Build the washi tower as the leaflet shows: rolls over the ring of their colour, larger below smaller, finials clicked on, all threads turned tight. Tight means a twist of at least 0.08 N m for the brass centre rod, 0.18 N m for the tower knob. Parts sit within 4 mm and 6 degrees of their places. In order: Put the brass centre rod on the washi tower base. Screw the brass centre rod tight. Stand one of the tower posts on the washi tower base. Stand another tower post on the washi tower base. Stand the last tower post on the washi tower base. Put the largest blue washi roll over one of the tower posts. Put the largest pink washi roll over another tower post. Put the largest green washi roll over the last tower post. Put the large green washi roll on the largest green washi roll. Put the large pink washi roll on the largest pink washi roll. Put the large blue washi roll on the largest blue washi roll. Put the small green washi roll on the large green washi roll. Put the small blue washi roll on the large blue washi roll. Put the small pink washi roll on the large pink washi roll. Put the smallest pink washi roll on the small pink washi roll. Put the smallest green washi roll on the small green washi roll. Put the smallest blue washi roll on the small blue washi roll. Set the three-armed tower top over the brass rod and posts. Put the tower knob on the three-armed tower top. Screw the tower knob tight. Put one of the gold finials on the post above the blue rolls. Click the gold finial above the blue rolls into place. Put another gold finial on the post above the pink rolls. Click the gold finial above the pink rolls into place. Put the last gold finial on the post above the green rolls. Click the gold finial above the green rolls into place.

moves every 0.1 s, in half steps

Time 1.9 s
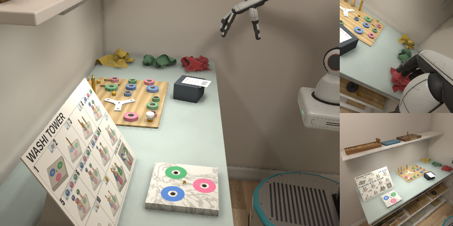C526 R589603682500600500402500520136t521485675i530648677m506649678r482650673l460647646e695522610

hold
hold
Ri501500500m501500500r500485502l500497502
Ri503500500m502500500r501441491l502469509
Rm503500500r502417458l509424494
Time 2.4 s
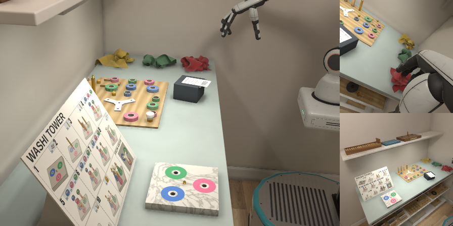C526 R589603682500600500402500520136t521485675i532648677m507649678r483603669l462623654e695522610

Ri502501500r503434425l510416453
Rr501474440l505452435
Rr501495474l502489452
Rr501500497l500501485
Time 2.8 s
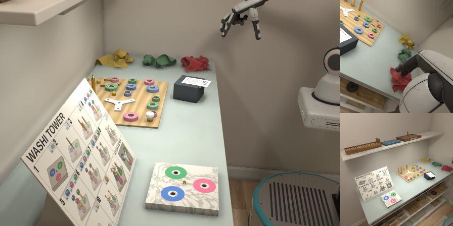C526 R589603682500600500402500520136t521484675i533648677m509649678r485557600l469555589e695522610

Rr501500497l501500497
Rr500501495l501500497 B502503500
Rl500501496 B506509500
Rr500500497l500500498 B513519500
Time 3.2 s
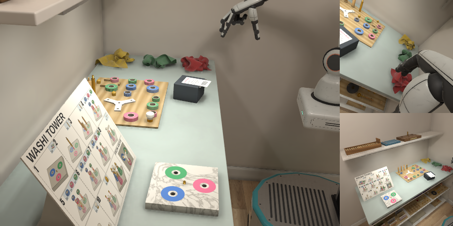C526 R587603681499600499402500520136t521484675i533648677m509649678r486557595l470555585e694522609

Rl500500499 B520528500
B525537500
R498500498 B529543500
B533548500
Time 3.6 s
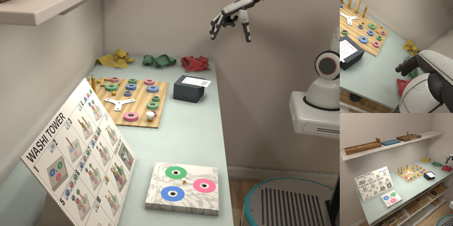C526 R573603666500600499402500520136t521484675i533648677m509649678r486557594l469555585e681522596

B536552499
B537554499
B536554500
B535552500
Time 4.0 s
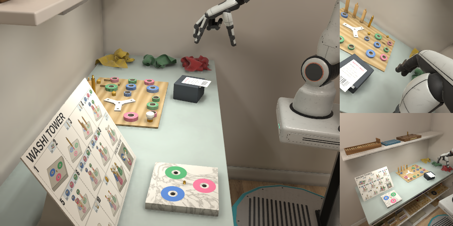C526 R552603646500600500402500520136t521484675i533648677m509649678r486557594l469555585e661522576

B534549500
B530544500
B526538500
B521531500
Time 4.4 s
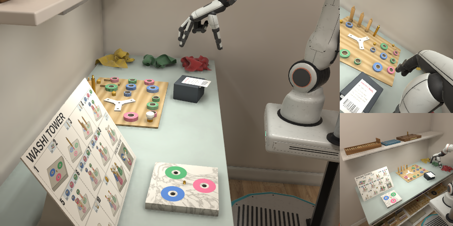C526 R536603630500600500402500520136t521484675i533648677m509649678r486557594l469555585e644522560

B515521500
B508512500
hold
hold
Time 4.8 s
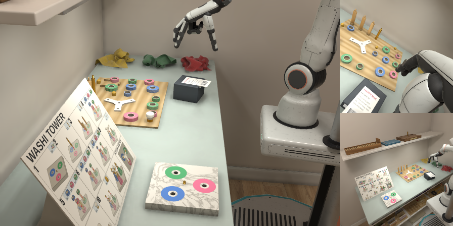C526 R532603627500600500402500520136t521484675i533648677m509649678r486557594l469555585e638522554

hold
hold
hold
R475504494t500504501i500495501m500496500
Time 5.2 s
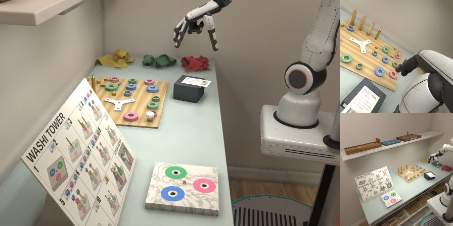C526 R532603627500600500402500520136t521484675i533647678m509649678r486557594l469555585e639522555

R449508486t500510502i500490501m500490500
R418514478t500511501i501490500m500488500
R396518474t500512500m500488500
R386520470t500510500i500493499m500488500
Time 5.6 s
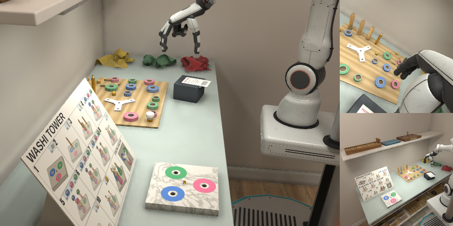C526 R513607622501600499402501520113t522500677i534634678m509634678r486557594l469555585e631521563

R387520468t500511500i500490500m500488500
R387518468t500512500i500489500m500488500
R385520468t500510500i500489500m500488500
R385520468t500510500i500489500m500488500
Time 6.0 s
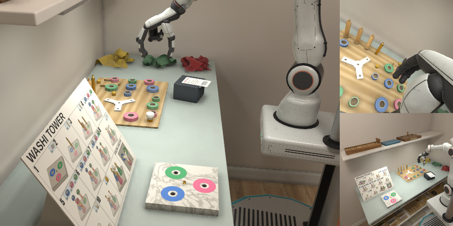C526 R488611616502600499402502520084t522513677i534619678m509617678r486557594l469555585e614523571

R385518470t500509500i500489500m500488500
R387518470t500509500i500488500m500488500
R387518468t500509500i500488500m500488500
R387518468500498506500t500510500i500488500m500495500
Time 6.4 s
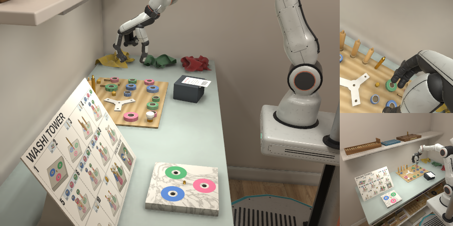C526 R463616610502600499402502520056t522525677i534604678m509602678r486557594l469555585e594530576

R387518470t500510500i500494500m500495500
R388518472t500502499i500497499m500497499
R390520472t501513497i499491498m500490498r500500497l501501497
R398522473t500503500i500499500m500499500r500499500l501500500
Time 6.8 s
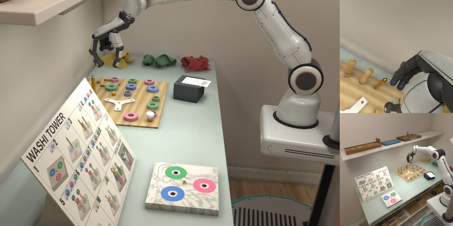C526 R438620604501600499402501519036t522537675i533594677m509594677r486557592l470556583e573543578

R414524476t500509499i500497500m500497500r500500499l500500499
R441524484t499497501i501504501m500504501r500500501l500500501
R465524491l500500501
R486514497r500500501
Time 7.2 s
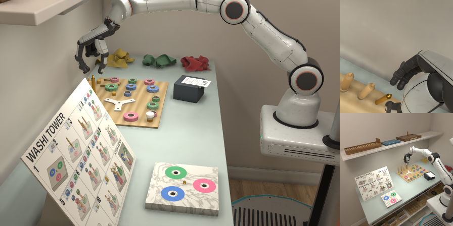C526 R427626601501600500402501519041t521536676i534598678m509598678r486557593l469555584e561555578

hold
hold
hold
hold
R502498502
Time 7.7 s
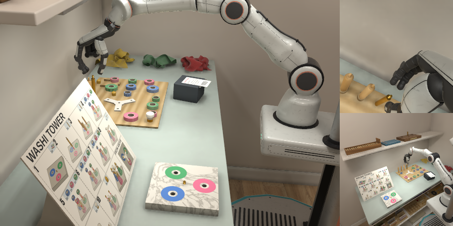C526 R426626601499600500402500519042t521535676i534598678m509598678r486557594l469555585e561555578

R504498504
hold
hold
R502496500
hold
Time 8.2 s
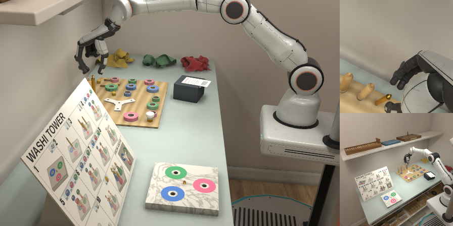C526 R427626601499600500402499519042t521535676i534598678m509598678r486557594l469555585e562555578

R502510500t500505500i500495500m500495500
R504534500502500498500
R504550502i500494500m500495500
R502548502t500503500i500494500m500495500
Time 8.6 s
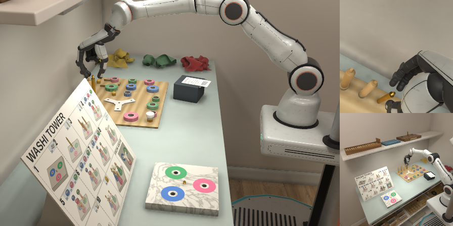C526 R427632601501600500402501519032t521540676i534593678m509593678r486557594l469555585e561556578

R504534502t500503500i500494500m500495500
R504516500t500503500i500494500m500495500
R502504500t500503500i500494500m500495500
Rt500503500i500494500m500495500
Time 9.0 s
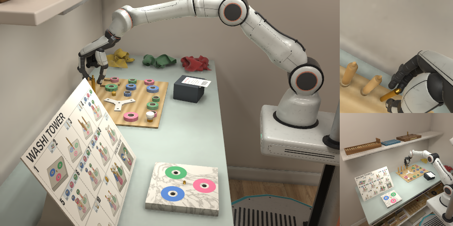C526 R427638601500600500402500519021t522543676i534585678m509586678r486557594l469555585e560557578

Rt500504500i500494500m500495500
R502498500t500504500i500494500m500495500
Rt500504500i500494500m500495500
Rt500504500i499494499m500495500
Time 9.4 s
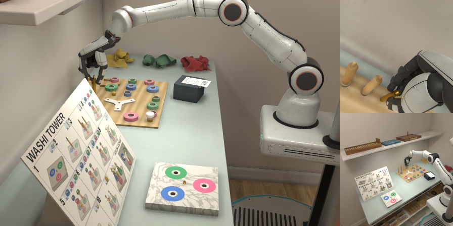C526 R427638601500600500402500519010t522548676i534577679m509580678r486557594l469555585e560557578

Rt500504500m500495500
Rt500504499m500498499
R502494500t501513496i498493498m500495497r500501497l501501497
R502488500t502522492i497489496m499491495r500500496l501501496
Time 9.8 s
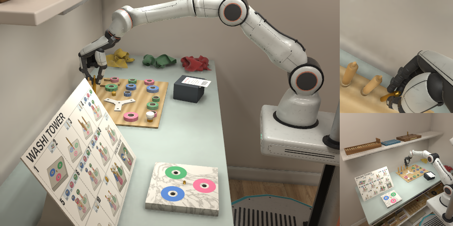C526 R427638601500600500402500519006t522549676i534575678m509578678r486557593l470556584e560557578

R504472500t502524491i497488495m499489494r500500496
R508452497500498500500t502524492i497487495m499488494r500500496l501501496
R527442482500488500500t502522492r500500496
R559448458500470500500m500487494r500501496l501501497
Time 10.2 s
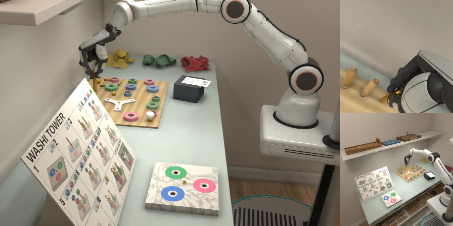C526 R429629600500600500401500516002t522552676i534573678m508578678r486557587l470557578e563553578

R586464438500458500500r500501496l500501497
R595484429498452498500
R593498427498450498500r499501496l500501497
R591502423498450496500
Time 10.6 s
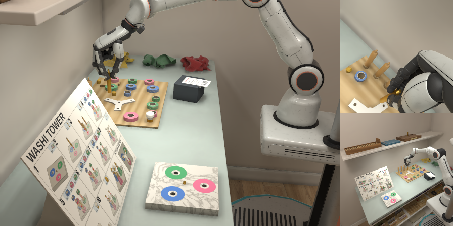C526 R448625585499600501402499481002t522552676i534573678m509578678r486558583l470558575e579538574

R588498421498452496500r500501497l500501497
R586500417496450496500
R582500416496450496500t501522493m499486493r500502499
R580500416498450496500
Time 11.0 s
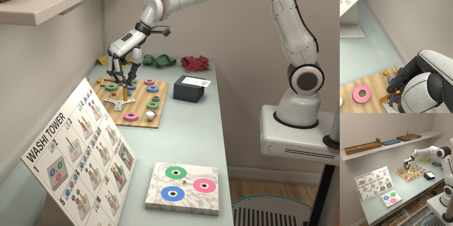C526 R464625569499600501413500451002t522552676i534573678m509578678r486559580l469559572e589531571

R576500414498450496500r499502499
R574500410498450496500
R571502408498450496500
R569500407498450496500
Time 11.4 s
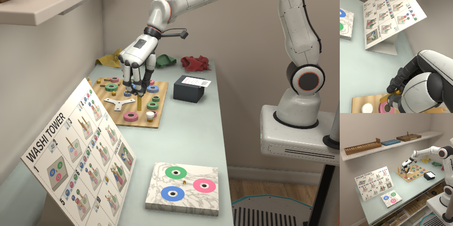C526 R481626547499600501441500420002t522552676i534573678m508578678r486561579l469559572e595528567

R565500405498450496500
R563500403498450496500
R559500403498450496500
R557500400498450496500
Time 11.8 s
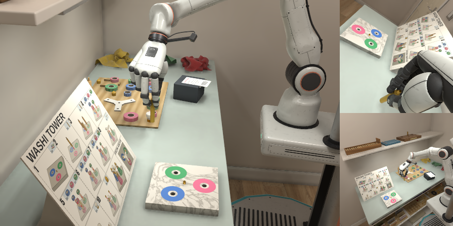C526 R494626526499600501474501403002t522552676i534573678m508578678r486561579l469559572e596528562

R554500396498450496500
R552500396498450496500
R548500396498452496500
R544500392498452498500
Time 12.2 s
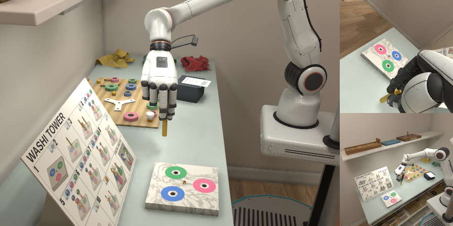C526 R505626503500600501511501401002t522552676i534573678m508578678r486561579l469559572e592530555

R542500393498450498500
R542500391498450498500
R538500387498450498500i497489496
R534500385498450498500
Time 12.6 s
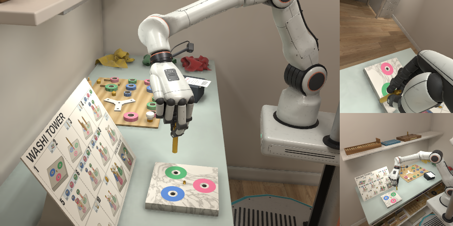C526 R512626482500600501543501410002t522552676i534573678m508578678r486561579l469559572e585536544

R530502391498454498500
R525506402498460498500
R518512424498468498500
R512520451498480498500
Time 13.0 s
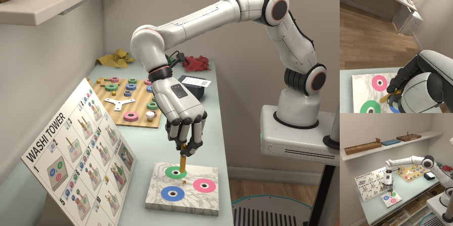C526 R518628458500600501572500431002t522552676i534573678m508578678r486561579l469559572e577547530

R508518475498490500500
R503508492
hold
hold
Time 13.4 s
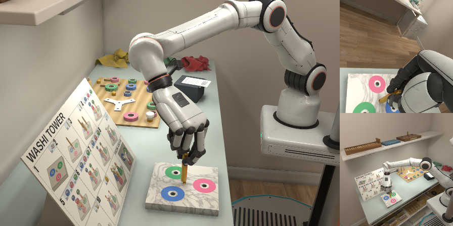C526 R519631454500600500575500434002t522552676i534573678m508578678r486561579l469559572e575549528

hold
R504498504
R507500508498500500500
R506502506
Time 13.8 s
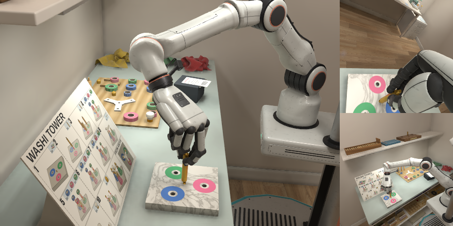C526 R519631455501600500575499434002t522552676i534573678m508578678r486561579l469559572e576549528

R502502504
R502502502
R502504502
R502504502
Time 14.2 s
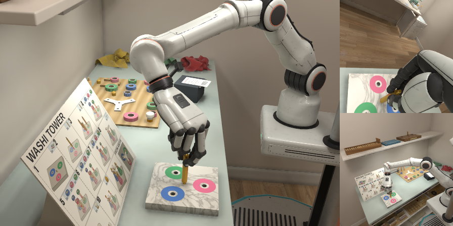C526 R519632455500600499575499434002t522552676i534573678m508578678r486561579l469559572e576549528

R502504502
R502504502
R502504502t500521492i497490496m499485492
R502500502500500500500
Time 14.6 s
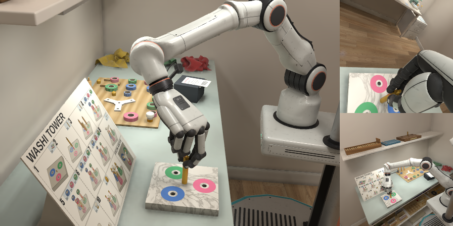C526 R519633455501600499575499434002t522552676i534573678m508578678r486561579l469559572e575549528

hold
hold
R502500502500508500500
R502500502500518500500
R502500502500532500500
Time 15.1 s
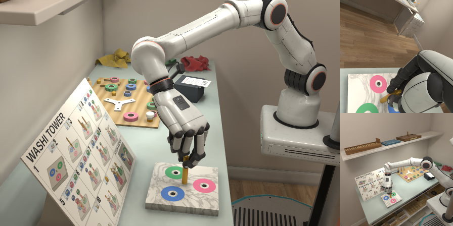C526 R519633455501600500571499429002t522552676i534573678m508578678r486561579l469559572e576547529

R502500502500544500500
R502500502500560502500
R502500502498570502500
R504500502498576502500
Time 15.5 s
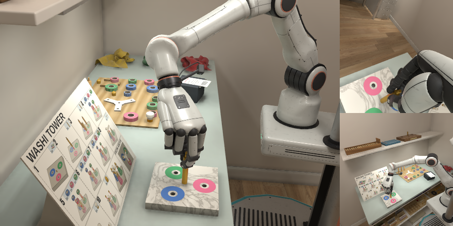C526 R520634455501600500536499407002t522552676i534573678m508578678r486561579l469559572e585538536

R504500502498576502500
R504500502498574502500
R502500502500572502500
R502500502500564502500
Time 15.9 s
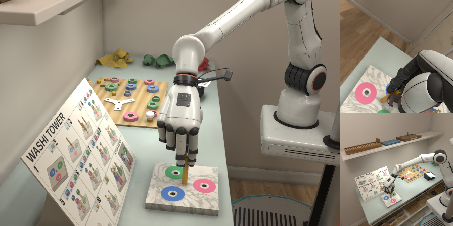C526 R520634454502600499480500402002t522552676i534573678m508578678r486561579l469559572e599529542

R502500504500554504500
R502500504500548504500
R502500502500544502500
R502500502500538502500
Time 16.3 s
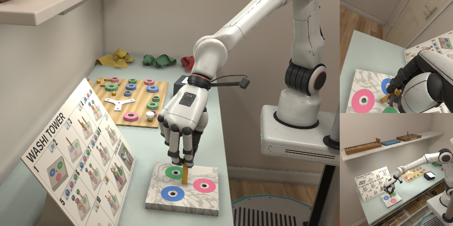C526 R520634454501600499445499416002t522552676i534573678m508578678r486561579l469559572e606526544

R502500502500536502500
R502500502502534502500
R502500502502534500500
R502498502500534500500
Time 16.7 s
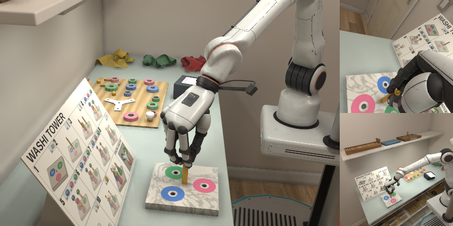C526 R520634454500600499425500434002t522552676i534573678m508578678r486561579l469559572e609526544

R504500502500534500500
R504500502502536500500
R504500502502540500500
R502500502502546500500
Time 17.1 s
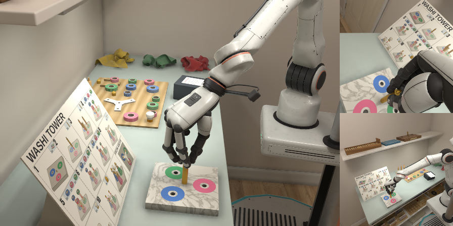C526 R520634454500600498409500458002t521553676i534573678m508578678r486561579l469559572e611526543

R502500502502556500500
R502500502502568500500
R502500502502574502500
R502498502504578500500
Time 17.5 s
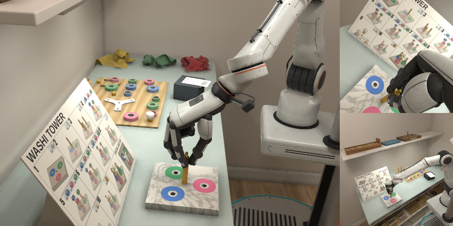C526 R519634454499600498400499505002t522552676i534573678m508578678r486561579l469559572e609528535

R502498502504576500500
R500498502502574500500
R500498502502574498500
R500498502502574498500
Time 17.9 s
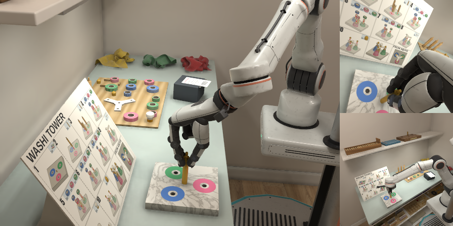C526 R519634454499600499419500559002t522552676i534573678m508578678r486561579l469559572e603536522

R500498502502574498500
R500498504502576498500
R500498504502574498500
R500498504502574498500
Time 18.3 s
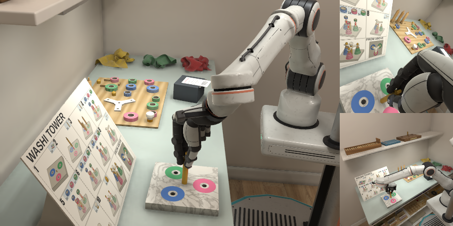C526 R519634454499600500464500593002t521552676i534573678m508578678r486561579l469559572e593550509

R500498504500566498500t499520493m500484492
R502498504500554498500
R502498504500540498500
R502498504500526500500
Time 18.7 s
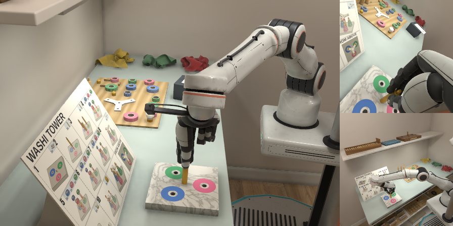C526 R519634454500600500506500600002t521552676i534572678m509579678r486561579l469559572e584563503

R502498504500512500500
hold
hold
R502498502
hold
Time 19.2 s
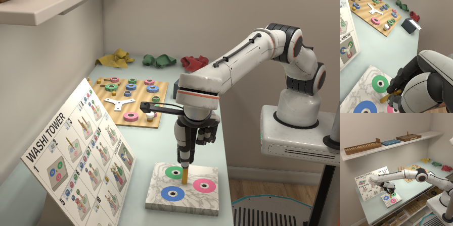C526 R519634454500600500511500599002t521552676i534572678m509579678r486561579l469559572e583565502

Rt500512496i498495498m499491495
R502498502500498500500t500501500i500499500m500499500
Rt500499500i500501500m500501500
R502498504500496500500t500498500i500501500m500501500
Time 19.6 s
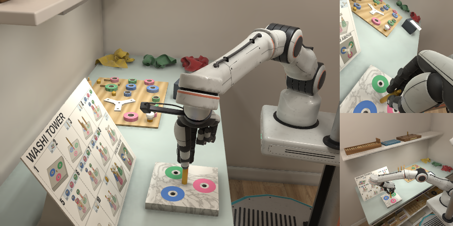C526 R519634454500600501510499599005t521550676i534573678m509580679r486561579l469559572e583565502

R502500504500494500500t500498500i500502500m500502500
R504498502498490500500t500498500i500503500m500502500
R504498502498482500500t500492500i500513500m500509499r500499502l500499502
R504496502496472500500t500491500i500517500m500509499r500497509l501497508
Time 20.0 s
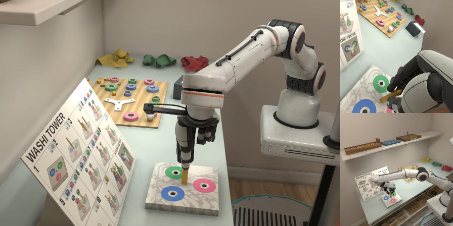C526 R519634454500600500501500600014t521546676i534579678m509584678r486560580l469559572e585561504

R502498504494458498500t500495500i499514499r500499507l500499506
R502496504490446499500t500501500i499505499m500502500r500499503l500499503
R502496504486438497500i500499500r500500503l501498504
R500494506481432493500
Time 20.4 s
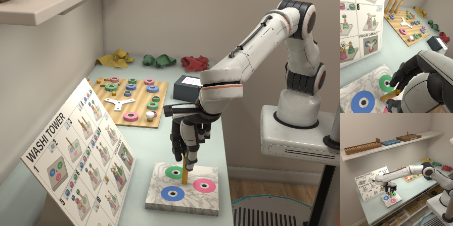C526 R519634454504600494464507593027t521542676i534591678m509590678r486558587l469556579e593548512

R498496506477422488500r500500503l501499505
R496496506477416484500r500500503
R496496504481412481500r500500503
R494496502487412481500r500499502
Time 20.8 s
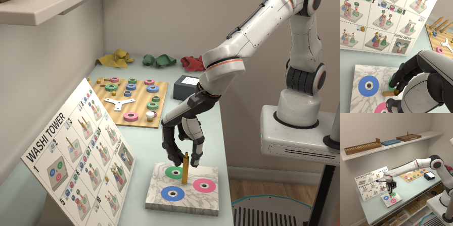C526 R520634454523596487419526553026t521543676i534590678m509590678r486558592l469555584e599535526

R494496500491412487500r500499502
R496496498495414492500
R500496496498416496500
R500496496498418500500
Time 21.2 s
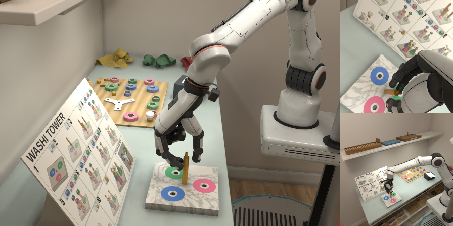C526 R520634454535594504407535492026t521543676i534590678m509590678r486557594l470555584e598534531

R502496498498418500500
R502496500498420500500
R502498500498420500500
R504498500498420500500
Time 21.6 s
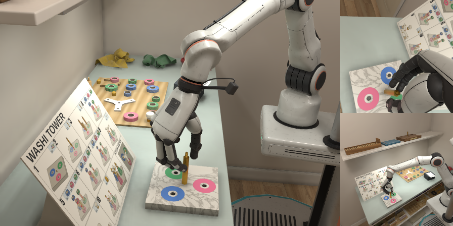C526 R520634454526594523429535439026t521543676i534590678m509590678r486557594l470555584e596534532

R504498500498422500500
R504498500498422498500
R506498502498422498500
R506498502498420498500
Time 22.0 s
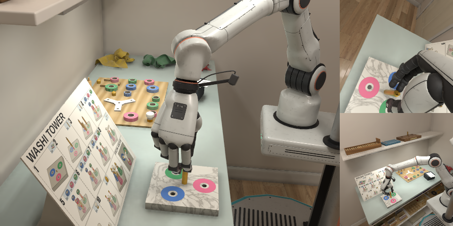C526 R520634454509594533475534409026t521543676i534590678m509590678r486557594l470555584e592536531

R506498504500416498500
R506500504500414498500
R506498504500410498500
R506498506500408498500
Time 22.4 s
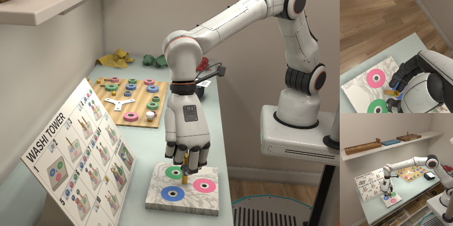C526 R520634455486594531535534413026t521543676i534590678m509590678r486557594l470555584e588540527

R504498506502410498500
R504498506502410498500
R504500506502416498500
R502498506502426498500
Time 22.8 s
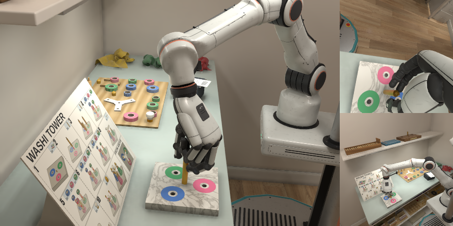C526 R519634454471594518578534448026t521543676i534590678m509590678r486557594l470555584e585544523

R502498506504444498500
R502498506504462498500
R502500504502480498500
hold
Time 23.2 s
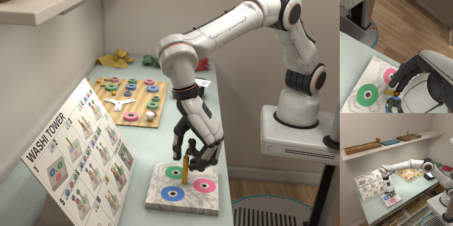C526 R519634455467594506592534481026t521543676i534590678m509590678r486557594l470555584e584546521

R502498502502500500500
hold
Ri500499500m500499500
R500498502t500504500i500495500m500495500
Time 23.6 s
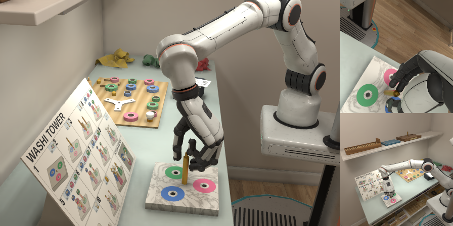C526 R520634455467594506592534482025t521543676i534590678m509590678r486557594l470555584e584547521

R500498502500502500500
R500498502500504502500t500504500i500495500m500495500
R502498500500504502500t500503500i500495500m500495500
R502498500500508500500t500503500i500495500m500495500
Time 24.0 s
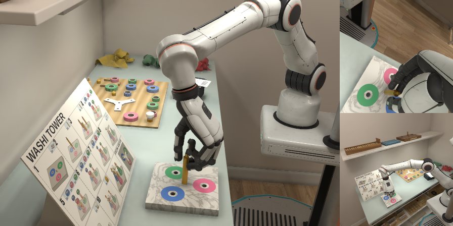C526 R519634455466594508592534480014t521548676i534583678m509584678r486557594l470555584e584547521

R500498500500512500500t500503500i500495500m500501500
R500498502500526500500t500504500i499500500
R500500500500542500500t500504500
R500500498498562500500t501505499i499495499m500496499r500500499
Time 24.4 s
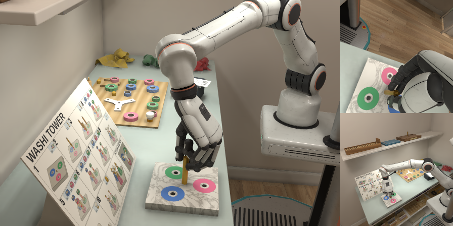C526 R519634455469594515586534462011t521551677i534582678m509585678r486557594l470555584e584546522

R500498496498580502500t502513496i499489497m500491497r500500496l501501497
R498496498498590502500t503522492i498486495m499487495l501501496
R496496498498592502500t503523491r500500496l501501496
R496496500498590502500t502524491i497488495m499486494r500500496l501501496
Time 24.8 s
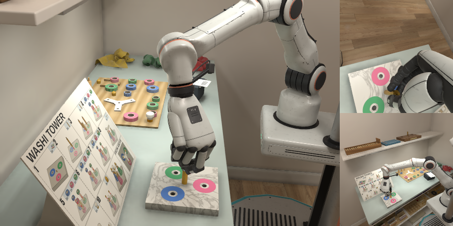C526 R519634454485594531546535418006t521553676i534578678m508582678r486557589l470556581e586542526

R496496500498586504500r500500496
R496496502498584504500r500501496l500501497
R496496502498582504500i496488496m500489495r500501496l500501497
R496496502500580504500
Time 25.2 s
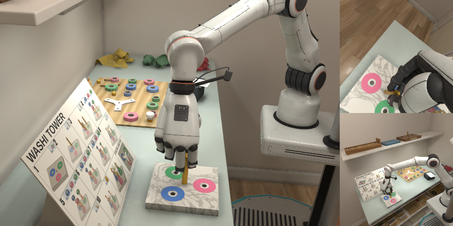C526 R519634454507594534486534407005t521553676i534578678m508581677r486558584l470558576e591537530

R498496502500578504500r500501496l500501497
R498496504500578502500
R498496504500576502500
R498496504502576502500i497487495r499502498l500501499
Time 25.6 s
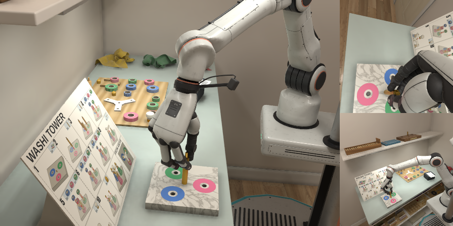C526 R519634454523594526441534427005t521553676i534579678m508581678r486559581l469559573e595534532

R498496506502578502500
R498496506502580502500
R500496506502580500500
R500496506502582500500
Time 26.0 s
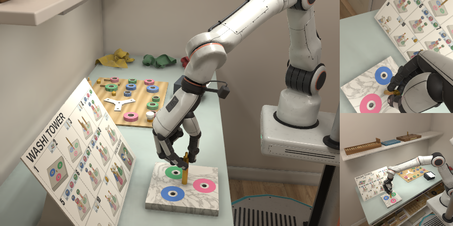C526 R519634454533594506408534480005t521553676i534578678m508581678r486560579l469560572e598533532

R500496506502588500500
R503496508502594500500
R503496508502600498500
R505496508502602498500
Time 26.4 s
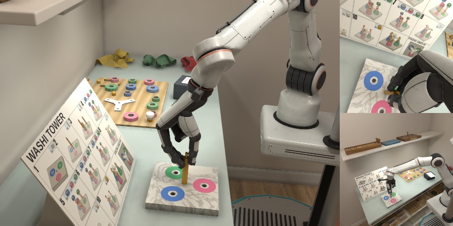C526 R519634455529594482418534546005t521553676i534578678m508581678r486560579l469560572e598535529

R504496506502602498500
R506496506502604498500
R506496506500602496500
R506496504500604496500
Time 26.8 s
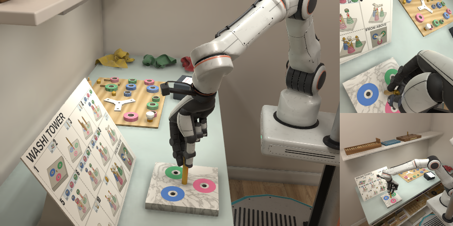C526 R519634454508594467474534590005t521553676i534578678m508581678r486560579l469560572e594539523

R506496504500602498500
R508496501498602498500
R506496502498602498500
R506496500498600498500
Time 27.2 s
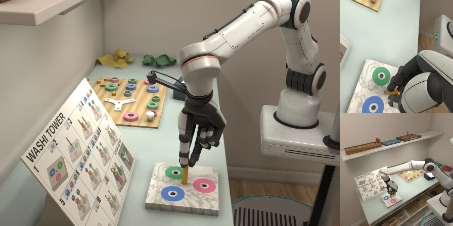C526 R519634454482594471545534582005t521553676i534578678m508581678r486560579l469560572e589545518

R506496500498592498500
R504496500496576498500
R504496500496552500500
R502496502496534500500
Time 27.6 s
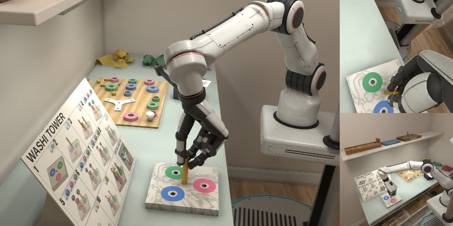C526 R519634454470594485583534545005t521553676i534578678m508581678r486560579l469560572e585548518

R502496502498516500500
R502496502498504500500
hold
Rt502520493i497488496m501490496r500501499
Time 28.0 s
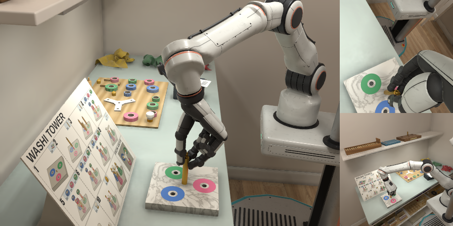C526 R519634455469594487586533538005t521553676i534578678m508581678r486560579l469560572e585548518

Rt501515495i498491497m501493497
Rt500505499i499497499m500497499r500500499
R500496504500498502500t499500500i499500500m499501500r500499500
R500496504500494502500t500499500i499501500m499502500
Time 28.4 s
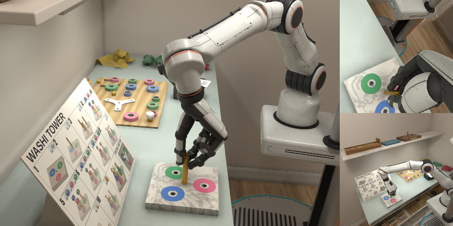C526 R519634455469594486586534539008t520551677i534579679m507581678r486560579l469560572e585548518

R502496502500492502500t500499500i500502500m500502500
R502498502500490500500t500498499i500502499m500503499
R502500502500484500500t500495499i500507499m500506499r500500502l500499502
R500500504500470500500t501492500i500511499m501508500r500499505
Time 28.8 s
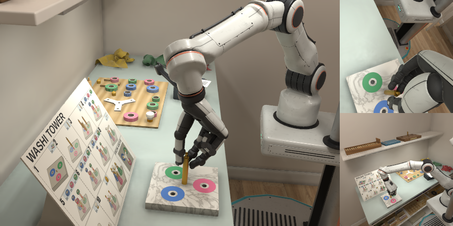C526 R519634455471594483581534548017t520547676i534585678m507587677r486559581l468559573e585548518

R500498504500452500500t501494501i500509500m501505501l501497507
R498498504500428500500i499503501m501502501r500498509l501499504
R496498504500408500500m501500500l501498507
R496496504502398500500r500499506l501499506
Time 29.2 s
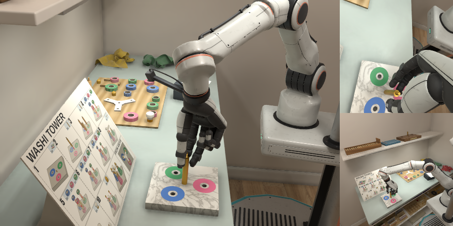C526 R519634455486594468541535585027t521542677i533591678m509590678r486557590l469556581e588545519

R496496504502396502500l501498504
R496498502500396502500r500500503l501500502
R496498500500396500500
R496498498502398500500l500500501
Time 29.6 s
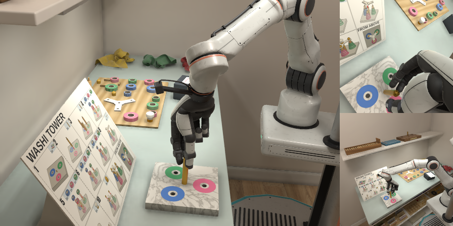C526 R519634455509594466477535591026t521542677i533590678m509590678r486557594l470556584e593540523

R496498496500398502500
R496498496500398502500
R498496496500398502500
R500496494498400502500
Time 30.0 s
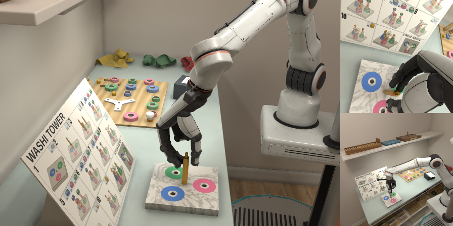C526 R519634455530594484419535548026t521542677i533590678m509590678r486557594l470555585e597536527

R500496494498402502500
R500496496498408502500
R502498496496414500500
R502498496496418500500
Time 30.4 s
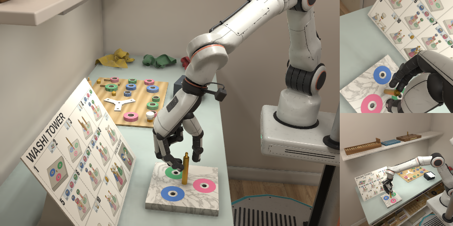C526 R519634454534594510410535476026t521542677i533590678m509590678r486557594l470555585e597534531

R502498498496422500500
R504496496498424500500
R504496498498424500500
R504498498498424498500
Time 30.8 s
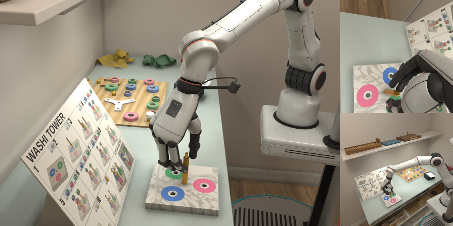C526 R519634455522594528439535429026t521542677i533590678m509590678r486557594l470555585e595534531

R504498500498424498500
R506498500498424498500
R508498499498422498500
R506498500498420498500
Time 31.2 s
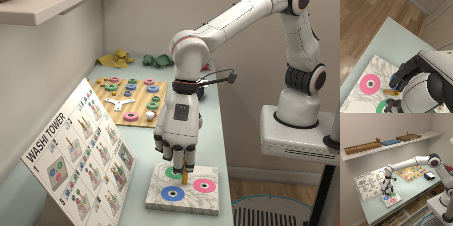C526 R519634454502594535490535407026t521542677i533590678m509590678r486557594l470555585e592537530

R506498502500418496500
R506498504500416496500
R508500503500414496500
R508500503500412498500
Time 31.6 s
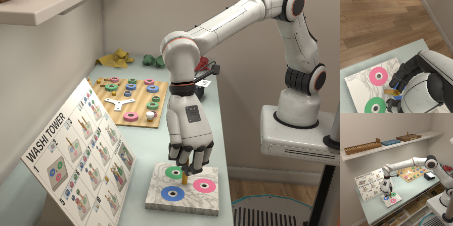C526 R519634455481594529549535420026t521542677i533590678m509590678r486557594l470555585e587541527

R506498504502408498500
R506498506502412496500
R504498506502418496500
R502500506502434498500
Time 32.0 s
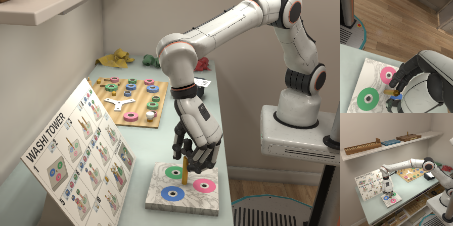C526 R519634455468594511587534466026t521542677i533590678m509590678r486557594l470555585e585545523

R502500504502454500500
R502500504504472500500
hold
R504498500502500498500
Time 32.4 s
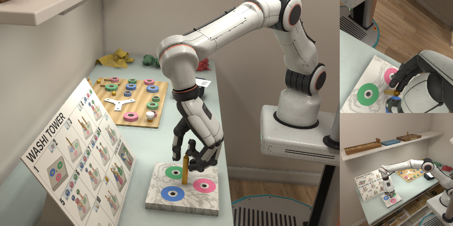C526 R519634455466594507592535482026t521542677i533590678m509590678r486557594l470555585e584547521

hold
R502498502
Rt500505500i500494500m500496500
Rm500495500
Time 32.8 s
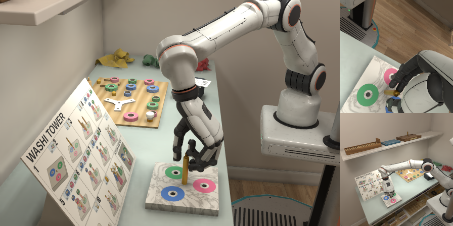C526 R519634454467594507592534482021t521545677i533587679m509588678r486557594l470555585e584547521

R502498502498502500500t500505500i500493499m500495500
R502498502498504500500t500505500i500493499m500495500
R502498502500506500500t500505500m500495500
R502498500500510500500t500505500i500501500m500495500
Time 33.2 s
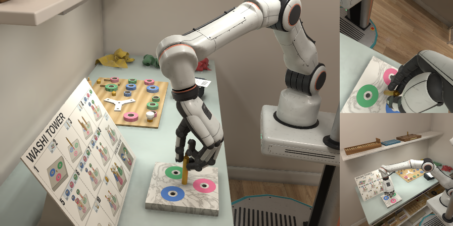C526 R520634454467594508592534478011t522550677i534581678m509583678r486557594l470555585e584547521

R500498500500520500500t500503499i500499500m500498499
R500498500500536500500t501513496i499494498m499495497r500501497l500501497
R500500498500554502500t502520492i498489496m499491495r500500496l501501496
R500498498498574502500t503524491i498488495m499488494r500500496
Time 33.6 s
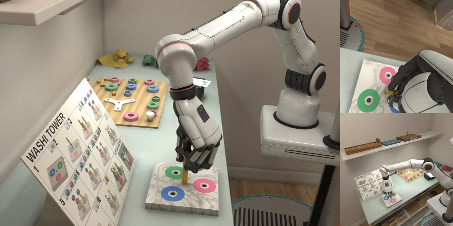C526 R519634454471594519580534450007t521552676i534580677m508582677r486557591l470556582e584546522

R500498498498588502500r500500496l501501496
R498498498498592502500r500500496
R498496498498590502500m500491496r500500496l501501497
R498496500498588502500r499501496l500501497
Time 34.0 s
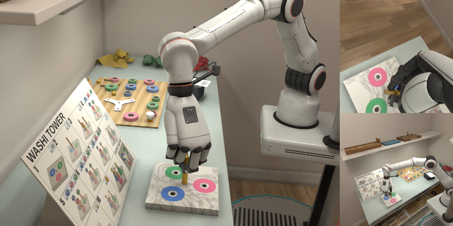C526 R519634454488594532537535414005t521553676i535579677m508579676r486557586l470557578e587541526

R500496500498586502500
R500496500498584502500i496489496m500493497r500501496l500501497
R500496500498582504500
R500496502500580504500i497488496r500501497l500501497
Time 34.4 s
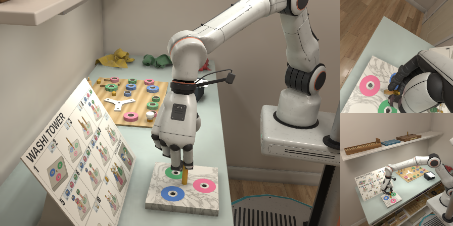C526 R519634455512594532470534411005t521553676i534580678m508579676r486558581l470559574e591537530

R498496502500578502500
R498498502500576502500t504521492r499502498
R500496502500576502500
R500496504502578502500
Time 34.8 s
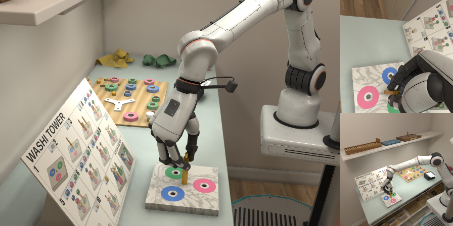C526 R519634455528594520426534443004t521553676i534580678m508579676r486560579l469559572e595534532

R500496504502580502500
R500496504502580502500
R500496504502582502500
R502498504504586500500
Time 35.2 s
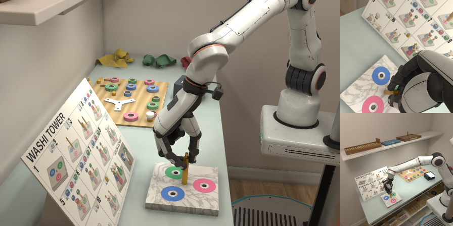C526 R519635455534594500406534497004t521554676i534580678m508579676r486560579l469559572e598533532

R502496506502592500500
R502496506502596500500
R504498506502602500500t505521492i496487495m500494497r500501500
R504498506502604498500
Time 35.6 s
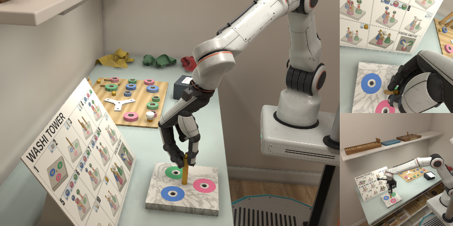C526 R519635454524594476429534562004t521554676i534580678m508579676r486560580l469559572e598535528

R504498506502602498500
R506496506502602498500
R506496504502604496500
R506498504500604496500
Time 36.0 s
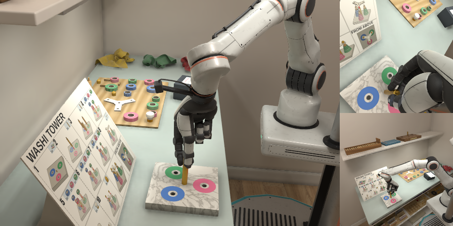C526 R519635454501594466494534594004t521554676i534580678m508579676r486561580l469559572e593540522

R508498503500604498500
R508496501500604498500
R508496499498602498500
R506498500498594498500
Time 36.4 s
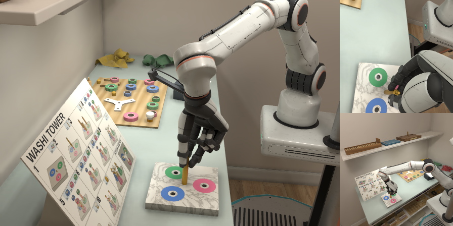C526 R519635454476594475561534571004t521554676i534580678m508579676r486561580l469559572e588546518

R506496500498582498500
R504496502496562498500i497486494m501495498
R504496502496540498500
R504496502498522498500
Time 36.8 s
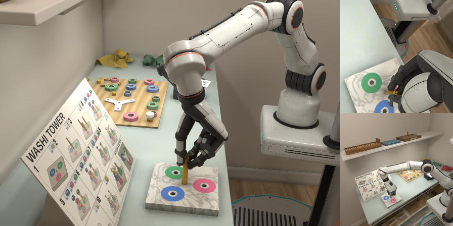C526 R519635454469594486584534542004t521553676i534580677m508579676r486561580l469559572e585548518

R502496504498510500500
hold
hold
R502496504498498500500t503515495i497490496m500497499
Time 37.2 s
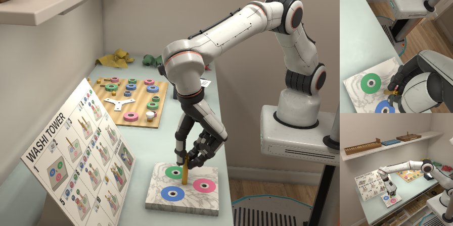C526 R519635454469594486586534538004t521553676i534580677m508579676r486561580l469559572e585548518

R502496504500496500500t501504499i499497499m500499500
R502496504500494500500t500499500i500501500m500501500
R502496504500494502500t500499500i500501500m500502500
R502498504500490502500t500499500i500502500m500503500
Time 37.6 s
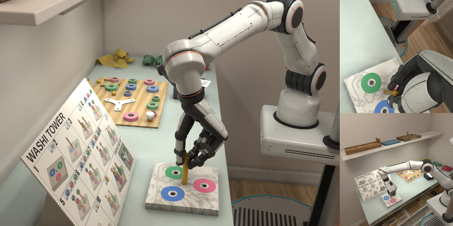C526 R519634454469594485584534541009t521551676i535582678m508580676r486561580l469559572e585548518

R502498504500484500500t500498500i500502500m500503500
R500498504500468500500t500494500i500507500m500508501r500499502l500499502
R500498504500452500500t500492500i499508500m501510501l501498505
R498498506500428500500t500495500i499505500m501507501r500498508l502496506
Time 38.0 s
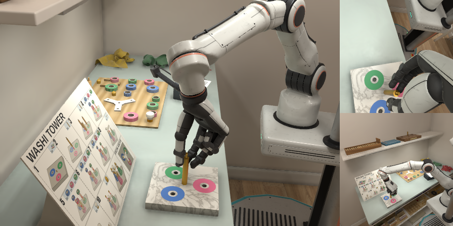C526 R519635455476594476568534564024t521544676i534589678m509589677r486559582l469557576e586547518

R496498506500408500500r500498506l501498507
R496498504500398500500
R496496502502396502500r500500503l500501504
R494496500502398502500r500500503l500500503
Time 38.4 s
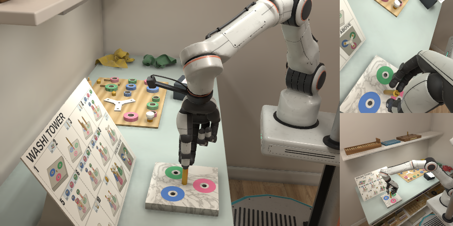C526 R519634455499594465504535594026t521543676i534590678m509591678r486558589l469556582e591543520

R496498500500398502500r500500503
R496498498500398502500r500500503l501499502
R496496498500398502500r500500503
R496498496500398502500r500499502
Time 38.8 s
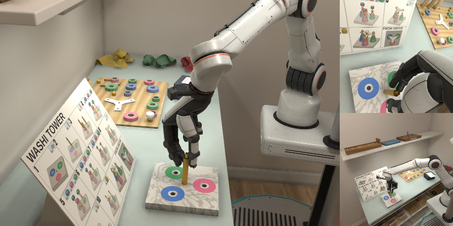C526 R519635455524594475437535569026t521543676i534590678m509591678r486558593l470555585e595538525

R498498496500398502500
R500496494498400502500
R500496494498402500500
R500498496498410500500
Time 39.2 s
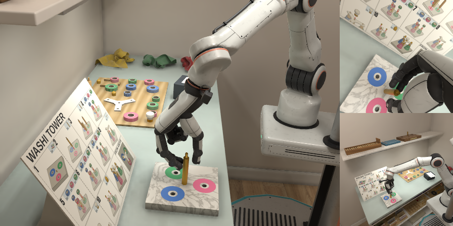C526 R519635454535594499407535506026t521543676i534590678m509591678r486557593l470555585e597534529

R502498496496414502500
R504496496496418502500
R502496496496420500500
R502496496498422500500
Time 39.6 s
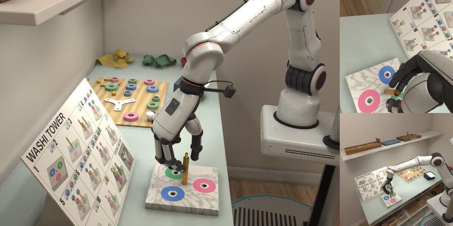C526 R519635454529594520421535450026t521543676i534590678m509591678r486557593l470555585e597534531

R504498498498422500500
R506498498496422498500
R506498500496424498500
R506498500498424498500
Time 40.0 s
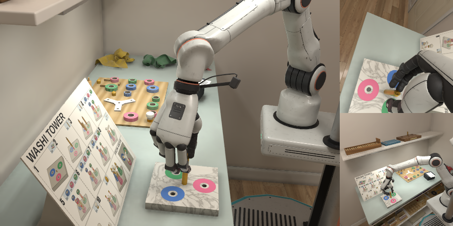C526 R520634454513594532463534414026t521543676i534590678m509591678r486557593l470555585e594535531

R506498500500422498500
R506498500500420498500
R506498502498418496500
R506498504498414496500
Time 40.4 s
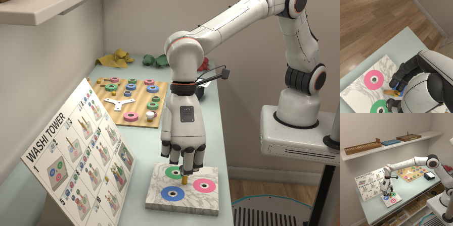C526 R519634455492594533521534408026t521543676i534590678m509591678r486557593l470555585e589539529

R506498504500412498500
R508498503502410498500
R508498503502408498500
R506500506502412498500
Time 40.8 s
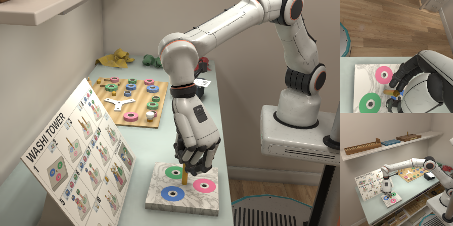C526 R519634454472594520575535443026t521543676i534590678m509591678r486557593l470555585e586543524

R504500506502420498500
R502500506502436498500
R502498504502458498500
R504498504504476498500
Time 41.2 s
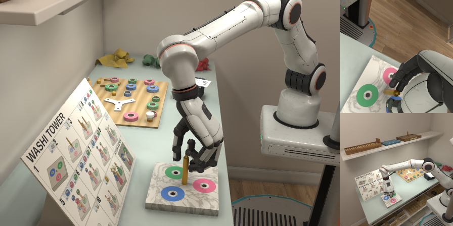C526 R519634454466594506592534480026t521543676i534590678m509591678r486557593l470555585e584546522

R502498502
hold
R502500502500500500500
R502498502500500500500
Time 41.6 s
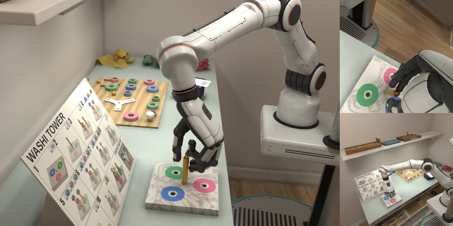C526 R520635454467594506592534482026t521543676i534590678m509591678r486557593l470555585e584547521

hold
hold
Rt500504500i500497500m500496500
R500498502500502500500
R500498502500504500500i500496500m500496500
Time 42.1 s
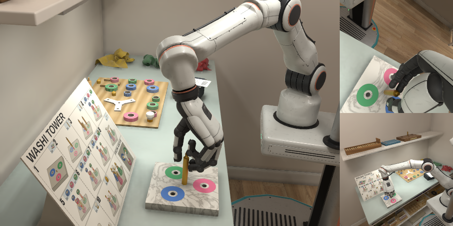C526 R519634454467594507592534481020t521546676i534587678m509588678r486557593l470555585e584547521

R500498502500506500500t500503500i500496500m500496500
R502498502500510500500m500496500
R502498500500516500500t500503500i500496500m500495500
R502498500500530500500t500503500i500496500m500501500
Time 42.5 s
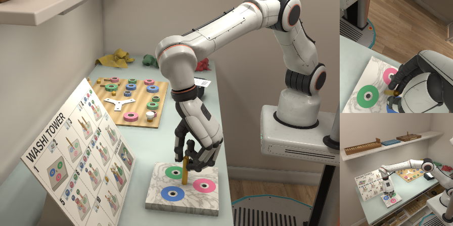C526 R519634454468594510590534474013t521549676i534583678m509584678r486557593l470555585e584547521

R500498498498546500500t500503501i500496501
R498498498498568502500t501503499i499499500m500497499l500500499
R498498498500586502500t502512496i498496498m499491498r500501497l500501497
R498498498498592502500t502520492i498491495m499488495r500500496l501501496
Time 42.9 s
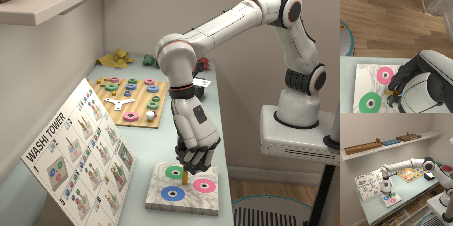C526 R519635454476594525567535435009t522551676i533581678m509583678r486557592l470555584e585544524

R496498498498590502500t502522492i498490496m499488495r500500496l501501496
R496496500498588502500t501522492i498489496m500487495r500500496l501501496
R496496500498588502500r500500496l501501497
R496496502498584504500t500521492r500501496l501501497
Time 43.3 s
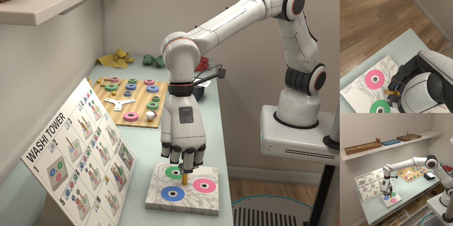C526 R519635454498594535511535407007t523552676i533580677m508582678r486557587l470557578e588540528

R498496502498582504500r500501496l500501497
R498496504500580502500
R498496504500578502500r499501496l500501497
R498498504502578502500
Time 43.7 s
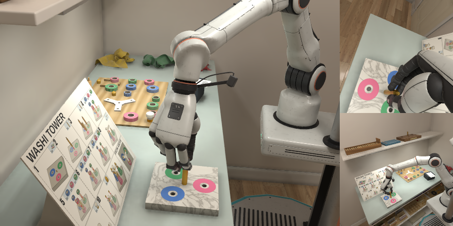C526 R519635454517594529455534417007t523552676i534580677m509582678r486558582l470558575e593535531

R498496504502578502500t499521492m500488494r499501498l500501497
R500496504502578502500i498490497r500502498
R500496506502578500500
R500496506502578500500
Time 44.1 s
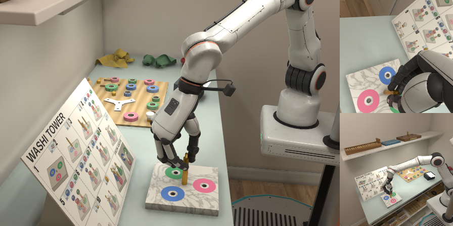C526 R519635455531594515416534458007t523552676i534580678m509582678r486560580l469559572e597534532

R500496506502580500500
R502496506502584500500
R502496506502592500500
R504496506502596500500
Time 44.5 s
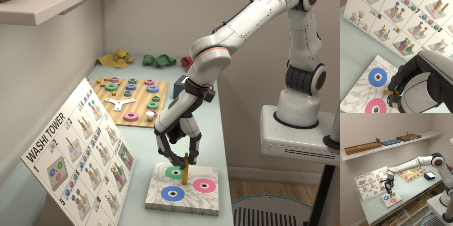C526 R519635455533594493408534517007t523552676i534580678m509582678r486560579l469559572e598534530

R504496506502600498500
R504496506500602498500t498521492i498491496m499487493r499501500
R506496506500602498500
R506496504500602498500
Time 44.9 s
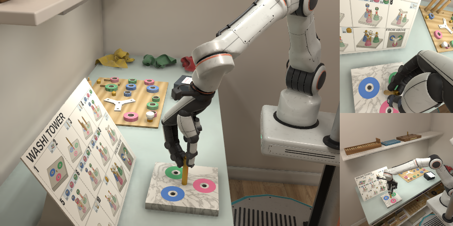C526 R519635455519594471446534577007t522552676i534579677m508582678r486561579l469559572e596537525

R506496504500604498500
R508496503500602498500
R508496501500602498500i498493498m500485493
R508498499498604496500
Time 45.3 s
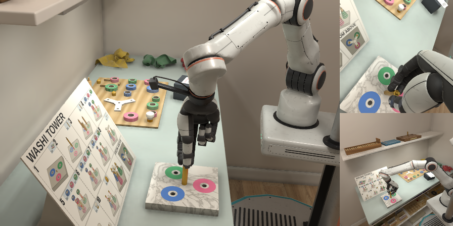C526 R519635455493594467516533593007t517552675i534577676m509583678r485561580l469559572e591543520

R508498499496604498500t505521493i498496499
R508498497496598498500t508522492i498494497m499486494
R506498496496588498500
R504498496496570500500
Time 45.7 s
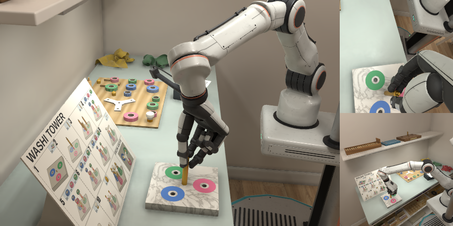C526 R519635455473594481575533558005t513553675i533576676m509584678r485561580l469559572e586548517

R504496498496546500500t511521493m499485494
R502496500496526500500
R502496500496512500500t513520494m499484494
hold
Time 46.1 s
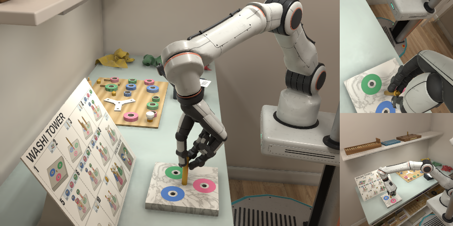C526 R519635455470594488586533538004t512555674i533576676m509584679r485561580l469559572e584549518

Rt515519494i498494498m499484493
hold
R502498502t509512497i499496499m500490496
Rt501502500i500499500m500498500
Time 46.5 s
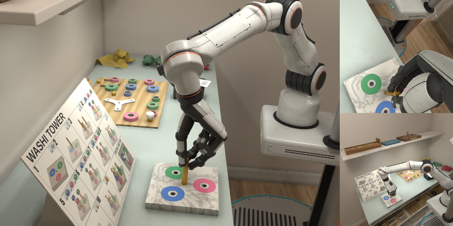C526 R519635455470594487586533538004t512554675i534576676m509584679r485561580l469559572e584548518

Rt500499500i500501500m500501500
Rt500499500i500502500m500502500
R502496500t501498500i500503500m500503500
R504490500t501498500i500503500m500503500
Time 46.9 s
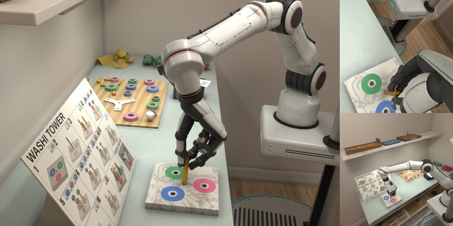C526 R519634455469594487586533538010t511552675i534579677m509587679r485561580l469559572e585548518

R502478502t504492500i500509500m500506499r500499502l501498503
R500456504t506486501i500517500m500510499r500499505l500498505
R487442517502492502500t507482502i499522501m500514500r500498505l501496506
R459442543510476499500t505486501i499515501m500511500r500498509l501498507
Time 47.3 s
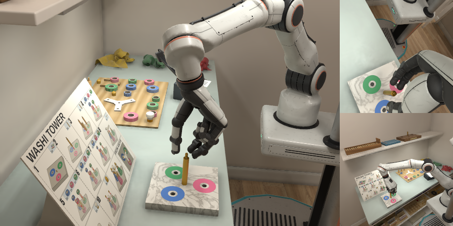C526 R517625457469594486584534543044t518535676i534600677m509600678r486559585l469555578e585547519

R435454567516462499500t503492501l501500505
R422476580518456499500t502497500r500499506l500501504
R418490586518452499500r500500503l501500503
R418496586520452499500r500500502
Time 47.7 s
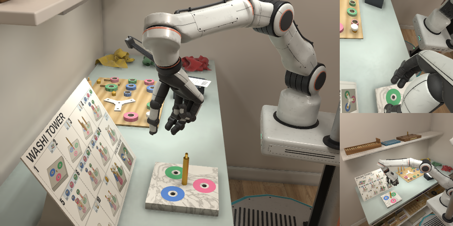C526 R501620474476596487564526572051t521530676i533603677m509604678r486557593l470556584e579551521

R418496586520452501500
R418496586518452501500
R418494586516452499500
R420494586516452499500
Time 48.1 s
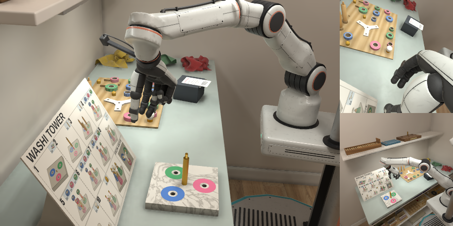C526 R483619493482598490534516593051t521530676i533603677m509604678r486557594l470555584e574553524

R418496586516452499500
R418496584514450499500
R418498586512450499500
R420498586512450499500
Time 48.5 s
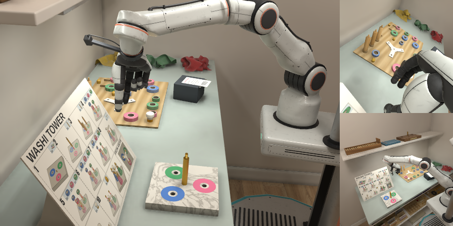C526 R466619512488599493498507600052t521530676i533603677m509604678r486557594l470555584e571552531

R420500586510450499500
R420502584510450499500
R418500586510450499500
R420500584508450497500
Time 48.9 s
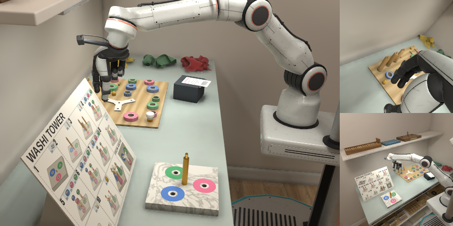C526 R448619530494600496461501592052t521530676i533603677m509604678r486557594l470555584e568551539

R418502586506450498500
R418502588506450498500
R422502584506452498500
R427504576504456500500
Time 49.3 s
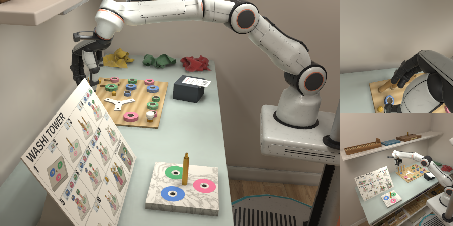C526 R432620548500600499430501572052t521530676i533603677m509604678r486557594l470555584e561556548

R439510565502464500500
R459518547500474502500
R476522526500486502500
R491512511500494504500
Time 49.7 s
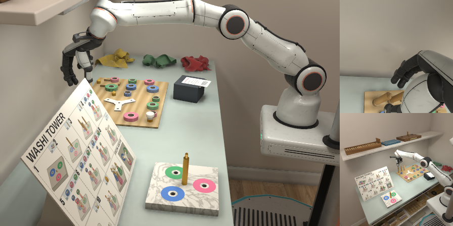C526 R424623556502600499420502560052t521530676i533603677m509604678r486557594l470555584e555562554

hold
R502496504500500502500
hold
hold
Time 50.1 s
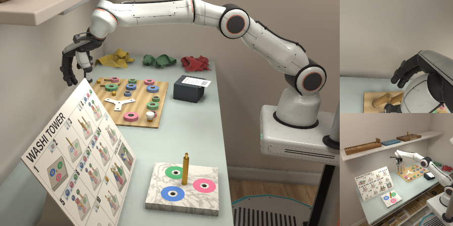C526 R423624557500600500419501559052t521530676i533603677m509604678r486557594l470555584e556562554

R502522502t500504501i500497501m500495500
R504544504t500509501i500492501m500490500
R504552504502500500500t500512500i500489500m500488500
R502540502t500513500i500487500m500487500
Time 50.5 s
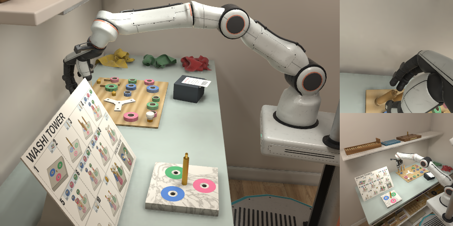C526 R423632557501600500419500559034t521539677i533595678m509594678r486557594l470555584e556562554

R502526500t500512500i500487500m500487500
R502512502t500502499i500498499m500498499
Rt501510497i499494498m500494498r500500498l500500498
R502500502t502517494i499492497m500492496r500500496l501500496
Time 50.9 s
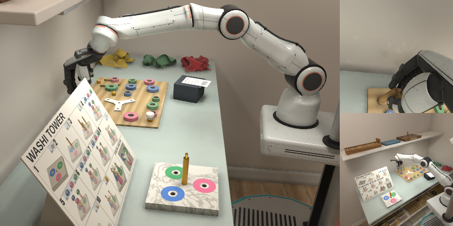C526 R423636557500600501419500559013t522550676i533585677m509584677r486557592l470555583e555562554

Rt502517495i499491498m500491497r500500496
R502496502i499492498r500500496l501501496
R504490502m499492497r500500496l501501496
R504480502t501516495r500501496
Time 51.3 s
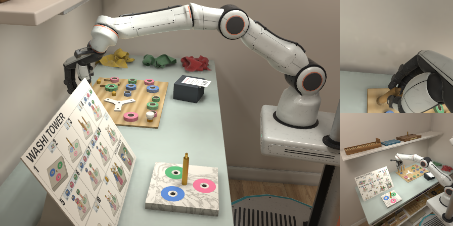C526 R423635557500600501419500559010t522551676i534584678m509582677r486557587l470556578e555562554

R504460500i498492497r500501496l500501497
R510444497t501517494i498491497r500501496l500501497
R543438481r500501496l500501497
R577446462t501518494r499501497
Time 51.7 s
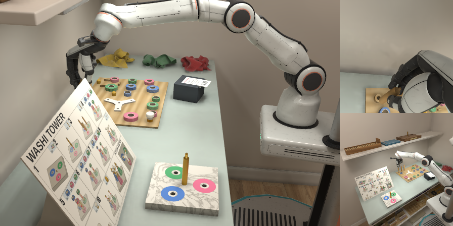C526 R429624554500600500419500559010t522552676i534584678m508582677r486558582l470558574e559557554

R598468445t501519494i498489497m500492497r499502498l500501498
R608490436t502521493i498488496m500491496r499502498l500501499
R607502432l500501499
R607502428r500502499
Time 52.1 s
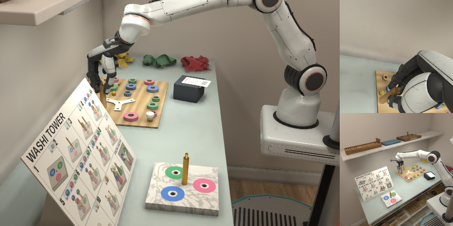C526 R451622539499600501419499559010t522552676i534584678m509582677r485560580l469559572e578539550

R605502424
R600502418
R596502415
R592502411
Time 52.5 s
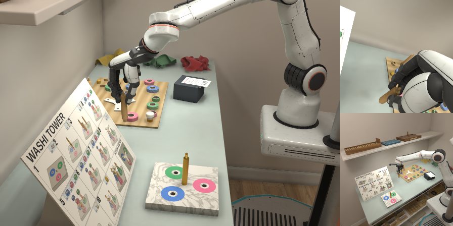C526 R472622521499600501419499559010t522552676i534584678m509582677r486561580l469559572e592531547

R589502405
R583502402
R577504400
R573504396
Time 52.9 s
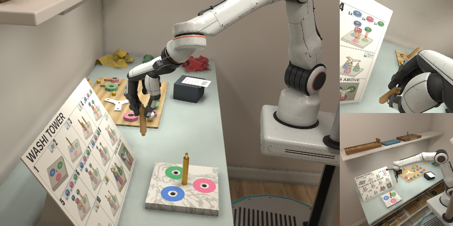C526 R487623502499600501420499559010t522552676i534584678m509582677r486561580l469559572e599529542

R568504393
R564502387498498498500
R560502385
R554502384
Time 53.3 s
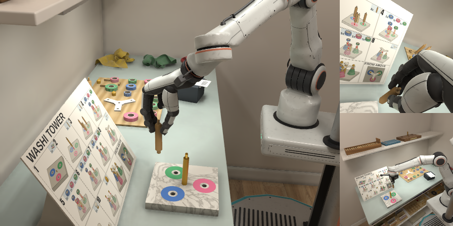C526 R501623475499600501419499559010t522552676i534584678m509582677r486561580l469559572e600532533

R547504382
R543508382
R536516395
R527524408
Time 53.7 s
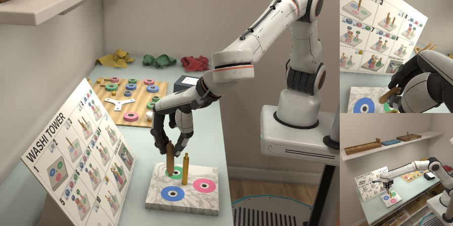C526 R510626451500600501419499559010t522552676i534584678m509582677r486561580l469559572e598539519

R517528437
R511528463
R505518486498500500500
hold
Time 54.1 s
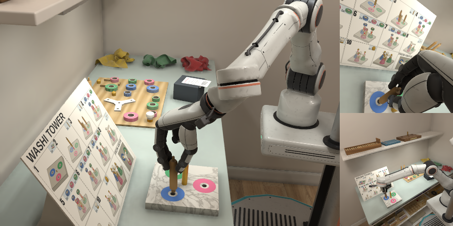C526 R511631443500600501419499559010t522552676i534584678m509582677r486561580l469559572e597545512

hold
hold
R504500502498500502500
R506500502500500506500
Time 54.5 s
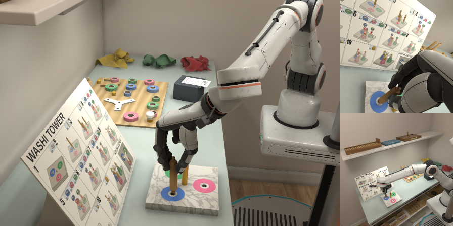C526 R512631443499600500419499559010t522552676i534584678m509582677r486561580l469559572e597545512

R508500501501500508500
R508500501500500506500
R504500502
R500502502t501520493i497487495
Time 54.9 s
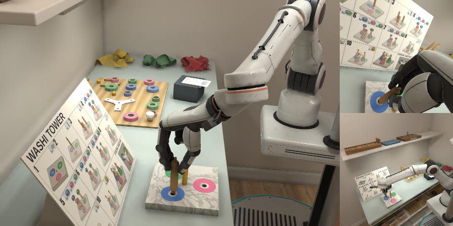C526 R512632443495600501419496559010t522552676i534584678m509582677r486561580l469559572e598544513

R500508502
R502510502
R502512502
R502512502
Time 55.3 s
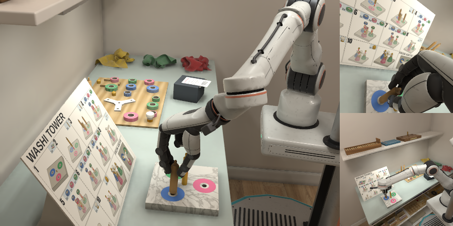C526 R512634443495600501419496559010t521552676i533584678m509582677r486561580l469559572e598545512

R500510502
R500508502
hold
R502500502
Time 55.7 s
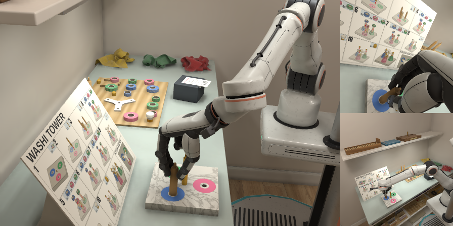C526 R512636443495600501419496559010t521552676i533584678m509582677r486561580l469559572e598545512

hold
hold
R502500502t501510497i499494498m500495498
Rt500501500i500499500m500499500
Rt500499500i500501500m500501500
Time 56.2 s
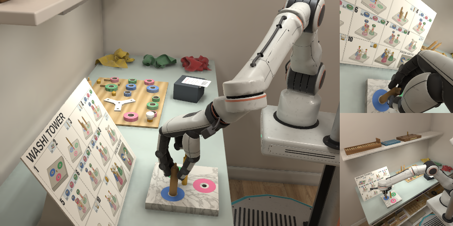C526 R512636443495600501419496559012t521550676i534584678m509582677r486561580l469559572e598545512

R500498502t500499500i500502500m500502500
R500494502t500499500i500502500m500503500
R500484502t500498500i500502500m500503500
R498464504t500490500i499509500m500510500r500497504l501498504
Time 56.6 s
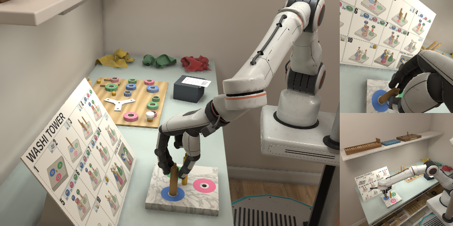C526 R512634443495600501419496559018t521548676i534588678m509586677r486561580l469559572e598545512

R495444512t500485500i500514500m500514500r500498504
R480424534t500484500i500514500m500515500r500497509l501498508
R462418557i500508500l501498506
R444436580r500500505l500500504
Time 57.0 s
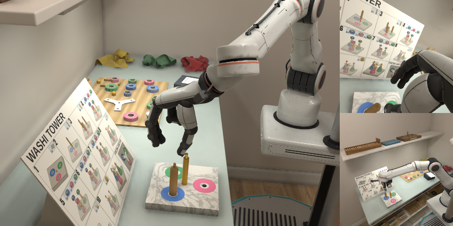C526 R508620450495600501419496559050t521531676i534603678m509602677r486558589l470556580e599540518

R437466595r500500503l500500502
R433482601500500498500r500500503l500500503
R433484599r500500503
R431484601r500499502l501500502
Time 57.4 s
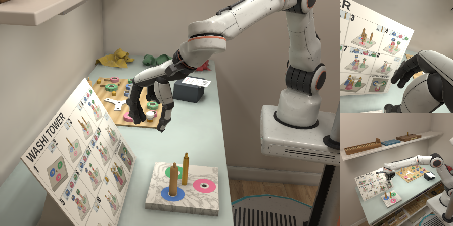C526 R492614473497600500419497559052t521530676i533603678m509603677r486558593l469556584e597535529

R431484601
R433488601500500500500
R431492603
R433500601
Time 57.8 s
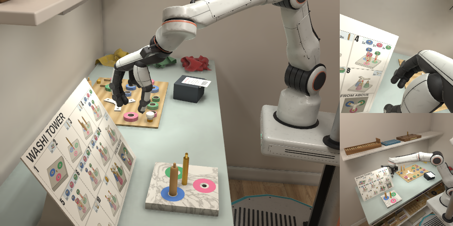C526 R476612496498600500419498558052t521530676i533603678m509603677r486557594l470556584e593533537

R431504601500502500500
R433508599
R431508601
R433508601
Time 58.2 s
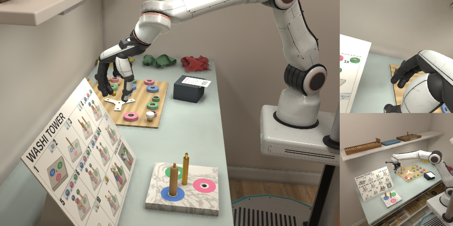C526 R461614518499600499419499559052t521530676i533603678m509603677r486557594l470556584e587535543

R431508601
R433510599500500500500
R433508599
R433508601
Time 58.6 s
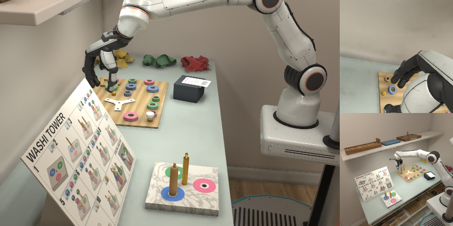C526 R448616537500600499419501558052t521530676i533603678m509603677r486557594l470556584e577540549

R433508599
R431508599
R431510599502500500500
R439512591
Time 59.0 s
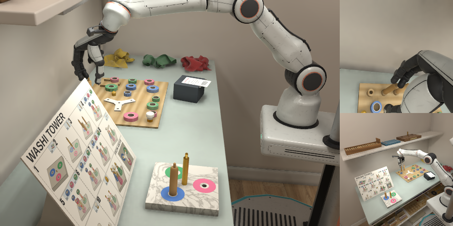C526 R432619562502600500419501558052t521530676i533603678m509603677r486557594l470556584e565549556

R449516576500502502500
R464520555
R478524532
R491516511
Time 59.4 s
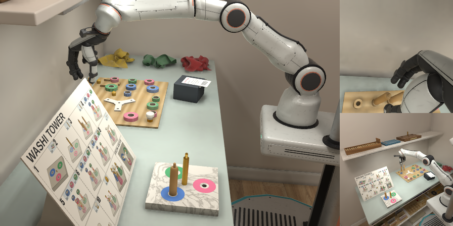C526 R425624572501600499419501559052t521530676i533603678m509603677r486557594l470556584e558558561

hold
hold
hold
R502498502
hold
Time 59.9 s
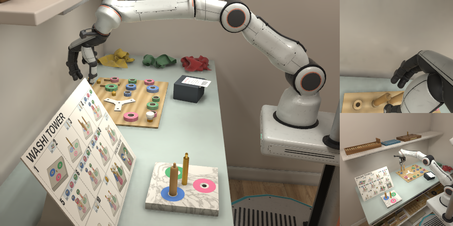C526 R424624572500600500419501559052t521530676i533603678m509603677r486557594l470556584e558558561

R502510502t500505500i500495500m500496500
R502534500t500510500i500489500m500490500
R502548500t500511500i500488500m500489500
R502546500t500510500i500488500m500489500
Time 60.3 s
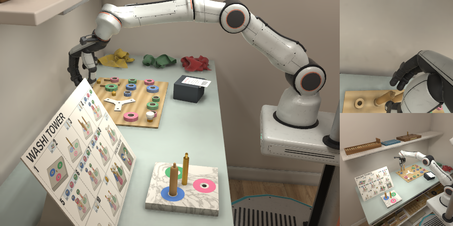C526 R424631572501600500419501559033t521539676i534593678m509594677r486557594l470556584e557559561

R502530502t500509500i500488500m500489500
R502518502t500509500i500495500m500490500
R502506502t500507500i500495499m500496500
Rt500498500i500499500m500501500
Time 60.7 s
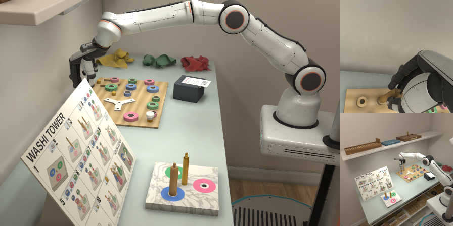C526 R424636572500600500419500559014t521548677i534584678m509583678r486557594l470556584e557559561

Rt501506498i499495499m500497499r500501498l500500499
Rt502515494i498491497m500492496r500500496l500500496
R502494502t501513496i499493498m500494498r500500496l501501496
R502486502t501513496m500495498r500500496l501501496
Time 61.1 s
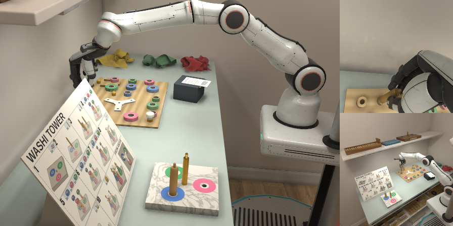C526 R424636572500600500419500559011t522549676i534582678m509582677r486557590l470556581e557559561

R504470500t501514496i499493498m499494498r500500496l501501497
R504450500t501515496i498491497m499493497r500501496l501501497
R521440482r500501496l500501497
R547444454500502500500r499501496l500501497
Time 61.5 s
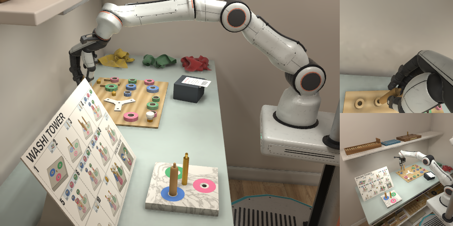C526 R426627571500600500419500559010t521550676i534582678m508582677r486558585l470558577e559556560

R569460429500504500500t502515495i498490497m500493497r499501496l500501497
R582482416500506500500t502518494i498489496m500492497l500501497
R588498409500506498500t502520493i497488495m500491496r500502497l500501497
R589504407500506498500t503521492i497487495m500490495
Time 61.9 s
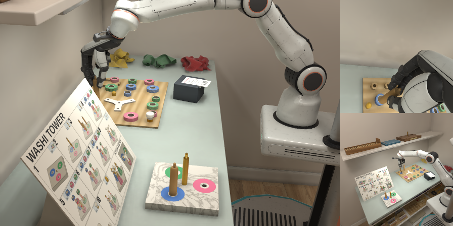C526 R442622553499600500422499562010t521550676i534581678m509581677r486559581l469559573e572543554

R590504409500506498500m500490496r500502499
R590504409500506496500t502521493r499502499
R588502409500506496500
R588504409500506496500
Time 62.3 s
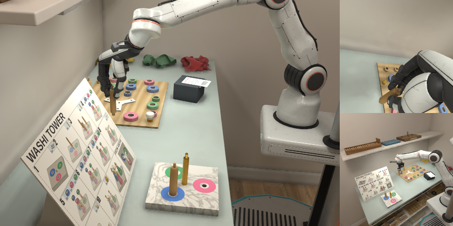C526 R460623533499600500425499566010t521550676i534581678m509581677r485561579l469560572e584535548

R590504409500506496500
R590502409500504498500
R590502409500504498500
R590502409500506496500
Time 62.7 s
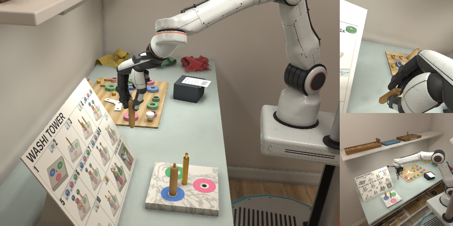C526 R479623513498600500427499569010t521550676i534581678m509581677r485561579l469560572e594531543

R587504407498506496500
R588504409500506498500
R590504409500506498500
R588504409500506496500
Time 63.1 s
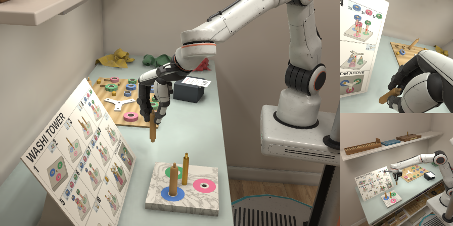C526 R497624493498600500431498572010t521550676i534581678m509581677r485561579l469560572e600531537

R588504409498506496500
R588504409498504496500
R588504409500504498500
R587504407500506498500
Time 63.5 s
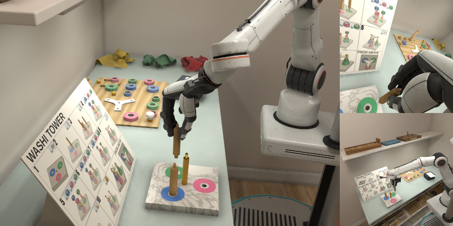C526 R515625473499600500434499575010t521550676i534581678m509581677r485561579l469560572e603532529

R584508414
R574514422498504496500
R558520442498504496500
R539528461
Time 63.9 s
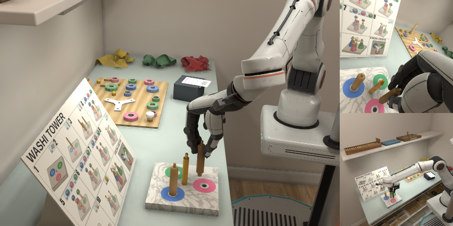C526 R531628456499600500437499578010t521550676i534581678m509581677r485561579l469560572e605536520

R521524480
hold
hold
R500498502
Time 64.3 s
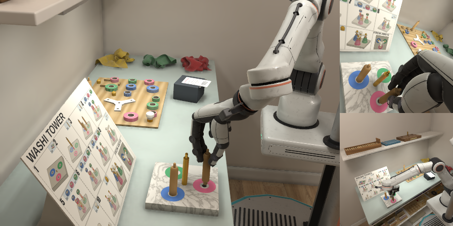C526 R533631453500600500437500578010t521550676i534581678m509581677r485561579l469560572e605537518

R500500502500502500500
hold
hold
R502502502502498504500
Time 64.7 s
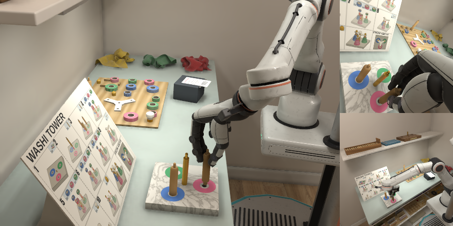C526 R533631453500600500438500578010t521550676i534581678m509581677r485561579l469560572e605538518

R504508500504498506500
R504512500
R502512502
R500512502
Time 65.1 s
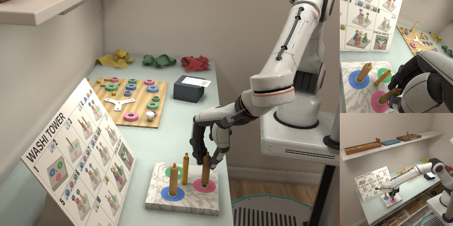C526 R534633453498600502437497578010t521550676i534581678m509581677r485561579l469560572e605538516

R502512502
R502510502
R500506502
R500502502
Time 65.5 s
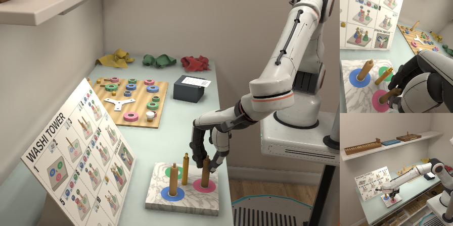C526 R534636453498600502437497578010t521550676i534581678m509581677r485561579l469560572e605539516

hold
R502500502
hold
Rt502516495i498490497m499492497
Rt501505499i499497499m500497499
R500502502t500499500i500501500m500501500
R500500502t500499500i500501500
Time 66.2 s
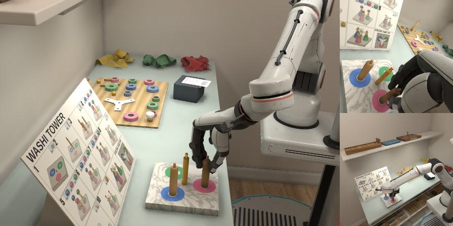C526 R534636453498600502437497578013t521548676i534583678m509582677r485561579l469560572e605539516

Rt500499500i500502500m500502500
R502492502t500498500i500502500m500503500
R500484502t500494500i500507500m500508500r500499502l500499502
R498464504t500488500i499512499m500513500
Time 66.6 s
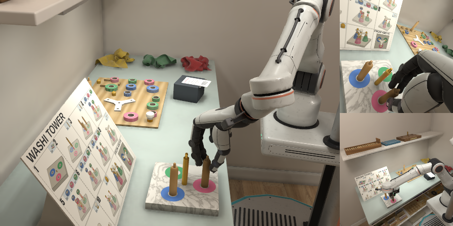C526 R534634453498600502437497578024t521544676i534588678m509589677r486560581l468559573e605539516

R493444511t500484500i500516499m500516500r500497508l501497507
R478422530i500512500m500512500r500498505l502496506
R460414551t500494500r501496506l501498507
R441436573500498500500r500498505l501500505
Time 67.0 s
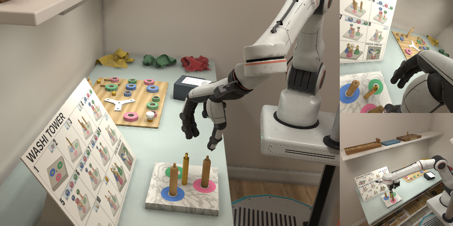C526 R527618461498600501437497577052t521530676i534603678m509603677r486556588l469555581e606534523

R428472588500496500500
R423494598r500500503l501500503
R421500600500496500500r500501502
R421502598r500501502l500500501
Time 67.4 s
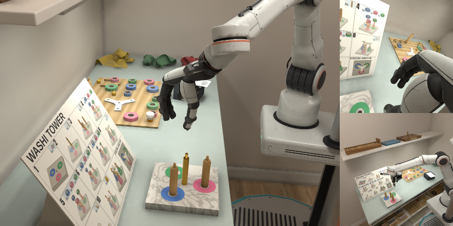C526 R511616482499600501434499575052t521529676i534603678m509603677r486556593l470556585e605530534

R421504598502498502500
R423504598502496502500
R423504598500496502500
R421502598
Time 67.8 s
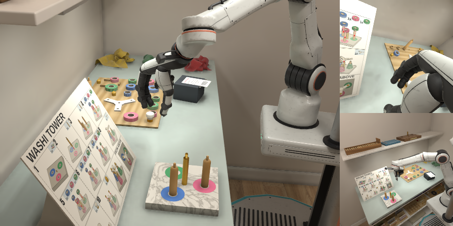C526 R494617503499600501432499573052t521529676i534603678m509603677r486557593l470556585e601529541

R421502598500498502500
R421502598500496502500
R423502596500496502500
R423504596
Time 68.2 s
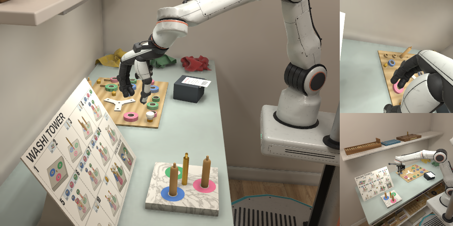C526 R476618524500600500430500572052t521529676i534603678m509603677r486557593l470556585e595530546

R421504598500496502500
R421502598
R421502598500498504500
R423504596500496504500
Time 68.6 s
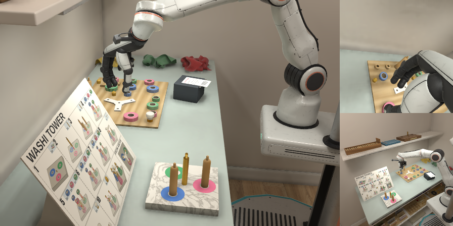C526 R459619545500600500428500570052t521529676i534603678m509603677r486557593l470556585e586534551

R423502596500496502500
R423502596500498502500
R421504596500498504500
R421504598500496504500
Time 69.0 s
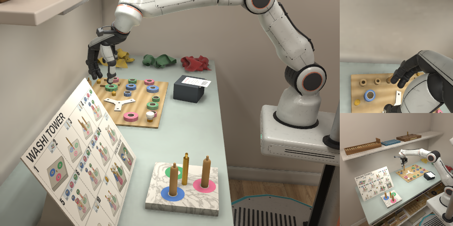C526 R442619566501600500426501568052t521529676i534603678m509603677r486557593l470556585e574541557

R421504598500496502500
R428506588
R439512575500498504500
R458518553
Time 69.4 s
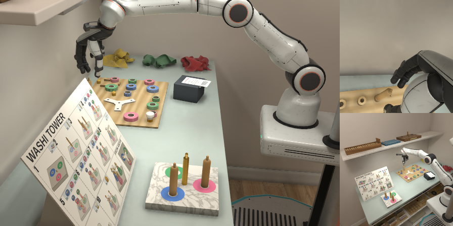C526 R428621584501600499425501566052t521529676i534603678m509603677r486557593l470556585e560555564

R474524534
R487516513
R496506502500500502500
hold
R502498500
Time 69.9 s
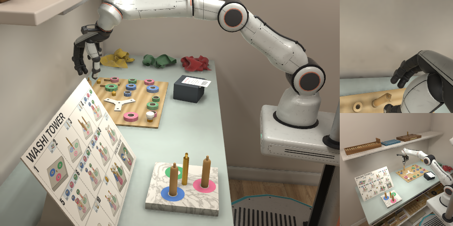C526 R425624587500600499425501566052t521529676i534603678m509603677r486557593l470556585e557559566

R502502500t500502500i500498500m500498500
R502520500t500507500i500492500m500492500
R502540500t500511500i500488500m500489500
R502548502502500500500t500510500i500488500m500489500
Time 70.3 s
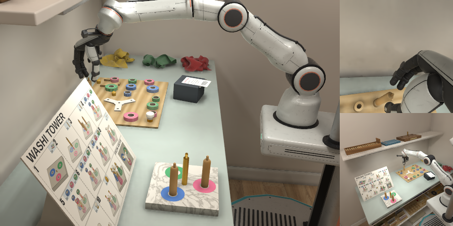C526 R425629587500600499425501566038t521536676i534595678m509596678r486557593l470556585e557559566

R502542502t500509500i500488500m500489500
R504524500500500502500t500509500i500493500m500489500
R504512500t500509500i500495500m500495500
Rt500501500i500499500m501500500
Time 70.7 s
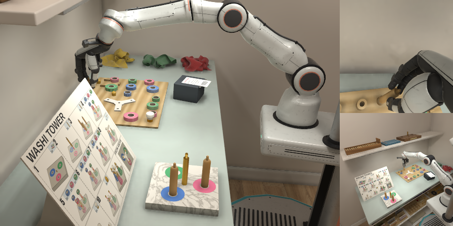C526 R425636587500600500425500566014t521548676i534584678m509583678r486557593l470556585e557559566

Rt501503499i499495499m500498499r500500499l501500499
Rt501512496i498491497m499492497r500501496l501500496
R502496502t502521493i498488496m499488495r500500496
R502490502t502514495i498493497m500494497r500500496l501501496
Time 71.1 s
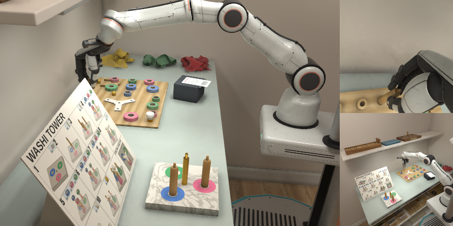C526 R425636587500600500425500566011t521549676i534581678m509581677r486557590l470556582e557559566

R502480502t501514496i498491498m500493498r500500496l501501496
R502460500t501515496r500501496
R508442493i498490497m499493497r500501496l500501497
R530440466t501516495r500501496l500501497
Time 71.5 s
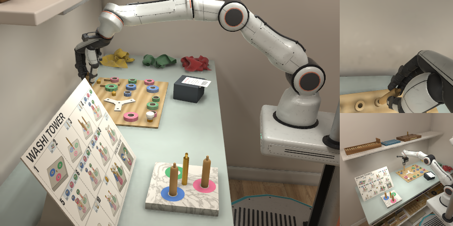C526 R426628586499600500425500566011t521549676i534581678m509581677r486558585l470557577e558558565

R553450434500498500500r499501496l500501497
R570472411t502517495m500493497r499501497l500501497
R577492404500498498500t502519493i498490496m500492496r499502498
R579506400t502520493i498489496m500491496r500502498l500501498
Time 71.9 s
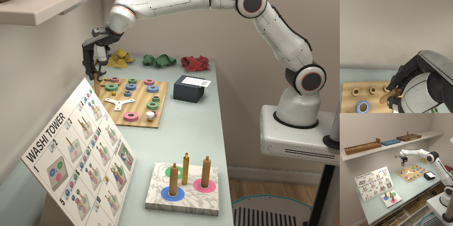C526 R439622569499600500424499565010t521549676i534581678m508580677r486559581l469559573e570544559

R579506400500498498500
R579506398t502521493r500502499
R579504400500496496500i497488496
R579504400
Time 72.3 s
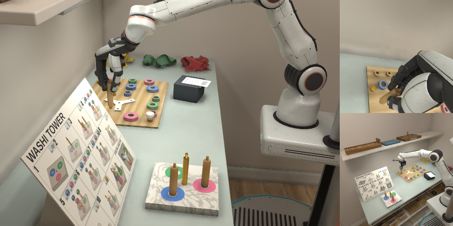C526 R455623547498600501423498564010t521549676i534581678m509580677r486561579l469559572e583536552

R581504400
R581506398498498498500
R579506402
R577504402500496498500
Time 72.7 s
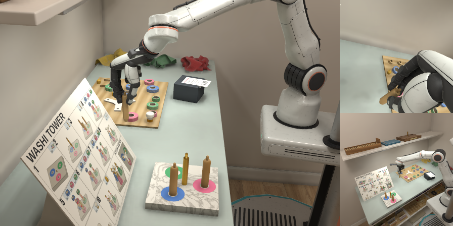C526 R469624527498600500422499563010t521549676i533581678m509580677r486561579l469559572e592531547

R579504400
R581506398
R577504400498498496500
R577504402498496496500t502520493
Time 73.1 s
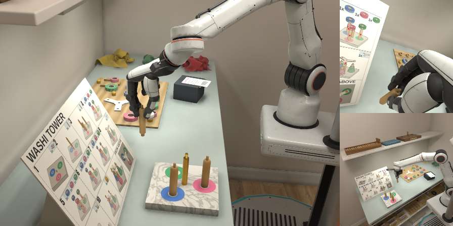C526 R487625502499600501421498562010t521549676i533581678m509580677r486561579l469559572e599530542

R579504402
R579504400
R575506402500498498500
R570510411500496498500
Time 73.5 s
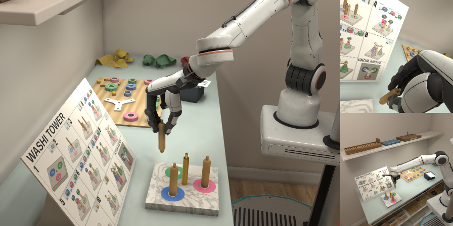C526 R504626481499600501420498560010t521549676i533581678m509580677r486561579l469559572e602530535

R562512423
R544520445
R526524466
R513516487
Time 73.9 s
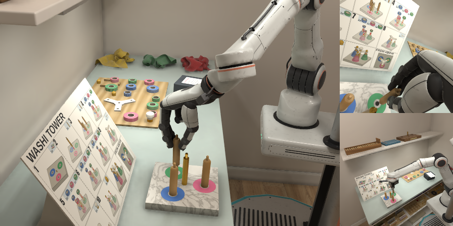C526 R513630468499600501420498560010t521549676i533581678m509580677r486561579l469559572e603532529

hold
R500498502
hold
R500500502
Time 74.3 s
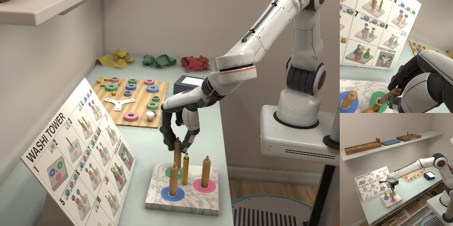C526 R514631467500600501420499559010t521549676i533581678m509580677r486561579l469559572e603533529

R502504502496500504500
R502510502496500506500
R502510502498498506500
R502512502
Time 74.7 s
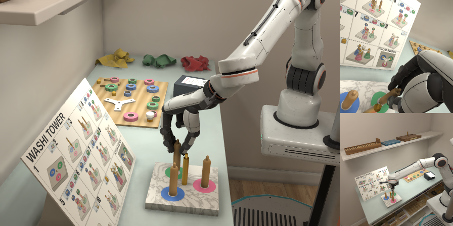C526 R513633467496600499419497559010t521549676i533581678m509580677r486561579l469559572e604532529

R502510502
R500512502
R500510502
R502508502
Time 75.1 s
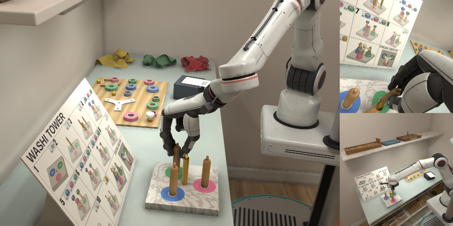C526 R513636467496600499419497559010t521549676i533581678m509580677r486561579l469559572e603533528

hold
R502500502
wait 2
R500502502t501510497i499494498m500496498
Rt499500500i500499500m500499500
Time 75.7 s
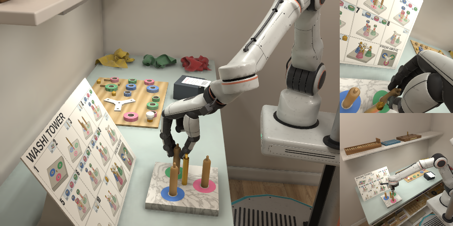C526 R513636467496600499419497559010t521549676i534581678m509580677r486561579l469559572e603533528

Rt500499500i500501500m500501500
R502498502t500499500i500502500m500502500
R502494502t500499500i500502500m500503500
R502484502t500498500i500503500m500503500
R500462504t500491500i500512499m500511500r500497504l501498504
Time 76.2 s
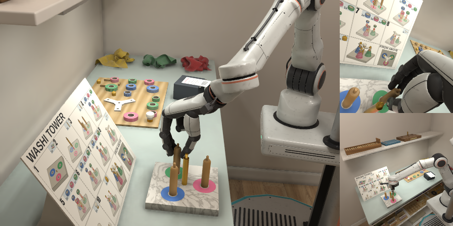C526 R514636467496600499419497559016t521546676i534583679m509583677r486561579l469559572e604532529

R499444512t501486500i500516499m500515500r500496505l500498504
R492446551500496500500t501483501i500517500m500517501r500498508l501497508
R483460592500488500500t500483500i500516500m500517500r500499505l500499505
R481484618500486498500t500485500i500514500m500515500r500500503l500500504
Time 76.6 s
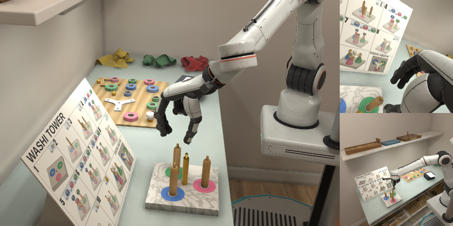C526 R512625477496600499417497555057t521527677i534605678m509605678r486558588l469556580e608527538

R479504628500486498500t500492500r500500503l501500502
R479514628502484500500r500500503l501500502
R479514628502484500500r500500503l501500502
R480514630502486500500r500500503l500500502
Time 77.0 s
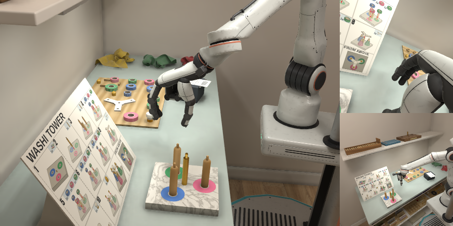C526 R507627505498600498410499545074t521519677i534613678m509614678r486557591l470556583e616523553

R479516628502486500500
R479516626502486502500r500500502l500499501
R480514630502484502500l501499501
R480514630502484500500
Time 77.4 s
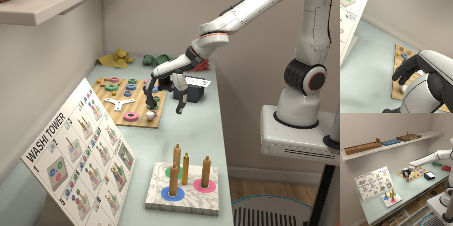C526 R503631532498600498406499533074t521519677i534613678m509614678r486557594l470555585e623521561

R479514628502486500500
R481514622502488502500
R481514618502488502500
R482512608502488500500
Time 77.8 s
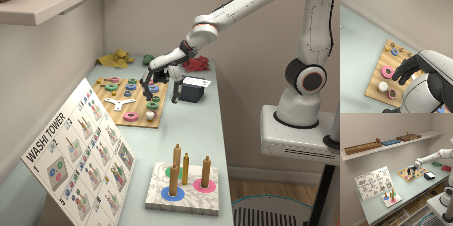C526 R499634559499600498403500522074t521519677i534613678m509614678r486557594l470555585e623521563

R483510596502490500500
R484508587502490502500
R486508583502490502500
R488510581502492500500
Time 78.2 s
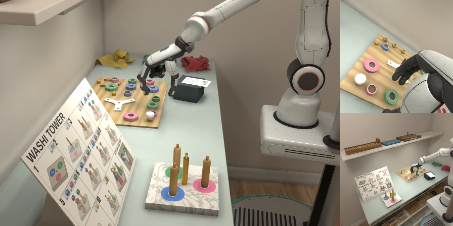C526 R495637578500600498401500514074t521519677i534613678m509614678r486557594l470555585e618522565

R488510583502490500500
R487512589502488500500
R485512599502488502500
R482516610500488500500
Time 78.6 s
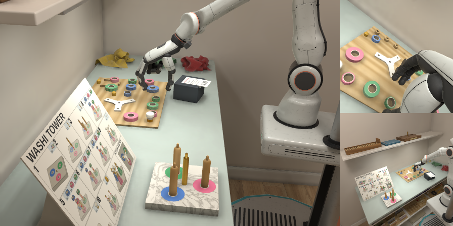C526 R492639597500600499400500506074t521519677i534613678m509614678r486557594l470555585e609524571

R481518618500486500500
R482524614502486500500
R485526601502488502500
R489528571502492502500
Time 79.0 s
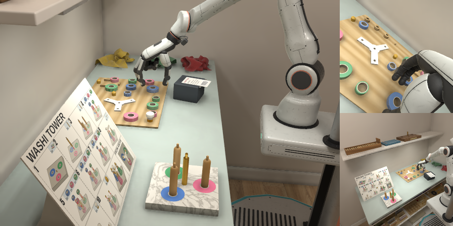C526 R488644622501600498400501495074t521519677i534613678m509614678r486557594l470555585e597530583

R493530543502496500500
R499522518502498500500
R500506504
hold
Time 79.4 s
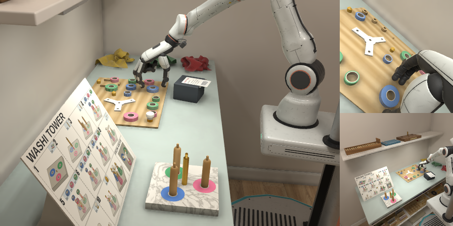C526 R487649628501600498400501493074t521519677i534613678m509614678r486557594l470555585e593533587

hold
hold
hold
hold
R502498498
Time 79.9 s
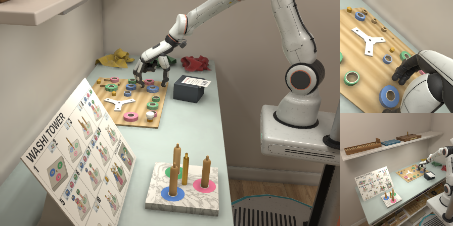C526 R487649628501600499400501493074t521519677i534613678m509614678r486557594l470555585e594532587

hold
hold
R502508500500500502500t500502500i500498500m500499500
R502516500502500502500t500505500i500495500m500495500
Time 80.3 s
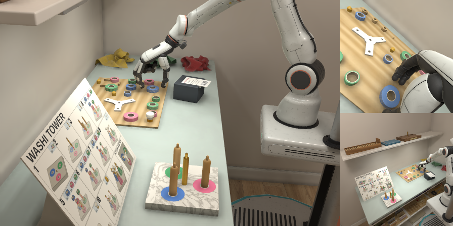C526 R487650627500600499400500493072t521520677i534612678m509613678r486557594l470555585e593532587

R504518498t500505500
R502514498t500505500i500495500m500496500
Rt500504500i500495500m500496500
Rt500504500i500495500m500496500
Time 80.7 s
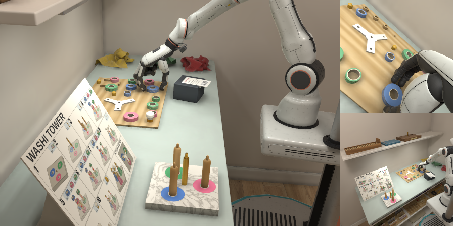C526 R487653627500600500400500493059t522526677i534605678m509607678r486557594l470555585e592533588

Rt500504500i500496500m500496500
Rt500504500i500496500m500496500
R502496500t500504500i500496500m500496500
Rt499500500i500496500m500496500
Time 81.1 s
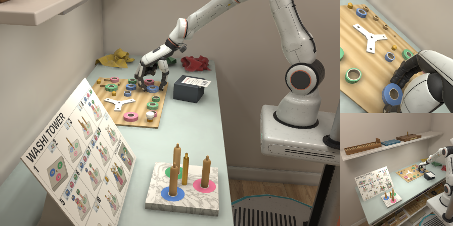C526 R487653627500600500400500493052t522529677i534601678m508602678r486557594l470555585e592533588

R502490500i500501500m500496500
R502482496t500505499i499499500m500499500r500500499l500500499
R505470480t501512498i499497499m500499499r500500496l500501497
R509464455t501515498i499494499m500496499l501500496
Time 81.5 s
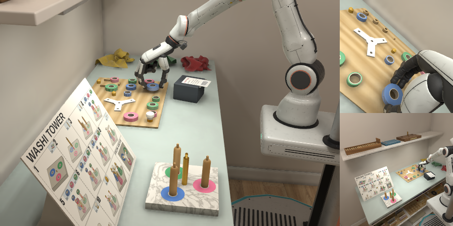C526 R487648624500600500400500493050t521530676i533601678m509602678r486557591l470556583e594532586

R514466419m500495498r500500496l501501496
R516470389i499493499m500493498r500500496l501501496
R519472374r500500496l501501496
R519474376r500501496l500501497
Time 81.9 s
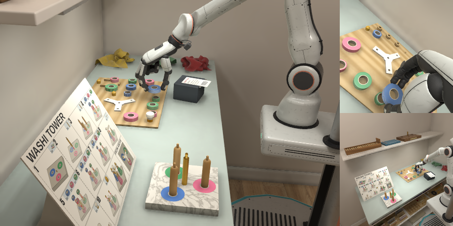C526 R490642600500600500400500493049t521531677i533601678m509601678r486557586l470557577e604526575

R519476376r499501496l500501497
R519476374
R519476376r499501496l500501497
R519476376
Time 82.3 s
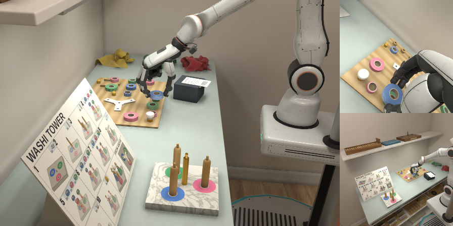C526 R494638573500600501400500493049t521531677i533601678m509601678r486558582l469558574e614523566

R519476374
R519476374r500502498l500501499
R519476376
R519476374
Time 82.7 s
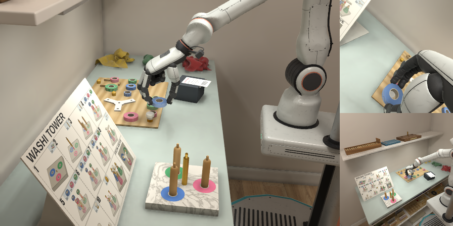C526 R497633549500600501400500493049t521531677i533601678m509601678r486560580l469560573e621522563

R519476374
R517476376
R519476374
R519478374
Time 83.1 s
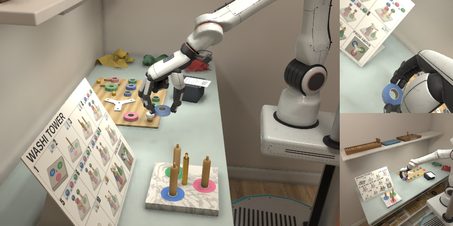C526 R501628518500600501400500494049t521531677i533601678m509601678r486560580l469560573e622521560

R519478376
R519476378
R519476376
R517476376
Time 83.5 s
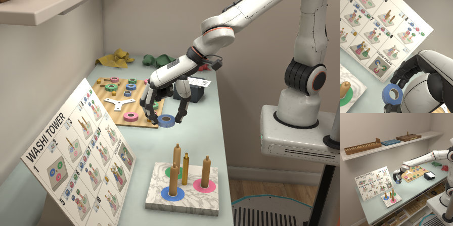C526 R504623494500600501400500494049t521531677i533601678m509601678r486560580l469560573e617522555

R517478378
R519480378
R519486376
R519490378
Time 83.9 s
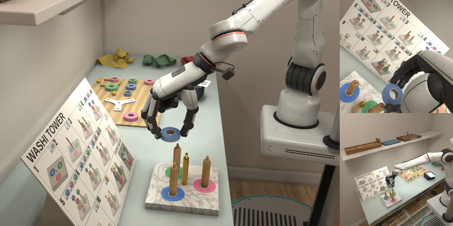C526 R508619463500600501400500494049t521531677i533601678m509601678r486560580l469560573e610526544

R518498388
R515504405
R511514431
R505520460
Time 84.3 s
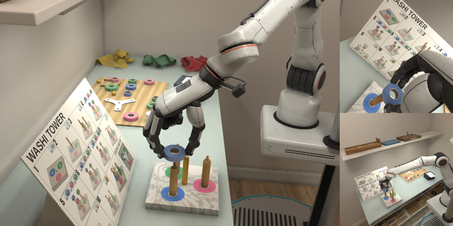C526 R511621444501600501400501494049t521531677i533601678m509601678r486560580l469560573e605531531

R503514484
hold
hold
hold
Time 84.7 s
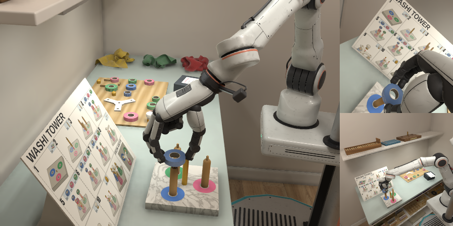C526 R511623443500600500400500493049t521531677i533601678m509601678r486560580l469560573e604532530

hold
hold
R500498504500500502500
R500498506
hold
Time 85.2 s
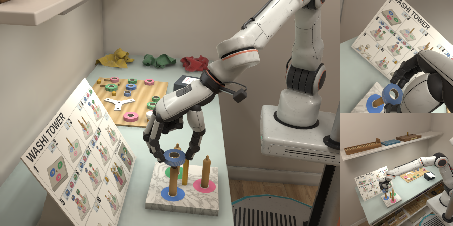C526 R511623443500600500400500493049t521531677i533601678m509601678r486560580l469560573e604532530

hold
hold
R502508502
R504518502498500498500
R504526502
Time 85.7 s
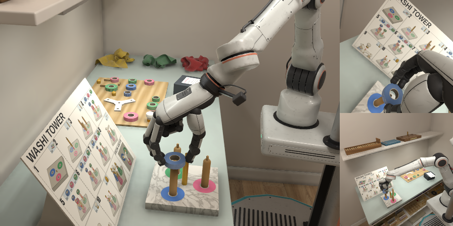C526 R511625443500600499400500493049t521531677i533601678m509601678r486560580l469560573e604532530

R502532502
R500554502
R500572502
R500582502
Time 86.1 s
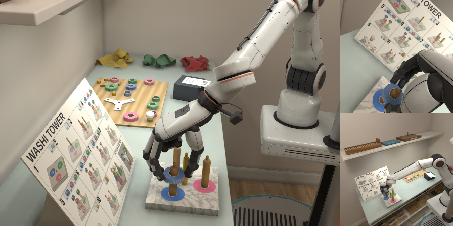C526 R511639443501600500400501493049t521531677i533601678m509601678r486560580l469560573e602534527

R502578502
R502556502
R502528502
R502508502
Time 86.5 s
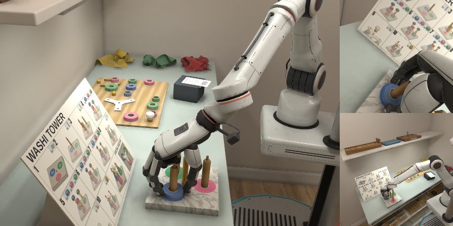C526 R511649443501600500400500494049t521531677i533601678m509601678r486560580l469560573e599537523

hold
hold
Rt502509498i500495499m500496499r500501500
R500500502t501503500i500498500m500498500
Rt500499500i500501500m500501500r500499500
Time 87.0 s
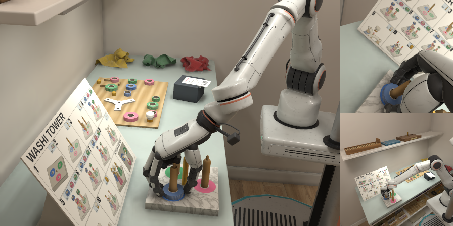C526 R511649443500600499400500494050t522530677i534601678m509601678r486561580l469560573e599537523

R502496502t499499500i500502500r500499500
R502492502t500499500i500502500m500502500
R500484502t500498500i500502500m500503500
R498462504t500495500i500506500m500506500r500500502l500499502
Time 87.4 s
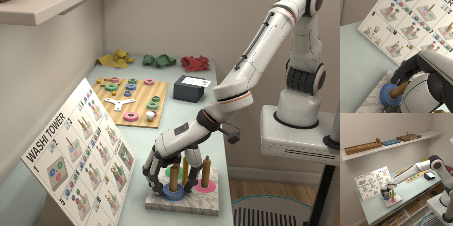C526 R511648443500600499400500494054t522528677i534603678m509604678r486560580l469560573e599536524

R499436508t500490500i500511500m500510500r500497504l500500504
R497406516500504500500t500492500r500498508l500499505
R492384525500506500500r500499506l501497508
R485382543502510500500i500501500r500500504l502497505
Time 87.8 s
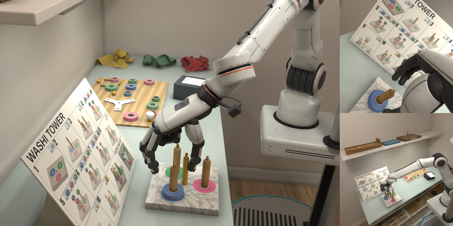C526 R510630446500600499400500496074t521519677i534614678m509614678r486557587l469557579e604532530

R477400566502514500500r500500503l501498504
R467448591500520498500r500500503l500500502
R460494611500524498500r500500503l500500502
R457524622502526500500r500500503l501500502
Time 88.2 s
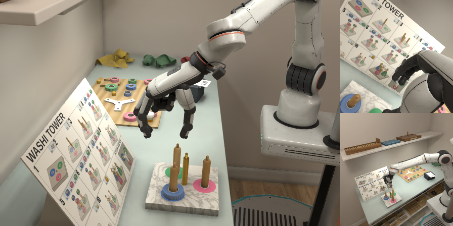C526 R504617461500600499400500508074t521518677i534614678m509614678r486557591l469556583e606528539

R457530620502526500500
R457536622502526500500
R457536622502528502500
R457536622502528502500
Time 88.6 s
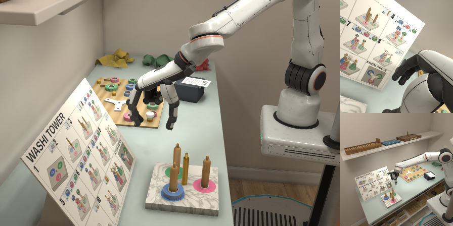C526 R494625491501600499404501529074t521518677i534614678m509614678r486557593l470556585e605526545

R459534617502526500500
R459536619502526500500
R457536620502526502500
R457534620502526502500
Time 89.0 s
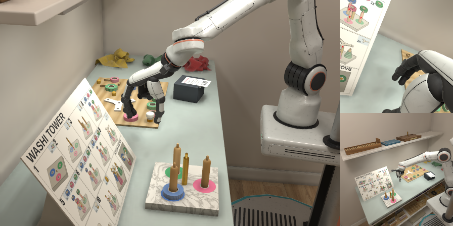C526 R485632516501600498412502547074t521518677i534614678m509614678r486557593l470556585e601527549

R459534621504528502500
R459536619504528502500
R458534615502526502500
R462534607502524502500
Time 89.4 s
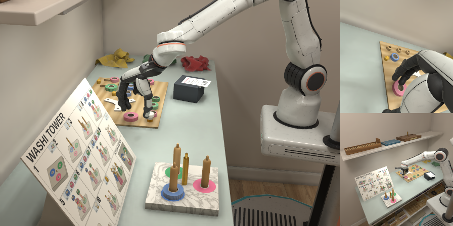C526 R476640542501600499423501564074t521518677i534614678m509614678r486557593l470556585e593530552

R469536593502520502500
R479536564502514502500
R489532537502508502500
R495518516502504502500
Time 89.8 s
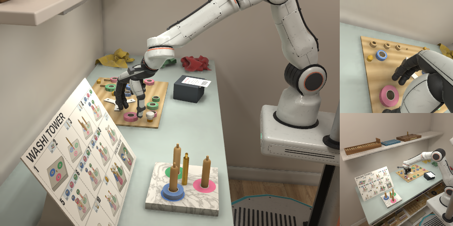C526 R471648556501600499430501572074t521518677i534614678m509614678r486557593l470556585e586533554

hold
hold
hold
hold
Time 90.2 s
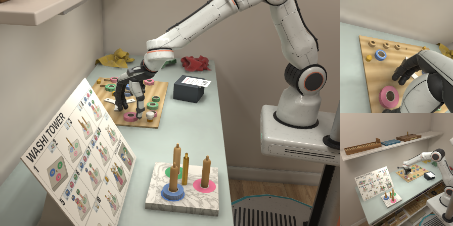C526 R470649557500600499431501572074t521518677i534614678m509614678r486557593l470556585e585534554

R502500502
R502504502t500505500i500495500m500495500
R502514502
R504520502502500502500t500505500i500495500m500495500
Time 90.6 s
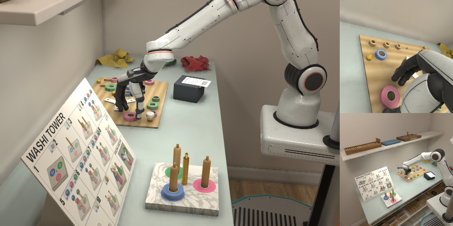C526 R470650557500600500431501572067t522522677i534610678m509610678r486557593l470556585e584534554

R504518502t500504500i500495500m500495500
R502510500t500504500i500495500m500495500
Rt500504500i500495500m500495500
Rt500505500i500495500m500495500
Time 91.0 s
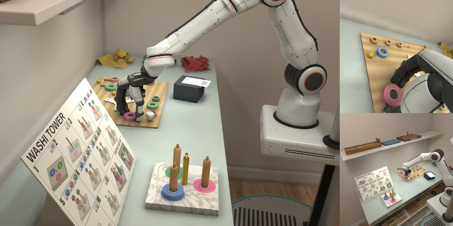C526 R470653557500600501431499572057t521526677i534604678m508604678r486557593l470556585e583535554

Rt500505500i500495500m500495500
Rt500505500i500495500m500495500
Rt500502500i500499500m501500500
R504496502t500506499i500498499m500499499l500500499
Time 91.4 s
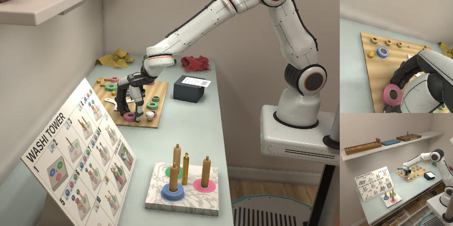C526 R470653557500600500431500572051t521528677i534600678m509601678r486557593l470556585e583535554

R504488502t501511498i499496499m500496499r500500496l500500496
R506474496t501514497i499494499m500494498l501500496
R513458483r500500496l501501496
R527446460500502500500t501513498i499492499m500492498r500500496l501501496
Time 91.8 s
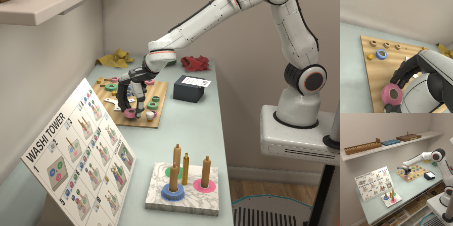C526 R472647554499600501431499572049t522530676i534600678m509600678r486557588l470556580e586533554

R545444432r500500496
R556450412500502500500r499501496l500501497
R563460401m500493498r499501496l500501497
R565466399500502498500
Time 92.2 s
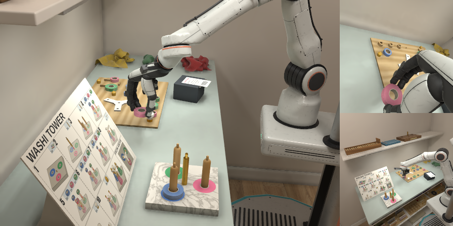C526 R484637535498600501432498574049t522529677i534600678m509600678r486558583l470558576e596529550

R565468401r500501497l500501497
R567470399498502496500
R567470399498504496500
R565470397r499502499l500501499
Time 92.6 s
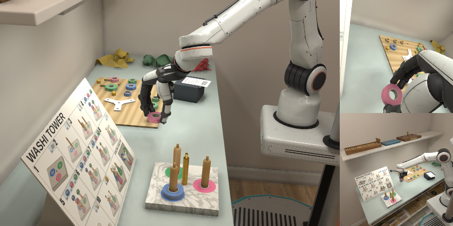C526 R497630512499600501434499575049t522529677i534600678m509600678r486558581l469559573e602527545

R565470399498502498500
R565470399498502498500
R565470399r500502499
R565472399500502496500
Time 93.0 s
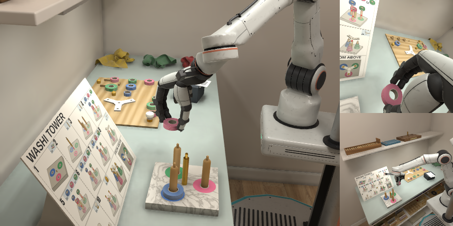C526 R509625493498600501435498576049t522529677i534599678m509600678r485560580l469560573e605528539

R567472399
R567476397498502498500
R567482397498502498500
R561492403498502498500
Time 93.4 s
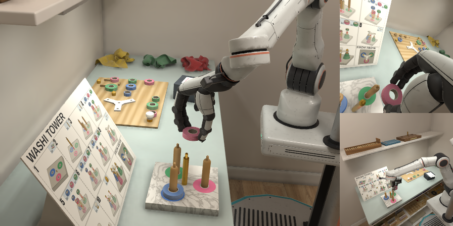C526 R525619467499600501437498577049t522529677i534599678m509600678r486561580l469560573e606531529

R556500414498502498500
R545510432
R531520454
R516518475498500498500
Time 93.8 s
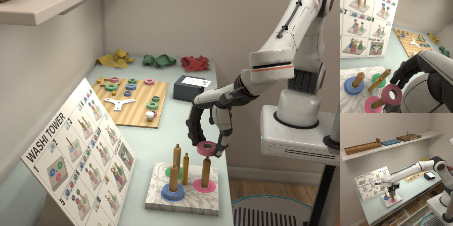C526 R533622454499600501438499578049t522529677i534599678m509599678r486561580l469560573e606536520

R506508494
hold
R500500502
hold
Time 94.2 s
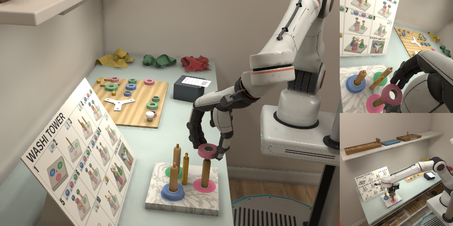C526 R533623453500600500438500578049t522529677i534599678m509600678r486561580l469560573e606536519

R500504502
R498510504498500498500
R498520504
R498528502
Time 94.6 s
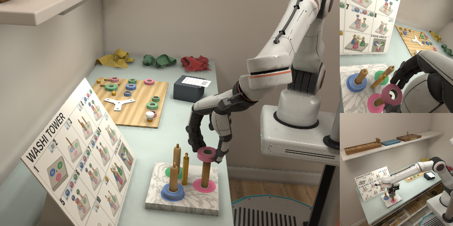C526 R533626454501600500438501578049t522529677i534599678m509600678r486561580l469560573e606536519

R500544502
R502562502
R500576502
R500582502
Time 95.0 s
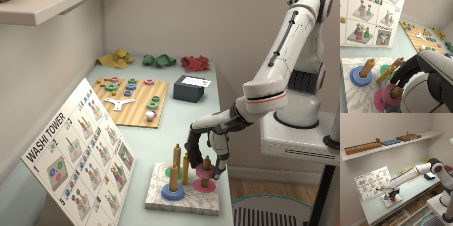C526 R533641453501600500438501578049t522529677i534599678m509600678r486561580l469560573e604539516

R500566502
R502540502
R502518502
hold
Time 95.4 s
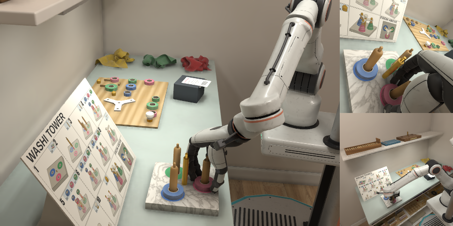C526 R533650453500600500438501578049t522529677i534599678m509599678r486561580l469560573e602542513

hold
R500500502t501510499i500495499m499495499
Rt500503500i500498500m500498500
Rt500499500i500501500m500501500
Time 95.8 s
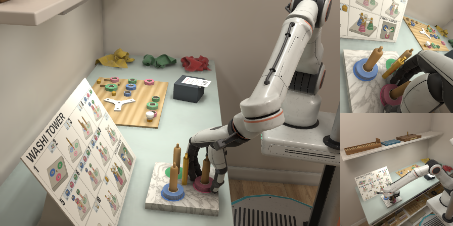C526 R533650453500600500438501578050t521528677i534600678m509600678r486561580l469560573e602542513

R502496502i500502500m500502500
R502492502t500499500i500502500m500502500
R500484502t500498500i500502500m500502500
R498464504t500495500i500507500m500506500r500499502l500499502
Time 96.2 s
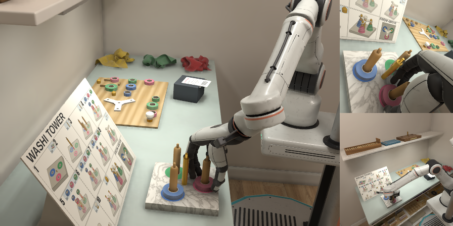C526 R533647454500600500438501578055t521526677i534603678m509603678r486561580l469560573e603541514

R497438508t500491500i500512500m500511500r500500505l500500504
R493406517500496500500m500510500r500499506l500498505
R488386525500494500500t500497500r500499504l502497508
R477386544500490500500r500496506l502497505
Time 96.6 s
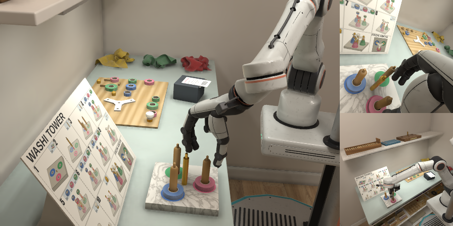C526 R531626458500600499435501576074t521518677i534614678m509614678r486559586l469556581e606535521

R467406565500486500500r500498507l501498504
R453450590500480500500r500498505l500500503
R442490607502476500500r500500503
R438512615502474500500r500500502
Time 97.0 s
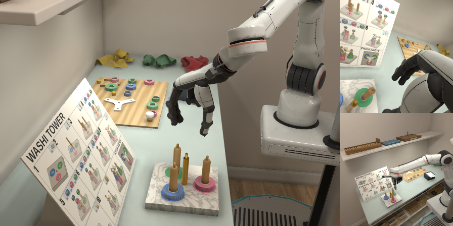C526 R520618478501600499423501564074t521519677i534614678m509614678r486557593l469556584e610527537

R440518615500474502500l501500501
R440520615500476502500
R440520615500476502500
R440520615500474502500
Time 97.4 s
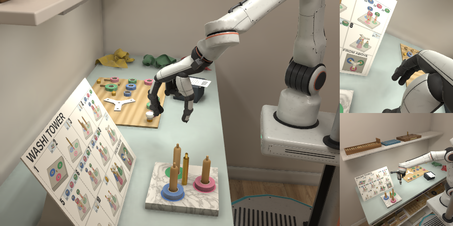C526 R507622503502600499412502548074t521519677i534614678m509614678r486557594l470556585e614524550

R440520617500474504500
R440520613500476504500
R440520615500476504500
R440520615500474502500
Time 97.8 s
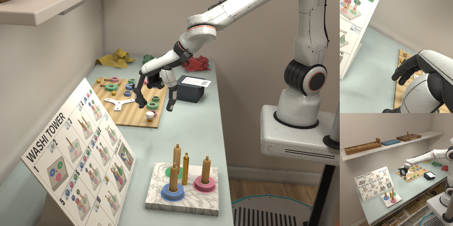C526 R494627527502600499404502529074t521519677i534614678m509614678r486557594l470556585e615523557

R440520615500474502500
R442520609500478504500
R446518604500478504500
R451516594500480504500
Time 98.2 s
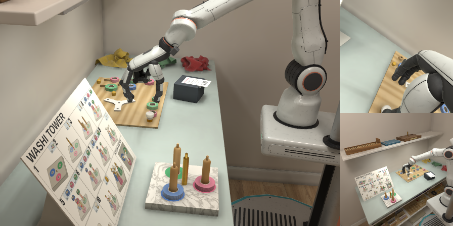C526 R482631550502600499401502511074t521519677i534614678m509614678r486557594l470556585e609524561

R454514588500482504500
R458514583500482502500
R456514583500482502500
R454514586500482502500
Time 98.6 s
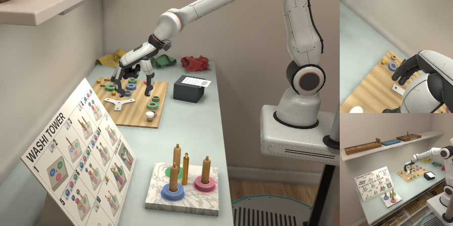C526 R472634568502600499400502496074t521519677i534614678m509614678r486557594l470556585e599527565

R453516592500482502500
R447518600500478502500
R444520606500476502500
R440520615500474504500
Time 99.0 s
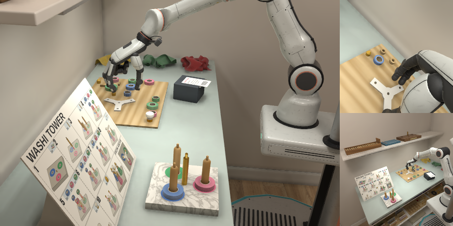C526 R460638590502600499402502479074t521519677i534614678m509614678r486557594l470556585e585534575

R440520615500474504500
R444518606500476502500
R447518600500478502500
R452518590500480502500
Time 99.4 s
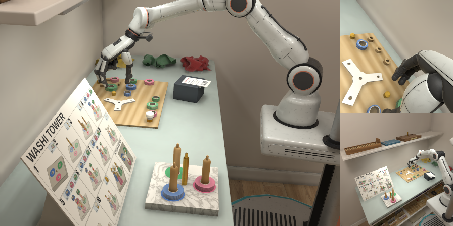C526 R448643613501600499408501461074t521519677i534614678m509614678r486557594l470556585e569551589

R459518575500484502500
R467518563500488502500
R477524546500490502500
R486524529500494502500
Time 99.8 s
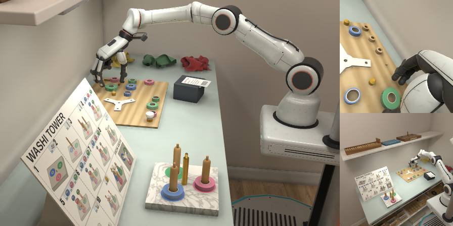C526 R441648625501600499412501452074t521519677i534614678m509614678r486557594l470556585e559570599

R495514512
hold
R500496498
hold
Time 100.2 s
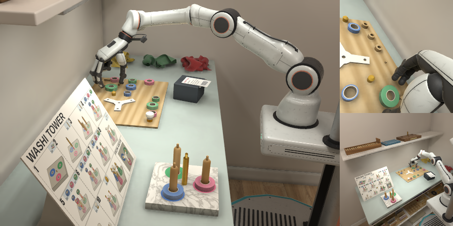C526 R440649626501600499412500452074t521519677i534614678m509614678r486557594l470556585e558573601

hold
hold
hold
R504496498
R504496496
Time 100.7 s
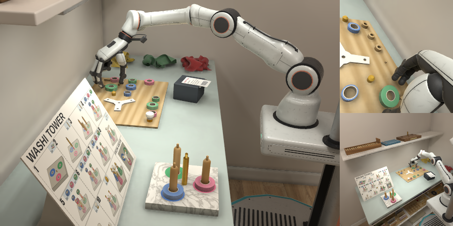C526 R440649626501600499412500452074t521519677i534614678m509614678r486557594l470556585e558573600

hold
hold
hold
R502510500500500502500t500504500i500496500m500496500
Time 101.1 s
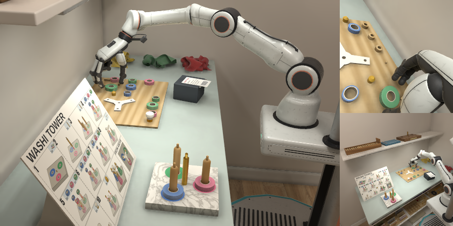C526 R440649626501600499412500452073t521519677i534614678m509614678r486557594l470556585e558573600

R500518502500498502500t500505500i500495500m500495500
R500520502t500505500i500494500m500494500
R502514500t500504500i500494500m500494500
R502506498t500504500i500494500m500494500
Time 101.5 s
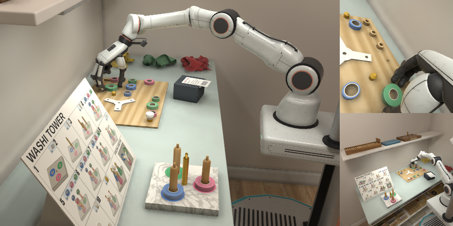C526 R440653626500600499413500451060t521524677i534606679m509606678r486557594l470556585e558574601

Rt500504500i500493500m500494500
Rt500505500i500493500m500494500
R502500500t500506500i500493500m500494500
Rt500501500i500498500m500494500
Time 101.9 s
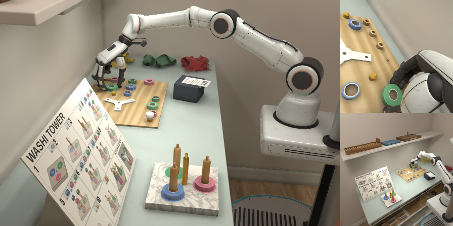C526 R440653626500600499413500451051t521527677i534599679m509599679r486557594l470556585e558574601

R504498500t500504499i499497499m500499499
R504492500t500510498i499495498m500498498r500500497l500500498
R504484496t501515497i499493498m500496498r500500496l501500496
R509466483t501515497m500494498r500500496
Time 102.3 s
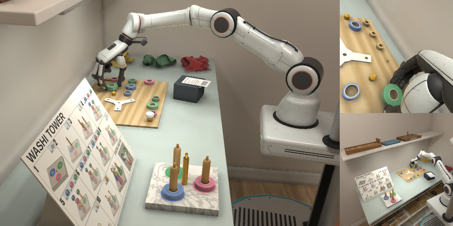C526 R441651626500600499413500451049t521528677i534599678m509599678r486557591l470556582e558573600

R517452465500502502500t501514498i499492499r500500496l501501496
R530452440502504500500t501513498r500500496l501501496
R540460417502506500500r500501496
R549470398500506500500r500501496l500501497
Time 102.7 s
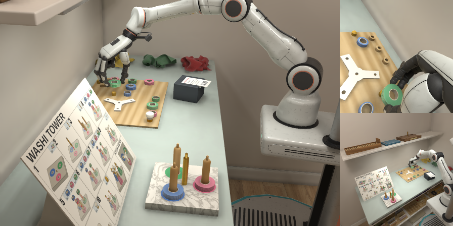C526 R447642611499600500411499455049t521529677i534599678m509599678r486557586l470557577e565556592

R554474390500506500500
R556478384500506498500r499501496l500501497
R557480381500508498500
R558482383498508498500r499501497l500501497
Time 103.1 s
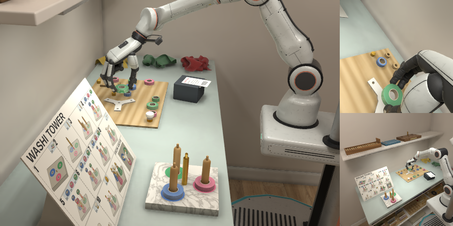C526 R457638589499600500409499459049t521529677i534599678m509599678r486558582l469558574e579539579

R558480383498506498500
R558480383500506498500r500502498
R557478381500506498500
R558478383498506498500
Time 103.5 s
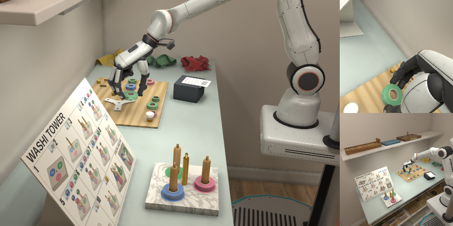C526 R471633560499600500406499465049t521529677i534599678m509599678r486560580l469559572e593529568

R558480383498506498500t502513498r500502499
R558480383500506498500
R556480384500506498500
R556478384498508500500
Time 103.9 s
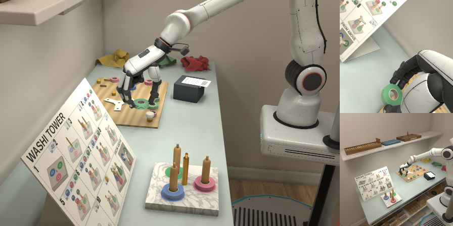C526 R482630534499600501405500470049t522528677i534599678m509599678r486561579l469559572e605525561

R556478386498508500500
R558478383498506498500
R558480383498506498500
R556480384498508498500
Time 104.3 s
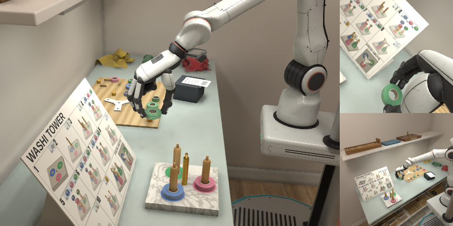C526 R494625508499600501403499476049t522528677i534599678m509599678r486561579l469559572e614523557

R558480383498508498500
R556480386498508498500
R556480386498508498500
R552484392498506498500
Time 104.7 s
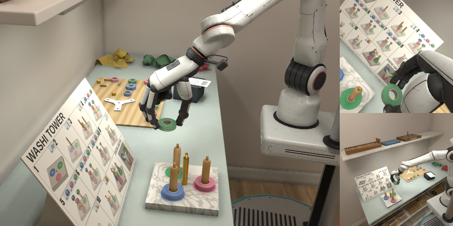C526 R506621482499600500402500482049t522528677i534599678m509599678r486561579l469559572e616523553

R547488404500504500500
R537498425498504500500
R526514450498504498500
R514516475
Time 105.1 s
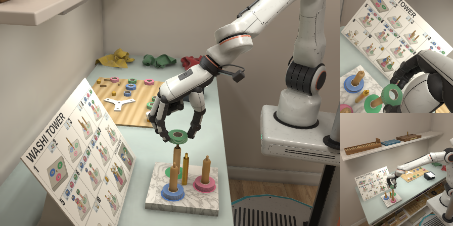C526 R513622467499600501401500485049t522528677i534599678m509599678r486561579l469559572e614524547

hold
hold
hold
hold
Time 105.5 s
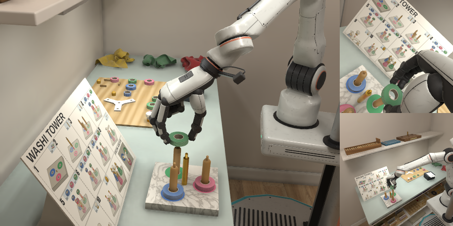C526 R513623467500600500401500485049t522528677i534599678m509599678r486561579l469559572e614524547

hold
R500500504
hold
hold
R502500504
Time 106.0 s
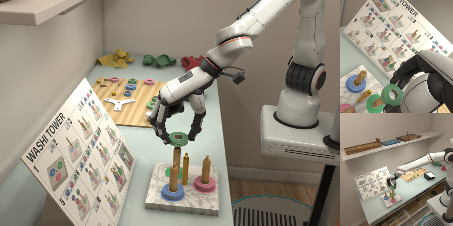C526 R513623467500600500401500485049t522528677i534599678m509599678r486561579l469559572e613524547

R502506504t500513498i499492498
R500514502
R500524502
R500534502
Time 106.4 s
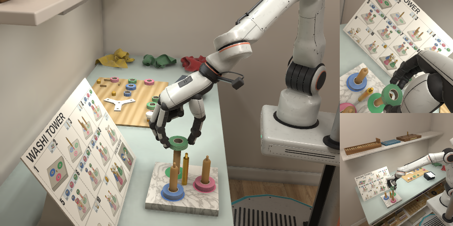C526 R513627468500600500401500485049t521528677i534599678m509599678r486561579l469559572e613524546

R500552502
R502572502
R502582502
R502578502
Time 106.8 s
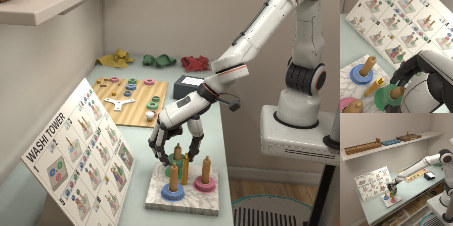C526 R513643468500600500401500485049t521528677i534599678m509599678r486561579l469559572e608527542

R502554502
R502528502
R502510502
hold
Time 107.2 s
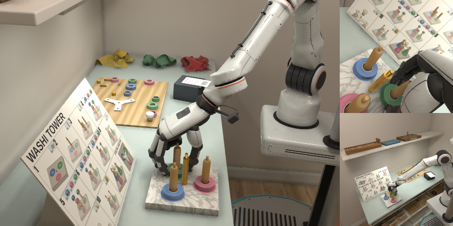C526 R513650468500600500401500485049t521528677i534599678m509599678r486561579l469559572e605528539

hold
Rt501510499i499494499m500496499
R500500502t500503500i500498500m500499500
R500498502t500499500i500501500m500501500
Rt500499500i500501500m500501500
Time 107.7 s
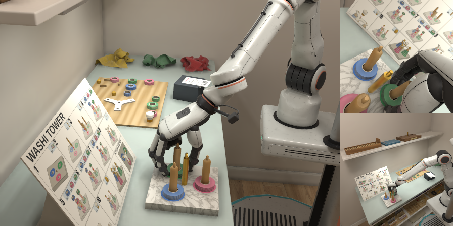C526 R513650467500600500401500485050t521527677i534599678m509599678r486561579l469559572e605528539

R500492502t500499500i500502500m500502500
R500484506t500498500i500503500m500503500
R496474522t500495500i500507500m500507500r500499502l500499502
R491468547500498500500t500495500i500509500m500508500
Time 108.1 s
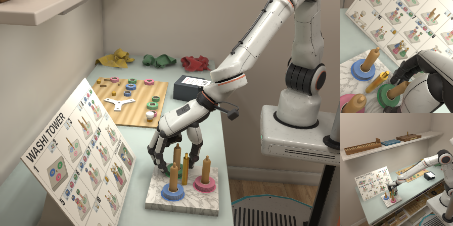C526 R512647469500600500401500485058t521524677i534604678m509604678r486561580l469559573e607527541

R484474581500496500500t501498500m500506500r500497508l501498507
R478484610500494500500i499503500r500498506l501498505
R475492624500494498500r500496506
R475492624500496498500t500501500r500498505l501498504
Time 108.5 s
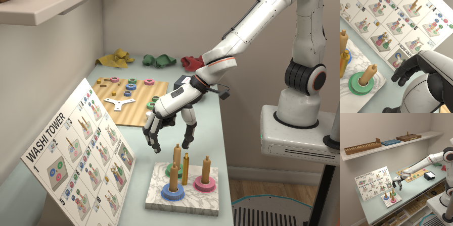C526 R508643491500600500402500481067t521522677i534610678m509610678r486557587l469556579e612524551

R475492620500496500500
R476492614502496502500r500500503l501499503
R480494606502496500500r500501502l500500502
R483494598502496500500
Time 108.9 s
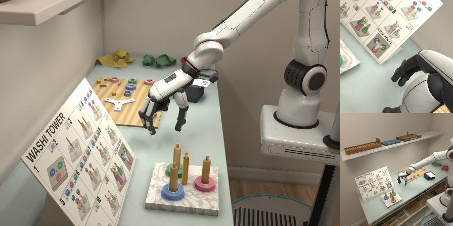C526 R503642515500600499403500478066t521523677i533610678m509610678r486556592l470555583e616522558

R483492594502496500500r499501502l500501502
R483494590502496500500
R481494594502496500500
R479494600502496500500
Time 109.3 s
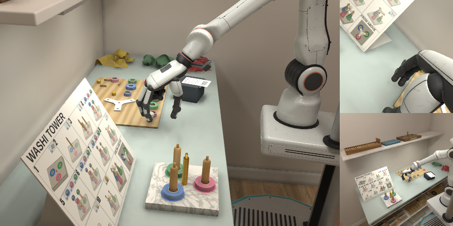C526 R499641535501600499403500475066t521523677i533610678m509610678r486557594l469555585e617522561

R478494610502496502500
R477498620502494500500
R477506622500494500500
R475512622502494500500
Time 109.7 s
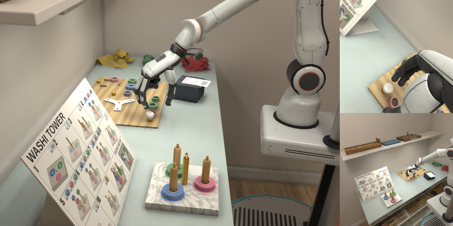C526 R494640560500600498404500471066t521523677i533610678m509610678r486557594l469555585e612523565

R478522610502496500500
R481528594502496502500
R487532569
R495530540
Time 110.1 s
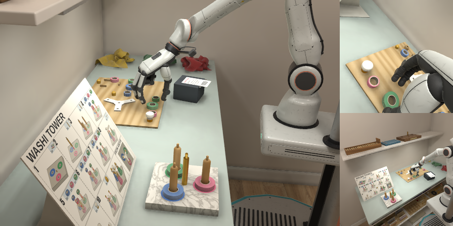C526 R490646581500600498405499468066t521523677i533610678m509610678r486557594l469555585e602526572

R499518516
R500506504502500500500
R502498500
hold
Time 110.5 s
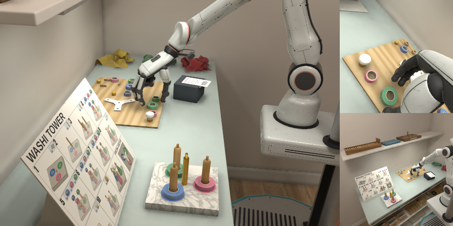C526 R489649583500600499405500468066t521523677i533610678m509610678r486557594l469555585e600527573

hold
hold
R502498498
hold
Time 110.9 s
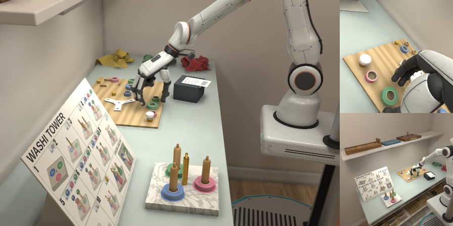C526 R489649583500600499405500468066t521523677i533610678m509610678r486557594l469555585e600527573

hold
hold
R502508500t500505500i500494500m500495500
R502518500
R502520500t500505500i500494500m500495500
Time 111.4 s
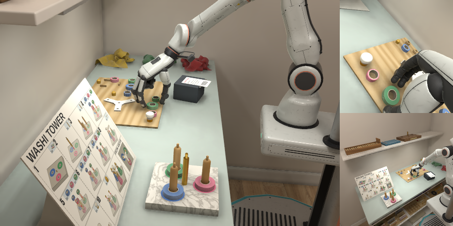C526 R489651583500600499405500468058t521526677i533605678m509606678r486557594l469555585e599527573

R502514500t500505500i500494500m500495500
R502508500i500494500m500495500
Rt500504500i500494500m500495500
R502498500t500505500i500493500m500495500
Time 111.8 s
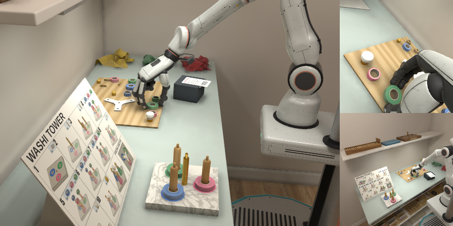C526 R489653583500600499405500468045t522532677i533598679m509599678r486557594l469555585e598528574

Rt500505500i500493500m500495500
Rt500500499i500498500m500495500
R502496500t500504499i500497499m500499499
R502492502t501510498i500495498m500498499r500500497l501500498
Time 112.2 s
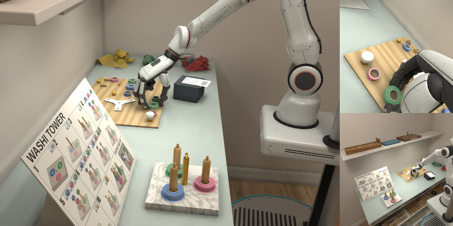C526 R489653583500600499405500468043t521532677i534595679m509596678r486557594l469555585e598528573

R502482498t501515497i499493498m500496498r500500496l501501496
R505468484t501515497r500500496
R509458465i499492498m500495498r500500496l501501496
R517450433500502500500r500500496l501501497
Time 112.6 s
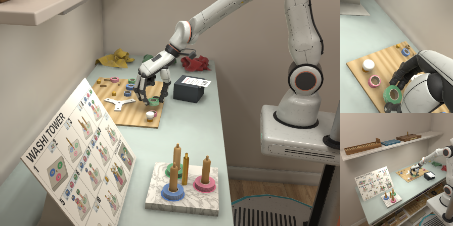C526 R490646577500600499405500468041t521533676i534595678m509596678r486557588l470557579e602526571

R523450404500504500500r500501496l501501497
R526456390500504500500r500501496l500501497
R526464386500504500500
R526470388500504500500r500501496l500501497
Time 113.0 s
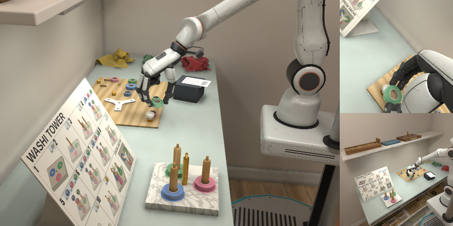C526 R495637553500600500404500471041t521533676i534595678m509596677r486558584l469558576e614522564

R526474390498506500500
R526476392r500501497l500501497
R524476396498504498500r500502498
R524474394498506498500
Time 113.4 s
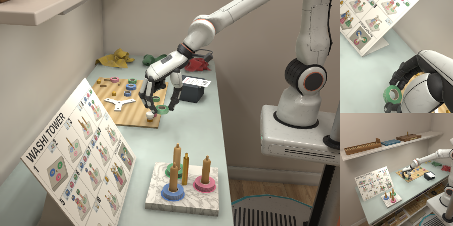C526 R501632530500600501403500475041t521533676i534595678m509596677r486560580l469559573e621522562

R522474394t502513498r499502499
R524476392498504500500
R526476388498506500500
R527474384498506500500
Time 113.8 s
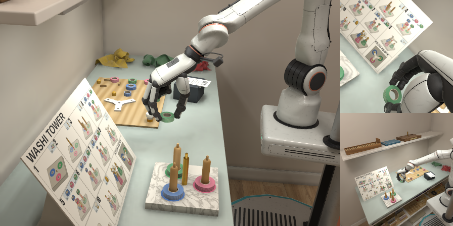C526 R505627505499600501402500479041t522533677i534595678m509596677r485561580l469559572e622522560

R528476386498504498500
R526476388498504498500
R526476390498504500500
R524480396498504500500
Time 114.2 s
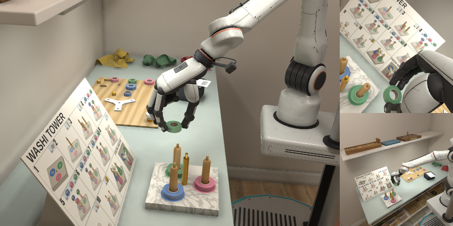C526 R511622480499600501401500483041t522533677i534595678m509596677r485561580l469559572e618522554

R521486410498504498500
R515502437
R509512461
R505510484498500500500
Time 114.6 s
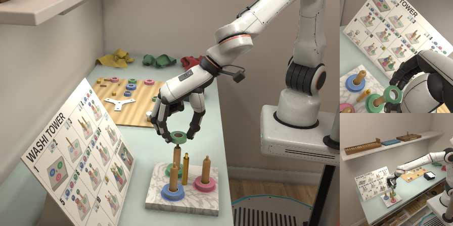C526 R513623467500600501401500484041t522533677i534595678m509596677r485561580l469559572e614524547

R502504498
hold
R500498502498500500500
R500498502
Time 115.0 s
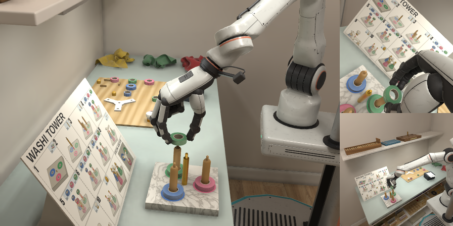C526 R513623467500600500401500485041t522533677i534595678m509596677r485561580l469559572e613524547

R502506502498500500500
R502516502
R500526502498500500500
R500532502
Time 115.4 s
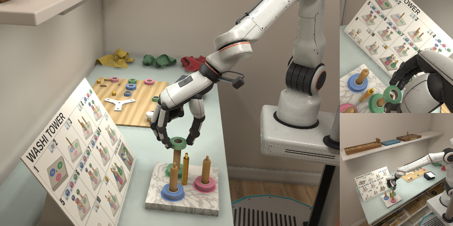C526 R513627467500600499401500485041t522533677i534595678m509596677r485561580l469559572e613524546

R502546504
R502558502
R500564502
R502560502
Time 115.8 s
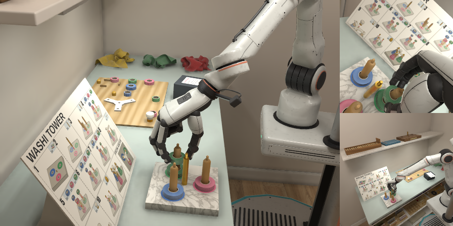C526 R513640467500600499401500485041t522533677i534595678m509596677r485561580l469559572e609526543

R502544502
R502528502
hold
hold
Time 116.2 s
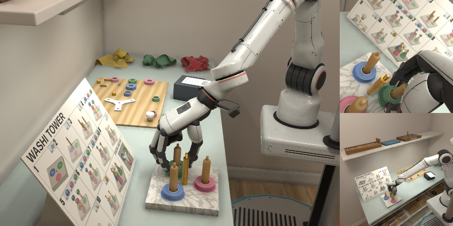C526 R513646467500600499401500485041t522533677i534595678m509596677r485561580l469559572e607527540

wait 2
R500498502
hold
R500498504
hold
R500498502
hold
Rt501510498i499494499m500497499
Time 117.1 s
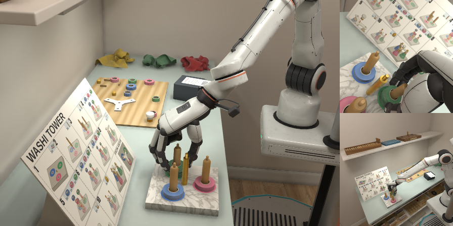C526 R513646467500600499401500485041t522533677i534595678m509596677r485561580l469559572e607527540

R502500502t500504500i500498500m500499500
Rt500499500i500501500m500501500
Rt500499500i500501500m500501500
R500496502t500498500i500502500m500502500
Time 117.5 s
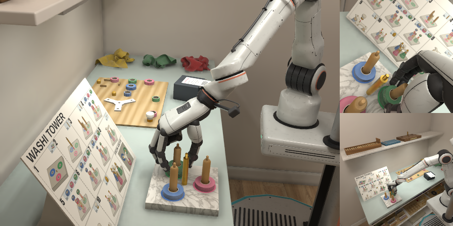C526 R513646467500600499401500485044t522531677i534596679m509598678r485561580l469559572e607527540

R500490502t500498500i500502500m500502500
R500484504t500495500i500507500m500505500r500499502l500499502
R498476522500504500500t500490500i499513500m500511500r500498506l500500504
R493472547500510500500t500493500r500499504l501497507
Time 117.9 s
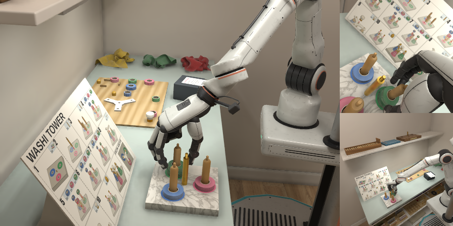C526 R512643469500600499401500486057t521526677i534605679m509604678r486559583l468559575e608526542

R486478583500516500500t500497500r500498509l501499504
R482490612500520500500l502497505
R479498624500524500500r500499507l501498504
R477498626502524500500r500500503l501499504
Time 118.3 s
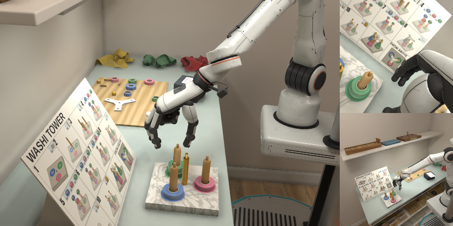C526 R509640491499600498400499500066t521523677i534610679m509610678r486557592l470555582e613524551

R477500626502524500500r500500502
R479500624502524500500l500500502
R479500626502526500500
R479500626502526500500
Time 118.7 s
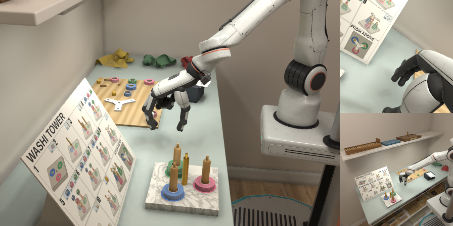C526 R504640518500600498402500518066t521523677i534611679m509610678r486557594l469555585e617522557

R479500624502524500500
R479500624504524500500
R477498628504524500500
R477500628502524500500
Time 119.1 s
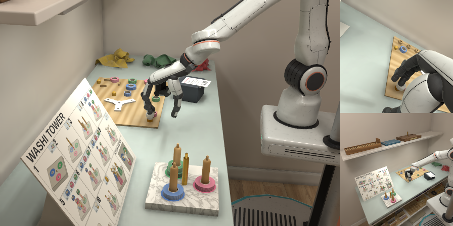C526 R500641545500600498407501536066t521523677i534611679m509610678r486557594l469555585e618522560

R477502626502524502500
R477502624504526502500
R477504626504526500500
R479504624504524500500
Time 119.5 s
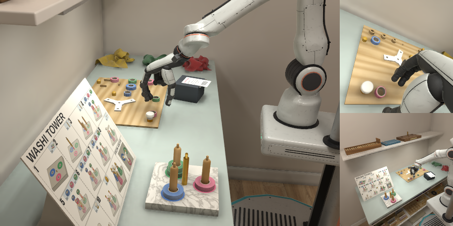C526 R495641572500600498415502552066t521523677i534611679m509610678r486557594l469555585e614523563

R477504624504524502500
R477504624504524502500
R477504626502524502500
R477502626502524502500
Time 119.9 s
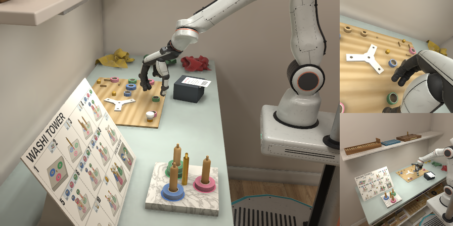C526 R490643599500600498425502567066t521523677i534611679m509610678r486557594l469555585e606525567

R477502624504524500500
R477504626504526500500
R477504626504526502500
R479504622504524502500
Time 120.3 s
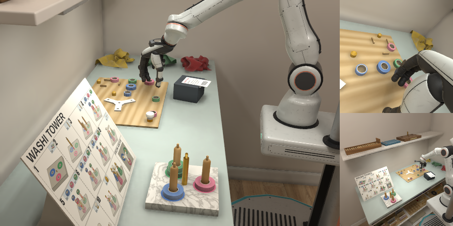C526 R486644626500600498439502579066t521523677i534611679m509610678r486557594l469555585e595529575

R480506614504522502500
R483512598502518502500
R489518569502514500500
R493522543504510500500
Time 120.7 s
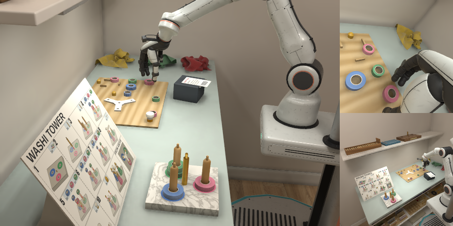C526 R483647647500600497450503587066t521523677i534611679m509610678r486557594l469555585e587535583

R497516518504504502500
hold
hold
hold
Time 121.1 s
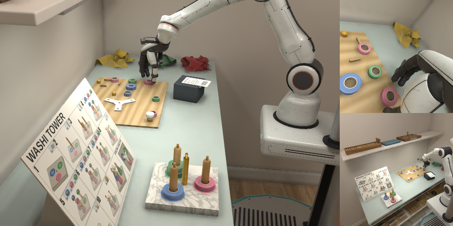C526 R482649649500600499452501588066t521523677i534611679m509610678r486557594l469555585e585536584

hold
hold
R500498498
hold
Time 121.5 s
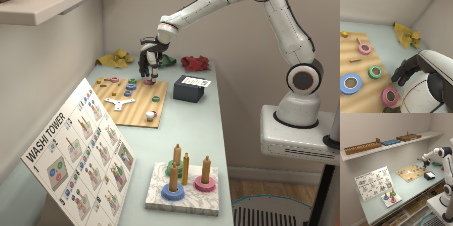C526 R482649649500600499452501588066t521523677i534611679m509610678r486557594l469555585e585536584

R502498498
hold
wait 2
R502508500502500500500t500506499i500494499m500495500
R502518500
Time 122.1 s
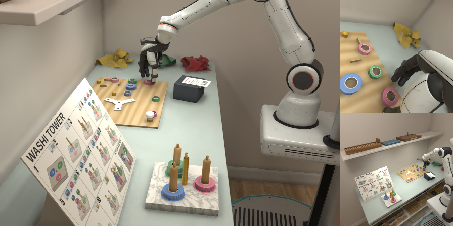C526 R482649649500600500452500588063t521524677i534609678m509608678r486557594l469555585e585536584

R502522500t500505500i500494500m500495500
R502516500t500503500i500496500m500495500
Rt500503500i500496500m500495500
Rt500503500i500495500m500495500
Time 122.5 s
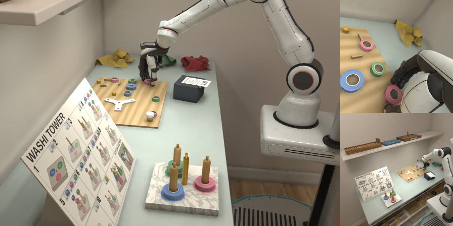C526 R482653649500600500452500588050t522530676i534602678m509601678r486557594l469555585e584537585

Rt500503500i500495500m500495500
Rt500503500i500495500m500495500
Rt500504500i500495500m500495500
R502496500t500499500i500495500m500501500
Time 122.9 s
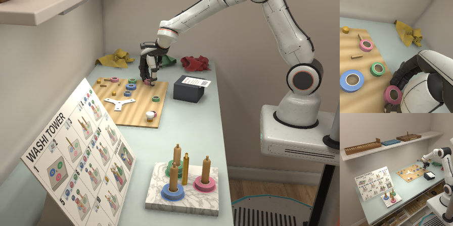C526 R482653649500600500452500588043t522532677i534596678m509596678r486557594l469555585e584537585

R502490500t500502500i500499500m500499500
R504484498t500508499i500499499m500496499r500500497l501501498
R507472479t501514498i499497499m500494498r500500496l501501496
R515466455i499495499m500494498r500500496
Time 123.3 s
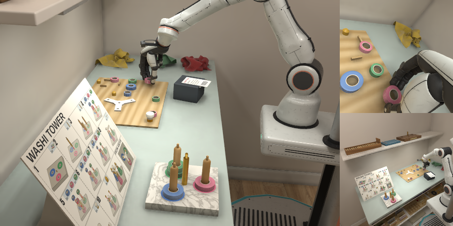C526 R482650647500600500452500588041t522533677i534596678m509596678r486557591l470556582e586536583

R524466418t501513498i499493499m499492498r500500496l501501496
R530474389r500500496l501501496
R535478375r500501496
R535480375t501513497r500501496l500501497
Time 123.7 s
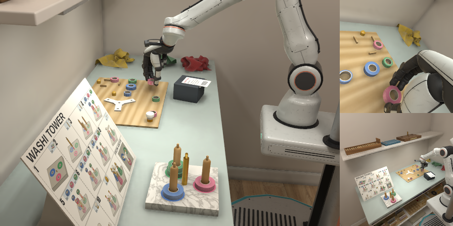C526 R488644626499600501452499588041t522533677i533595678m508595678r486557586l470557578e595529573

R535482375
R535482375r500501496l500501497
R537482375498500496500
R537482375r499501497l500501497
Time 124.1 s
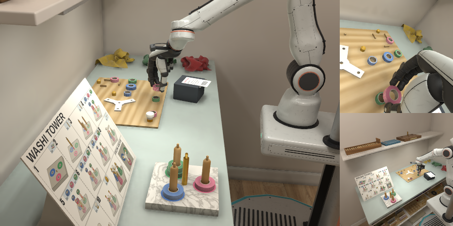C526 R495640599499600501452498588041t522533677i533595678m508595678r486558582l469558574e605525565

R535482377
R535482377r499502498l500501499
R535482375
R535482377
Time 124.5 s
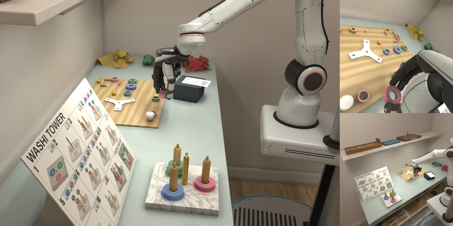C526 R502636572499600502453498588041t522533677i533595678m508595678r485560580l469560572e612523560

R535482375
R535482375
R535482375
R535482375
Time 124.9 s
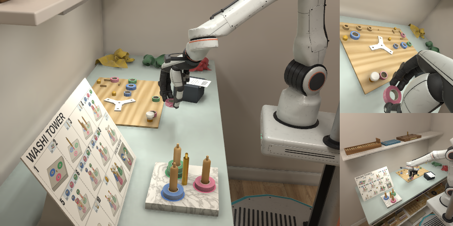C526 R509632544499600501453498588041t522533677i533595678m508595678r485560580l469560572e614523556

R535482377
R535482375
R535482375
R535482375
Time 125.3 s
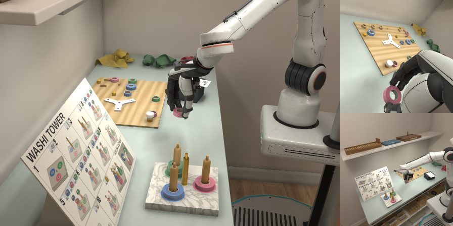C526 R516628517499600501453498588041t522533677i533595678m508595678r485560580l469560572e612524549

R533482377
R535482375
R535482375
R535482377
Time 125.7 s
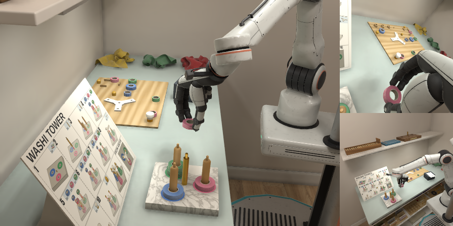C526 R524624490500600501453499588041t522533677i533595678m508595678r485560580l469560572e608528537

R535482377t500513497r500501499
R535482377
R532486387
R527494402
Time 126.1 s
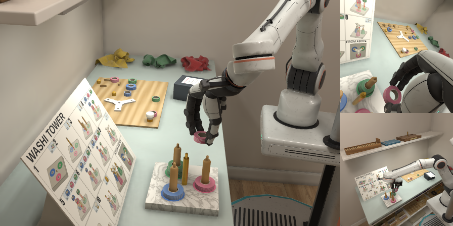C526 R531620464500600501453499588041t521533676i533595678m508595678r486561579l469560572e604535523

R519508430
R513518457
R507514479
hold
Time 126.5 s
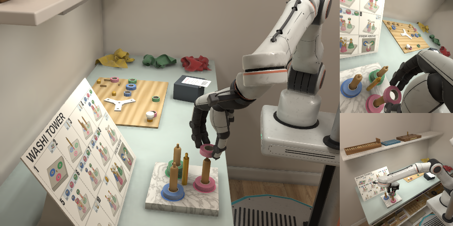C526 R533623453500600501452500588041t521533676i533595678m508595678r486561579l469560572e603540515

R500498500498500500500
R500498502
R500500502
R498508504498500500500
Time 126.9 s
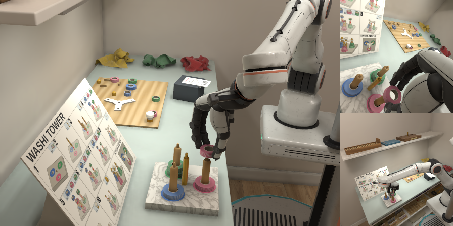C526 R533623453500600500452500588041t521533676i533595678m508595678r486561579l469560572e603540515

R498516504
R498524504
R500532502
R500546502
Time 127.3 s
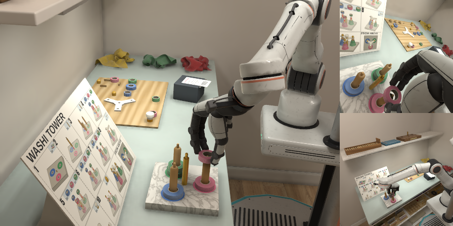C526 R533628453500600499452501588041t521533676i533595678m508595678r486561579l469560572e602541515

R502558502
R502564502
R502562502
R500542502
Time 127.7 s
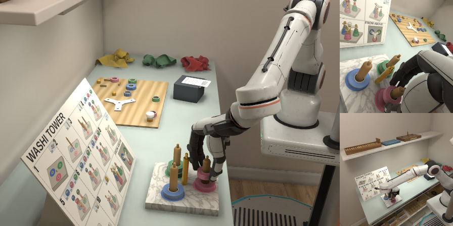C526 R533642453500600500452500588041t521533676i533595678m508595678r486561579l469560572e601543512

R500526502
R500510502
hold
hold
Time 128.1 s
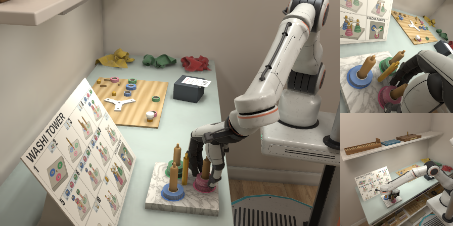C526 R533646453500600500452500588041t521533676i533595678m508595678r486561579l469560572e600544511

hold
hold
R500498504
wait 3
Rt500507499i500497499m500497499
R502500502t499500500i500499500m500499500
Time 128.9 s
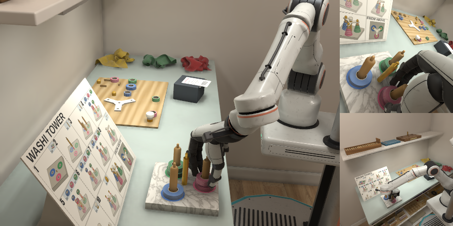C526 R533646454500600499452501588041t521533676i534595678m508595678r486561579l469560572e600544511

R502498502t500499500i500501500m500501500
R502496502t500499500i500502500m500502500
R500492502t500499500i500503500m500503500
R500484502t500498500i500503500m500503500
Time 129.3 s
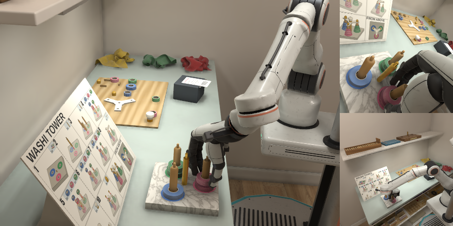C526 R533645454500600499452501588045t521531677i534597678m508598679r486561579l469560572e601544511

R500464504t500492500i500510500m500510500r500498505l501497503
R499440508500498500500t500490500i500512500m500512500l500498504
R493410517500496500500t500494500m500509499r500498510l501497508
R488390529500494500500t501499500l501499505
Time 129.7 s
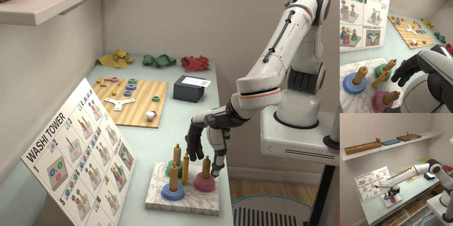C526 R532633455500600499451501587066t521522677i534609678m508610678r486558586l469557577e602540516

R480400556500490500500r500500505
R470426580500486500500r500500503l501500502
R459466601502482500500r500500503l500500502
R454498614502478500500l500500502
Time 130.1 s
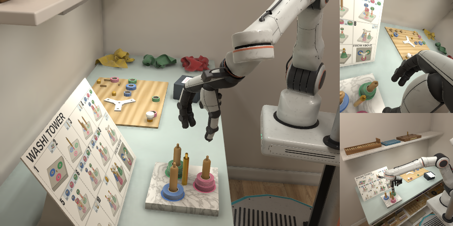C526 R526617471500600499442501582066t522523677i534610678m508611678r486558592l469556582e607530531

R453516618502478502500r500499502l500500502
R455518620500478502500l501500502
R455520620500478502500
R455520618502478502500l501499501
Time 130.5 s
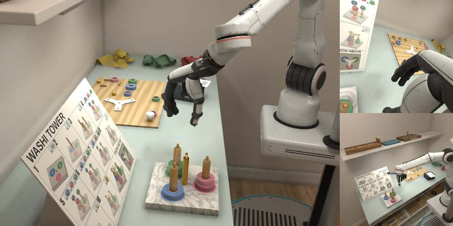C526 R516621496501600498429502570066t522523677i534610678m508611678r486557594l470556584e613524547

R455522618502478502500
R455522618502478502500
R455520618500478502500
R455520618500478504500
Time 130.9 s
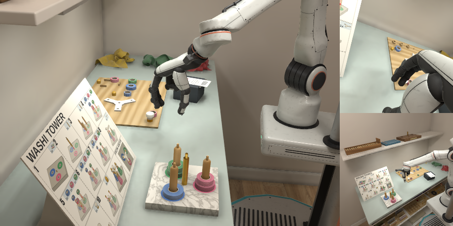C526 R506625521501600498417502556066t522523677i534610678m508611678r486557594l470555585e618522556

R455520620502478504500
R455520620502478504500
R455520620500478502500
R457520618500480502500
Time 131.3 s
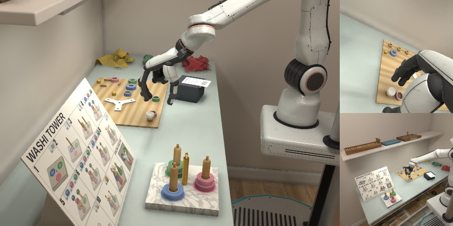C526 R496630547501600498409502541066t522523677i534610678m508611678r486557594l470555585e618522560

R455520618502480504500
R456520614502480504500
R460518605500482504500
R463514597500482504500
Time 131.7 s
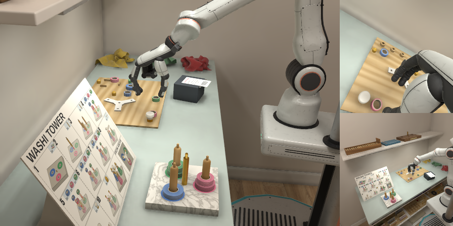C526 R486634570501600498403501526066t522523677i534610678m508611678r486557594l470555585e611523564

R466514589502484502500
R468514583502486502500
R470514582500486502500
R468514587500486502500
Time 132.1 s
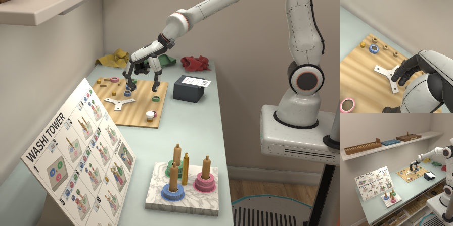C526 R479637588501600499401501513066t522523677i534610678m508611678r486557594l470555585e602526570

R465516595500484502500
R459518601500480504500
R458518607500478504500
R456518612500478502500
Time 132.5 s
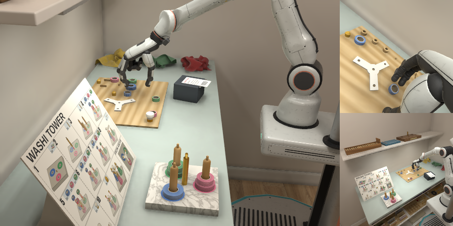C526 R470641610501600499400501498066t522523677i534610678m508611678r486557594l470555585e589533581

R462520603500480502500
R467524591502484502500
R477526562502490502500
R487526535500494502500
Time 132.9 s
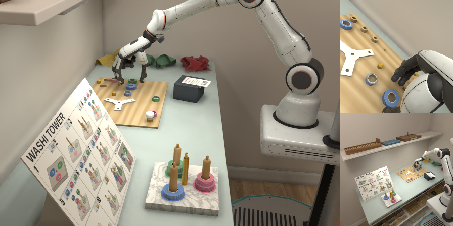C526 R463646630501600499401501486066t522523677i534610678m508611678r486557594l470555585e578544593

R497516512
R500504504
R502498500502500502500
hold
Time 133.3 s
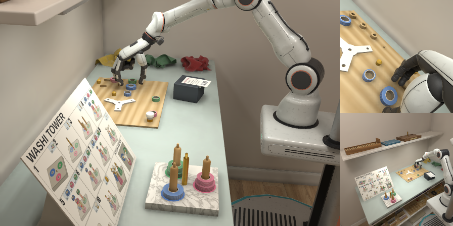C526 R462649632500600499401500484066t522523677i534610678m508611678r486557594l470555585e577546595

R502498498
hold
hold
R502498498
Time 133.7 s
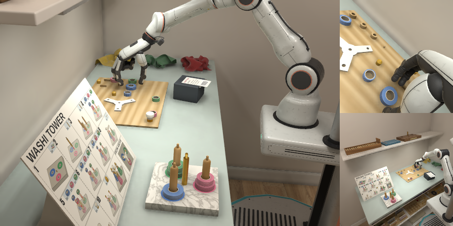C526 R462649631500600499401500484066t522523677i534610678m508611678r486557594l470555585e577546594

R502498496
hold
hold
hold
R502508500t500505500i500494500m500495500
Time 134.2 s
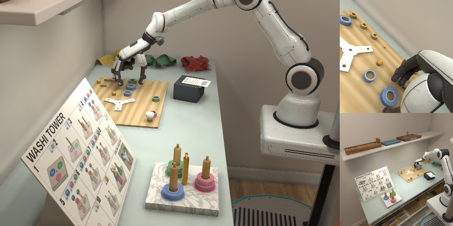C526 R462649631500600499401500484066t522523677i534610678m508611678r486557594l470555585e577546594

R502518498
R502520498t500505500i500494500m500496500
R502514500t500504500i500494500m501496500
Rt499504500i500494500m501496500
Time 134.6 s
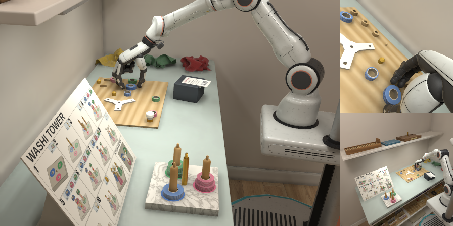C526 R462653631500600499401500484052t522529677i534601678m509604678r486557594l470555585e576547595

Rt499504500i500494500m500496500
Rt500504500i500494500m500496500
Rt500504500i500494500m500496500
Rt500499500i500499499m500496500
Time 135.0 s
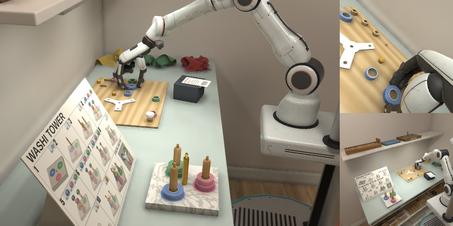C526 R462653631500600499401500484044t521532677i534596679m509599678r486557594l470555585e576547595

R502496498m500496500
R502490498m500496500
R502482496m500496500
R507470483t500503500i500501500m500501500
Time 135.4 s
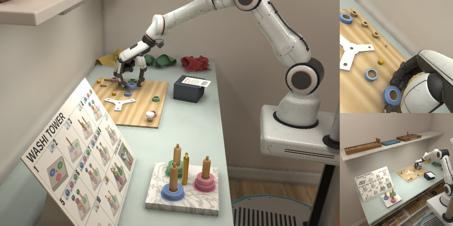C526 R462651630500600499401500484044t521530677i534596678m509595678r486557594l470555585e576546594

R511458463t501508499i499499500m500499499r500500498l500501499
R521458428t501512498i499496500m500496499r500500496l500500496
R528464396t501513498i499494499m499493498r500500496l501501496
R533472381r500500496l501501496
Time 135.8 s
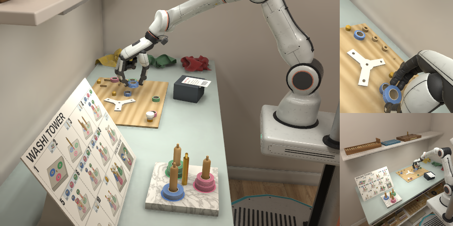C526 R467642613499600499401499485041t521533677i533596678m509596678r486557590l470556581e583538586

R533478381t500513498i499493499m500492498r500500496l501501496
R533482381500500500500r500501496
R533480379m500493498r500501496l500501497
R533480381i500494498r500501496l500501497
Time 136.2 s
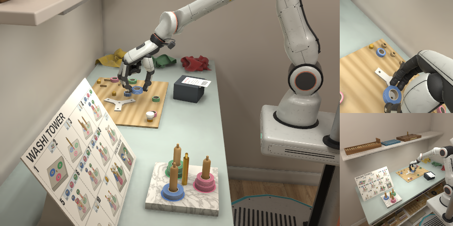C526 R474639586499600500401499485041t521533677i533595678m509595678r486557585l470557576e594529574

R533480381
R535480381r499501497l500501497
R535480381
R533480383r500502498l500501498
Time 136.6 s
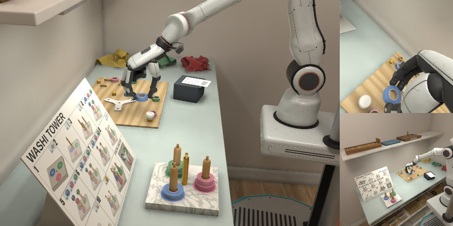C526 R480635560499600500401499485041t521533677i534595678m509595678r486558581l469559573e604525566

R533480381
R533478381r500502498
R533480383
R533480383498500498500
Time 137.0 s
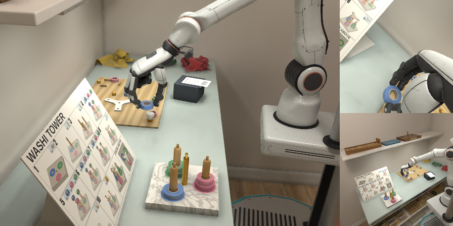C526 R487631534499600500401499485041t521533677i534595678m509595678r486560580l469559572e611523561

R535480381
R533480383
R533480381
R533480381
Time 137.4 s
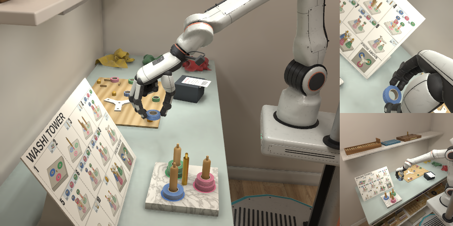C526 R494627508500600501401500485041t521533677i534595678m509595678r486560579l469559572e614523557

R533480383
R534480385
R533482383
R533482383
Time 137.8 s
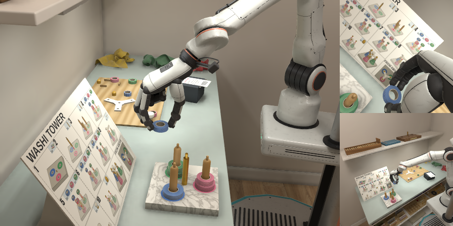C526 R501623482500600501401500486041t521533677i534595678m509595678r486560579l469559572e612524551

R533480383
R535482383
R534488385
R530494393
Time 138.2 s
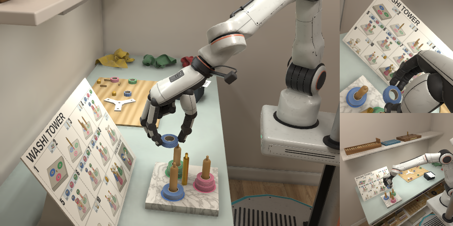C526 R508620456500600501401500485041t521533677i534595678m509595678r486560579l469559572e608527540

R525500408
R519510436
R513518461
R507512485
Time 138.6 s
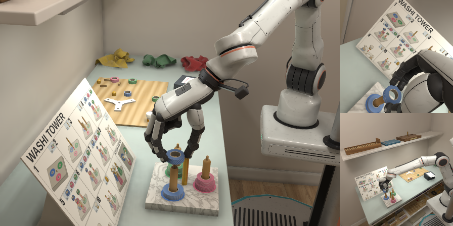C526 R511623443500600500401500485041t521533677i534595678m509595678r486560579l469559572e605531532

R502502498
hold
hold
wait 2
R500498504
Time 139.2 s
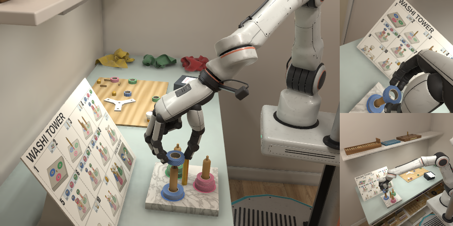C526 R511623443500600500401500485041t521533677i534595678m509595678r486560579l469559572e605531532

hold
R502500504
hold
hold
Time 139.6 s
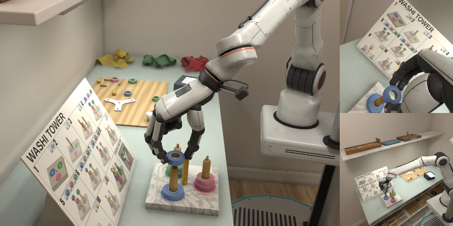C526 R511623443500600500401500485041t521533677i534595678m509595678r486560579l469559572e605531532

R500496502
R500500502
R500510500
R500520500
R500528502
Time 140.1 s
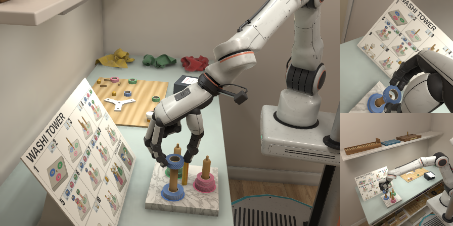C526 R511626443500600500401500485041t521533677i534595678m509595678r486560579l469559572e604531531

R500538502
R500552502
R502562502
R502564502
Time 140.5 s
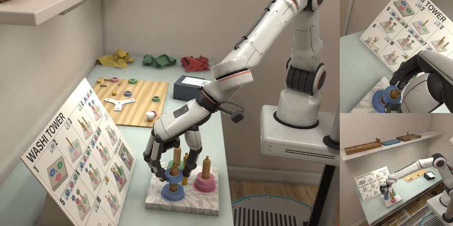C526 R510638443500600500401500485041t521533677i534595678m509595678r486560579l469559572e602533528

R502554502
R502536502
R500516502
R500504502
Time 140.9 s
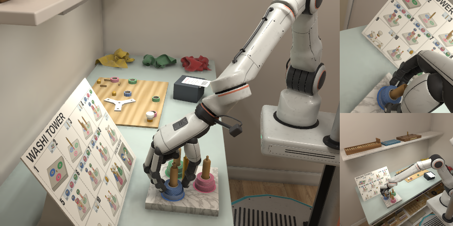C526 R510645443500600500401500485041t521533677i534595678m509595678r486560579l469559572e600535526

hold
R502498502
hold
Rt500507499i499497500m500496499
Rt499500500i500499500m500499500
Rt500499500i500501500m500501500
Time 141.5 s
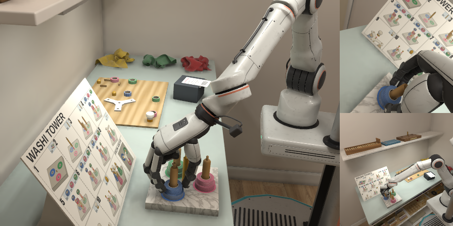C526 R510645443500600500401500485043t520531677i534595678m509595678r486560579l469559572e600535526

Rt500499500i500502500m500502500
R502494502t500499500i500503500m500503500
R502490502t500498500i500503500m500503500
R500474504t501493500i500508500m500509500r500500504l501498504
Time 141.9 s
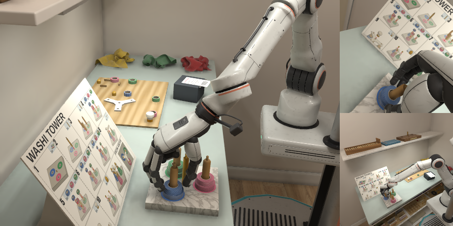C526 R511644443500600500401500485048t520529677i534599678m509599678r486560580l469559572e600535526

R500452504t501496500r500498505l500498505
R499420510r500496506l501498508
R495392520i500502500r500498507l501499506
R491384543500502500500r500499506l500500504
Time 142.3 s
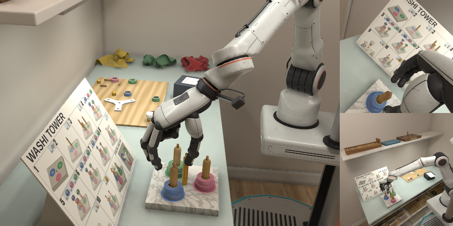C526 R510626446500600499401500485059t521526677i534606678m509606678r486557589l470556581e604531532

R485398569500506500500r500501505l500500502
R477436596502506500500r500500503l500500502
R471480616502506500500r500500503
R469512627500508498500t500501500l501499502
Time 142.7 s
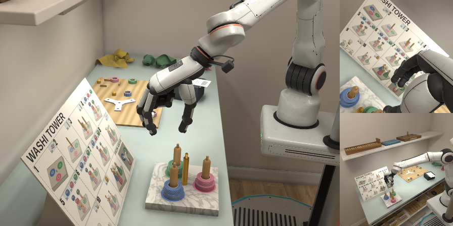C526 R505615468500600499401499490059t521526677i534606678m509606678r486557593l469556583e610526544

R469520629500508500500
R469518627502508500500
R469518629502508500500
R471520626502508500500
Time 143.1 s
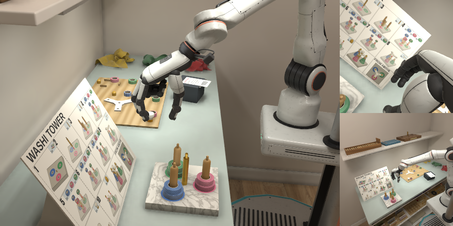C526 R498620495500600499400500495058t521527677i534606678m509606678r486557594l470555584e614523553

R471520628502508500500
R469518627502508502500
R469518629502510502500
R471518626502510502500
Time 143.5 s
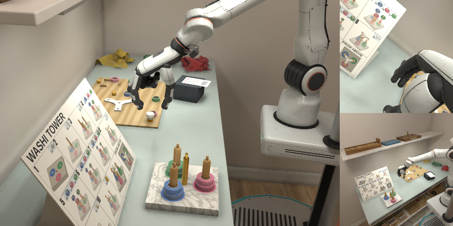C526 R492625523500600499400500502058t521527677i534606678m509606678r486557594l470555584e616522558

R471518624502508502500
R469518627502508500500
R469518627502508500500
R469518627502508502500
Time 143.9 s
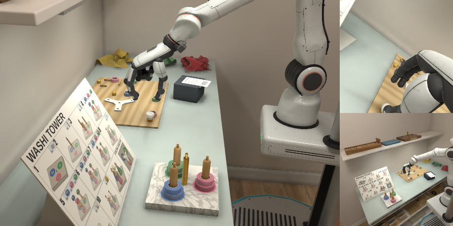C526 R485629550500600499400500507058t521527677i534606678m509606678r486557594l470555584e613523561

R469518629502508502500
R469518627502508502500
R471520626502508502500
R471518626502508502500
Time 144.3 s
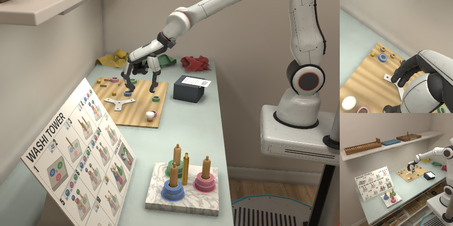C526 R479633578500600498401500513058t521527677i534606678m509606678r486557594l470555584e606525566

R471518626502508500500
R469518627504510500500
R469520627504508502500
R469520625502508502500
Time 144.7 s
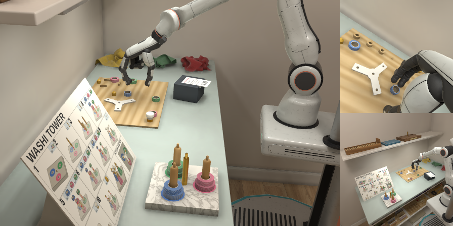C526 R472638605500600499402501518058t521527677i534606678m509606678r486557594l470555584e595529574

R469520625502508502500
R469518625502508502500
R471518626502508502500
R473520616502508502500
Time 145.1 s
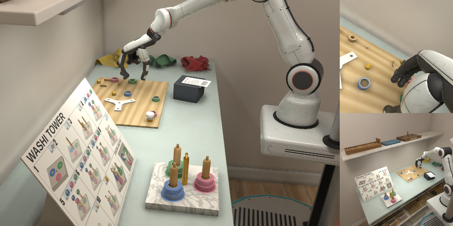C526 R466642633501600499403501524058t521527677i534606678m509606678r486557594l470555584e585537586

R474522604502508502500
R478524580502506502500
R486528553
R494522525
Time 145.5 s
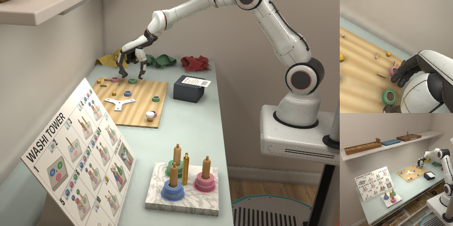C526 R462648649500600499404501527058t521527677i534606678m509606678r486557594l470555584e578545595

R496510506
R498500498502502502500
R500498496
hold
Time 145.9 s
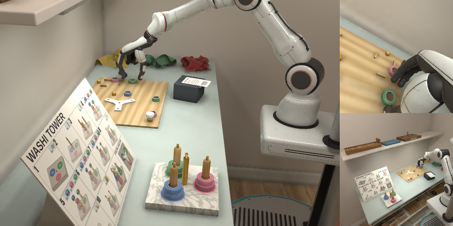C526 R462649649500600499404500528058t521527677i534606678m509606678r486557594l470555584e577546596

hold
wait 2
R502498496
hold
R502496496
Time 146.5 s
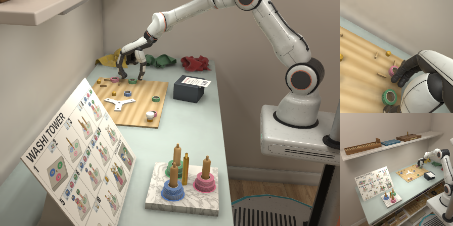C526 R462649649500600499404500528058t521527677i534606678m509606678r486557594l470555584e577546595

hold
hold
R504510502t500504500i500497500m500496500
R504520502500498500500t500506500i500494500m500494500
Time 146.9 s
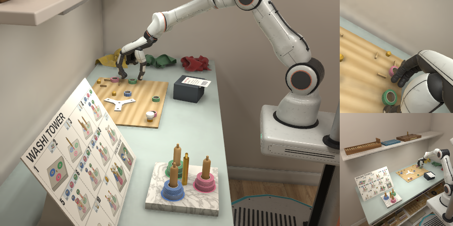C526 R462649649500600500404500528056t521528677i534605678m509605678r486557594l470555584e577546595

R504522502t500506500m500494500
R502514500t500505500i500494500m500494500
Rt500505500i500494500m500494500
Rt500505500i500494500m500494500
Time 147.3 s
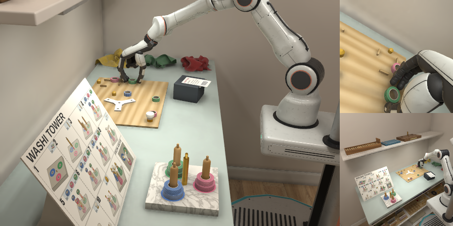C526 R462653649500600500404500527041t522535677i534597678m509597679r486557594l470555584e576547596

Rt500506500i500494500m500494500
Rt500506500i500494500m500494500
Rt500502499i500499500m500498499
Rt500507498i499498499m500497498r499500499l500500499
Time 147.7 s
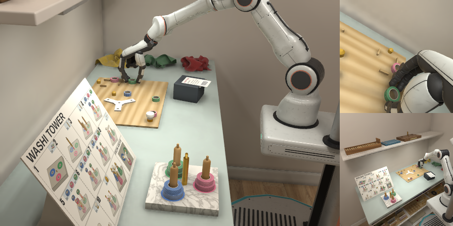C526 R462653649500600499404500527034t522537677i534593679m509593679r486557594l470555584e576547596

R502492500t501512497i499496499m500495498r500500496l500500497
R502484496t501515496i499494498m500493497l501501496
R507470479t501514497r500500496l501501496
R515464455i499493498r500500496l501501496
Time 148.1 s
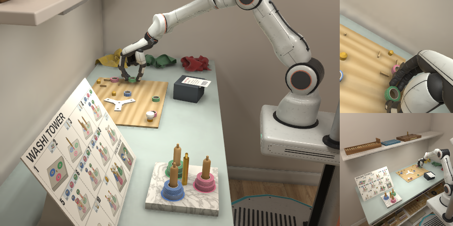C526 R463649646500600499404500527032t522539677i534593678m509592678r486557589l470556580e578545595

R526464420r500500496
R534472391r500501496l500501497
R537476377r500501496l500501497
R537478375
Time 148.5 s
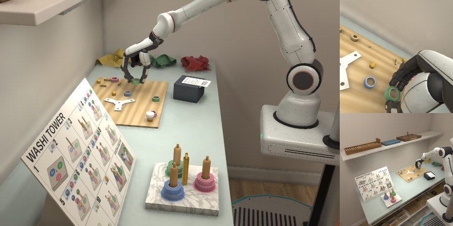C526 R469643622499600500404499528032t522539677i534592678m509592678r486558584l470558576e587535583

R537480375r499501496l500501497
R537480377
R537478377
R537478377r500502499l500501499
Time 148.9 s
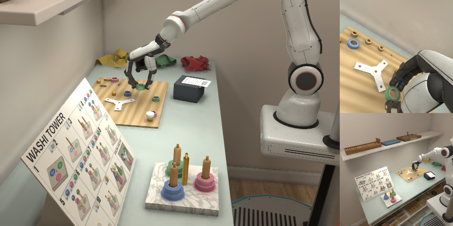C526 R477639596499600500404499528032t522539677i534592678m509592678r486558581l469559573e598527571

R539480377
R539480375
R537478375r499502499
R537480375
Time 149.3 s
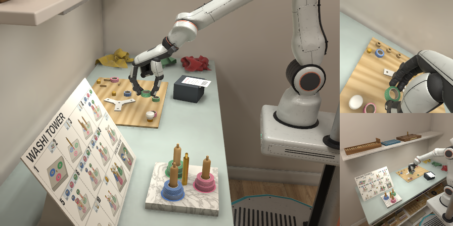C526 R485635569499600501404499528032t522539677i534592678m509592678r486561580l469560572e609524564

R539480375
R537480377
R537478375
R537480377
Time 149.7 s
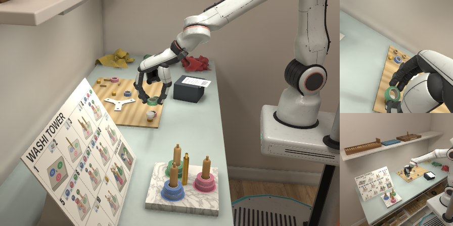C526 R492630542499600501404499528032t522539677i534592678m509592678r485561580l469560572e616522560

R537480377
R537480377
R537478375
R537480375
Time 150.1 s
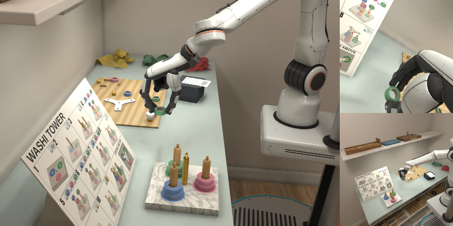C526 R500626515499600501404499528032t522539677i534592678m509592678r485561580l469560572e617522557

R535480377
R537480377
R537478375
R537480379
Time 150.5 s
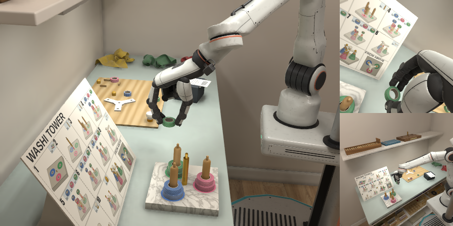C526 R508622487499600501404499528032t522539677i534592678m509592678r485561580l469560572e614524550

R534484389
R529492406
R519504432
R513516457
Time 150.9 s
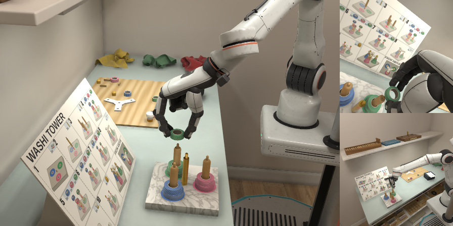C526 R513621469500600501404499528032t522539677i534592678m509592678r485561580l469560572e610526540

R507512479
hold
hold
hold
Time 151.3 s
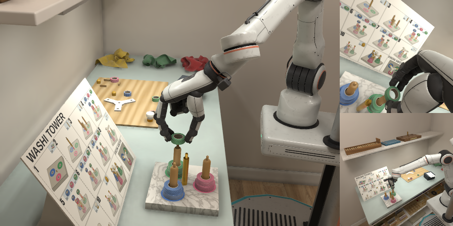C526 R513623467500600500404500528032t522539677i534592678m509592678r485561580l469560572e610527539

hold
hold
R500500504
R500500506
hold
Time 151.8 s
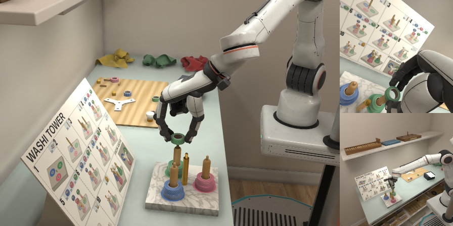C526 R513623468500600500404500528032t522539677i534592678m509592678r485561580l469560572e610527539

hold
hold
R502506502
R502516502
R502526502
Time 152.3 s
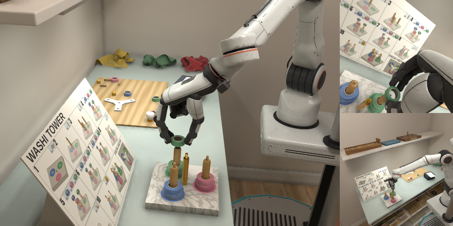C526 R513625468500600500404500528032t522539677i534592678m509592678r485561580l469560572e609527539

R502532500
R502538500
R502544502
R500546504
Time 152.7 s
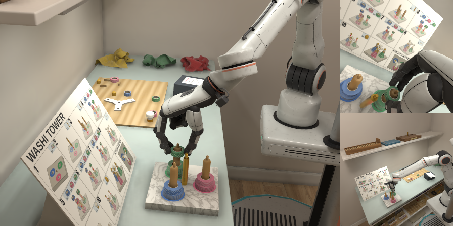C526 R513635467500600500404500528032t522539677i534592678m509592678r485561580l469560572e607528536

R500544502
R502536502
R502524502
R502510502
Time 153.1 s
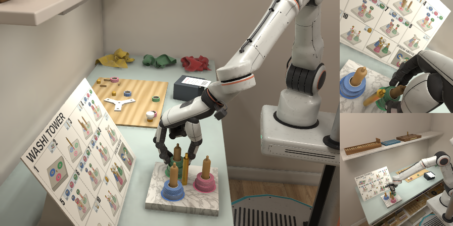C526 R513642468500600500404500528032t522539677i534592678m509592678r485561580l469560572e605530534

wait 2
R500498502
Rt500511498i499495499m500495499
R500500502t500504500i500498500m500498500
Rt500499500i500501500m500501500
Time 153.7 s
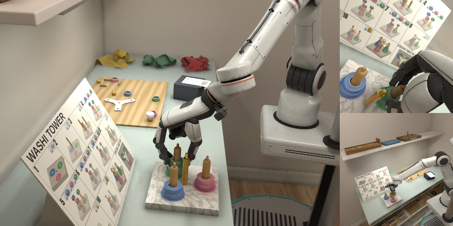C526 R513642467500600500404500528033t522538677i534593678m509593678r485561580l469560572e605530534

Rt500499500i500501500
R502496502t500498499i500502499m500502499
R502492502t500498500i500502500m500502500
R500484502t500495500i500506500m500506500r500499502l500499502
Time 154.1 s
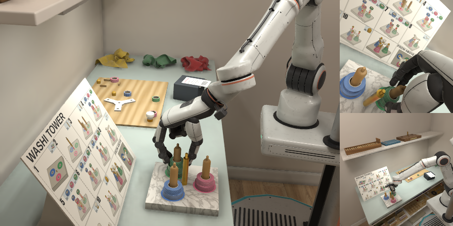C526 R513641468500600500404500528039t521535677i534595678m509595678r485561580l469560572e605530534

R500464504t500495500i500507500m500507500r500500505l500500504
R497442508500502500500r500498505l500498505
R485416519500504500500r501495506l502497508
R471406536500506500500r500497506
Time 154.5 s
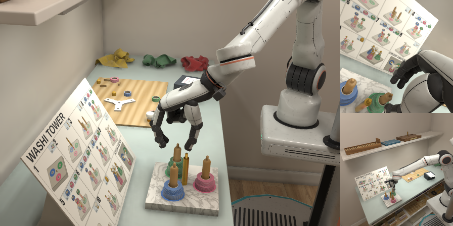C526 R512630469500600500404500529049t521531677i534602678m509602678r486558586l469557579e608528538

R450430562500510500500r500498505l501498504
R436472581502512500500l500500502
R426506590502514500500r500500503l500500502
R425522592500516500500
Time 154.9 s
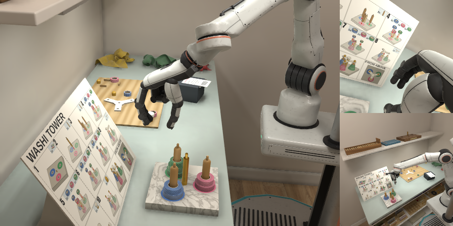C526 R497622488500600500408500539050t521531677i534602678m509602678r486556592l469556584e606527543

R423528594500516500500r500501502l501500501
R425526592500514502500
R425526594502516502500r500501501
R425528594502516502500
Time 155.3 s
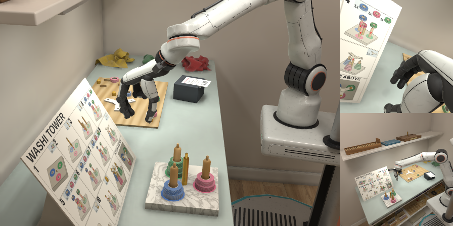C526 R480628508501600500413501549050t521531677i534602678m509602678r486557594l470556585e598529544

R425528592500516504500
R427528592500514504500
R427526592502514502500
R425528592502516502500
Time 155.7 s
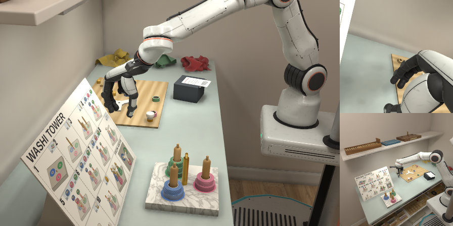C526 R464634528501600499419501558050t521531677i534602678m509602678r486557594l470556585e586534546

R425528592502516504500
R427528592500514504500
R425526594500516504500
R427528592502516502500
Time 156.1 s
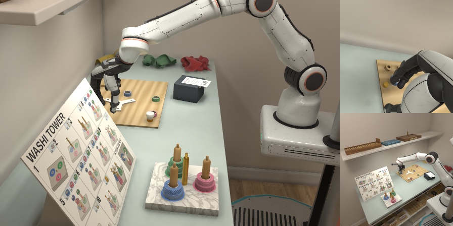C526 R447640548501600499426501567050t521531677i534602678m509602678r486557594l470556585e573543550

R434530581502514502500
R443530570502512504500
R460530549
R478530530500504504500
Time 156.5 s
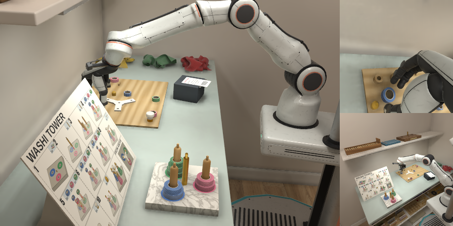C526 R437647561501600500431501572050t521531677i534602678m509602678r486557594l470556585e562553554

R491518511
R498504504
hold
hold
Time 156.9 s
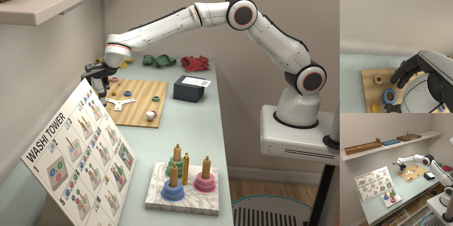C526 R436649562500600500431500573050t521531677i534602678m509602678r486557594l470556585e561555554

hold
hold
R502508502t500505500i499496500m500495500
R504518502
R504522502t500505500i500496500m500495500
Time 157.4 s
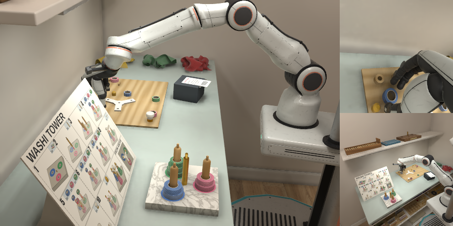C526 R436651562500600500431500573042t521534677i533599678m509598678r486557594l470556585e560555554

R502514502500500500500t500504500i500496500m500495500
R502508502t500504500i500496500m500495500
R502500502t500504500i500496500m500495500
Rt500499500i500496500m499500500
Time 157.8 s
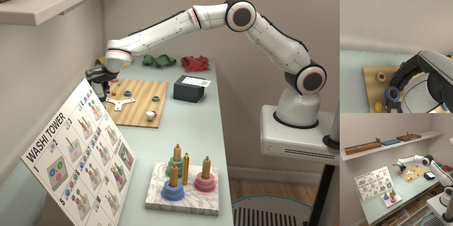C526 R436653562500600500431500573035t521538677i534594678m509593678r486557594l470556585e560556554

Rt500502499i499500500m500499499
Rt500508498i500499499m500497498r500500498l500500498
R502496500t501513497i500497499m500494498r500500496l501500496
R502490500t501510498m500495499r500500496
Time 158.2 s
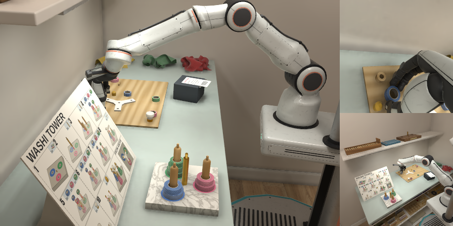C526 R436653562500600500431500573033t521539676i534594678m509593678r486557592l470556583e560556554

R504482500r500500496l501501496
R511464489500498500500i499496499r500500496l501501496
R520450472500496500500r500501496
R540440443500492500500t500510498m500494498r500501496l500501497
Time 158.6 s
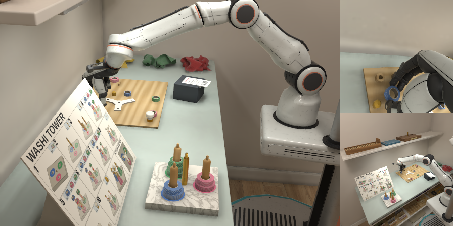C526 R438646559500600500430500572033t522539676i534594678m509593678r486557586l470557578e563552553

R558442415500488500500r499501496l500501497
R567442403500486500500t501511498i499495499r499501496l500501497
R569444399500484498500t501512498m499493498l500501497
R569446401500484498500r500502498l500501498
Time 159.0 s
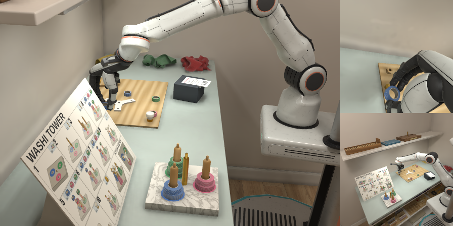C526 R451634539499600500423499564033t522539677i533594678m509593678r486558582l469558574e576541548

R569446399500484498500r500502498
R567448401500484496500
R567446399498484496500r499502499
R567448401498486498500
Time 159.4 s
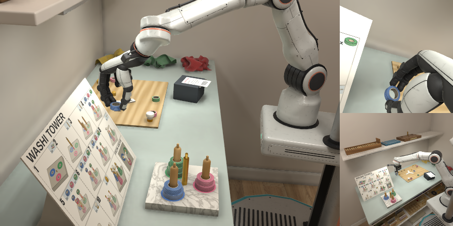C526 R465623517499600501416499555032t522539677i533594678m508592678r486560580l469559573e587534544

R569448399498484498500
R571458398500484498500
R572470394500484498500
R572488392498484498500
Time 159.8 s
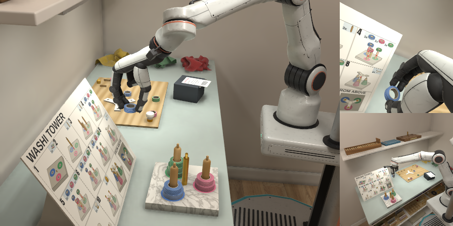C526 R479614494499600501411499545032t522539677i533594678m508592678r485561580l469559573e596531540

R572500392498484496500
R572510392498482496500
R572512390498482498500
R574512390498484498500
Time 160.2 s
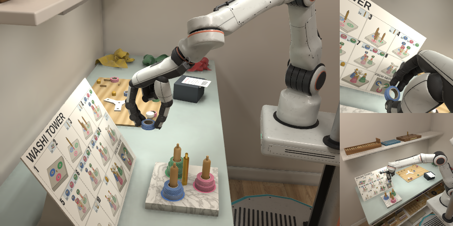C526 R494616470500600500406500533032t522539677i533594678m508592678r485561580l469559573e600531534

R572510394498484498500
R565514403498484498500
R556518418498486500500
R540522441498490500500
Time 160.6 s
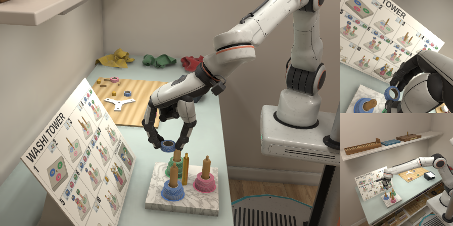C526 R508619448499600501403499523032t522539677i533594678m508592678r485561580l469559573e603534527

R524524466t500511497
R511518485498498498500
hold
hold
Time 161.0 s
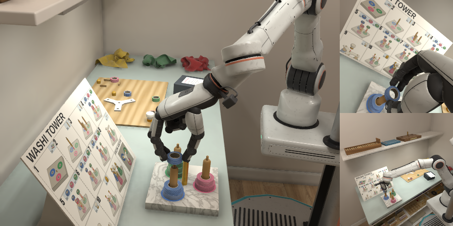C526 R511623443500600500402500520032t522539676i533594678m508592678r485561580l469559573e603535524

hold
R500506502
R502516502
R502526502
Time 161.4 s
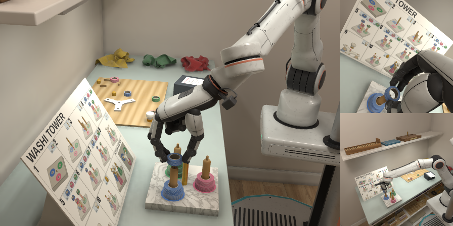C526 R511625443500600500402500520032t522539676i533594678m508592678r485561580l469559573e602535524

R502530502498500500500
R500538502
R500544502
R502546502
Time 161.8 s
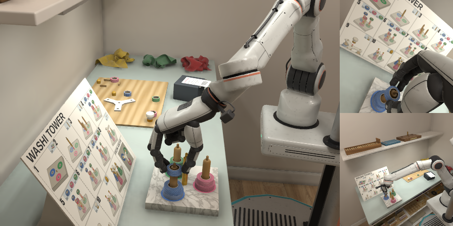C526 R511633443500600499402500520032t522539676i533594678m508592678r485561580l469559573e601536522

R502544502500500500500
R502536502
R500522502
R500510502
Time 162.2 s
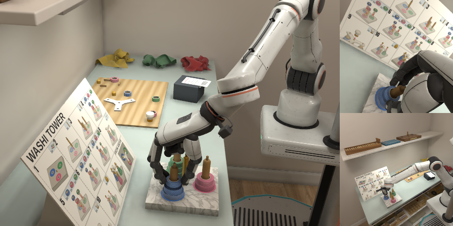C526 R511641443500600500402500520032t522539676i533594678m508592678r485561580l469559573e600538520

hold
hold
hold
R502498502t499506499i500497500m500497499
Rt500501500i500499500m500499500
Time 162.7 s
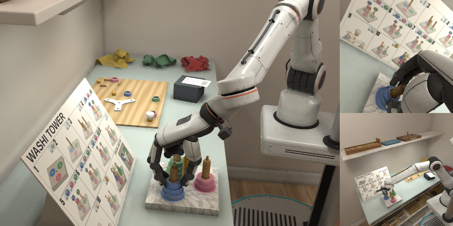C526 R511642443500600499402500520033t521539677i533594678m508593678r485561580l469559573e600538520

Rt500499500i500501500m500501500
R502496502t500499500i500502500m500502500
R500492502t500498500i500503500m500502500
R500484504t500498500i500503500m500503500
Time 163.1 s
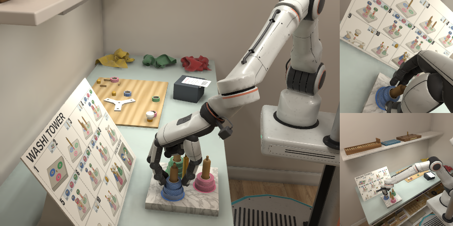C526 R511641443500600499402500520037t521537677i533596678m508595678r485561580l469559573e600538520

R499462508t500492500i500508500m500509500r500499502l501498503
R497440516500502500500t500491500i500509500m500511500r500497509l501496505
R489412535500504500500i500506500r500499507l501498508
R482398555500508500500r500499503l500500505
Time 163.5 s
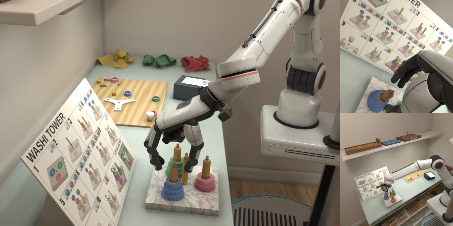C526 R510629447500600500402500522056t521528677i533605678m509606678r486558587l469556578e602535525

R472412580500512500500r500500503l501500502
R465448601500514500500t500499500l501500502
R459484617502516500500r500500503l501500502
R457506626502518500500r500500503l500500503
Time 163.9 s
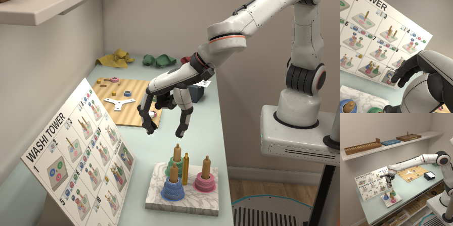C526 R503617468500600499405500532058t521527677i533606678m509607679r486558590l470556582e605529537

R459518623502518500500r500500503
R457520626502518500500r500499502
R457518626502518500500r500499502
R459518623502518500500
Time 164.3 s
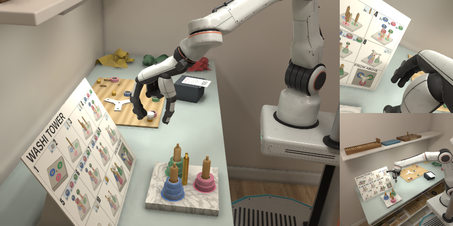C526 R494621495501600499410501544058t521527677i533606678m509607679r486557593l469556584e605527545

R459518625502520502500
R459518623502520502500
R459518623502518502500
R457518626502518502500
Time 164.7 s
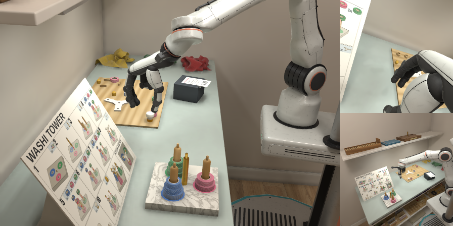C526 R486624518501600498416501555058t521527677i533606678m509607679r486557594l469556584e603526550

R457518626502518500500
R459518623502518500500
R459518623502518502500
R457518626504518502500
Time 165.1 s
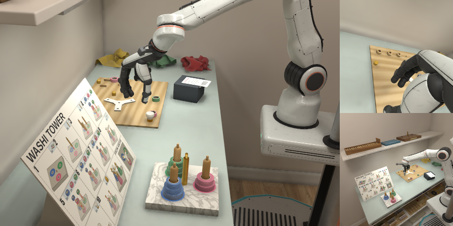C526 R476629548501600498425502566058t521527677i533606678m509607679r486557594l469556584e597528555

R457518624504518502500
R457518624502518502500
R459518623502518504500
R459518625502518502500
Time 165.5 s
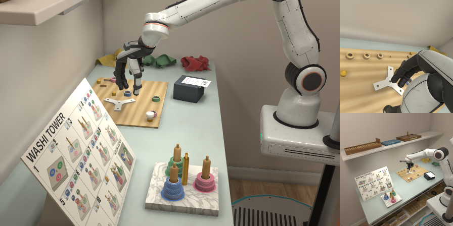C526 R466633575501600499435502576058t521527677i533606678m509607679r486557594l469556584e588532561

R457518624502518502500
R457518624502518502500
R459518623502518502500
R457518626504520502500
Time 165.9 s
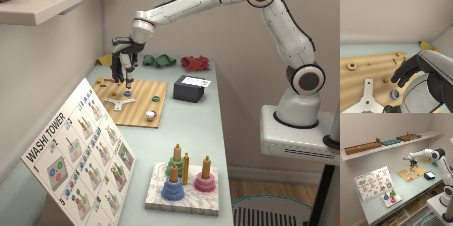C526 R457637602501600498445502584058t521527677i533606678m509607679r486557594l469556584e576539569

R457518624504518504500
R457518624502518504500
R457518626502518502500
R457520622502518502500
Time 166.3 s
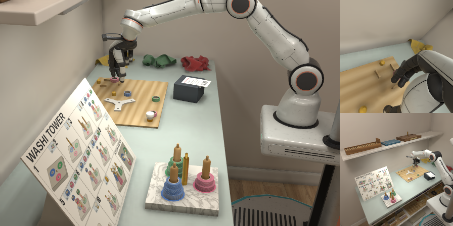C526 R448641629501600498457502590058t521527677i533606678m509607679r486557594l469556584e564552579

R462522609502516502500
R467522595504514502500
R477526568504510502500
R485528539502506504500
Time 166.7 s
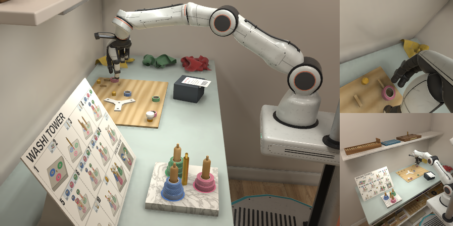C526 R442646650501600498467502594058t521527677i533606678m509607679r486557594l469556584e554570588

R493518517
R498504502502500502500
hold
hold
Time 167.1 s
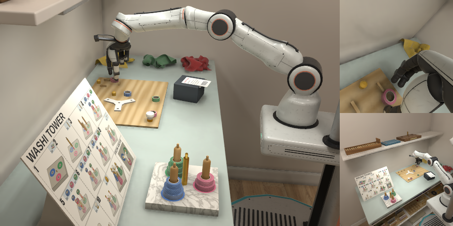C526 R441649652500600499468501595058t521527677i533606678m509607679r486557594l469556584e553573589

hold
hold
R502498498
R502498496
hold
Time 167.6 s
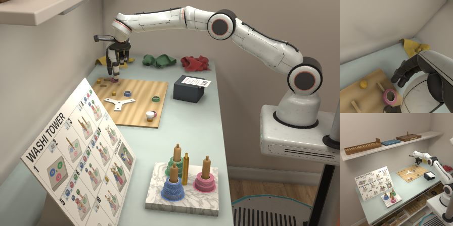C526 R440649652500600499468501595058t521527677i533606678m509607679r486557594l469556584e553573589

hold
hold
R504508500t500505500i500495500m500494500
R504518500
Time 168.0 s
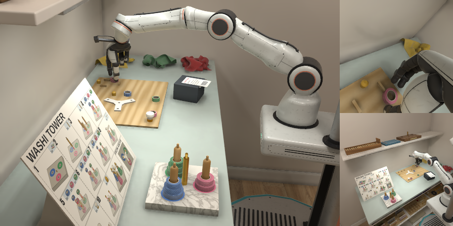C526 R440649651500600499468501595055t521528677i533604678m509605679r486557594l469556584e553572589

R504520500t500505500i500494500m500494500
R502514500t500505500i500494500m500494500
R502506500i500494500m500494500
Rt500505500i500494500m500494500
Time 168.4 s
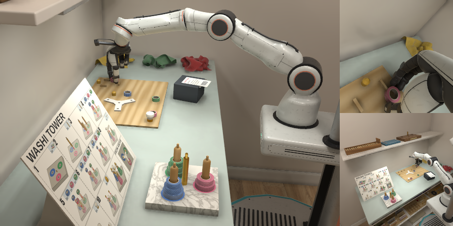C526 R441653652500600499468501595039t521535677i533595678m508595678r486557594l469556584e553573589

Rt500505500i500494500m500494500
Rt500505500i500494500m500494500
Rt500501499i500498499m500498499
R502498500t500506498i500497499m500498498r500500499
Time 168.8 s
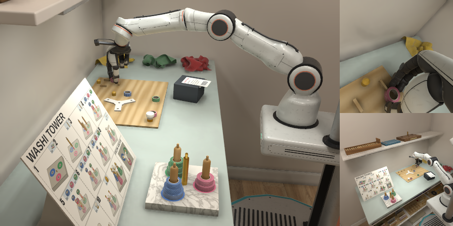C526 R441653652500600499468501595034t521536677i534592678m508591678r486557594l469556584e553573589

R502492500t501512498i499496499m500496498r500500496l501500497
R504484496t501515497i499494499m500494498l501501496
R513470481r500500496
R523464458i499492498m500493498r500500496l501501497
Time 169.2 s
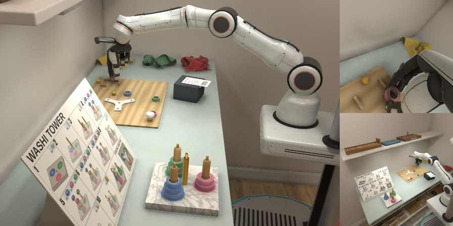C526 R442649649500600499468501595032t521538677i534592679m509592678r486557589l470557580e554570588

R537466425r500500496l501501497
R549474400r500501496l501501497
R556478388r500501496l500501497
R558480383
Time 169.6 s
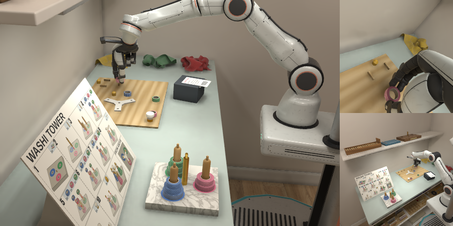C526 R452644627499600500468500595032t521538677i534592678m509592678r486558584l470558576e564552578

R559482381r500501496l500501497
R559482381
R558482383r499501497l500501497
R558482383
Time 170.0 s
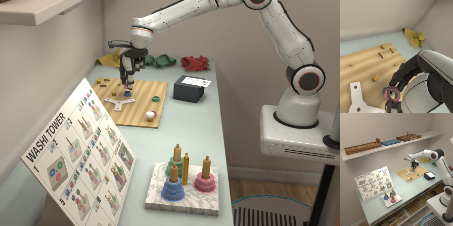C526 R464640601499600500468499595032t521538677i534592678m509591678r486559580l469560573e575540567

R558482383r499502499
R557482381
R557482381
R558482383
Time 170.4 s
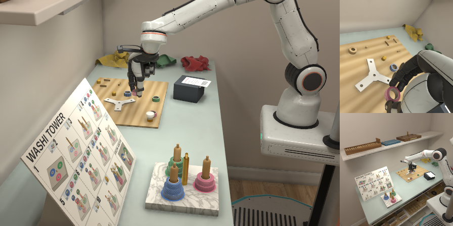C526 R476637576499600501468499595032t521538677i534592678m509591678r485560580l469560572e586533559

R558482383
R558482383
R558480383
R558480383
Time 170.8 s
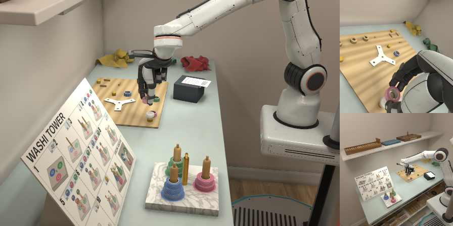C526 R488633550499600501468499595032t521538677i534592678m509591678r485560580l469560572e594530552

R558482383
R557482381
R557482381
R558482383
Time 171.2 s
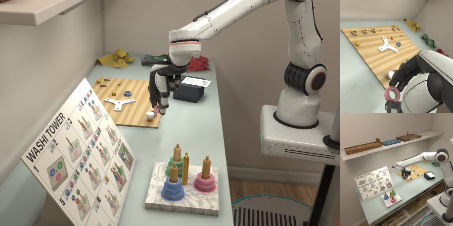C526 R500629524499600501468499595032t521538677i534592678m509591678r485560580l469560572e599529545

R558482383
R556482384498500498500
R557482381
R557482381
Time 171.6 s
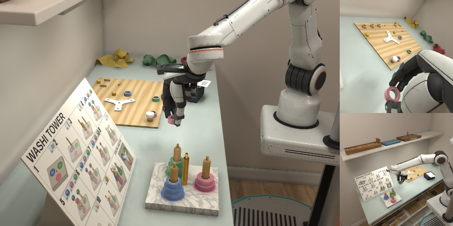C526 R511626502499600501468499595032t521538677i534592678m509591678r485560580l469560572e600530537

R558482383
R558482383
R557482381
R556482384
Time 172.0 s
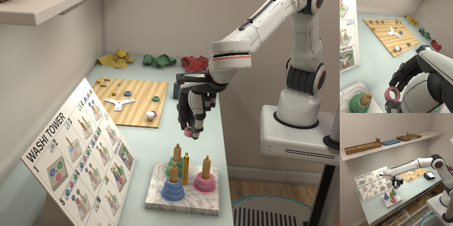C526 R524621473499600501468499595032t521538677i534592678m509591678r485560580l469560572e601535526

R552488392
R547492404
R533506431
R521516456
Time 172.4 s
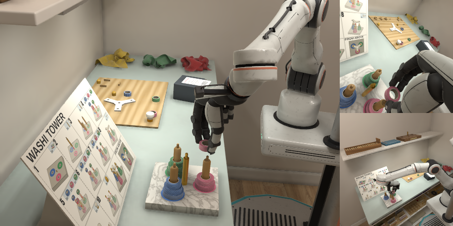C526 R533621455500600501468499595032t521538677i534592678m509591678r485560580l469560572e601542514

R510516477
hold
hold
hold
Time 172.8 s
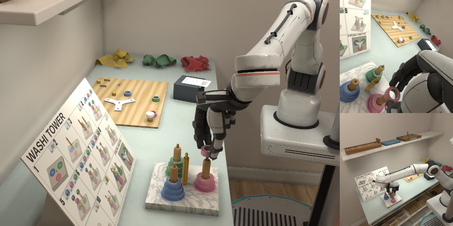C526 R534623453500600500468500595032t521538677i534592678m509591678r485560580l469560572e600544512

hold
hold
R500498504
hold
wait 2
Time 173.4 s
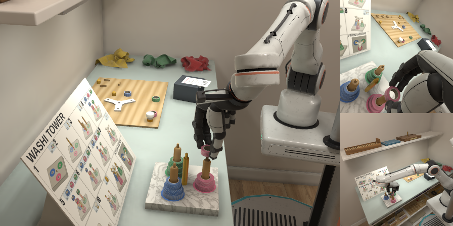C526 R533623453500600500468500595032t521538677i534592678m509591678r485560580l469560572e600543512

R502508502
R500518502
R500528502
R500532502
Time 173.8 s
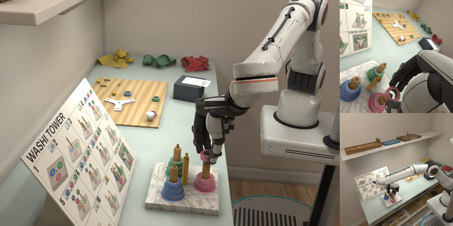C526 R533628453500600500468500595032t521538677i534592678m509591678r485560580l469560572e600544512

R502538502
R500542504
R500546502
R500546502
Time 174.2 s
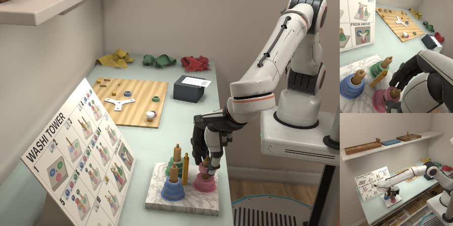C526 R533638453500600500468500595032t521538677i534592678m509591678r485560580l469560572e599546510

R502534502
R502520502
R502510502
hold
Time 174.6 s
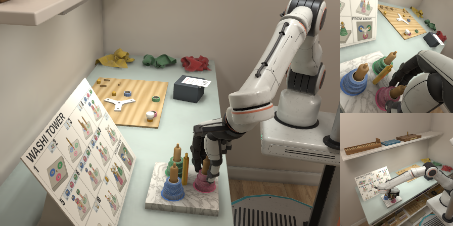C526 R533642453500600500468500595032t521538677i534592678m509591678r485560580l469560572e598547509

hold
Rt501510498i499494498m500495498
R500500502t500503499i500498499m500498499
Rt500499500i500501500m500501500
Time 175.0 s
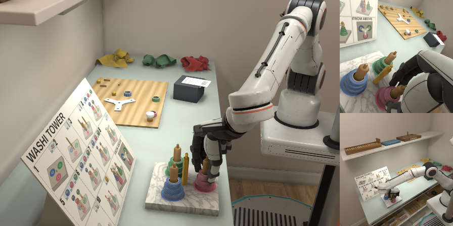C526 R533642453500600500468500595034t521537677i534592678m509592678r485560580l469560572e598547509

R500496502t500499500i500502500m500502500
R502492502t500499500i500502500m500502500
R500484502t500498500i500502500m500502500
R500464504t500495500i500507500m500507500r500499502l500499502
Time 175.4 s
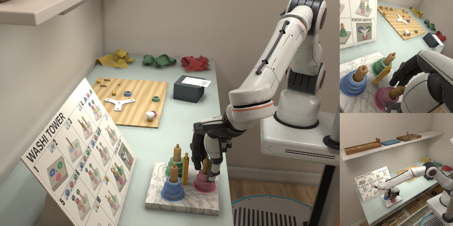C526 R533640453500600500468500595039t521535677i534595678m509595678r485560580l469560572e599546509

R499442508t500493500i500509500m500509500r501496504
R495414518t500496500r500498508l501497507
R489400535500496500500i500502500r500499506l502496506
R475416564500492500500r500500504l501498507
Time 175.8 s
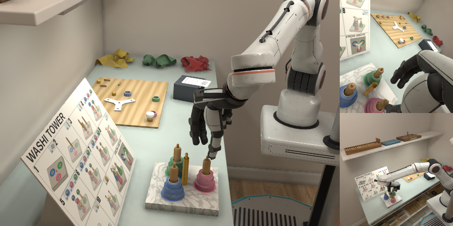C526 R531622459500600499466501594052t521530677i534603678m509603678r486557588l470555579e601541515

R465452593502490500500r500500503l501499505
R460492607502490500500r500500503l500501504
R458516611502488500500r500500503l500500502
R458528613502488500500r500500503
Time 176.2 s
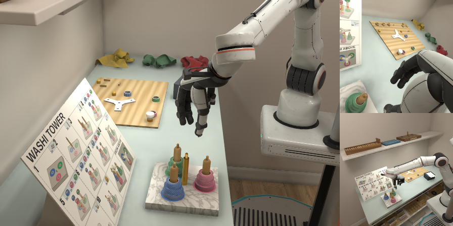C526 R522621482501600499458501591052t521530677i534602678m509603678r486557592l469555584e604532530

R458528613500488500500l501500501
R458528613502488502500
R458530615502488502500r500500501
R458530613502488502500
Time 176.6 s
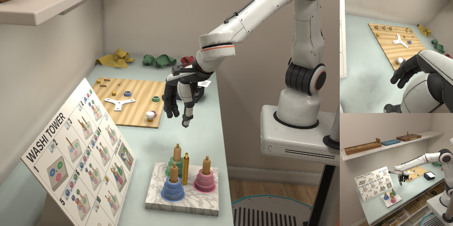C526 R513628506501600499449501586052t521530677i534602678m509603678r486557594l470556585e607527542

R458528613502488502500
R458528611502490502500
R458530613502490502500
R458530613500488502500
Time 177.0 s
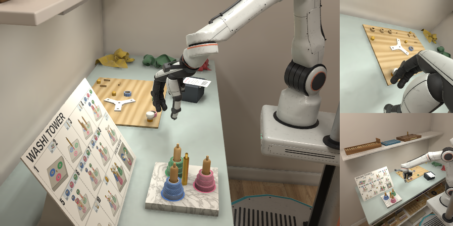C526 R504634530502600499442502581052t521530677i534602678m509603678r486557594l470556585e608525551

R458530613500488504500
R458530613502488504500
R460530609502488502500
R463534599502490502500
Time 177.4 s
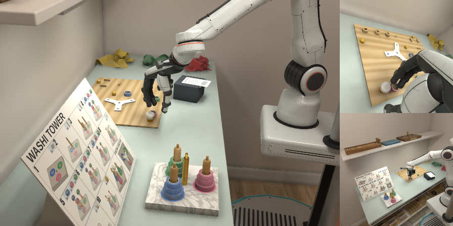C526 R495641554502600499434502575052t521530677i534602678m509603678r486557594l470556585e607524556

R470538582502492504500
R480538556502494504500
R488534533
R497520514
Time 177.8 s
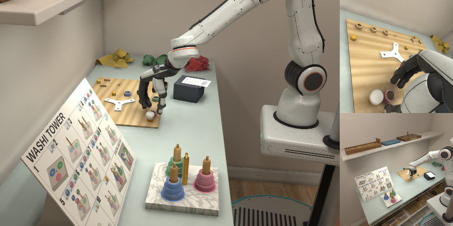C526 R491649565501600499431501573052t521530677i534602678m509603678r486557594l470556585e601526558

hold
hold
hold
R500510502t500503500i500496500m500496500
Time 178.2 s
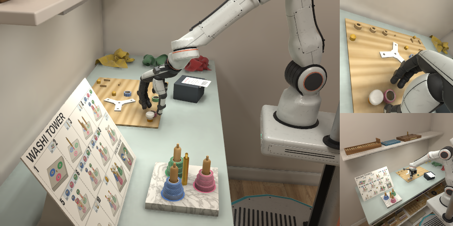C526 R491649565500600500432500573051t521530677i534602678m509603678r486557594l470556585e601526558

R500520502500498502500t500505500i500494500m500494500
R502520502t500505500i500494500m500494500
R502514500t500505500i500494500m500494500
R500506500t500504500i500494500m500494500
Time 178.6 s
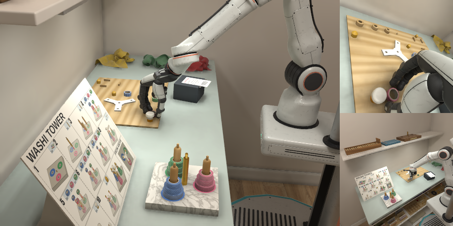C526 R490653565499600500431500572037t521536677i534594678m509595678r486557594l470556585e599527558

Rt500504500i500494500m500494500
Rt500505500i500494500m500494500
Rt500505500i500494500m500494500
Rt500506500i500494500m500494500
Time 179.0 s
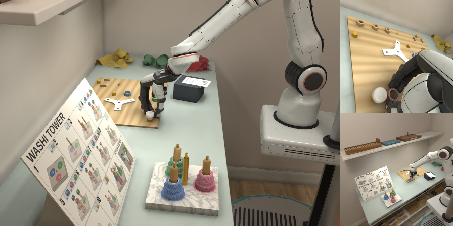C526 R490653565499600500431500572027t521539677i534587679m509588679r486557594l470556585e599527558

R502498502t500503499i499498499m500498499
R502492502t501507498i499497499m500497498r500500498l500500498
R502482502t501512497i499496498m500496497r500500496l500500496
R502462500t501514496i499494498m500494497r500500496l501500496
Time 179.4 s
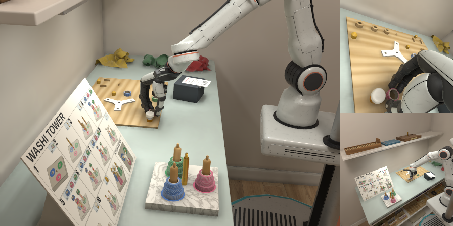C526 R490651565499600500431499572024t521541677i534586678m509587678r486557591l470556582e600527558

R506442494t501513497r500500496l501501496
R516426467t501513497i499493498r500500496l501501496
R527422436m500494498r500501496
R537442407r500501496l500501497
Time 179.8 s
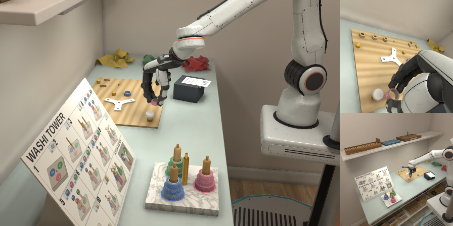C526 R494635555498600500431499572024t521541676i534586678m509587678r486557586l470557577e609524558

R544466390r500501496l500501497
R548480384
R548482384r499501497l500501497
R547482382
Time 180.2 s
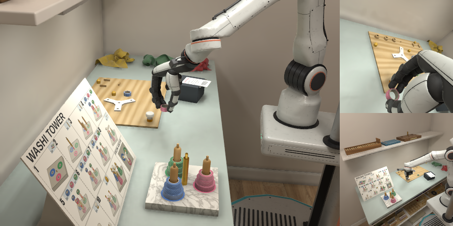C526 R504630530498600501431498573024t521541676i534586678m509587678r486558581l469558574e613523555

R548484384r499502498l500501498
R547482382
R548482384
R548482386r500502499
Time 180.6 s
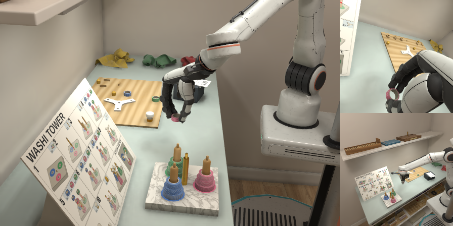C526 R514626505498600501431498573024t521541676i534586678m509587678r486560580l469559573e613524549

R548484386
R547482382
R547482382
R548484384
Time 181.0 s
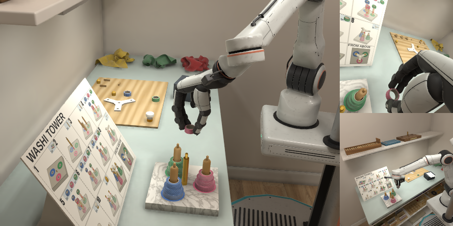C526 R523623479499600501431499573024t521541676i534586678m509587678r486561580l469559572e610527538

R548484386
R542488397
R537494409
R527508434
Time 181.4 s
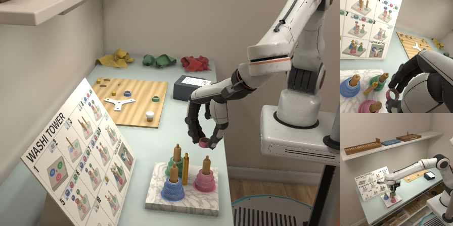C526 R532621458499600501431499572024t521541676i534586678m509587678r486561580l469559572e608532526

R517516457
R509514481
hold
hold
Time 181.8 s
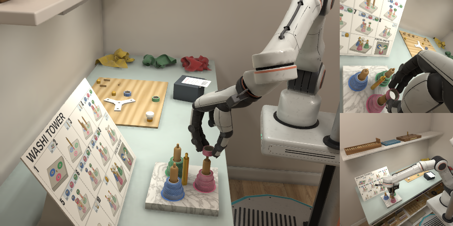C526 R533623454500600500431500572024t521541676i534586678m509587678r486561580l469559572e608535522

hold
R500508502
R498516502498500498500
R498526502
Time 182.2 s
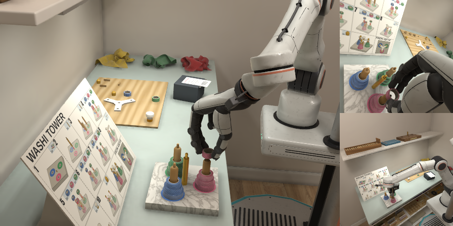C526 R533625453500600499431501572024t521541676i534586678m509587678r486561580l469559572e607535522

R500532502
R500546502
R500552502
R500542502
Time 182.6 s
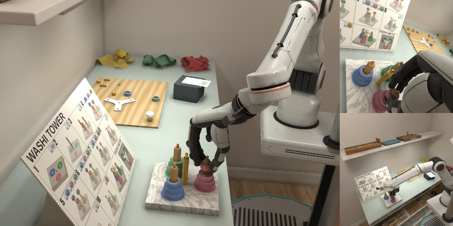C526 R533636453501600499431501572024t521541676i534586678m509587678r486561580l469559572e606536519

R502526502
R502510502
R500502502
hold
hold
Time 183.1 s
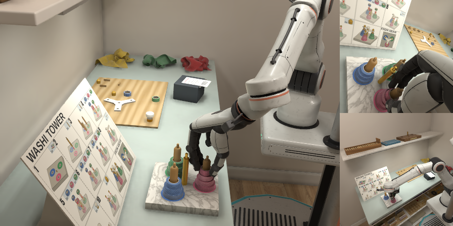C526 R533638453500600499431501572024t521541676i534586678m509587678r486561580l469559572e605537518

Rt501510498i499495499m499495499
Rt500503499i500498499m500498499
Rt500499500i500501500m500500499
R500496502t500499500m500501500
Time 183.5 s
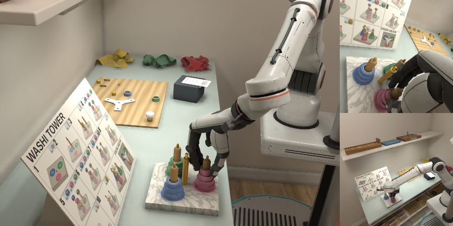C526 R533638453500600499431501572027t521539677i534587678m509588678r486561580l469559572e605537519

R500492502t500499500i500502500m500502500
R500484502t500498500i500502500m500503500
R500466504t500495500i500507500m500508500r500499502l500499502
R499444512t500490500i499513500m500512500r500500505
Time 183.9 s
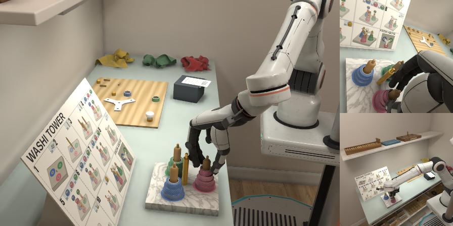C526 R533635454500600499431501572034t521536677i534591678m509592678r486561580l469559573e606536520

R493422535500502500500t500492500i499512500m500511500r500499506l501498507
R484414559t500497500m500506500r500499504l501498505
R476444588r500496506l502497505
R470486609502502500500r500497505l501498504
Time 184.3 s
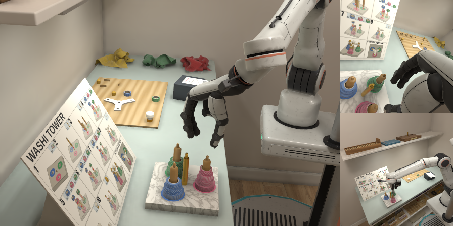C526 R530619466500600498431501573052t521530677i533602678m509603678r486558587l470556579e609530531

R467512619r500498505
R467520617502502500500r500500503l500500502
R469522617r500500503l500501502
R469522619502504502500
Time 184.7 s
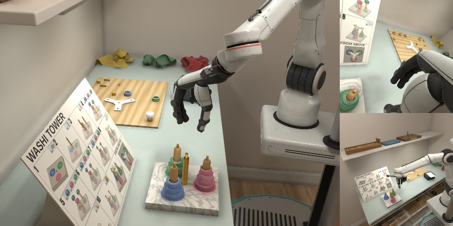C526 R522623491501600499432502573051t521530677i533603678m509603678r486557593l470555583e613525544

R469522621
R469524619
R467524619502504502500
R467522617
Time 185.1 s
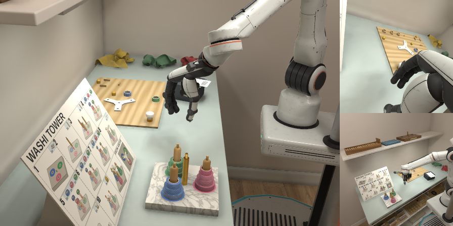C526 R515628516501600499434502575051t521530677i533603678m509603678r486557594l470555584e616523553

R467524619
R469524619502502502500
R469522619502504502500
R469522619
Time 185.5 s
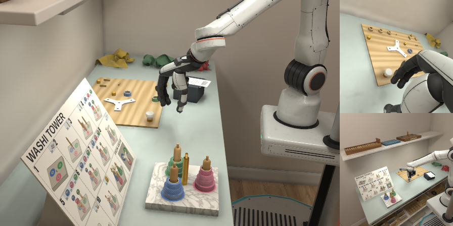C526 R508633542501600498435502576051t521530677i533603678m509603678r486557594l470555584e618522558

R469522619502504502500
R469524617
R469524617
R469524619502502502500
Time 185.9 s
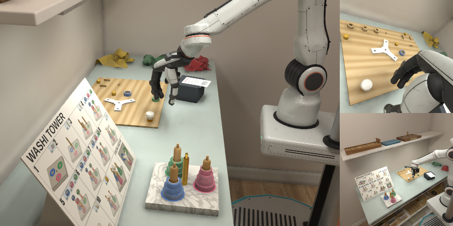C526 R501638567501600498436502577051t521530677i533603678m509603678r486557594l470555584e614522561

R469522619502504502500
R468522615
R472524604
R475526590504504504500
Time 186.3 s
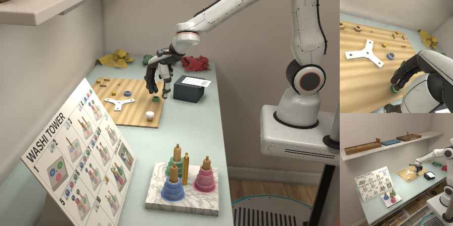C526 R495643592501600498437502578051t521530677i533603678m509603678r486557594l470555584e607524565

R483530563
R491528537
R497518518502500502500
hold
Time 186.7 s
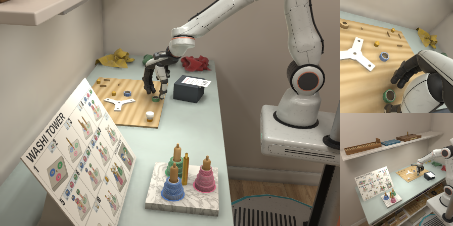C526 R492649601501600499438501578051t521530677i533603678m509603678r486557594l470555584e601526567

hold
hold
hold
R502510500t500503500i500497500m500497500
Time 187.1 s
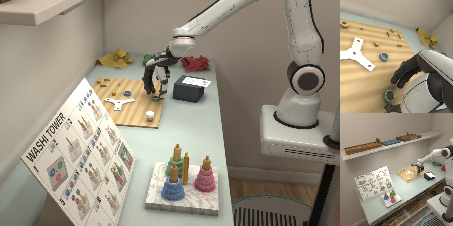C526 R492649601500600500438500578051t521530677i533603678m509603678r486557594l470555584e601526567

R502520500t500506500i500494500m500495500
R500522500m500495500
R500516502500500502500t500505500i500494500m500495500
Rt500504500i500494500m500495500
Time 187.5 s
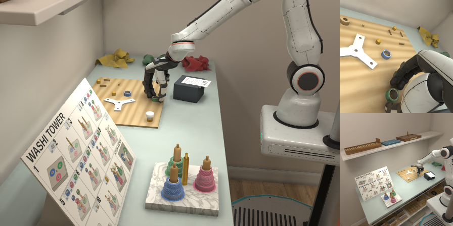C526 R492653602500600500438500578039t521536677i533596678m509597678r486557594l470555584e598527568

Rt500504500i500494500m500495500
Rt500505500i500494500m500494500
Rt500506500i500494500m500494500
Rt500506500i500494500m500494500
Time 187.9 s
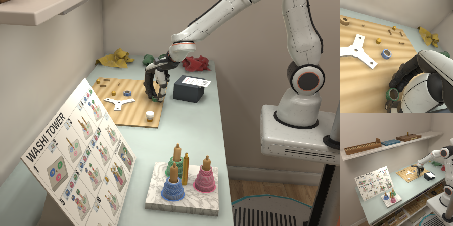C526 R492653601500600500438500578028t521539677i534588678m509589678r486557594l470555584e598527568

R502498500t500502500i500499500m500494500
R502494500t501506499i500497499m500498499
R502486498t501510497i499495498m500497498r500501497l501501498
R505472482t501514496i499494498m500496497r500500496l501501496
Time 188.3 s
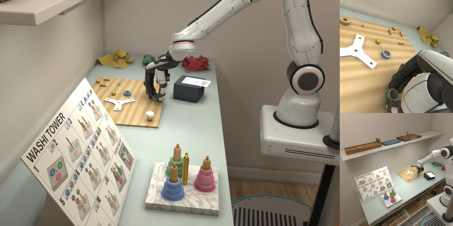C526 R492652601500600500438500578025t521540677i534587678m509588678r486557593l470556583e599527567

R509462459500498500500r500500496
R515462427500496500500t501513497i499493498m499494498r500500496l501501496
R519466398500494500500t501513497i499492498m499493498r500500496l501501497
R522472384500492498500r500501496l500501497
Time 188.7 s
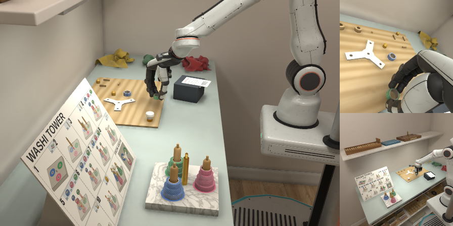C526 R494644586499600500436499577023t521542677i534586678m509587678r486557588l470557578e607524563

R521474382500492498500t501514497r500501496l500501497
R522476384498494498500r499501496l500501497
R521474382498494498500
R523474382498492498500r500501497l500501497
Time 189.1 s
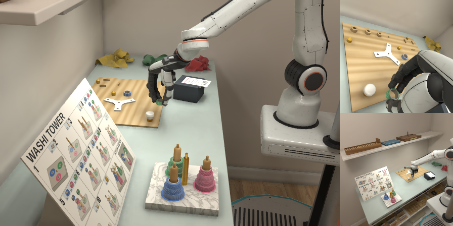C526 R498639561499600501432498574023t521542677i534586678m509587678r486558583l470558575e612523559

R521474384498492498500
R521474384496492498500m500493497r500502498l500501498
R521476384496492498500
R521476382498494498500r499502499
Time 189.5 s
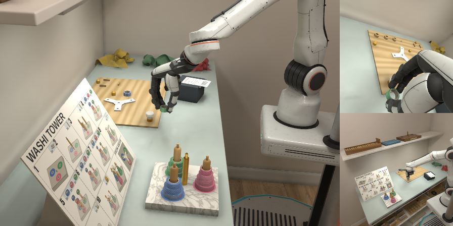C526 R503633535498600501428498570023t521542677i534586678m509587678r486560580l469560572e614523555

R519474384498494496500
R519474384498492496500
R521474384498492498500
R521476384496492498500
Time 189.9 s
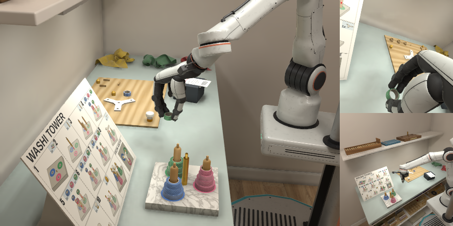C526 R506628512499600501426499567023t521542677i534586678m509587678r486561580l469560572e611524549

R521474384496492498500
R521474384498492498500
R519476384498494498500
R518480396498494498500
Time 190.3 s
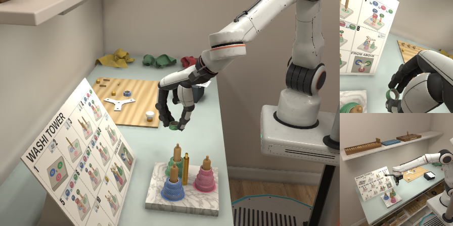C526 R511622484500600501422499563023t521542677i534586678m509587678r486561580l469560572e607528539

R515486411498494500500
R511502435498496500500
R509514459
R505512482
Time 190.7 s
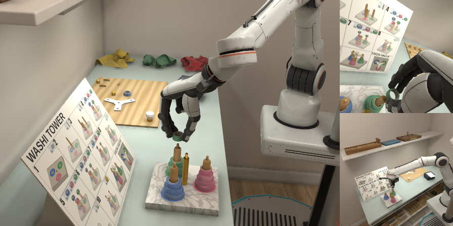C526 R513622468500600501420499561023t521542677i534586678m509587678r486561580l469560572e604531531

R502502496496498500500
hold
hold
R500508502500500498500
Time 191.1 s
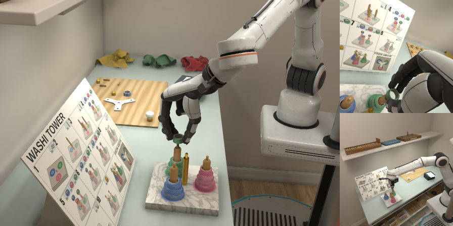C526 R513623467500600499420500560023t521542677i534586678m509587678r486561580l469560572e605531531

R498518500
R498526500
R500532502
R502544502
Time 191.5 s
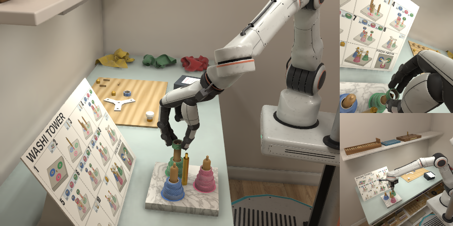C526 R513627467500600500420501560023t521542677i534586678m509587678r486561580l469560572e603532529

R502554502
R502544502
R502526502
R500510502
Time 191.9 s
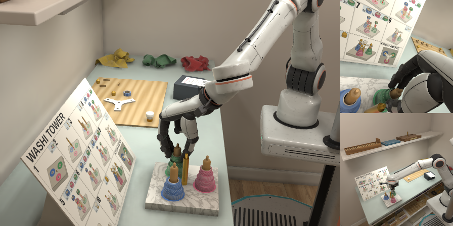C526 R513638467500600500420500560024t521541677i534586678m509587678r486561580l469560572e601534527

hold
hold
R502498502
Rt501511497i499494498m500495498
Rt500504499i499498499m500498499
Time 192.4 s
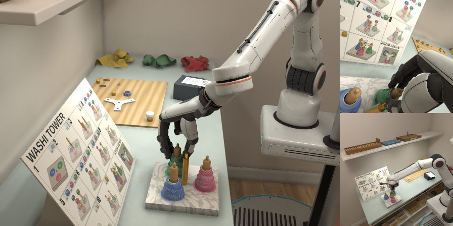C526 R513638467500600500420500560024t521541677i534586678m509587678r486561580l469560572e601534527

R502500502t500499500i500501500m500501500
Rt500499500i500501500m500501500
R500496502t500499500i500502500m500502500
R500490502t500498500i500502500m500502500
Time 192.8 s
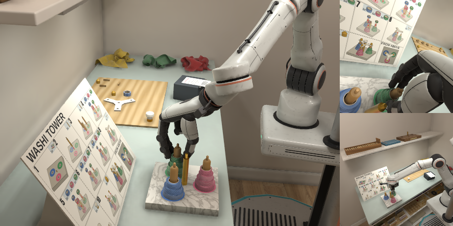C526 R513638467500600500420500560028t521539677i534588678m509589678r486561580l469560572e601534527

R500484502t500495500i500507500m500506500r500499502l500499502
R503464510t500491500i500512500m500511500r500498506
R502448526t501492500i499512500m500511500r500499505l501497507
R503450566t501496500r500498509l502496506
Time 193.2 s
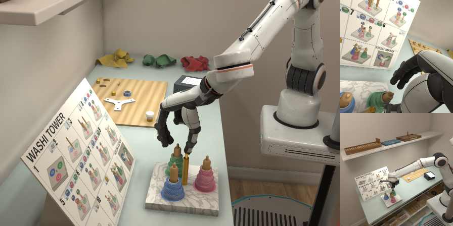C526 R513630471500600499420500560050t521530677i534601678m509601678r486559586l469557577e603532530

R504468606500502500500l501498507
R501490628r500499506l501499505
R498506633
R494514633502502500500r500500502l500500502
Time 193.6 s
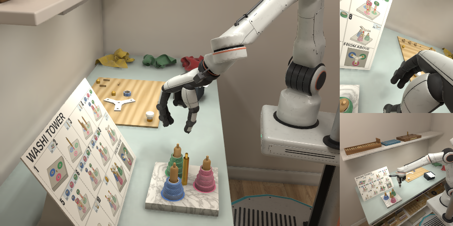C526 R513629498500600499420501560052t522530677i533603678m509603678r486557593l470555583e612525546

R488514633502504500500
R482516632
R478516630
R472516630502504502500
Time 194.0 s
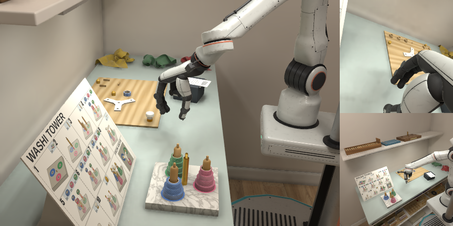C526 R509632527501600498421502562052t522530677i533603678m509603678r486557594l469555584e618522556

R465516627
R459516627
R455514624504502502500
R451516622504504502500
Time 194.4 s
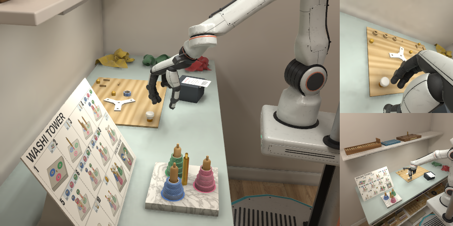C526 R502636551501600499422502563052t522530677i533603678m509603678r486557594l469555584e617522560

R445516618
R439516619502504502500
R434514615
R428516614
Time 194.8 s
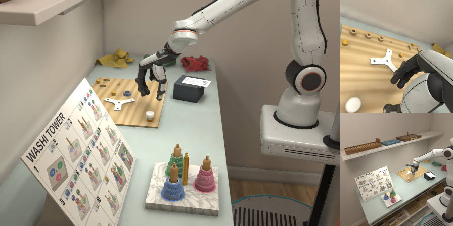C526 R487640579502600498423502564052t522530677i533603678m509603678r486557594l469555584e607524563

R424516610
R420514606502504504500
R417514602
R423516592
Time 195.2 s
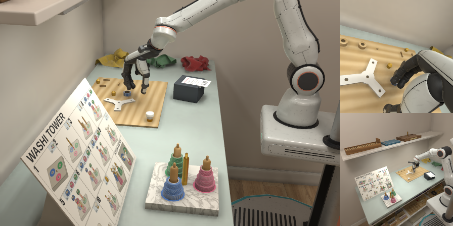C526 R470644602502600498424502565052t522530677i533603678m509603678r486557594l469555584e590531569

R431518575504502504500
R452522552
R470526532
R485518515
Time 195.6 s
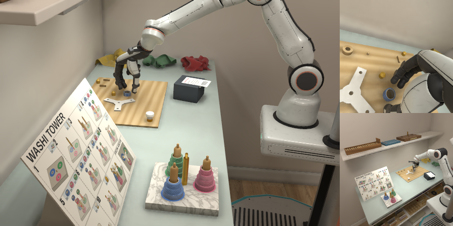C526 R461649612501600499425501566052t522530677i533603678m509603678r486557594l469555584e580538574

hold
hold
hold
R500498500500500500500
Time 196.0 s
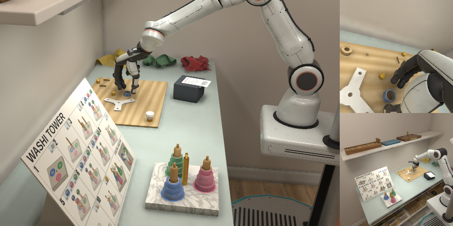C526 R461649612500600500425500566052t522530677i533603678m509603678r486557594l469555584e579538574

hold
R500504500t500507500i500494500m500494500
R500514502500502500500
R500518502t500507500i500494500m500494500
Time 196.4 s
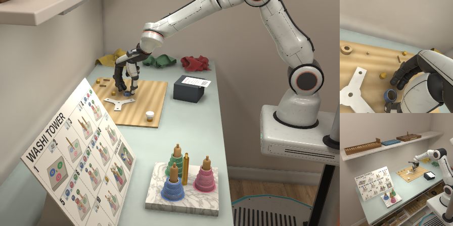C526 R460651612501600500425501567040t522536677i533597678m509597678r486557594l469555584e578539575

R500516502t500506500i500494500m500494500
R502510500t500505500i500494500m500494500
Rt499506499i500493499m500494499
Rt500506499i500493499m500494499
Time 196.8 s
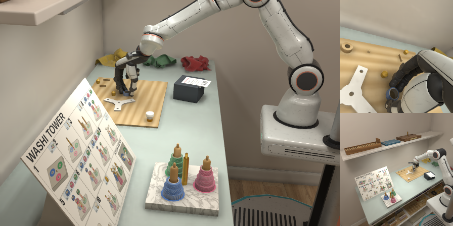C526 R460653612500600500425501567027t521541677i534590678m509590678r486557594l469555584e577540575

Rt500501500i500499500m500495500
R502498502t500504499i500499500m500499500
Rt501509498i499497499m500498499r500500497l501501498
R502494500t501514496i499494498m500496497r500500496l501501496
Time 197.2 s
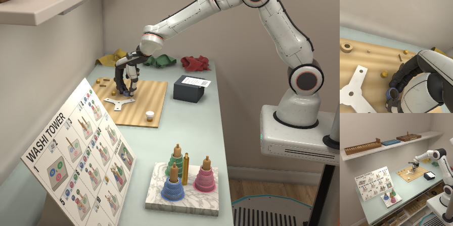C526 R460653613501600500425501567025t522542677i533589678m509589678r486557592l470556583e577540575

R502488500r500500496
R505478490t501513497i499493498m500494498r500500496l501501496
R510466471r500500496l501501497
R520462438r500501496l501501497
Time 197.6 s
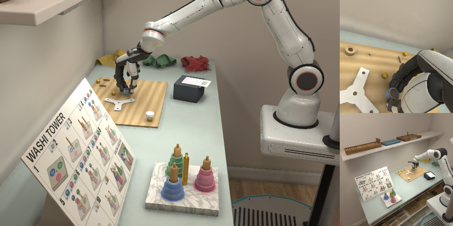C526 R461648608500600500425500567024t522544676i533589678m509589678r486557587l470557578e579537573

R533468403r500501496l500501497
R539472381500500500500
R541476375r500501496l500501497
R541478377
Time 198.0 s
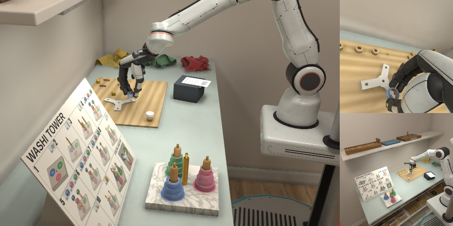C526 R469642583499600500426499567024t522544677i533589678m509589678r486559582l470559574e589531565

R541478375r499501497l500501498
R541478375
R541478375r499502498
R541478379
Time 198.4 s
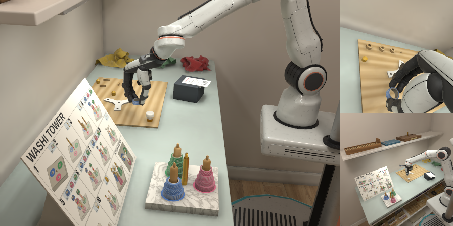C526 R477637555499600501426499567024t522544677i533589678m509589678r485560580l469559573e596528557

R541476379
R541476377
R541478375
R541478375
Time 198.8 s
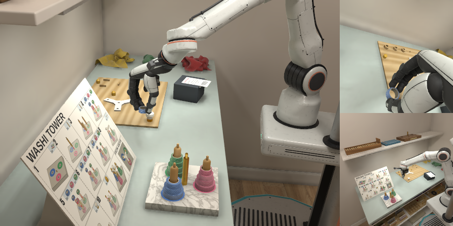C526 R485632528499600501426499567024t522544677i533589678m509589678r485560580l469559573e600527550

R541478377
R541478377
R541478377
R539476377
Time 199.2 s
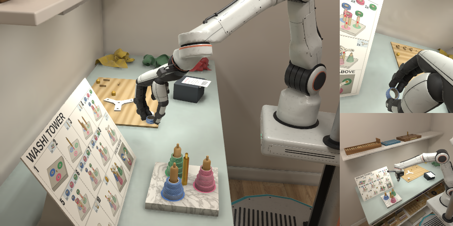C526 R494628501499600500426499567024t522544677i533589678m509589678r485560580l469559573e600529542

R539478375
R541478377
R541478377
R539478377
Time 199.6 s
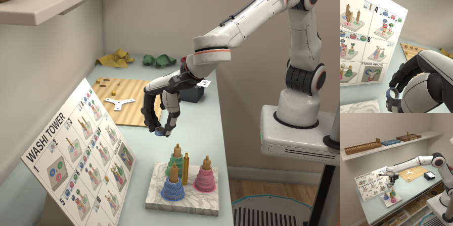C526 R502623474499600500426499567024t522544677i533589678m509589678r485560580l469559573e599533531

R539482377
R539486383
R536490393
R528500414
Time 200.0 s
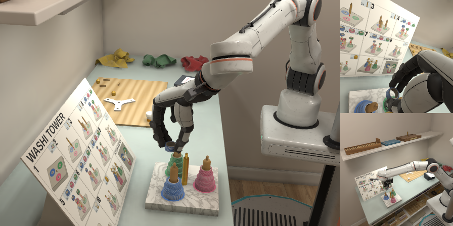C526 R509620449500600500426500567024t522544677i533589678m509589678r485560580l469559573e597542517

R518514445
R510518471
R505508490
R502500498
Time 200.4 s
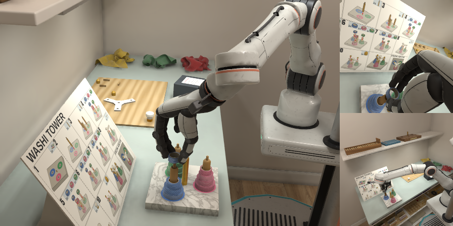C526 R511623443500600500426500567024t522544677i533589678m509589678r485560580l469559573e596547511

hold
hold
R502508500
R504516500498500500500t501512497m499493497r500501499
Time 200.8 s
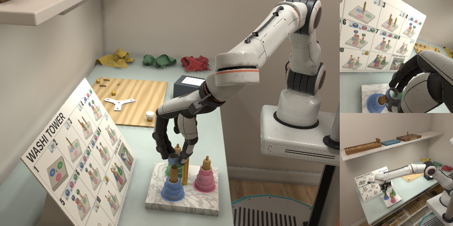C526 R511624443500600499426501567024t522544677i533589678m509589678r485560580l469559573e596547511

R504526500
R502532502
R500544502
R500552502
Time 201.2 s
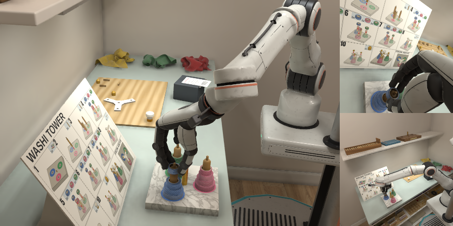C526 R511633443500600499425501567024t522544677i533589678m508588677r486561579l469559573e595547510

R502544502
R502526502
R502510502
hold
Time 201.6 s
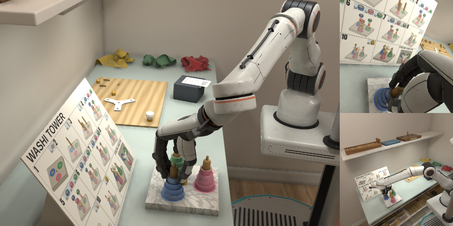C526 R511638443500600499426501567024t522543677i533589678m508588678r486561579l469559573e594549509

hold
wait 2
R500498502t500506498i500496499m500497499
Rt500501500i500499500m500499500
Rt500499500i500501500m500501500
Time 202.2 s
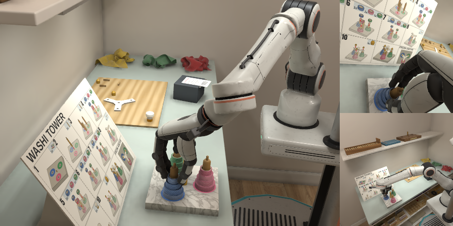C526 R511638443500600499426501567026t521542677i534589678m508589678r486561579l469559573e594549509

R502496502t500499500i500502500m500502500
R502490502t500499500i500503500m500503500
R502484504t500498500i500503500m500503500
R505470510t500493500i500508500m500508500r500498505l501498503
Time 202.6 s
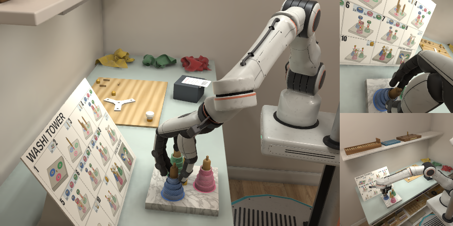C526 R512636443500600499426501567032t521539677i534593678m508593678r486561580l469559573e595548510

R507456520t500493500m500508500l501497505
R503446536500502500500i500505500r500496506l501497508
R491446547r500498507
R481458538500502500500r500499506l500500504
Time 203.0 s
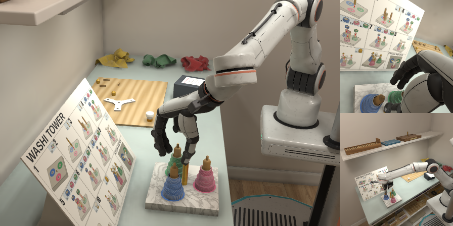C526 R511625451500600498426501567045t521533677i534600678m509600678r486557589l469556581e597542516

R478474524r500501505l501500503
R487490509r500500503
Rr500500503l501500502
hold
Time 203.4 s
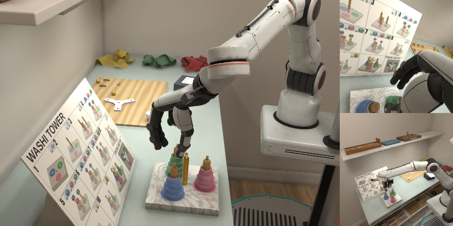C526 R508623452500600499426501568045t521533677i534600678m509600678r486557594l470556584e596542517

Rl500500501
Ri500501500
Rt500495501i499508502m500495497
Rt500480502i496523503m499476481
Rt500464501i494532501m499463454
Rt500461497i490535496m500474447
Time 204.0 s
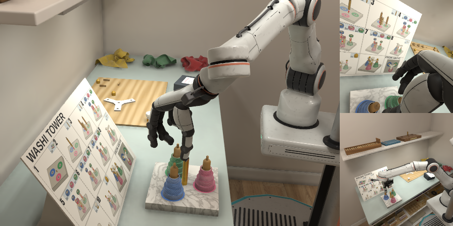C526 R508623452500600499426501568065t521512679i530624681m507572653r486557594l470556585e596542517

Rt501473496i492524495m501490460
Rm501499476
Ri498504499m501499488
Rt500499500m501500494
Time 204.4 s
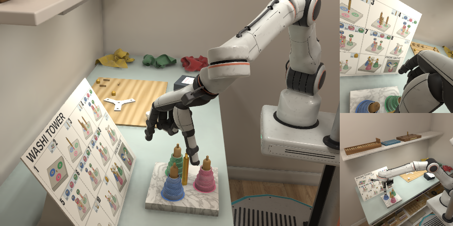C526 R508623452500600499426501568099t522485675i522648676m509562608r486557594l470556585e596542517

Rm500500498
R500496504t500502501i500491502
R495482518500502500500t500508502i500488502
R489470537t500512501i500489501
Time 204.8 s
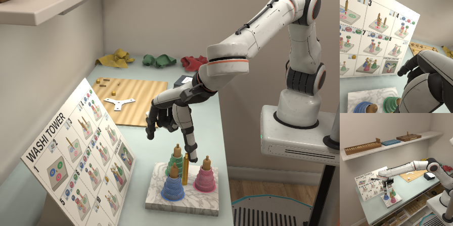C526 R507621455500600499427501568088t522490677i522638678m509562606r486557594l470556585e596541518

R477478570500504500500t500513500i500489500
R467498599500506500500t499510500i500489500
R460512613500506500500t499511500i500489500
R460514615500506500500t500512500i500489500
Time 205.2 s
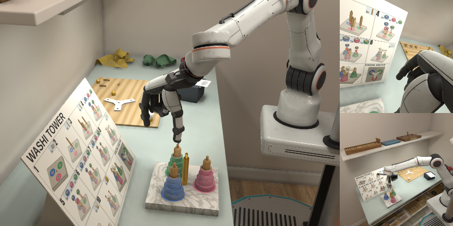C526 R500621476500600498429501571065t521506677i522623678m509562606r486557594l470556585e597535528

R462518615502506500500t500511500i500489500
R462520613502506502500t500510500i500489494
R462522613502506502500t500509498i500488486
R462522615502508502500t500509494i502488480
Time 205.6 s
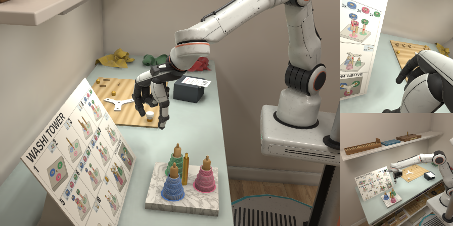C526 R493626497500600499432501573046t521518676i522608671m509562606r486557594l470556585e597531538

R460524613502508502500t500510487i502490486
R460524613502506502500t501508484i501496493
R462524613502506500500t500504491i500497499
R462522611500506502500t501505491i500497500
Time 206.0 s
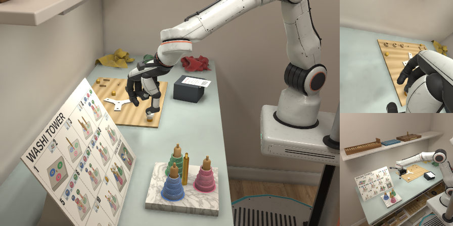C526 R483632525501600499436502577029t522530660i524598657m509562606r486557594l470556585e595530545

R462524613500506502500
R462522613502508502500t501503496
R462522611502508502500t501503499
R460524611502506502500
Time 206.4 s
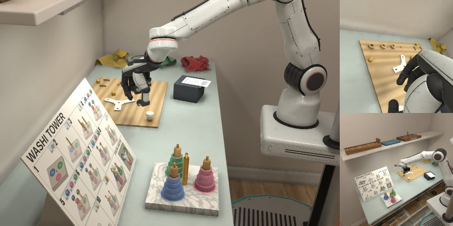C526 R475637549501600498440502580023t524534655i524596657m509562606r486557594l470556585e590531551

R460524615502506502500
R462524613502506502500t500503499i500497499m500500499r500500499l500500499
R462524611502506502500t500502500i500499500m501500500r500500499l501500500
R462524611502506502500t500502499i500498499m500500499l501500500
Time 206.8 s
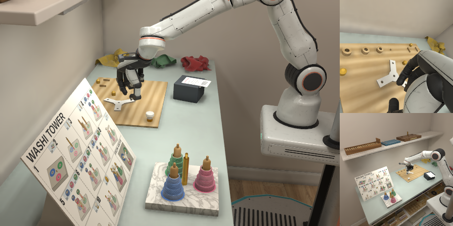C526 R466643574501600498443502582020t524537654i524595656m509562605r486557593l470556584e583535558

R465524601502506504500t500501500i500501500m500500501r500500501
R470526588502506504500
R479528562
R487528537502502502500
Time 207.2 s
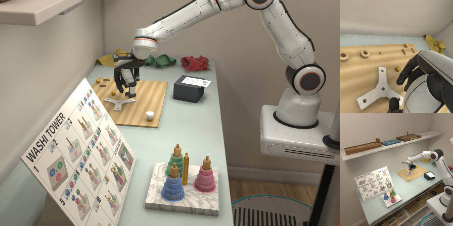C526 R460650591500600498446502584019t524538654i524596656m509562606r486557594l470556585e576539564

R493516515
hold
R502498500
hold
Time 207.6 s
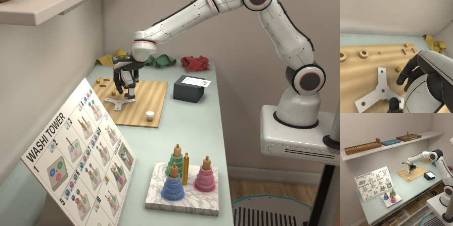C526 R460651592500600499446501584019t524538654i524596656m509562606r486557594l470556585e575540565

R502500502
R502512502502502500500
R502528500
R502530500
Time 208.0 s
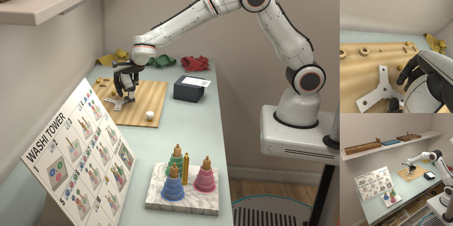C526 R460655592500600500447500585019t524538654i524596656m509562606r486557594l470556585e573542565

R502524500
R502514502
R502508502
R502502502
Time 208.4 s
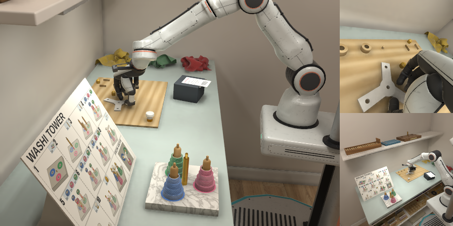C526 R460659592500600500447500585019t524538654i524596656m509562606r486557594l470556585e572543565

R502500500
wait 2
Rt500502500i500498500
Rt501507500i501492500
Rt500511500i501488500
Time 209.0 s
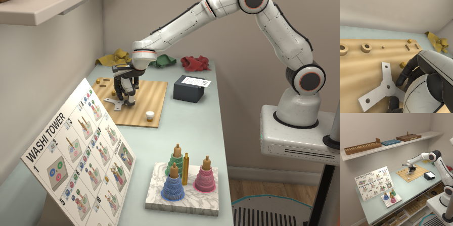C526 R460659592500600500447500585012t524543654i525591657m509562606r486557594l470556585e571543565

Rt500501500i500499499m500500499r500500499
Rt501504498i501496497m500500497r500501497l500500497
Rt502511495i502489494m500499495r500500496l500500496
Rt502516493i503485493m500500495r500500496l501500496
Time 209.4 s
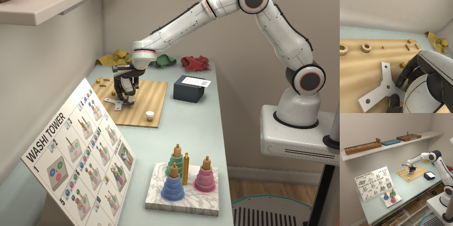C526 R460659592500600500447500585007t525546654i525588655m509561601r486557591l470556581e571543565

Rm500500495r500500496l501501496
Rt502516493i503484493m500500496r500500496
Rm500500496r500501496l501501497
Rt501516493m500500496r500501496l500501497
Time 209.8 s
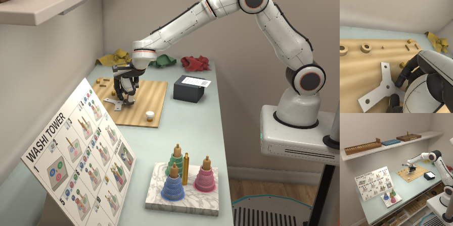C526 R460658592500600500447500585007t525546654i526587656m509562596r486557586l470557577e572543565

R502494500m500500496r499501496l500501497
R502490500t501517492m500500496r499501496l500501497
R502484502
R502478500m500501497r500502498l500501498
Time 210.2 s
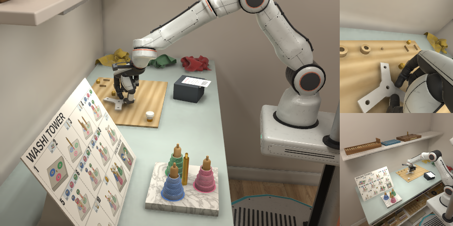C526 R460656592500600500447500585007t525546655i526587656m509562591r486558581l469558574e572542565

R509468483500494502500
R519460460500488500500m500502498r500502498l500501499
R533452431500478500500
R543444407500470500500
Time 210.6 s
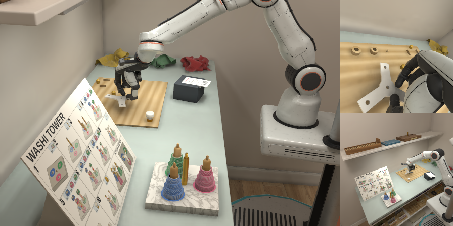C526 R465647581499600500437499578008t525546655i526587656m509564589r486560580l469560572e580537562

R550442394500466500500
R552444390500466498500
R550450390498466498500
R550456390498464498500
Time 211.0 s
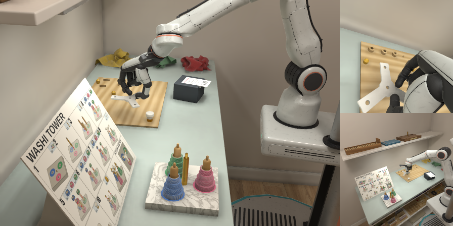C526 R475636557499600501419498559008t525546655i526587656m509564589r486560579l469560572e595528558

R554462386498464498500
R554466384498464498500
R554468386498464496500
R554468386496462496500
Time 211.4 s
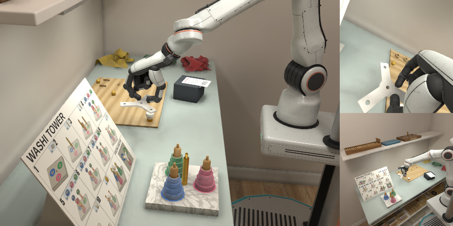C526 R485630534499600502408498538008t525546655i526587656m509564589r486560579l469560572e607524556

R554468386496462498500
R554466384498462498500
R553470382498462496500
R554474384496462496500
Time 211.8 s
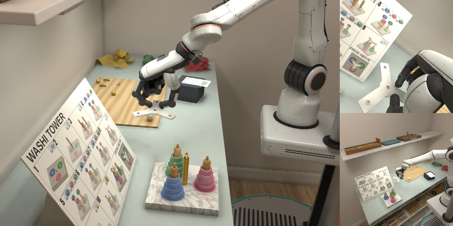C526 R497622506499600502400499507008t525546655i526587656m509564589r486560579l469560572e615523555

R553476382496462498500
R554478384496464498500
R553478382498462498500
R554482384498462498500
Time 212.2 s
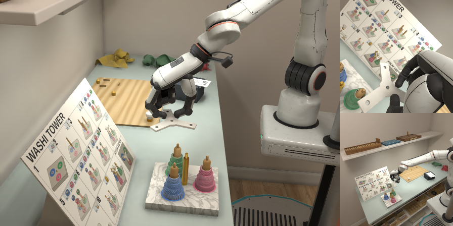C526 R508618480499600502402500479008t525546655i526587656m509564589r486560579l469560572e617523553

R548494394496466498500
R543508407496470498500
R531520434496478498500
R517528463496488498500
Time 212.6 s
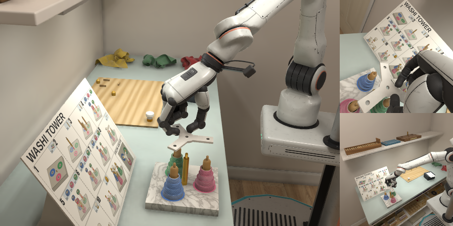C526 R516620462499600501408500461008t525546655i526587656m509564589r486560579l469560572e615524549

R509520483496494498500
hold
hold
hold
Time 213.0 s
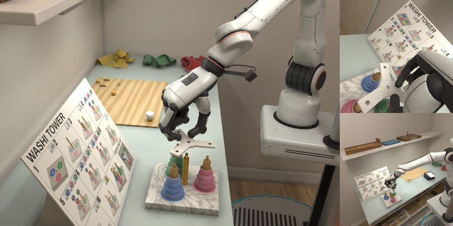C526 R517622460500600500409500459008t525546655i526587656m509564589r486560579l469560572e614524548

R498518502496504498500
R498534502494506498500
R498532502496506498500
R500518502496504498500
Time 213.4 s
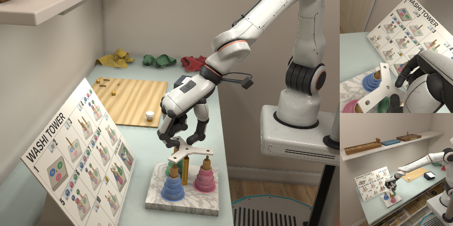C526 R516628460501600497407500463008t525546655i526587656m509564589r486560579l469560572e613524546

hold
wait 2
R500498502
hold
R502498502502500502500t503517492r499501500
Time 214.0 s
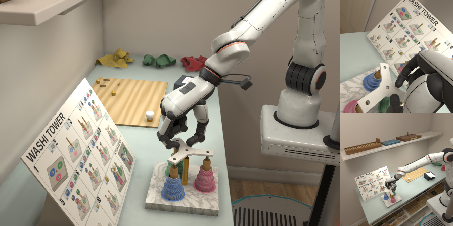C526 R516629460502600496407500463008t525546655i526587656m509564589r486560579l469560572e612525546

R502496502
R502498502
R500500502
R500504502
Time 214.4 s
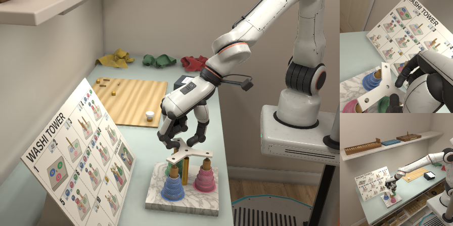C526 R516629460501600497407500463008t526546655i526587656m509564589r485561580l469560572e612525546

R502506502
R502508502
R502508502
R502510502
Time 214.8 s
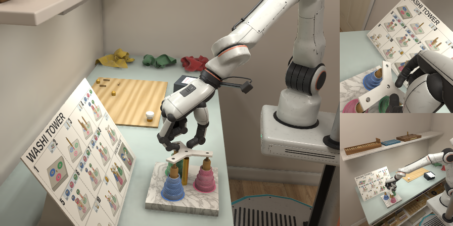C526 R516631460501600497407500463008t526546655i526587656m509564589r485561580l469560572e612525546

R500510502
R500512502
R502516502
hold
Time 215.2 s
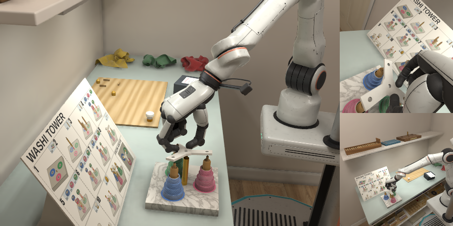C526 R516632460501600497407499463008t525546654i526587656m509564589r485561580l469560572e611525545

hold
hold
R502500502
R502488502
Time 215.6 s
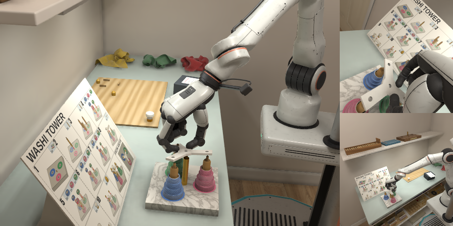C526 R516632460501600497407500463008t526546655i526587656m509564589r485561580l469560572e611525545

R502472502
R502460502
R502466502
R502476502
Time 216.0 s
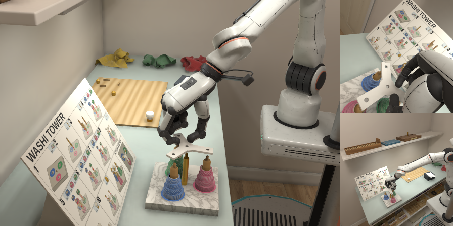C526 R516625460501600497407500463008t526546655i526587656m509564589r485561580l469560572e613524547

R502488502
R500494502
hold
hold
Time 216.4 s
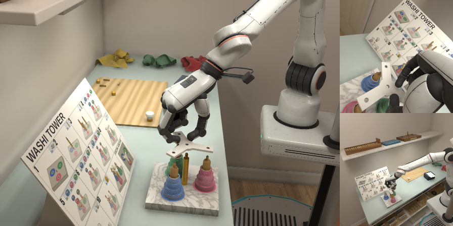C526 R516624460501600497407500463008t526546655i526587656m509564589r485561580l469560572e614524547

R500512504500496498500
R500524504500492496500
R500524504498492496500
R500514504498494498500
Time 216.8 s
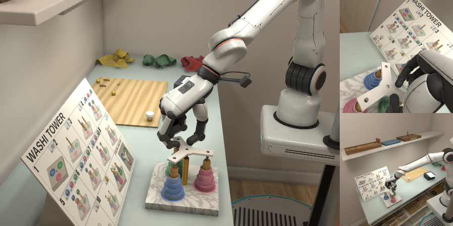C526 R516629461503600497409502458008t526546655i526587656m509564589r485561580l469560572e612525547

hold
hold
hold
R502500500498500498500
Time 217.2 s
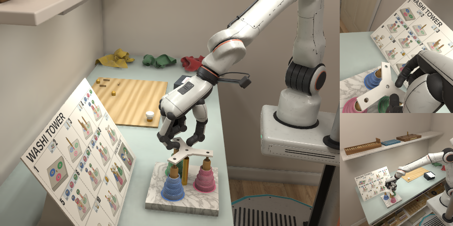C526 R516629461504600497409502458008t526546655i526587656m509564589r485561580l469560572e612525547

R500500500498498496500
R500502502
R500502502
R502502502
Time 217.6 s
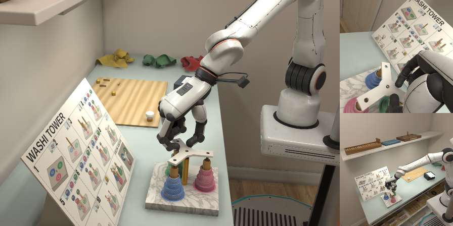C526 R516630461505600496410503457008t526546655i526587656m509564589r485561580l469560572e611525546

R502502502
R502504502
R500504502
hold
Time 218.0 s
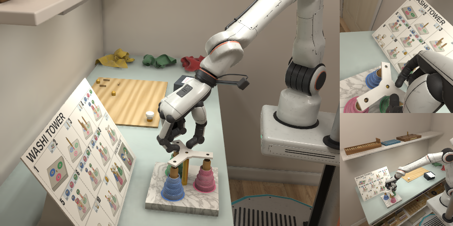C526 R516631461505600496410503457008t526546655i526587656m509564589r485561580l469560572e611525546

hold
R502498502
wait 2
R502502502
R502506502
R502508502
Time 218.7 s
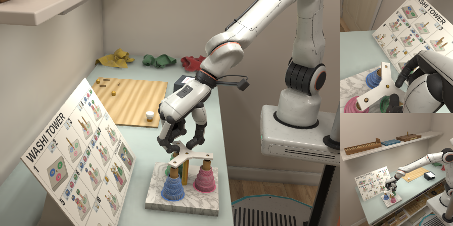C526 R516632461505600496410503457008t526546655i526587656m509564589r485561580l469560572e611525546

R500506502
R500506502
R500504502
R502502502
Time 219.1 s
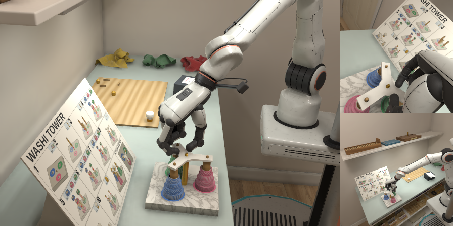C526 R516634461505600496410503457008t526546655i526587656m509564589r485561580l469560572e610525545

hold
hold
Rt500513494i501488494
R500500502t500504498i500496498
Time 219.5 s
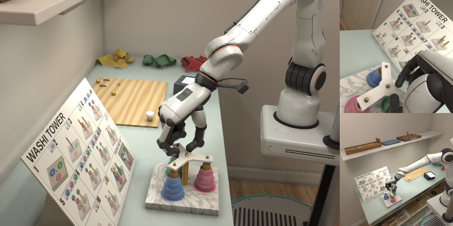C526 R516634461505600496410503457008t526546655i526587656m509564589r485561580l469560572e610525545

Rt500499500i501500500
R500496502i501501500
R502492502t500498500i500503500
R500484502t500497500i499503500
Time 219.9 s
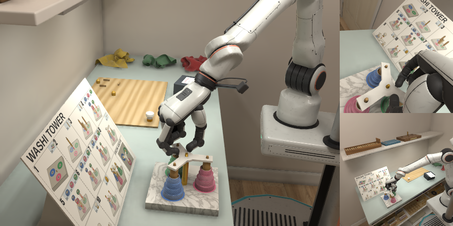C526 R516633461505600496410503457010t526545655i526588656m509564589r485561580l469560572e610525545

R495470508t499492500i499507500m500498507r500500504l500500503
R483458519500498500500t498490501i498509500m500499508r500499506l501497507
R471458544500492500500t498493500m500500508r501495507l502495506
R465472567500488500500m500500509r500497507l501498506
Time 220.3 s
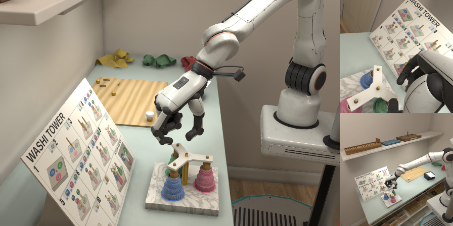C526 R514627463505600496410503456022t524536655i524597656m509563596r486560585l469557577e612524548

R475506574500490502500r500501505l500501504
R495538563500492502500m500499505r500501505l500501504
R507548544500494500500
R508534527m500500502
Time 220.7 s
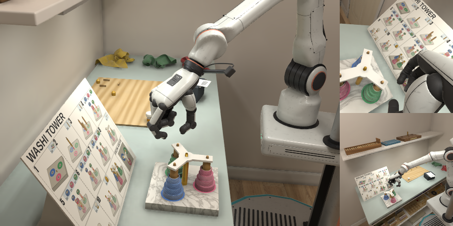C526 R510631478505600496414502448024t523534655i524598656m509562604r486558593l469556584e612524552

R505516514r500499501l501499501
hold
hold
Ri500501501
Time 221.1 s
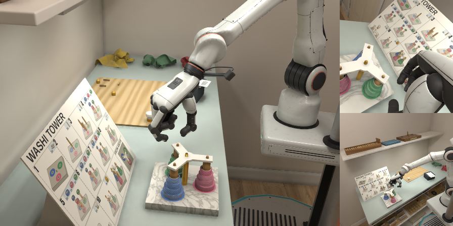C526 R511634480505600496414502448024t523534655i524598656m509562606r486557594l470555585e612524552

Rt500497505i500506508m499500505
Rt500484517i501521519m498502529
Rt500466521i504537519m498531558
Rt501459513i505535510m500577560
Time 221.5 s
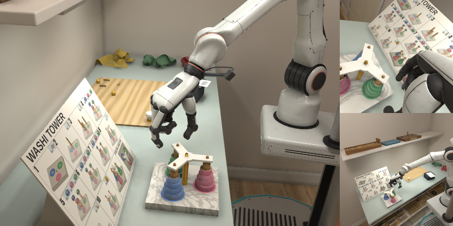C526 R511634480505600496414502448059t523516673i525624676m507568642r486557594l470555585e612524552

Rt499470503i505522501m502571536
Rt498487499i506506500m502550509
Rt498495498i505505499m501520500
Rt499498499
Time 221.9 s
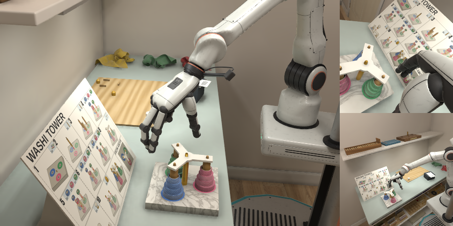C526 R511634480505600496414502448136t522486676i533646678m509646678r486557594l470555585e612524552

Rm500503500
Rt500502501i500499501m500499500
R499490510500498502500t500512501i500490501m500493500
R496474522500496502500t500517501i500485501m500488500
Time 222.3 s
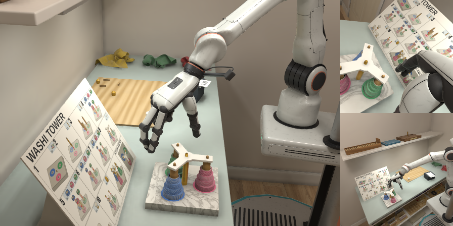C526 R510633480504600497415502448134t522489676i533644678m509646678r486557594l470555585e613523553

R487474545500494500500i500489500m500488500
R479490572500490500500t500510500i500490500m500488500
R474504588500486502500t500512500i500488500m500488500
R473510594500486502500t500515500i500489500m500488500
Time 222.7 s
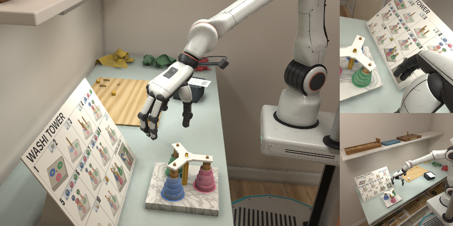C526 R506630494503600497419501441099t522507677i533627678m509629678r486557594l470555585e614523557

R473514594502486500500t500512500i500489500m500488500
R473516594502486500500t500510500i500489500m500488500
R473514594502486502500t500509500i500489500m500488500
R473514594502486502500t500509500i500488500m500488500
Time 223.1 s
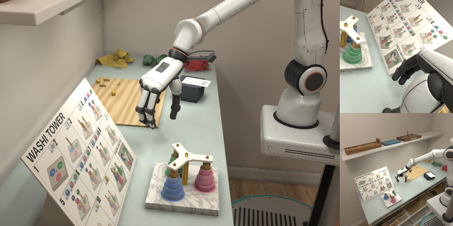C526 R500633514503600497426500433069t522522677i533612678m509613678r486557594l470555585e610523559

R473514594502486502500t500509500i500495500m500489500
R473514594502486502500t500502500i500494500m500495500
R473514594502486502500t500502500m500497500
R475516594502486502500
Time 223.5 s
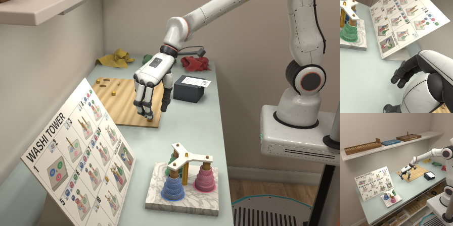C526 R494637535501600498433499425053t522529677i533603678m509603678r486557594l470555585e603525564

R476518588502488502500t500512498i500494499m500493499r500500497l500501497
R478520578502488502500t500502500i500498500m500499500r499500500l501500500
R484522557502492500500i500501500m500502500r500500501l500500501
R493524535502496500500t500495501
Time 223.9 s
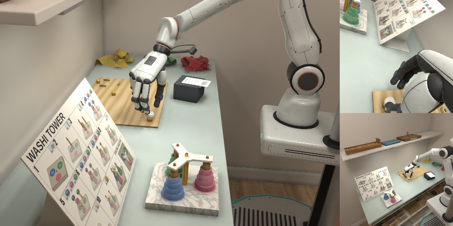C526 R489641551500600498440499420046t521533676i533600678m509601678r486557593l470556584e594529569

R497518516502498500500m500501500
Rt500499500
hold
hold
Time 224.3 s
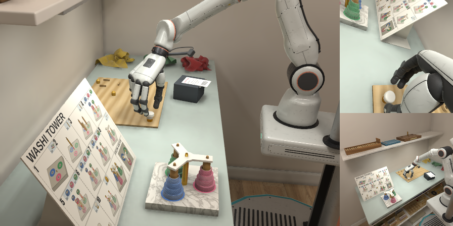C526 R489644553501600499441499419050t521531677i533602678m509602678r486557594l469556585e592530569

hold
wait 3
R504498500
hold
hold
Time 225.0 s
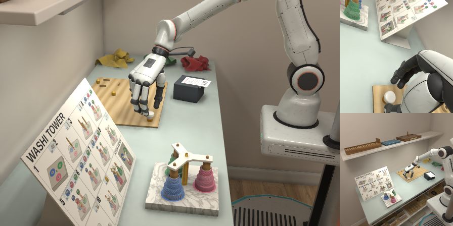C526 R489644553501600499441500419050t521531677i533602678m509602678r486557594l469556585e593530569

R502500502
R500512504500500502500t500506500i500494500m500494500
R500526504t500512500i500488500m500489500
R502530504t500511500i500488500m500489500
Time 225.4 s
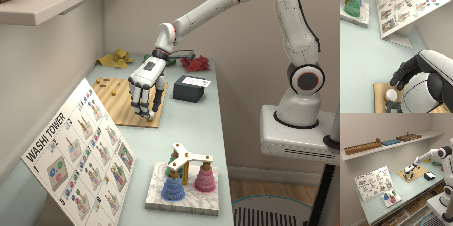C526 R488648554500600499441499419032t522540677i533593678m509594678r486557594l469556585e591530570

R502522502t500499500i500499500m501500500
R502510500t500506499i500497499m500497499r500500498l501500499
Rt501515496i499492498m500493498r500500496l501500496
Rt502525493i499487497m499487496r500500496
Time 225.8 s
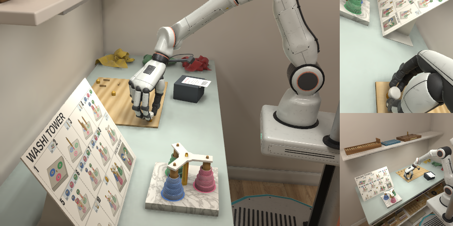C526 R488650554500600499441499419024t522544676i533589678m509590677r486557591l470556582e590531570

R502496502r500500496l501501496
R502490502t502522493i498488496m499489496r500500496l501501496
R502482500500498500500r500500496
R502462498r500501496l500501497
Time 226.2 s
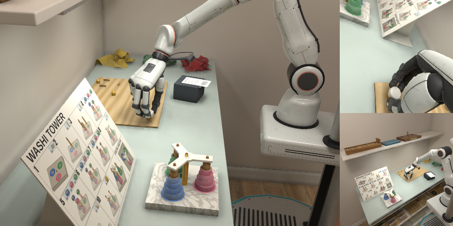C526 R488648554500600499441499419022t521545676i533588677m508589677r486557586l470557577e590531570

R505446488500494500500r499501496l500501497
R517438455500480500500
R528442418500464500500r499501497l500501497
R534452395500456500500
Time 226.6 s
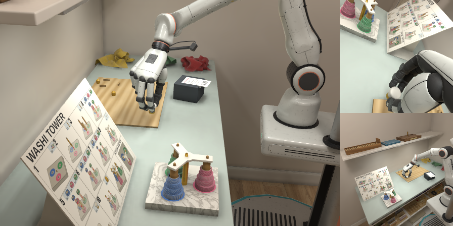C526 R492635541499600500457499410022t521545676i533588677m508589677r486558582l469558574e595528567

R540462387500452498500r500502498l500501498
R540468385500450498500
R538468385498450498500r500502499
R538468387498452498500
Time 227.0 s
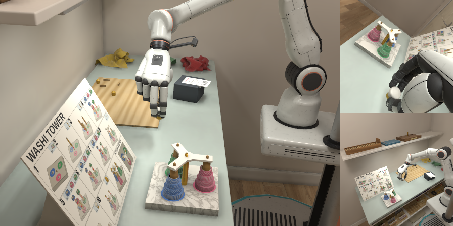C526 R500628516499600500493500400022t521545676i533588677m508589677r486560580l469559572e594529560

R540468385498450498500
R540468387498450498500
R538468387498452498500
R538468387498452498500
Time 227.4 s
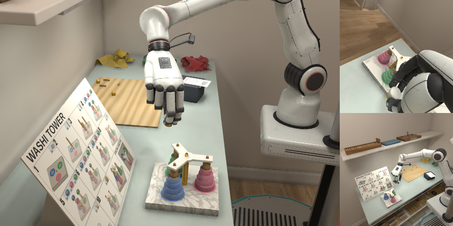C526 R508621491499600501530501405022t521545676i533588677m508589677r486560580l469559572e590531552

R538470387498450498500
R538474387498450498500
R538478387498452498500
R536490397500456498500
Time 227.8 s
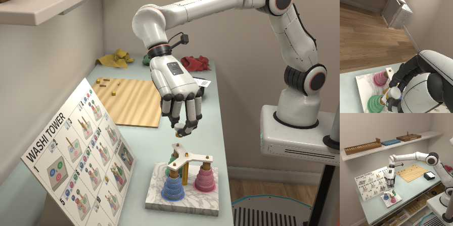C526 R515616467499600500563501422022t521545676i533588677m508589677r486560580l469559572e582539539

R532502413500464498500
R522516440498474498500
R513522465498484500500
R507516485
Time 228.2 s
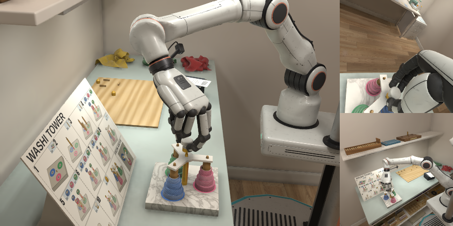C526 R519620455500600501576501434022t521545676i533588677m508589677r486560580l469559572e577547529

hold
hold
hold
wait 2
R502498504
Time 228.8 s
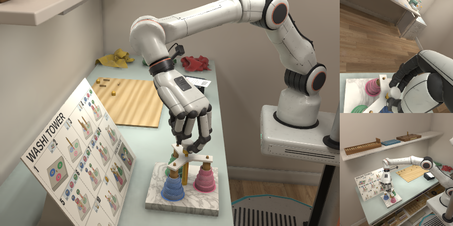C526 R519620454500600500575500434022t521545676i533588677m508589677r486560580l469559572e577547529

hold
hold
hold
R500502504500500498500
R500504504
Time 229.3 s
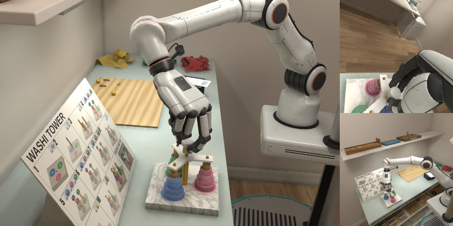C526 R519620455500600500575500434022t521545676i533588677m508589677r486560580l469559572e577548529

R500504504
R502502502
R502502502
R502502502
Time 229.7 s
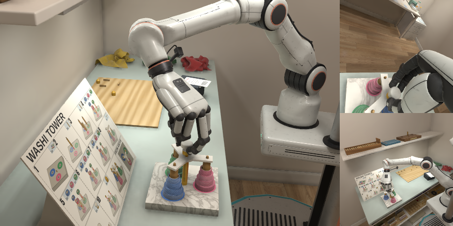C526 R519622455501600500575499434022t521545676i533588677m508589677r486560580l469559572e576548529

R502504502
R502506502
hold
hold
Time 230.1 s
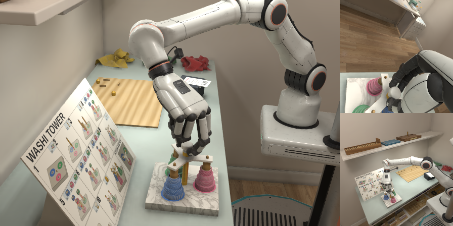C526 R519622455501600500575499434022t521545676i533588677m508589677r486560580l469559572e576548529

R500502502500508500500
R500502502500518500500
R502500502498532500500t501521493m500490496r499501499
R502500502498546500500
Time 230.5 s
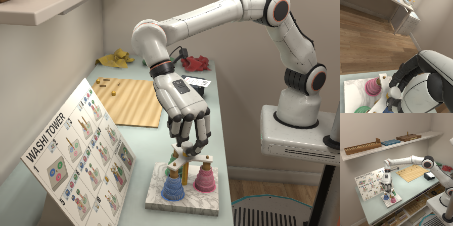C526 R519622455501600500566499425022t521545676i533588677m508589677r486561580l469559572e579545531

R502502504500560500500
R502502502500570500500
R502500502498576502500
R504500502498578502500
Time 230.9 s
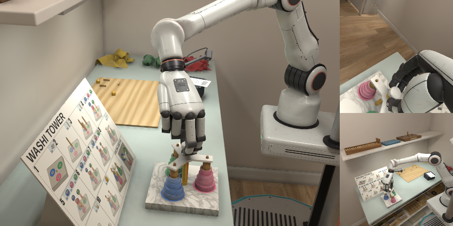C526 R519623455502600500521500402022t521545676i533588677m508589677r485561580l469559572e591534539

R504500502498574502500
R502500502498570502500
R502500502500564504500
R502502502500556504500
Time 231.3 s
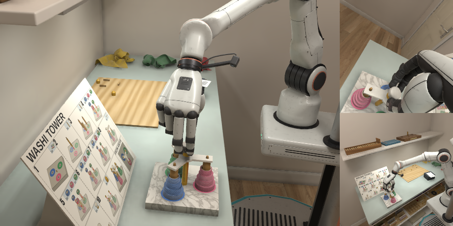C526 R520623455502600499468500405022t521545676i533588677m508589677r485561580l469559572e604527545

R502502502500550502500
R502502502500544502500
R502502502500542502500
R502500502500540502500
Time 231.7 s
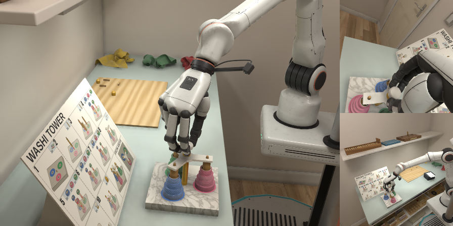C526 R520623455502600498437500423022t521545676i533588677m508589677r485561580l469559572e610525547

R502502502502538502500
R502502500502540502500
R502500500502542500500
R502500502502542500500
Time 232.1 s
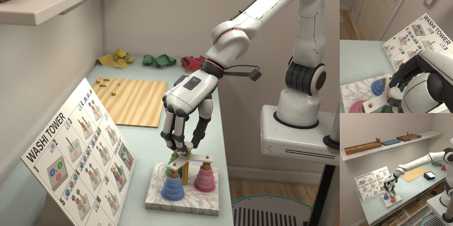C526 R520623455501600498419500442022t520545675i533588677m508589677r485561580l469559572e613524547

R502502502502544502500
R502502502502550502500
R500500500502556500500
R500500500502564500500t504521494i498488497m500489496
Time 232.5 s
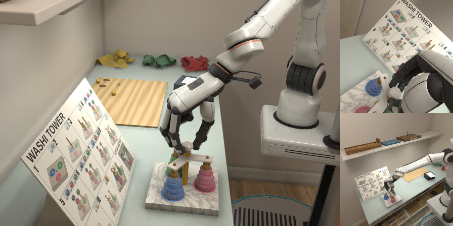C526 R520623454501600498402500480022t520545675i533588677m508589677r485561580l469559572e613525543

R500500500502572500500
R500500500502576500500
R500502500502578500500
R500502500504578500500
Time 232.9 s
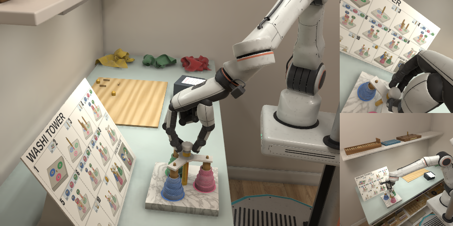C526 R519623454499600497407500536022t520545676i533587678m509589677r485561580l469559572e608530531

R500502500504576498500
R500502500502576498500
R500502500502578498500
R500502500502578498500
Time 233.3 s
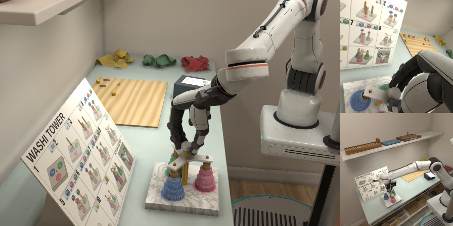C526 R519623454498600498436501577022t520544676i533587678m509589677r485561580l469559572e599540517

R500502500502576498500
R500502502502568498500
R500502502500558496500
R500502500500544496500
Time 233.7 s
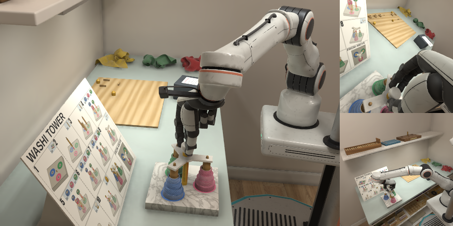C526 R519623454498600499489501599022t520545676i533587678m509589677r485561580l469559572e589555506

R500502500500528498500
R502502500498514498500t505522493
hold
hold
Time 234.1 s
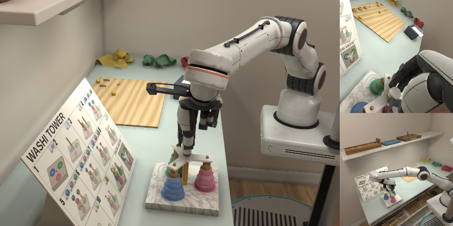C526 R519623454499600499503501600022t520545676i533587678m509589677r485561580l469559572e586560504

Rt503513497i499493498m500493498
R502502502500498500500t500502500i500499500m500499500
R502502502500496500500t500499500i500501500m500501500
R502502500500494498500t500499500i500502500m500502500
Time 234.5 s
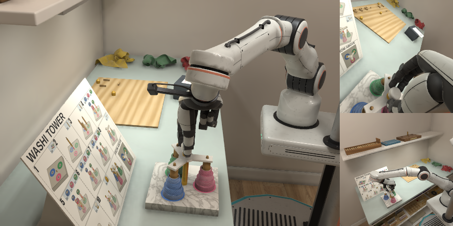C526 R519623454499600499501501600026t520543676i534589678m509591678r485561580l469559572e586559504

R502502500500492498500t500499500i500502500m500502500
R502498502500488500500t500498500i500503500m500502500
R502496502498474500500t501493500i500508500m500507500r500498503l501498503
R502496502496460498500t501493500m500506500r501496505l500499505
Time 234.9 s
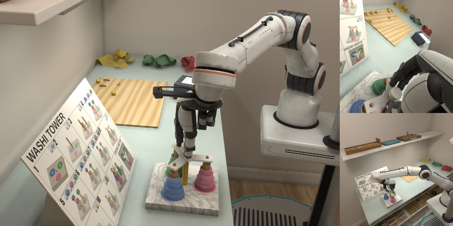C526 R519623454500600499485501599036t520538676i534595678m509596678r485559582l469558574e588556506

R502496504494446498500r500498508l501496506
R502494504492436499500t501498500r500499505l501498507
R502494504492432497500r500500503l500500504
R502494504492424495500r500500503l501501504
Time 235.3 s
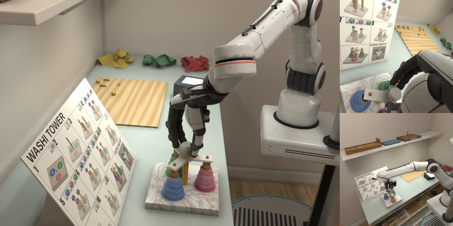C526 R519623454504600495441507580042t521535676i534598678m509598678r486557588l469556581e597542516

R500496504489416491500r500500503
R498494502489410491500r500500503l501500502
R498494502493404490500r500500503l500499502
R500494502495402492500
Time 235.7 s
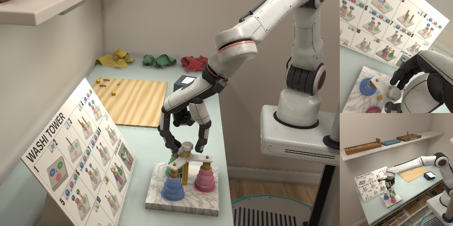C526 R519623454516599497404517523042t521535676i534598678m509598678r486557593l469555585e604531531

R500494502496410496500r500500502
R500494500496418500500l501500500
R502496500496426500500
R502498502498432500500
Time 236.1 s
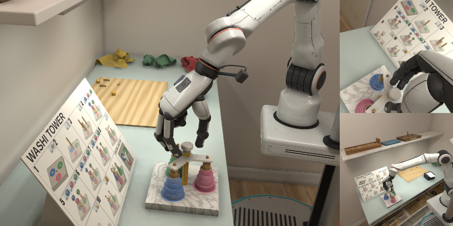C526 R519623454517598506408518464042t521535676i534598678m509598678r486557594l470555585e606528538

R500496502498436502500
R502496502496438500500
R502496502498438500500
R502498502498438500500
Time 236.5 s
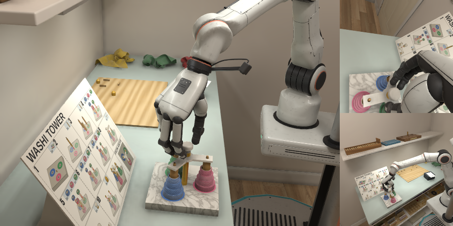C526 R519622454511598513435518426042t521535676i534598678m509598678r486557594l470555585e605528540

R502498502498440498500
R502498502498440498500
R504498502498436498500
R504498502498432500500
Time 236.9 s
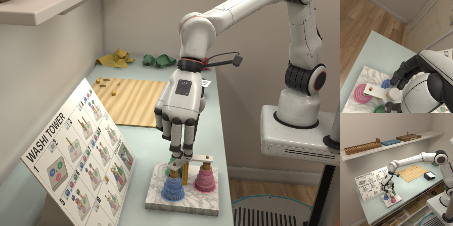C526 R520622454504599517476517404042t521535676i534598678m509598678r486557594l470555585e600530539

R504498502498428498500
R504498504500424498500
R502500504500420498500
R504498504500418498500
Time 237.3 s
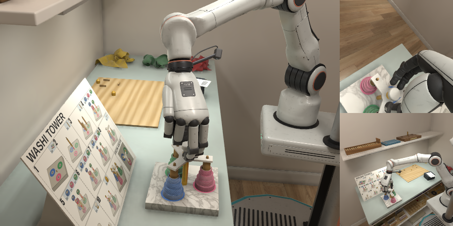C526 R520622454493599515533517407042t521535676i534598678m509598678r486557594l470555585e591535535

R504498504502414498500
R504498506502412498500
R502500506502418498500
R502500504502426498500
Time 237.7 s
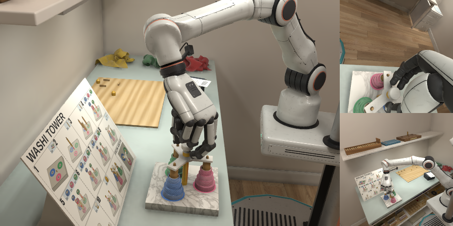C526 R519622455485598508581517444042t521535676i534598678m509598678r486557594l470555585e582544527

R502498502502446498500
R502498502504466498500
R502498504504484498500
hold
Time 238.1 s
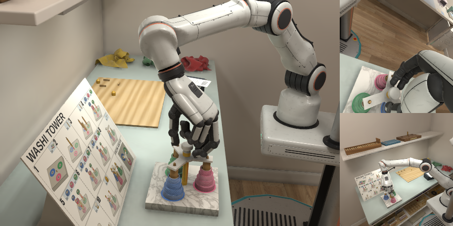C526 R519622455484599505592517464042t521535676i534598678m509598678r486557594l470555585e578550523

hold
R504498504t500502500i500497500m500498500
R504498504500504498500t500507500i500491500m500492500
R504498502500508498500t500511500i500489500m500488500
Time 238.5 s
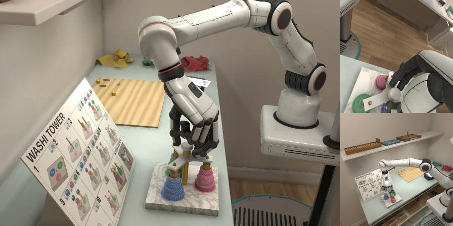C526 R520622455485599506591516462031t521539676i534591678m509593678r486557594l470555585e578550522

R502498502500516500500t500509500i500494500m500495500
R502498500500530500500t500499500i500497500
R502498500500546500500t501504499i499497499m500498499r500500499l500500499
R500498500500564500500t502510497i499494498m500493497r500500496l501500496
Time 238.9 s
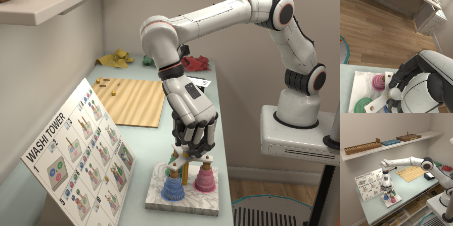C526 R520623455488599512577517439024t521543676i534587678m509589678r486557593l470555584e580547525

R500496500498580502500t502516496i499493498m500492497r500500496
R500496500498586502500t502515496i499493498r500500496l501501496
R500494500498588502500t502515496i498492498m500491497r500500496l501501496
R498494500498586502500t502515496r500500496
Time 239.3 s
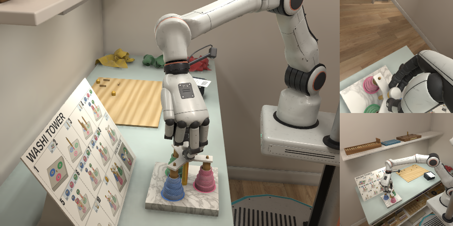C526 R520623455498598518525518405021t521544676i534586678m509589678r486557587l470556579e588537533

R498494500496580504500r500501496l500501497
R498494502496576504500r500501496l500501497
R498494502498572504500
R498494502500566504500i499491497r499501496l500501497
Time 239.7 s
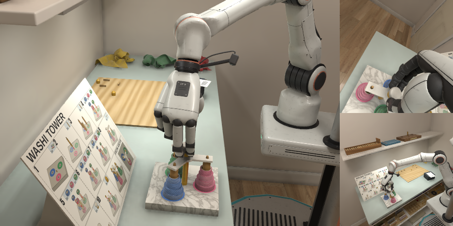C526 R520623454507598517476518405021t521545676i533586678m509589678r486558583l470557575e598531538

R498494502500564504500
R498494502498562504500
R498494502498560504500r500502499l500501499
R498494502500560502500
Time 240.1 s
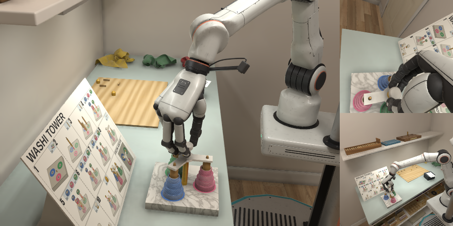C526 R520623454514598511430518431021t522545676i534586678m509588678r486560580l469559573e604528541

R498494502502560502500
R498494504502562502500r499502499
R498494504500566504500
R498494504500568502500
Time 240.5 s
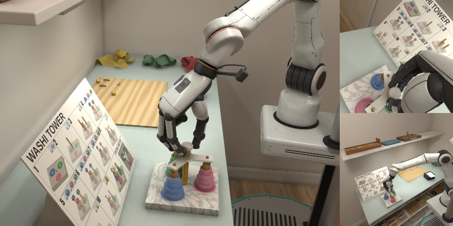C526 R519623454518598504406518472021t522545676i534586678m509588678r485561579l469559573e606528539

R498494504502576502500
R498494506502586502500
R500494506502594502500
R500494506504602500500
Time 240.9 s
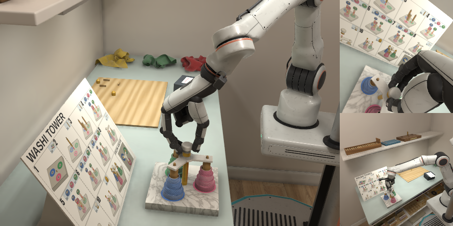C526 R519623454516598492409518537021t522545676i534586678m509588678r485561579l469559573e605530533

R500494506504604500500
R503494508502604500500
R503494508502606498500
R503494508502606498500
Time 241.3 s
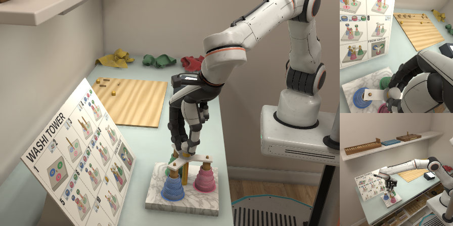C526 R519623455506598482463519591021t522544676i534586678m509588678r485561579l469559573e597539520

R504496506502606498500
R506496506502606496500
R506496506502606496500
R506496504500606496500
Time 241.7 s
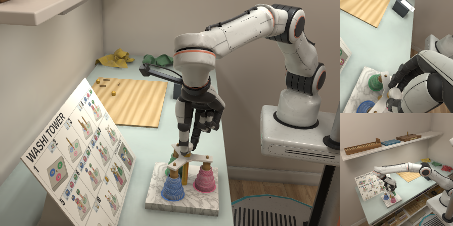C526 R519623455492598484541518590021t521544676i534586678m509588678r485561579l469559573e585553511

R506496504500600498500
R506496504500590496500
R506496502498582496500
R506496502498574498500
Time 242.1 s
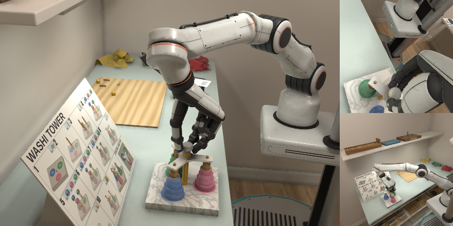C526 R519623455484598493588517545021t520544676i534586678m509588678r485561579l469559573e577561511

R506494502498564498500
R506494502496548498500
R504494502496530498500t504515496
R504494502496514498500
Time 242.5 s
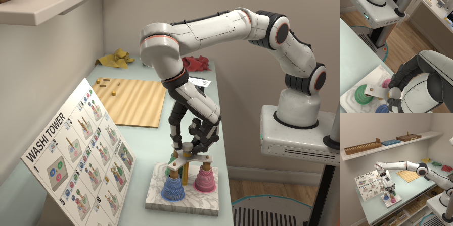C526 R519623455483598498597517515021t520544676i534586678m509588678r485561579l469559573e576559515

hold
hold
R504494502498498498500t503512497i499494498m499493497
R504494504498496498500t501505499i499498499m500497499
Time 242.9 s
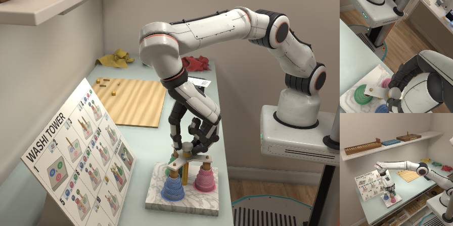C526 R519623455483599497597517515022t521544676i534586678m509588678r485561579l469559573e576558515

R504494504500496498500t500499500i500501500m500501500
R504496502500496500500t500499500i500501500
R504496502500492500500t500499500i500501500m500501500
R504498504500486500500t500498500i500502500m500502500
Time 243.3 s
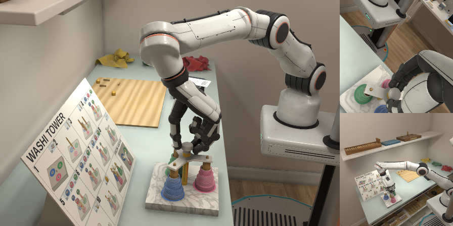C526 R520622455483599496596517520026t521542676i534588678m509591679r485561579l469559573e576558515

R502500502500474500500t500495500i500506500m500505500r500499501l500499501
R502500502500460500500t500491500i500510500m500508499r501497504l501497504
R502498504500444500500t501494500m500506499r501495506l502496506
R500500504500430500500t501498500r500498509l501498507
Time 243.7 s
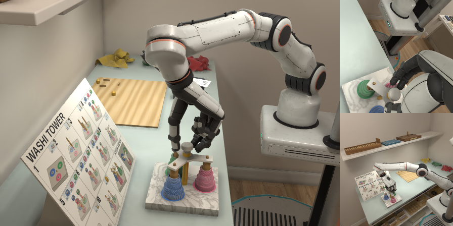C526 R519622455486598489584518552043t521534676i534598678m509599678r486557585l470555578e577560513

R500500504502420500500l501500505
R500500504502408500500i499500500r500500503l500501504
R500498504502400502500m500499500r500500503l501500503
R500498504502394502500r500500503
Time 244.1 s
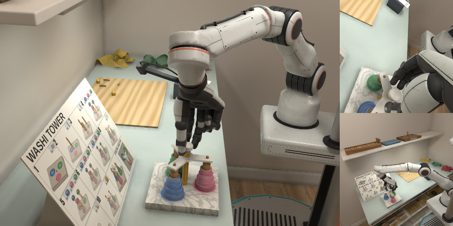C526 R519623455496598482529518594042t521535676i533598678m509598678r486557591l470556583e584555511

R500498502500394502500r500500503l501500502
R498498500500394502500l500500501
R498498498500394502500
R500498498500394502500
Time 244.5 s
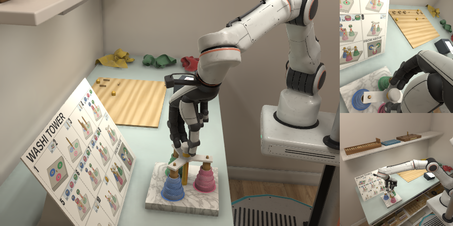C526 R519623455510598484453519586042t521535676i533598678m509598678r486557593l470556585e595542518

R502496498498394502500
R502496498498394502500
R500496498498396502500
R502498498498398502500
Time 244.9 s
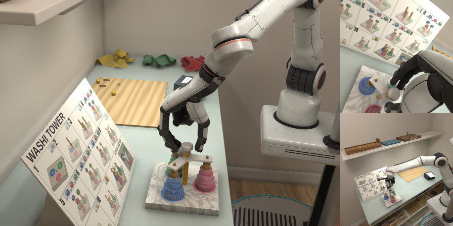C526 R519623455519598496405519525042t521535676i533598678m509598678r486557593l470556585e603532530

R504498498496402502500
R504498498496414502500
R502496498496424502500
R502498498496432500500
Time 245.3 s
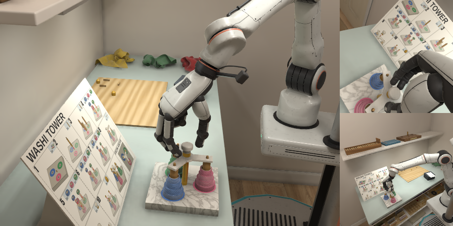C526 R519623454517598508409519463042t521535676i533598678m509598678r486557593l470556585e606528538

R502498500496436500500
R502498502496438500500
R502496502496440498500
R502498500496440498500
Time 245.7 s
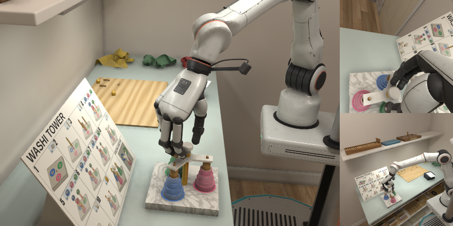C526 R519623454512598514436519425042t521535676i533598678m509598678r486557593l470556585e604528540

R504498500496438498500
R504498502496438498500
R504498502498436498500
R502498502498432498500
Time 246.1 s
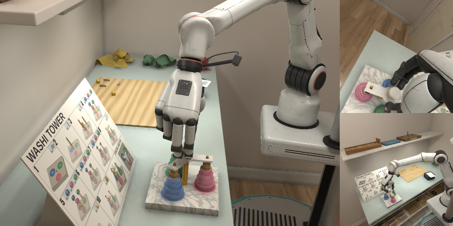C526 R520623455504598517479518404042t521535676i533598678m509598678r486557593l470556585e599530539

R504500500498430498500
R504500502498426498500
R504500502500418498500
R504500504500416496500
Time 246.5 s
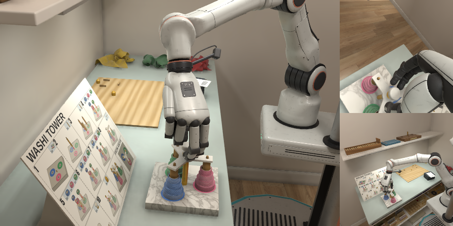C526 R520622454493598516536517408042t521535676i533598678m509598678r486557593l470556585e591536534

R504500504500412496500
R502500504500412498500
R502500504502420498500
R504500504504432498500
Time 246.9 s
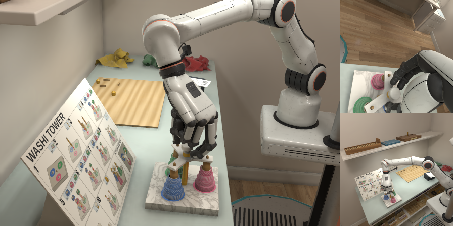C526 R519622455485599508584517448042t521535676i533598678m509598678r486557593l470556585e581545526

R504500502502452498500
R502500502502474498500
R502500504502490498500
R502500502
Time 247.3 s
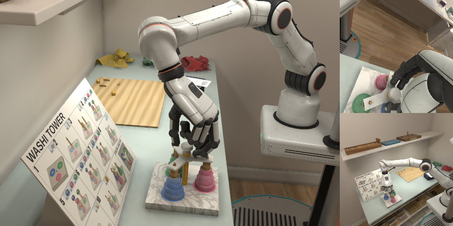C526 R520623455485599505592516464042t521535676i533598678m509598678r486557593l470556585e578550523

R502498500502500500500
hold
hold
R502498504500502500500t500503500i500496500m500497500
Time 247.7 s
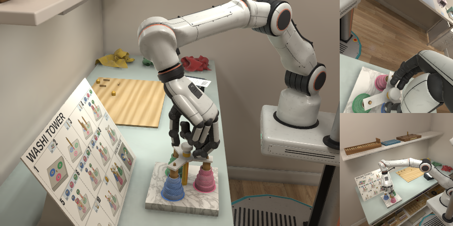C526 R520623455485599506592517464042t521535676i533598678m509598678r486557593l470556585e578551522

R502498504500504500500t500509500i500490500m500491500
R502496502500508500500t500511500i500489500m500489500
R502496500500516500500t500504499i500498499m500498499l501500499
R502498500500530502500t501508497i500497498m500497498r500501497l501501497
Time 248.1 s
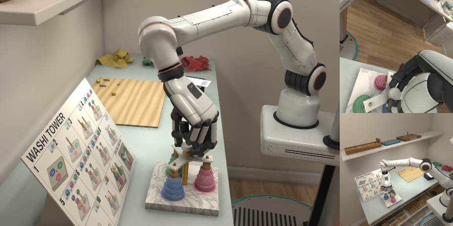C526 R520623455485599508588517455026t521543676i533589678m509591678r486557593l470556584e578550523

R502498500500546502500t501515496i499495498m500494497r500500496l501500496
R502496500498564500500t501515496i499493498r500500496l501500496
R502496500498580500500m499493498r500500496l501501496
R502496500498588502500i499493498m499492497r500500496
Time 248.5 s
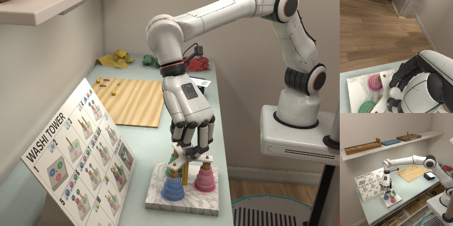C526 R520623455492598516554518418023t521545675i533588677m509590677r486557587l470557579e584542529

R500496498496586502500t502514497r500501496l500501497
R500496500496584502500r499501496l500500497
R500496500498580502500m500493498r499501496l500501497
R500496500498576504500
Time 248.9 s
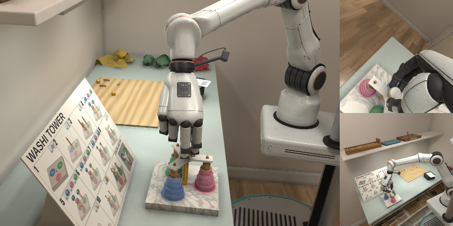C526 R520623454503598518496518402022t521545676i534588677m508590677r486558583l470558575e593534536

R498496500498572504500t503514496r500501497l500501497
R500496502498566504500
R498496502498564504500t502514496r500502498l500501498
R498496502498562504500
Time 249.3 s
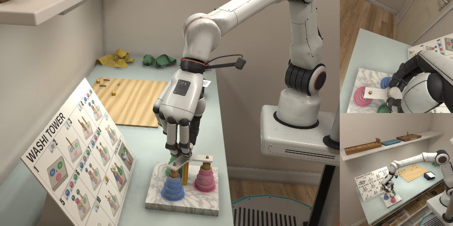C526 R520623454511598514448518416022t522545676i534588677m509589678r486559580l469559572e601529540

R498496502500560504500
R498496502500560502500r499502499
R498496502500562502500
R498496502500564502500
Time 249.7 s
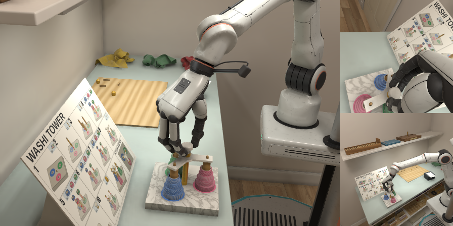C526 R519623454516598509419518444022t522545676i534588677m509589678r486561579l469559572e606528540

R498498504502564502500
R498498504502568502500
R498498504502576502500
R500498506502584502500
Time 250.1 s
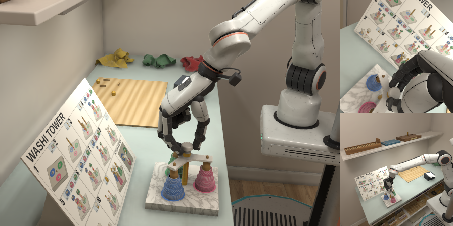C526 R519623454518598498402518501022t522545676i534588677m509589678r485561579l469560572e606528537

R500498506502594500500
R500498506502602500500
R500498506504604500500
R503498508504606498500
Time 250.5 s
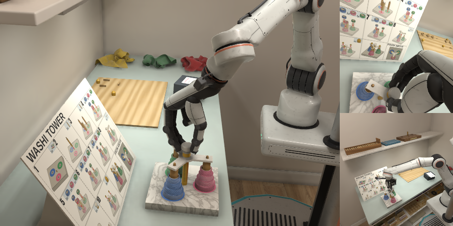C526 R519623454511598486430518569022t522545676i534588677m509589678r485561579l469560572e602534527

R503498508502608498500
R502498506502606498500
R504498506502606496500
R506498506502606496500
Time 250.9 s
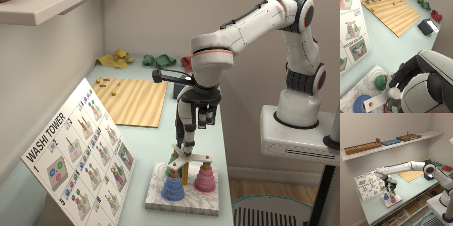C526 R519623455498598482502518598023t521544676i534588677m508589678r485561579l469560572e591546515

R506498506500606496500
R506498504500606496500
R506498504498600496500
R506498502498592498500
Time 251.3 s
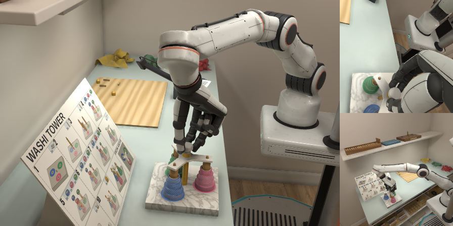C526 R519623455486598488570518569023t521544676i534587677m508589678r485561579l469560572e580558511

R506498502498586498500
R506498502498576498500
R506498502496564496500
R504498502496546496500
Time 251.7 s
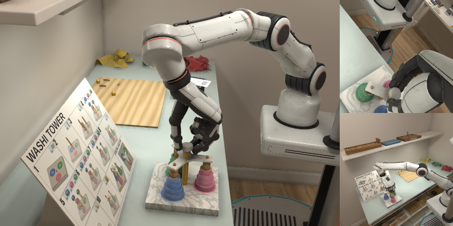C526 R519623455483598497596517523022t520544676i534587677m508589678r485561579l469560572e576559514

R504498502496528498500
R504496502498514498500
R504496502498504498500
hold
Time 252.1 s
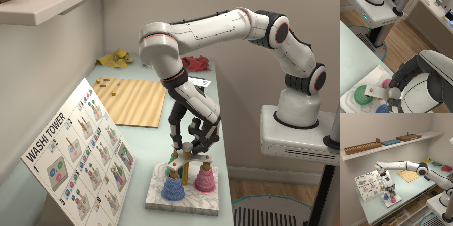C526 R519623455483599498597517514022t520544676i534587677m508589678r485561579l469560572e576558515

hold
Rt502508498i499497499m500496498
R504498502498496500500t499500500i500500501m500499500
Rt500499500i500501500m500501500
R504498502498494498500t500499500i500501500m500502500
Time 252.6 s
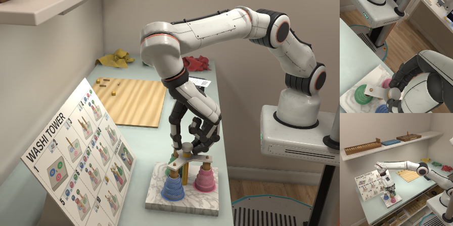C526 R519623455482598497597518516025t520542676i534588678m508590678r485561579l469560572e576558515

R502498502498490498500t500499500i500502500m500502500
R502498502500486500500t500498500i500503500m500503500
R502498502500474500500t501493500i500508500m500506500r500498505l501498505
R502498502500460500500l500498504
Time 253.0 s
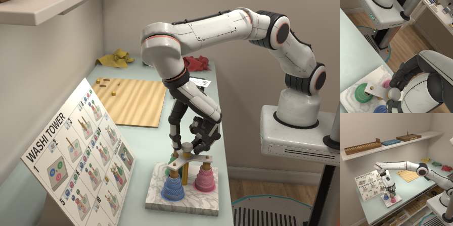C526 R519623455484598494594517528033t520539676i534593677m508595678r486560581l469559573e576559514

R502498504500442500500r500497509l501497508
R502500504502428500500r500499506l501499505
R500500504502418500500i500501501r500500505l501500504
R500500502502406502500r500500503l501500502
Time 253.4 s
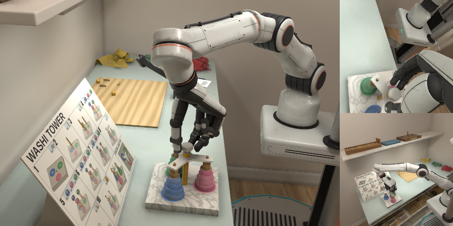C526 R519623455489598486568518571041t521535676i534598678m508598678r486558589l469556581e579559511

R500498504502398502500r500500503l500500502
R500496504502394502500l500500502
R498496502502392502500r500499502l501500502
R498496500500392502500
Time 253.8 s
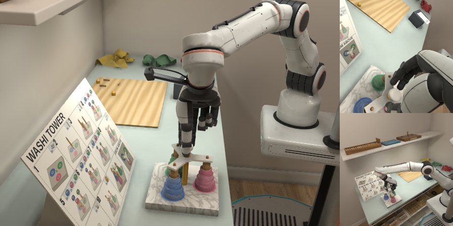C526 R519623455501598482498518598041t521535676i534598678m508598678r486558593l469556583e590548514

R500498498500394500500r500499501l501499501
R500496498500394502500
R500496498500394502500
R502496498498396502500
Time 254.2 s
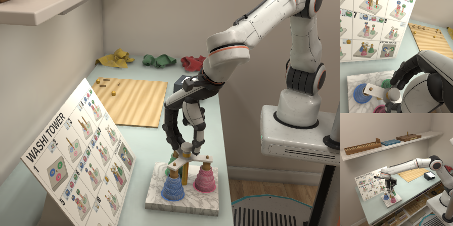C526 R519623455514598489428518567041t521535676i534598678m508598678r486557594l470555584e600536524

R502498498498396502500
R502496498496396502500
R504496498496402502500
R502496498496416502500
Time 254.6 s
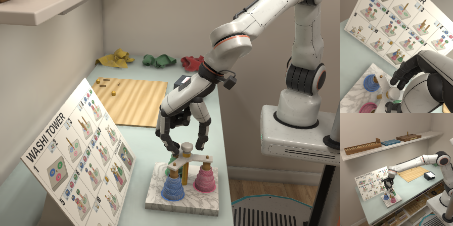C526 R519623455518598502402518496041t521535676i534598678m508598678r486557594l470555584e606529536

R502496498496426500500
R502496500496430500500
R502498500496434500500
R504498500496438500500
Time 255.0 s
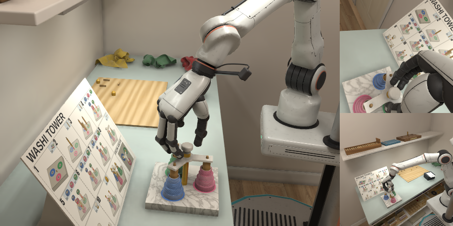C526 R519623454515598511418519446041t521535676i534598678m508598678r486557594l470555584e606528540

R502496500496440500500
R502496502496440500500
R504498502498438498500
R504498502498438498500
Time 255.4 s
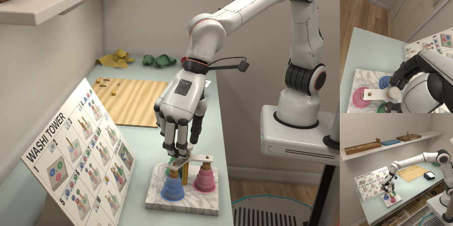C526 R520623455508598516451518415041t521535676i534598678m508598678r486557594l470555584e602529540

R502498500498436498500
R502498500498432498500
R504498502498428498500
R504498504498424498500
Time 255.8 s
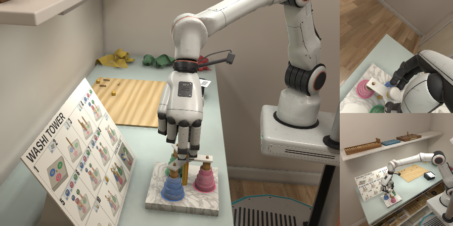C526 R520623454499598518500518402041t521535676i534598678m508598678r486557594l470555584e595532537

R504498504500420496500
R504498502500414496500
R504498502500410498500
R504500504502412498500
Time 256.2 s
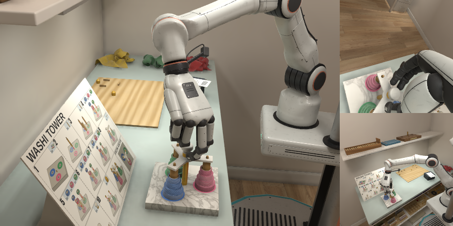C526 R520623455489599513559517421041t521535676i534598678m508598678r486557594l470555584e585540530

R504500504502420498500
R502500504502434496500
R502498502502456498500
R502500502502474498500
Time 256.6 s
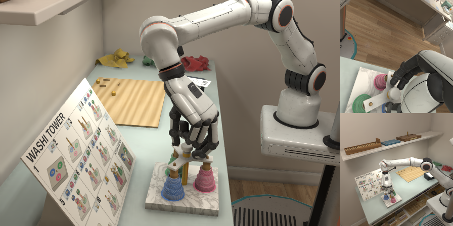C526 R520623455484599506590517459041t521535676i534598678m508598678r486557594l470555584e579549524

hold
hold
R502496502502500500500
hold
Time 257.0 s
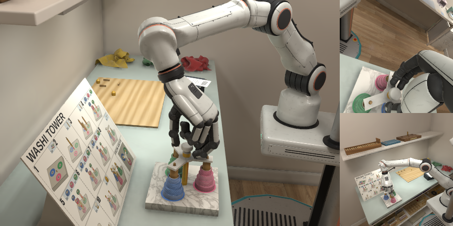C526 R520623455484599506592517464041t521535676i534598678m508598678r486557594l470555584e578550522

hold
R502500500500502500500t500504500i500494500m501495500
R502500500500504500500t500509500i500489500m501490500
R502498500500510500500t500511500i500493500m500494500
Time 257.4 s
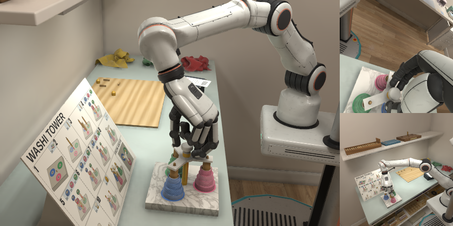C526 R520623455485599506591517463032t521539676i534592679m509592678r486557594l470555584e578550522

R502498502500516500500t500503500i500494499m500494499
R502498502500530500500m500498499
R502498500498546502500t501507498i499495499m500495498r500501497l500501498
R500496500498564502500t502515496i499493498m499493497r500500496l501500496
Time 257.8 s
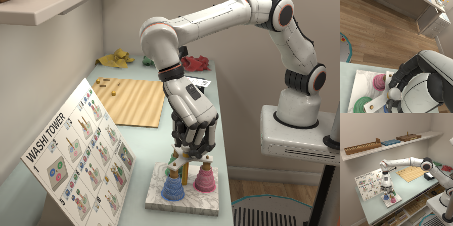C526 R520623455486599511581517443024t521542676i534587678m509589678r486557593l470556584e580547525

R500494500498580502500t502516495i499493498m499492497r500500496l501501496
R500494498498586502500t503516496i499492498m499491497r500500496l501501496
R500494498496588502500r500500496l501501496
R500494500496586502500m500492497r500501496
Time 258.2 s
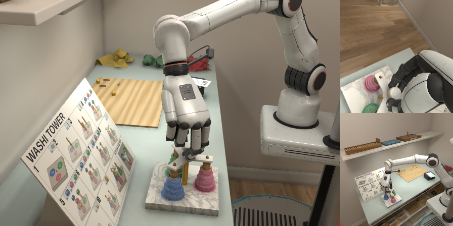C526 R520624454496598518532518407021t521544676i534586678m508587677r486557587l470557578e589537533

R500494500496580502500t502515496i498492497r500501496l500501497
R500494500496576504500
R500494500498572504500r500501496l500501497
R500494500498566504500
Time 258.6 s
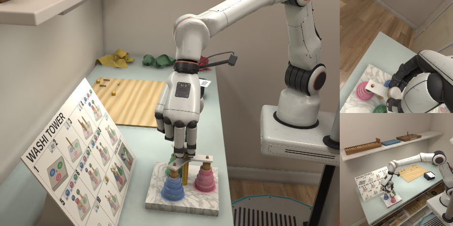C526 R520624454506598517475518405021t521545676i534586678m509588678r486558583l470558575e598531538

R498494500498564504500r499501497l500501498
R498492502498562504500
R498492502498560504500r499502499l500501499
R498494502500560504500
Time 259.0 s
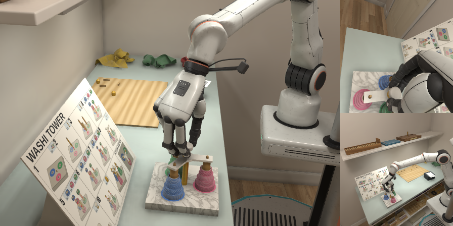C526 R519624454513598513434518427021t521545676i534586678m509588678r486559580l469559573e604528540

R498494502500562502500
R498494502500562502500
R498494502500564504500
R498494502502568504500
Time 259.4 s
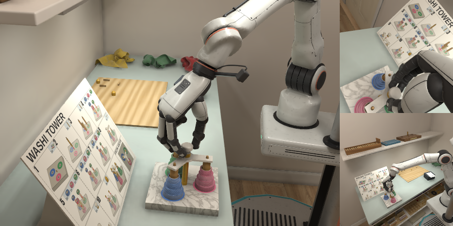C526 R519624454518598505408518466021t521545676i534586678m509588678r485560580l469560573e606528539

R498494504502576502500
R498494504502586502500
R498494506502594502500
R500494506502600502500
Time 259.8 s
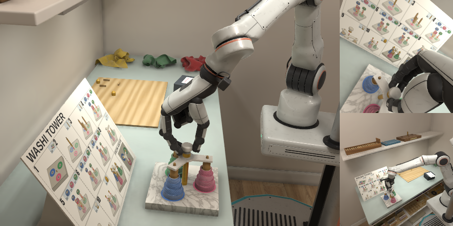C526 R519624454517598494406518528021t521545676i534586678m509588678r485560580l469560573e605531532

R500494506502604500500
R500494506502606500500
R502494506504606500500
R502494506504606498500
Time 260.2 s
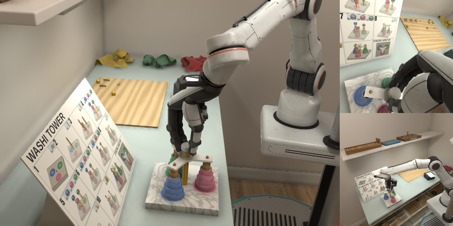C526 R519624454507598483455518587021t521545676i534586678m509588678r485560580l469560573e597540520

R502494506502606498500
R504494506500606498500
R506494504500604498500
R506494504500606498500
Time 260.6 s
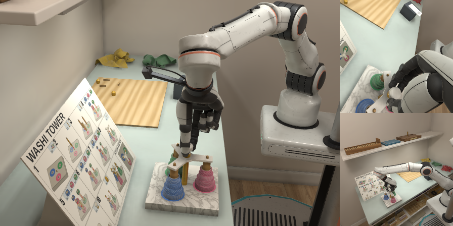C526 R519624454493598483531518593021t520545676i534586678m509588678r485560580l469560573e585553512

R506494504500602498500
R506494502500592496500
R506494502498584496500
R506494502498576498500
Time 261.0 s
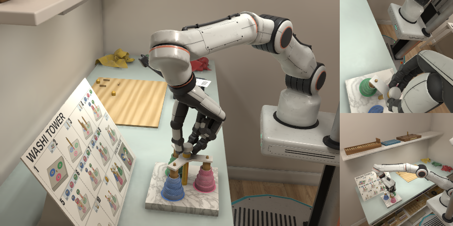C526 R519624454485598491581518556021t520545676i534586678m509588678r485560580l469560572e577560511

R506494502498564498500
R504494502496546498500
R504494502496528498500
R504494502498514498500
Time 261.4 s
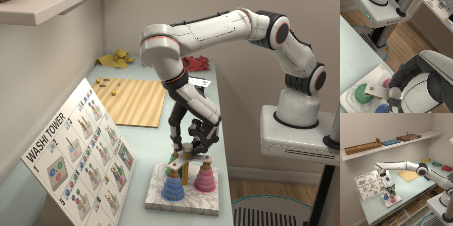C526 R519624455483598498597518516021t520545676i534586678m509588678r485560580l469560572e576559515

hold
hold
hold
hold
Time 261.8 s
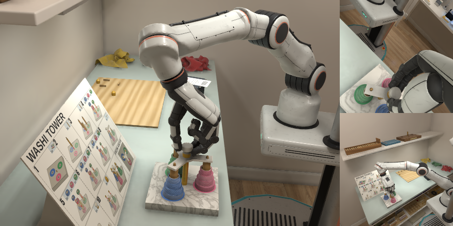C526 R519624455483599498597517514021t520545676i534586678m509588678r485560580l469560572e576558515

R506492504
R506490504
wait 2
Rt502508498i499495499m500495498
R506490502500498500500t500501500i500499500m500499500
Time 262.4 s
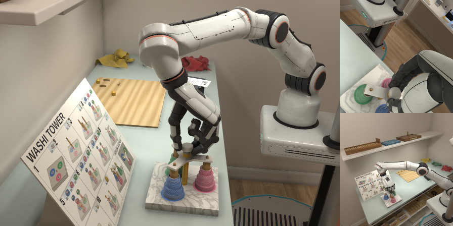C526 R519624455483599497597517515022t520544676i534587678m509588678r485560580l469560572e576558515

R506490504500496500500t500499500i500501500m500501500
R504492504500494500500t500499500i500501500m500501500
R504496502500490500500t500499499i500502499m500502499
R502502502500486500500t500498499i500503499m500502499
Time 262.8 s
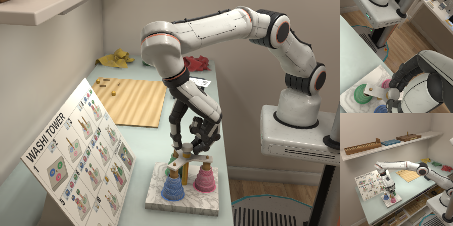C526 R520623455483598496596518521027t520541676i534589678m509591678r485560580l469560572e576558515

R502500502500474500500t500492500i500509500m500508499r500498503l500499502
R502498504500460500500t501492501m500507500r500499505l501497507
R502498504500442500500t501496500r500499505l501498504
R500500504502428500500t501500500r500499509l501498506
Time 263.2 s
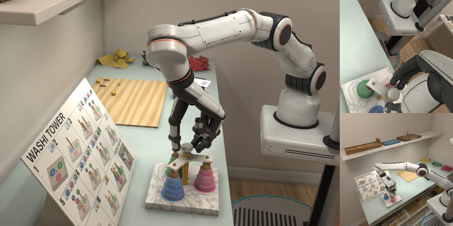C526 R519623455485598489583518553042t521535676i534598678m509598678r486558586l469557578e577559513

R500500504502416500500l501499506
R500500504502406502500r500499506l501499506
R500498504502398502500
R500498504502394502500
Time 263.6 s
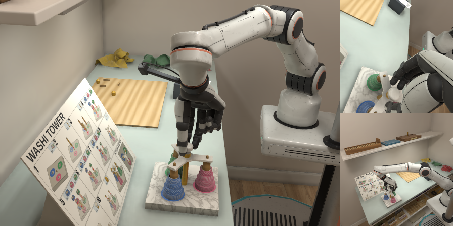C526 R519623455496598482527518594041t521535676i534598678m509598678r486557593l470556584e584554511

R498498502502394502500r500500501
R498496500502394502500
R498496498500394502500
R500496498500394502500
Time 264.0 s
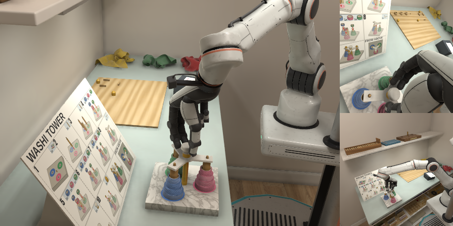C526 R519623455510598485450518585041t521535676i534598678m509598678r486557594l470556585e595541519

R500496498500396502500
R500496498498394502500
R500498498498394502500
R502496498498398502500
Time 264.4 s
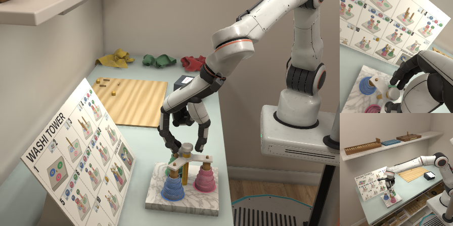C526 R519623455518598497405518524041t521535676i534598678m509598678r486557594l470556585e603532531

R504496498496404502500
R502496500496414502500
R502498500496424502500
R502498498496432500500
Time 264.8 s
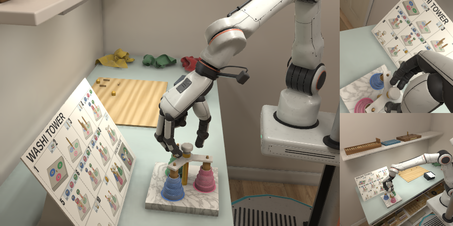C526 R520623454516598508409518462041t521535676i534598678m509598678r486557594l470556585e606528538

R502496500496436500500
R502496500496438500500
R502498500496440500500
R502498500498442498500
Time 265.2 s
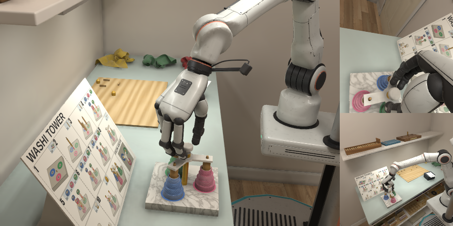C526 R520623454511598514436518425041t521535676i534598678m509598678r486557594l470556585e605528540

R504498502498440498500
R504498502498436498500
R504498502498434498500
R502498502498432498500
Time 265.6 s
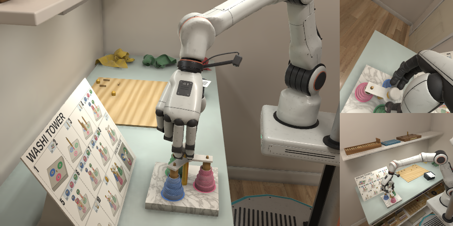C526 R520623454503598518480518404041t521535676i534598678m509598678r486557594l470556585e599530539

R502498502498430498500
R504498502498424498500
R504500502500418498500
R504500504500416498500
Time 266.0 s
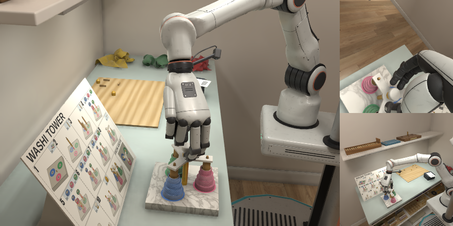C526 R520623454492598516538518409041t521535676i534598678m509598678r486557594l470556585e591536534

R504500504500412496500
R502498506502414496500
R502500504502420498500
R502500504502434498500
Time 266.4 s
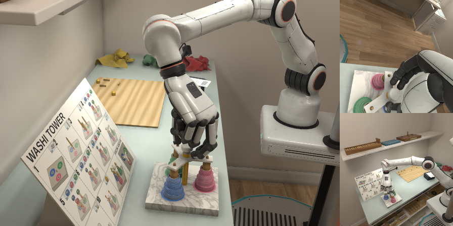C526 R520623455484599507584517448041t521535676i534598678m509598678r486557594l470556585e581545526

R504500502504454498500
R502500502504474498500
hold
hold
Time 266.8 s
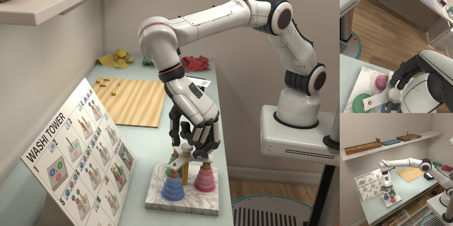C526 R520623455484599506592517464041t521535676i534598678m509598678r486557594l470556585e578550522

hold
R504498502500500500500
hold
R502498502t500503500i500495500m500496500
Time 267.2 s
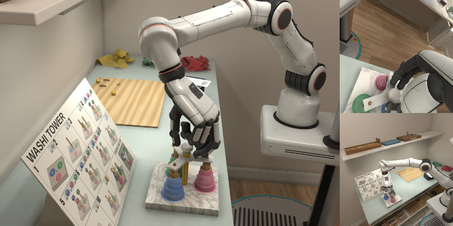C526 R520623455484599506592517464041t521535676i534597678m509598678r486557594l470556585e578550522

R500498500500502500500t500509500i500490500m500490500
R500500500500506500500t500510500i500493500m500489500
R502500502498510500500t500508500i500494500m500495500
R502498502498520502500t500499500i499499500m500500499
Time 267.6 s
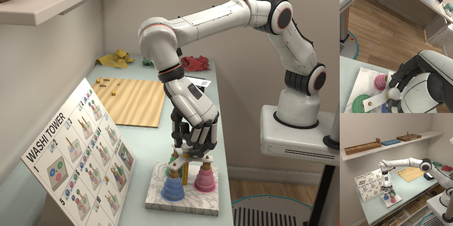C526 R520623455485599507589517458025t521542677i534588678m509589678r486557594l470556585e578550523

R502498502500536502500t501506498i499496499m500497498r500501497l500500498
R502498500500552500500t502513496i499494498m500493497r500500496l501500496
R500498500498572500500t502516495i499493497m500493497r500500496l501501496
R500496498498586500500t502516496i499492498m500492498r500500496l501501496
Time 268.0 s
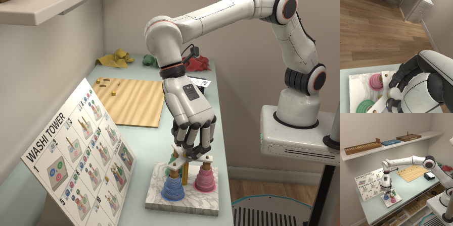C526 R520623454489598513568517429023t521544676i534587678m509589677r486557590l470556581e583543528

R502496498496588502500r500500496l501501496
R500496500496584502500r500501496
R500496502496582502500r500501496l500501497
R500496500498580502500
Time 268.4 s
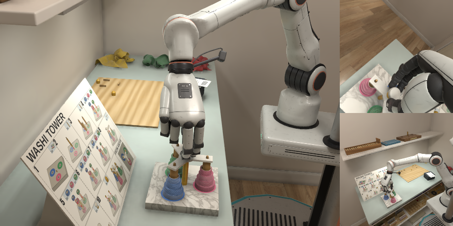C526 R520623454501598518504517402022t521544676i534587678m509588678r486558584l470558576e592534535

R500496500498576502500m499492497r500501496l500501497
R500496502498572502500
R500496502498566504500r499501497l500501497
R500496502500564504500
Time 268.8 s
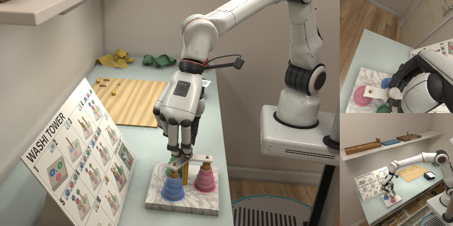C526 R519624454510598515453518413022t521544676i534587678m508588678r486559580l469559573e601529540

R500496502500562504500r499502499l500501499
R500496502500562502500
R500496502500562502500
R500496502500560502500
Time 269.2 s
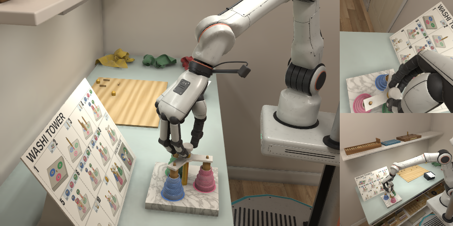C526 R519624454516598509419518444022t521544676i534587678m508588678r485560580l469560572e605528540

R500496502500562502500
R500496504502568502500
R500496504502572502500
R500496504502580502500
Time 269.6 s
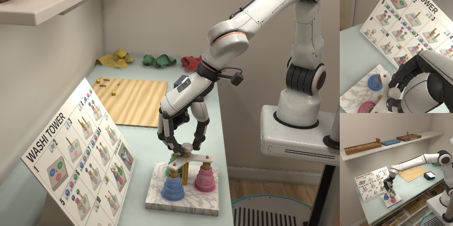C526 R519624454518598499402518493022t521544676i534587678m508588678r485560580l469560572e607528538

R500496504502590502500
R502496504504598500500
R502496504502604500500
R502496506502608500500
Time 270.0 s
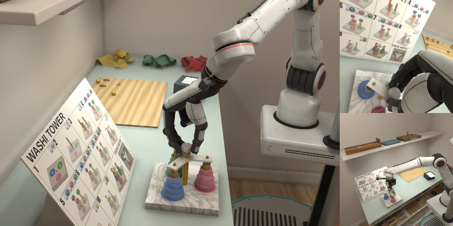C526 R519624454513598487424518563022t521544676i534587678m508588678r485560580l469560572e602533528

R504496506502610498500
R504496504502608498500
R504496504502608498500
R506496504502608496500
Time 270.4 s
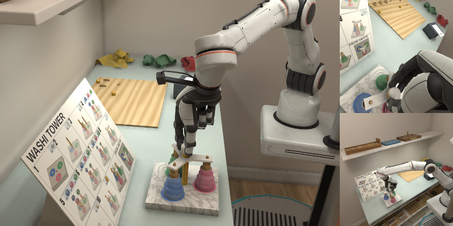C526 R519624455499598481495519598022t521544676i534587678m508588678r485560580l469560572e592545516

R506496504500608496500
R506498502500610498500
R506498502500610498500
R506496502498600498500
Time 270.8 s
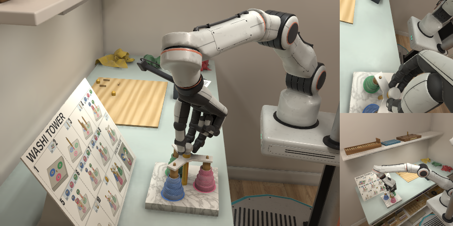C526 R519624455487598487568518571022t521544676i534587678m508588678r485560580l469560572e581557511

R506496500498586498500
R506496500498564498500
R504496502498542498500
R504496502498522498500
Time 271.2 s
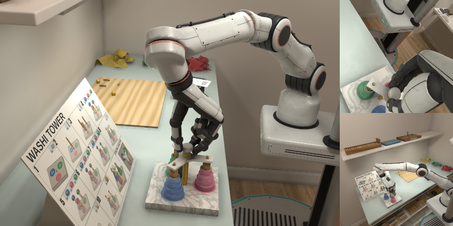C526 R519624455483598494591518537022t519544676i534586678m508588678r485560580l469560572e577560513

hold
Rt505515496m500491496r500501499
hold
Rt505514496m500492496
Rt502507498i499497499m500496498
R504496502498500500500t499500500i500501500m499500500r500499500
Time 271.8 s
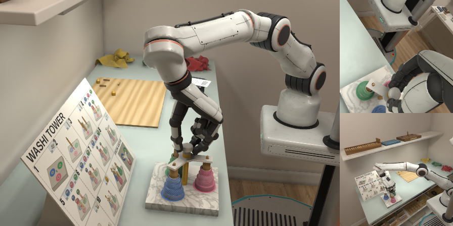C526 R519624455484598494592518536022t520544676i534586678m509589678r486561580l469560572e576560513

R504496502498498500500t500499500m500501500
R504496502500496500500t500499500i500501500m500502500
R502498502500492500500t500499500i500502500m500502500
R502498502500490500500t500497500i500503500m500503500r500501500
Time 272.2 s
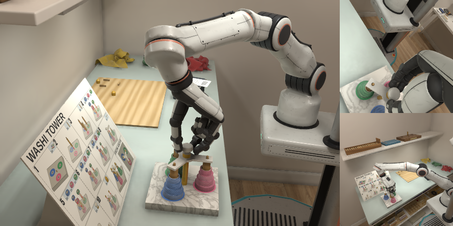C526 R520623454484598492590518539027t519541676i535589678m508591678r486560580l469560572e577559513

R502498504500480500500t501491500i499511500m500507500r500499502l500499502
R500498504500464500500t502493500i499508500r500498509l501497507
R500498504500442500500t501497500r500499507l501498505
R500500504502420502500t501500500r500499504l501498507
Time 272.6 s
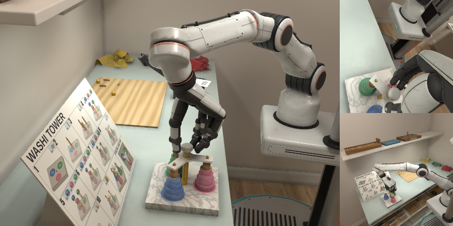C526 R519623455486598488580518557042t521534676i534598678m508597678r486558586l469557577e578559511

R500500504502414502500r500500503l501499506
R500498502502420502500l501498504
R500498504502440502500r500500503l500500502
R502498502502462502500r500500503l500500501
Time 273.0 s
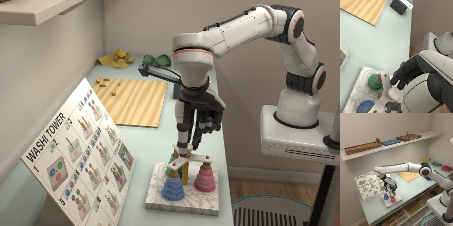C526 R519624455494598482534519592042t521534676i534598678m508598678r486558590l470555583e585553512

R500498502502480500500r500500503
R502498502500494500500r500499502
R502498502
hold
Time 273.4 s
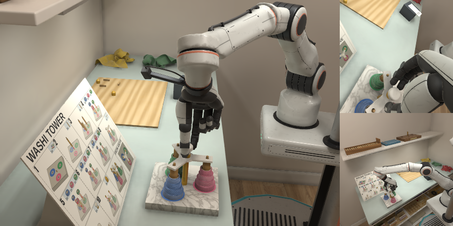C526 R519623455496598482522518596042t521534676i534598678m508598678r486557593l469555584e586552512

hold
hold
R502500502
R500502502
hold
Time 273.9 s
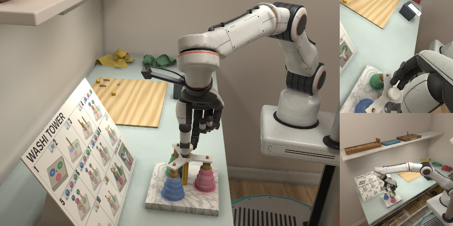C526 R519624455496598482522518596042t521534676i534598678m508598678r486557593l469555584e586552512

R500500502
hold
hold
R502496504t500501501i500497500m501498500
R504496504500502500500t500507501i500492500m501492500
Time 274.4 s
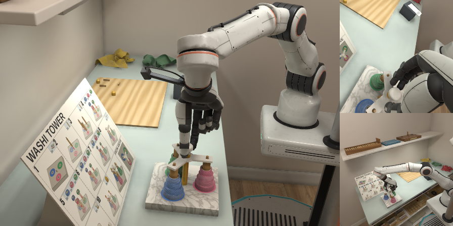C526 R519624455496598482522518596040t521535677i534596678m509596678r486557593l469555584e586552512

R504496504500504500500t500512500i500488500m500488500
R502498502500504500500t500505499i500497499m500498499
R500498502500508500500t501513497i499493498m499495498r500501497l501500498
R502498502500512500500t502524492i498489496m499490495r500500496l501501496
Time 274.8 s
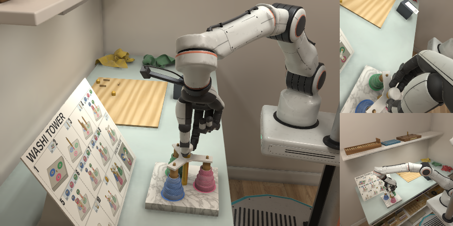C526 R519624455495598483527518594024t521543676i533588678m509589677r486557592l470556583e586552512

R502498502500516500500t503530490i498485496m499486495r500500496
R502496504500520500500t504529490r500500496l501501496
R504496504500528500500t504529490m500487495r500500496l501501497
R504496504500534500500t505529490r500501496l501501497
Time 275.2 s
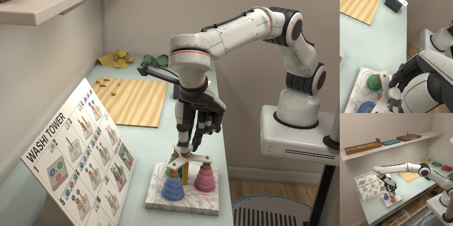C526 R519624455493598484541518590021t519545676i534586678m508588677r486557587l470557578e584555511

R504496504500536500500i497487495r500501496l500501497
R504496504500536500500t508529490r499501496l500501497
R504496502500536500500
R506496502500536500500t510529490m499486494r499501497l500501497
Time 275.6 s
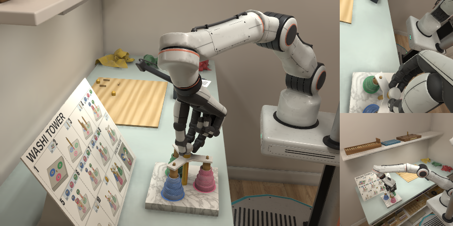C526 R519624455488598487565517574021t517545676i534586677m509588677r486558582l469558574e580559510

R506496504498538500500
R506496502498538498500
R506496502500536498500t511529490r500502499l500500499
R506496502500536500500
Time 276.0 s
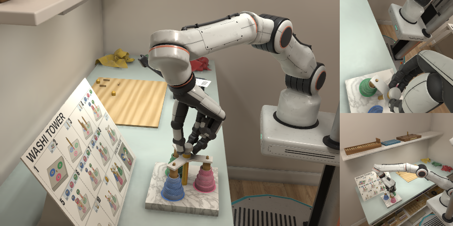C526 R519624455485598491582517554020t515546675i534586677m508588677r486560580l469559572e578560511

R506496502498534500500t513529490r500502499
R506496502498528498500
R504494504500518498500t515528490i497486495
hold
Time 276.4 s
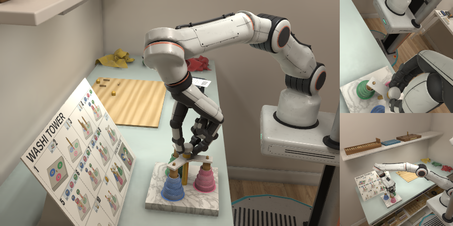C526 R519624454484599493590517541020t515546675i534587677m508587677r486561579l469559572e576560512

hold
R504496506t513521494i498489497m500490496
Rt504507499i499496499m500497499
Rt500499500i500501500m500501500
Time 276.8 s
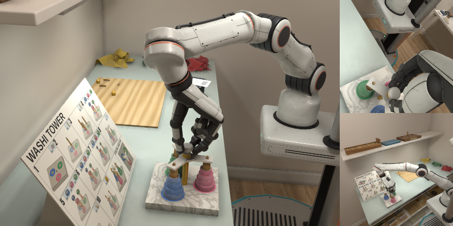C526 R519624454484599493590517540021t514545676i534587678m508588677r486561579l469559572e576560512

R502494506500502500500t500499500i500501500m500501500
R502490504t501499500i500502500m500502500
R500486506t501499500i500502500m500502500
R492480523500496500500t502495500i500506500m500505500r500499502l500499502
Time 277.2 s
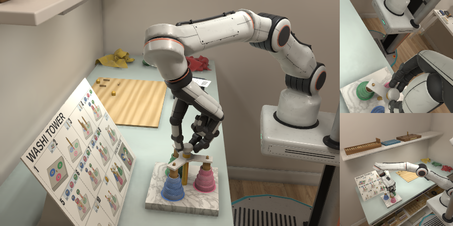C526 R519622455484599493590517540027t514542676i534590678m508591678r486561579l469559572e576560513

R479478548502490500500t505488500i500511500m500512500
R466490579504484498500t505489501i500510500m501514500r500497508l501499506
R453508602504480498500t504494501m501507500r500498506l502496506
R448518614506478498500i499503500m501500500l501498507
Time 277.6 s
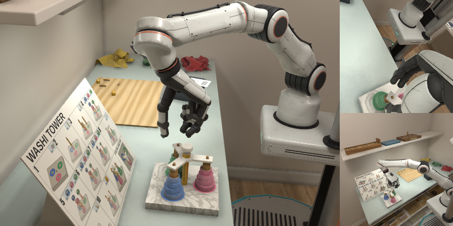C526 R510621473486599492584516551050t520531677i534601678m509604678r486558587l469555579e575555519

R446518616506476500500m500498500r500500503l501499506
R446518616506476500500t501500500r500500503
R446516616508476497500r500500503
R446518614508476497500r500500503l500500501
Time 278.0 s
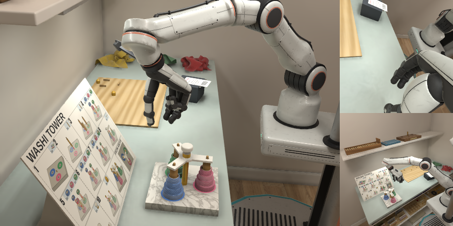C526 R500625495489599493575513565050t521531677i533602678m509603678r486558590l470555584e574551528

R446518614506476500500r500500503
R446518616506476500500
R448516614506476500500r500499502
R446518614506476500500
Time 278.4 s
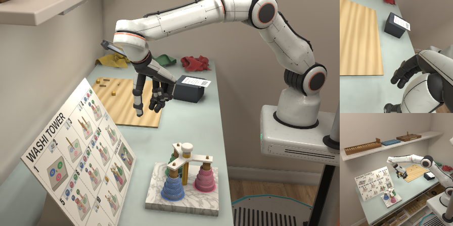C526 R489629520491599494562510578050t521531677i533602678m509603678r486557593l469555584e571549537

R444516614506476500500
R446518614506476500500
R446518614506476500500
R446518614506476500500
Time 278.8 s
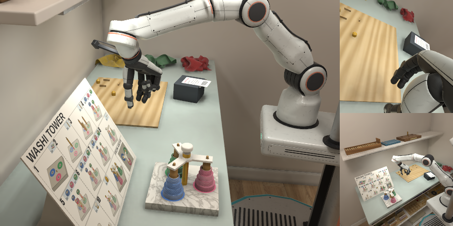C526 R475634548494600496545506589050t521531677i533602678m509603678r486557594l469555584e567550545

R446516612506476500500
R444516614504476500500
R444518614504476500500
R446518614504476500500
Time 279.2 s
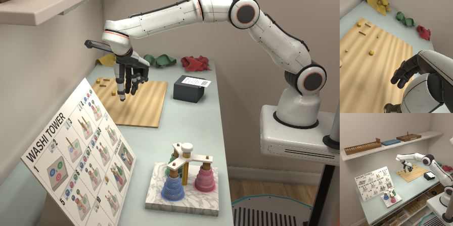C526 R465637570497600497531504595050t521531677i533602678m509603678r486557594l469555584e562553553

R446516614504476502500
R446516612504476502500
R446518610502476500500
R449520600502478500500
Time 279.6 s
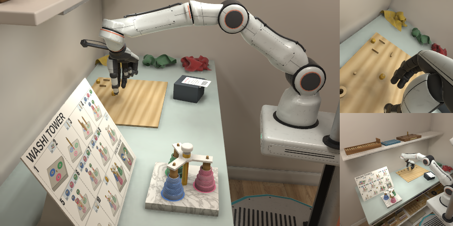C526 R452642597500600498511502599050t521531677i533602678m509603678r486557594l469555584e557560563

R456522589502482502500
R471526562502488502500
R483528537502492502500
R491518515
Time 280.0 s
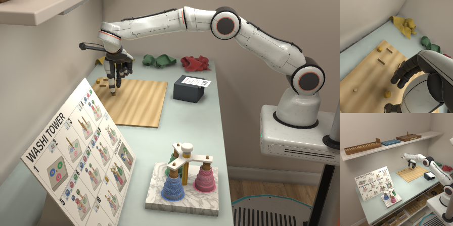C526 R447648610501600499502501600050t521531677i533602678m509603678r486557594l469555584e552567569

hold
hold
hold
hold
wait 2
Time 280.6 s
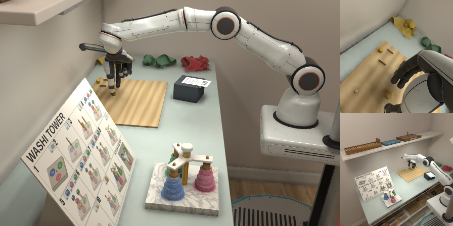C526 R446648609500600499502501600050t521531677i533602678m509603678r486557594l469555584e552567569

R502498498
hold
hold
hold
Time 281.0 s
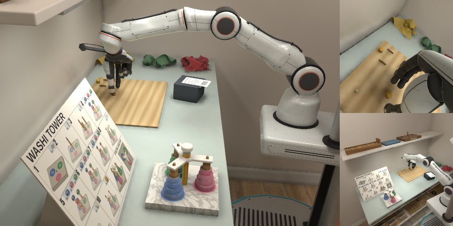C526 R446648609500600499502501600050t521531677i533602678m509603678r486557594l469555584e552567569

R500512504500500502500t500506500i500495500m500495500
R500526506t500511500i500489500m500489500
R502530504t500512500i500488500m500488500
R502522502t500511500i500488500m500488500
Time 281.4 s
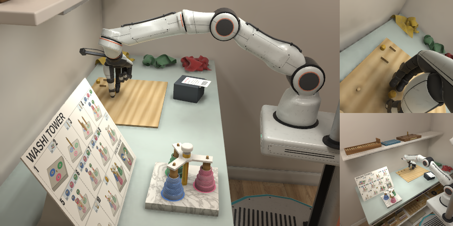C526 R446653610499600499503501600027t521542677i533590678m509591678r486557594l469555584e552568569

R502510500t500511500i500488500m500488500
Rt501510500i500495500m500495500
Rt501506500i500495500m500495500
Rt501504499i500498500m500498500
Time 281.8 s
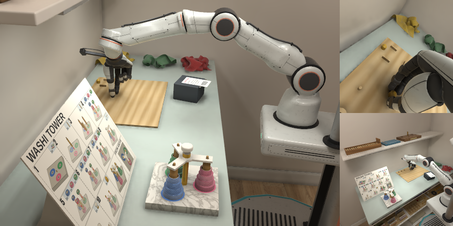C526 R446653609499600499502501600012t521548678i534582678m509582678r486557594l469555584e552568569

Rt501508498i500495499m500496499r500501498l501500499
R504504504t502513496i499495498m500495498r500500496l501501496
R504498504t502515495i499494498m499494497r500500496
R504488500t501515496i499494498r500500496l501501496
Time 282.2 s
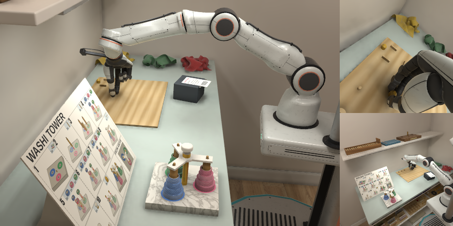C526 R446653610499600499503501600008t521551676i534581678m509580678r486557590l470556581e552568569

R509472483502498500500i499492498m500494498r500500496l501501497
R517460463502494500500t501512496r500500496l501501497
R533460429502488500500i498491497r500501496l500501497
R543466401500482500500t501510497i498493498m500495498r500501496l500501497
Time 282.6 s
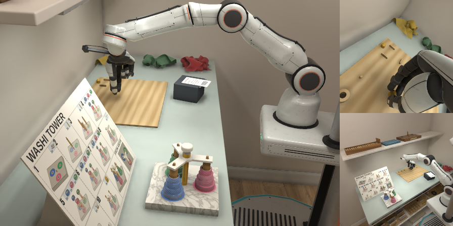C526 R450646598499600500496500600008t521551676i535580679m509579678r486558585l470558576e557560565

R548470386500480500500t501508498i498494498m500496498r499501496l500501497
R548474388500482498500r499501496l500501497
R548476388500482498500m500497499
R548474388500482498500t500509498r500502498l500501498
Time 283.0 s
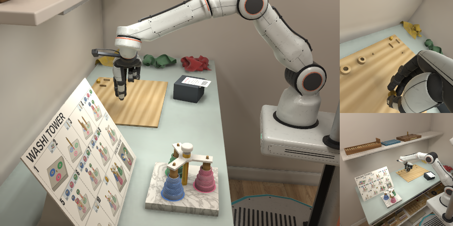C526 R460640573499600501481499598008t521550677i534580679m509579678r486558581l469559573e568546556

R548474388498482498500
R548474388498480498500t500508498i498495498r500502499
R548474388498480498500t500507498m500498499l500500501
R548472386498480498500t500505498i499496498r499500501l501499502
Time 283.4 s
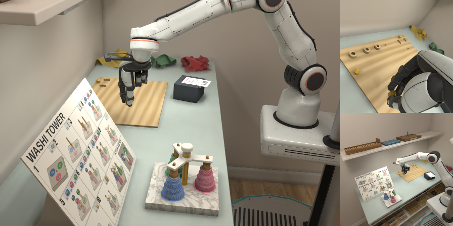C526 R470635548499600501467499594009t521550677i534581678m509579678r486560580l469560572e579539548

R548474388498482498500m500499499r500499503l501499503
R548474388498482498500t500506498l501499503
R548474386498480498500t501510497i498494498m500497498r500500501l501499501
R548474386498480498500t501513497i498492498m499495498r500501499l500500499
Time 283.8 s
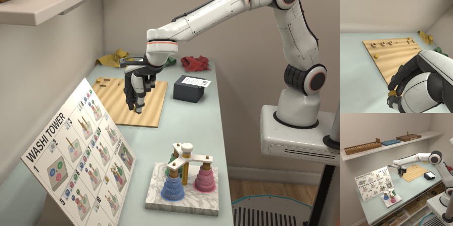C526 R480630523499600501454499589008t521550676i534581678m509579677r486560583l469558575e587535542

R548474388498482498500r499501498l500501498
R546474386498482498500i498491497r499501497
R546472388498480498500l500501499
R548474386498480498500t501510497i498493497
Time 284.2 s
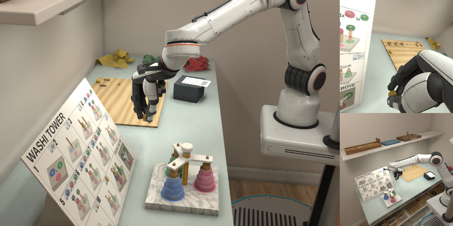C526 R489625501499600501443499582008t521551677i534580678m508579677r485560580l469559573e593534536

R548474388498482500500t501509497m500497499r500501499l501500499
R546474388498480500500t501508498i499494498
R546472386498480498500
R548474388498480498500t501511497i498493498m500496498
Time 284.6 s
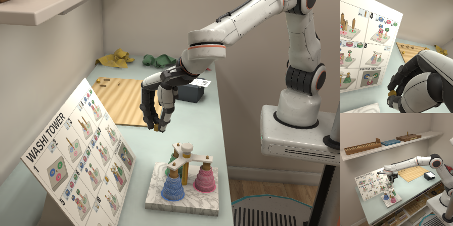C526 R500619473499600501430499572008t521550677i534580678m508579678r486561580l469559572e596536528

R546478388498480498500t501510497
R546482388498482498500m500497499
R541500399498484500500t501509498
R536516415498484500500
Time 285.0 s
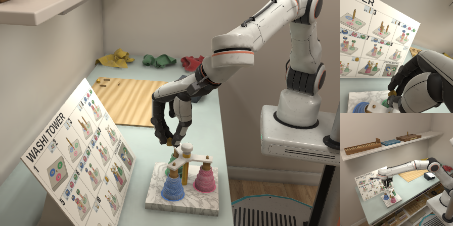C526 R509617450499600501421499562008t521550677i534581678m508579678r486561579l469559572e597541518

R526528442498488498500t501508498i499494498
R514530469t501507498m501498499
R505520488496498500500t500506498i499495498l500500501
Rt500505498m500499499r500499502l501499502
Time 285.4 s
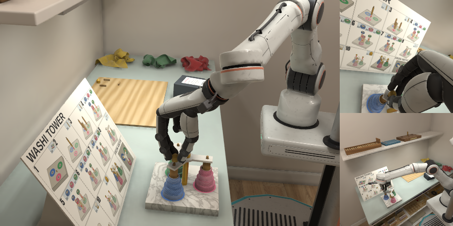C526 R512622443499600500419499558009t521550677i534580678m509579678r486561580l469559573e598544513

Ri499496499r500499503l501499503
Rt501508498i499495498m500498499l501499502
Rt501512497i498493498m500496499l501500500
Rt501513496i498492497m500495498r500501498
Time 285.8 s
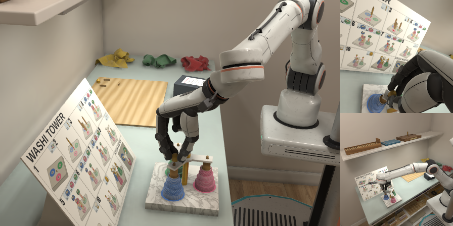C526 R512622443500600500419500558008t521550677i534581678m509579678r486560582l469558575e598543514

R500498504l500501498
Rr500501498
Rr500501498
hold
hold
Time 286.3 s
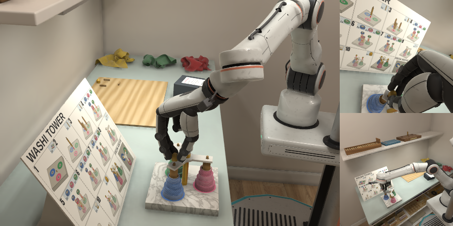C526 R511622443500600500419500558008t521550677i534580678m509579678r486561580l469559573e598543514

R502506504502500502500
R502512504502500506500
R502512504
R500506502
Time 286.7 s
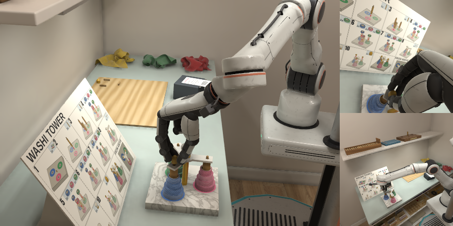C526 R512625443497600501419497558008t521550677i534580678m509579678r486561580l469559573e598543514

R500504502
R500506502
hold
R502504502
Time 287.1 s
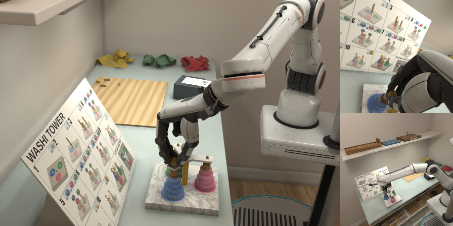C526 R511626443497600501419497558008t521550677i534580678m509579677r486561580l469559573e598543513

hold
hold
hold
Rt501506499i499496499m500498499
Rt499500500i500499500m500499500
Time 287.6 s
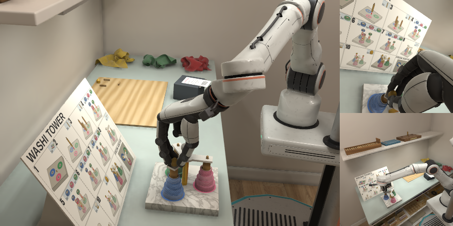C526 R511626443497600501419497558008t521550677i534580678m509579677r486561580l469559573e598544513

Rt500499500i500501500m500501500
Rt500499500i500502500m500502500
Rt500499500i500502500m500503500
Rt500498500i500503500m500503500
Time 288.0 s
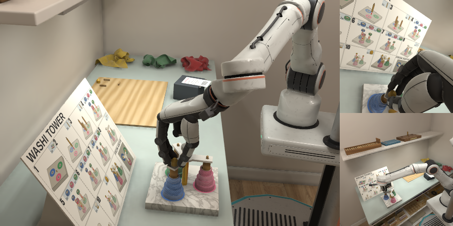C526 R511626443497600501419497558013t520548677i534583678m509582678r486561580l469559573e598543513

Rt500496500i500503500m500504500
Rt500498500i500503500m500504500r500499502l500499502
Rt501500500r500500505l500500504
Rr500499506l501499505
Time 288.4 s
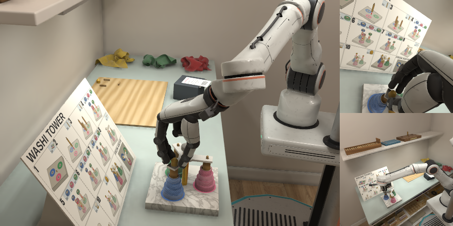C526 R511626443497600501419497558019t521545677i534586678m509586678r486561582l468559575e598544513

R500496502500500498500r500499504l502496506
R500490500498500494500r500496506l501496505
R500488500498500494500r500497505l501499505
R502492502r500498505l500501504
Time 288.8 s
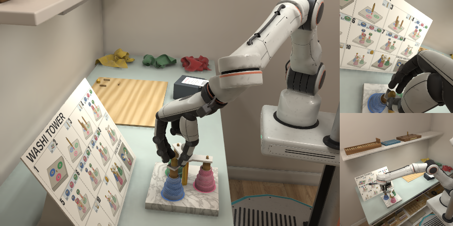C526 R511625443500600500419500558019t521546677i534586678m509586678r486558589l469555581e597544514

Rl501500502
Rr500500502l500500501
hold
Rt500506500i499494500m500495500
hold
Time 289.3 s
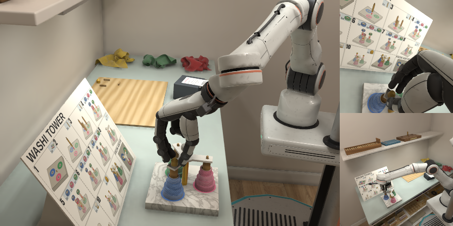C526 R512625443500600500419500558016t521547677i534585679m509585678r486557593l469556584e597544514

Rt500506499i500493499m500495500r500500501
Rt500506499i500493499m500495500
Rt500502500m500495500
Rt500504499i499498499m500498499
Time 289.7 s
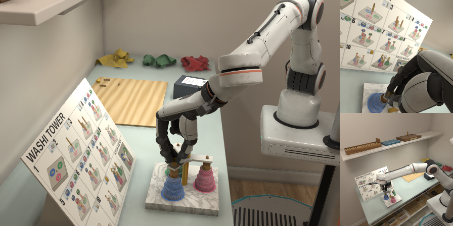C526 R512625443500600500419500558003t521553677i534577678m509579678r486557594l469556584e597544514

Rt501506498m500499498r500501498l501500498
Rt501508498i500498500m500497499r500501497
Ri500497500m500495499r500501497l501500497
Rm500495498r500500497
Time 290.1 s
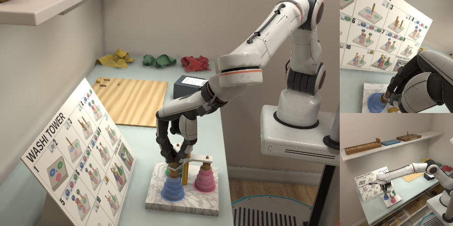C526 R512624443500600500419500558002t522555676i534576678m509579679r486558591l470556582e597544514

hold
R500502502
R500506502
R502512502
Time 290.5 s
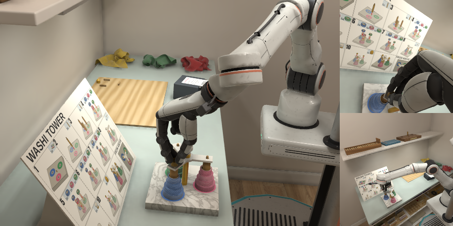C526 R511625443500600500419500558002t522555677i534576678m509579678r486557589l470556581e597544514

R502518502
R502522502
R502526504
R502530504
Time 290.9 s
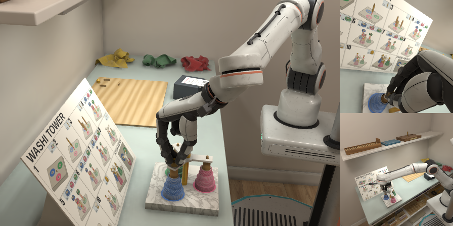C526 R511625443499600499419500558002t521554677i534576678m509579678r486557589l470556581e597544514

R502526502
R502514504
R502506504
hold
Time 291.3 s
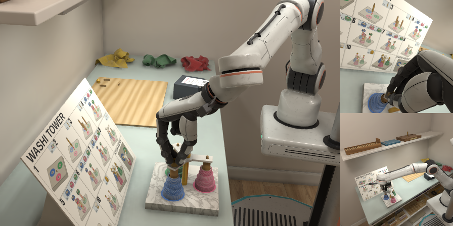C526 R512625443500600500419500558002t521555677i534576678m509579678r486557589l470556581e597544514

hold
R500502504t500504499m500497499
R500498502t500501500i500499500m500499500
Rt500499500i500501500m500501500
R502500502t500499500i500501500
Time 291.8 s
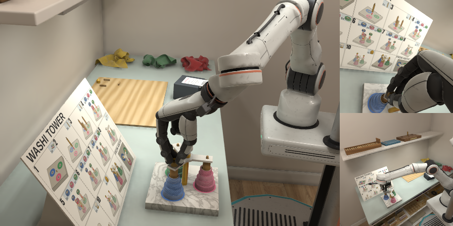C526 R511625443500600500419500558003t521554677i534576678m509580678r486557589l470556581e597544513

R502504504t500498500i500502500m500502500
R502508504t500497500i500503500m500503500
R500510502t500494500i500508500m500507500r500500501l500500501
R500510502t500493500i500510500m500507500r500500502l500500502
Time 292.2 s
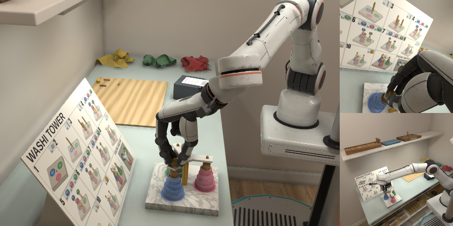C526 R512626443500600500419500558012t521550677i534581678m509584678r486557590l470556581e597544513

Rt500494500i499509500m500505500r500500503l500500503
R502498502t500499500i500503500m499500500
Ri500499500m500498500r499500502
Rt500502500i500497500m500498500l500500501
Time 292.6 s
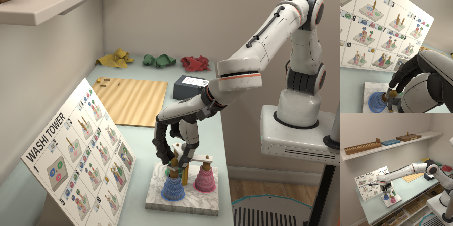C526 R512627443500600500419500558021t521546677i534588678m509587678r486557593l470556584e597544513

Rt500504500m500497500
Rt500505500i500495500m500495500
Rt500505500i500495500m500499500
Rt500501500i500495500m500500499
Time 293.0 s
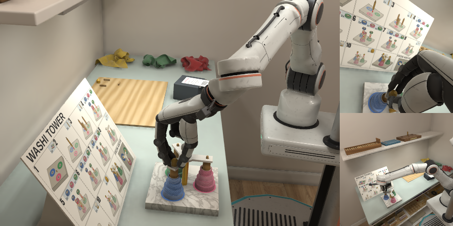C526 R512627443500600500419500558013t521550677i534583678m509585679r486557594l469556585e597544513

Rt500503498i500500499m500496498
Rt501507498i499499499m500494498r500500497l501500497
Rt501508498i499498499r500500496l501501496
R502494502r500500496
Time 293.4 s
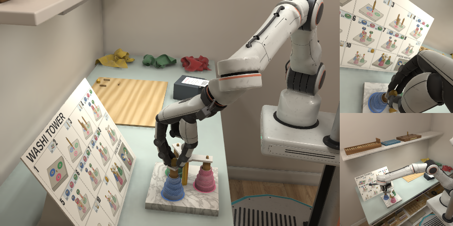C526 R511627443500600500419500558011t521551676i533582678m509585678r486557591l470556582e597544513

R502490502r500500496l501501496
Rm499494498r500501496
Rt500507497i499496498r500501496l501501497
Rr500501496l500501497
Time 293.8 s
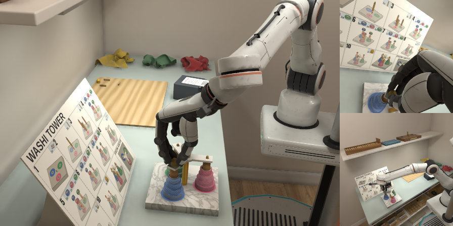C526 R512626443500600500419500558007t522554676i533582677m509582678r486558586l470557578e597544514

Rt500504499i500497499r500501496l500501497
Rt500501500i500499500m500499499r500501498
Rt500501500i500500501m500499500r500500501l501500501
R500502502t500499500i500501500m500501500r500499503
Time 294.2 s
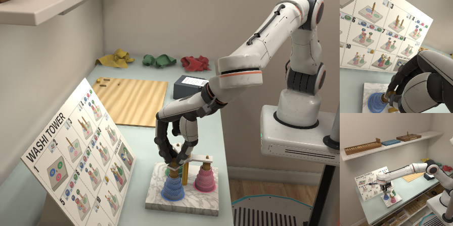C526 R512625443500600500419500558005t522554675i533581677m508582677r486558583l470558575e597544514

Rt500498500i500502500m500502501l500499502
R502500502t500498500i500503500m500503500r500500501
R502494502t500497500i500503500m500503500
R500486504t500493500i500506500m500507500r500500501l501500501
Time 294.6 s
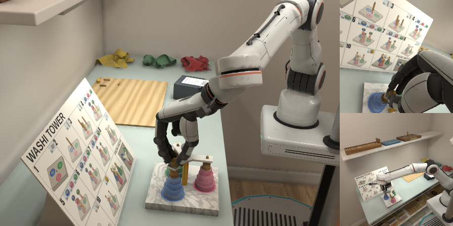C526 R512625443500600500419500558011t522552675i533584677m508584677r486558585l469557577e597544514

R491470517500494500500t500487501i500512501m500512501r500500503l500500502
R479456536500488500500t500483501i500517501m500515500r500499506l500500504
R457452565498478500500t500487501i500512500m500511500r500500506
R439454591498470500500t500492500r500500503l500500502
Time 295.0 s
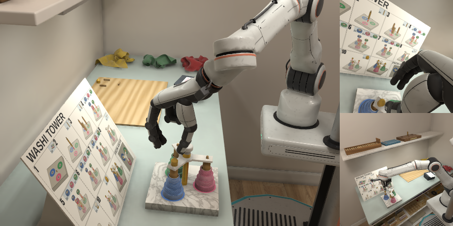C526 R508619448500600500415500553041t521536676i533599678m509599678r486557590l469557580e599538521

R431458603500466500500r499500502l500500502
R430462606500464500500
R430464607500464500500l501499501
R430462607498466502500r500500501l501499501
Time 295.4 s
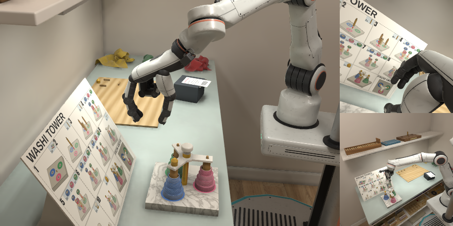C526 R491610473502600500403502525049t521531676i533602678m509602678r486557593l469557583e601530538

R430462605498466502500
R430464607500464502500l501499501
R430476607500464502500
R428494608498464502500
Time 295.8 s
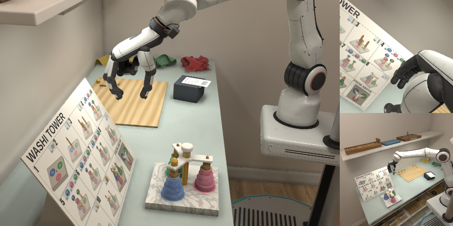C526 R476603496502600500400502498049t521531676i533602678m509602678r486557594l470556584e600528548

R431526601498466502500l500500501
R437556597498470502500
R441576593498472502500
R441578591498472502500
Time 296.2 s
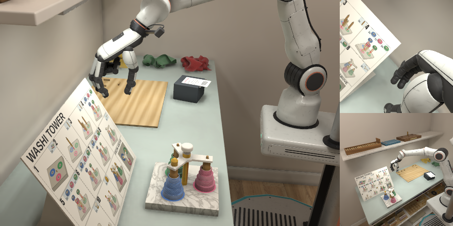C526 R462613516502600500404502473049t521531676i533602678m509602678r486557594l470556585e591531554

R440578589500470502500
R442578588498470502500
R442580588498472502500
R442578588498472502500
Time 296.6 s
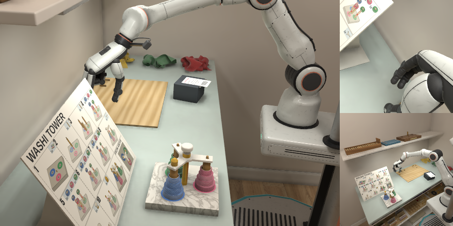C526 R449630535501600500412501452049t521531676i533602678m509602678r486557594l470556585e575540561

R450574578498474502500
R459566563498478502500
R473556544500486502500
R486544527500494502500
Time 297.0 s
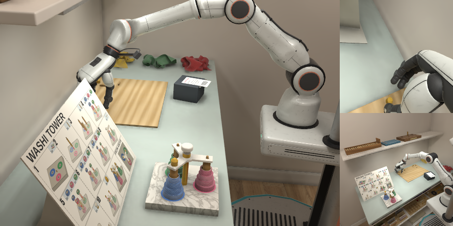C526 R440645549501600500422501438049t521531676i533602678m509602678r486557594l470556585e562553568

R495522510500498502500
hold
hold
hold
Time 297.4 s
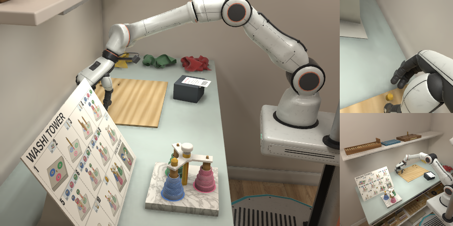C526 R439648550500600500422500437049t521531676i533602678m509602678r486557594l470556585e560555568

hold
hold
R504498500
R504496500
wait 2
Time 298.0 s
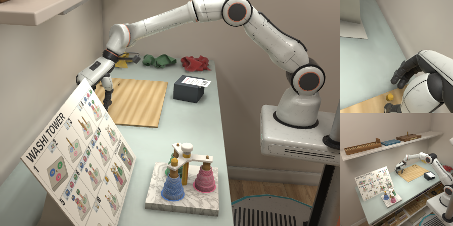C526 R439648550500600500422500437049t521531676i533602678m509602678r486557594l470556585e560555568

hold
R500500504498500500500
R499500508
hold
hold
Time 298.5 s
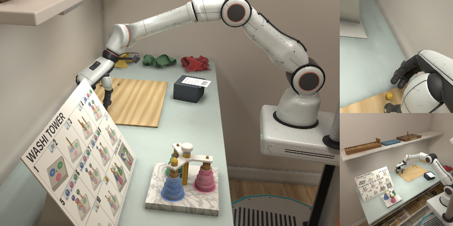C526 R438648551500600499422500437049t521531676i533602678m509602678r486557594l470556585e560555569

hold
R502512502t500504500i500496500m500495500
R502526502t500510500i500490500m500489500
R502530502t500510500i500490500m500488500
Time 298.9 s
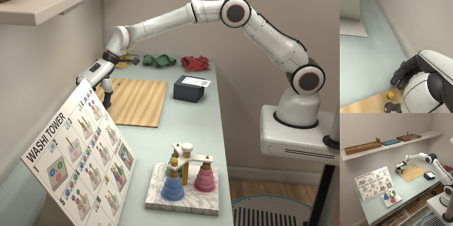C526 R439650551500600499422500437044t522534676i533599678m509599678r486557594l470556585e559556569

R502520500t500510500i500489500m500488500
R504510500t500509501i500489501m500488500
Rt500510500i500490500m500495500
R502508500t500510500i500495500m500496500
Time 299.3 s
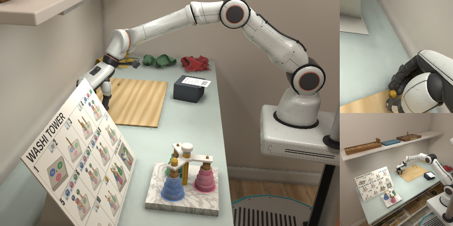C526 R439653551501600499422500437016t521545677i533582678m509582678r486557594l470556585e559557569

Rt500507499i500497500
R502506500t500504499i500499500
Rt501507497i500496498m500497498r500501498l501500498
R502498500t501512496i499495498m500495497r500500496l501500496
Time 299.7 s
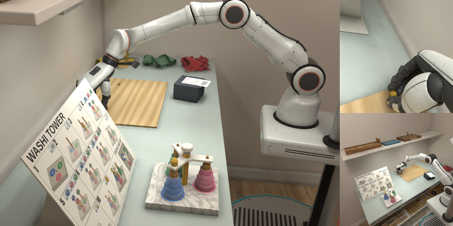C526 R439653551501600499422500437011t521548677i534580678m509581678r486557594l470556584e559557569

R504488498t502513496i499495498m500495497r500500496
R515470487498496502500m500495498r500500496l501501496
R532456472498492502500i499494498r500500496l501501496
R556452446500486500500t501511497r500501496
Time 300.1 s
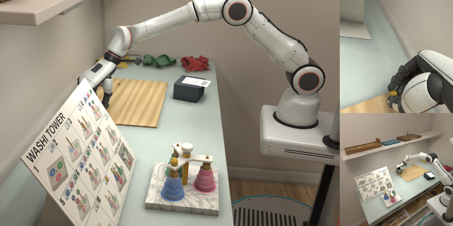C526 R442648548500600499424499435009t522550676i534580678m509580677r486557588l470557579e562553568

R577456424500482500500r500501496l500501497
R586460415500480500500
R588460413500480498500r500501496l500501497
R588462415500478498500
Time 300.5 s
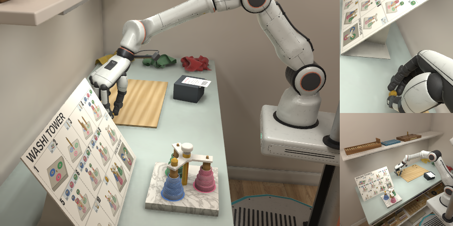C526 R458639530499600499434499425008t521550676i534579678m509580678r486558584l470558575e574540562

R590462415500478498500r499501497l500501497
R588462415500478496500
R586462413500480496500r499502498
R588462413500480498500
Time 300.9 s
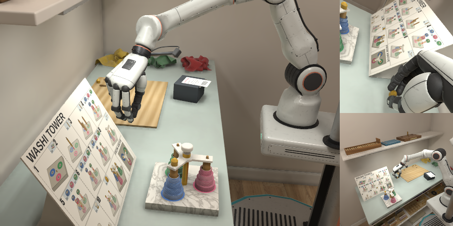C526 R475632514499600500445499417008t521550676i534579678m509580678r486559581l469559573e587532557

R590460413498478498500
R590460415498478498500r500502499
R588460413500478496500
R590460413500478496500
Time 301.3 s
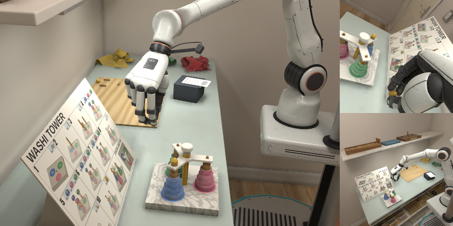C526 R496623492499600500461499408008t521550676i534579678m509580678r486561580l469559572e598527554

R586462415498480498500
R588460415498480498500
R588462415500478498500
R590468411498478498500
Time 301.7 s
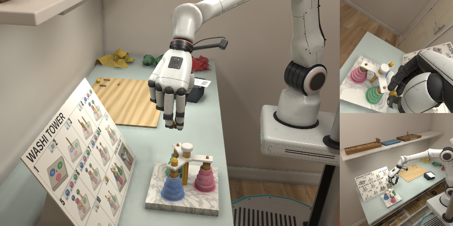C526 R515615473500600500475500403008t521550676i534579678m509580678r486561579l469559572e607525552

R588480413498480498500
R577508426498482498500
R560532441498486498500
R539544463498490498500
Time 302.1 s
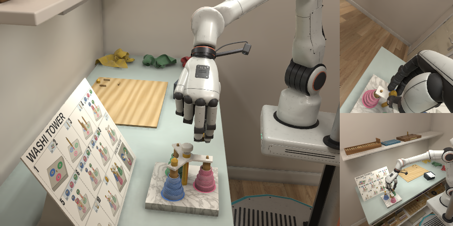C526 R531616456500600500488500401008t521550676i534579678m509580678r486561579l469559572e610525549

R521540480
R506524496
R502506500
hold
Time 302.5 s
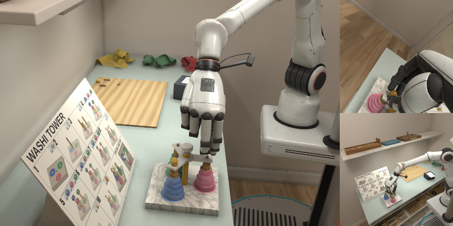C526 R533622453500600499491499400008t521550676i534579678m509580678r486561579l469559572e609525547

hold
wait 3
R500500504
hold
hold
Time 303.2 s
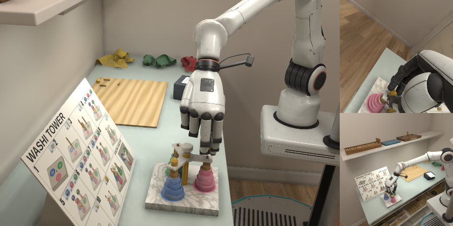C526 R533622454500600499490499400008t521550676i534579678m509580678r486561579l469559572e609525547

hold
R502502500
R502506500502498500500
R502510500
R502508500
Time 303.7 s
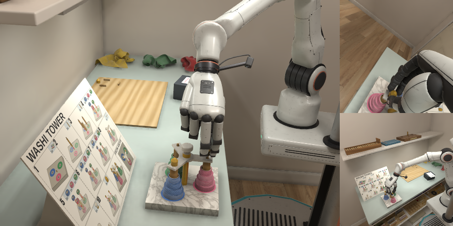C526 R533624453501600500491500400008t521550676i534579678m509580678r486561579l469559572e608526546

R502506502
R500504502
R500504502
R502504502
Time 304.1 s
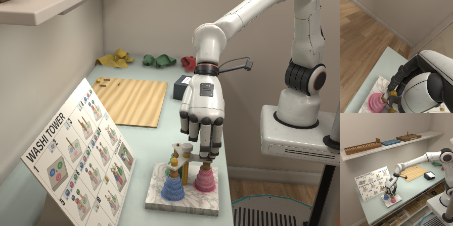C526 R533625453501600500491500400008t521550676i534579678m509580678r486561579l469559572e607526546

R502502502
hold
hold
Rt501508498i499496499
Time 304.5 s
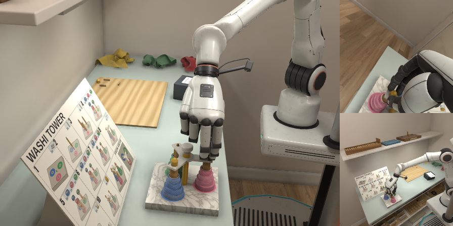C526 R533626453501600500491500400008t521550676i534579678m509580678r486561579l469559572e607526546

Rt500503499i500499499m500498499
Rt500499500i500501500m500501500
Rt500499500m500502500
Rt500499500i500502500m500502500
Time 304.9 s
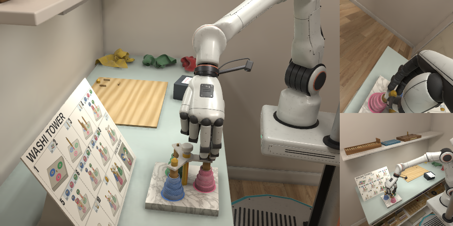C526 R533626453501600500491500400012t521548677i534581678m509582678r486561579l469559572e607526546

Rt500498500i500503500m500503500
Rt500497500i500503500m500503500
Rt500498500i500503500m500503500r500499502l500499502
Rt501500500i500503500r500500505
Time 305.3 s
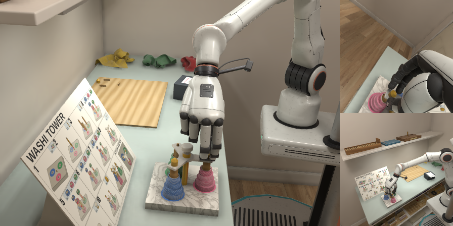C526 R533626453501600500491500400018t521546677i534585678m509586678r486560581l469558573e607526546

R500492504t500501500r500499506l501498507
R500488506r500495506l501499505
R502490504r500496506
R502496502r500499507l501498504
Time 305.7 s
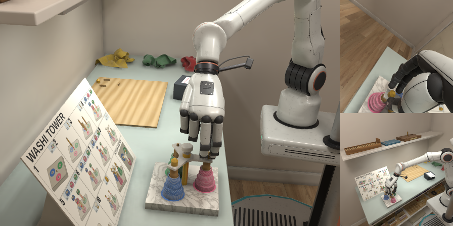C526 R533624454500600500491500400018t521546677i534586678m509586678r486556588l469557579e608526546

Rl501498504
Rr500500503l501499504
Rt500503500i499498500m500498500r500500501l500500503
Rt500505500i499496500m500495500
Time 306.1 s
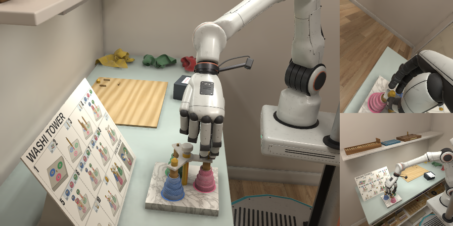C526 R533624454501600500491500400016t521548677i534585678m509585678r486557594l470555584e608526546

hold
Rt500504500i500496500m500495500
Rt500504500i500496500m500495500
Rt500504500i500496500m500495500
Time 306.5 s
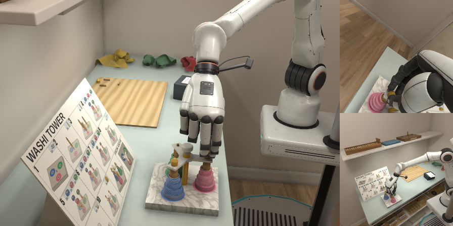C526 R533624454501600500491500400005t521553677i533580678m509579678r486557594l469555585e608526546

Rt500499500i500495500m500500499
Rt500506498i500498499m500498498r500500499l501500499
Rt500507498r500500498l501501498
Rt501508498m500496499r500501497l501501497
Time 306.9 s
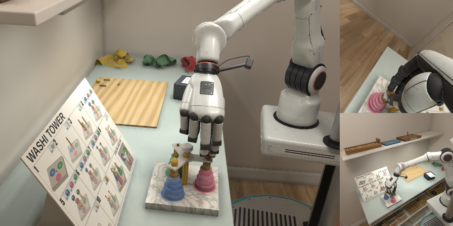C526 R533624454500600500491500400003t522555676i534579677m509579677r486557592l470556583e608526546

Rt501506498r500501497l500501497
Rt500504499i499497499r500501497
R502502502
R502508502
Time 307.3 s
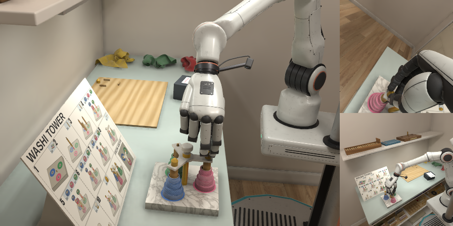C526 R533624454500600500491500400001t522555676i534579677m509577677r486558589l470556581e608526546

R502514502
R502520502
R502524504
R502528504t500505499i500498500
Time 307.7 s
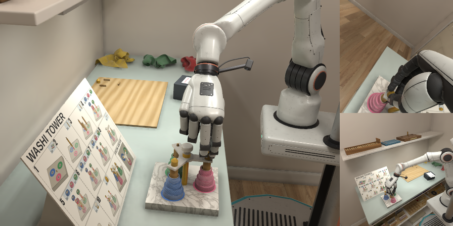C526 R533625453500600499491499400001t521555676i534579677m509577677r486558589l470556581e607526546

R502528504
R502518504
R502506504
R502504504
R502506504500500500500
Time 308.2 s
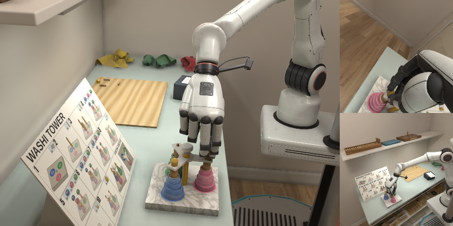C526 R533625454500600500491500400002t521555677i534579678m509577677r486558589l470556581e607526546

hold
hold
R502500502t500502499i499499499m500499499
R502496502t500499500i500499500m500499500
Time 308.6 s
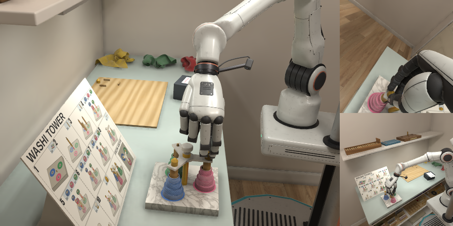C526 R533625454500600500491500400002t521555676i534580678m509577677r486558589l470556581e608526546

Ri500501500m500501500
R502500502t500498500i500502500m500502500
R502502502t500498500i500503500m500503500
R502506502t500497500i500503500m500504500
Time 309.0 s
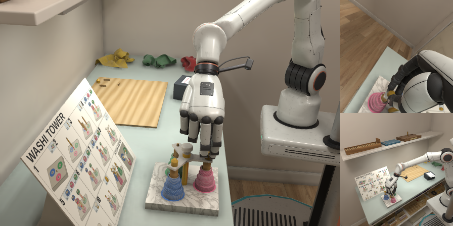C526 R533625454500600500491500400007t521552677i534582678m509580677r486558589l470556581e608526546

R500508502t500494500i500506500m500508500r500500502l500500501
R500508502i500506500m500508500r500500503l500500502
Rt501496500l500500502
Rt500499500i499500500m500500501r500499502l501500502
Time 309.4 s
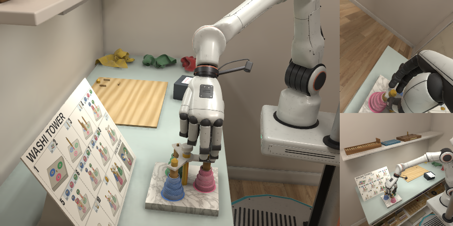C526 R533627454501600500491500400020t521546677i534588678m509588677r486558592l469556583e607526546

Rr500499502l501499501
Ri500498500l501499501
R502498502t500503500i500498500m500497500
Rt500505500i500496500m500494499l500500501
Ri500495500m500494499
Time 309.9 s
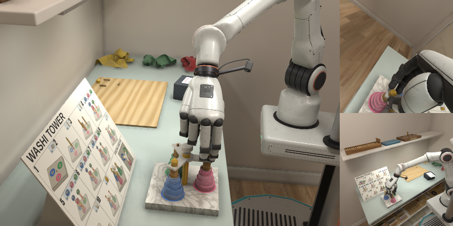C526 R533626454500600500491500400016t521548677i534586678m509585678r486557594l470555584e607526546

Rt500504500i500495500m500496500
Rt500502499i500500499m500500499
Rt501507498i499499499m500498499r500500498l500500498
Rt501511497i499497499m500496498r500500496l501500496
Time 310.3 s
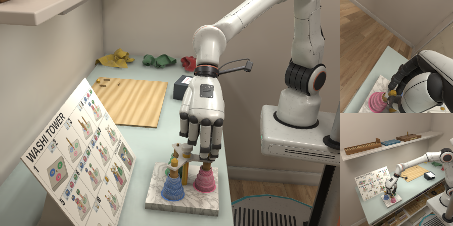C526 R533626454500600500491500400011t521551676i534584678m509582678r486557593l470556584e607526546

Rt501510497i499495499r500500496l501501496
Rt501510497i499494498m499494498r500500496l501501496
R500494502i499494498r500500496l501501496
R500490502i499494498r500500496
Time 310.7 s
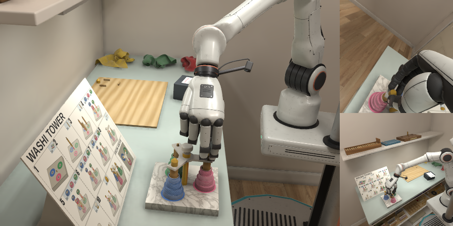C526 R533626454500600500491500400008t522552676i534583678m508581678r486557587l470557579e607526546

Rr499501496l500501497
Rr499501496l500501497
Rt500503499i499496499m501500500r500501496l500501497
Rt499500500r500502498l500501499
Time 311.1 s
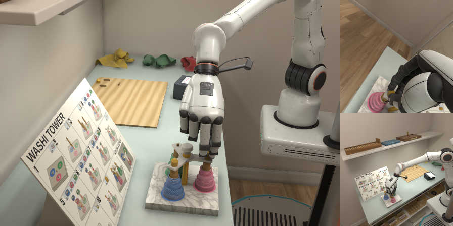C526 R533625454500600500491500400002t522556675i533581677m508577676r486558583l470558575e608526546

Ri500498499r500502500
Rt500501500i500499500m499500500r500500501l500500501
Rt500501500i500501500r500499501
Rt500499500i500502500m500502500
R502500502t500498500i500503500m500503500
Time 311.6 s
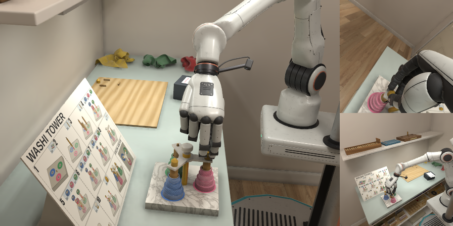C526 R533625454500600500491500400004t521555676i534582677m508578676r486558583l469558575e608526546

R502496502t500497500i500503500m500503500
R502486504t500493500i500506500m500508500r500499502l501499501
R497464510500502500500t500487501i500511501m500513501r500498504l501497504
R490446521500506500500t500482501i500516501m501517501r500497504l501498504
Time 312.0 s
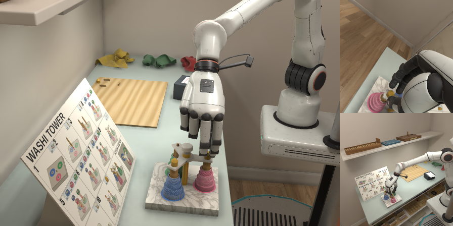C526 R533622454500600500491500400021t521547676i534590678m508588677r486557585l470557577e609525547

R472442550500516500500t500485501m501514501r500500503l501498504
R454448582500524500500r500500503l501499503
R441474601500528500500t500496500r500500503
R438504607500530500500m500501500r500500503l500500502
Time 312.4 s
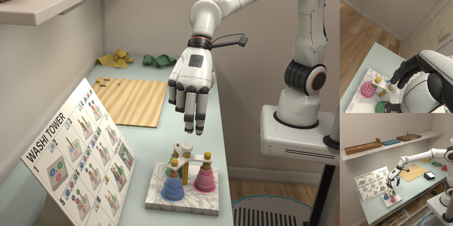C526 R524612470500600499475499403048t521532677i534602678m509601678r487556590l470555581e614523554

R436518609502532500500l500500502
R438520611502532500500r499501502l500500502
R438520609502532500500r499501502l500501502
R436522611502532500500
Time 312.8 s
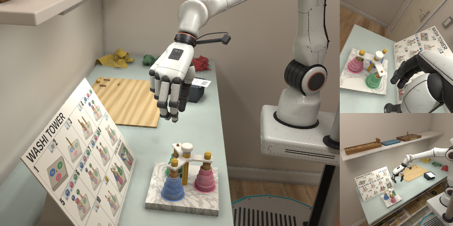C526 R510616493501600498452499412049t521531677i534602678m509602678r486556592l470555584e614523558

R436520609502532502500r500501501
R438522611504532502500
R438520609504532502500
R436520611502532502500
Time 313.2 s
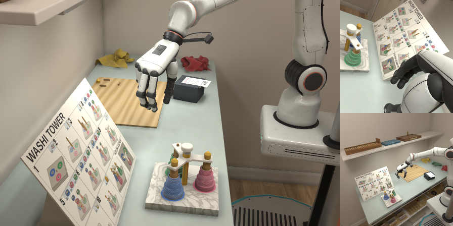C526 R496620517501600498433499426049t521531677i534602678m509602678r486557593l470556585e611523560

R436520611502532500500
R436522611502532502500
R436520611502532502500
R438520611504532502500
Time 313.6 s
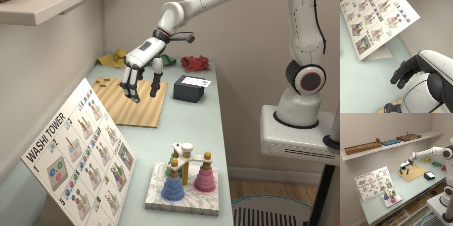C526 R483625540501600498417499444049t521531677i534602678m509602678r486557593l470556585e603525564

R436520609504534502500
R436520609502534502500
R438520609502532502500
R438520609502532502500
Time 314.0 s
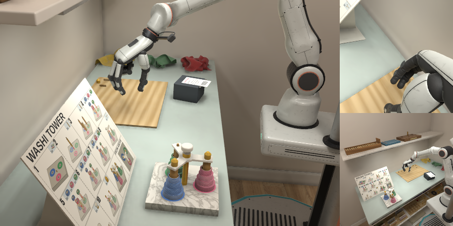C526 R469629564501600498406500466049t521531677i534602678m509602678r486557593l470556585e593529568

R438520609502532502500
R436520611504532504500
R438520609504532504500
R438520607502532502500
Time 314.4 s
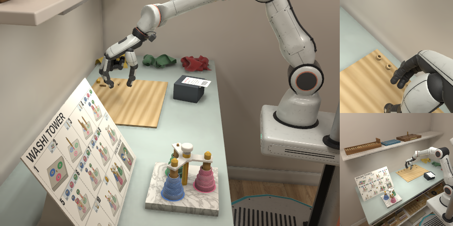C526 R455633588501600498401501489049t521531677i534602678m509602678r486557593l470556585e582536575

R436520609502532502500
R436520609504532504500
R436520609504532504500
R438520607502532502500
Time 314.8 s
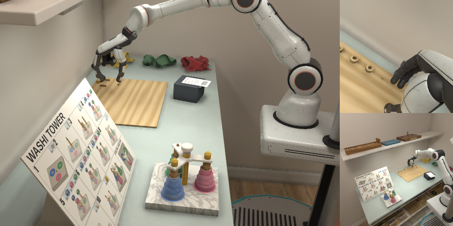C526 R441638611501600498401501513049t521531677i534602678m509602678r486557593l470556585e570547583

R438522607502532502500
R439520603504532504500
R446520588504528504500
R457520571502522504500
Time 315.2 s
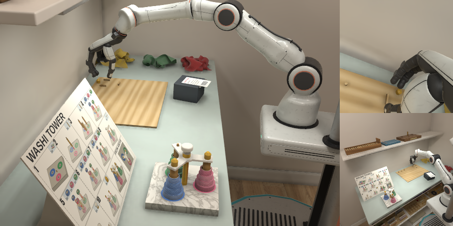C526 R429642633501600498406501535049t521531677i534602678m509602678r486557593l470556585e557566591

R468524555502516502500
R477528540504510502500
R486524521504506502500
R494512506
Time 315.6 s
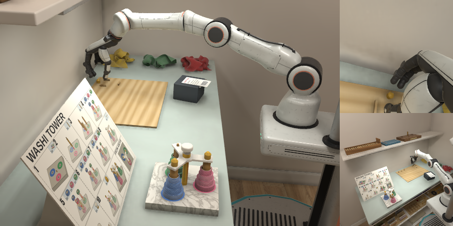C526 R424647642501600499410501544049t521531677i534602678m509602678r486557593l470556585e552582595

R500500500
hold
hold
hold
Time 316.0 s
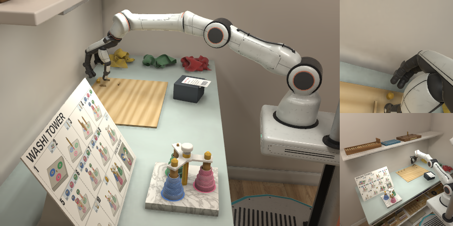C526 R423648643500600500410500544049t521531677i534602678m509602678r486557593l470556585e552582595

hold
R502496498
hold
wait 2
R502500504498502500500
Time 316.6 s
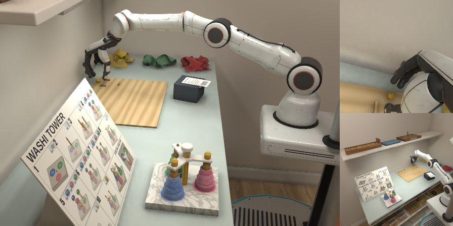C526 R423648642500600500410500544049t521531677i534602678m509602678r486557593l470556585e552582595

R503500508
hold
R502498500
hold
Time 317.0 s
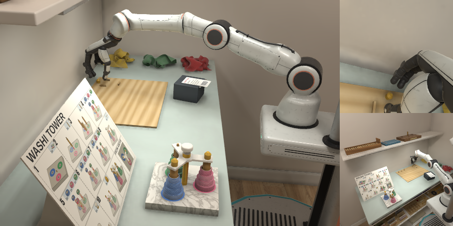C526 R423648644500600499410501544049t521531677i534602678m509602678r486557593l470556585e551584595

hold
R502512500t500503500i500496500m500498500
R502526500t500508500i500491500m500492500
R504530500t500512500i500487500m500488500
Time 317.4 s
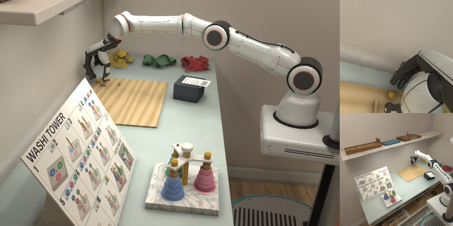C526 R423651644500600499410501544042t521535677i534597678m509599678r486557593l470556585e551585595

R502520500t500511500i500487500m500488500
R502510500t500510500i500487500m500488500
Rt500510500i500493499m500490500
Rt500507500i500495500m500495500
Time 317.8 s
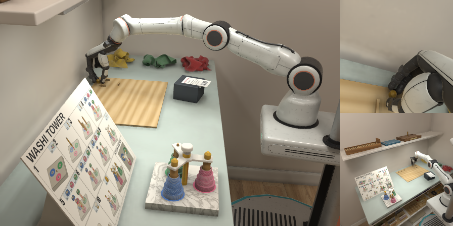C526 R423653644500600499410501544015t521547677i534583679m509583678r486557593l470556585e551585595

R502506500t500505500i500498499m500497500
Rt500503499i499497499
Rt501507497i499495498m500497498r500500498l500500498
R504498500t501507497r500500496l501500496
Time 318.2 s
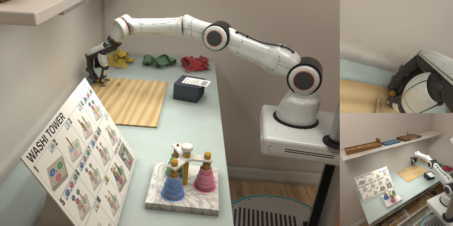C526 R423653644500600499410501544010t521549677i534582678m509580678r486557593l470556584e551585595

R504490496t501510497i499494498m499496498r500500496
R511474483502498502500i499493498m499495499r500500496l501501496
R519462464502494502500t501510498r500500496l501501496
R532462443500492500500t501511497i498493498r500501496
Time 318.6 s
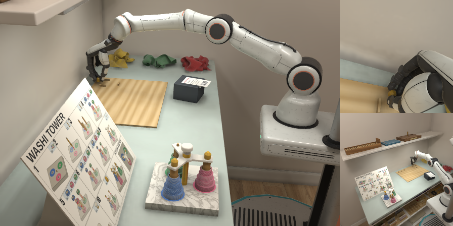C526 R425649640499600500410499543008t521550676i535581678m508578677r486557587l470557579e554575593

R541476429500490498500t501512496i498492497m500496498r500501496l500501497
R546482418500488500500
R553482404498486500500t501512497i498491497r500501496l500501497
R560480393498486498500
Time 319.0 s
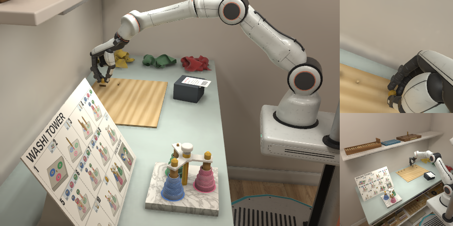C526 R434644622498600500406499535007t521551676i535581678m508578677r486558583l470558575e563555585

R562480389500484498500r499501497l500501497
R560480389500484496500
R560482389498484496500t501511497r499502499l500501499
R560482389498482496500
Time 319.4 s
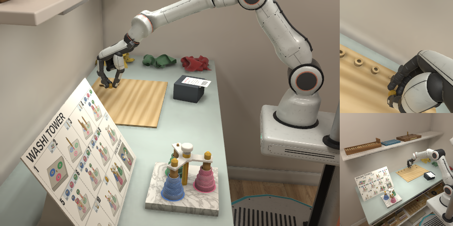C526 R447640598498600500403499523007t521551677i535581678m508578677r486559580l469559573e576540575

R562482389498482496500t501510497i498492498m500497499r500502499
R560480389498484498500i498493498m500498499
R562480387498484498500t501509497
R560480389498484496500t501508498
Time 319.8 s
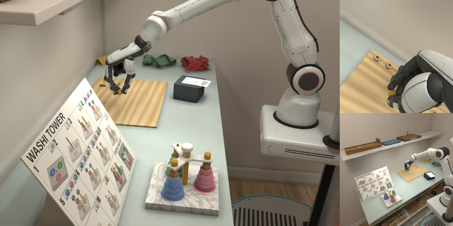C526 R459636573498600500401498511007t521551676i534581679m508578677r486561579l469559572e589531567

R560480387498484496500i498494498m500498499
R560480387498484496500i498493498
R560480387498482498500
R560480389498482498500i499494498
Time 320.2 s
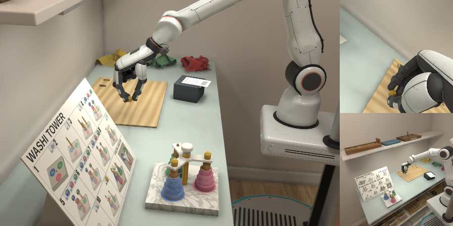C526 R472632549499600500400499499007t521551677i534581679m508578677r486561579l469559572e600526561

R560480389498484498500t501507498m500499500
R560478387498484496500
R560480387498482496500t501506498
R560480389498484498500r500500501
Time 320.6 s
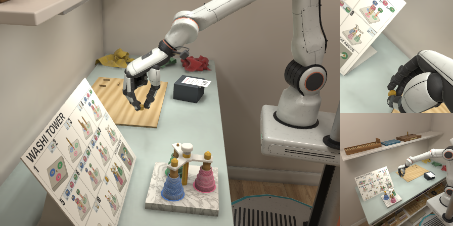C526 R485628524499600500401499486008t521551677i535581679m508578678r486561579l469559572e609524558

R560480387498484498500l501499501
R560478387498484498500t502508498i498494498
R560480389498482498500t502509498i498493498m500498499
R560478389498482498500t502510498r499501499l500501499
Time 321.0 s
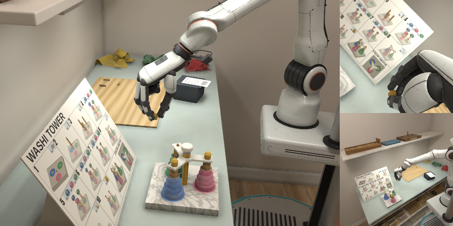C526 R497624500499600500403499474007t521551677i534581679m508578678r486561581l469559573e615523556

R558480389498484498500
R558480391498484498500t501508497
R553486400498486496500t501505498i498494498m501499500
R544492417498488496500t501504499m501500500r500499501l501499501
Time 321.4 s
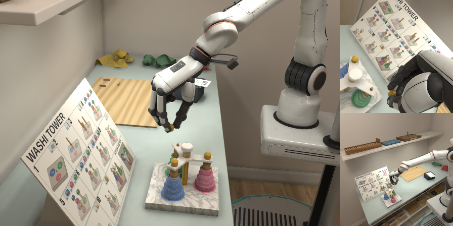C526 R510620476499600500407499464008t521551676i534581679m509578678r485561580l468560572e616523553

R530508442498490498500t501505499r500499502l501499502
R518516467t501508498i499493498m500499499r500500501l501499501
R507510485i499495498
Rt501508498r500501499
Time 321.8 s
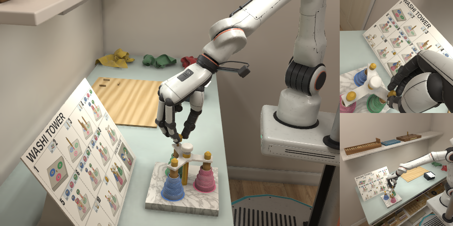C526 R514622467500600500409500459009t521549677i534580679m509579678r485560581l469559574e615523550

R500498502
Rt501509497i499494498m500497499r500500499l500501499
Rt501511497r500500499
Ri498493498m500496499
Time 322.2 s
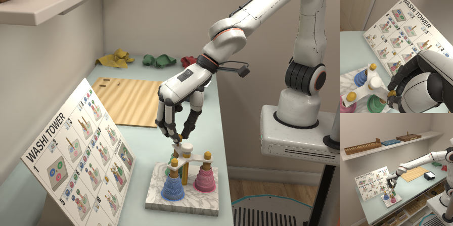C526 R514622467500600499409500459008t521550677i534580678m509579678r486561580l468559573e615523550

Rt502512497m499496498r500501499
R500498504t502511497
Rt502510497
Rm500497499
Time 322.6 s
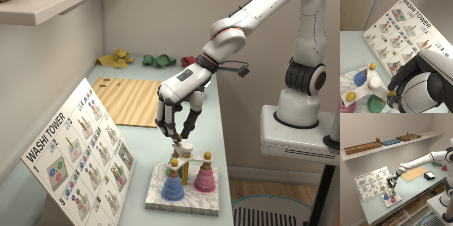C526 R514622468500600499409500460008t521550677i534581679m508579677r486561580l468560573e615523550

Rt501509498
hold
R500500502500498498500i499494498
R496502502498498494500t501508498m500498499
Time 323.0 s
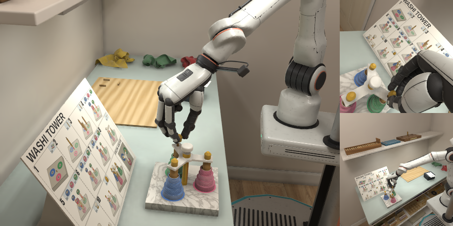C526 R514622468501600499409500459008t521550677i534580679m509579678r486561580l468560573e615523550

R494506502498500494500t501507498i499495498m500499499
R498506502t501506498i499496498r500499501l501499501
R502506502t501505499r500499502l501499502
R502506504t501507498i499495499r500499502
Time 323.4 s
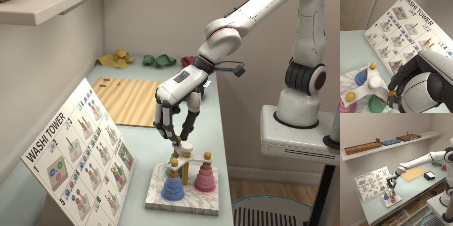C526 R513624468503600498409502459009t521549677i534581678m509579677r486560581l469559574e613524550

R500508504t502511497i499493498m500497499
R500506502t502513496m500496499r500500499l501500499
R502504502t502511497r499501498
R502504502t501510497l500501498
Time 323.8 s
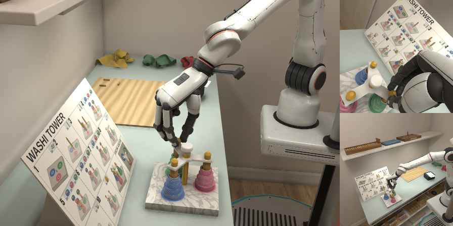C526 R513626468503600498409502459008t521550677i534580678m509579678r486560581l469558574e613524549

R500504502t501509497i498494498m500497498r500501498
Rt501508498
Rm500498499
Rt502511497m500497499
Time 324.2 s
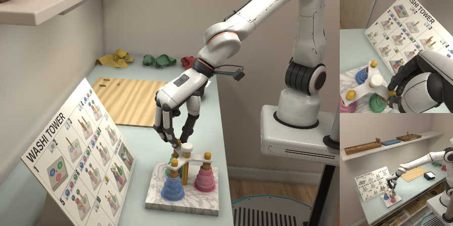C526 R513626468503600498409502459008t521550677i534580678m509579677r486561579l469559572e613524549

hold
Rt501505499i499497499m500498499
Rt500499500i500501500m500500499
Rt500499500m500501500
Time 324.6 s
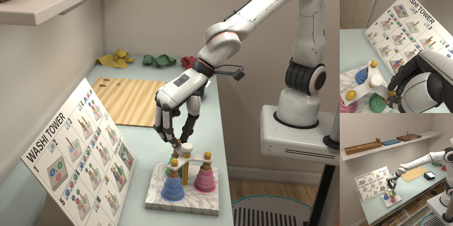C526 R513626468503600498409502459010t521549677i534581678m509579677r486561579l469559572e613524549

Rt500498500i500502500m500502500
Rt500498500i500502500m500503500
Rt500496500i500504500m500504500
Ri500504500m500505500r500499501l500499501
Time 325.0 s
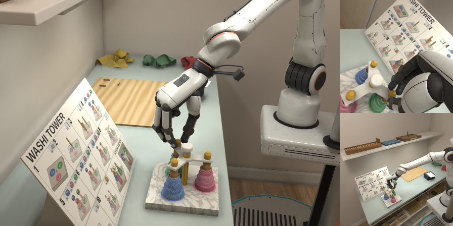C526 R513626468503600498409502459016t520546677i534584678m509582677r486561579l469559572e613524549

Rt501500500r500496504l501498505
Rr500497509l501498504
Rr500500507l501498507
R504494500500500502500r500500504l500499505
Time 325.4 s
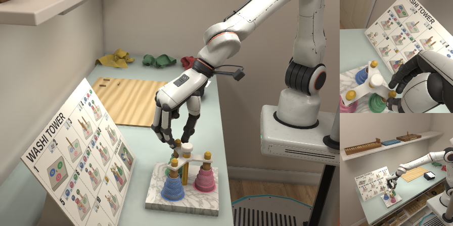C526 R513626468503600498409502459019t521546677i534587679m509586677r486558587l469557578e613524549

R508488499502500506500m500501501r500500503l500500504
R508488501502500506500r500500503l501500502
Rr500500503l501500502
Rr500500503l501500502
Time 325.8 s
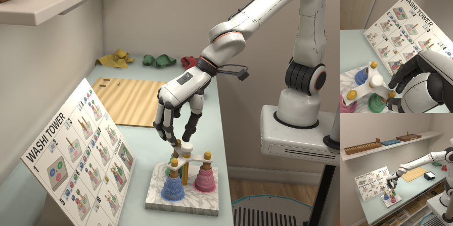C526 R514625468500600499409500459020t521546677i534587679m509587678r486558591l469556582e615523550

Rl500499502
Rt500503500i500497500m500498500r500499502
Rt500506500i500493500m500494500
Rt500506500l501500500
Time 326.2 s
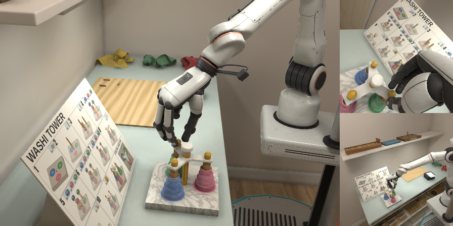C526 R514625468500600500409500459014t521549677i534584679m509584678r486557594l469555584e614523550

Rt500506499i500493499m500494499
Rt500506499i500493499m500494499
Rt500503499i499498499m500499499
Rt501506498i499498499m500498499r500500498l500500499
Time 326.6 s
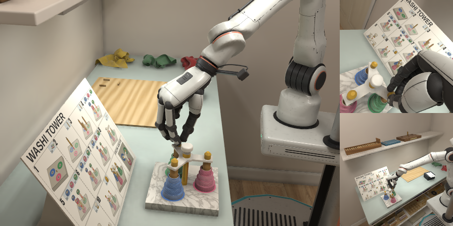C526 R514625468500600500409500459003t521553677i534577678m509579678r486557594l470555584e614523550

Rt501507498i499498499m500497498r500501497l500500498
Rr500501497l500501497
Rr500501497
R502502502i499497499
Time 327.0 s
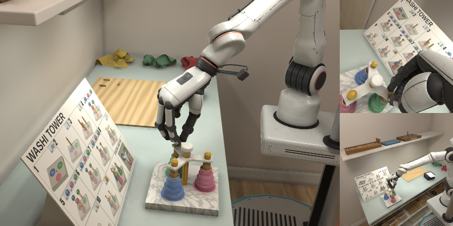C526 R514625468500600500409500459002t522555676i534577678m509580678r486558590l470556581e614523550

R502506502
R500512502
R500518502
R502524502502500500500
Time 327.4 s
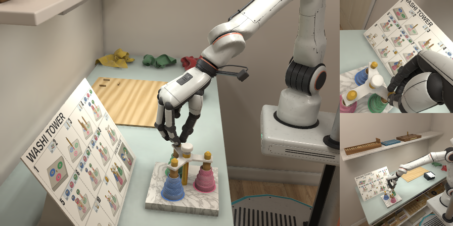C526 R514625467500600499409499459002t521554676i534577678m509579677r486558589l470556581e614523550

R502528504
R502530504
R502522504
R502510504
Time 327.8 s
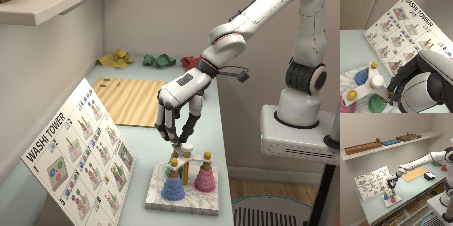C526 R514625467499600500409499459003t521554676i533577678m509579677r486558589l470556581e614524549

R502506504
R502506504
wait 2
R502502504t500504499m500498499
R502498504t500501500i500499500m500499500
Rt500499500i500501500m500501500
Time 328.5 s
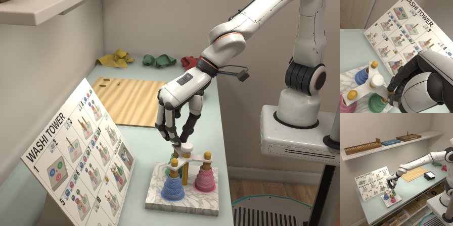C526 R514625468500600500409500459003t521554676i534578678m509580678r486558589l470556581e614524550

Rt500498500i500502500m500502500
R500504502t500498500i500502500m500502500
R500506502t500497500i500503500m500503500
R500508502t500495500i500507500m500506500r500500501l500500501
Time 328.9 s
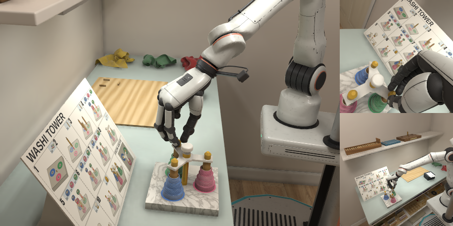C526 R514626468500600500409500459010t521551676i534581678m509583678r486558590l470556581e614524549

R502510502t500494500i500508500m500507500r500499502l500499502
Ri500506500r500500503l500500502
Rt500499500i500501500m500500501r500500503l501500502
Rm500498500l501500502
Rm500498500
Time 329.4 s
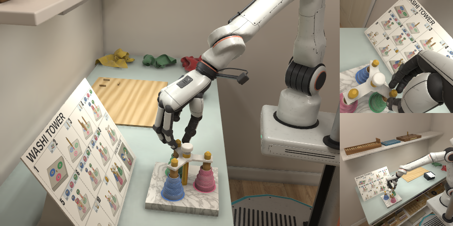C526 R514627468500600500409500459019t521546676i534587678m509587678r486558594l470556584e614524549

R500498502t500503500i500498500m500497500
Rt500504500i500496500m500495500
Rt500504500i500496500m500498500
Rt500504500i500496500m500500499
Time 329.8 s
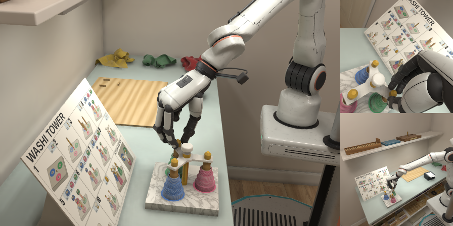C526 R514627468500600500409500459013t521550677i534583678m509585679r486558594l470556585e614524549

Rt500502500i499500500m500497499
Rt501505498i499499499m500495498r499500498l500500498
Rt501506498i499498499m499494498r499500496l500500496
R502494502r500500496l501500496
R502490502r500500496l501501496
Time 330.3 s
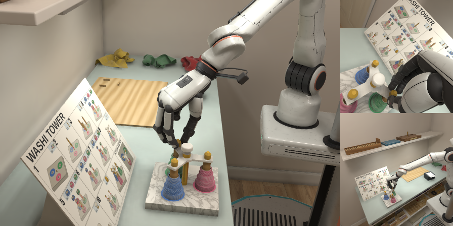C526 R514627468500600500409500459011t521551676i533583678m509584678r486557590l470556581e614524549

Rt501507498i500497499r500500496l501501496
Rt501508498i500496499r500501496
Rr500501496l500501497
Rt500502499m501499500r500501496l500501497
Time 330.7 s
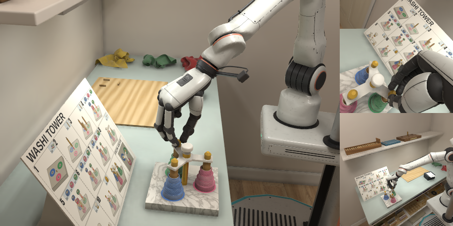C526 R514626468500600500409500459006t522554676i534582678m508581677r486558585l470557577e614524549

Ri499498499m500499500r500501498
Rt500501500i500499500m500499500r500500501l500499501
R500502502t500500501i500501500m500501500r500499503
Rt500499500i500502500m500502500l501500502
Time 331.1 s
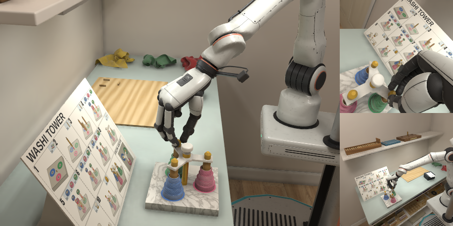C526 R514626467500600500409500459007t521553676i534582678m509581677r486558585l469557576e614524549

R502498504t500498500i500503500m500503500r500500501l501500501
R502494504t500498499i500503500m500503500
R502486502t500494500i500506500m500506500r500500501l500499501
R506472506t500488500i500511500m500512500r500500503l500498503
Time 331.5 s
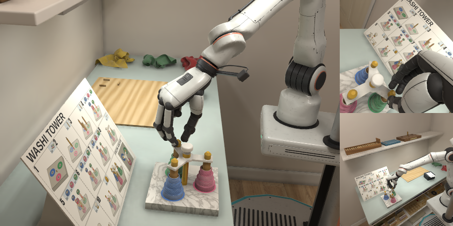C526 R514625468500600500409500459015t521549676i534586677m509585677r486558586l470557577e615523550

R515460513t500485501i500513501m500514501r499501505l501498504
R534452526r499501505
R555454540r500500503l500500503
R566456549t500498500r500499502l500500502
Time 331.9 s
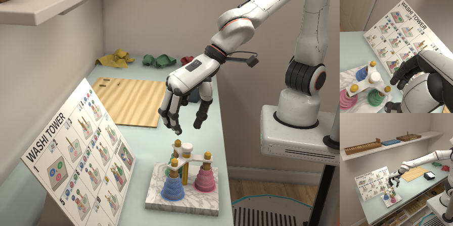C526 R521616473500600500409500459043t521535677i534599678m509599678r486558592l470555582e623522557

R568464551r500499502l500500502
R564470545t500499500
R557476540l500501501
R542480531
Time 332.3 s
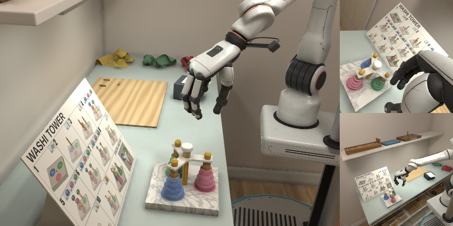C526 R535609482499600499409499459044t521534677i534599678m509599678r486557593l470555584e637522570

R530486522
R515494513
hold
hold
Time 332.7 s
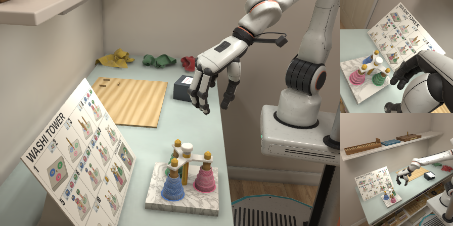C526 R539607485500600500409500459044t521534677i534599678m509599678r486557593l469556584e640522573

hold
hold
hold
hold
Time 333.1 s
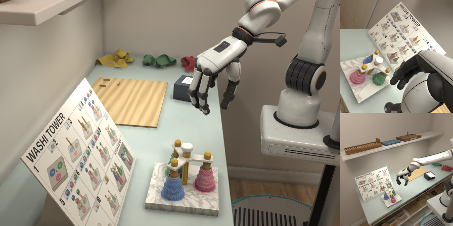C526 R539607485500600500409500459044t521534677i534599678m509599678r486557593l469556584e640522573

hold
hold
hold
hold
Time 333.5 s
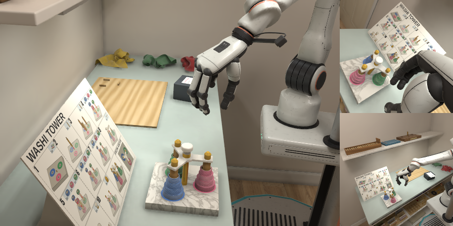C526 R539607485500600500409500459044t521534677i534599678m509599678r486557593l469556584e640522573

done
